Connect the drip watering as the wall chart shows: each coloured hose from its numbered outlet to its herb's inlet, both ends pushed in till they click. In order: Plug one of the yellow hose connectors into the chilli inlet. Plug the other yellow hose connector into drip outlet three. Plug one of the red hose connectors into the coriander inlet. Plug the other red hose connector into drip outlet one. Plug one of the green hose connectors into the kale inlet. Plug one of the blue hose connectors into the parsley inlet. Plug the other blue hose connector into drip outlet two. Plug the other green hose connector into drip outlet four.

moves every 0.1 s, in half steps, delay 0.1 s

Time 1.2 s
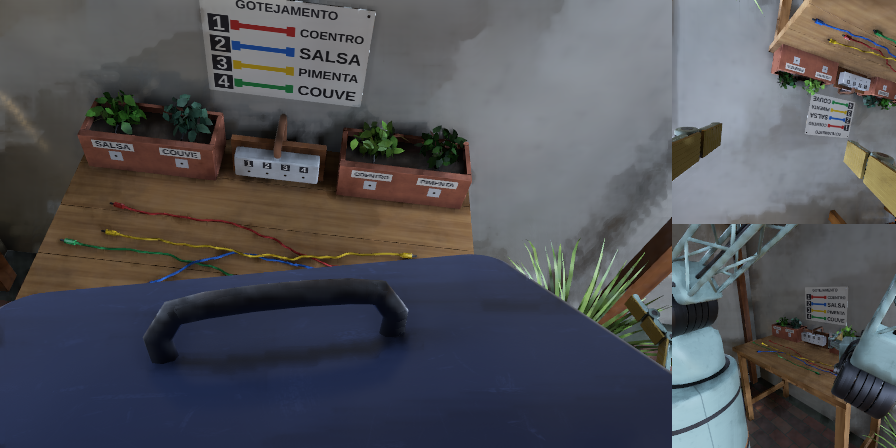C554 R630725367474507596404503474176e682605295

hold
B504500500
B513500500
B527500500
B541500500
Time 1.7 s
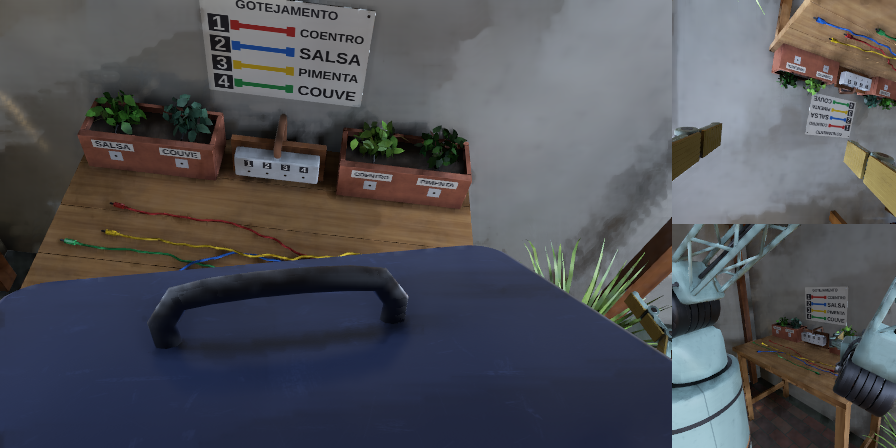C554 R630725370474507596403503474176e682605296

B551500500
B557500500
B561500500
B561499500
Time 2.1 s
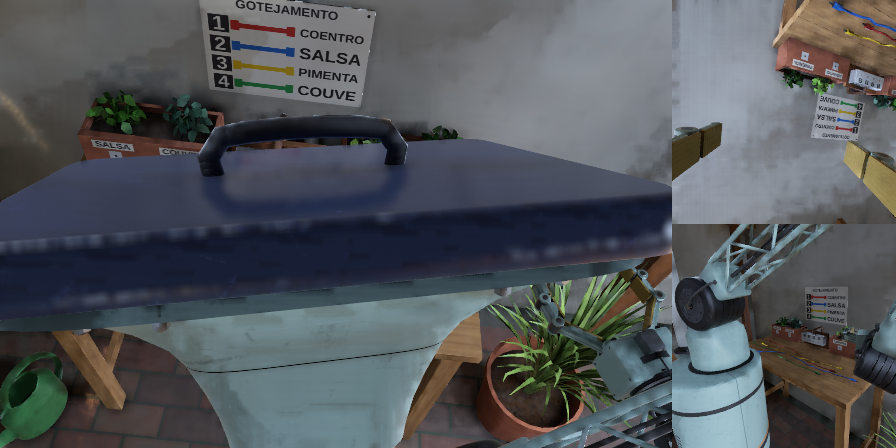C554 R632725391474507596404503474176e684605316

B557499500
B549500500
B538501500
B526500500
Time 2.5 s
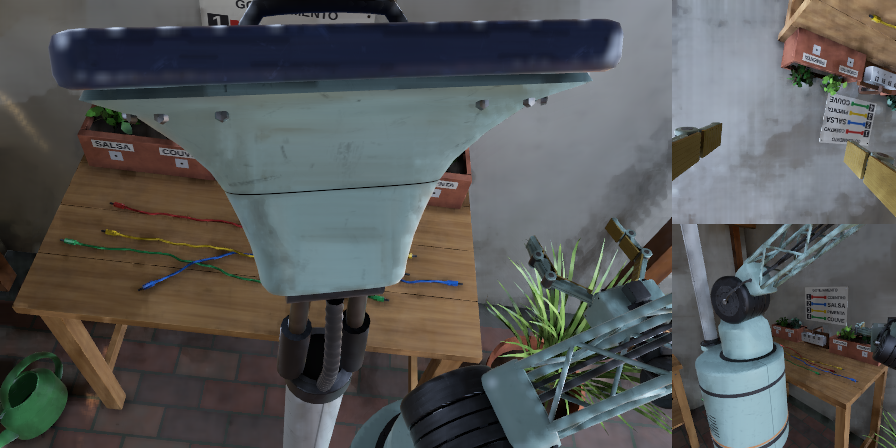C554 R634725414474507596404503473176e686605340

B512499500
hold
hold
hold
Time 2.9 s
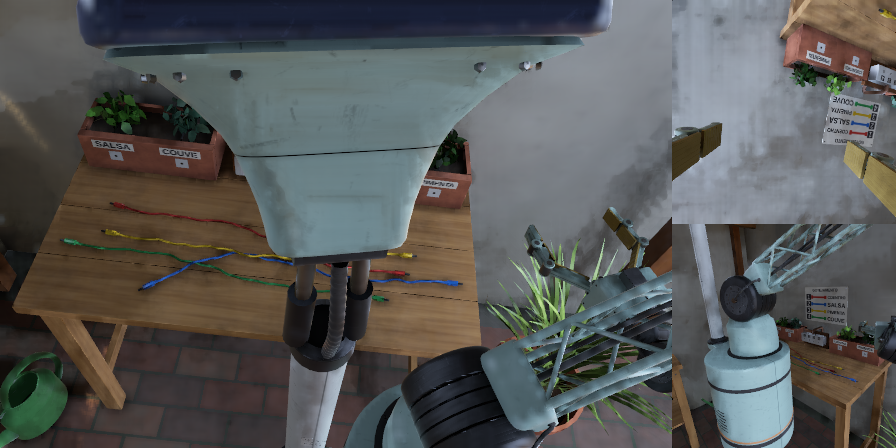C554 R635725418474507596404503474176e687605347

hold
hold
hold
R488500502499496502460
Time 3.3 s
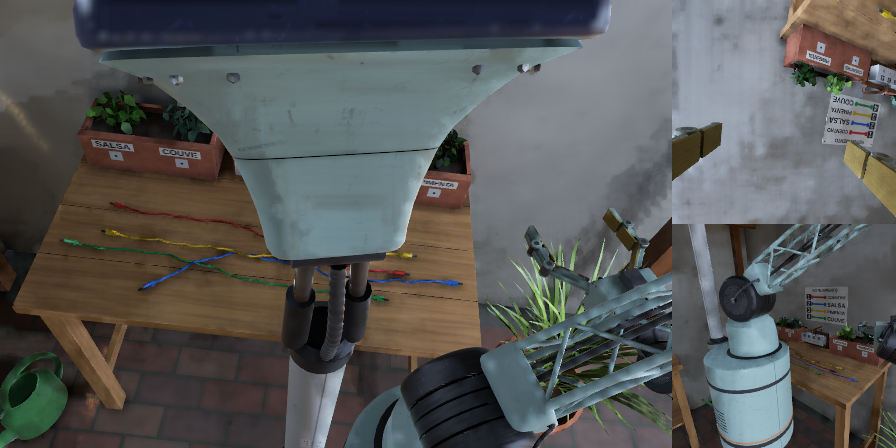C554 R635725418474507596404503474176e687605346

R471500502498490506460
R442500503493480510460
R414500502489470515500
R389502495484460517460
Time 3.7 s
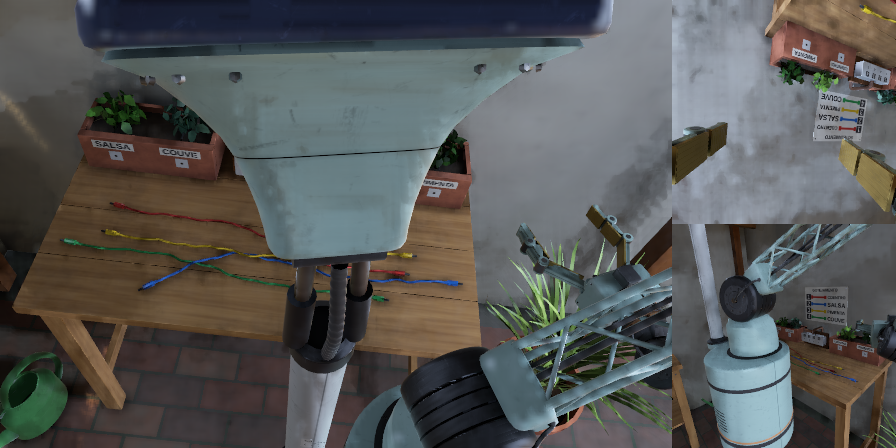C554 R627725419465508593406497465158e686604349

R375504487479454519460
R372506473473452517460
R371508461472448514460
R376512448468446512460
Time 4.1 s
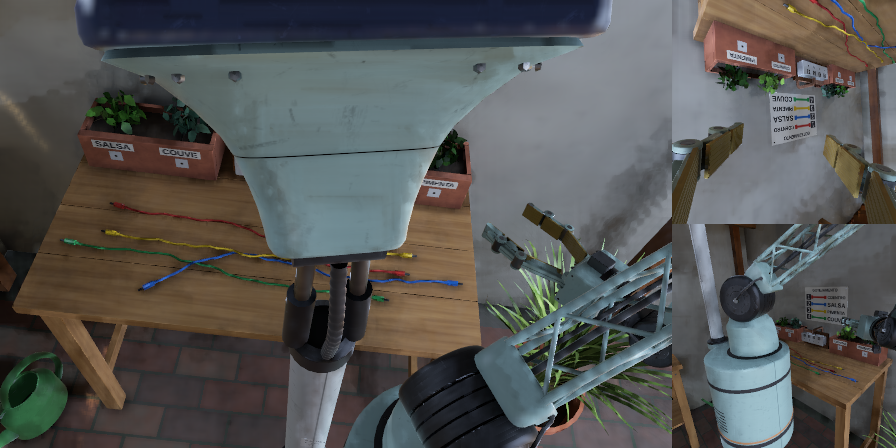C554 R601726415438514577422479441119e678599359

R385518439464444508460
R393520425460444502460
R400524413458442497460
R417532401454440491460
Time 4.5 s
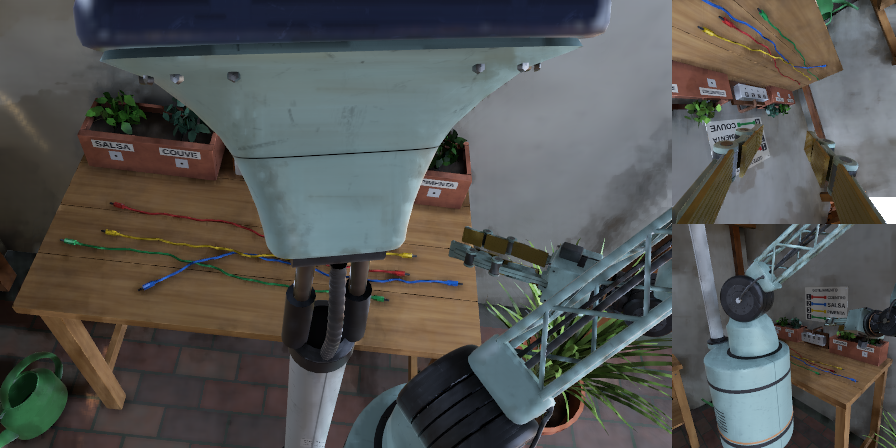C554 R578729402415525546448458426061e667592371

R436540392450438485500
R460546387449438476500
R485554389450436465500
R515560400454438456500
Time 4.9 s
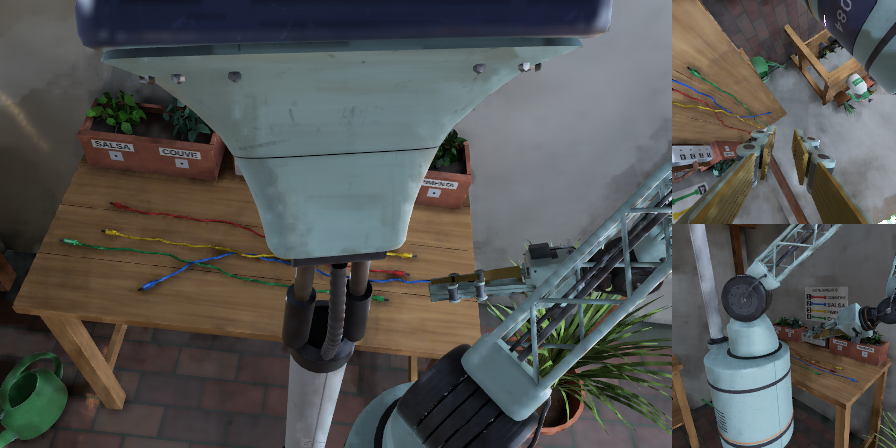C554 R566738379409542500471437428028e652585384

R541566415457440449500
R567572442465442441500
R583576475475444437500
R589576510486448433500
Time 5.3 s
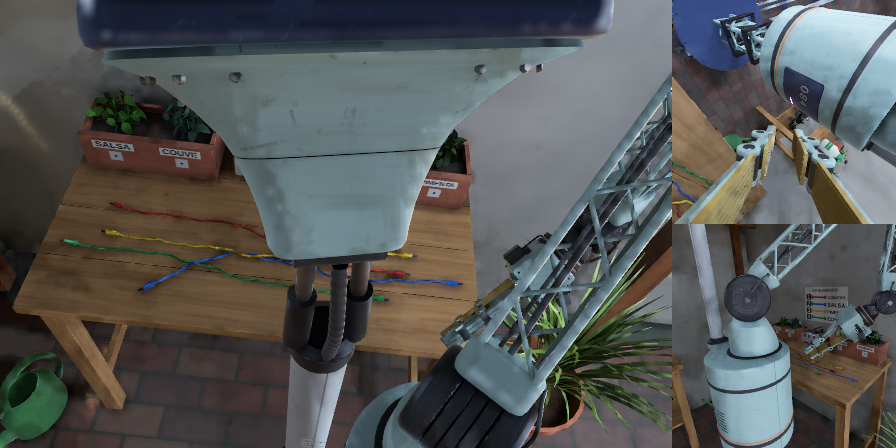C554 R575752364436563456473428436028e633581399

R590574543496452433500
R578570575506456437500
R562564599513462445500
R545560613519466452500
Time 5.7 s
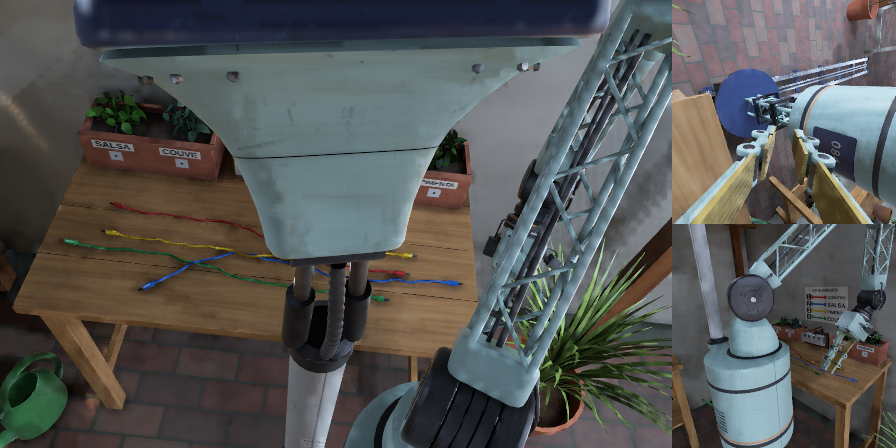C554 R593766373479579442465439429028e610581415

R525554624525470458500
R506548627528474466500
R490542629530476472500
R476538627530478476500
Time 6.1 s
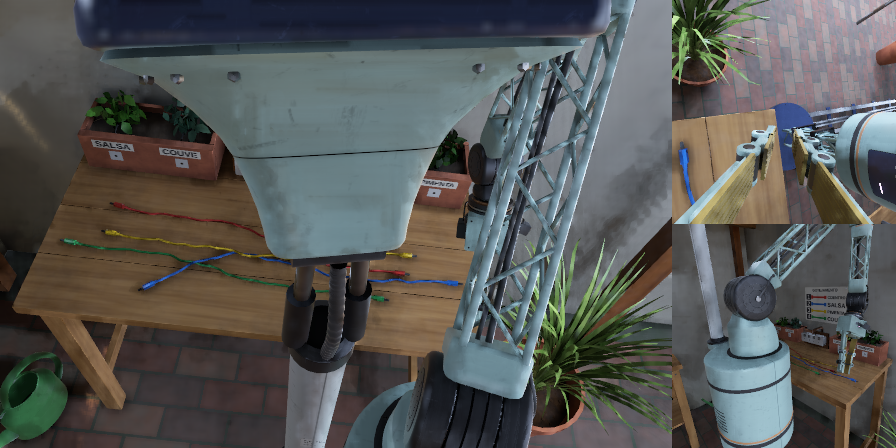C554 R597777398509588453467458416029e589585427

R463536626529480482500
R451532623530480487500
R440530618530482491500
R427528612528482495500
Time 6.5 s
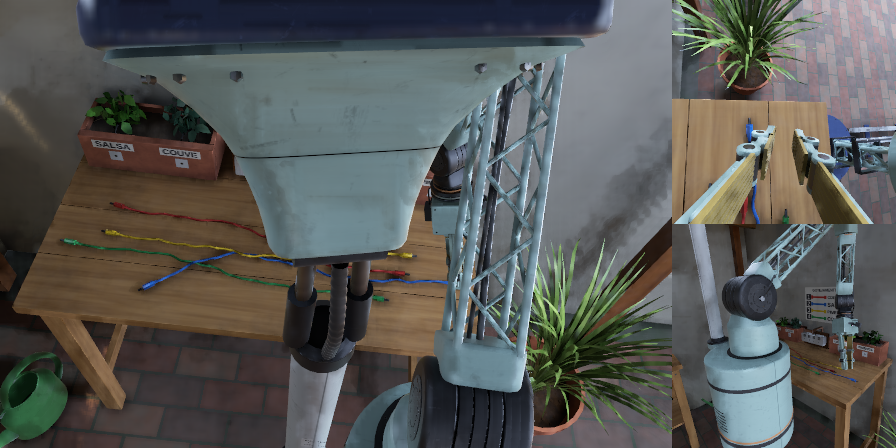C554 R589785423525592471475477406028e569589434

R422526605528484497500
R420524598525484498500
R421520586522486501500
R435514565517488501500
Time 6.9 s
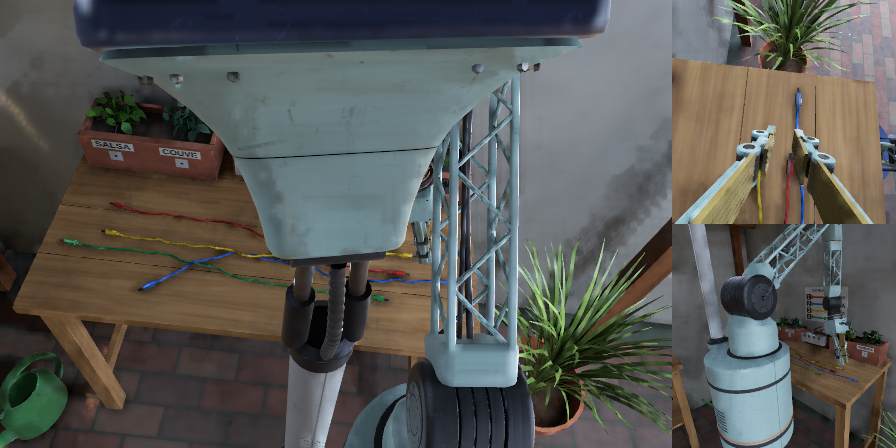C554 R573790443530595488485492401028e551592438

R454508545513492501500
R473504527
R490502513506498502500
R498500506
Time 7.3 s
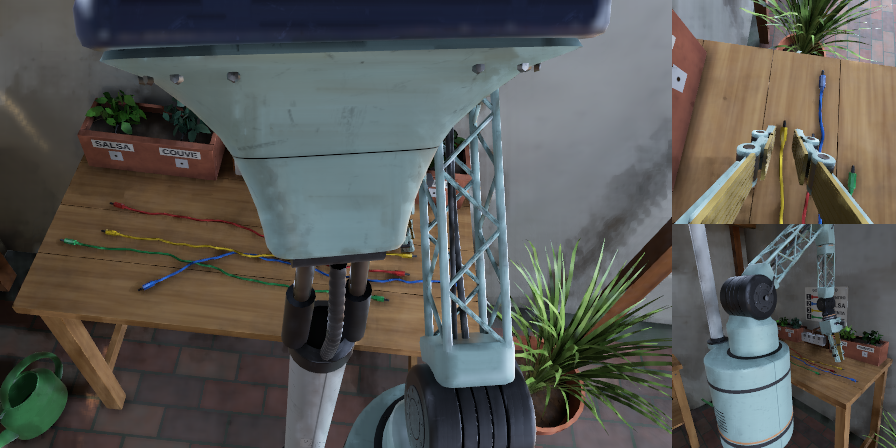C554 R565792451531595495489498401028e540595439

hold
hold
hold
hold
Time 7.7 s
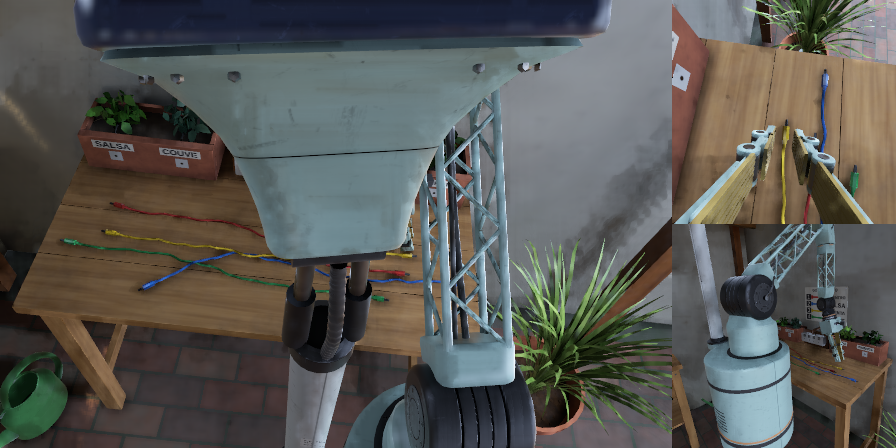C554 R565792451530595496489499401028e541594439

R501498498e502498494
Re501500492
Re502500490
Re500502489
Re501502487
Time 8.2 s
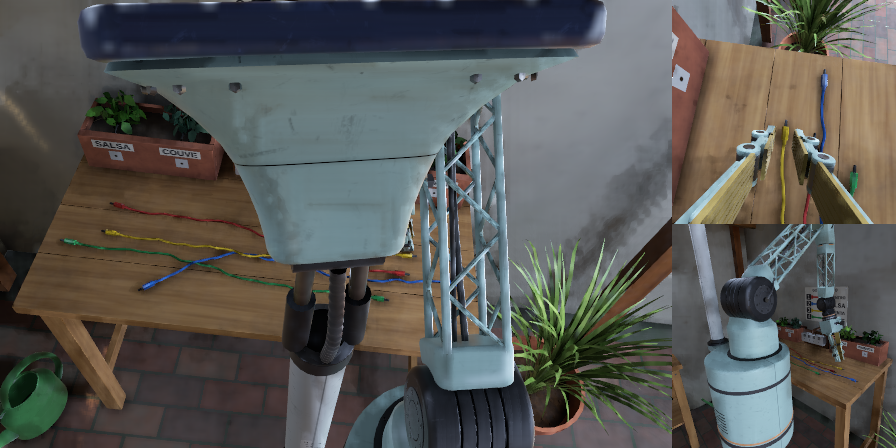C554 R565792451530595496489500401028e541594437

Re501502483
Re502502481
Re502504479
Re501504478
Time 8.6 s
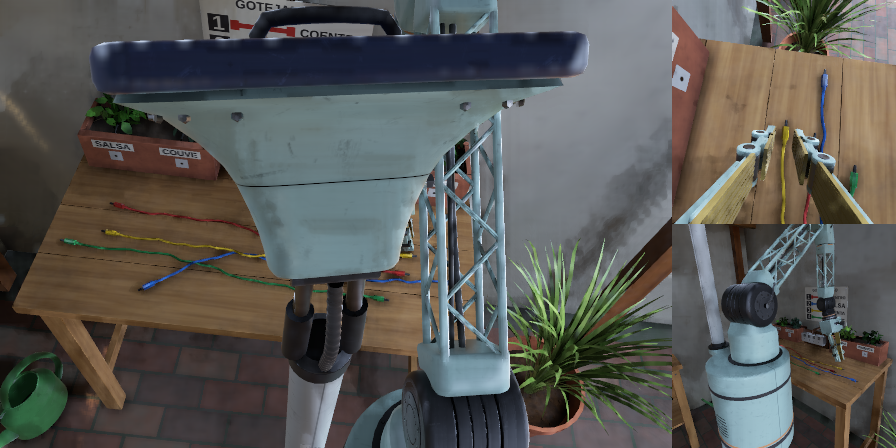C554 R565792451530595496489500401028e541595434

R500500500500500500500e501504477
Re502504475
R500500500e502506470
Re503508468
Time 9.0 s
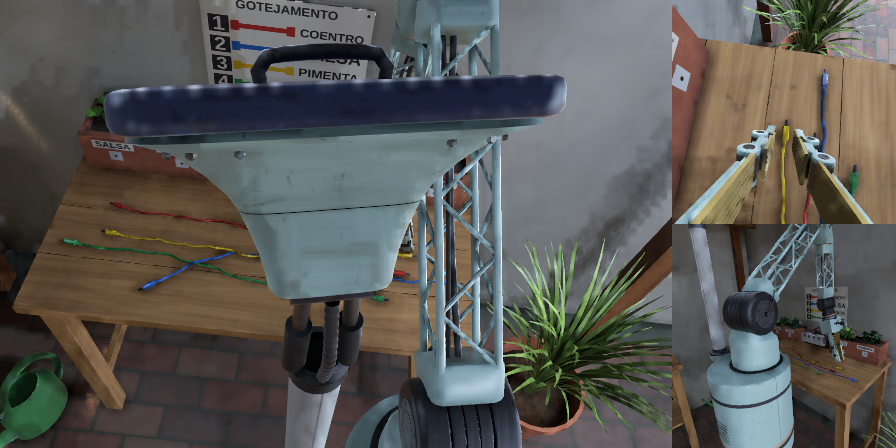C554 R565792451530595497490500401028e542595429

Re503508468
Re503508468
Re503510468
Re504510467
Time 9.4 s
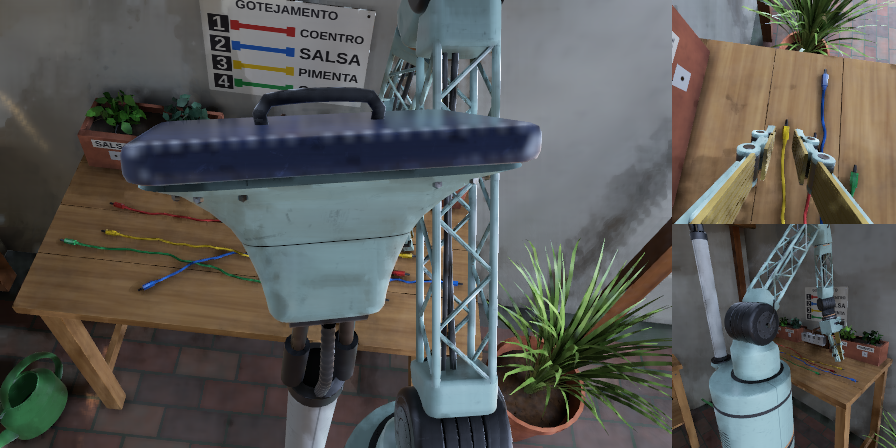C554 R565792451530595497489500401028e542597423

Re502512466
Re502512466
Re502512466
Re502514466
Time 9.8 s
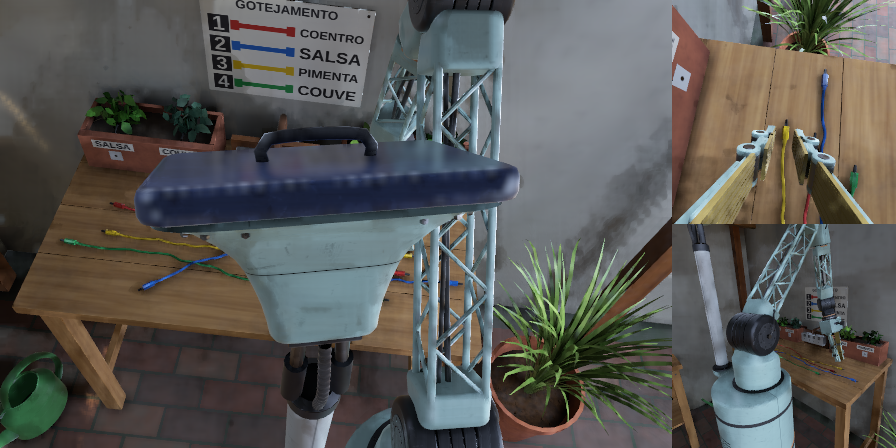C554 R565792451530595497489500401028e543599415

Re502514466
Re502516466
Re502516466
Re502516466
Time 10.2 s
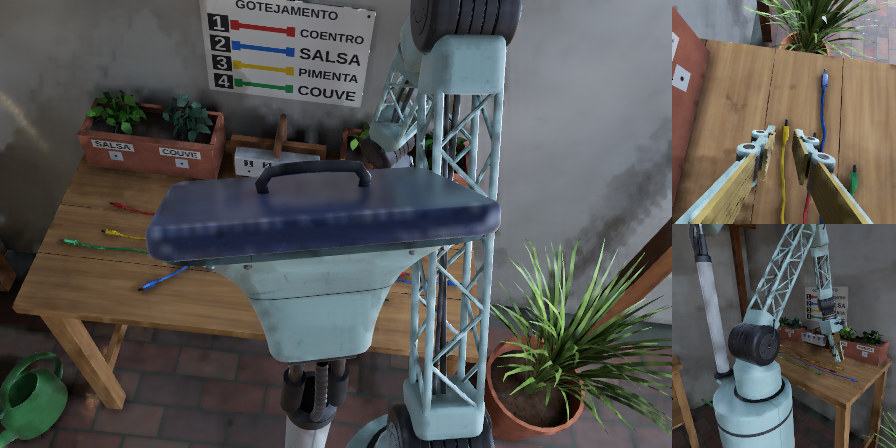C554 R565792451530595497490500401028e543602408

Re504518467
Re502518466
Re504520467
Re502520466
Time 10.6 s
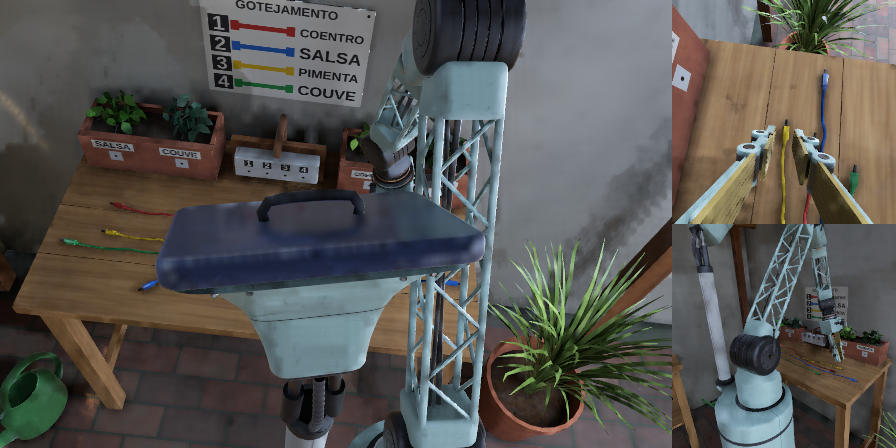C554 R565792451530595497489500401028e544605401

Re504522467
R500502500e504522467
Re501520472
Re501516477
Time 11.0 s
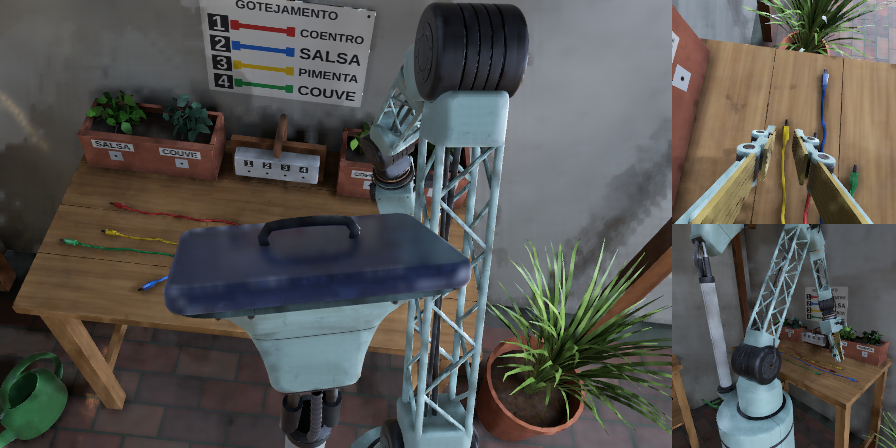C554 R565792451530595497489500401028e545609393

Re502514481
Re502514486
Re501512487
R500502500
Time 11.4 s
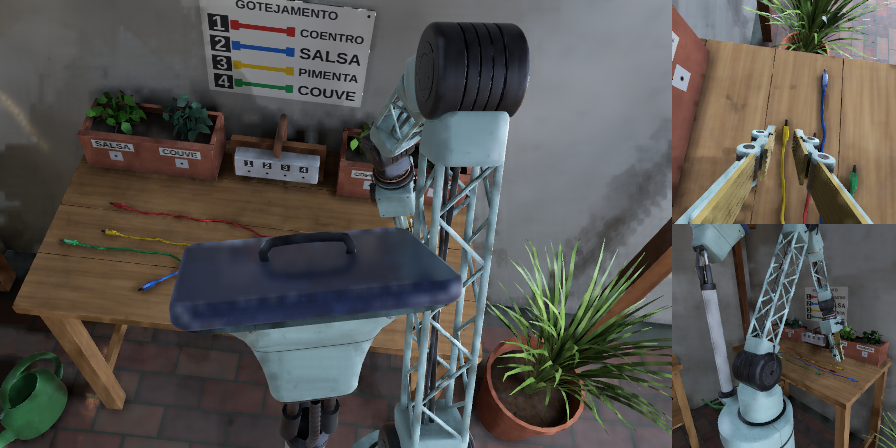C554 R565792451530595497489500401028e545612389

Re501508492
hold
hold
hold
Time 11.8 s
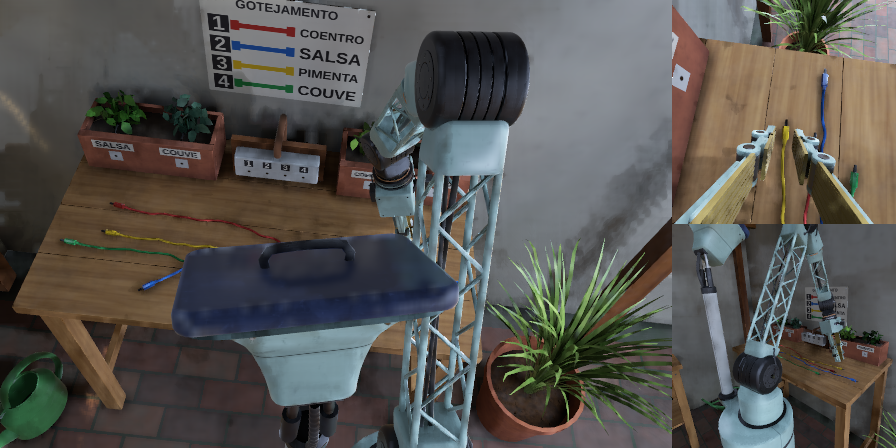C554 R565792451530595496489500401028e545614387

hold
hold
hold
R501518498500498500500
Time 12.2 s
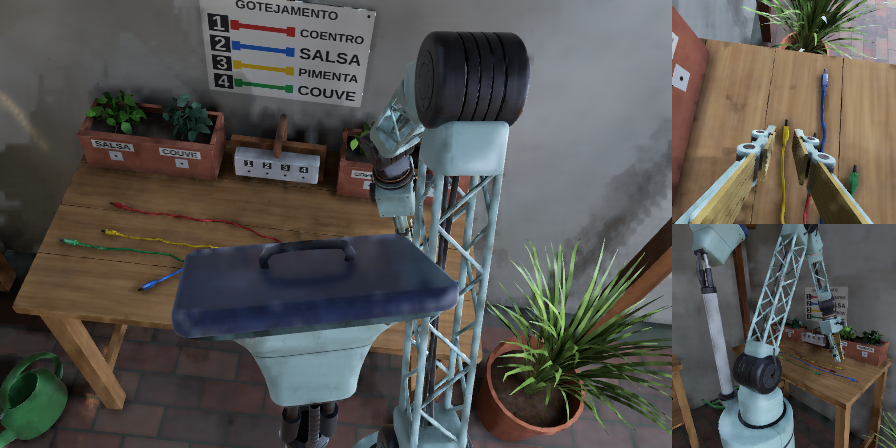C554 R565792451530595496489500401028e545614387

R502536496500496500500
R502548494502496501500
R502546494502496501500
R502540494502496501500
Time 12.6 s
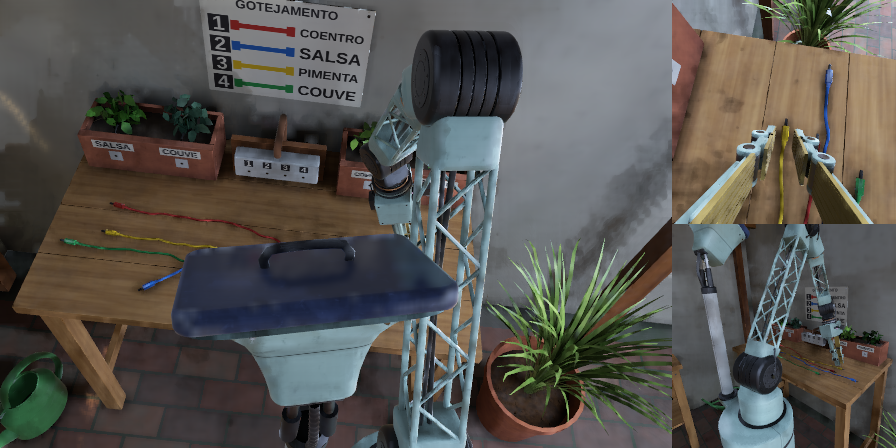C554 R565799450530595497491500400028e545616391

R501532498
R500518500
R500512500
R500506500
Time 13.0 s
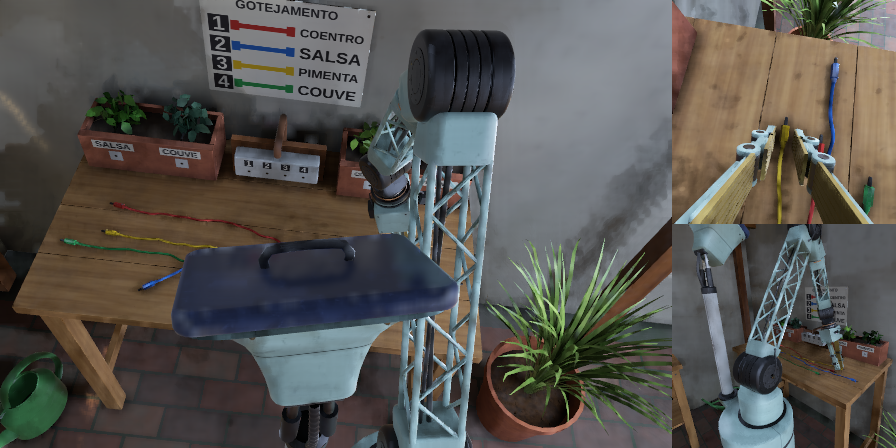C554 R566805450530595498493500400028e545620396

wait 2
R502502501
R502500501501500498490
R501500503501500498490
R499500502500500500472
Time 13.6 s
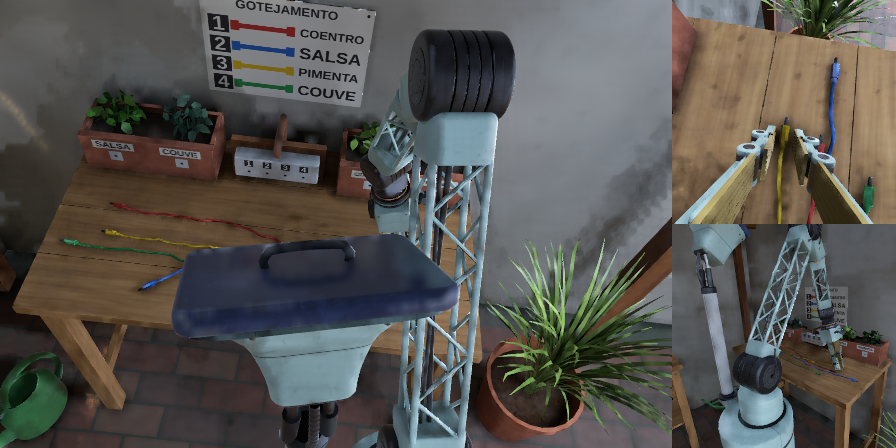C554 R566805450530595498493500400028e545620396

hold
hold
hold
hold
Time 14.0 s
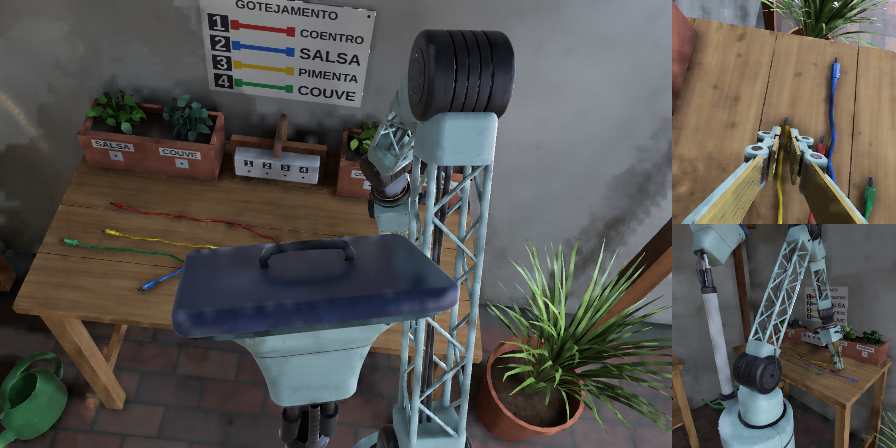C554 R566805450530595498493500400013e545620396

hold
hold
hold
R502478501500498500500
R504454506500494500500
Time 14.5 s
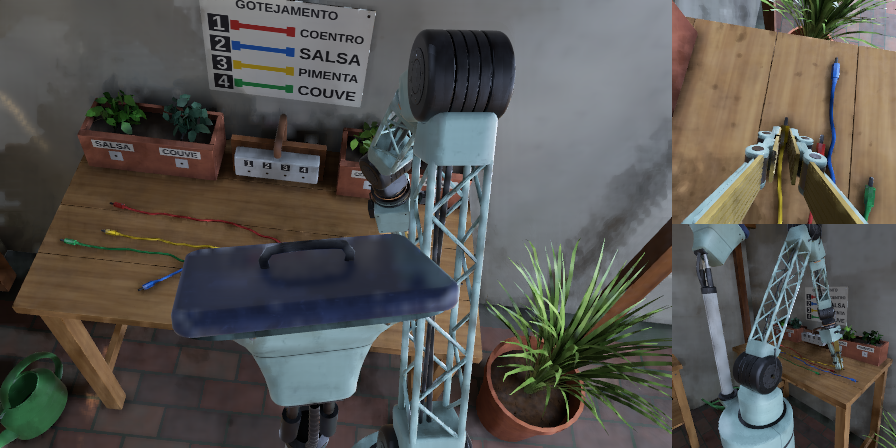C554 R566805450530595498493500400012e545620396

R507422509500488500500
R512406518500480500500
R519410521499464497500
R525434528499446497500
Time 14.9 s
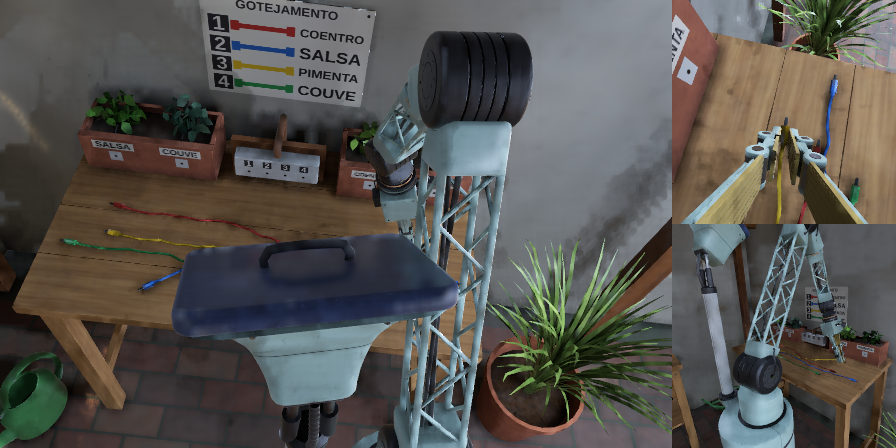C554 R567791452530596502502501400012e547612384

R530466531500434496500
R533486530502430496500
R531500529503430497500
R530502526503432499500
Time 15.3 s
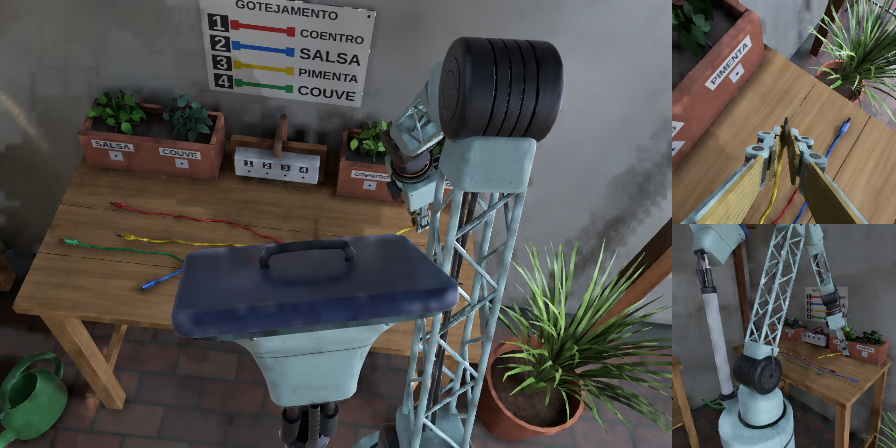C554 R573781458528595513544500410012e551607375

R528502525503440499500
R525502522503450499500
R522502518503454499500
R519502517503460499500
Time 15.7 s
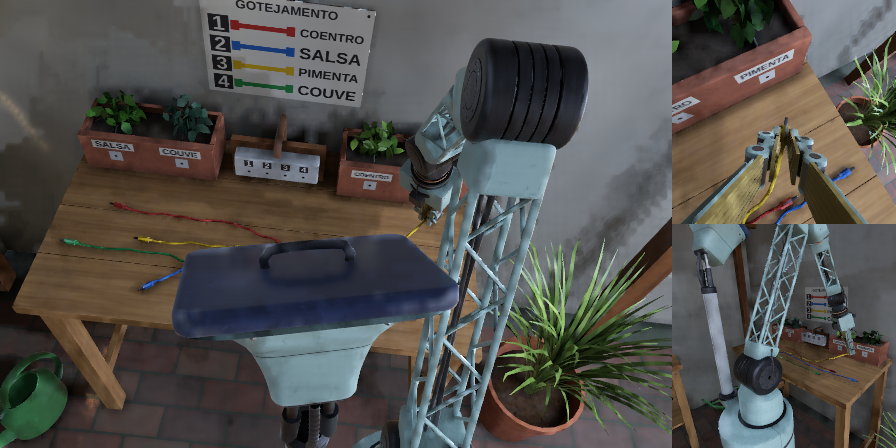C554 R579782463520595524578500437012e557606373

R517504516502468501500
R515504515502472501500
R516502513500472500500
R516502513500472500500
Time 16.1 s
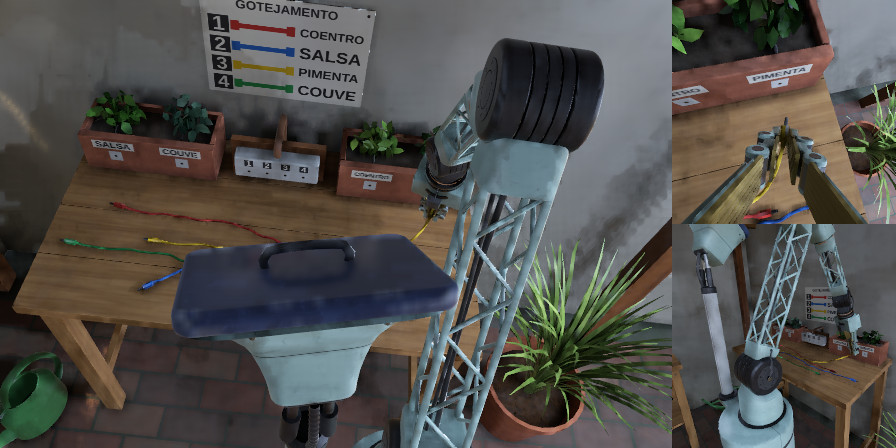C554 R582783466513595529591500459012e562607373

R515508520500474500500
R515518531500474500500
R516526538500472500500
R516528539500474500500
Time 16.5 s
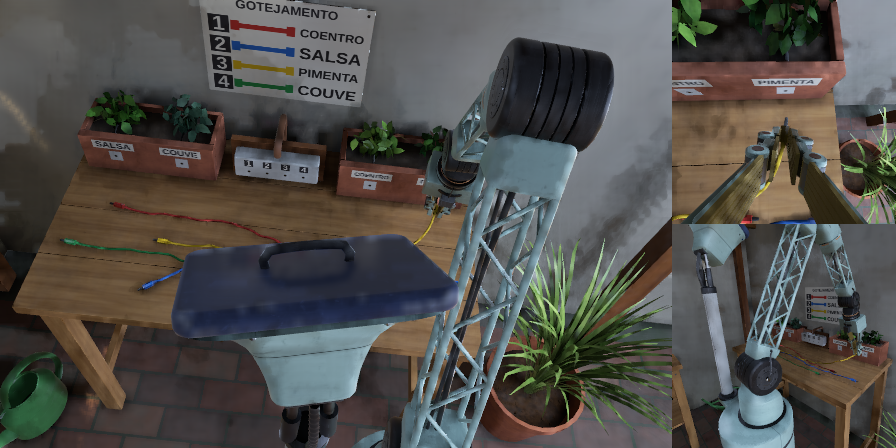C554 R585784471507595531597500477012e566609376

R512530538500482500500
R506530535500492500500
R503522523500498500500
hold
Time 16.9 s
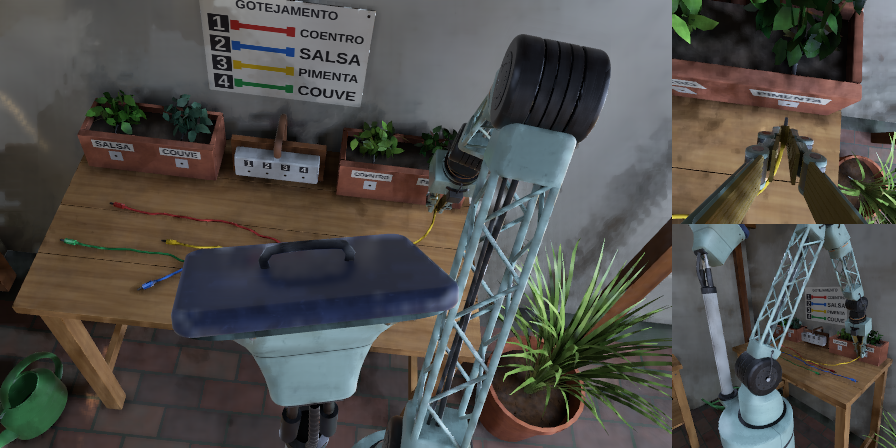C554 R588791479502595530600500490012e570614386

hold
hold
hold
hold
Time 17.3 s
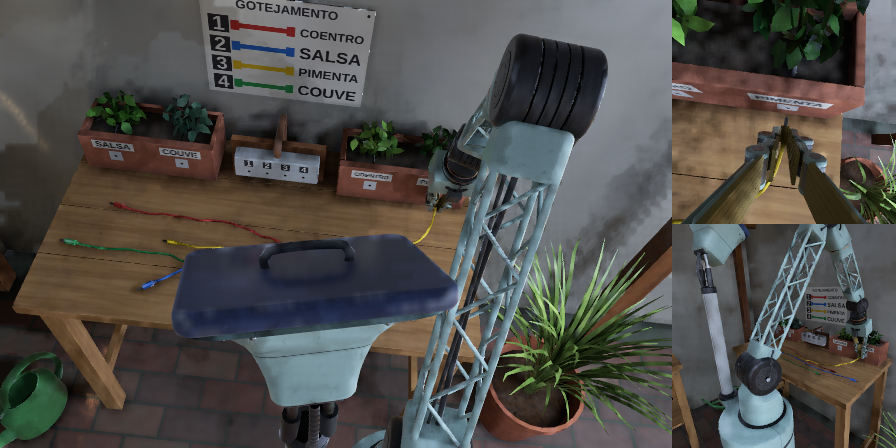C554 R588792480503595530600501490012e571615387

R501500507498498499500
R502500516
R501500518
R501498518
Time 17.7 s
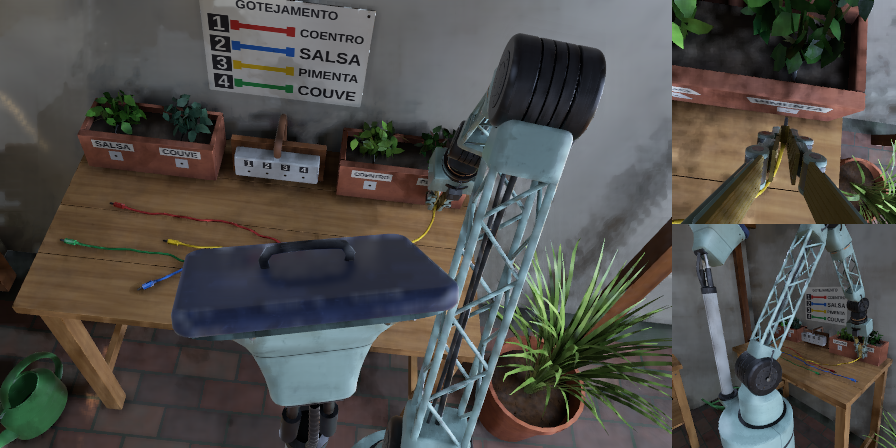C554 R588792482502596529600500491012e571616388

R500500515
R500500515
R502500516
R503498519
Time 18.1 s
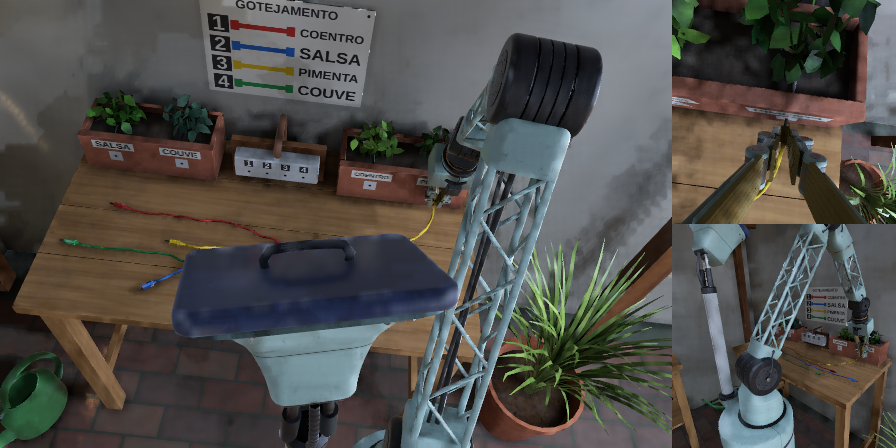C554 R588792484503596529600500491012e571617390

R503498523
R501498522
R502498520
hold
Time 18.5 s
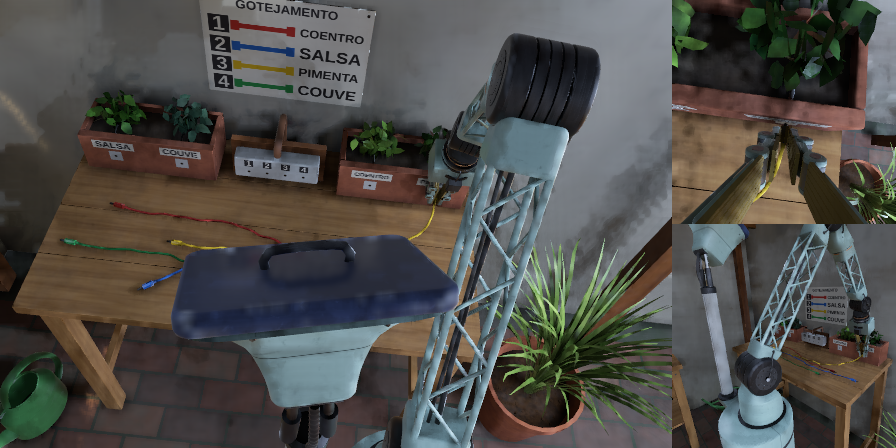C554 R589791487502596528600500491012e571618391

hold
R501500503
R499500497
R500500496
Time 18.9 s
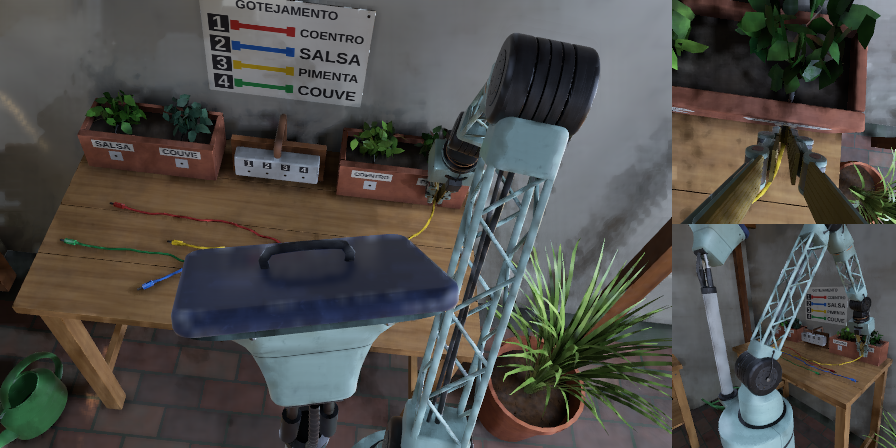C554 R589792487502596529600500491012e571618391

hold
hold
R499498502
R499498506
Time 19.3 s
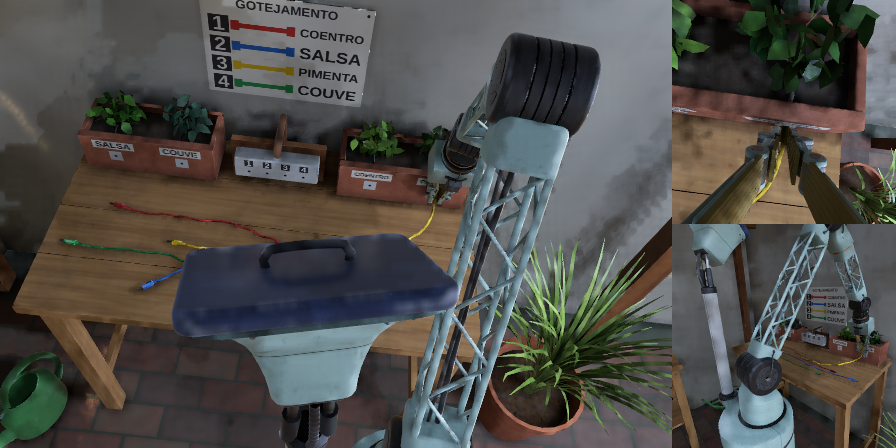C554 R589792487502595530600501491012e571618391

hold
R501500503500500500511
R499500502
hold
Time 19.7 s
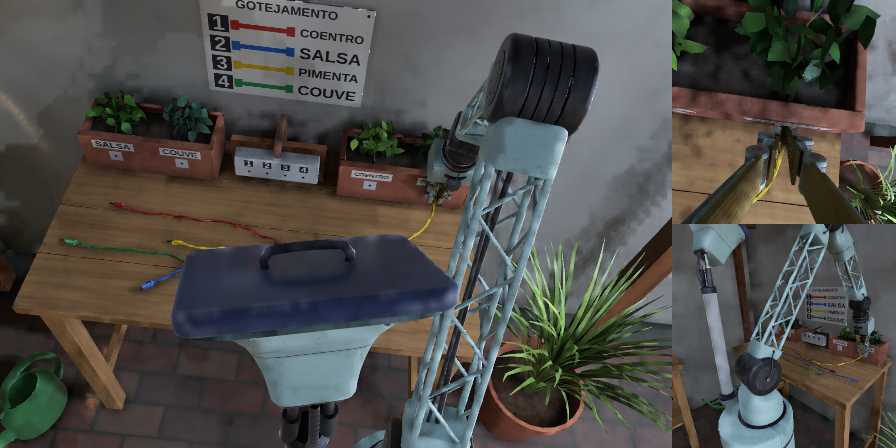C554 R589792487503596528600500491012e571618392

hold
hold
hold
R500480491502500501504
R496460479
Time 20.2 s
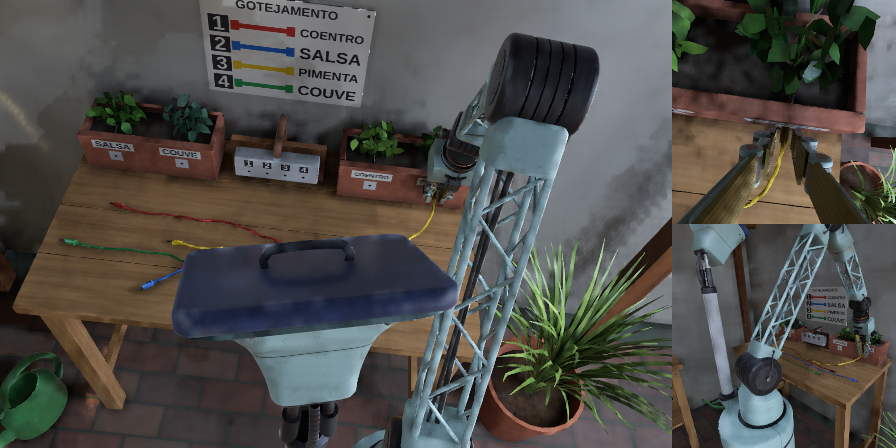C554 R589792487503596529600500491024e571618392

R483438464500496500500
R464436458498490499500
R430450461500482500500
R401472468500474500500
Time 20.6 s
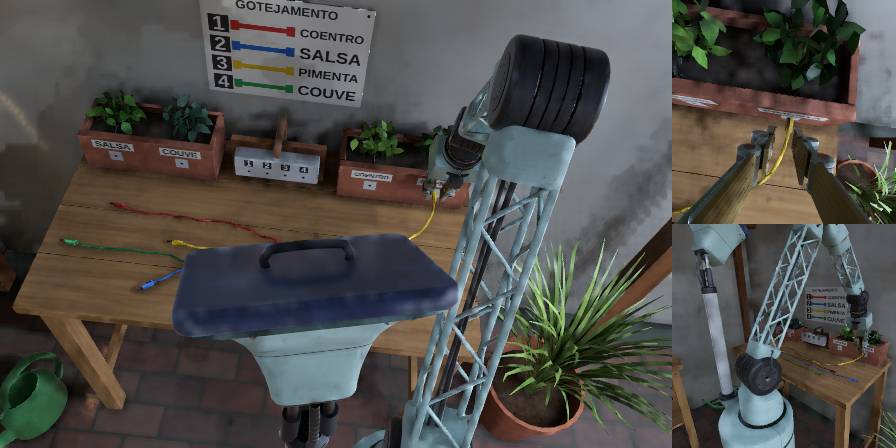C554 R585781481502595530600500494028e568611380

R379494473500468500500
R370500474497464501500
R365500474498464504500
R363502475498464504500
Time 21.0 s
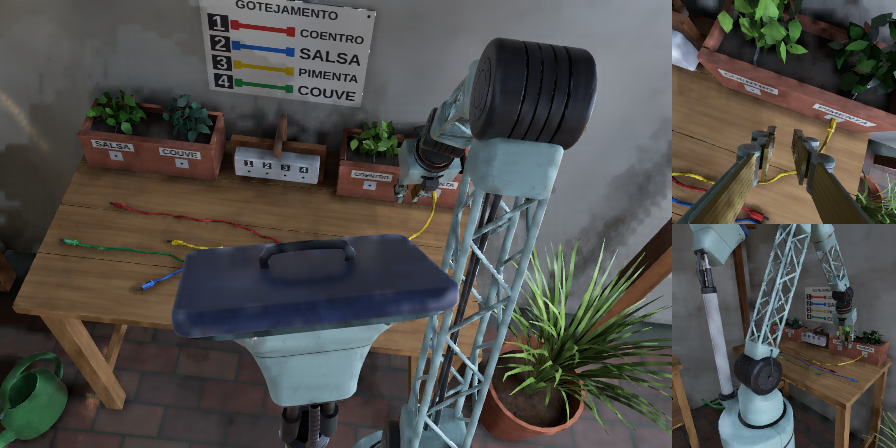C554 R562777475497595531599498514028e558607373

R363502475498462504500
R362500477500462504500
R364500476499462506500
R363500475499462506500
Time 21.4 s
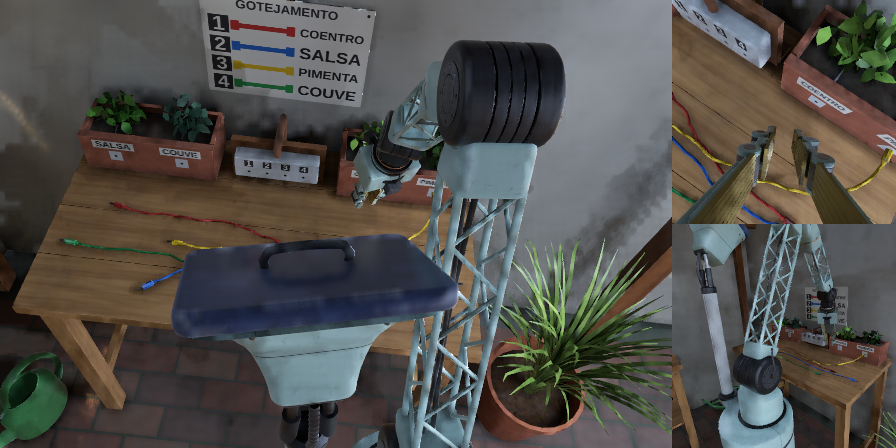C554 R535777470490595529592497538028e547606371

R362502477498462506500
R362500477498462506500
R363500475499462506500
R362500477499462506500
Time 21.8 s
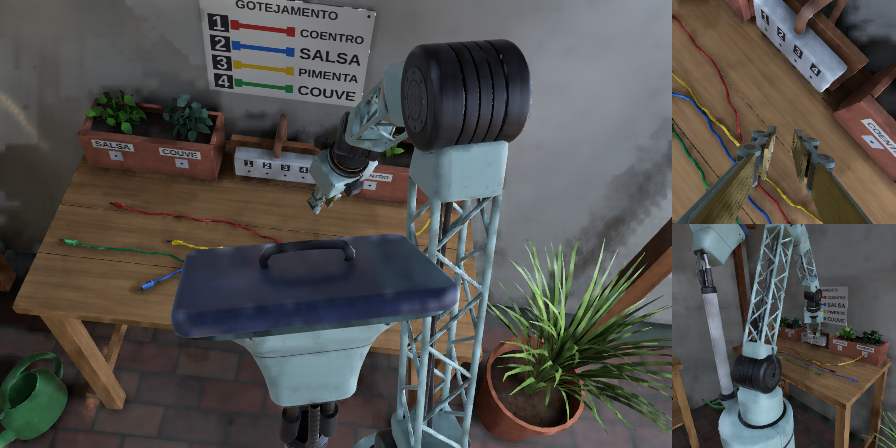C554 R507778465483595526579498561028e537606370

R361500479499462506500
R361502479497462507500
R362500477499464508500
R361500479499464506500
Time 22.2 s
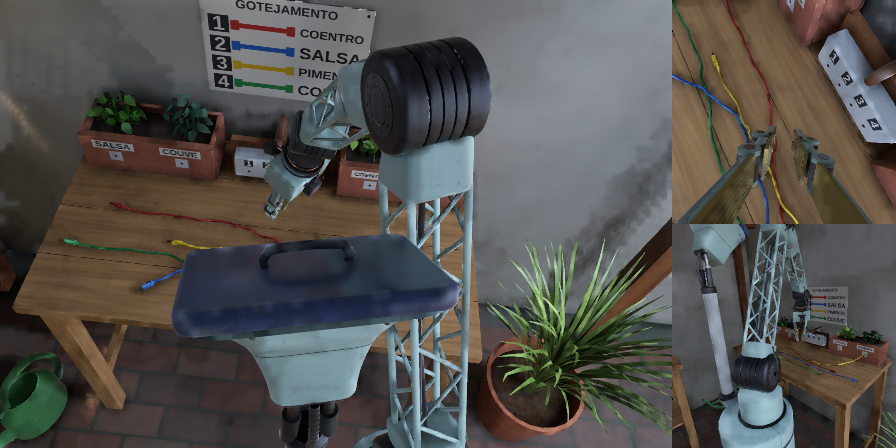C554 R479778461477595520561498579028e526608371

R361500479499462506500
R361502479499462506500
R364508478498464506500
R370518478498468506500
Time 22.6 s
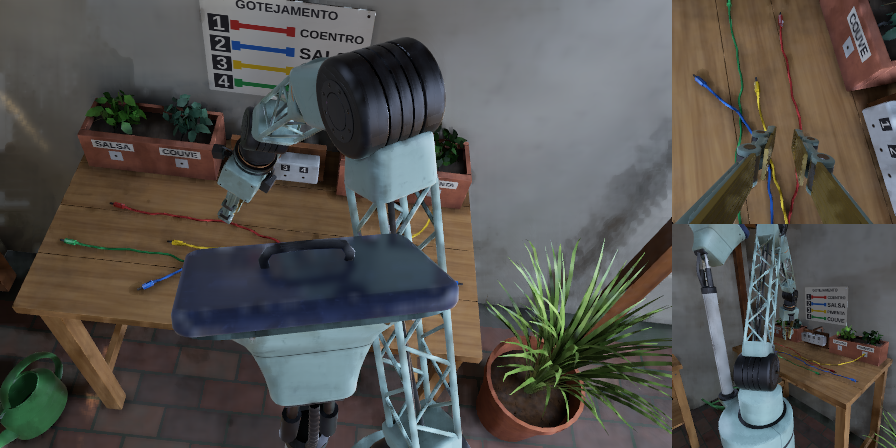C554 R451778457472595514539498592028e514612374

R387542484498476504500
R411562485499484502500
R439566489497492501500
R464552493
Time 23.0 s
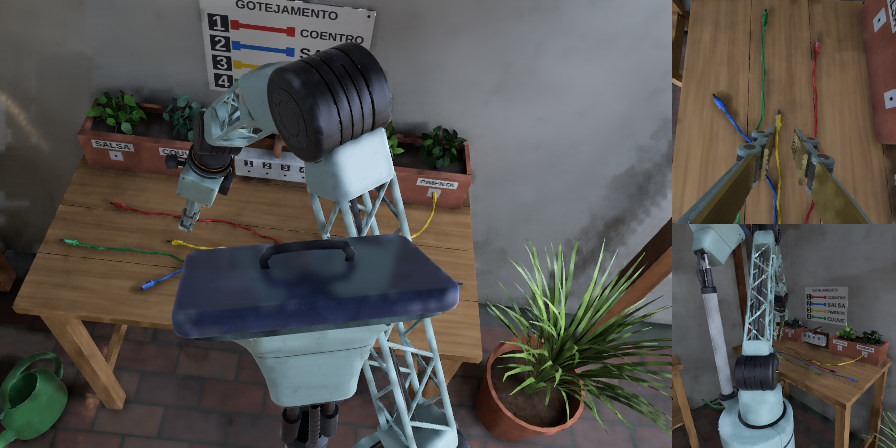C554 R428785453472596507523499597028e499620379

R482528497
R493512497501500503500
R500500500
hold
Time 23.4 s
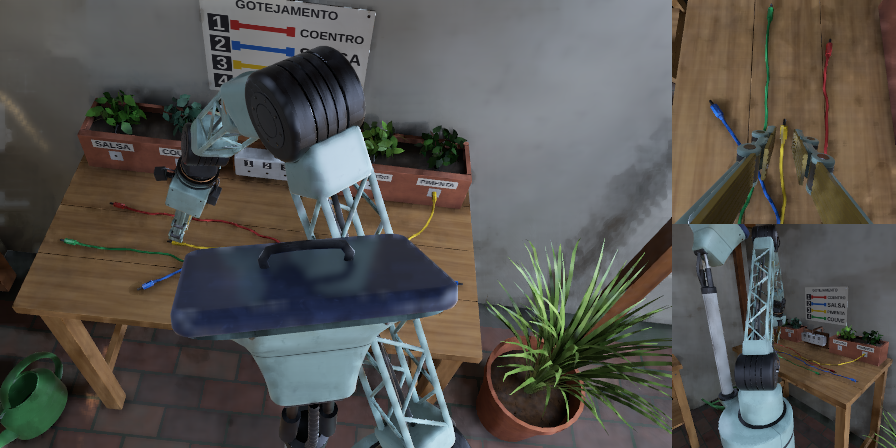C554 R423792452471596506522500598028e494624383

R499504502
R497516501500498500500
R497532501
R497546501499496502500
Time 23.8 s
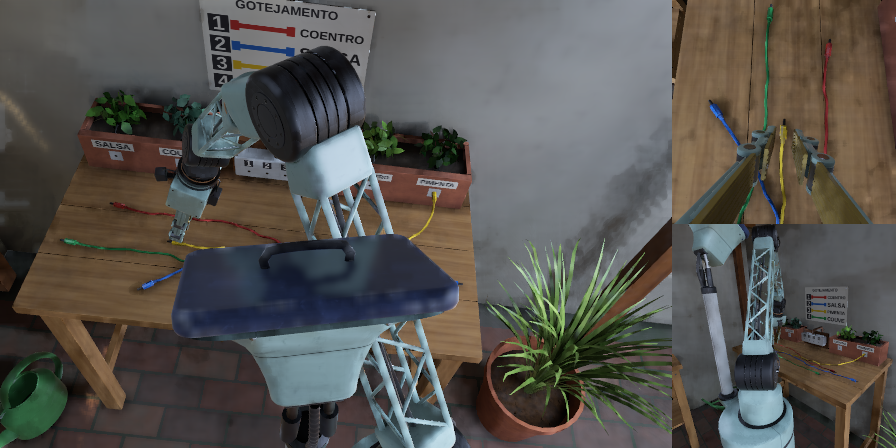C554 R423793452471595506521500598028e494624384

R497548501
R497542501
R498530499
R500516500
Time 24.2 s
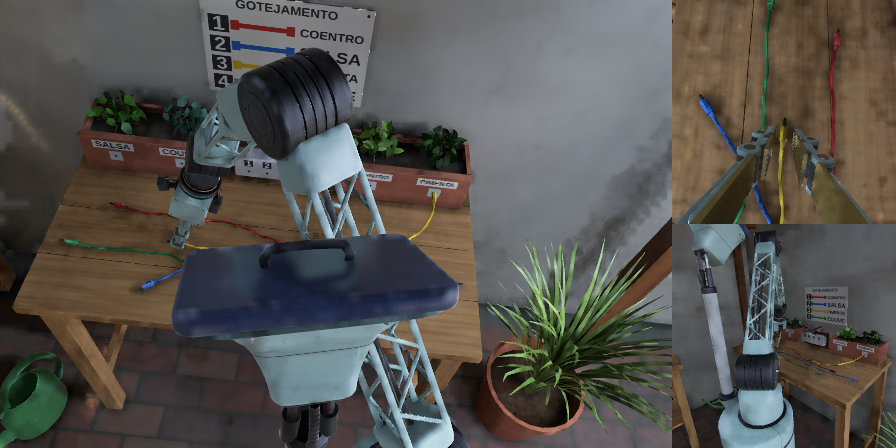C554 R422803452470595505519501598028e490629389

R500504500502498501500
hold
R500500500500500500472
hold
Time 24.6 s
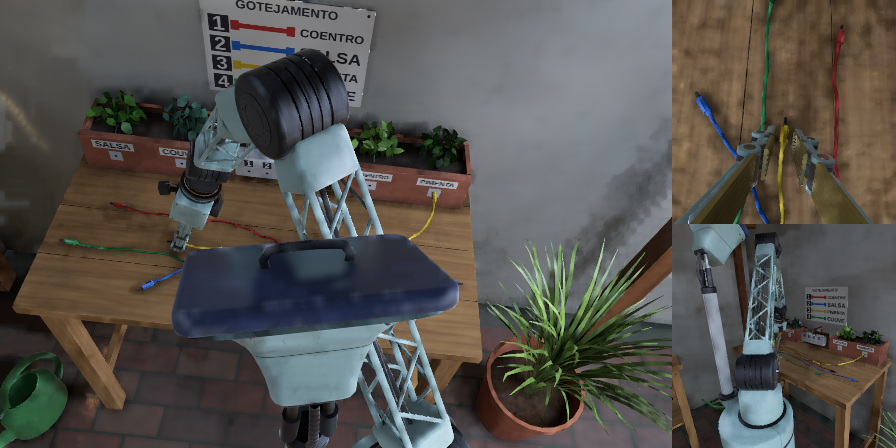C554 R422805452470595506519500598028e490630390

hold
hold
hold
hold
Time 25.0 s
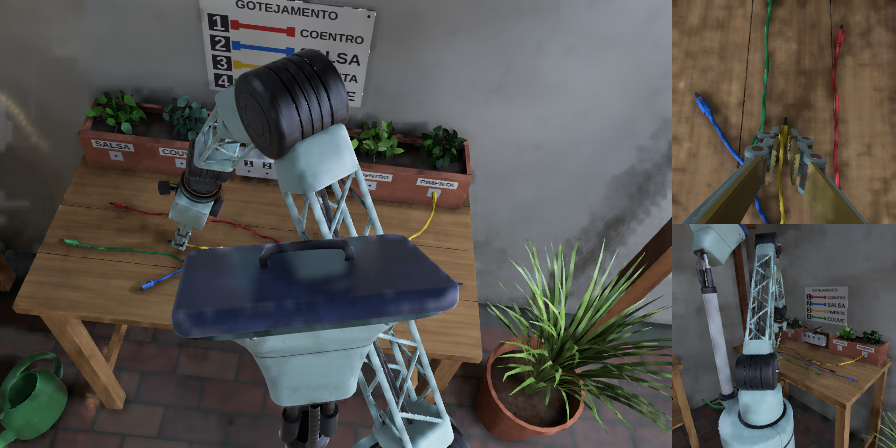C554 R422805452470595505519500598013e490630390

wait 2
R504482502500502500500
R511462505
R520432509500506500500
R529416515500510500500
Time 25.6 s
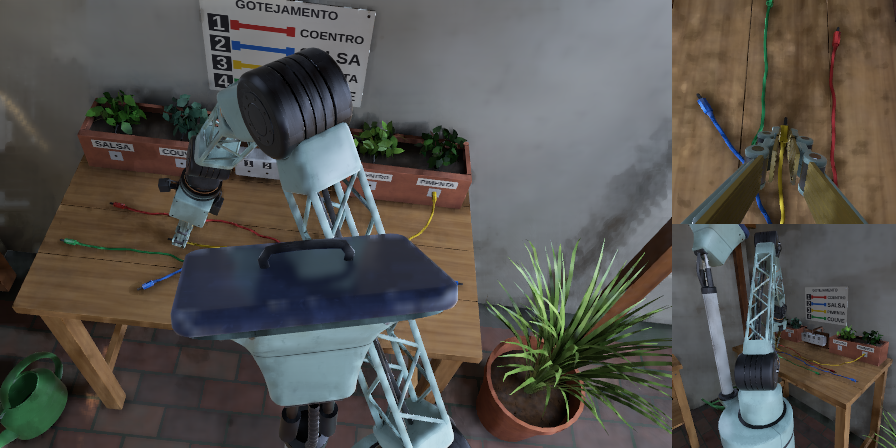C554 R423801453470595506520500598013e491628388

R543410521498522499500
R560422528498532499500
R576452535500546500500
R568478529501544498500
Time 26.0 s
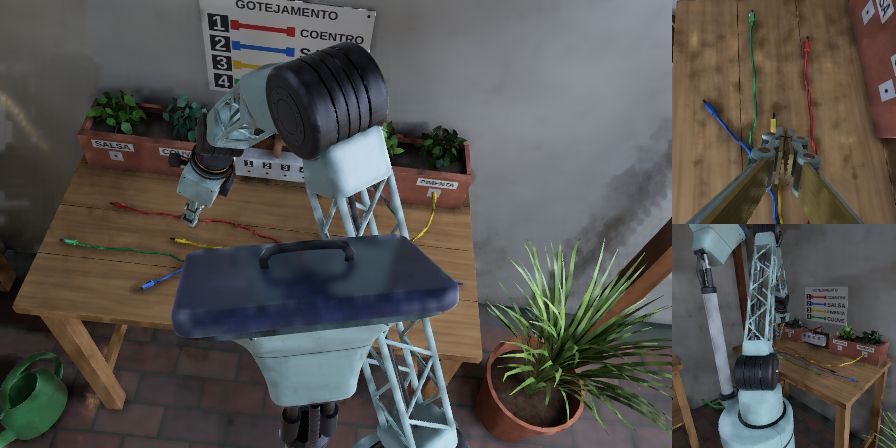C554 R431784457470595510534501594000e502619380

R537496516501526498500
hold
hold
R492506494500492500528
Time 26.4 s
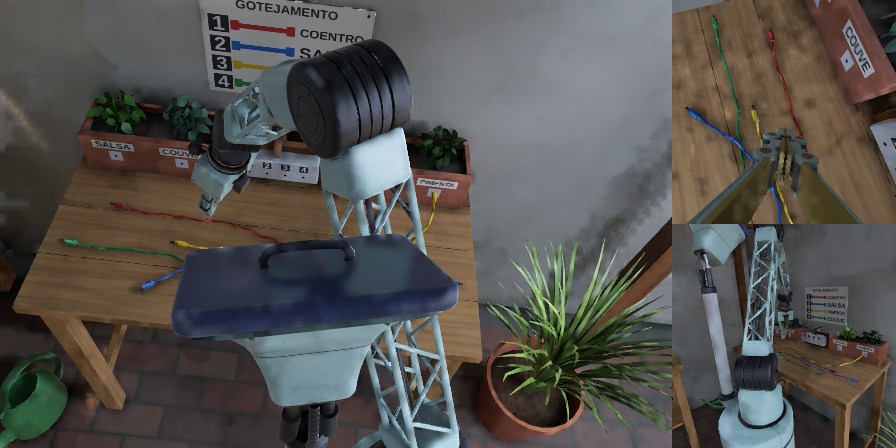C554 R440781461473595516552501585000e507616377

R479514489500484500500
R465526480500474500500
R452536475499466497500
R448538473499462497500
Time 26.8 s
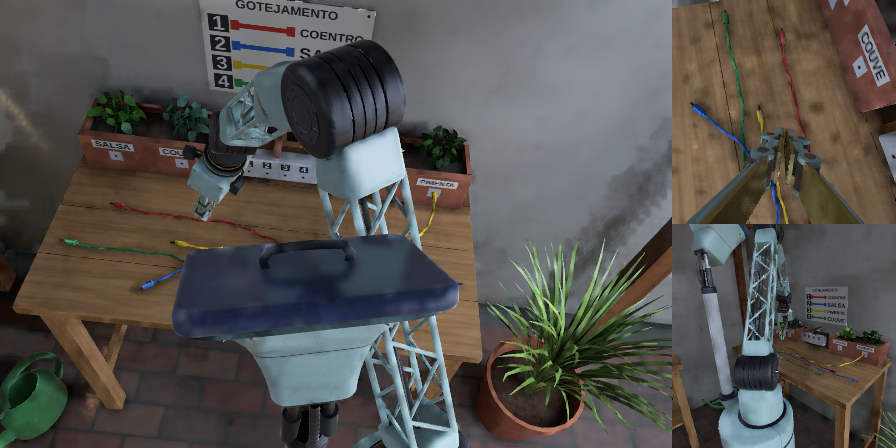C554 R436784458471595513543500590009e504617379

R447536472500462500500
R458528477499470502500
R470520483499478502500
R486510492499488502500
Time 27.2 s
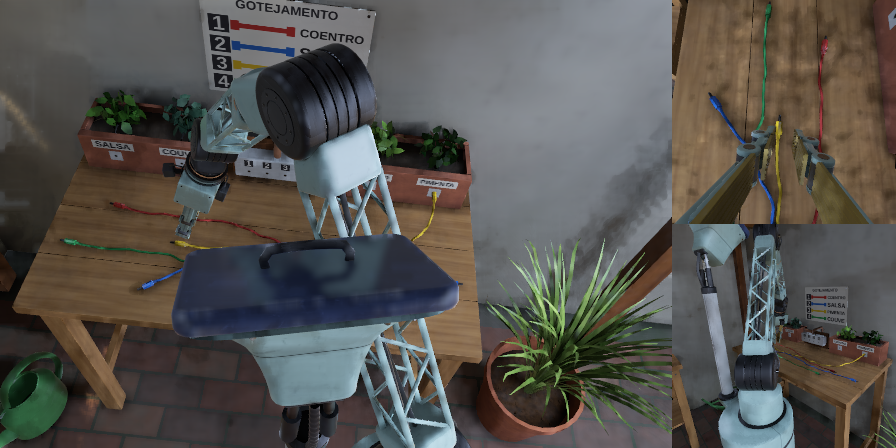C554 R426791453471596506519500598028e497623383

hold
hold
hold
R497516501
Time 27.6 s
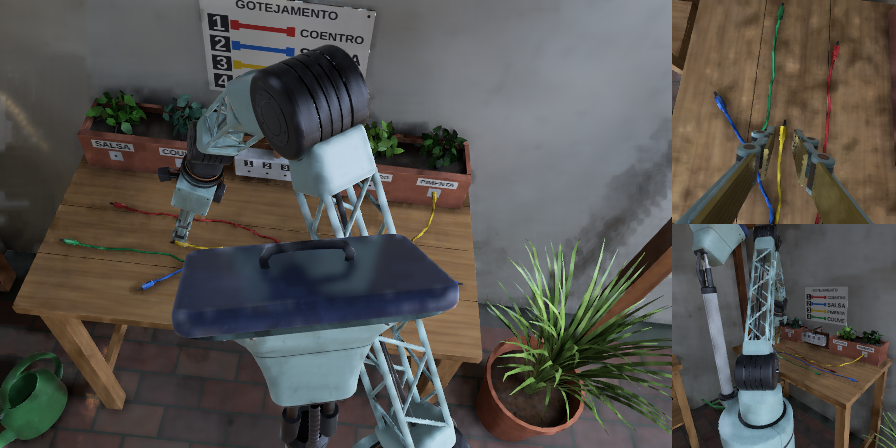C554 R424792452470595504513500599028e495624384

R497534501500502500500
R498548499
R499546497
R498538499
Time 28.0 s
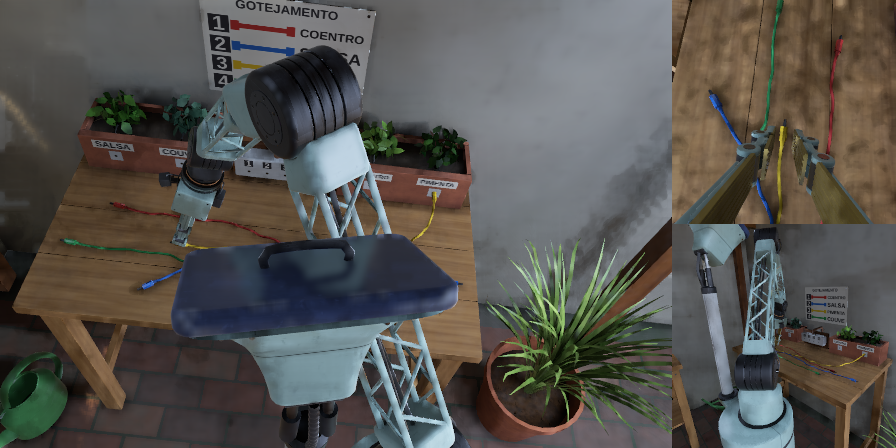C554 R424798452470595504514500599028e493627387

R500532500
R502518501
hold
hold
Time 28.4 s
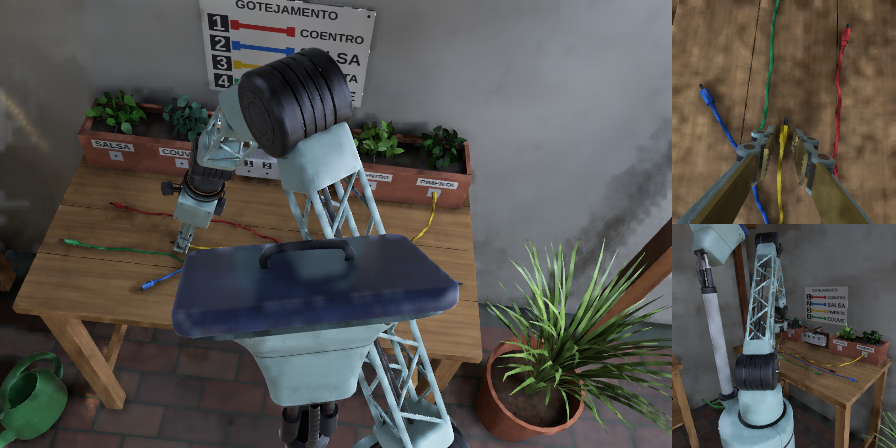C554 R424805452470595504514500599028e491630390

R500500500500502500472
hold
R498500499500500500500
hold
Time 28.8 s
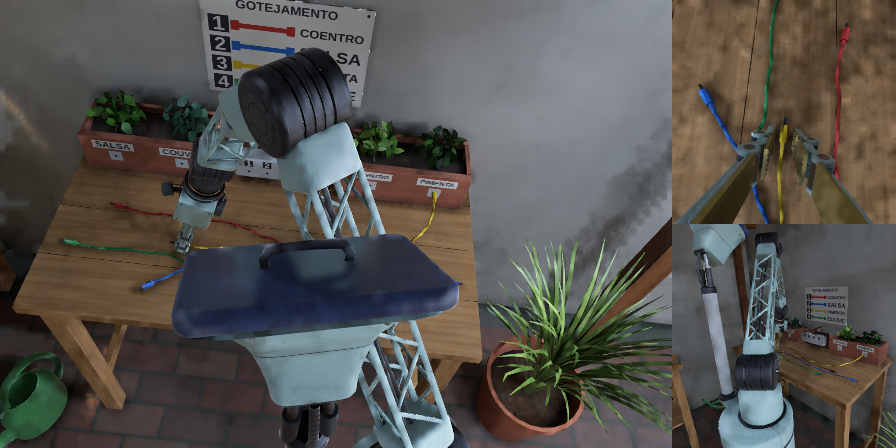C554 R424805452470595504515500599028e491630390

hold
hold
hold
hold
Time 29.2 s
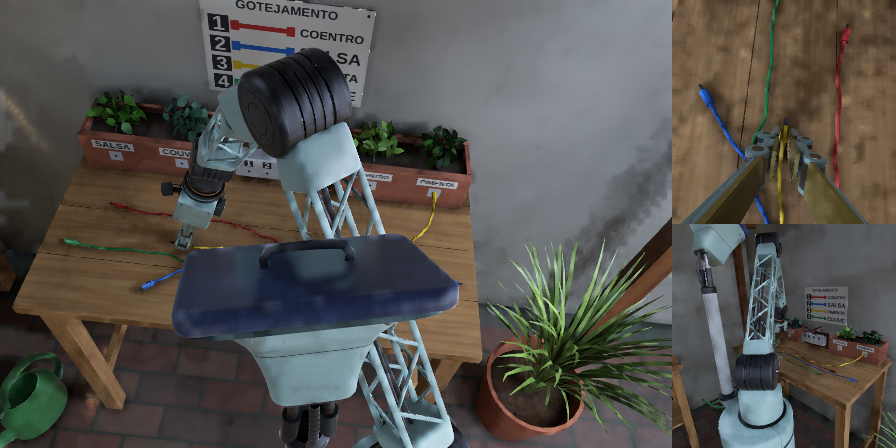C554 R424805452470595504515500599012e491630390

R506482502500502500500
R512460507500504500500
R521428511500506500500
R528414516500512500500
R545410522500524500500
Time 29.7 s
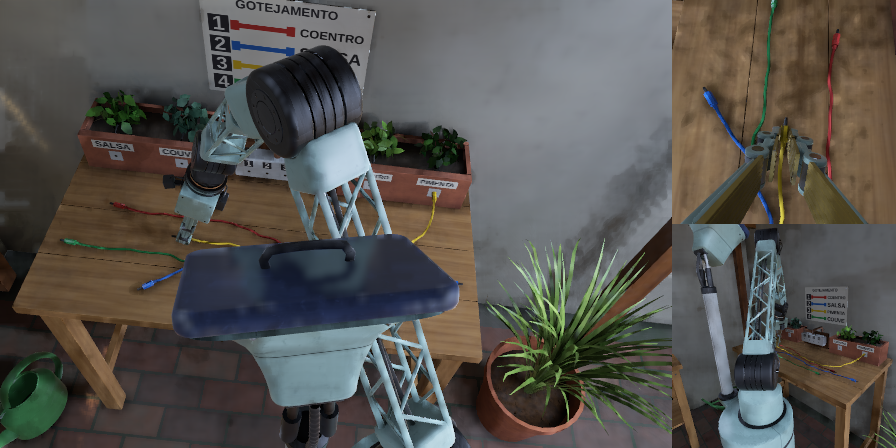C554 R426797453470595506517500598012e495626386

R562424529500536500500
R577452533500550500500
R586478537500560500500
R584498538501562498500
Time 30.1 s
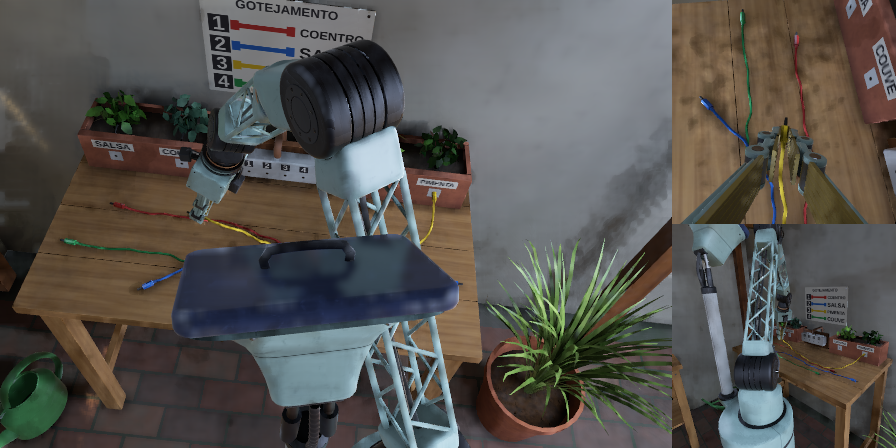C554 R438781458471595513541500591012e506616378

R580504537502560496500
R572504531502556496500
R566504529502552496500
R562506529502548496500
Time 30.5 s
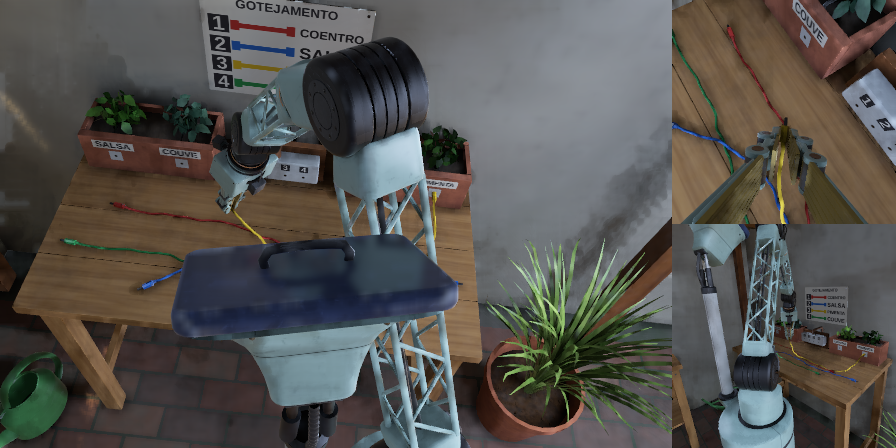C554 R454781466477595523575502566012e512614376

R560506528502548496500
R562504529502548496500
R561504531503548497500
R563508536502550496500
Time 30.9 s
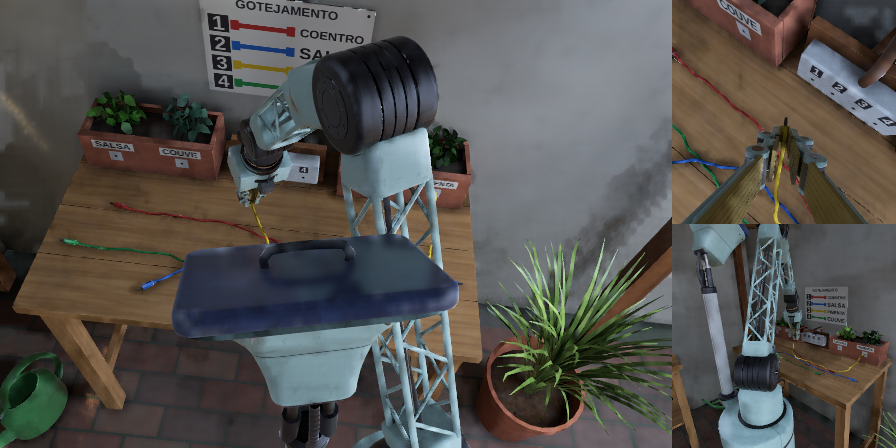C554 R467781471486595530593502538012e514613377

R562510538502552496500
R560516543502548496500
R551530553499538497500
R538540558497526497500
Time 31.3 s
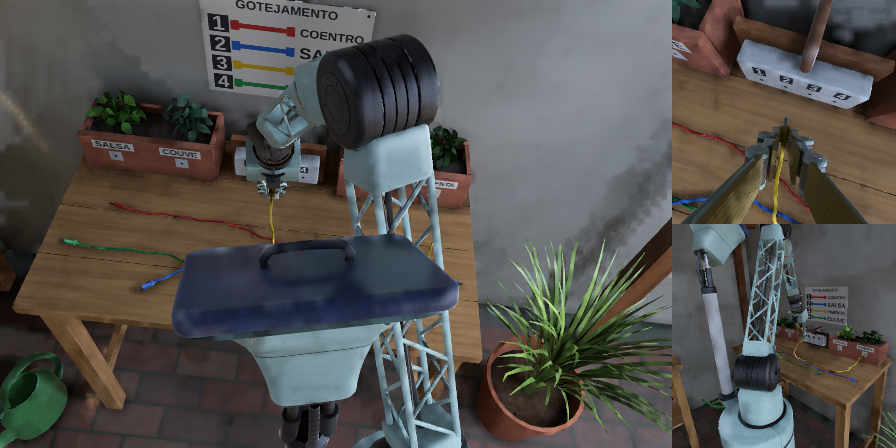C554 R479783479498595532600501504012e515615381

R520544550497514497500
R509530534501506498500
R504514517
hold
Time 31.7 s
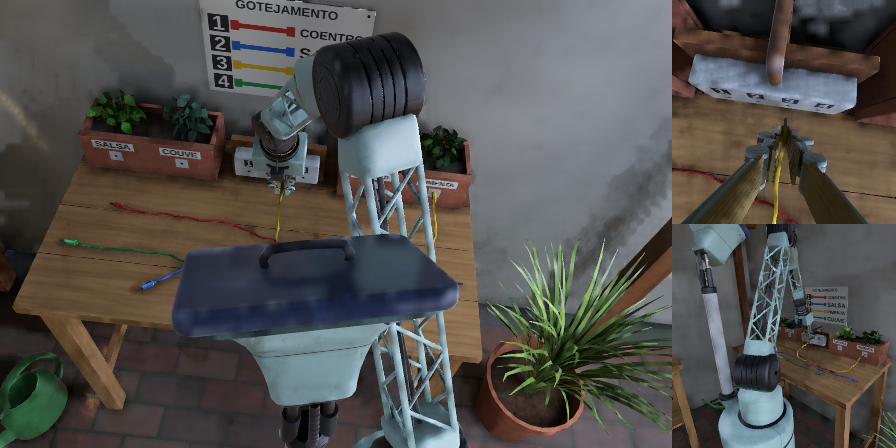C554 R485791489503596529600500491012e514622392

R498502499
hold
R498500499498500499500
R500500500
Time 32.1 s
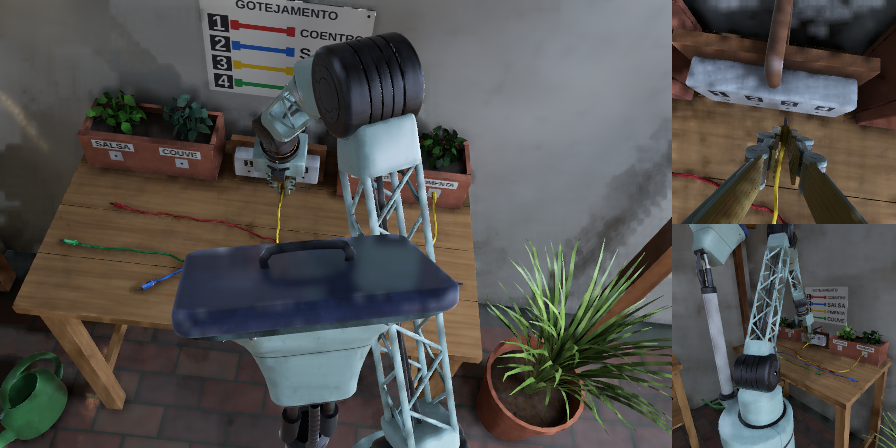C554 R485791489503595531600500491012e514622392

R499500506
R501502513
R502500516
R502500516
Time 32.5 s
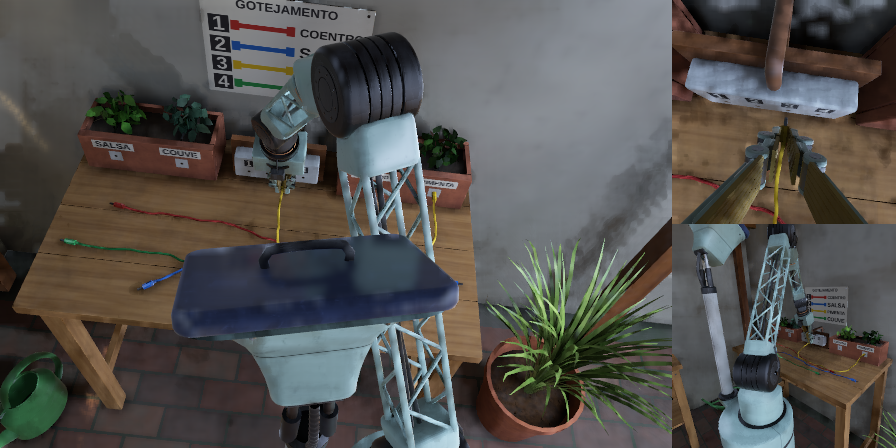C554 R485791491503595530600500491012e514623393

R502500516
R502500516
R502500516
R500498520
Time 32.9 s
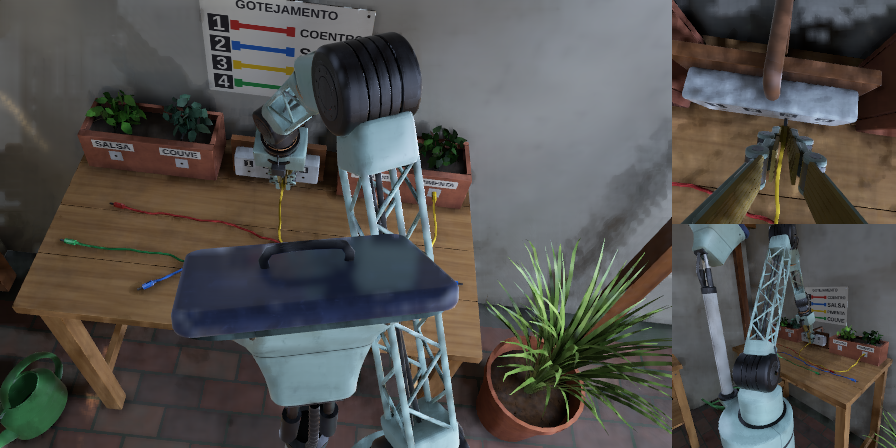C554 R485792494503595530600500491012e514624395

R501498522
R500498524
R499500522
hold
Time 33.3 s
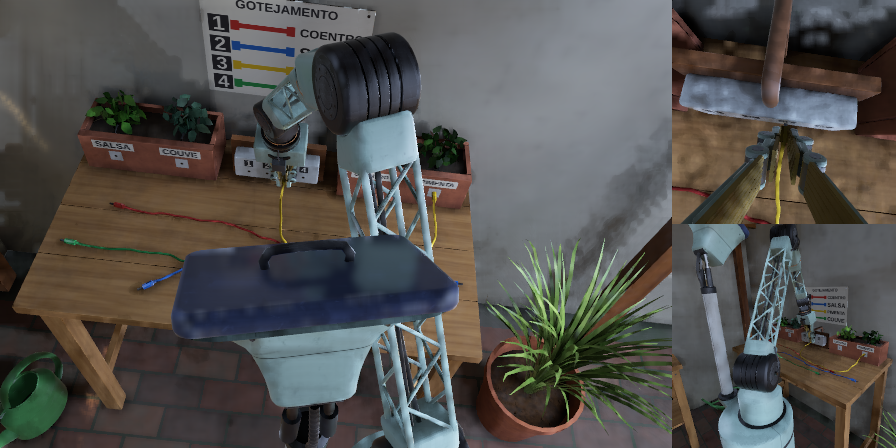C554 R485791496503596528600499491012e514625397

hold
R498500504
R499500497
R500500496
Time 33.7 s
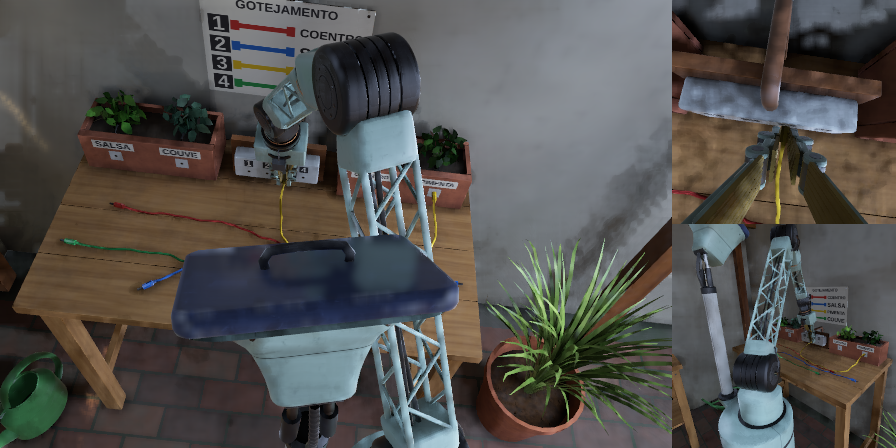C554 R485791497503596529600500491012e514625397

hold
R499500497
hold
hold
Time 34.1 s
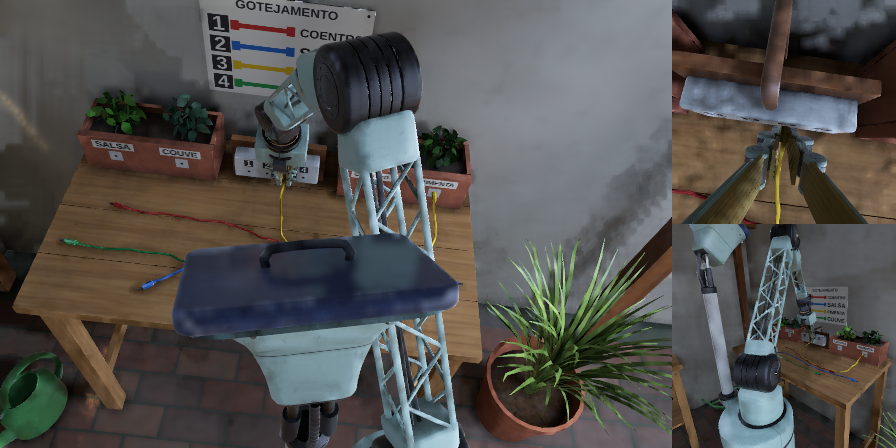C554 R485791497502596529600500491012e514625396

R499500502
R499498506
hold
R500502504504500500511
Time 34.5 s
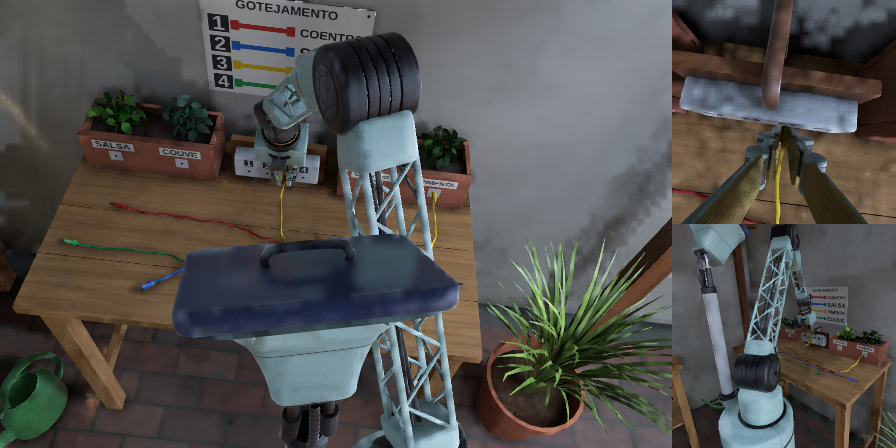C554 R485791497503596528600500491012e514625397

hold
hold
hold
hold
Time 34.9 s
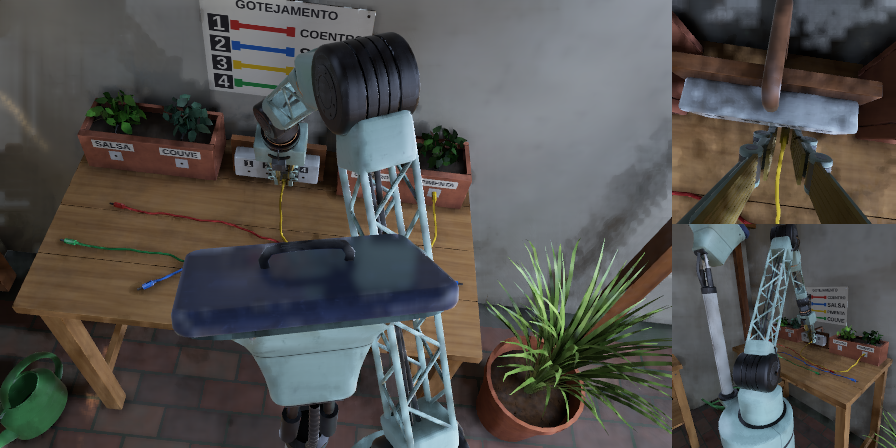C554 R485792497503596529600500491024e514626397

hold
R500480489500500500504
R500460476500502500500
R508438457502508501500
R521434446500516500500
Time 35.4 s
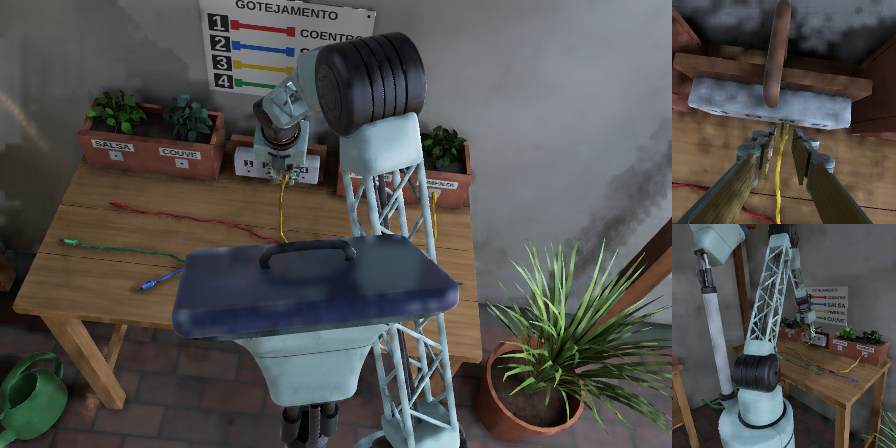C554 R485786494503595530599500490028e515623393

R548448434500532500500
R571474426498548499500
R591496422499560497500
R600500419499566497500
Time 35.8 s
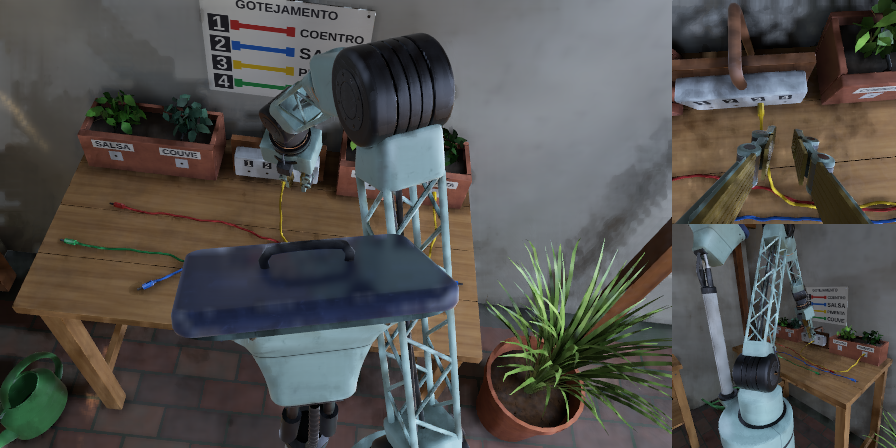C554 R496777480510595530594501465028e520614380

R605500419497568497500
R609500421497568497500
R608502423496570494500
R609502421496570494500
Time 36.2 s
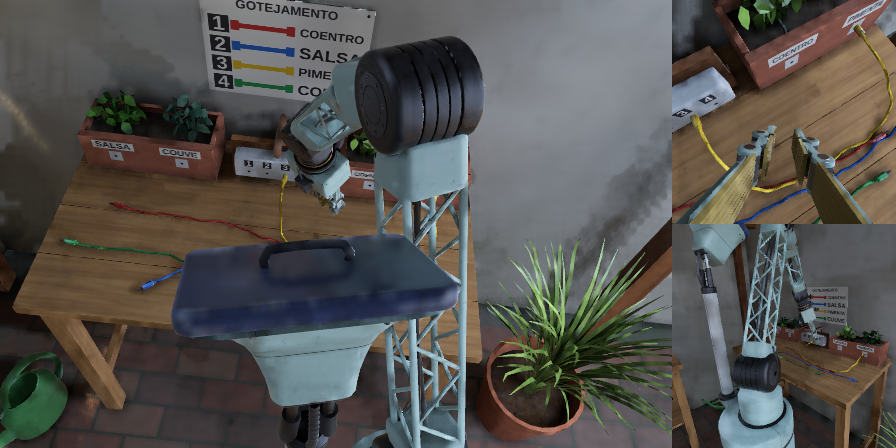C554 R518777463522595523567503426028e526608372

R610504423496570494500
R610502421496570494500
R606510426495566496500
R604518427495560496500
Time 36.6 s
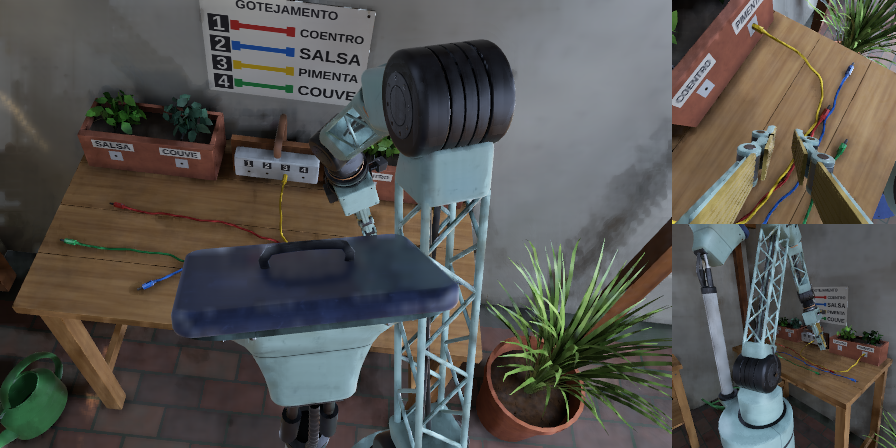C554 R540778448530595509524502403028e533606368

R590540439496544498500
R571560448496528500500
R546564463496514500500
R527552477497506501500
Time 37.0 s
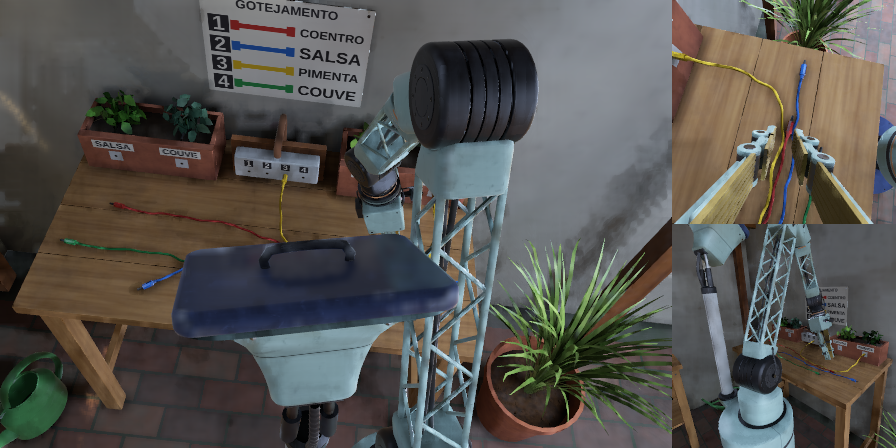C554 R557787435530595499497500400028e541606371

R511528490
hold
hold
R500500500
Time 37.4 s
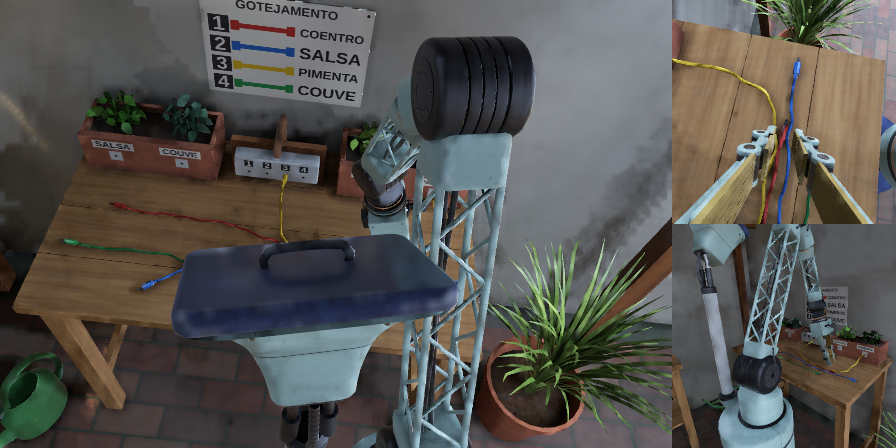C554 R559792433529596499496500400028e542609377

R500504500501500498497
R502518501500506496500
R502532501501512494500
R501544503499514493500
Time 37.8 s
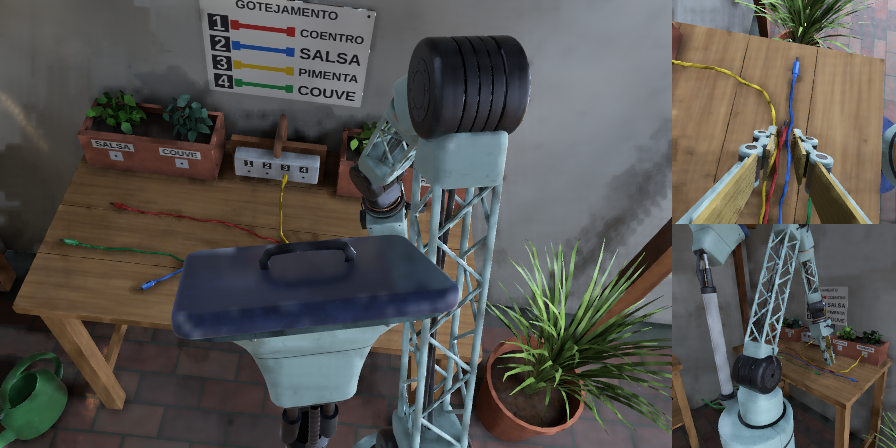C554 R559794433531595498493500400025e541609378

R502546501499514493500
R501542503500510496500
R500532500
R498516499
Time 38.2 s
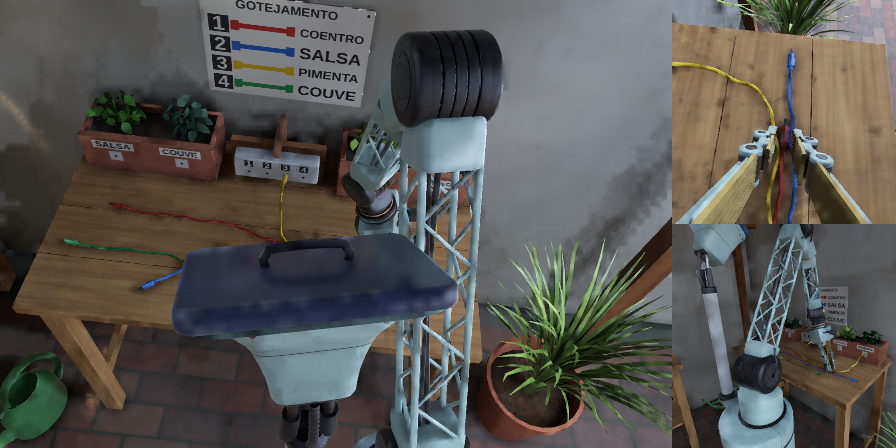C554 R560803434535594494484499401025e538616390

hold
R499508502502500501475
hold
hold
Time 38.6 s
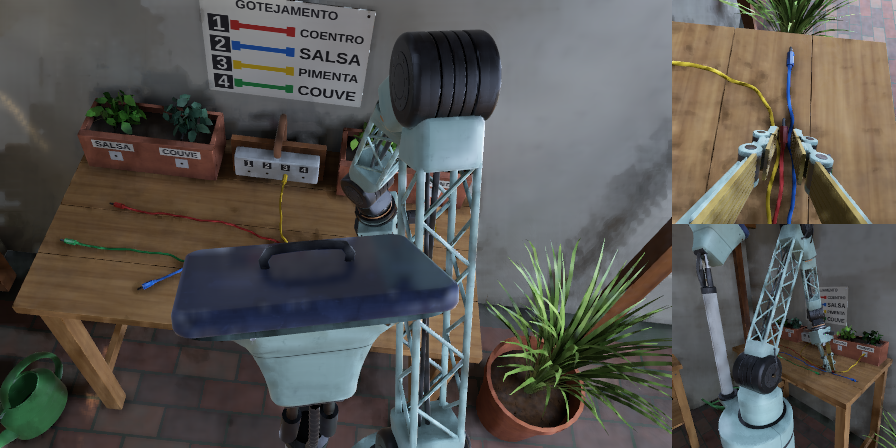C554 R560804433535594494484499401024e538617391

hold
hold
hold
hold
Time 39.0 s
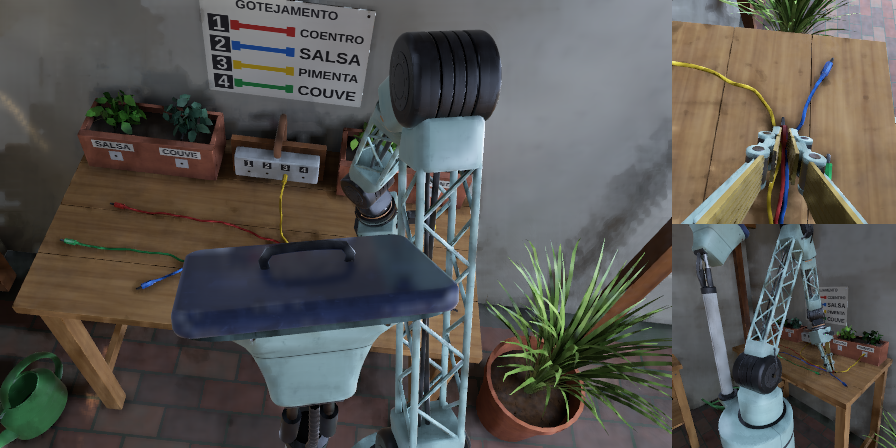C554 R559804433534594494484499401011e538617391

hold
R500494504501500498504
R500484504
R500474500
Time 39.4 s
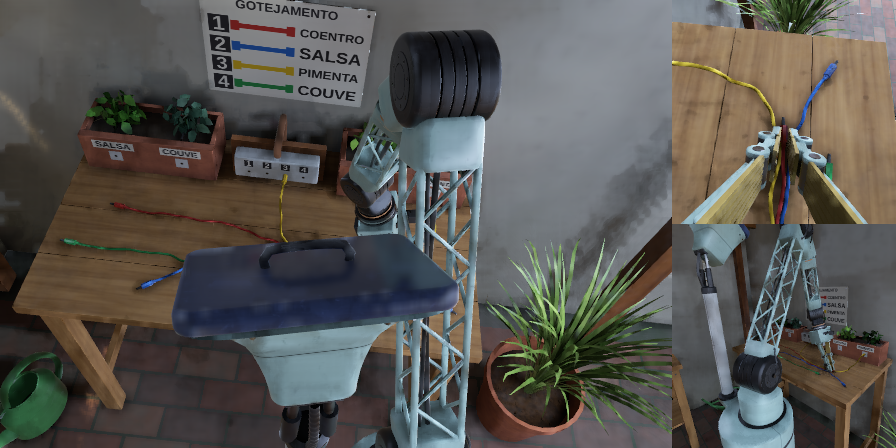C554 R559803434535594494484500401011e538617390

R500472500
R500480500
hold
hold
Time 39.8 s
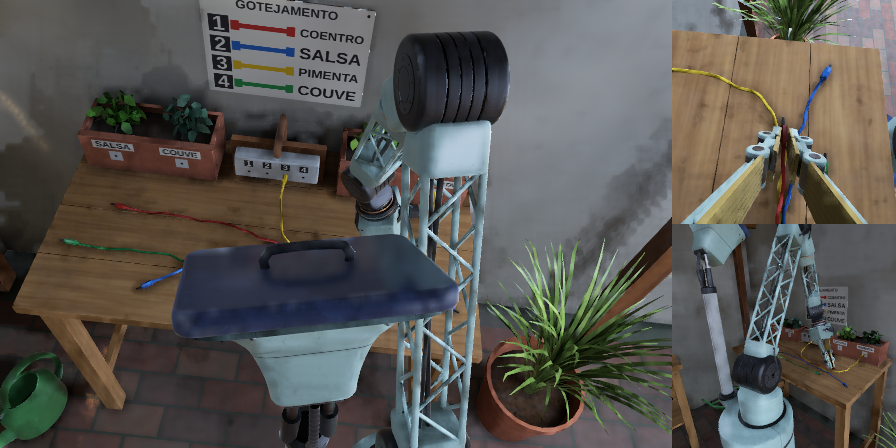C554 R559798434535594495484500401011e538614386

hold
R497496512500492500500
R495492526500484500500
R491492542500474500500
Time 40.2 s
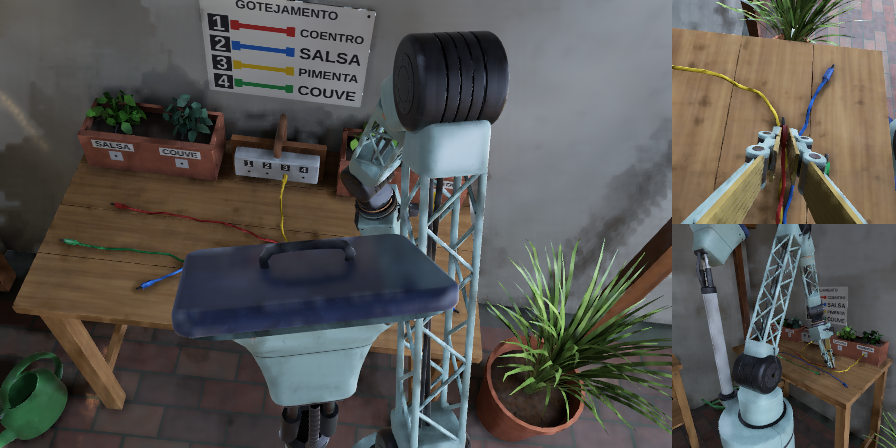C554 R559798435535593496488500401011e538614386

R489498550502468501500
R488506554502464501500
R490510554502464501500
R491518546502468501500
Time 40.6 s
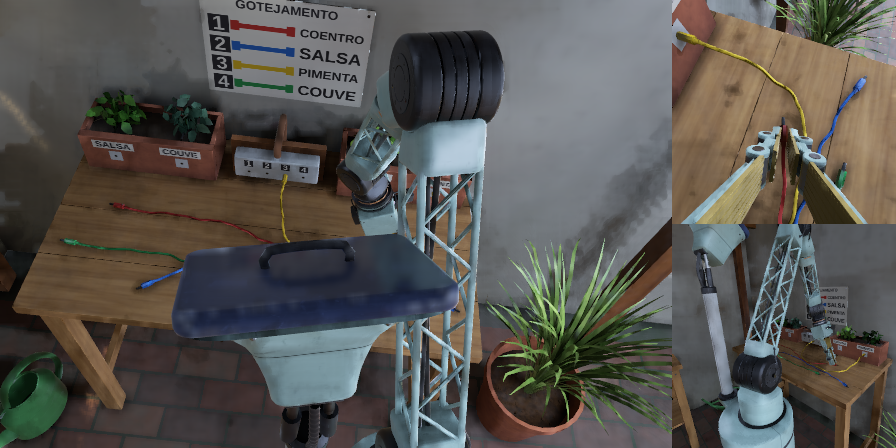C554 R557798446535594503511499401011e537615387

R494522534504476502500
R496524520504486500500
R498522506502494501513
R498514499502500501500
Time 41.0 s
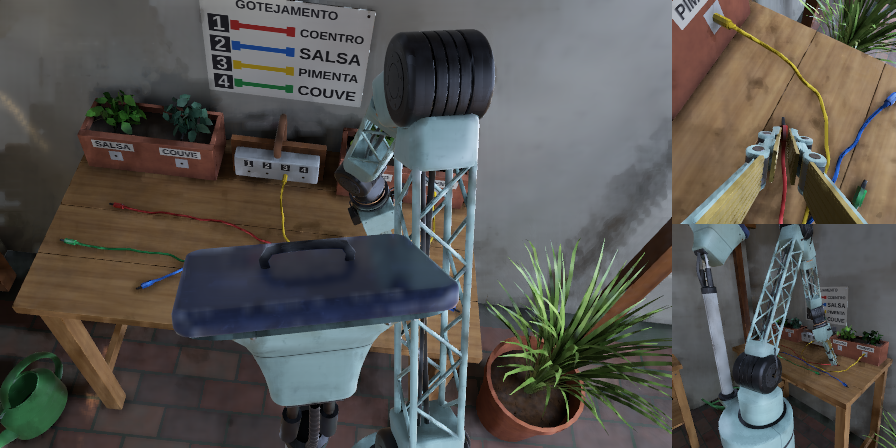C554 R556803452534594508525499403011e536618392

hold
hold
hold
hold
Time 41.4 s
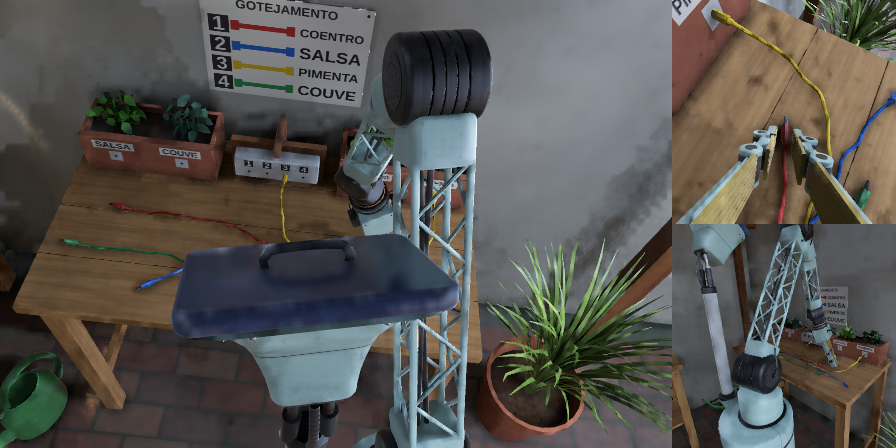C554 R556804452534594508524500403025e536619393

R500500500500498500500
R503504499498490506500
R503506499498484510500
R504504500499488508500
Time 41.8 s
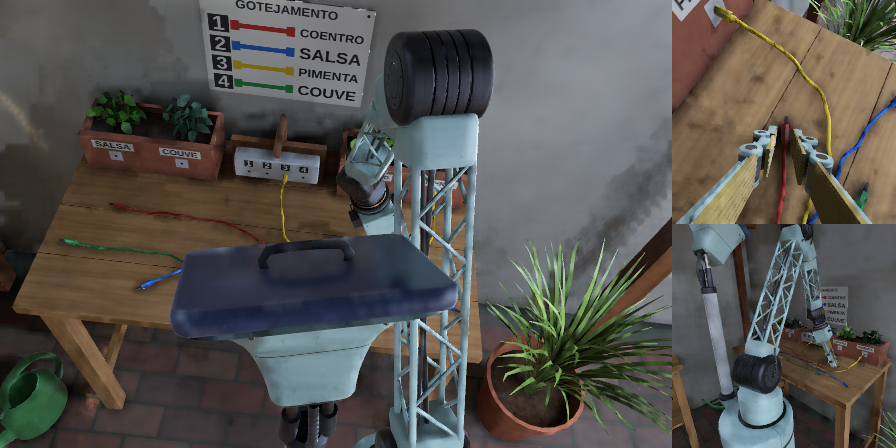C554 R556804451532594509529499404025e537618393

hold
hold
hold
R502500501500498500500
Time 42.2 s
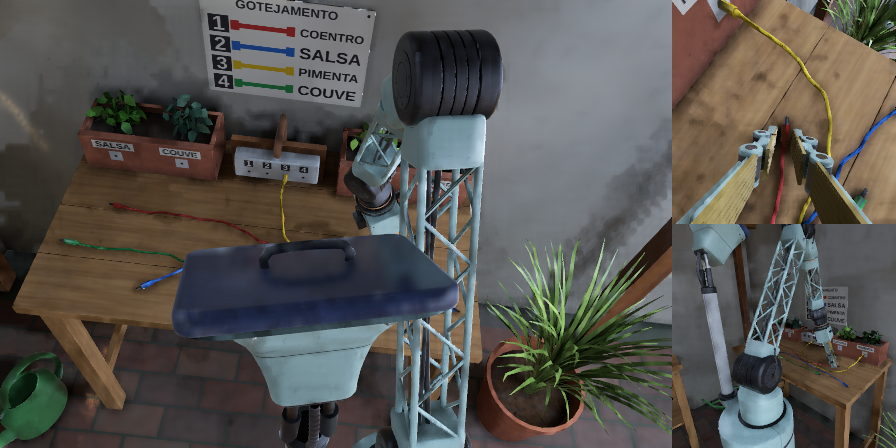C554 R556805451529595510532500405025e539618392

R502500501500494500475
hold
hold
hold
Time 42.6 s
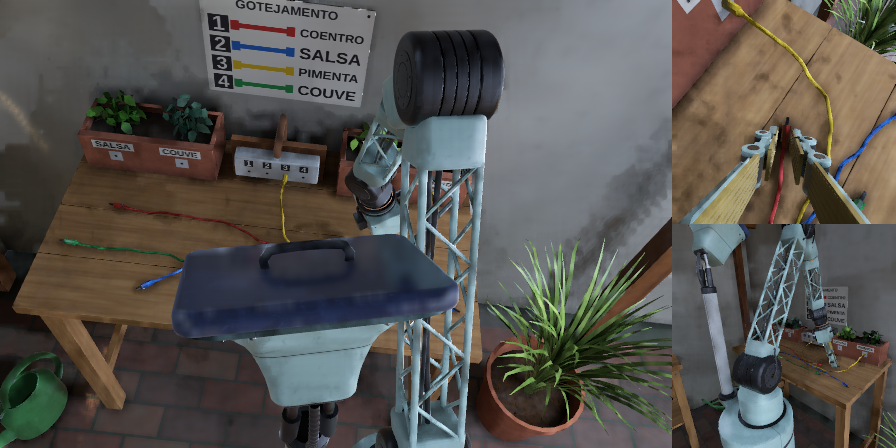C554 R556805452529595511535500406014e539618392

hold
hold
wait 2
R499482502
R498458506500498500500
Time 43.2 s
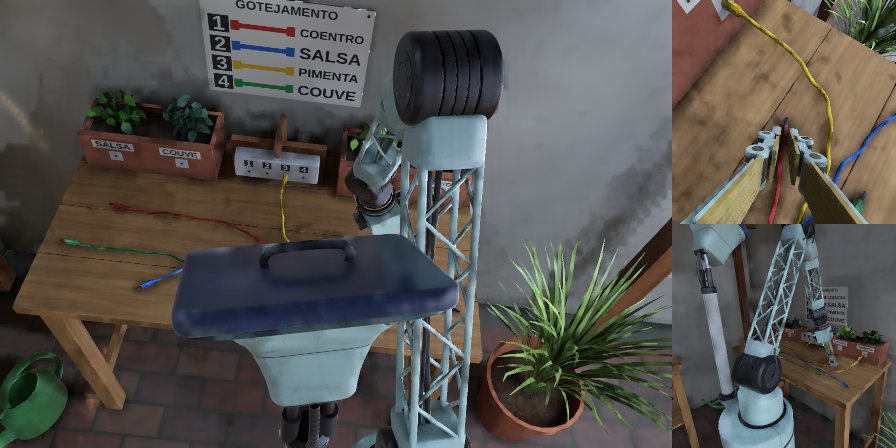C554 R556805452529595511535500406012e539618392

R495426511499492502500
R492410518500486500500
R484412526498472499500
R476430535499456497500
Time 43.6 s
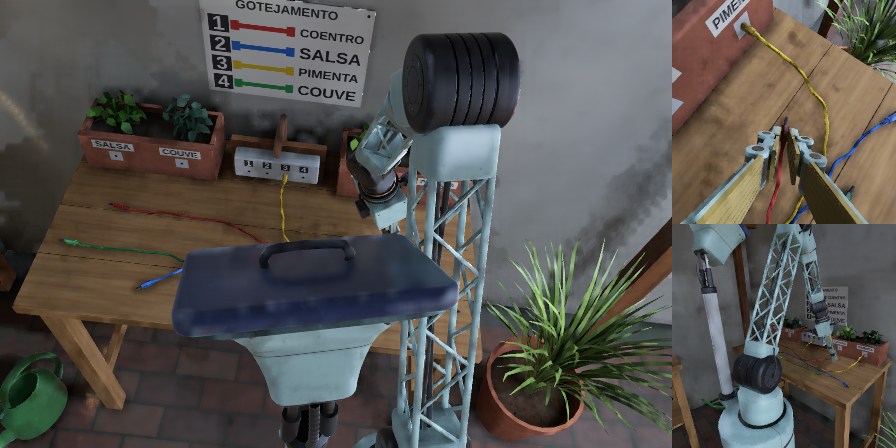C554 R555791454528595513540501408012e541611381

R473458543501442498500
R473482543503434499500
R472498545504432500500
R472504545504432500500
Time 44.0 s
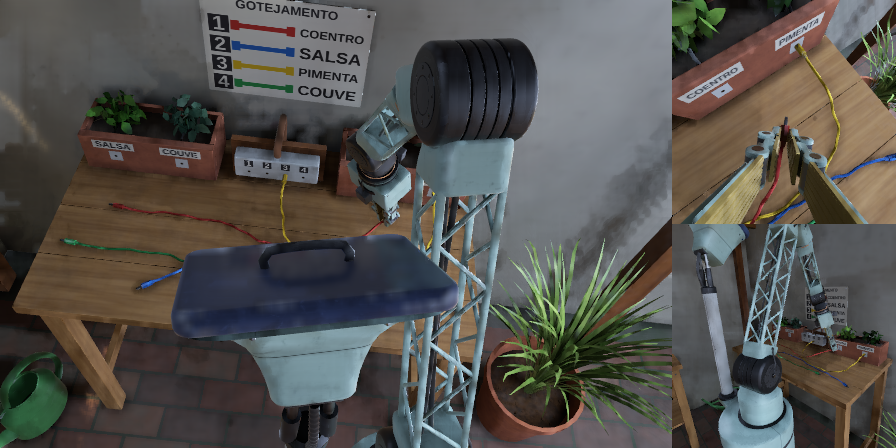C554 R550781461523595521571499429012e542607373

R477508542504440500500
R481508538504450502500
R484510537503456503500
R488520543501460503500
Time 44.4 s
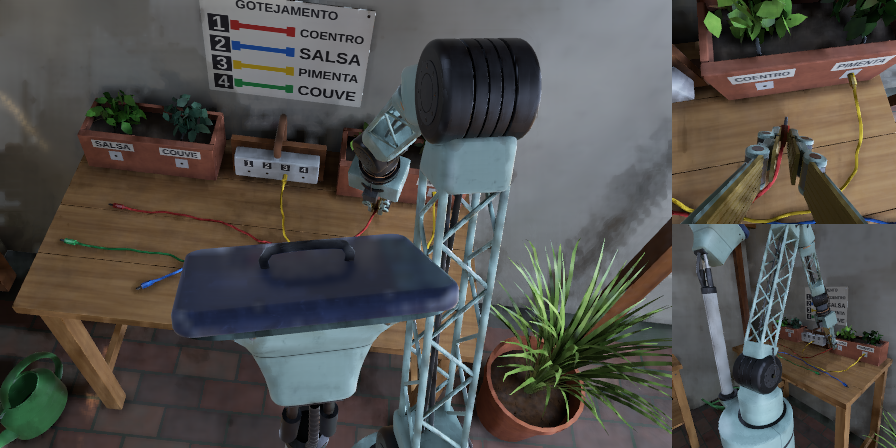C554 R545782470513594530594499465012e543608375

R492534553499466502500
R494542554497476501500
R497536547499486502500
R501524529
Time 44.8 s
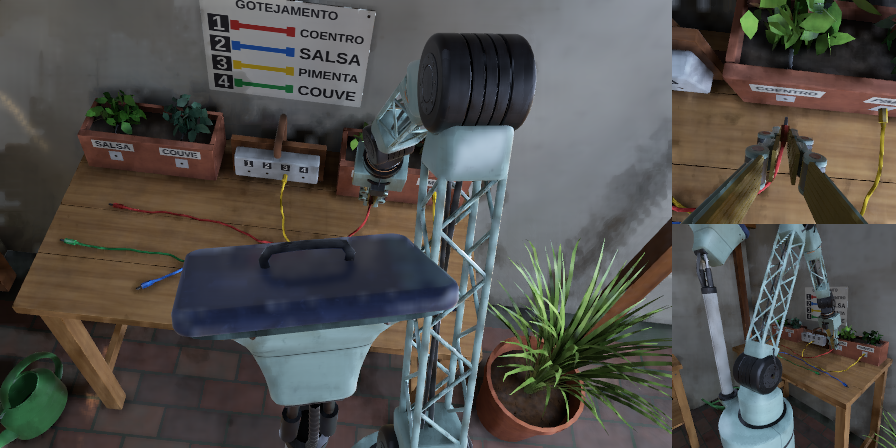C554 R543788480504595531599499488012e545613384

R503512512502498501500
hold
hold
hold
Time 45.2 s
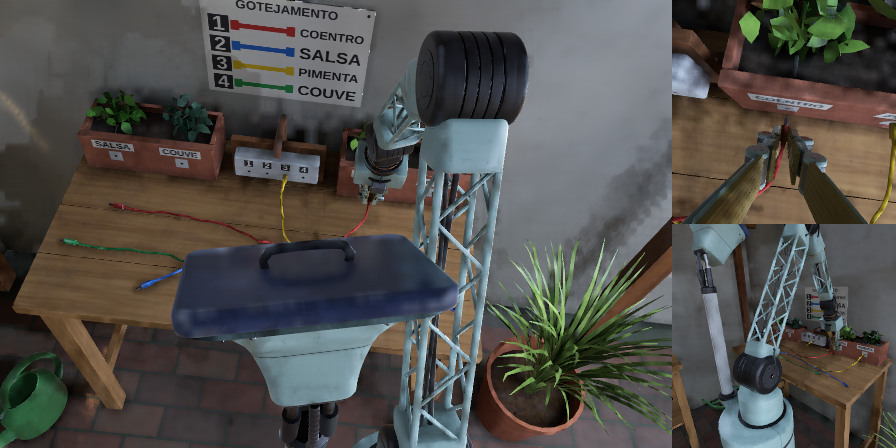C554 R543792484503595531600500491012e546615389

R499500506
R500500515498500499500
R501500518
R502500516
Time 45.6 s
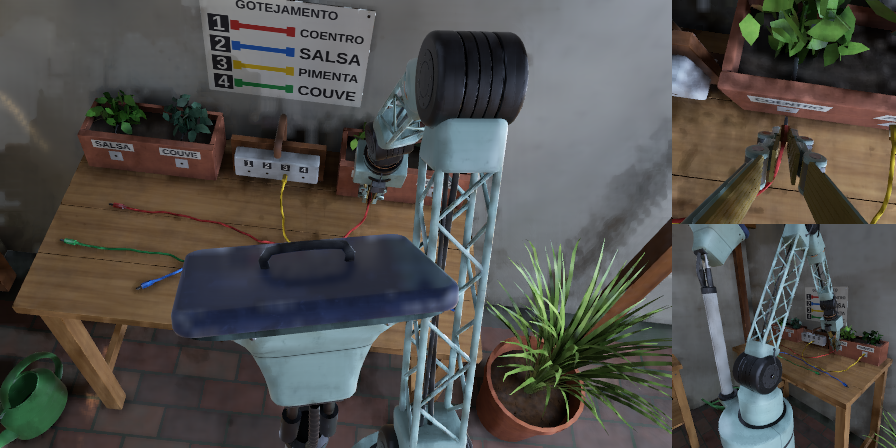C554 R543792485503595531600500491012e546616390

R503500514
R502500516
R501500518
R502498520
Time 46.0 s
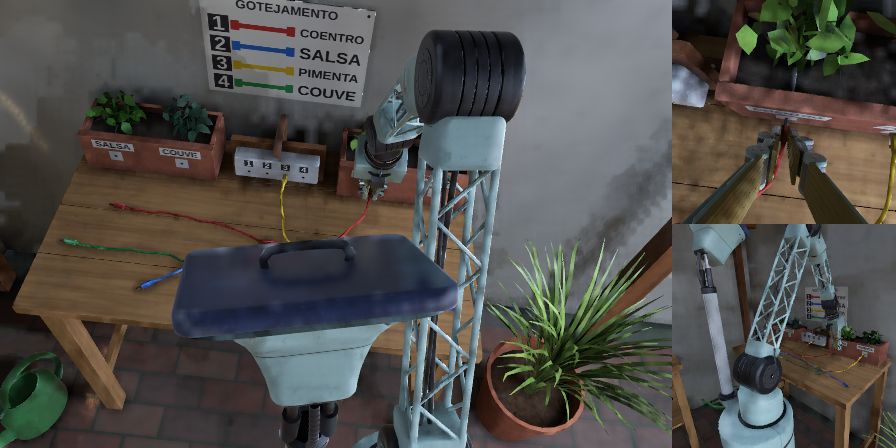C554 R544792488503595530600500491012e546617392

R502498525
R501498522
R501498522
hold
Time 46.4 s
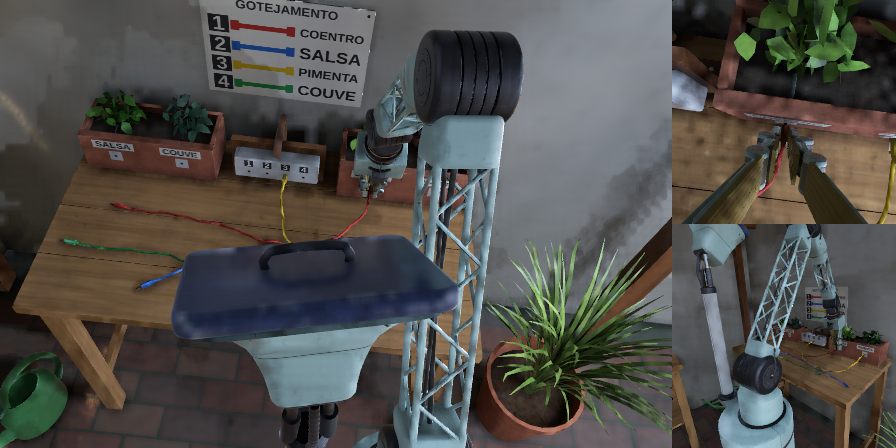C554 R544791491503596528600500491012e546618393

hold
R501500503
R500500496
hold
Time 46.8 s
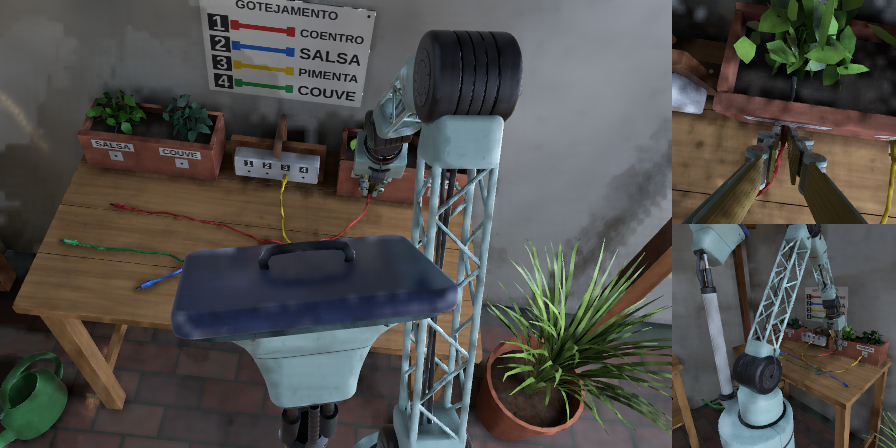C554 R544791491503595530600500491012e546618393

R500500496
hold
hold
R501500503
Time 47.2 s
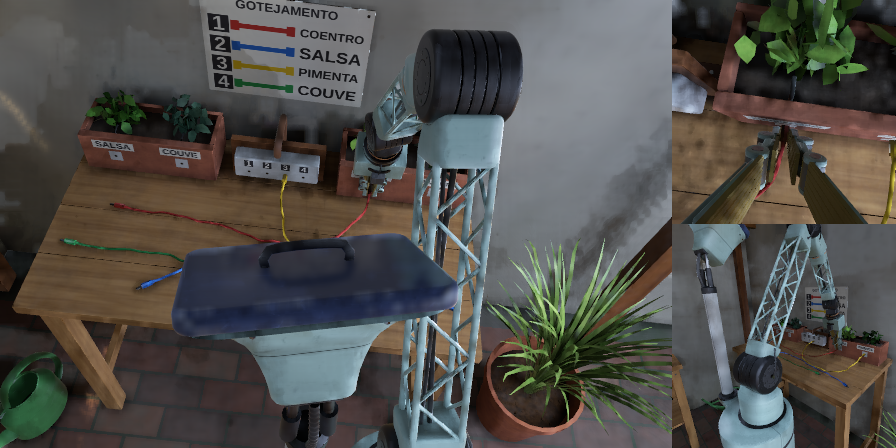C554 R544792491503595530600500491012e546618393

R501498507
hold
R501500503502500501511
hold
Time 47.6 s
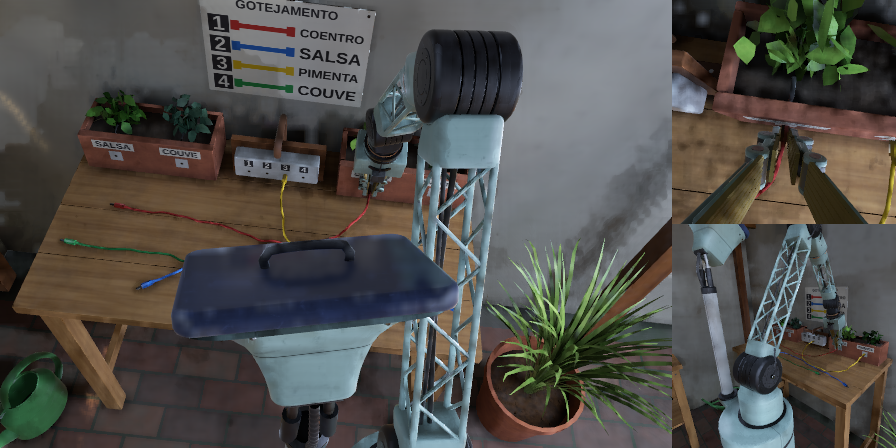C554 R544791491503596528600500491012e546618394

hold
hold
hold
hold
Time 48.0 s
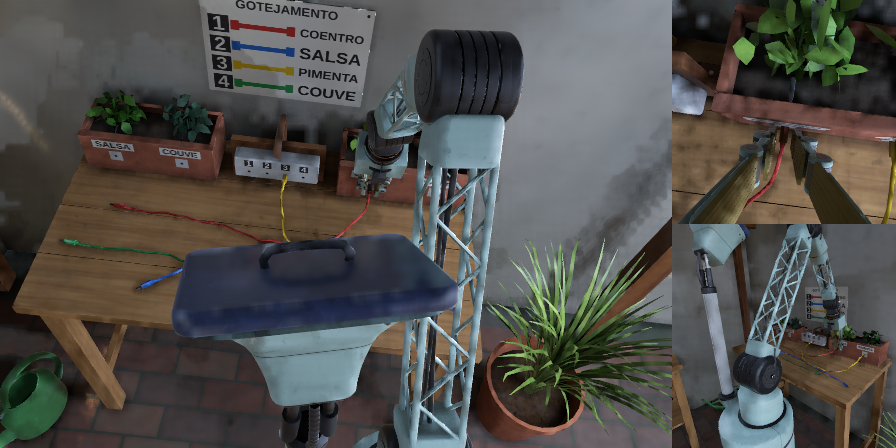C554 R544792491503595530600500491024e546618393

R498482490500500500504
R494460478
R482438466503496499500
R466436463500492500500
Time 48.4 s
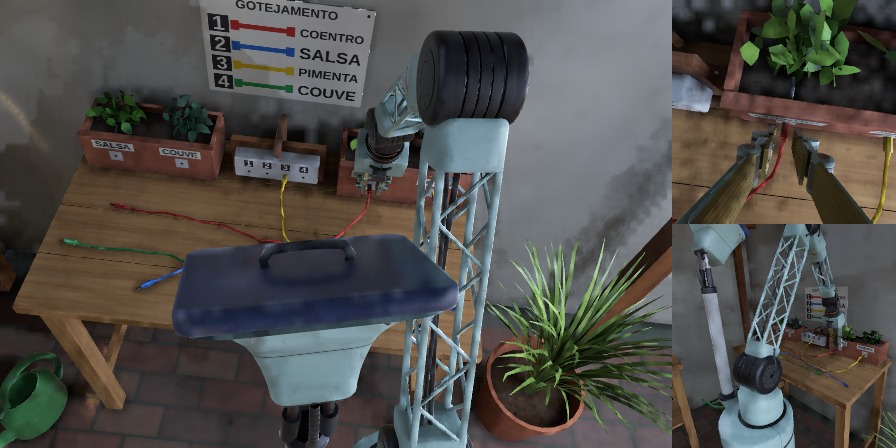C554 R543786489503595531600500491028e546615389

R435450469500484500500
R408472482498476499500
R380494489498468499500
R369500495499466502500
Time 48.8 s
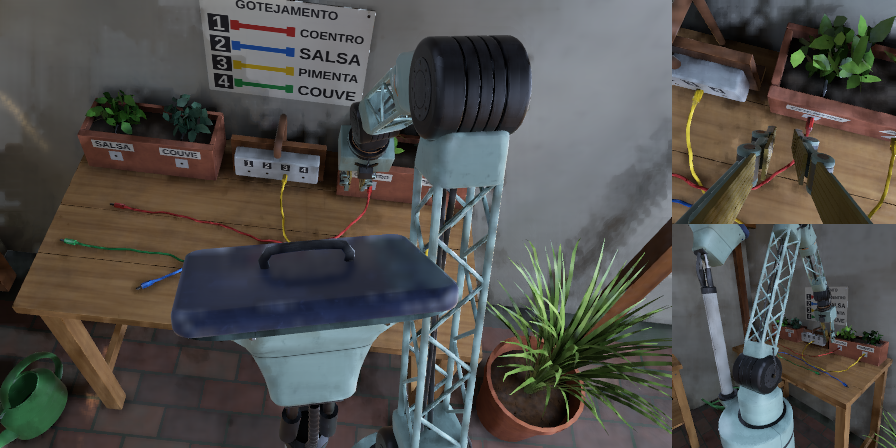C554 R528777483500595532600499504028e542609378

R365502496499464502500
R364502498498464504500
R363502495500462504500
R363502495500462504500
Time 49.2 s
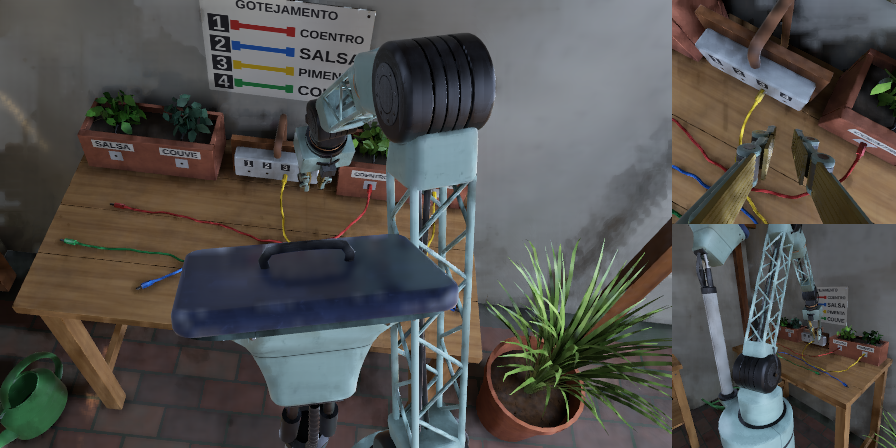C554 R501777482493595531596498528028e531611379

R363502495499462506500
R362502497499462506500
R364502498499462506500
R362502497499464506500
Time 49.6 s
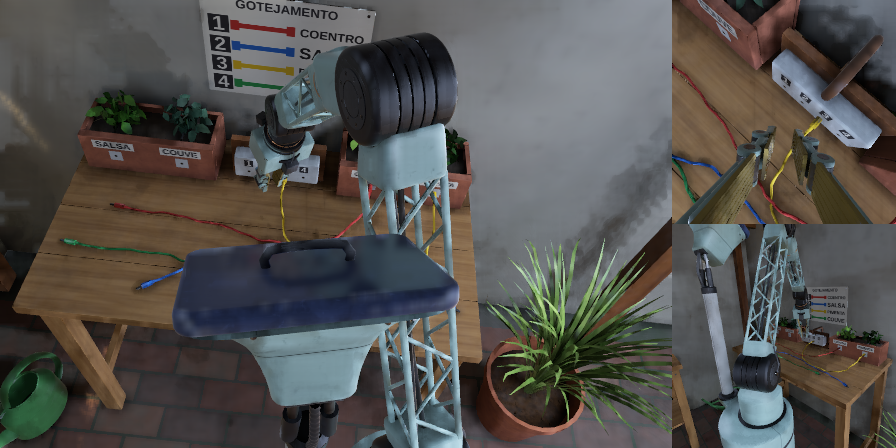C554 R474777481485595528585498552028e521614380

R361502499499464506500
R361502499499462506500
R361504499501462507500
R361502499501462507500
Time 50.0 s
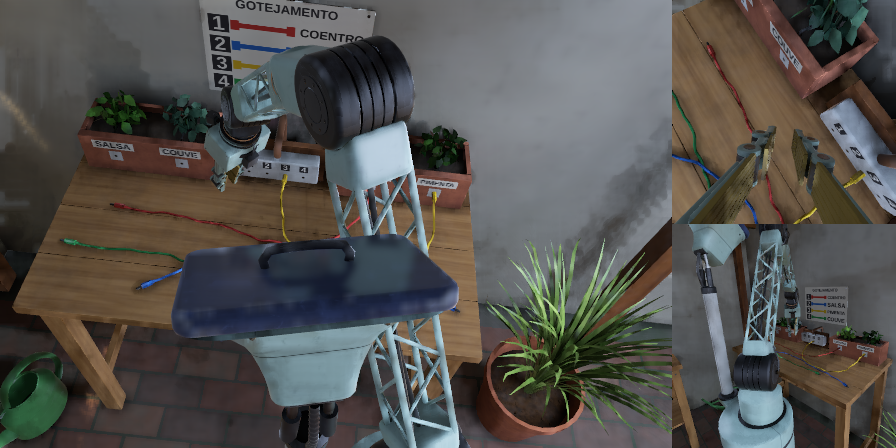C554 R446777481479595523569498572028e509619384

R361502499501464507500
R361502499499464506500
R359502498499462506500
R361504499499462506500
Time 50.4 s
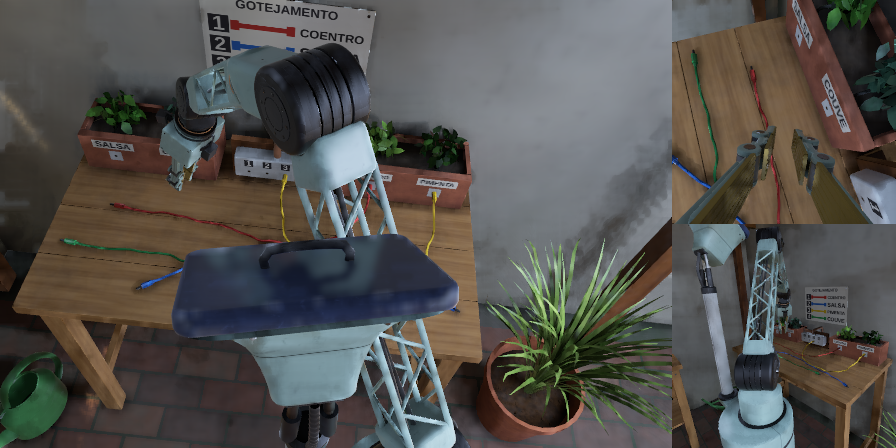C554 R418777481473595516549499587028e496626388

R363510499501466507500
R369522500500470504500
R387544499501478503500
R411564499499486502500
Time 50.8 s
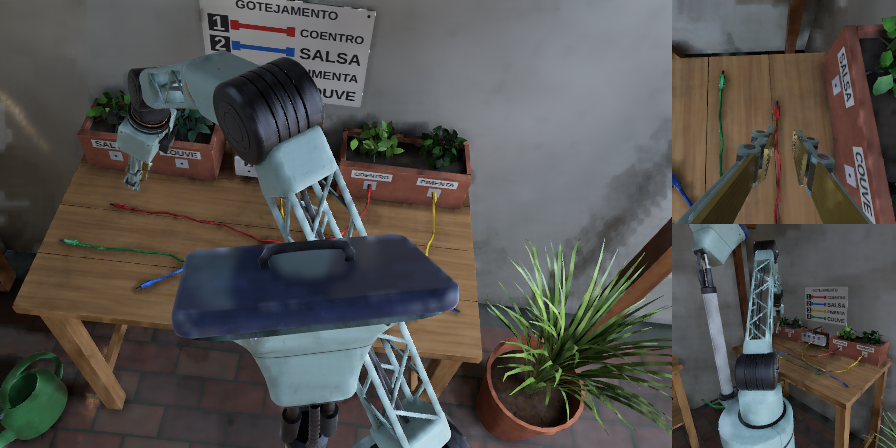C554 R391780481470595509528499596028e482637393

R441566496499492502500
R464552497
R483528499
hold
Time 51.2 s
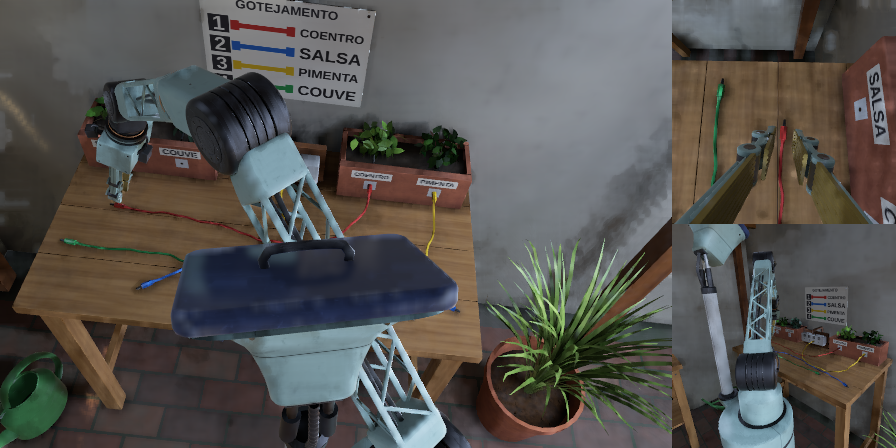C554 R380792480471596507523500597028e471649398

R500502500
hold
hold
hold
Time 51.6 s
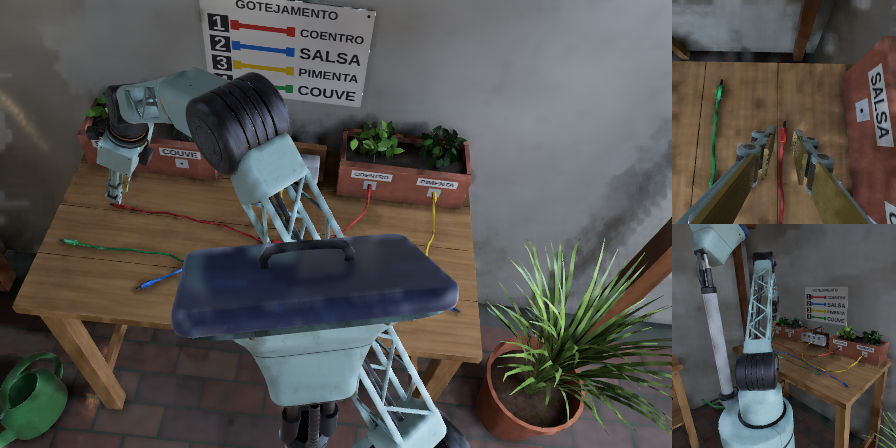C554 R380792480470595507523500597028e471649398

R500516500500498500500
R500534500500496500500
R499548502500496500500
R502548501500496500500
R502540501
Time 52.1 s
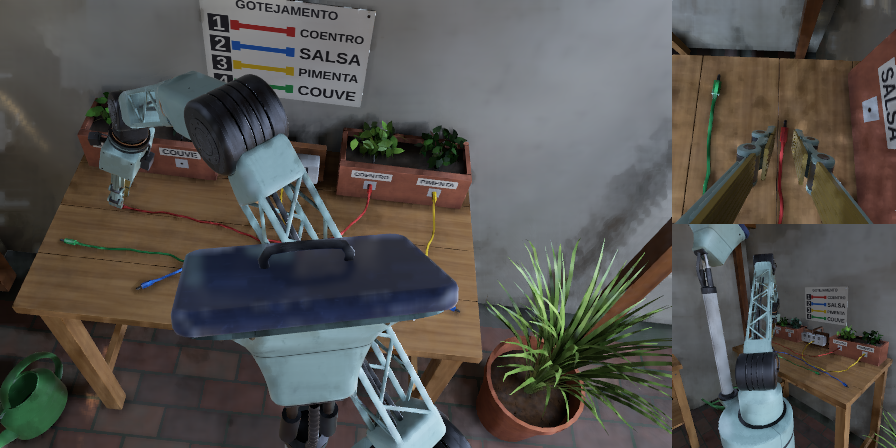C554 R380798480470595506521500598028e469652400

R500532500
R500518500
hold
hold
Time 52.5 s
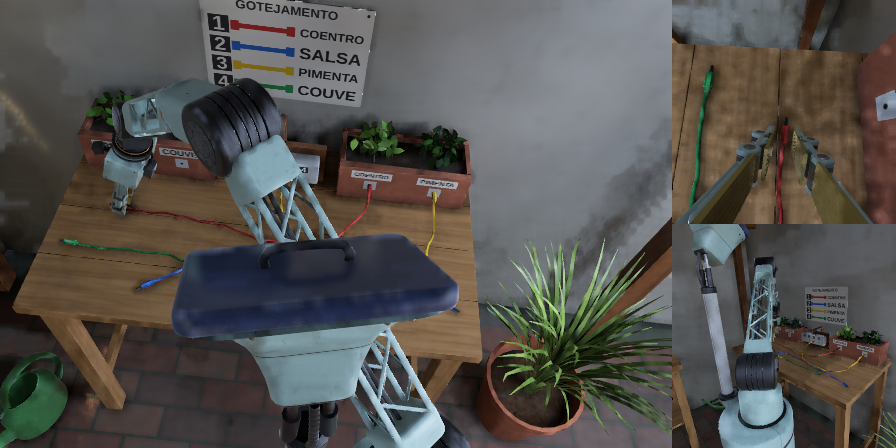C554 R380805480470595506520500598028e468655403

R500500500500500500472
hold
hold
hold
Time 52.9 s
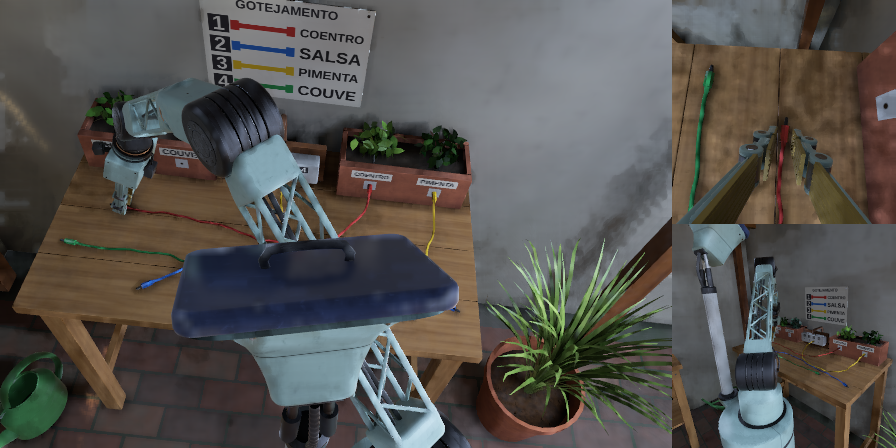C554 R380805480470595506520500598017e468655403

hold
hold
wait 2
R506482501
R514460502500504500500
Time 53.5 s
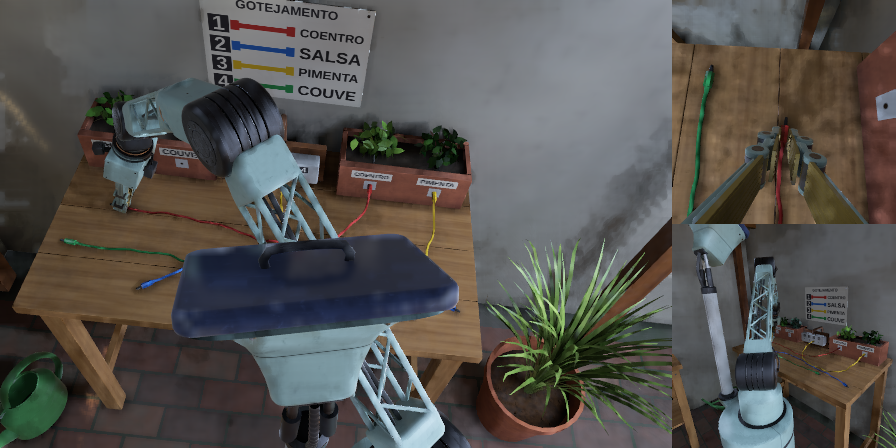C554 R380805480470595506520500598012e468655403

R525430502500506500500
R535414504500510500500
R555410504499520497500
R575422504498532499500
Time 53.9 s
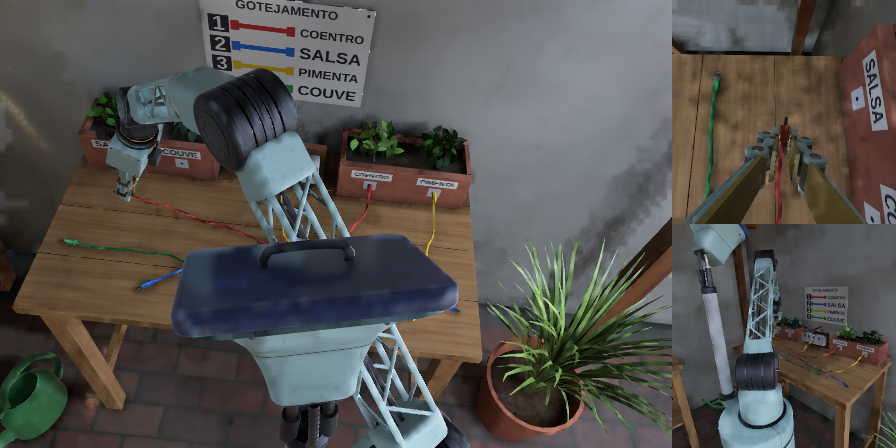C554 R386790481469595509526499597012e474647398

R594452504498546499500
R610476502500556500500
R615496502501562498500
R614502499500562496500
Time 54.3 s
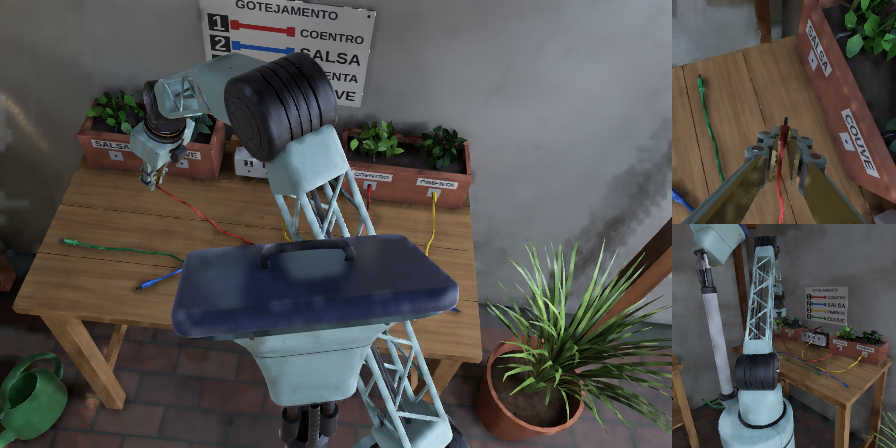C554 R406781481472594518557501582012e486633391

R607504500500560496500
R600504500500556496500
R596504500500556496500
R597504503500556496500
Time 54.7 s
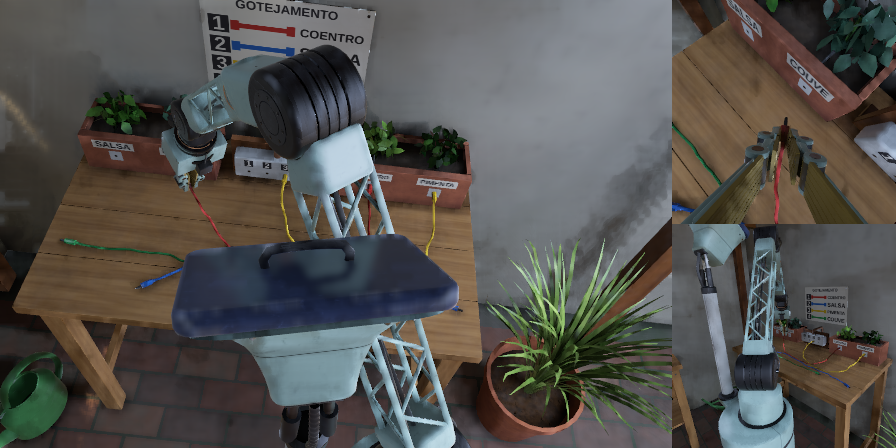C554 R428781481481594528585502552012e495625385

R596506505500556496500
R597508507500556496500
R597512512500556496500
R585524526498548495500
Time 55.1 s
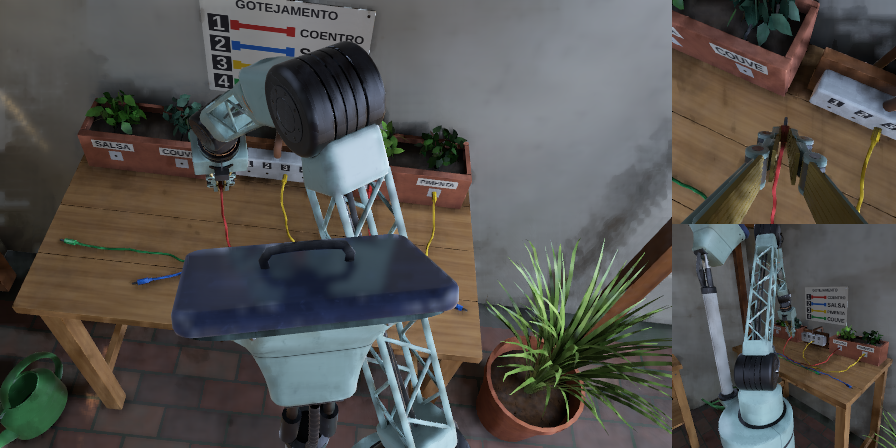C554 R448782482493594533599502515012e500621383

R561536540496534494500
R533544545496518494500
R516540539497508497500
R505524524
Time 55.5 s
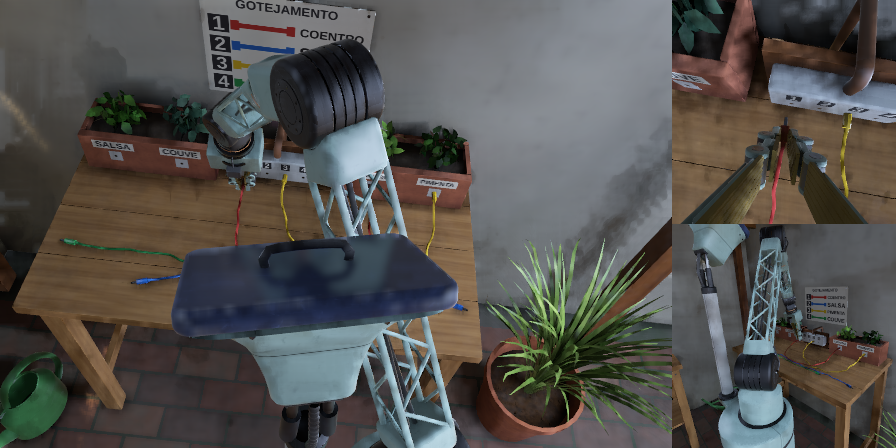C554 R459789490502595531600500494012e501625390

hold
hold
R503500499500502500500
R504500500500506500500
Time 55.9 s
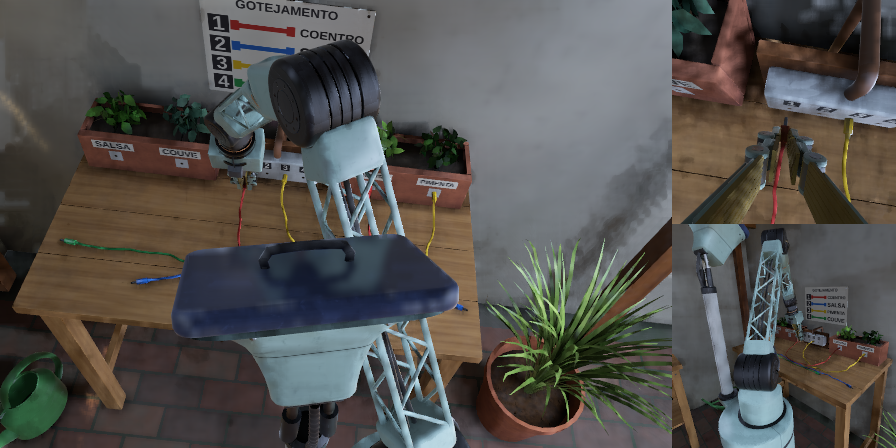C554 R459791492502595531600500494012e500628393

R502500501
hold
hold
hold
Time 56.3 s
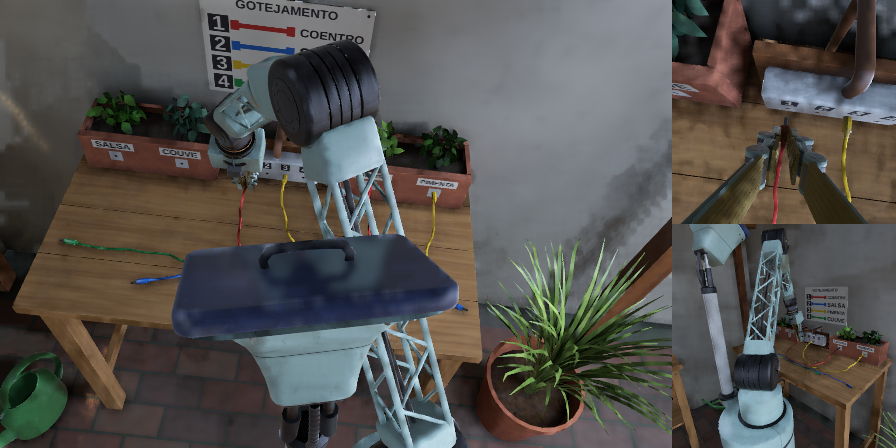C554 R460791492503595531600500491012e500628393

R501500507
R503500514
R503500519498500499500
R502500516
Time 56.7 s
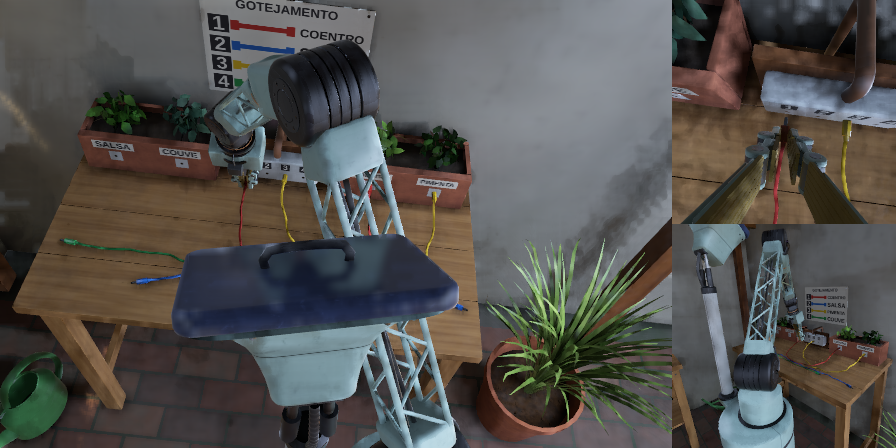C554 R460791494503595531600500491012e500628394

R502500516
R502500516
R502500516
R501500518
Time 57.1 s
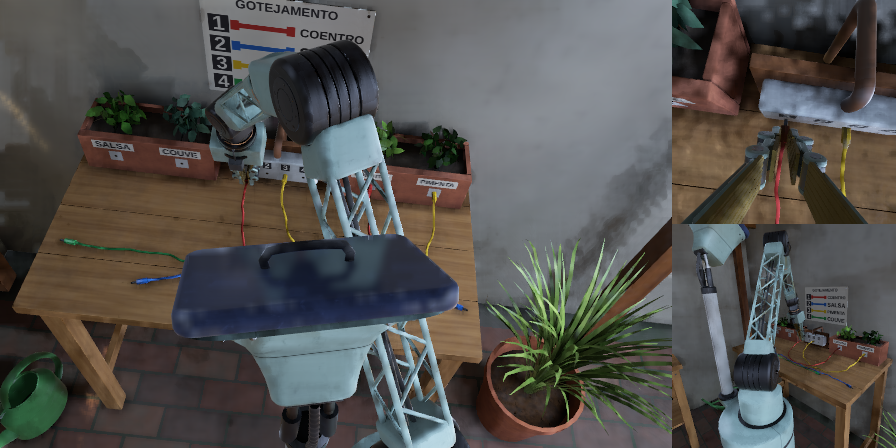C554 R460791497503595530600499491012e500630396

R501500522
R501498522
hold
R501500513
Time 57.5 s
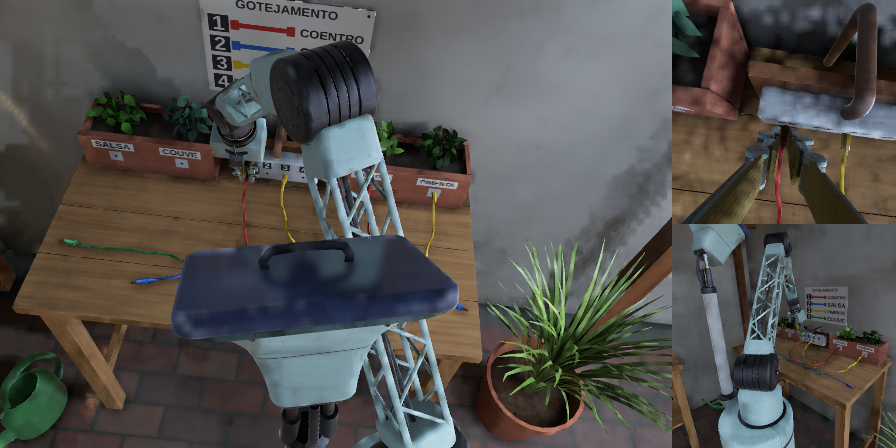C554 R461791499503596529600499491012e500631398

hold
hold
R498500504
R500500496
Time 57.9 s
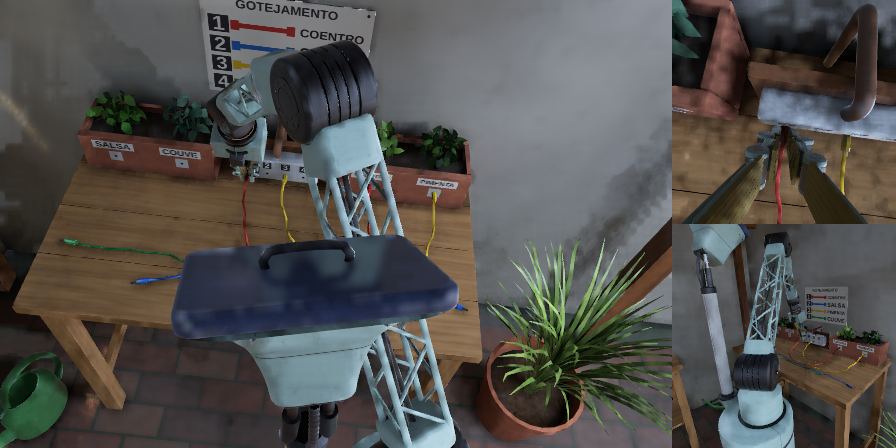C554 R461791499503596529600500491012e500631398

R500502496
R500500496
hold
R501500498500500500500
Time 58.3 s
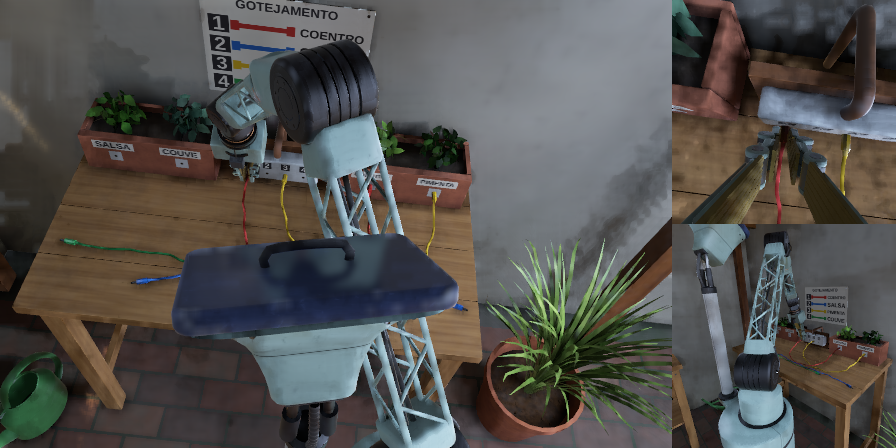C554 R461791499503595530600500491012e500630397

R501502498
hold
hold
R501500503
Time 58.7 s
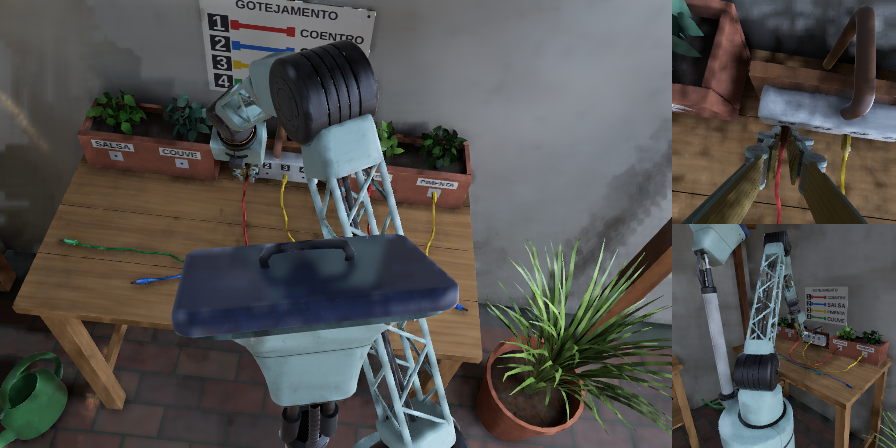C554 R461791499503595531600500491012e500630397

R500500509
hold
R500500504497500501511
hold
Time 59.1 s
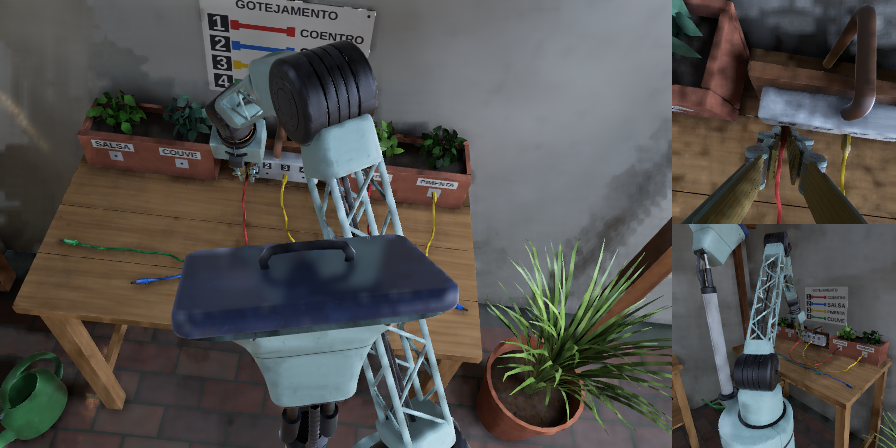C554 R460791499504595530600499491012e500631397

hold
hold
hold
hold
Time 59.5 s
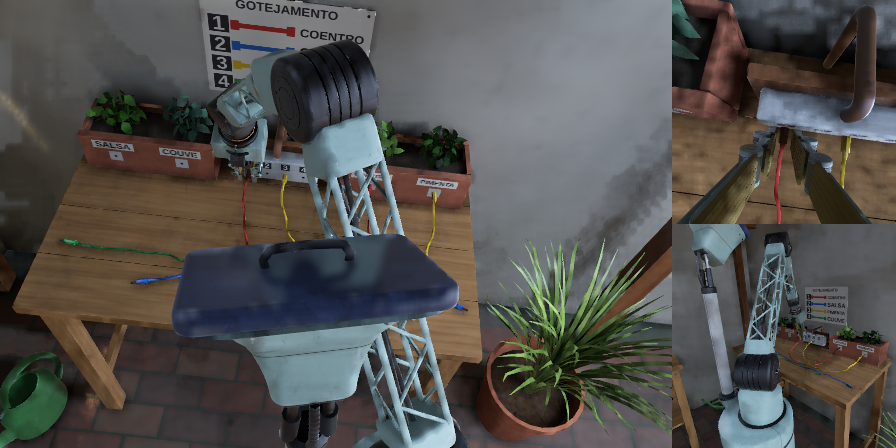C554 R461792500503595530600500491024e500631398

R498500499
hold
hold
hold
R500482491500500500504
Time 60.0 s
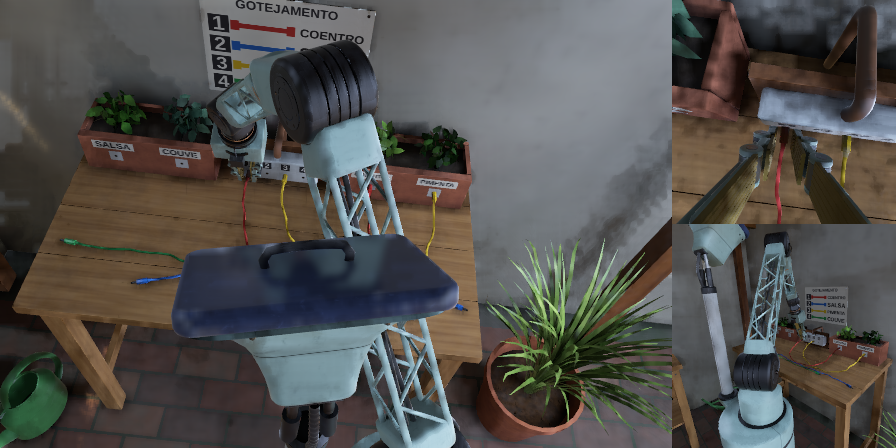C554 R461792499503595531600500491024e500631398

R498464480
R487440464500496500500
R472436455500490500500
R447448451501478498500
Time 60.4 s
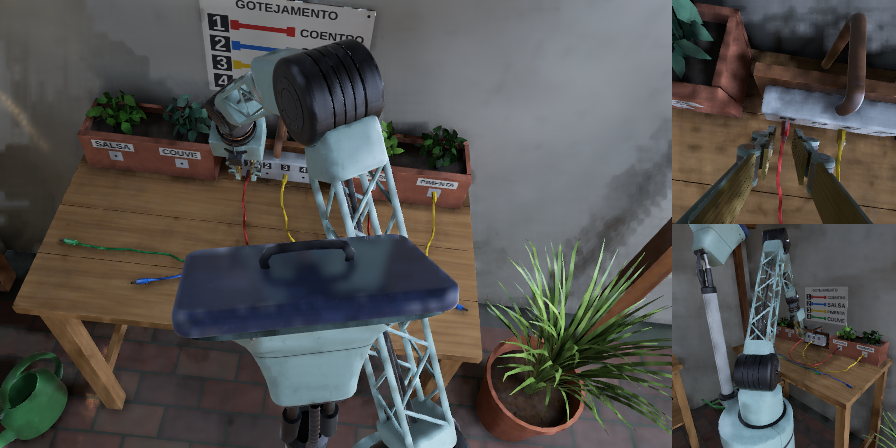C554 R460785495502595531600500492028e502627392

R423470451501468498500
R401490453500458500500
R389498450499452502500
R384500452499450502500
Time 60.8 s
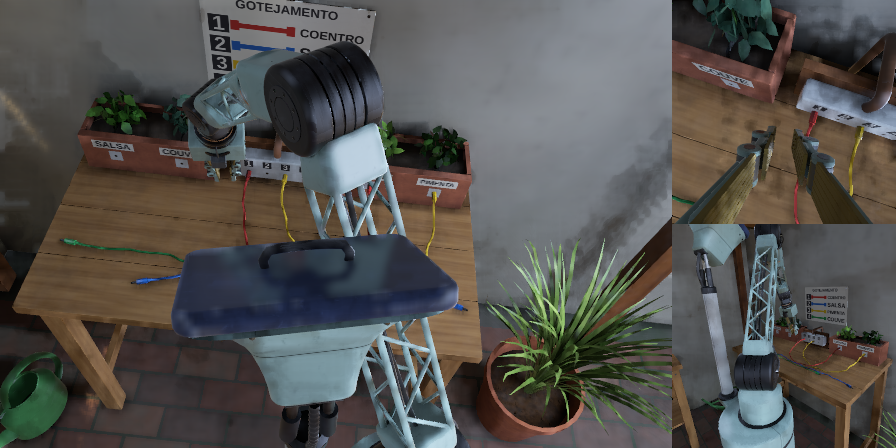C554 R445777485497595532599499513028e499622383

R383502453499450502500
R383502453499448502500
R382504451500448504500
R381502453499448506500
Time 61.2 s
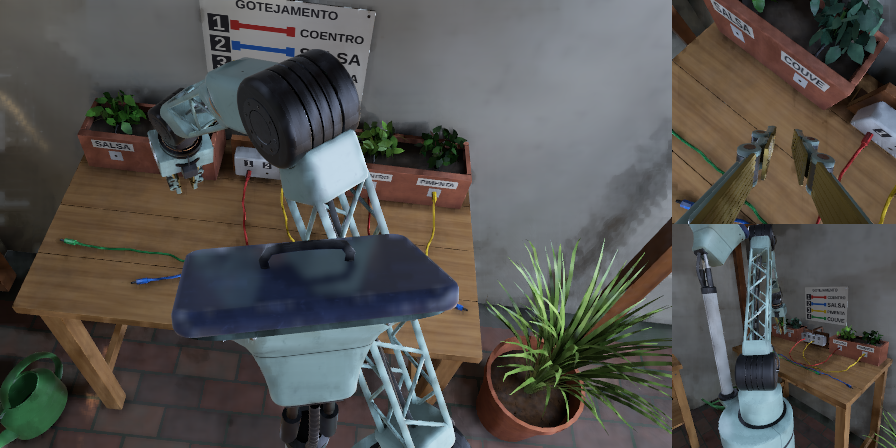C554 R421777475487595530588498547028e491623379

R380500455499450506500
R380502455498450506500
R380502455499448506500
R379502456499448506500
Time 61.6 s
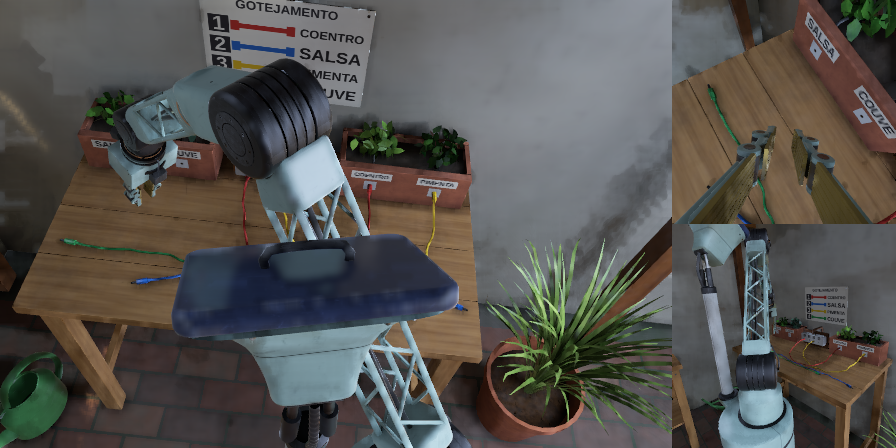C554 R397778466477594523567498575028e482627378

R381504457499448506500
R381512457498452506500
R389522459498458506500
R404544465497470503500
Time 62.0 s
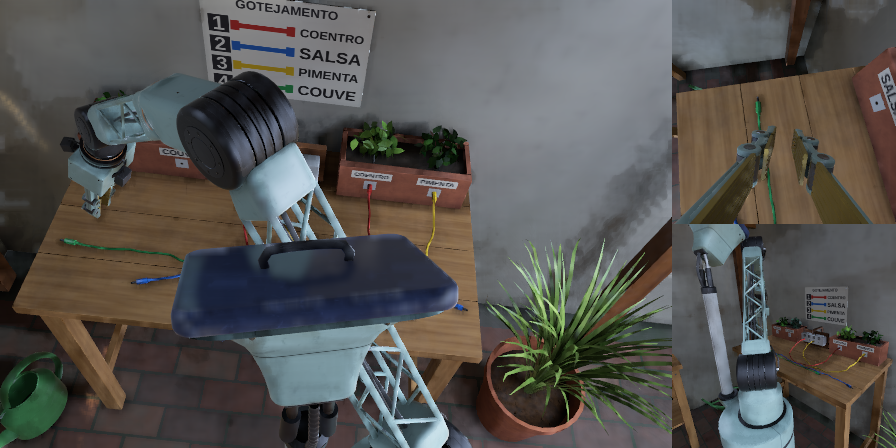C554 R373778457470594514536498593028e471634379

R427562473497482501500
R452562481497490501500
R471548487499496502500
R487526494
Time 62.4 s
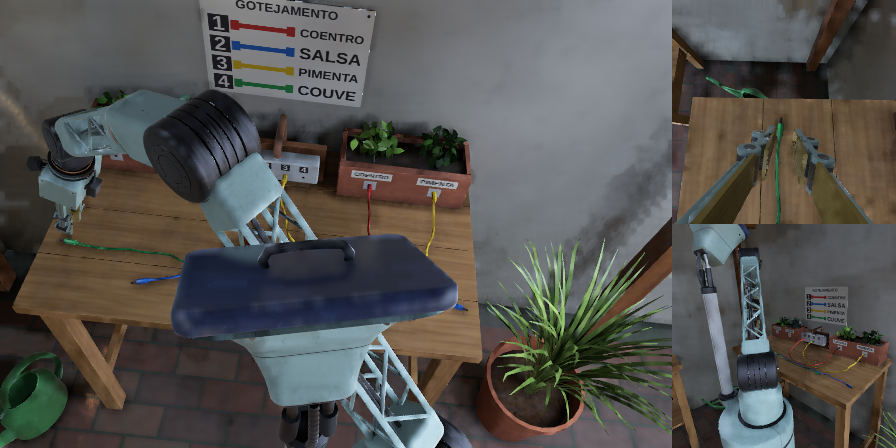C554 R357789451470595507522499598028e459644381

hold
hold
R500500500
R500504500
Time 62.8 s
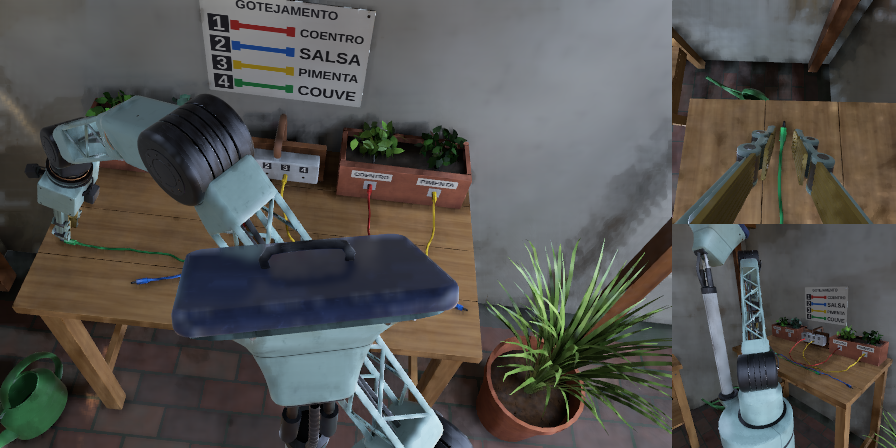C554 R356792450469595507521500598028e458646382

R500518500500498500500
R500534500500496500500
R499546502500494500500
R499546502500494500500
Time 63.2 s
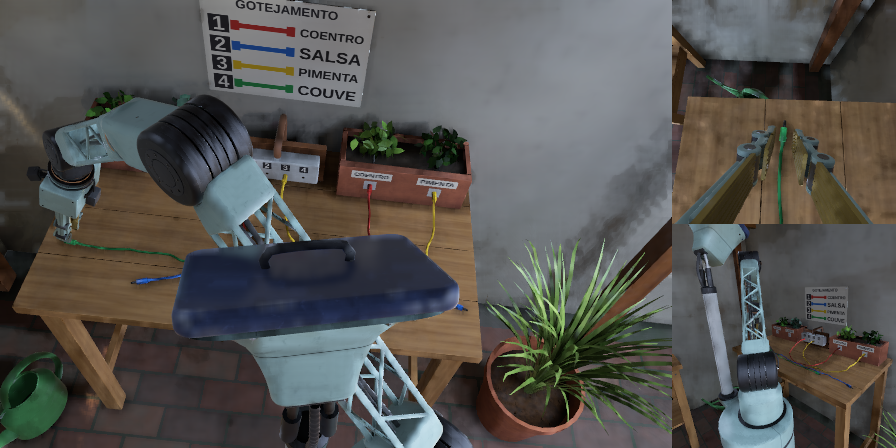C554 R355795450469595507520500598028e457648383

R500540500
R500534500
R500516500
hold
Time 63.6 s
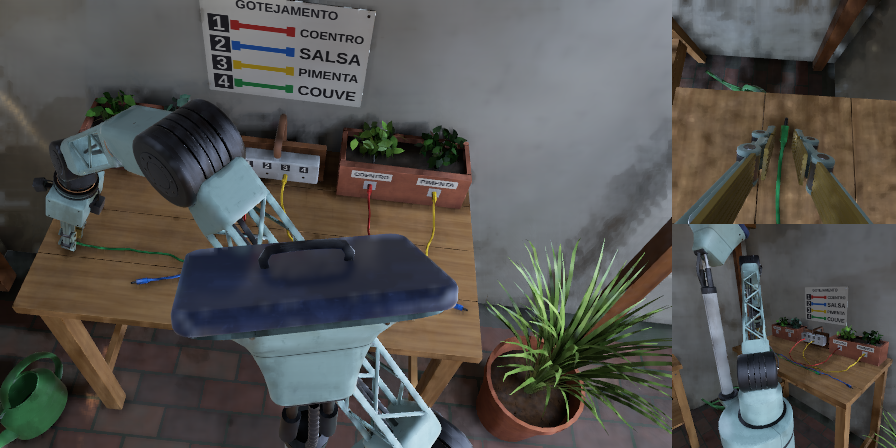C554 R355804450469595506517500598028e454652385

hold
R500500500500500500472
hold
hold
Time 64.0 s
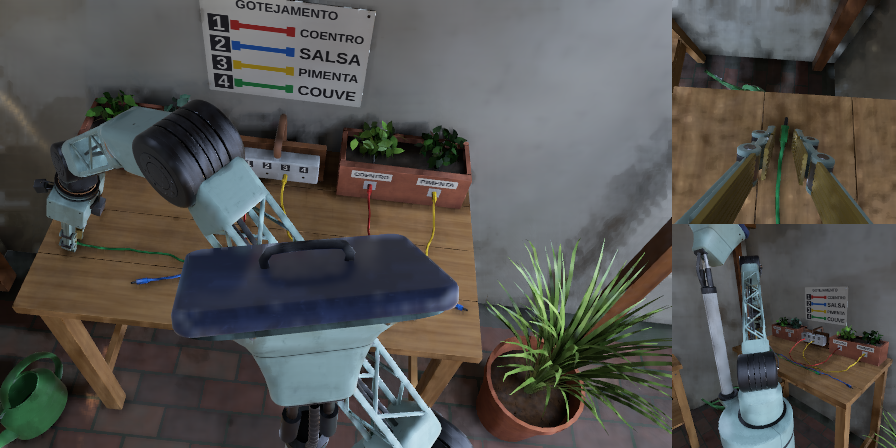C554 R355805450469595506518500598028e454652386

hold
hold
hold
hold
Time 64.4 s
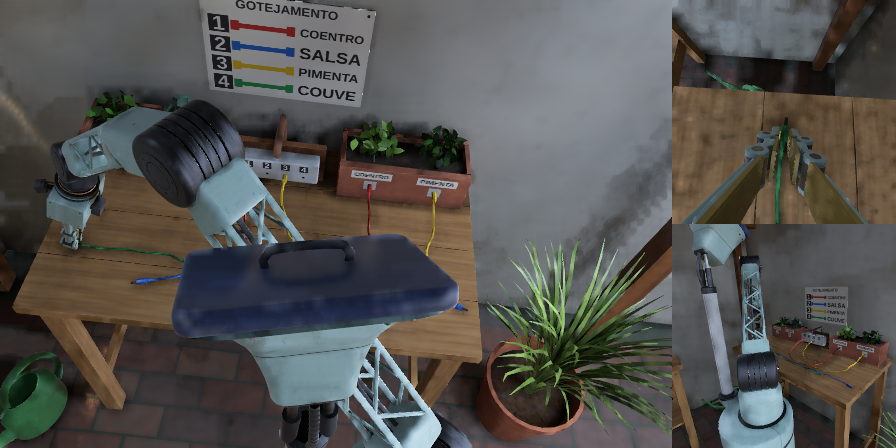C554 R355805450469595506518500598013e454652386

hold
R506482502
R510460507500502500500
R520428513500506500500
R528414521500512500500
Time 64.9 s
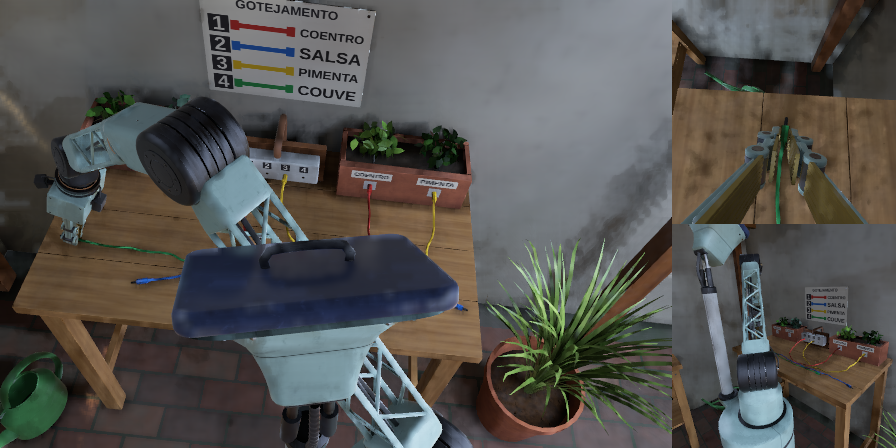C554 R357799451468595506519500598012e456650385

R545412528498524499500
R557424535498534499500
R571452542500548500500
R578478547501558498500
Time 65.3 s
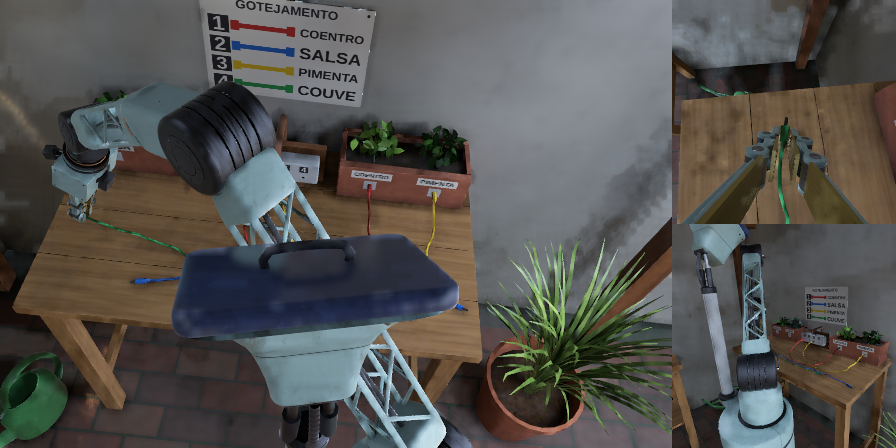C554 R367782457469594512537501593012e465640382

R580496548501562498500
R578502547501560498500
R576504546503560497500
R574506545503560497500
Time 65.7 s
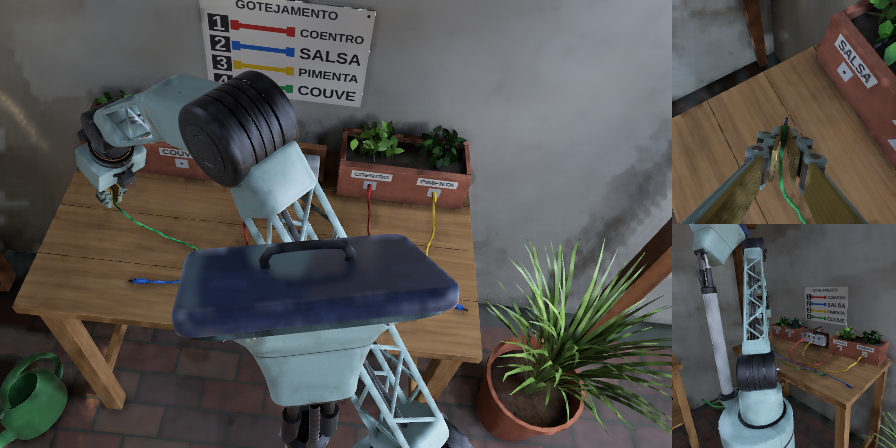C554 R383781467475594523572502569012e473634380

R573506547503560497500
R577504549502560496500
R575506552502562496500
R576508557502564494500
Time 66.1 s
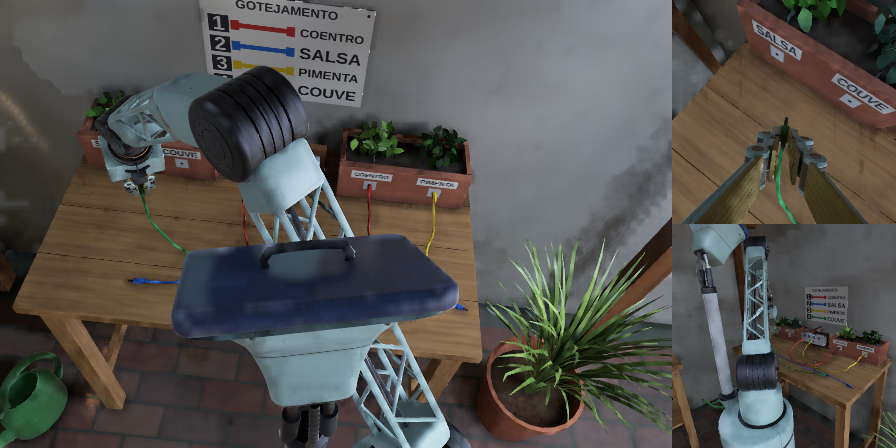C554 R398782477487594532594502533012e476632381

R574516560502562494500
R559530565500548496500
R539542565499530497500
R520544554499516497500
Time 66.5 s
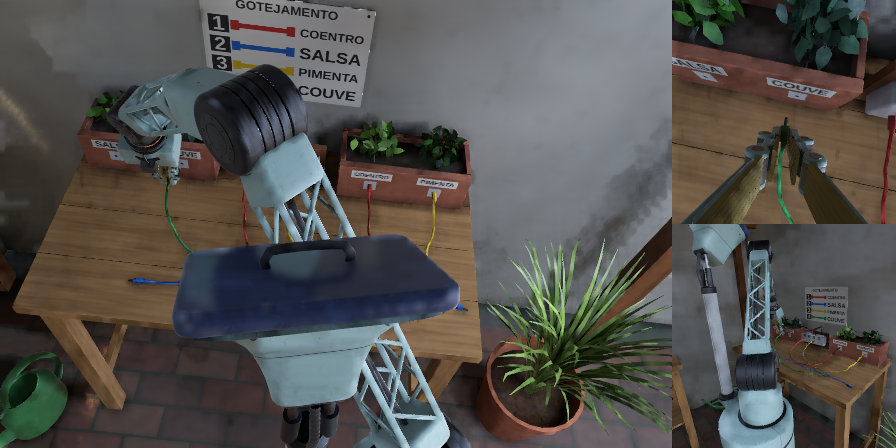C554 R412786489501594533600501496012e476637388

R510534537
R503518519
R499508506502500501500
hold
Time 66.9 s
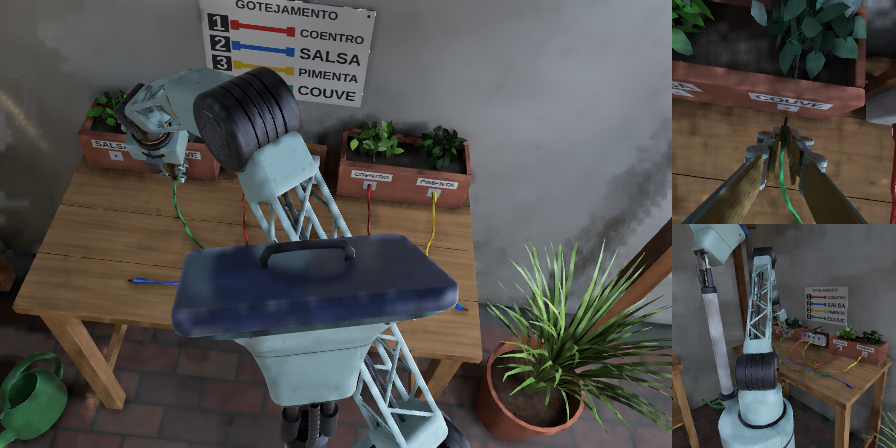C554 R414792496503595532600500491012e474644395

hold
R501500507
R504498517
R503500519
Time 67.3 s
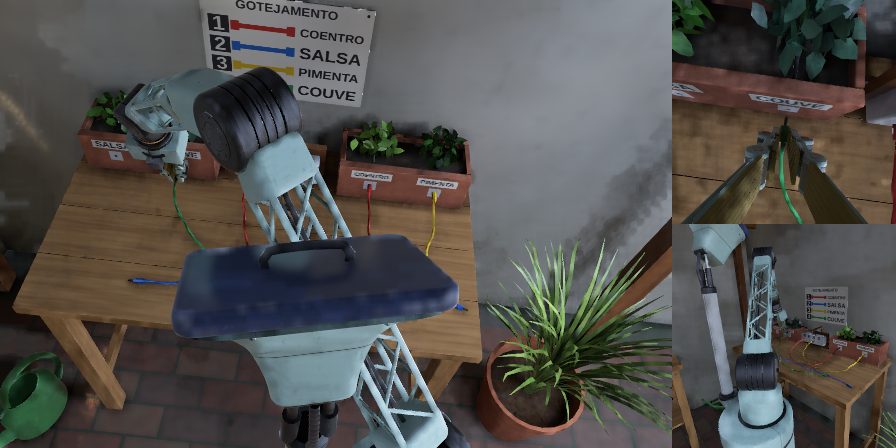C554 R414791497503595532600500491012e474644395

R502500516
R500500515
R500500515
R502500516
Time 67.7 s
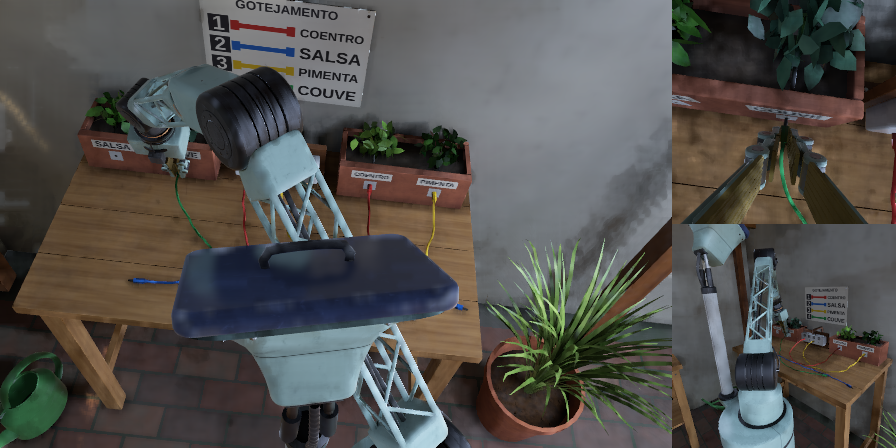C554 R414791500503595532600500491012e475645398

R501500518
R501500522
R501500522
R502500520
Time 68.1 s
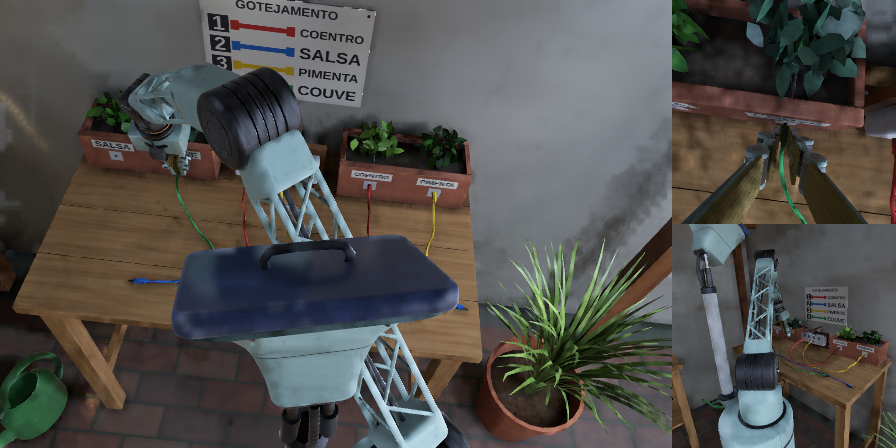C554 R414791502503595530600500491012e475647399

R502500516
hold
hold
R499500502
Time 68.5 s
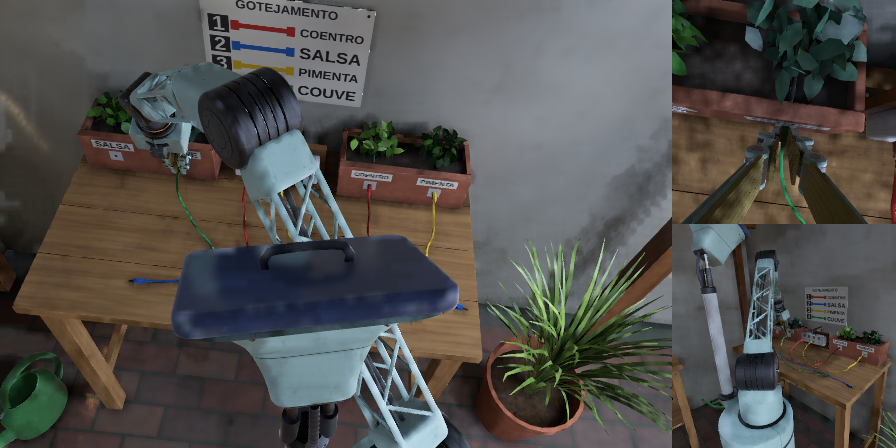C554 R414791503503595531600500491012e475647400

R500500496
R500500496
hold
hold
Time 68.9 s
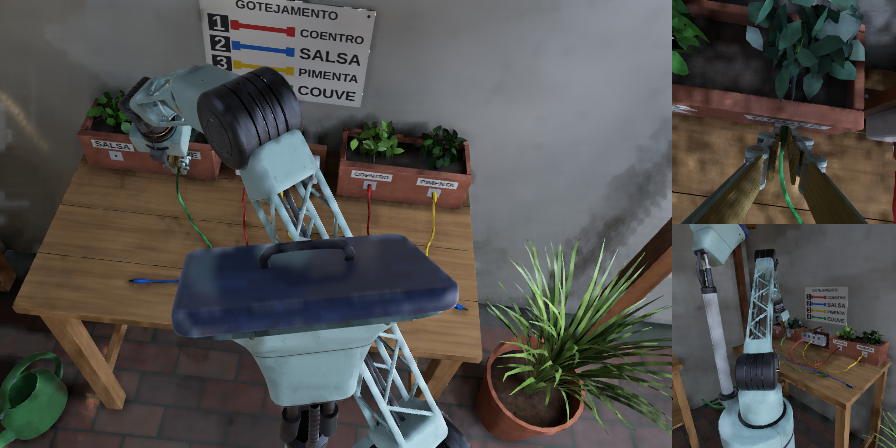C554 R415792503502594533600500491012e475646399

R501500503
R501500507
hold
R500500504497498501511
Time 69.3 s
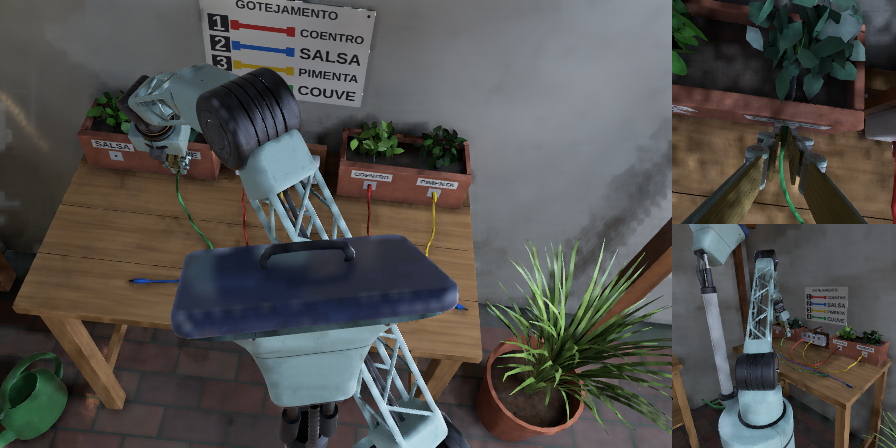C554 R414791503503595532600499491012e474647399

R499500502
hold
hold
hold
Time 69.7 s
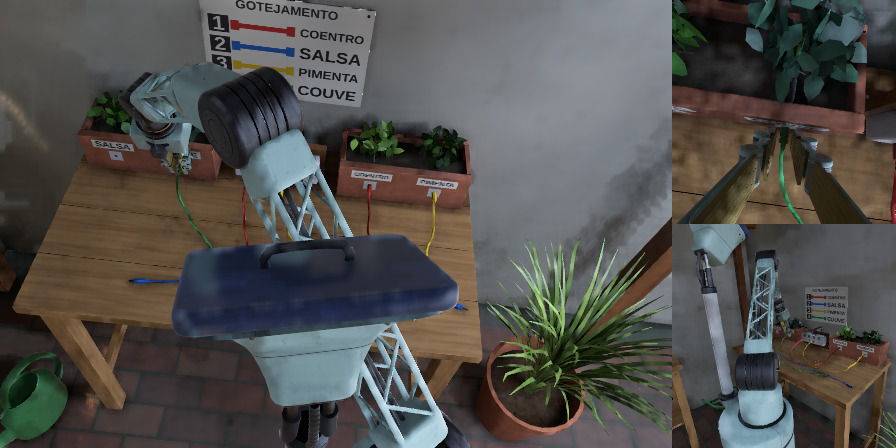C554 R415791504503595531600500492024e475647400

hold
R500482491500500500504
R499462478
R496438455500492500500
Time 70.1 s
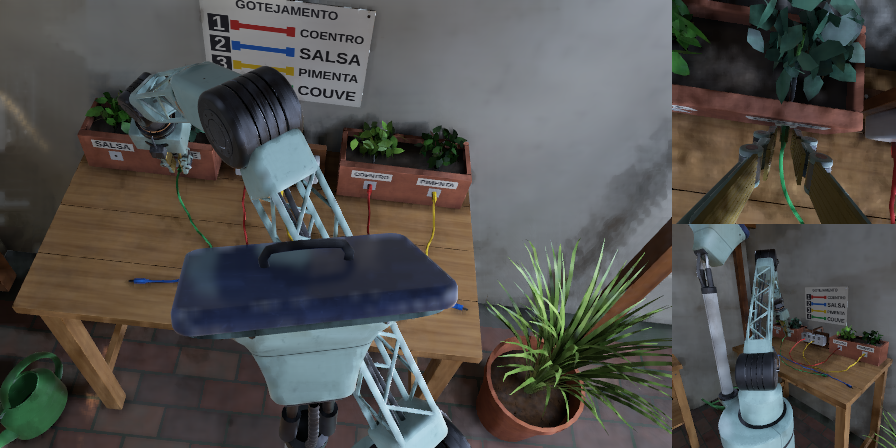C554 R414789502503595532600500492024e475646399

R494434434500480500500
R494448414501462498500
R493472405501446498500
R491494405500438500500
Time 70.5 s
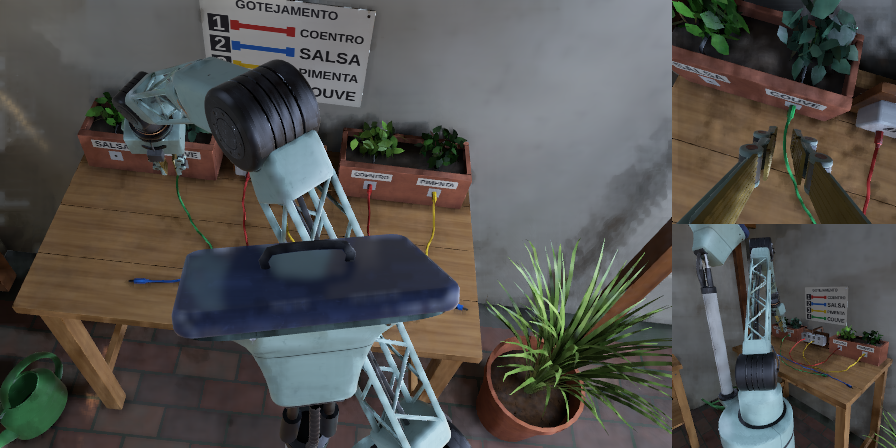C554 R413778488497594533599500511024e480634388

R493498410499436502500
R494500419497440501500
R494502428497446501500
R493502431496448500500
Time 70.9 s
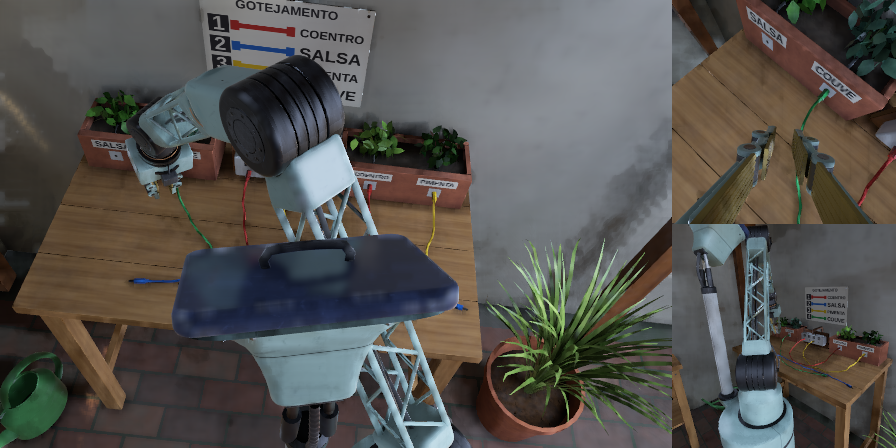C554 R411777470482593531585499552028e487624377

R494502434496450500500
R493502436496452500500
R492502438497452501500
R490502439497452503500
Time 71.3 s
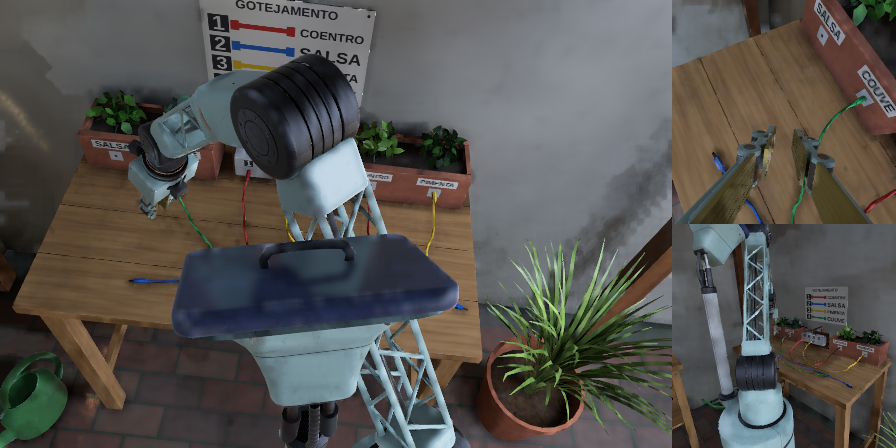C554 R410777456473593524562498578028e491619372

R491504440497452503500
R490502439495452502500
R489506430496448500500
R485512424497444501500
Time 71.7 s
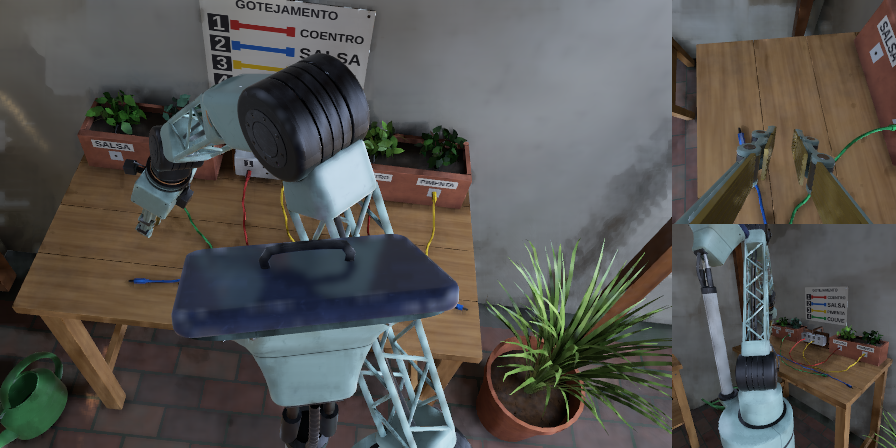C554 R408778443466593513532498595028e493617369

R484532421496450500500
R486554426494462498500
R486566442495478496500
R492558459497490497500
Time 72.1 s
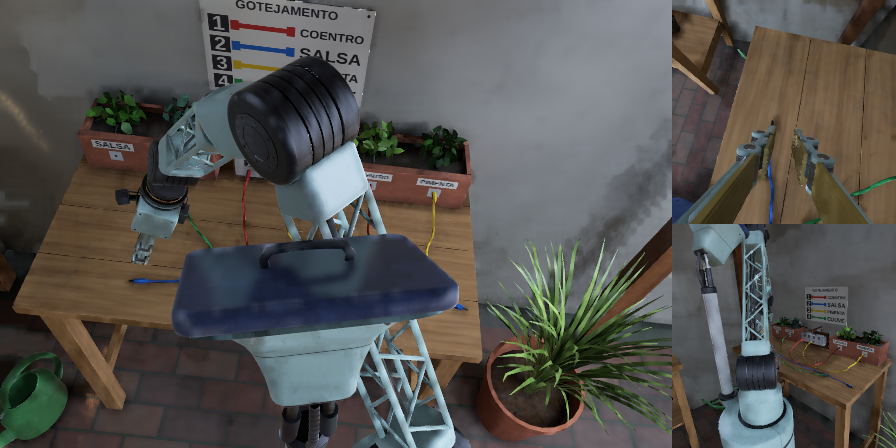C554 R405786428465594502502499600028e491618369

R496536479
R499516493
R501502498498500499500
R500500500
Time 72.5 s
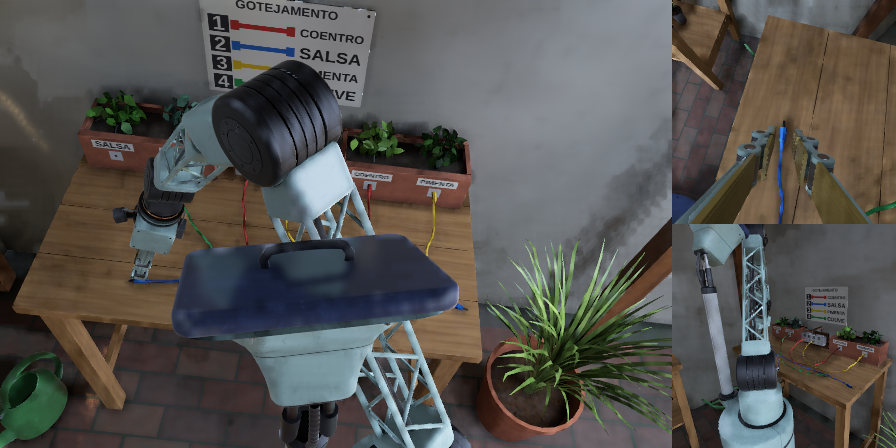C554 R404792424466594500499499600028e486621371

hold
hold
R500510500500498500500
R500526500500496500500
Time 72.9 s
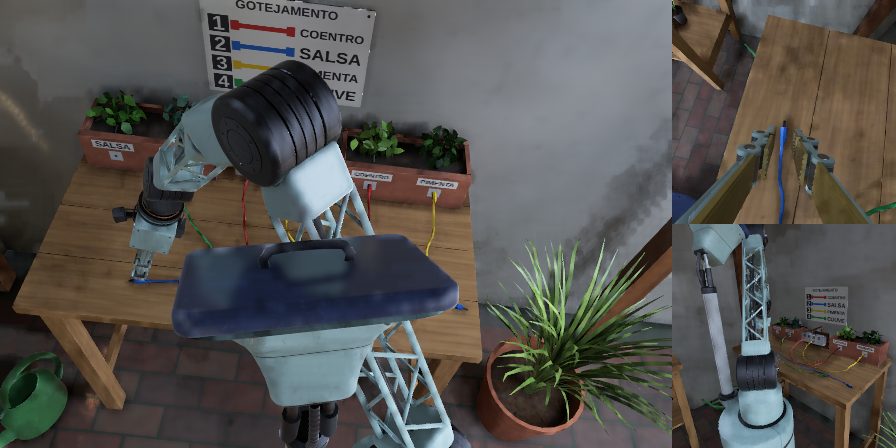C554 R404792424467594500499500600028e485621371

R497542501500496500500
R497548501500496500500
R498544499
R500536500500498500500
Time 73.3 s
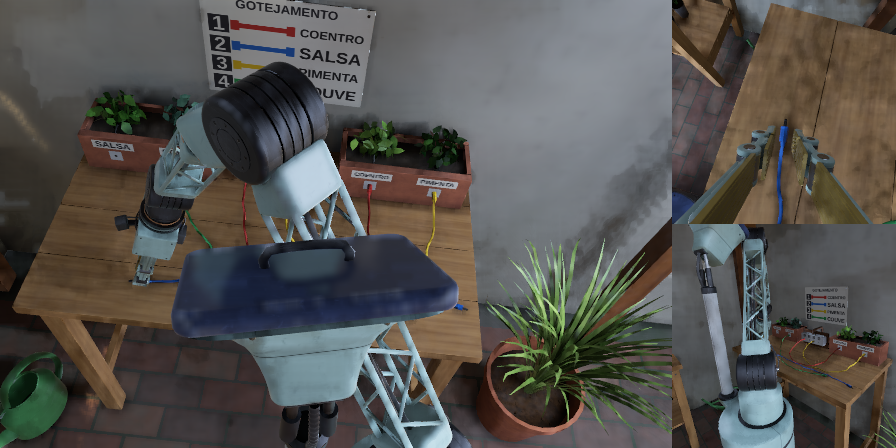C554 R404801424467594499496500600028e482625375

R500522500
hold
R501502498
R501500498500500500472
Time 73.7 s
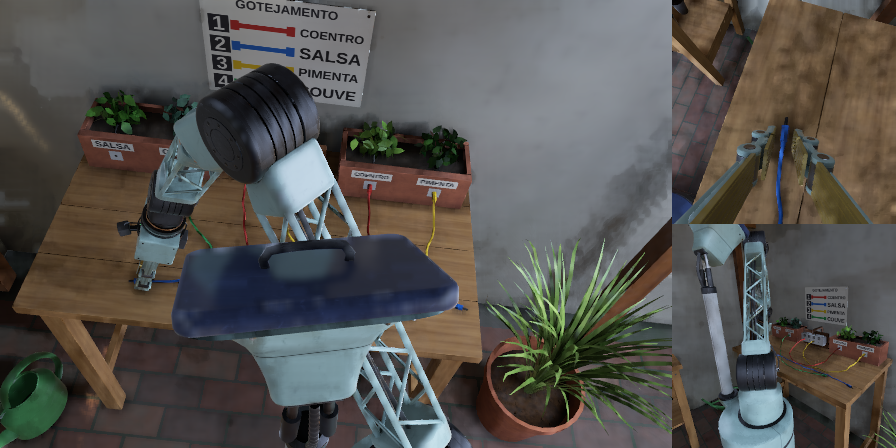C554 R404804424467594499496500600028e479628377

hold
R500500500
hold
hold
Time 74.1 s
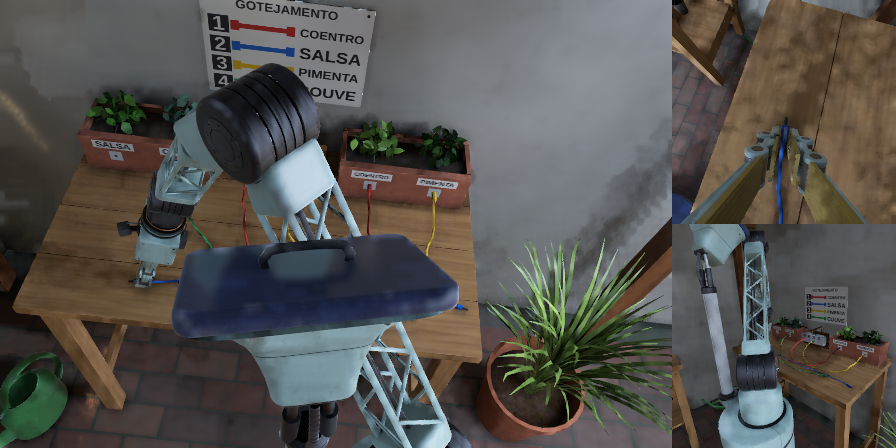C554 R404805424467594499496500600013e479628377

hold
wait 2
R497480507500502500500
R494456515500504500500
R491422525500510500500
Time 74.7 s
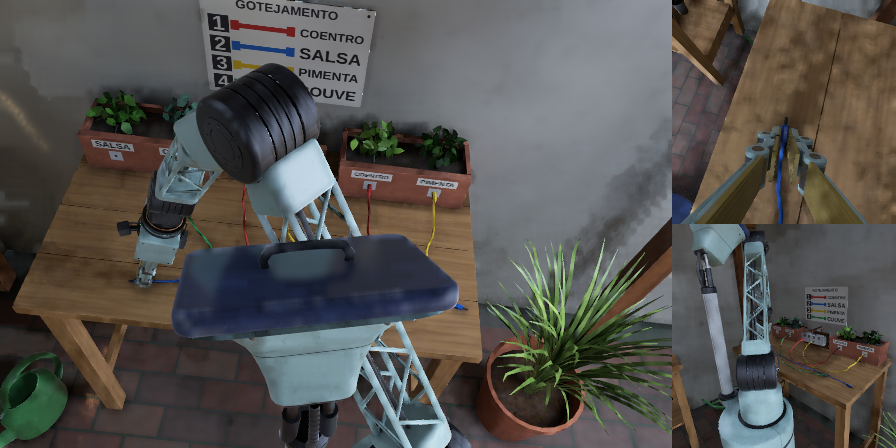C554 R403804424467594499496500600012e480627377

R483406539500516500500
R477410553500528500500
R466430568500542500500
R463460571501550503500
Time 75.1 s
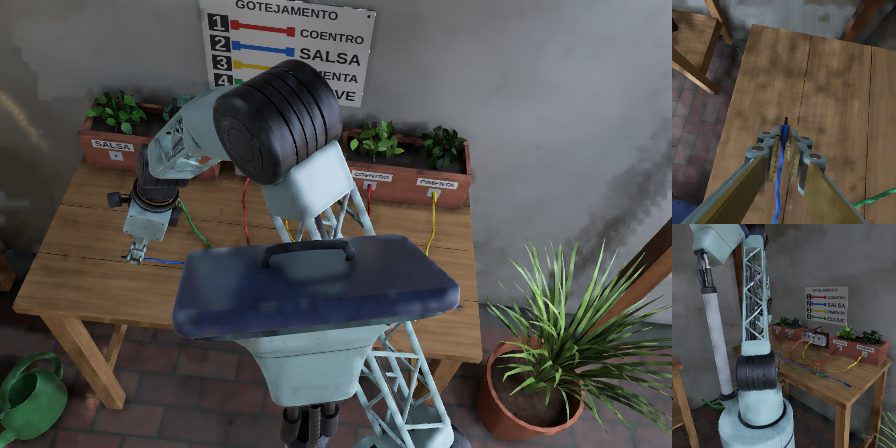C554 R401786431467594502508500600012e486621371

R464482567504550502500
R465498561506548502500
R466502559506548502500
R466502557504548502500
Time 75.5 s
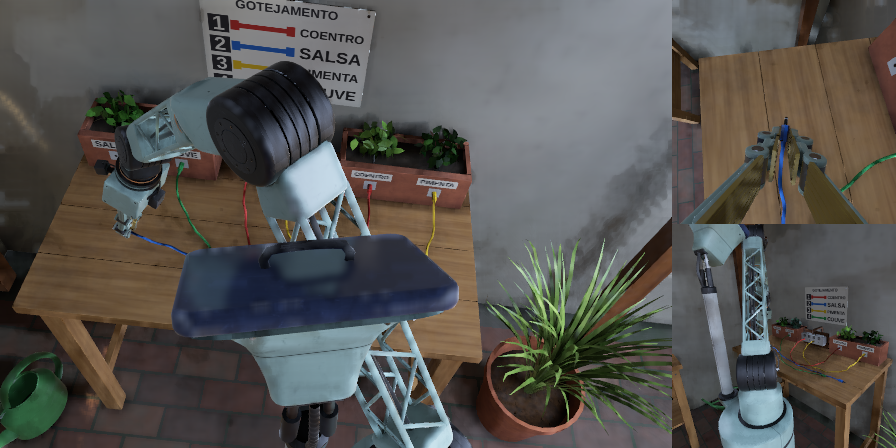C554 R394781445470594513541501591012e483623372

R468504558504548502500
R466504559504548502500
R466504559506546502500
R465504561506546501500
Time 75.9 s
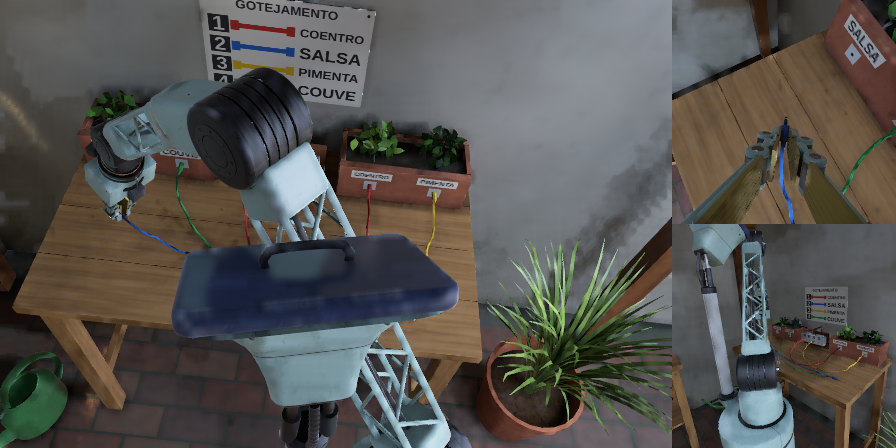C554 R387781457475594522569501572012e476629375

R463504565506550501500
R458506571504556500500
R455506579504560500500
R451508588506564501500
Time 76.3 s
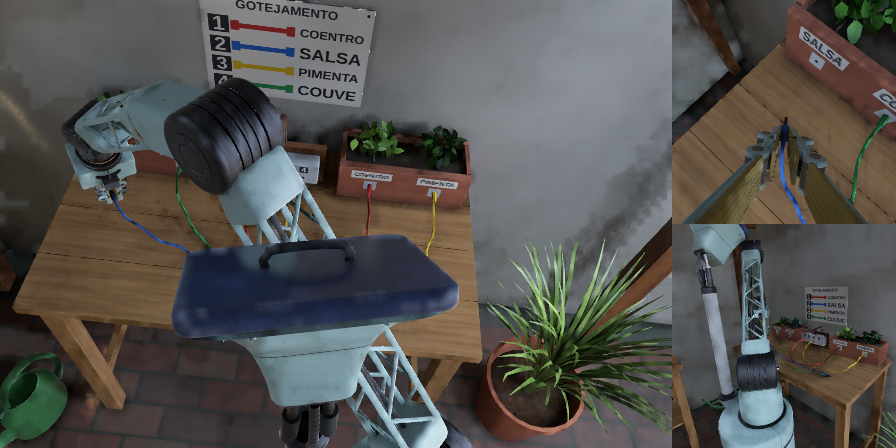C554 R380781470485594530590501543012e467638380

R450512594506564501500
R459528595504554500500
R472544590502538501500
R488548573504520502500
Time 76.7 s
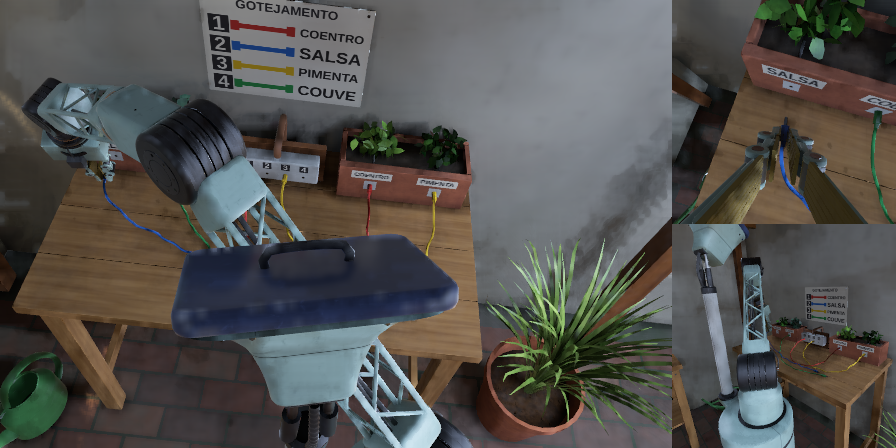C554 R370783489501595532600499501012e453658390

R498542549503508503500
R500524524
hold
hold
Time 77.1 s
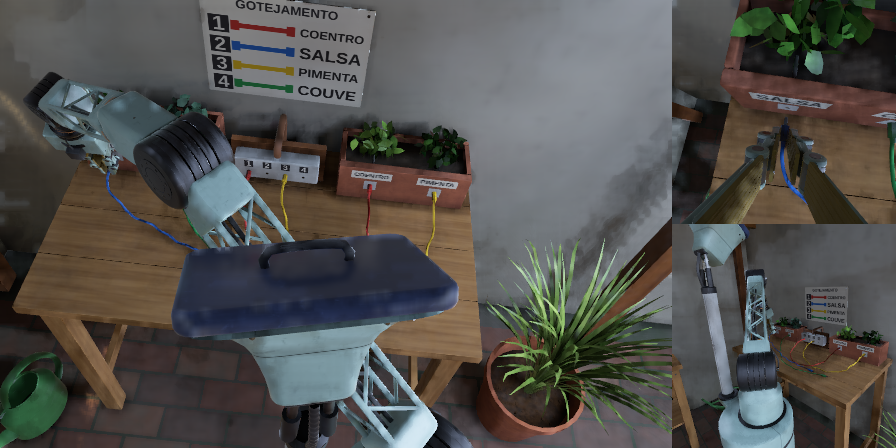C554 R369791500503595532600500491012e449670398

hold
hold
hold
R501502507
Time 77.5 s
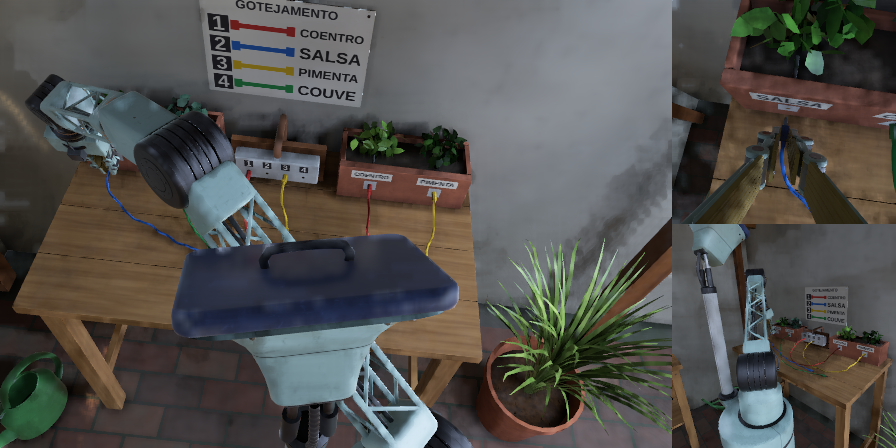C554 R369791500503594533600500492012e449669398

R504502515
R503502519
R502500516
R500500515
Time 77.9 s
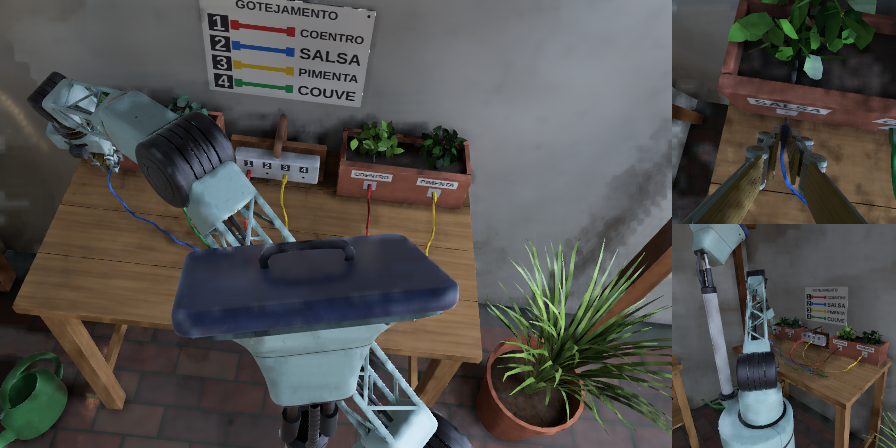C554 R370791502503595533600500492012e449671399

R500500515
R502500516
R501498518
R501498522
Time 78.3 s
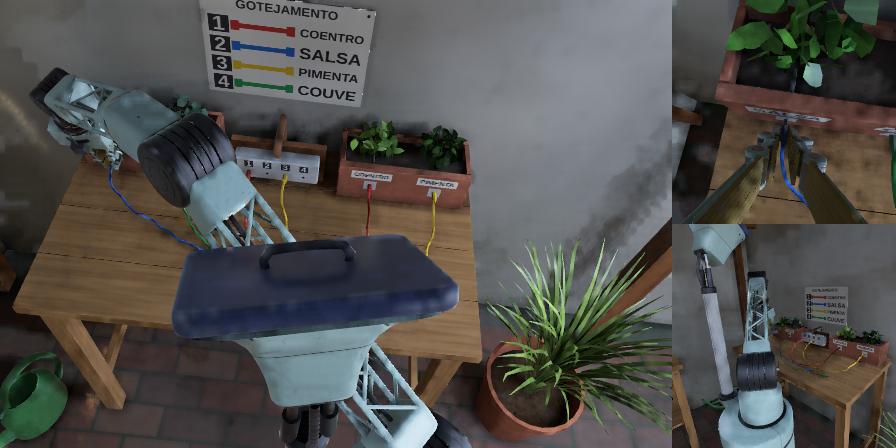C554 R370791505503595532600500492012e449673401

R501498522
R502500520
R501500518
hold
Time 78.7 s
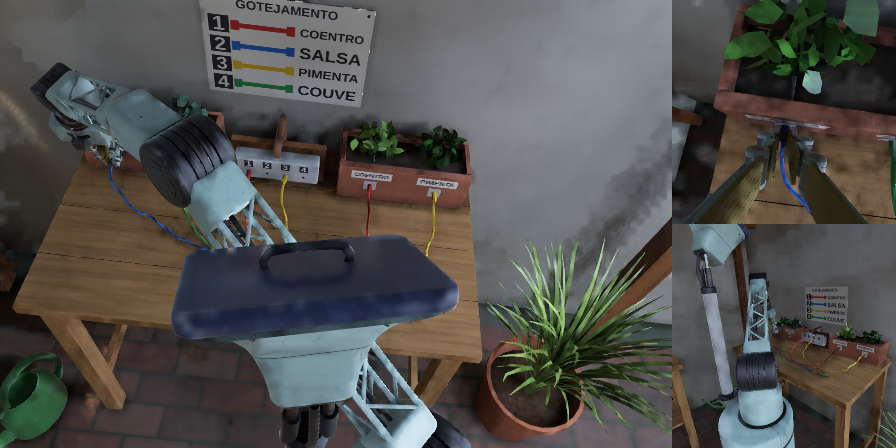C554 R370791507503595531600500492012e449675403

hold
R500502504
R499502497
R500502496
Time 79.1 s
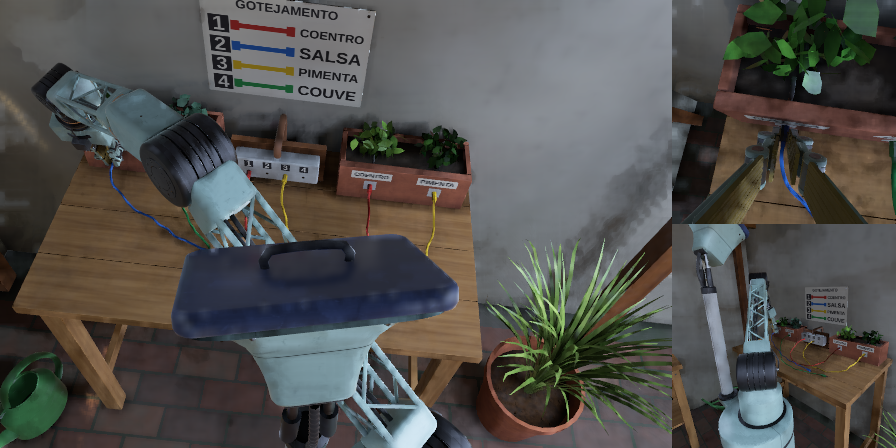C554 R370791507502595532600500492012e449675403

hold
hold
R502500505
R502500510
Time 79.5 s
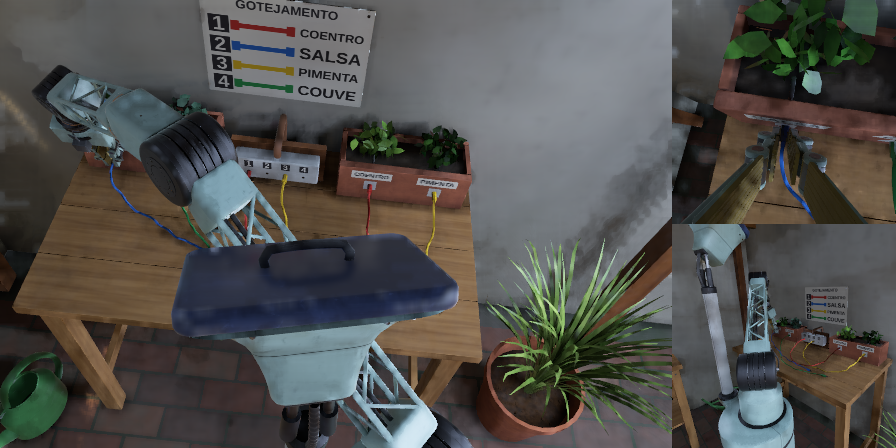C554 R370791507502594533600500492012e449674402

R501500507
R500502504502500501512
R499502502
hold
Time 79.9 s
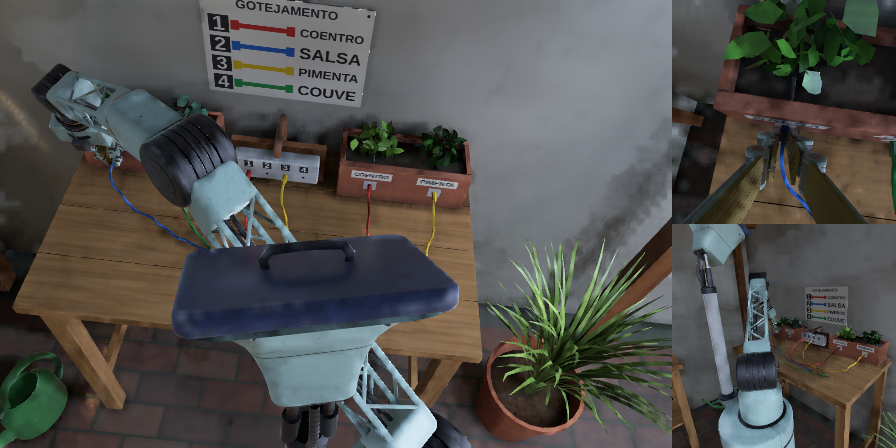C554 R370791507502595532600500492014e449675403

hold
hold
hold
hold
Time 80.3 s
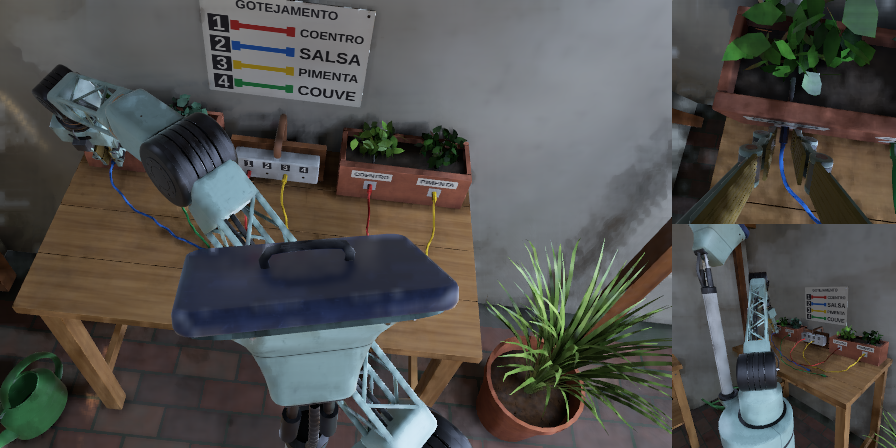C554 R370791508502594533600500492024e449674403

R500482491500500500504
R501460478
R509438458500504500500
R526432446499510497500
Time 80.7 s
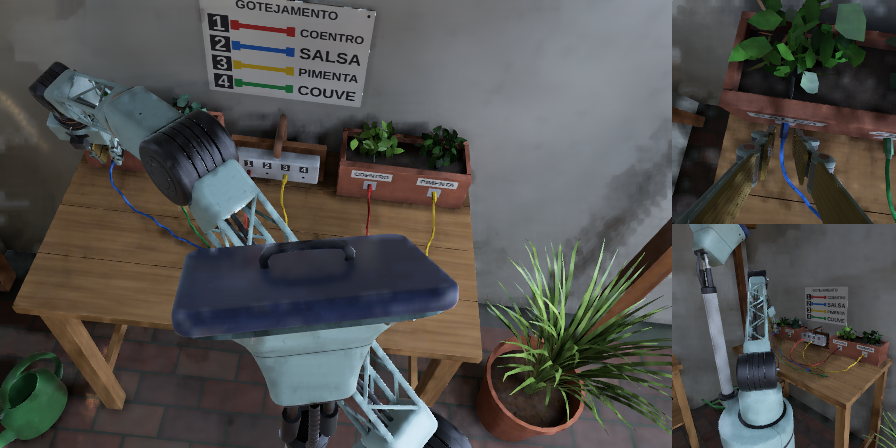C554 R370786505502594533600501492028e450671401

R555448439499520497500
R584470438498528499500
R608492438498536499500
R617496437497538497500
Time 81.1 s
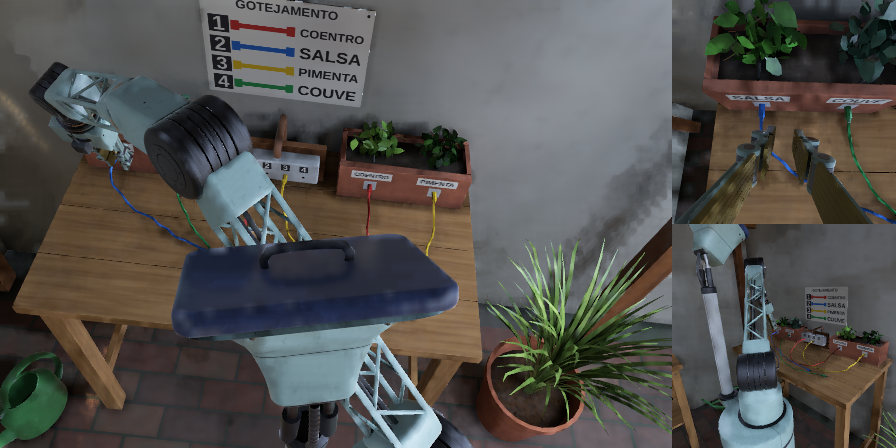C554 R382777492506594534597502477028e456655391

R621500437495540496500
R623500438495540496500
R620500439495542496500
R620500439495542496500
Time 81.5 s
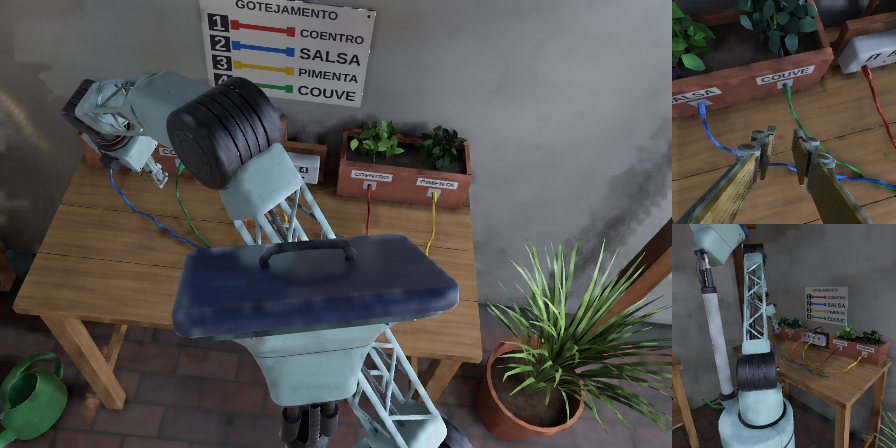C554 R407777479514594531587503452028e468639384

R620500439495542496500
R622500440493540495500
R620502439493540495500
R622502440495542496500
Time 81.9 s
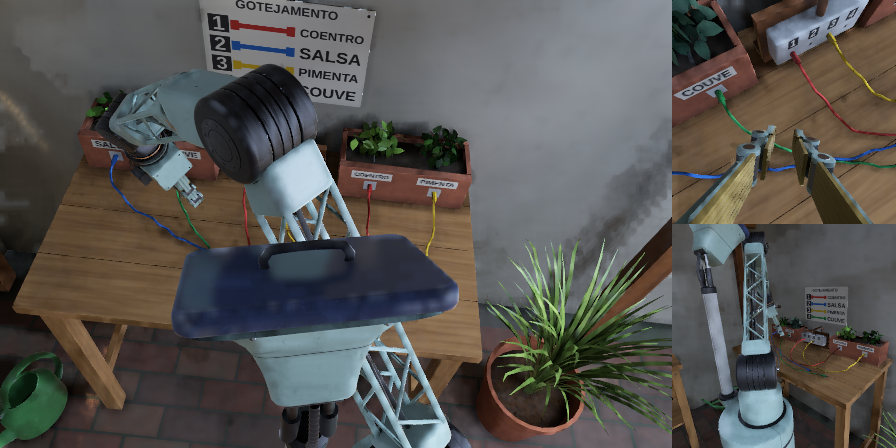C554 R431777466521594525571503429028e479629378

R622500440496542494500
R624500440496542494500
R621500441495540496500
R624500440495540496500
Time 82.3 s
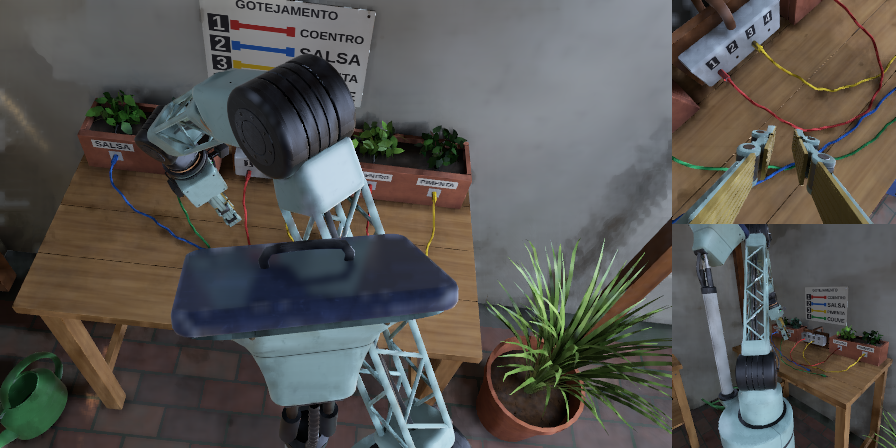C554 R456778453528594518548503412028e490620373

R624500440495540496500
R624500440495542496500
R624500440495542496500
R623500442495542496500
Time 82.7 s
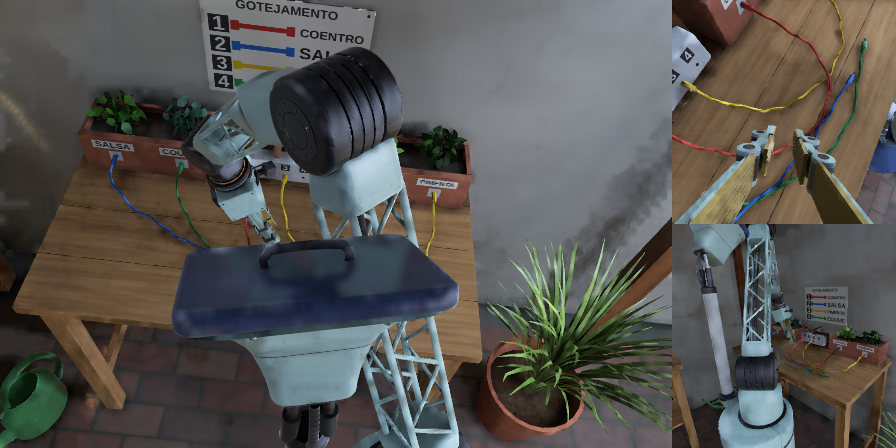C554 R481778441531595509522502403028e503613369

R624500440495540496500
R624502440495540496500
R621508441495538496500
R617518446497534497500
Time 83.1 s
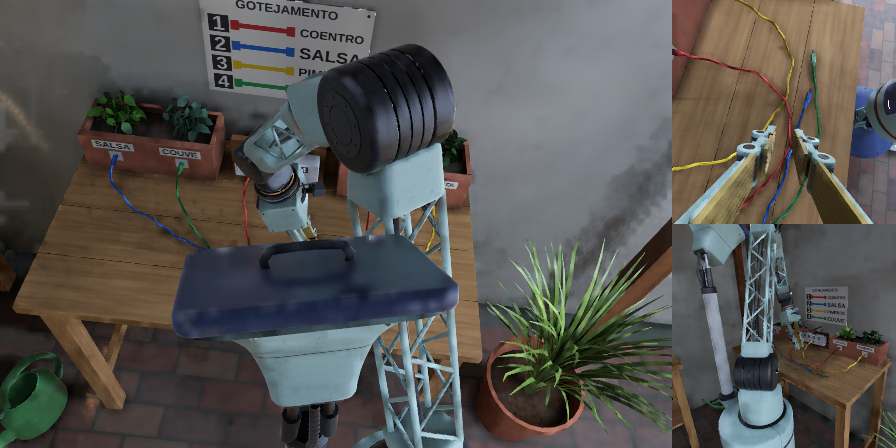C554 R506778429532595499494501400028e516607365

R599540452498526499500
R578560462497516501500
R551562474498508499500
R531550483500504500500
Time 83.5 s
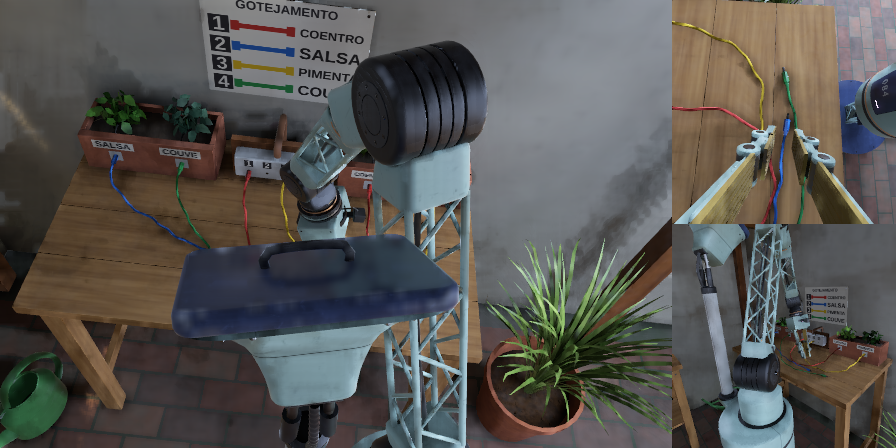C554 R525787419529595493479500402028e525606366

R513526490
R505510498
hold
hold
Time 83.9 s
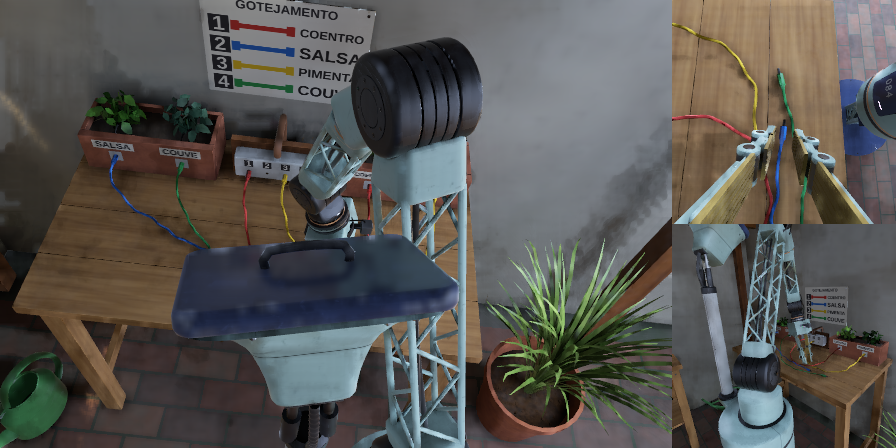C554 R528792418529595493478500403028e525608371

hold
hold
R504516502500500500495
R503532503500502500500
R503546503500504500500
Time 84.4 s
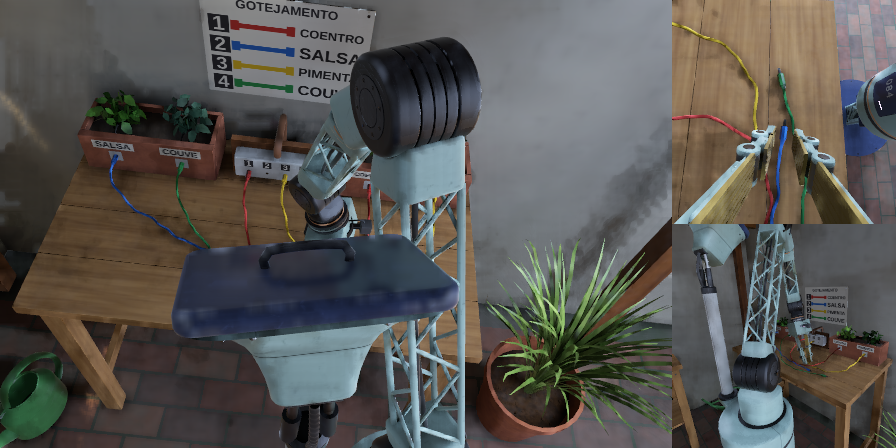C554 R528793418529595493478500403028e524609372

R503546503500504500500
R504540502
R500532500500502500477
R500516496
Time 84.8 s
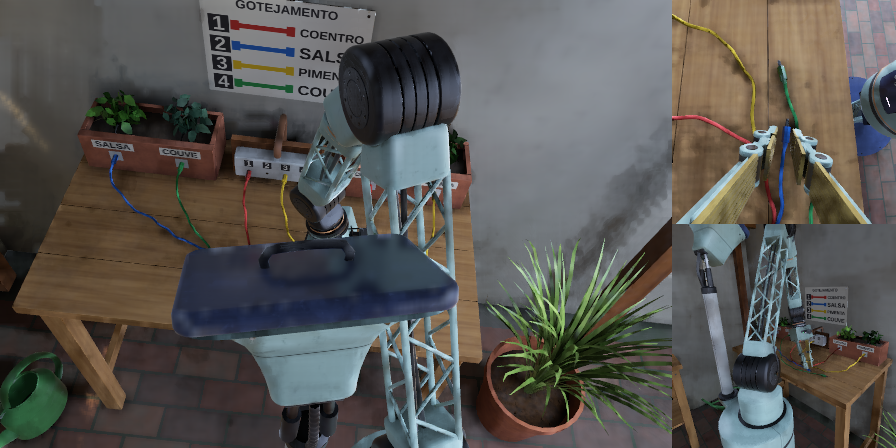C554 R529802419530595492475499403023e522614381

R499506497502500501500
hold
hold
hold
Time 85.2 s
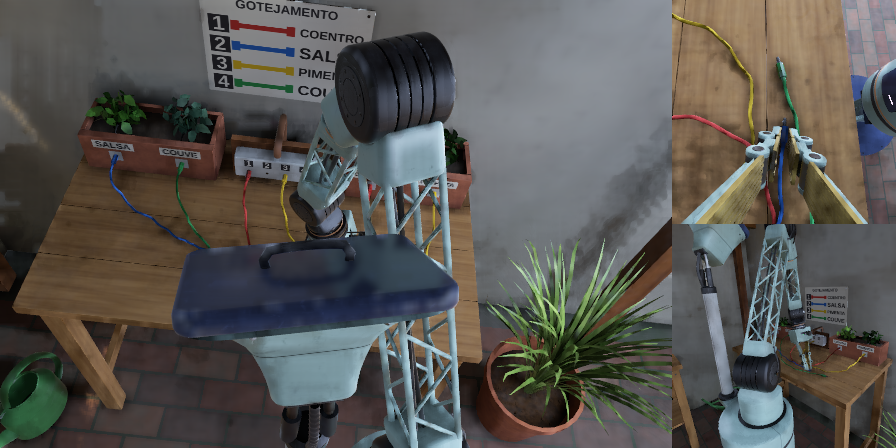C554 R529804418530595492475500403011e521615382

R495486502500498500500
R489464510500496500500
R482434521500492500500
R476414529498488499500
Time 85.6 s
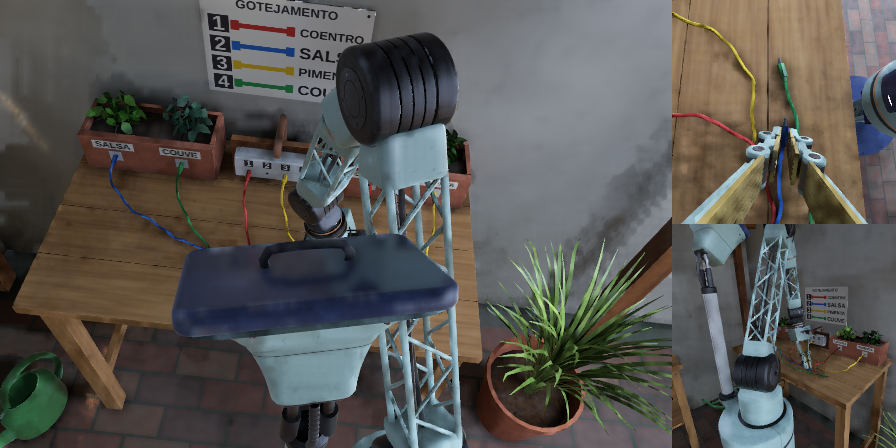C554 R528801419530595493476501403011e521613379

R465408541498480499500
R450420555498468499500
R436448566499452497500
R426474575501440498500
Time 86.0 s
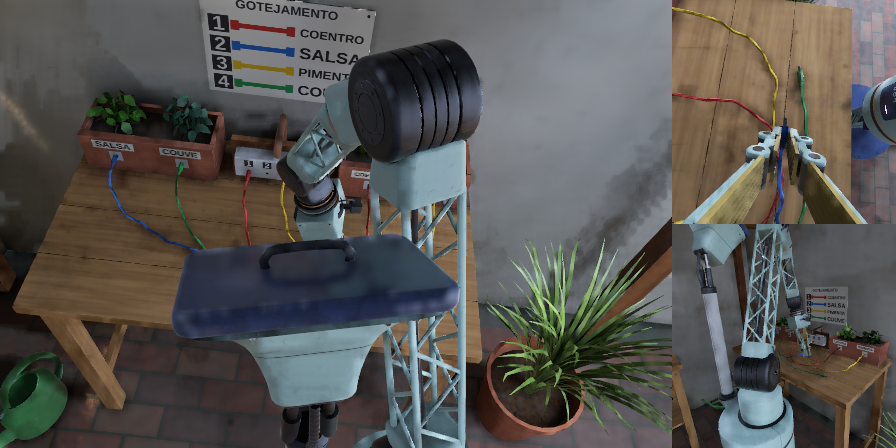C554 R521783427530595497491500400011e524607367

R422496579503434499500
R424502580503432499500
R424504580504430502500
R423504582504428502500
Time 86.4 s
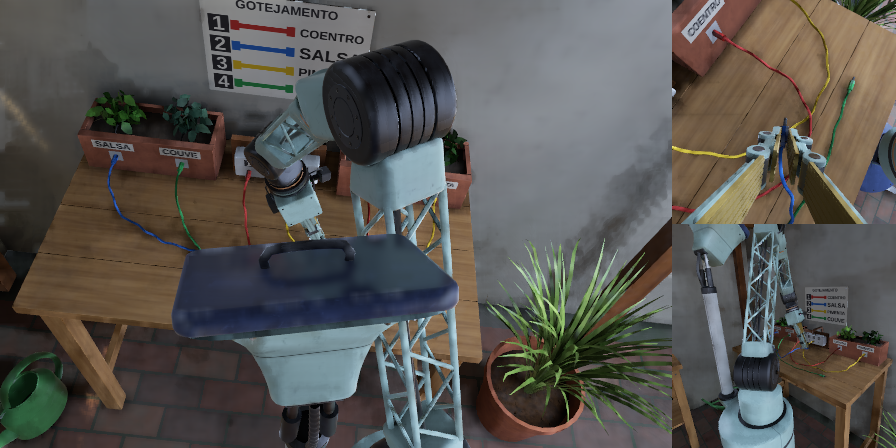C554 R506780443531595509535498406011e516609369

R426504581506430502500
R427504582506430502500
R428502584505430504500
R428502584505430504500
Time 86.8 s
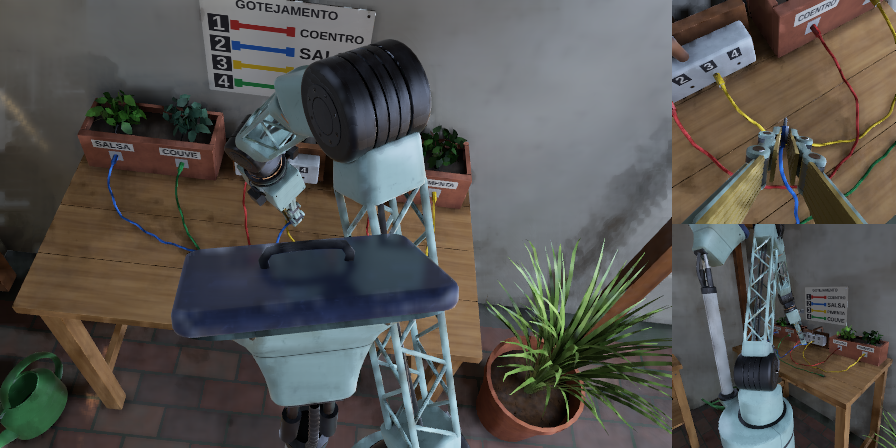C554 R490781460523595523575497434011e511613373

R432506586505432504500
R437510584505436504500
R453522582503450503500
R471536577500466504500
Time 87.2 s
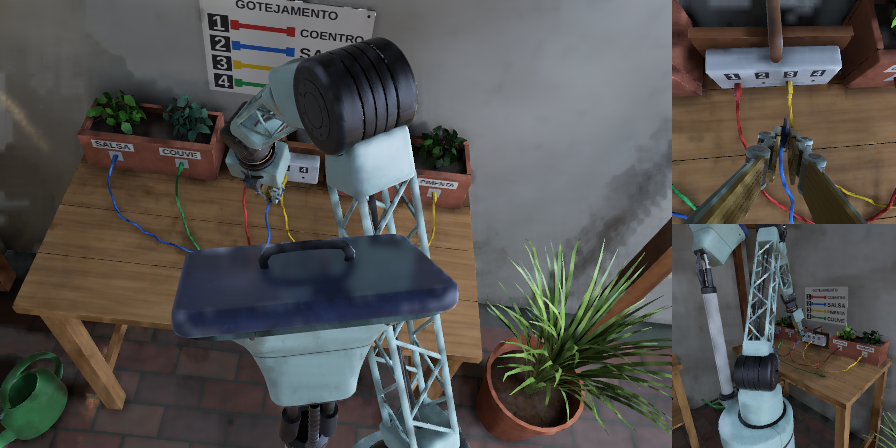C554 R476782477510595530597498476011e509617380

R487542566500482504500
R497536547500492504500
R502520525
R502508510
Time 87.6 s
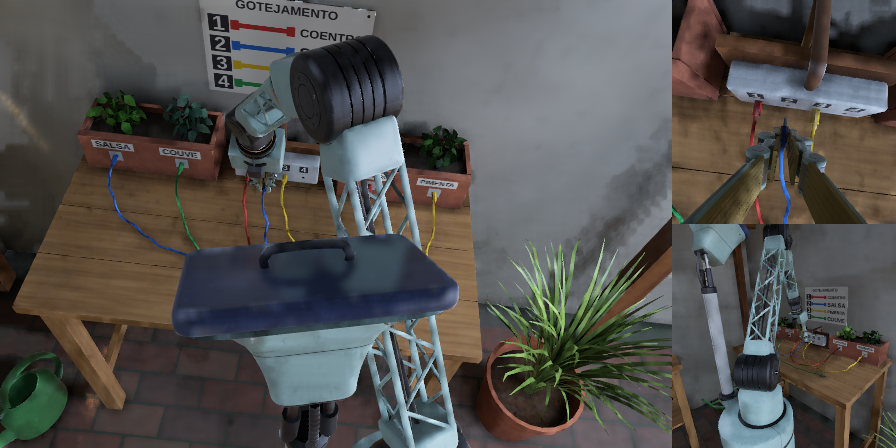C554 R472790490503596529600499491011e507624392

hold
hold
hold
hold
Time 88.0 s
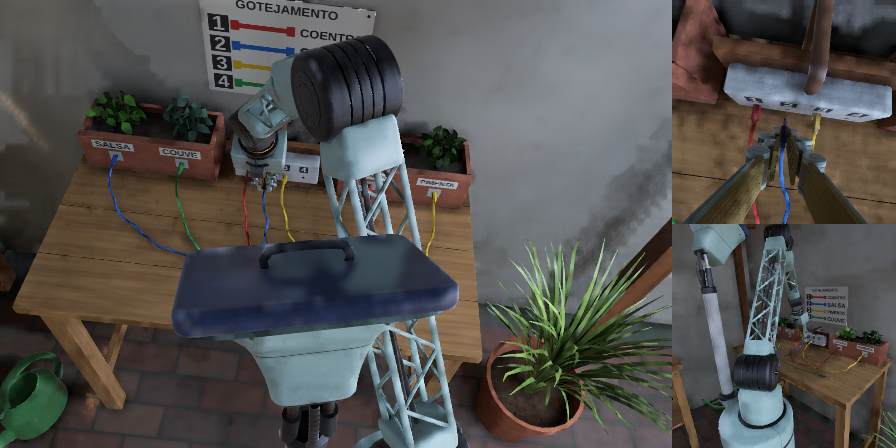C554 R473791491503595531600500492011e507625392

hold
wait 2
R499500506
R501498513
R502498516
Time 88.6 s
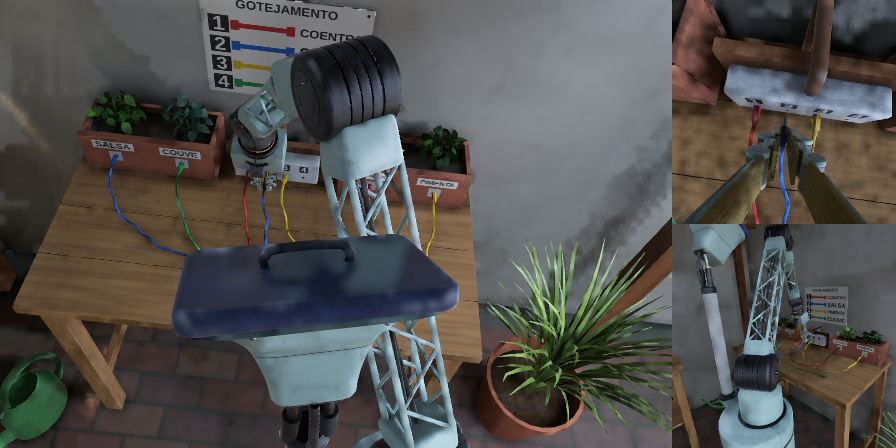C554 R473791492503595531600500492011e507625393

R503500514
R502500516
R501500513
R500498509
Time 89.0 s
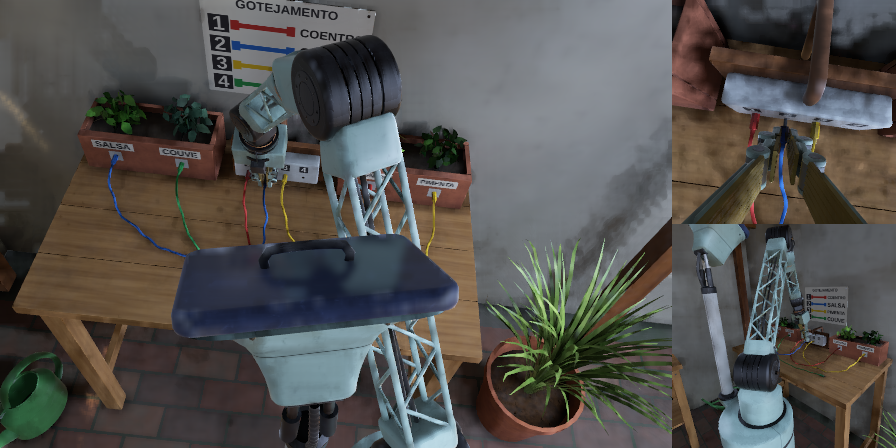C554 R473791495503595530600500492011e507626395

hold
hold
hold
R499500506
R500500511
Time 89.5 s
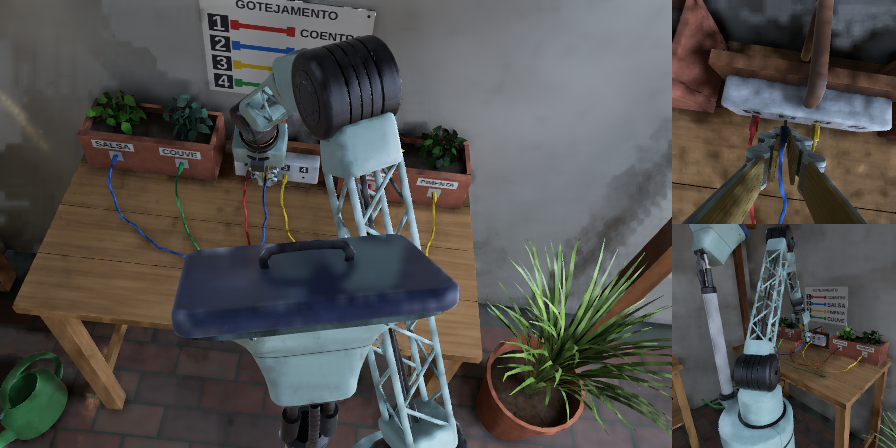C554 R473791495503595530600500491010e507626395

R500500511
hold
hold
R499500502
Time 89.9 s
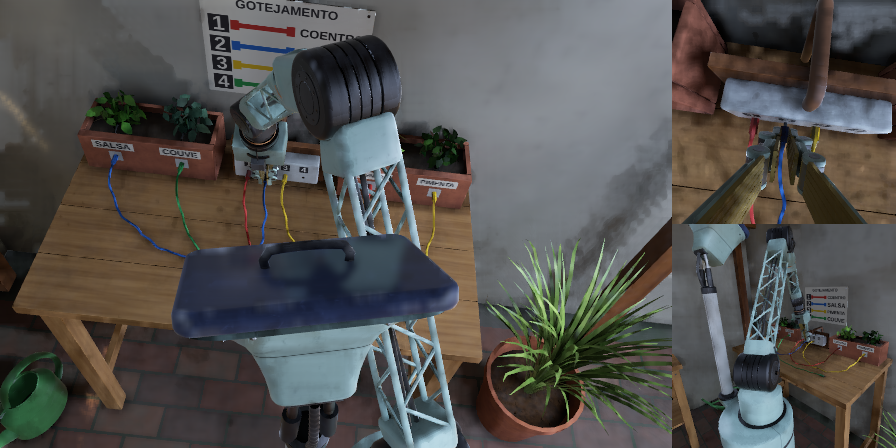C554 R473791496503595530600500491010e507627396

R500500500500500500510
hold
hold
hold
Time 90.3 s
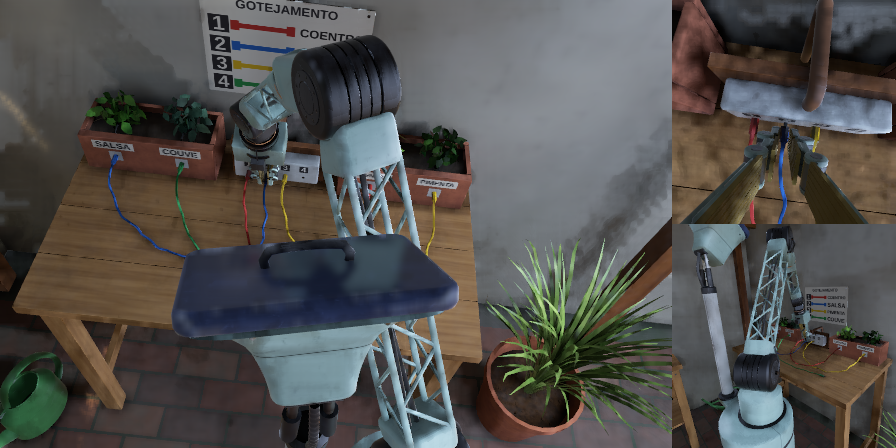C554 R473791496503595530600500491020e507627396

hold
R499504497
R499506497500500500479
hold
hold
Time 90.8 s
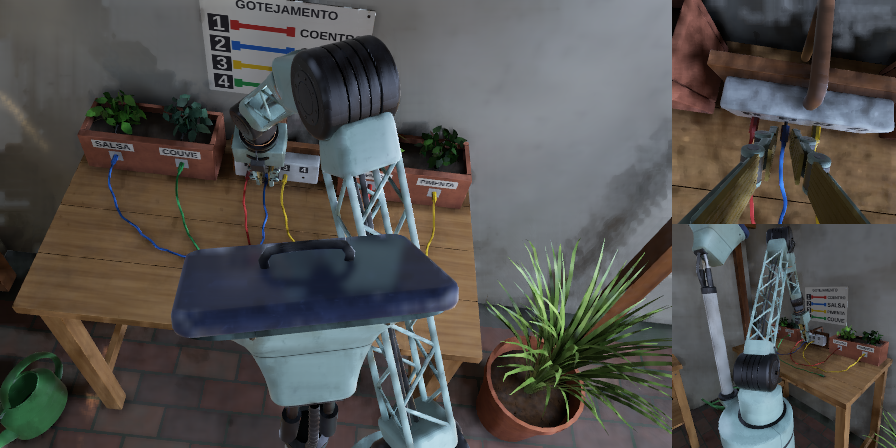C554 R473791496503595530600500491021e507627396

hold
hold
hold
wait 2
R500500504
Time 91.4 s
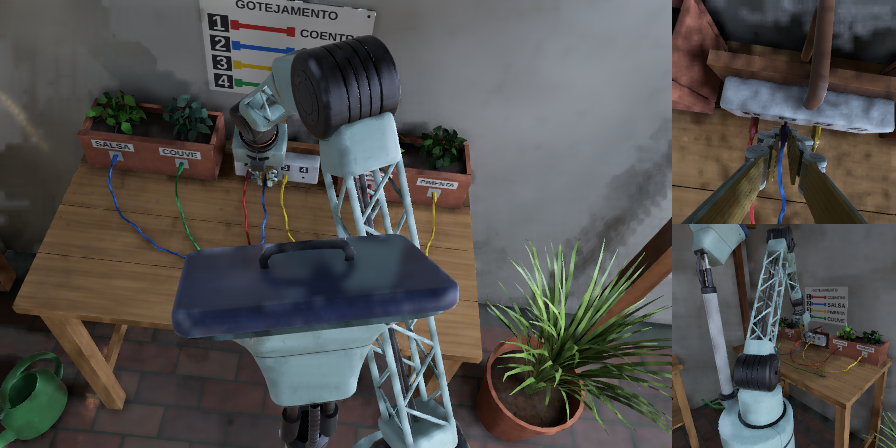C554 R473791496503595530600500491012e507627396

R502498512
R501498518
R501498522
hold
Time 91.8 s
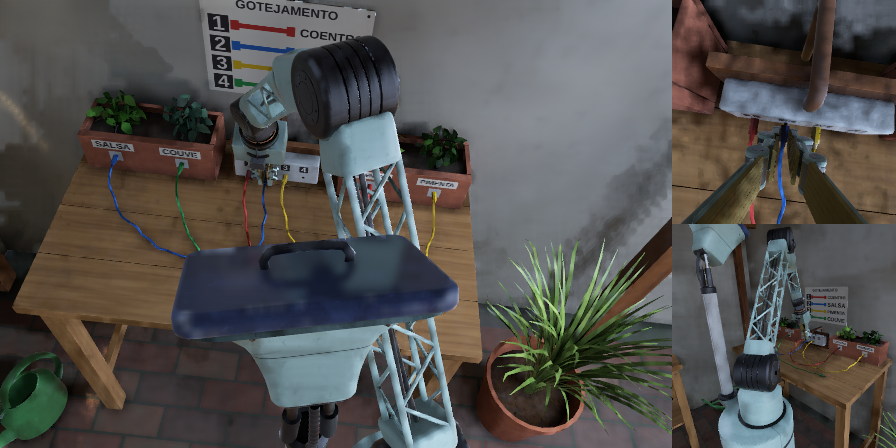C554 R473791497503596528600499491012e507628397

R500500515
hold
hold
R498502504
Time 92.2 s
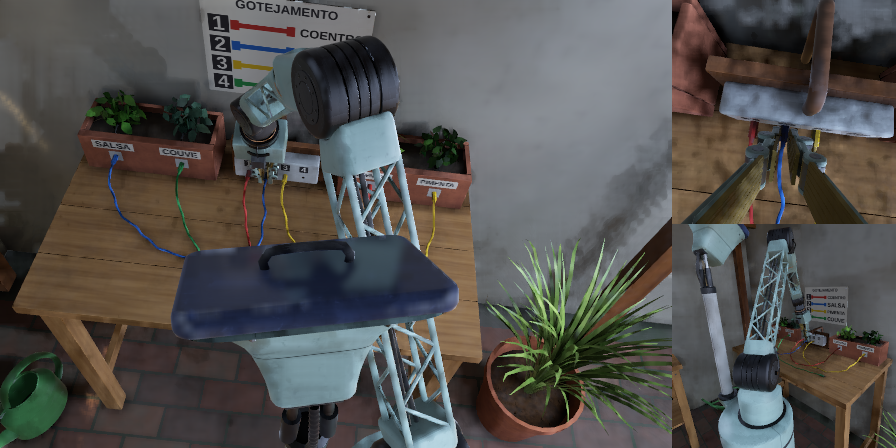C554 R473791498503596529600499491012e507628397

R500502496
R500502496
hold
hold
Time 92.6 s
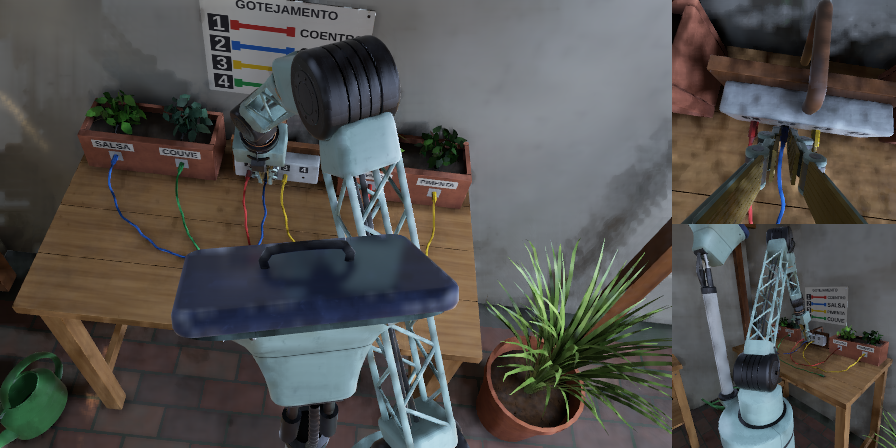C554 R473791498503595532600500491012e507627396

R500502504
R502502510
R501500507
R500500504499500502512
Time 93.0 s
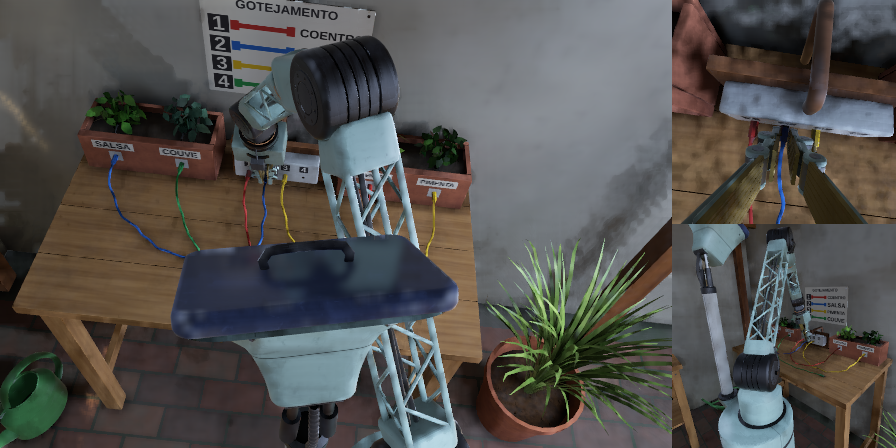C554 R473791498503595530600499491012e507628397

R499502502
hold
hold
hold
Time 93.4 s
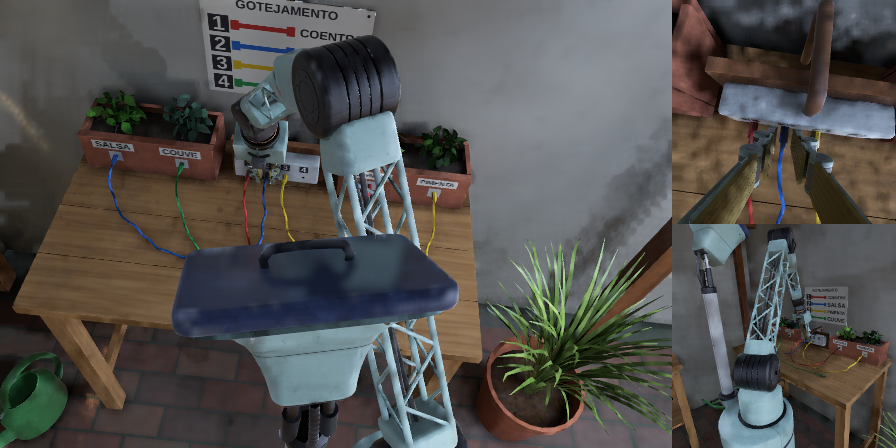C554 R473792498502595530600500491024e507628397

hold
R500482491501500498504
R500464480
R505442463500504500500
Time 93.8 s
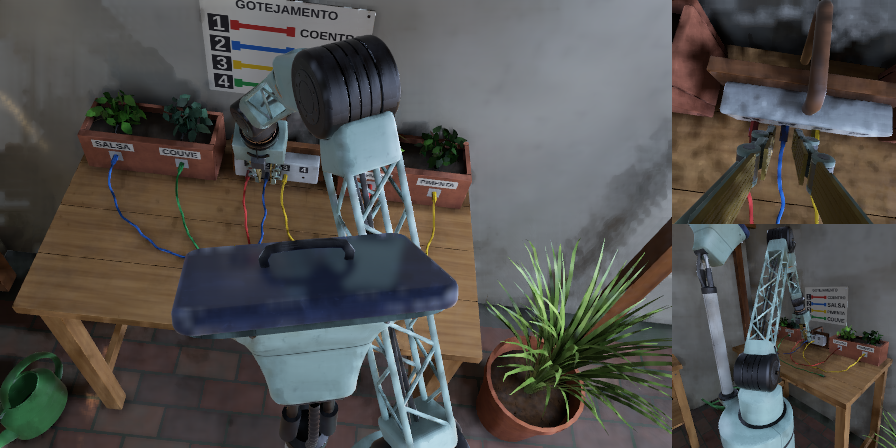C554 R473789497503595530600500491028e507627396

R516436448500510500500
R537448431500522500500
R558468423500532500500
R574490419498542499500
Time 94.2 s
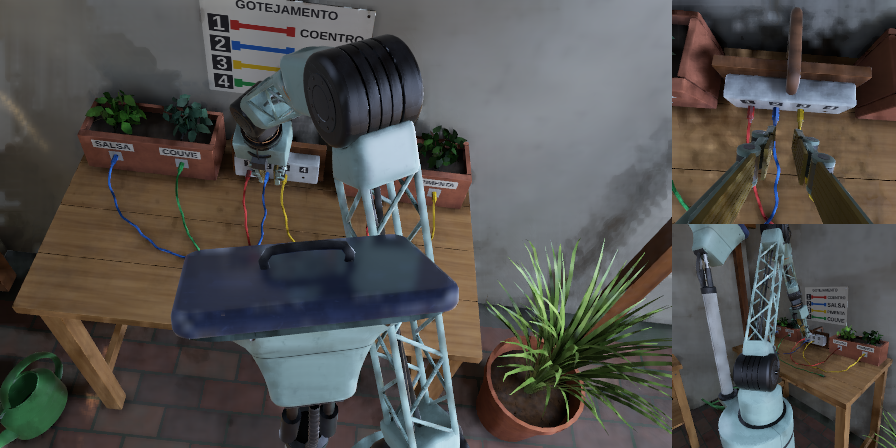C554 R478778485506595531598501481028e512618384

R585496415496548498500
R590502413497550497500
R593502412497550497500
R590502413497552497500
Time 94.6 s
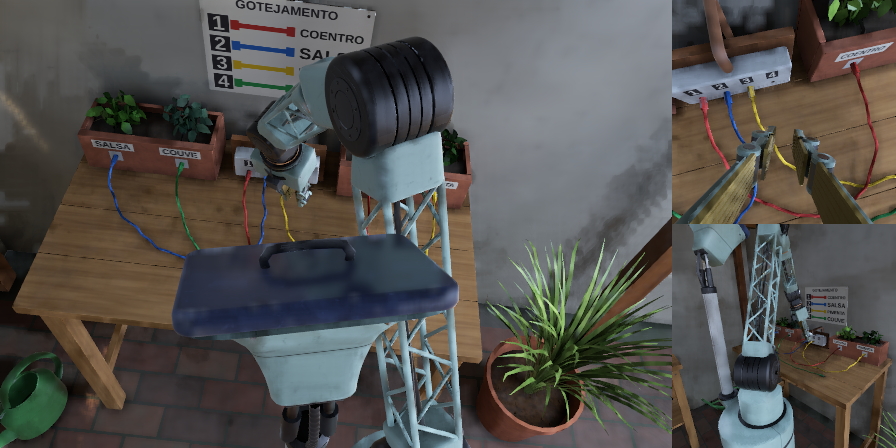C554 R495777468514595529587502450028e518611373

R591502415497552497500
R592502414495552496500
R594502414495552496500
R593502416495552496500
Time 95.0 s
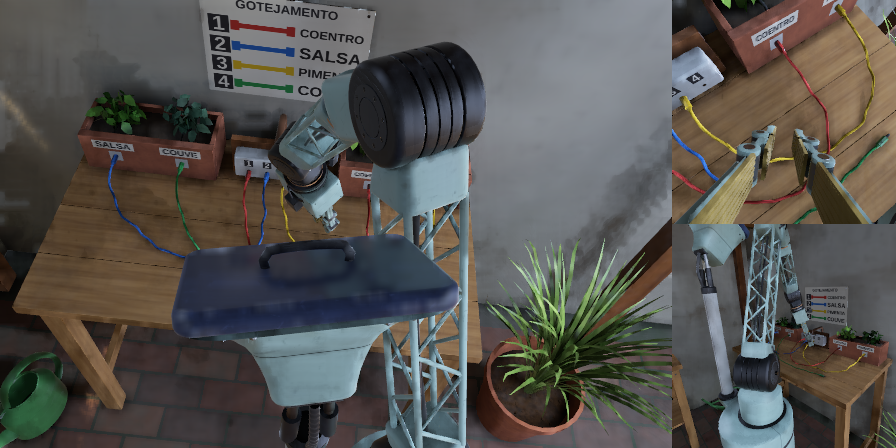C554 R514777450523595522564503423028e524606365

R595502417495550496500
R594502414495550496500
R593502416496550494500
R592512420495548496500
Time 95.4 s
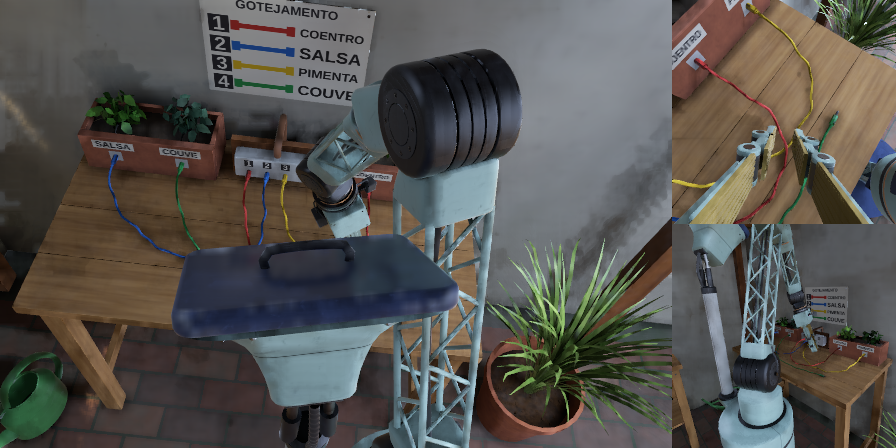C554 R533778433529595513533502406028e531602358

R585524424494542498500
R572546435496530500500
R555560448496518500500
R537560464496510500500
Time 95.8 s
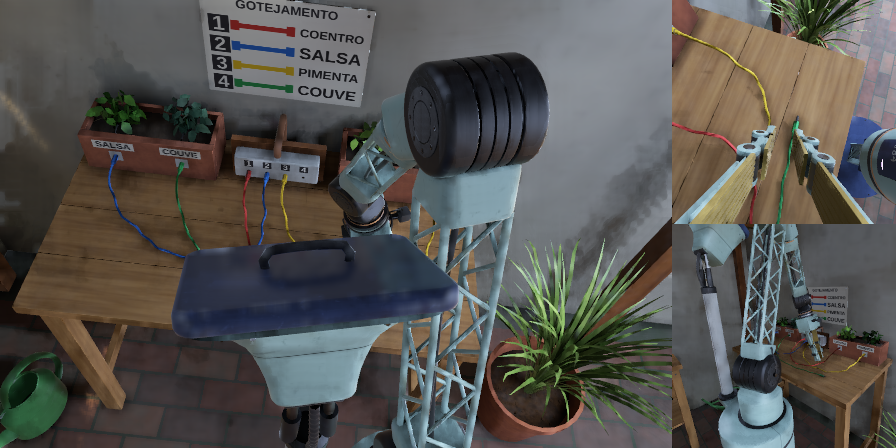C554 R549784418530595504509501400028e538601357

R520546478
R508524491
R503508497500500500500
R501500498
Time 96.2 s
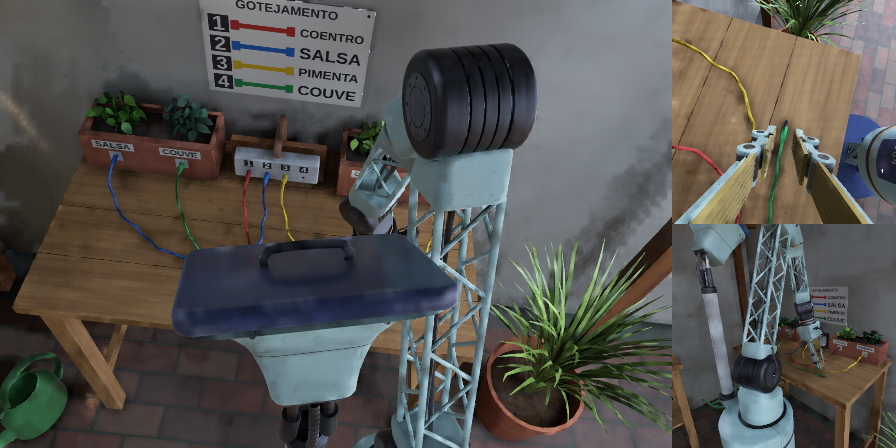C554 R553792414530595501506500400028e538604365

hold
R500504500
R500516500500504500500
R499532502500506500500
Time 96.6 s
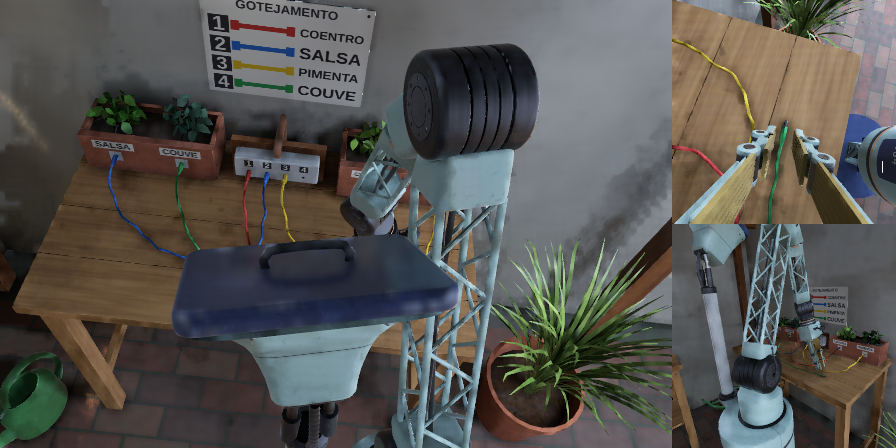C554 R553793414530595502506500400028e538604365

R501544503498508499500
R502546501500508500500
R502542501
R501530498
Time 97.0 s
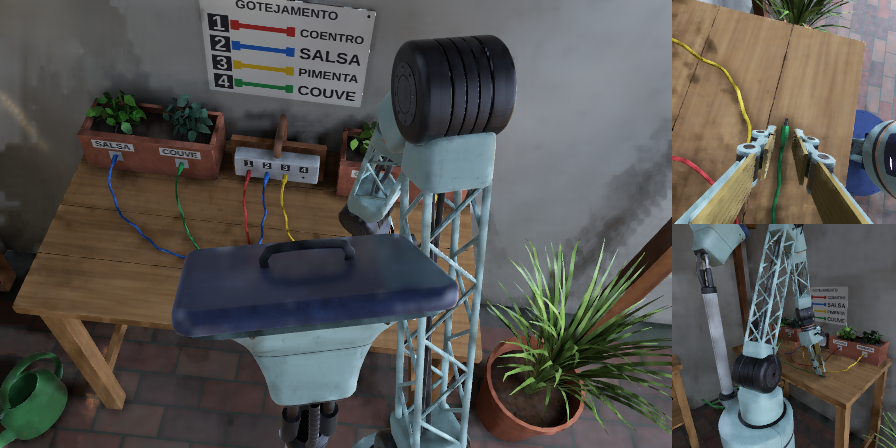C554 R553802414530595499500499400028e536609376

R500516500
R500504500500500500500
R500500500
R500500500500500500472
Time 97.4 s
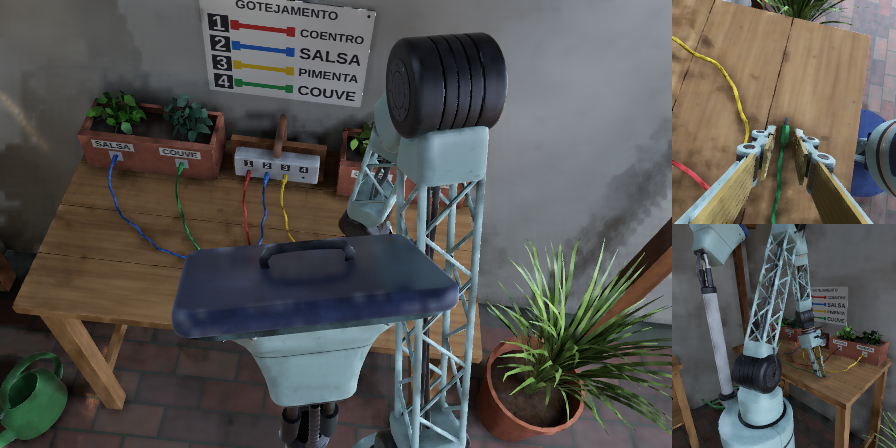C554 R553805414530595500500500400028e535611380

hold
hold
hold
hold
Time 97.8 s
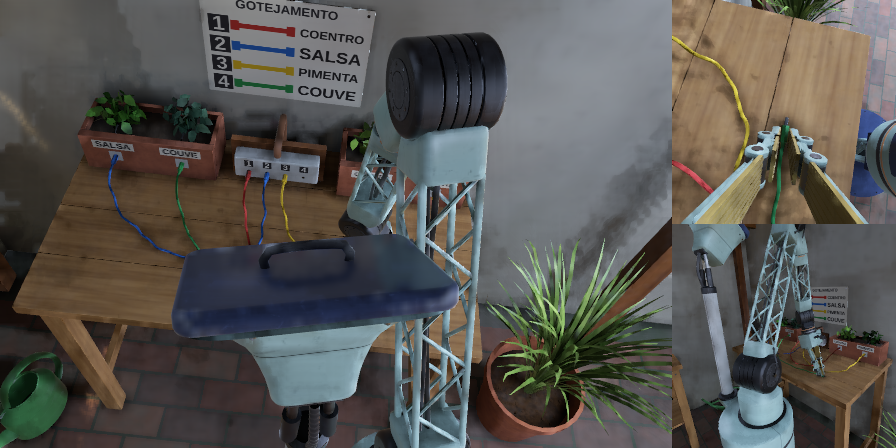C554 R553805414530595500500500400013e535611380

hold
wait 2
R493482506
R488458512500496500500
R482428522500492500500
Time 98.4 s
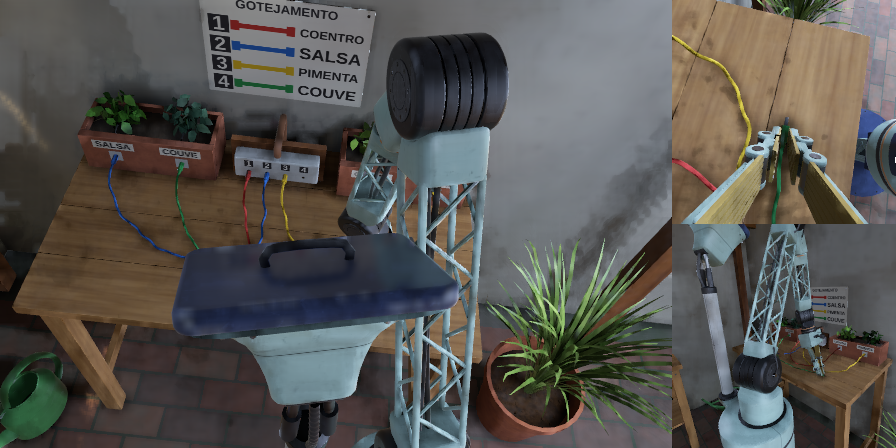C554 R553802415530595500500500400012e535611379

R474412535500488500500
R458410547498478499500
R444424563499466497500
R429454578501452498500
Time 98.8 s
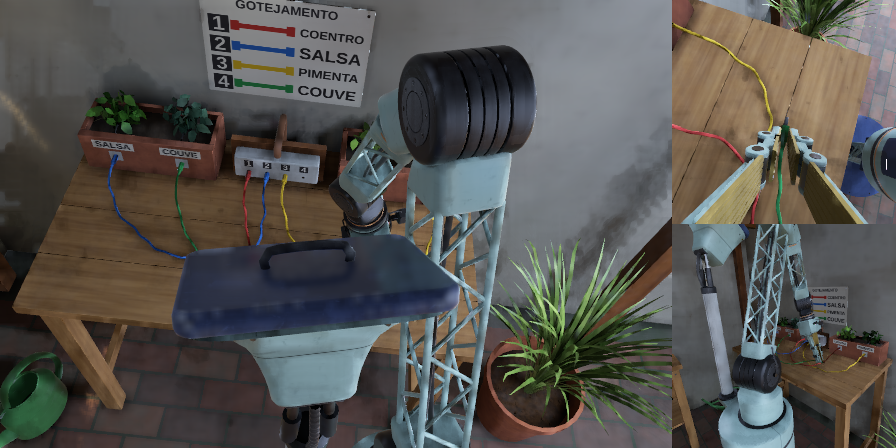C554 R546785423530595504513500401012e537603363

R418482589501440498500
R413500595503434499500
R410504596504432502500
R412504597505430504500
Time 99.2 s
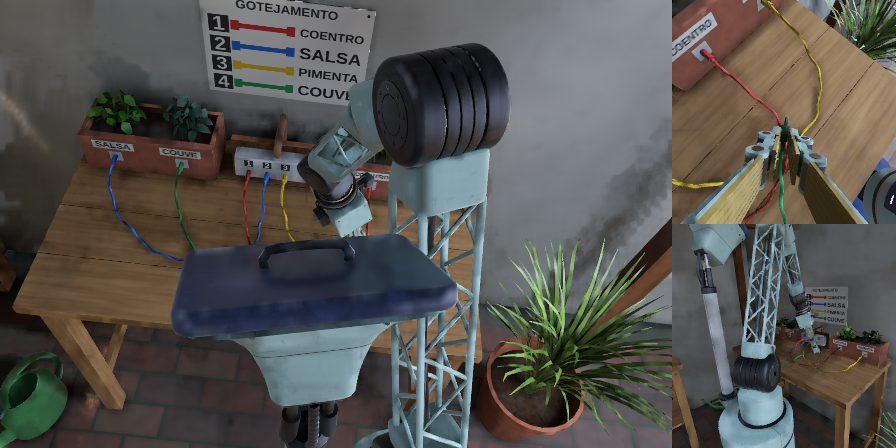C554 R529781441529595514552497415012e530604364

R411504599505430504500
R413504600505430504500
R416506599506430502500
R424506595505434504500
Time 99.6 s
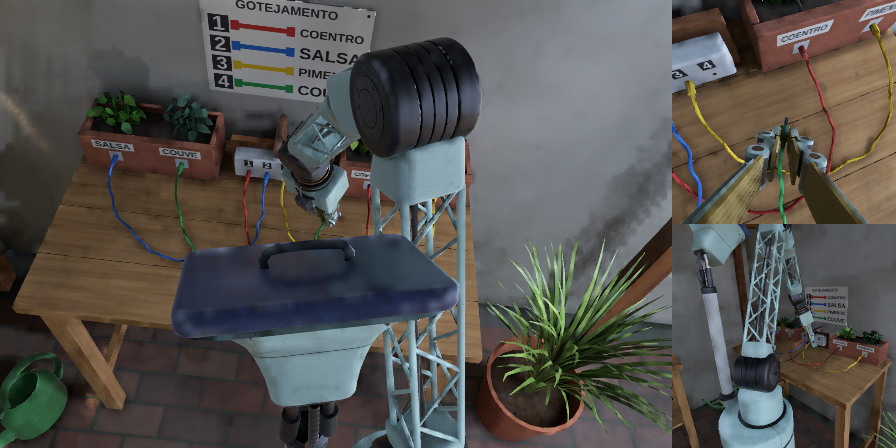C554 R511782461518595526586497449012e525608371

R430508592505440504500
R447518588504452506500
R463534584502466505500
R482542571500480504500
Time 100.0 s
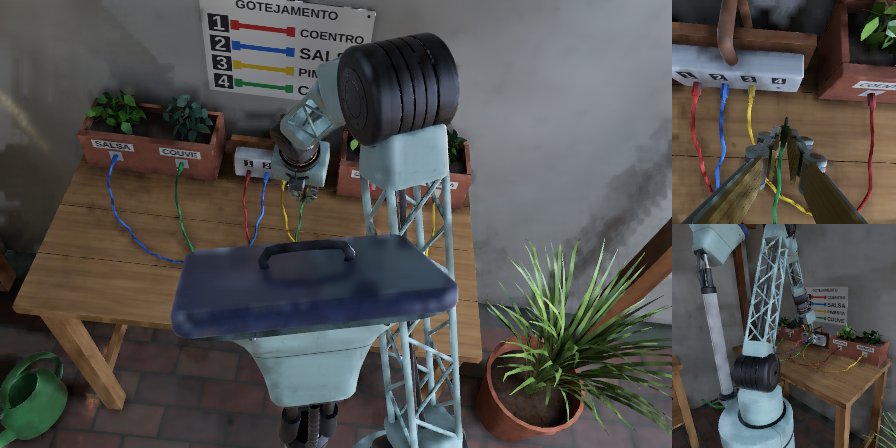C554 R498785479506595530599498485012e521613380

R494538554501490503500
R502524531
R503512512
R501502503502500501500
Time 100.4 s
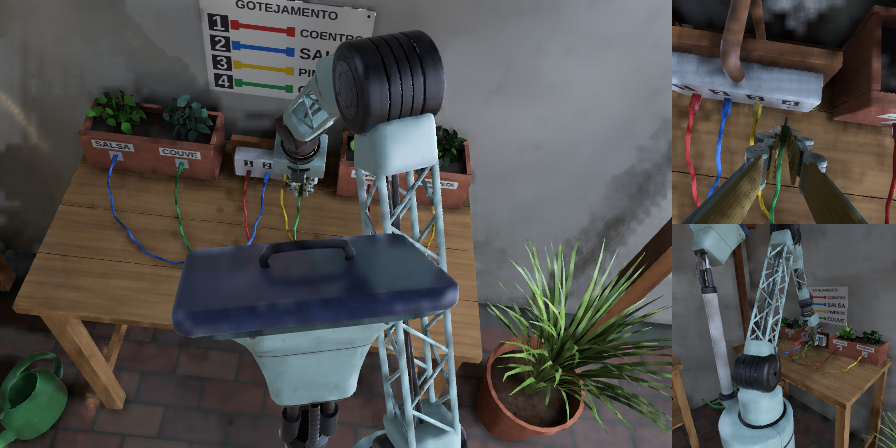C554 R497791488503596529600499491012e520620391

hold
hold
R501500507
R502500516
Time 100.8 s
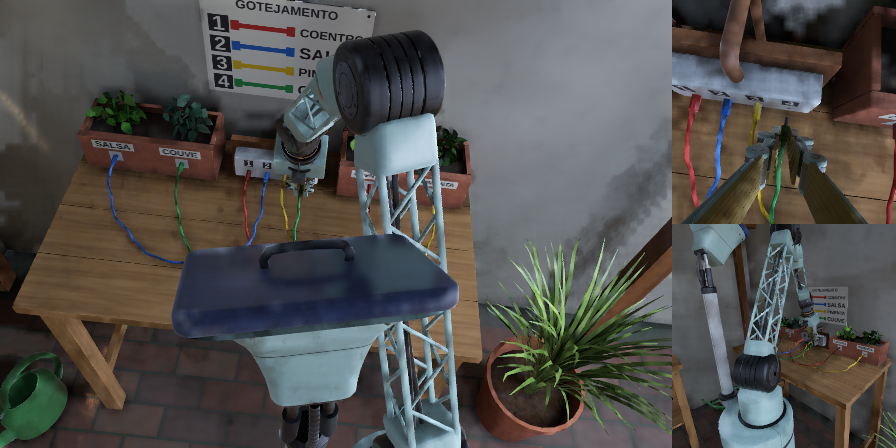C554 R497791488503595530600500491012e520620392

R503502519
R501500518
R502500516
R503500514
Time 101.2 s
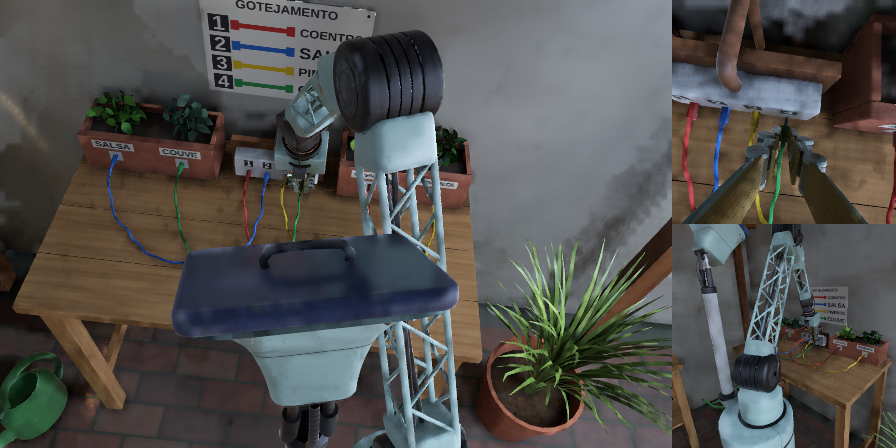C554 R497791492503595530600500491012e521621394

R502500516
R503498519
R503498523
R503498523
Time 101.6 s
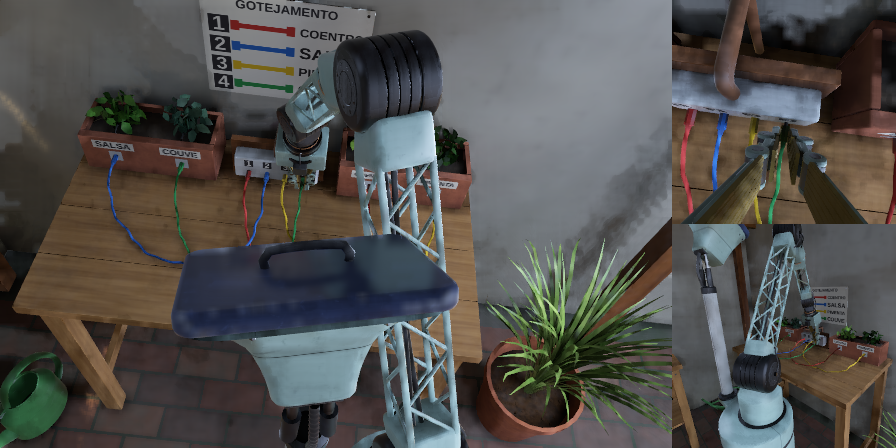C554 R498791494503596528600499491012e521623395

R501498522
hold
hold
R500500504
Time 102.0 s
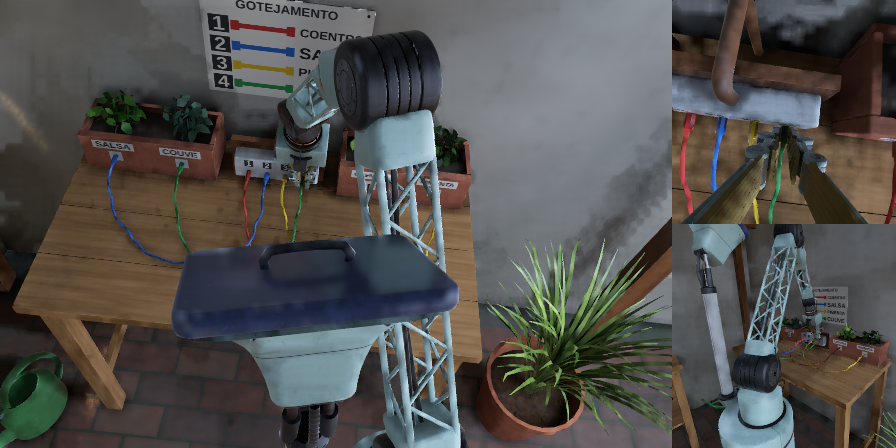C554 R498791496503596528600499491012e521624397

R499500497
R500500496
hold
hold
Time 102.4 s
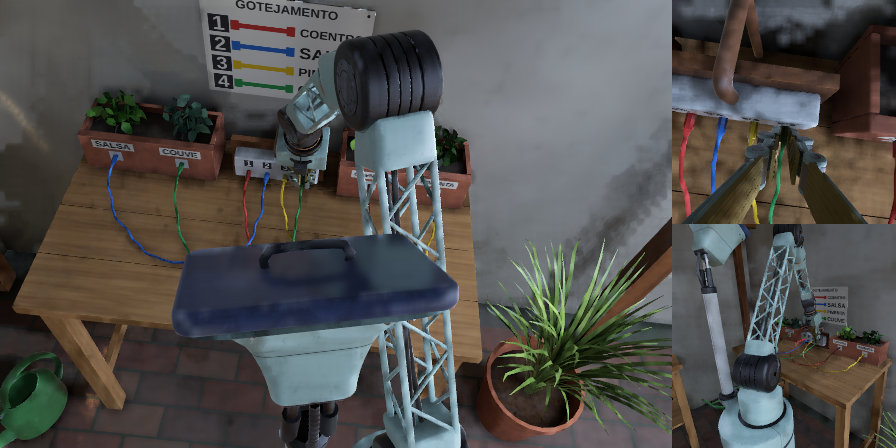C554 R498791496503595531600500491012e521623396

R501500503
R501500507
hold
R498500504500500500512
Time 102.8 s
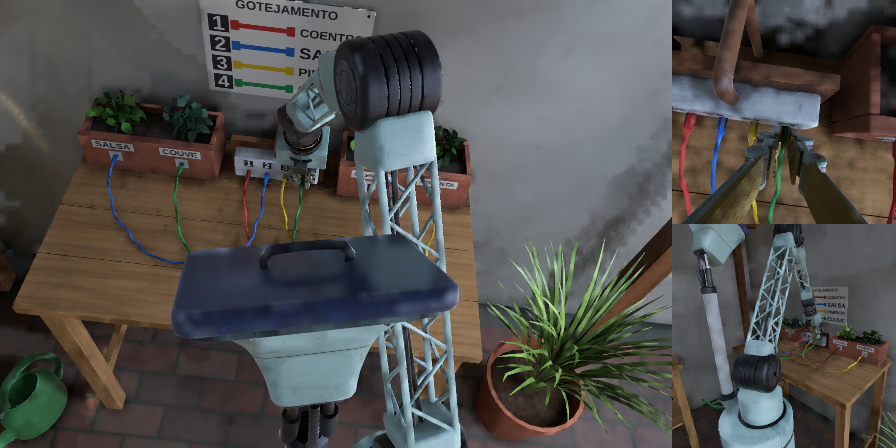C554 R498791496503595530600499491012e521623396

R499500502
hold
hold
hold
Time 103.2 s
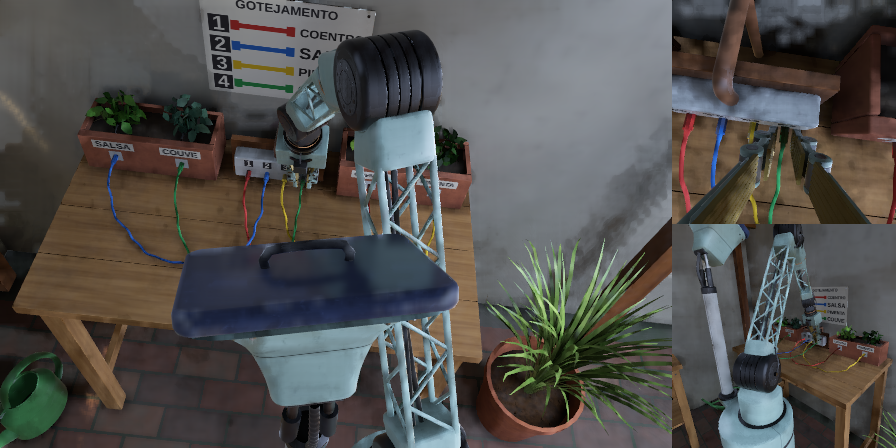C554 R498791496503595530600500491025e521623396

R500500500
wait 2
R500482489500500500504
R499460478
R495432461
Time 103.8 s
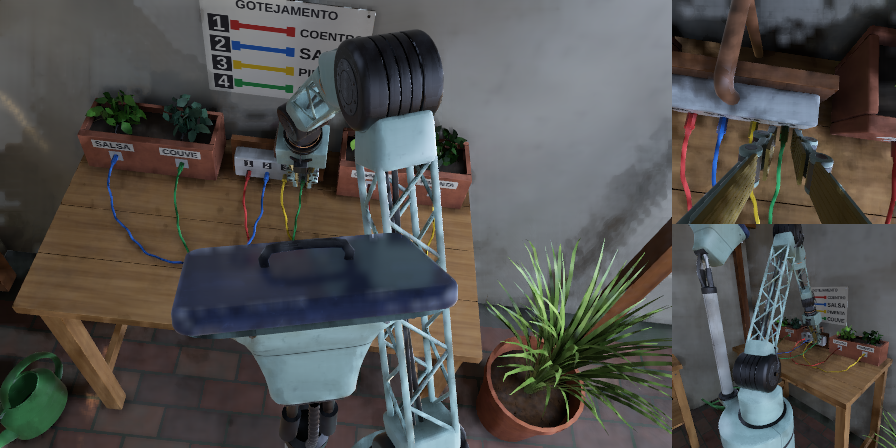C554 R498789495503595530600500491024e521622395

R494420447500500500540
R494412434502500501540
R492410427503500499540
R493416421501500498539
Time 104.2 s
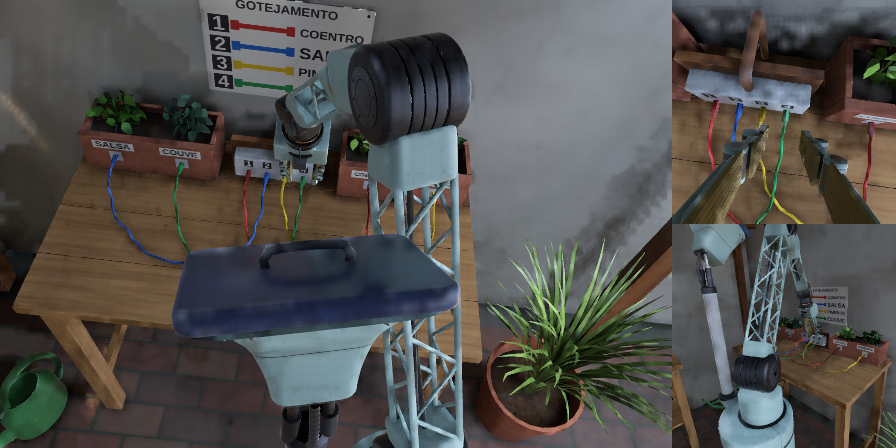C554 R497772483502595532600501491059e524612379

R495422421501500498500
R495438437
R497460457498500499500
R498484480
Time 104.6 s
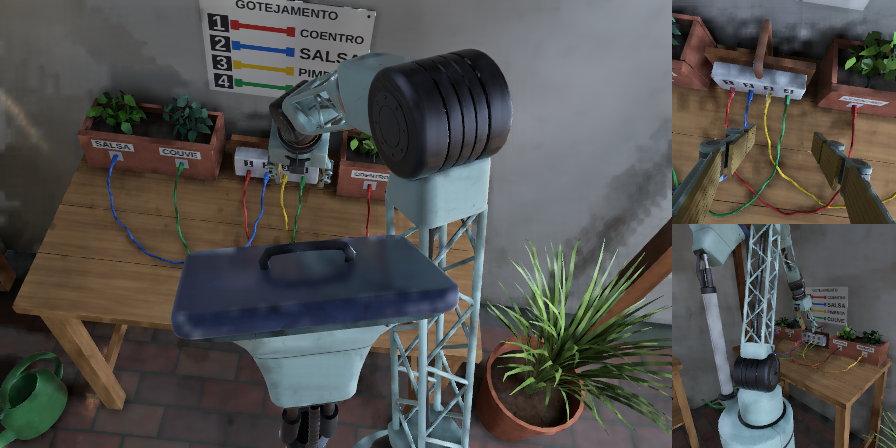C554 R496757469503594535600500491090e529602358

hold
hold
hold
R500500500
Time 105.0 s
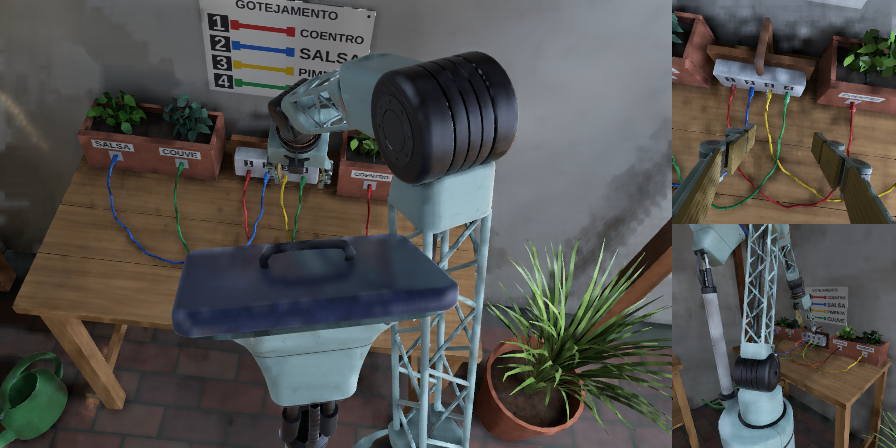C554 R495756468503594534600500491090e529601356

hold
hold
hold
hold
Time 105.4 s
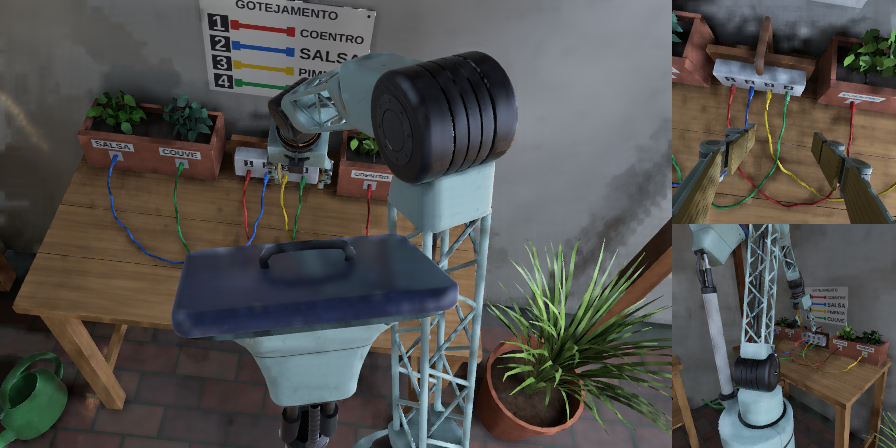C554 R495756468503594534600500491090e529601356

hold
hold
hold
hold
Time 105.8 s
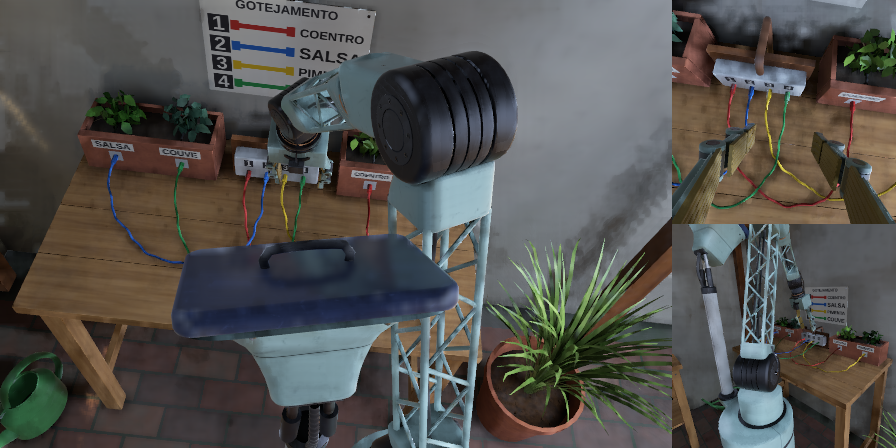C554 R495756468503594534600500491090e529601356

done
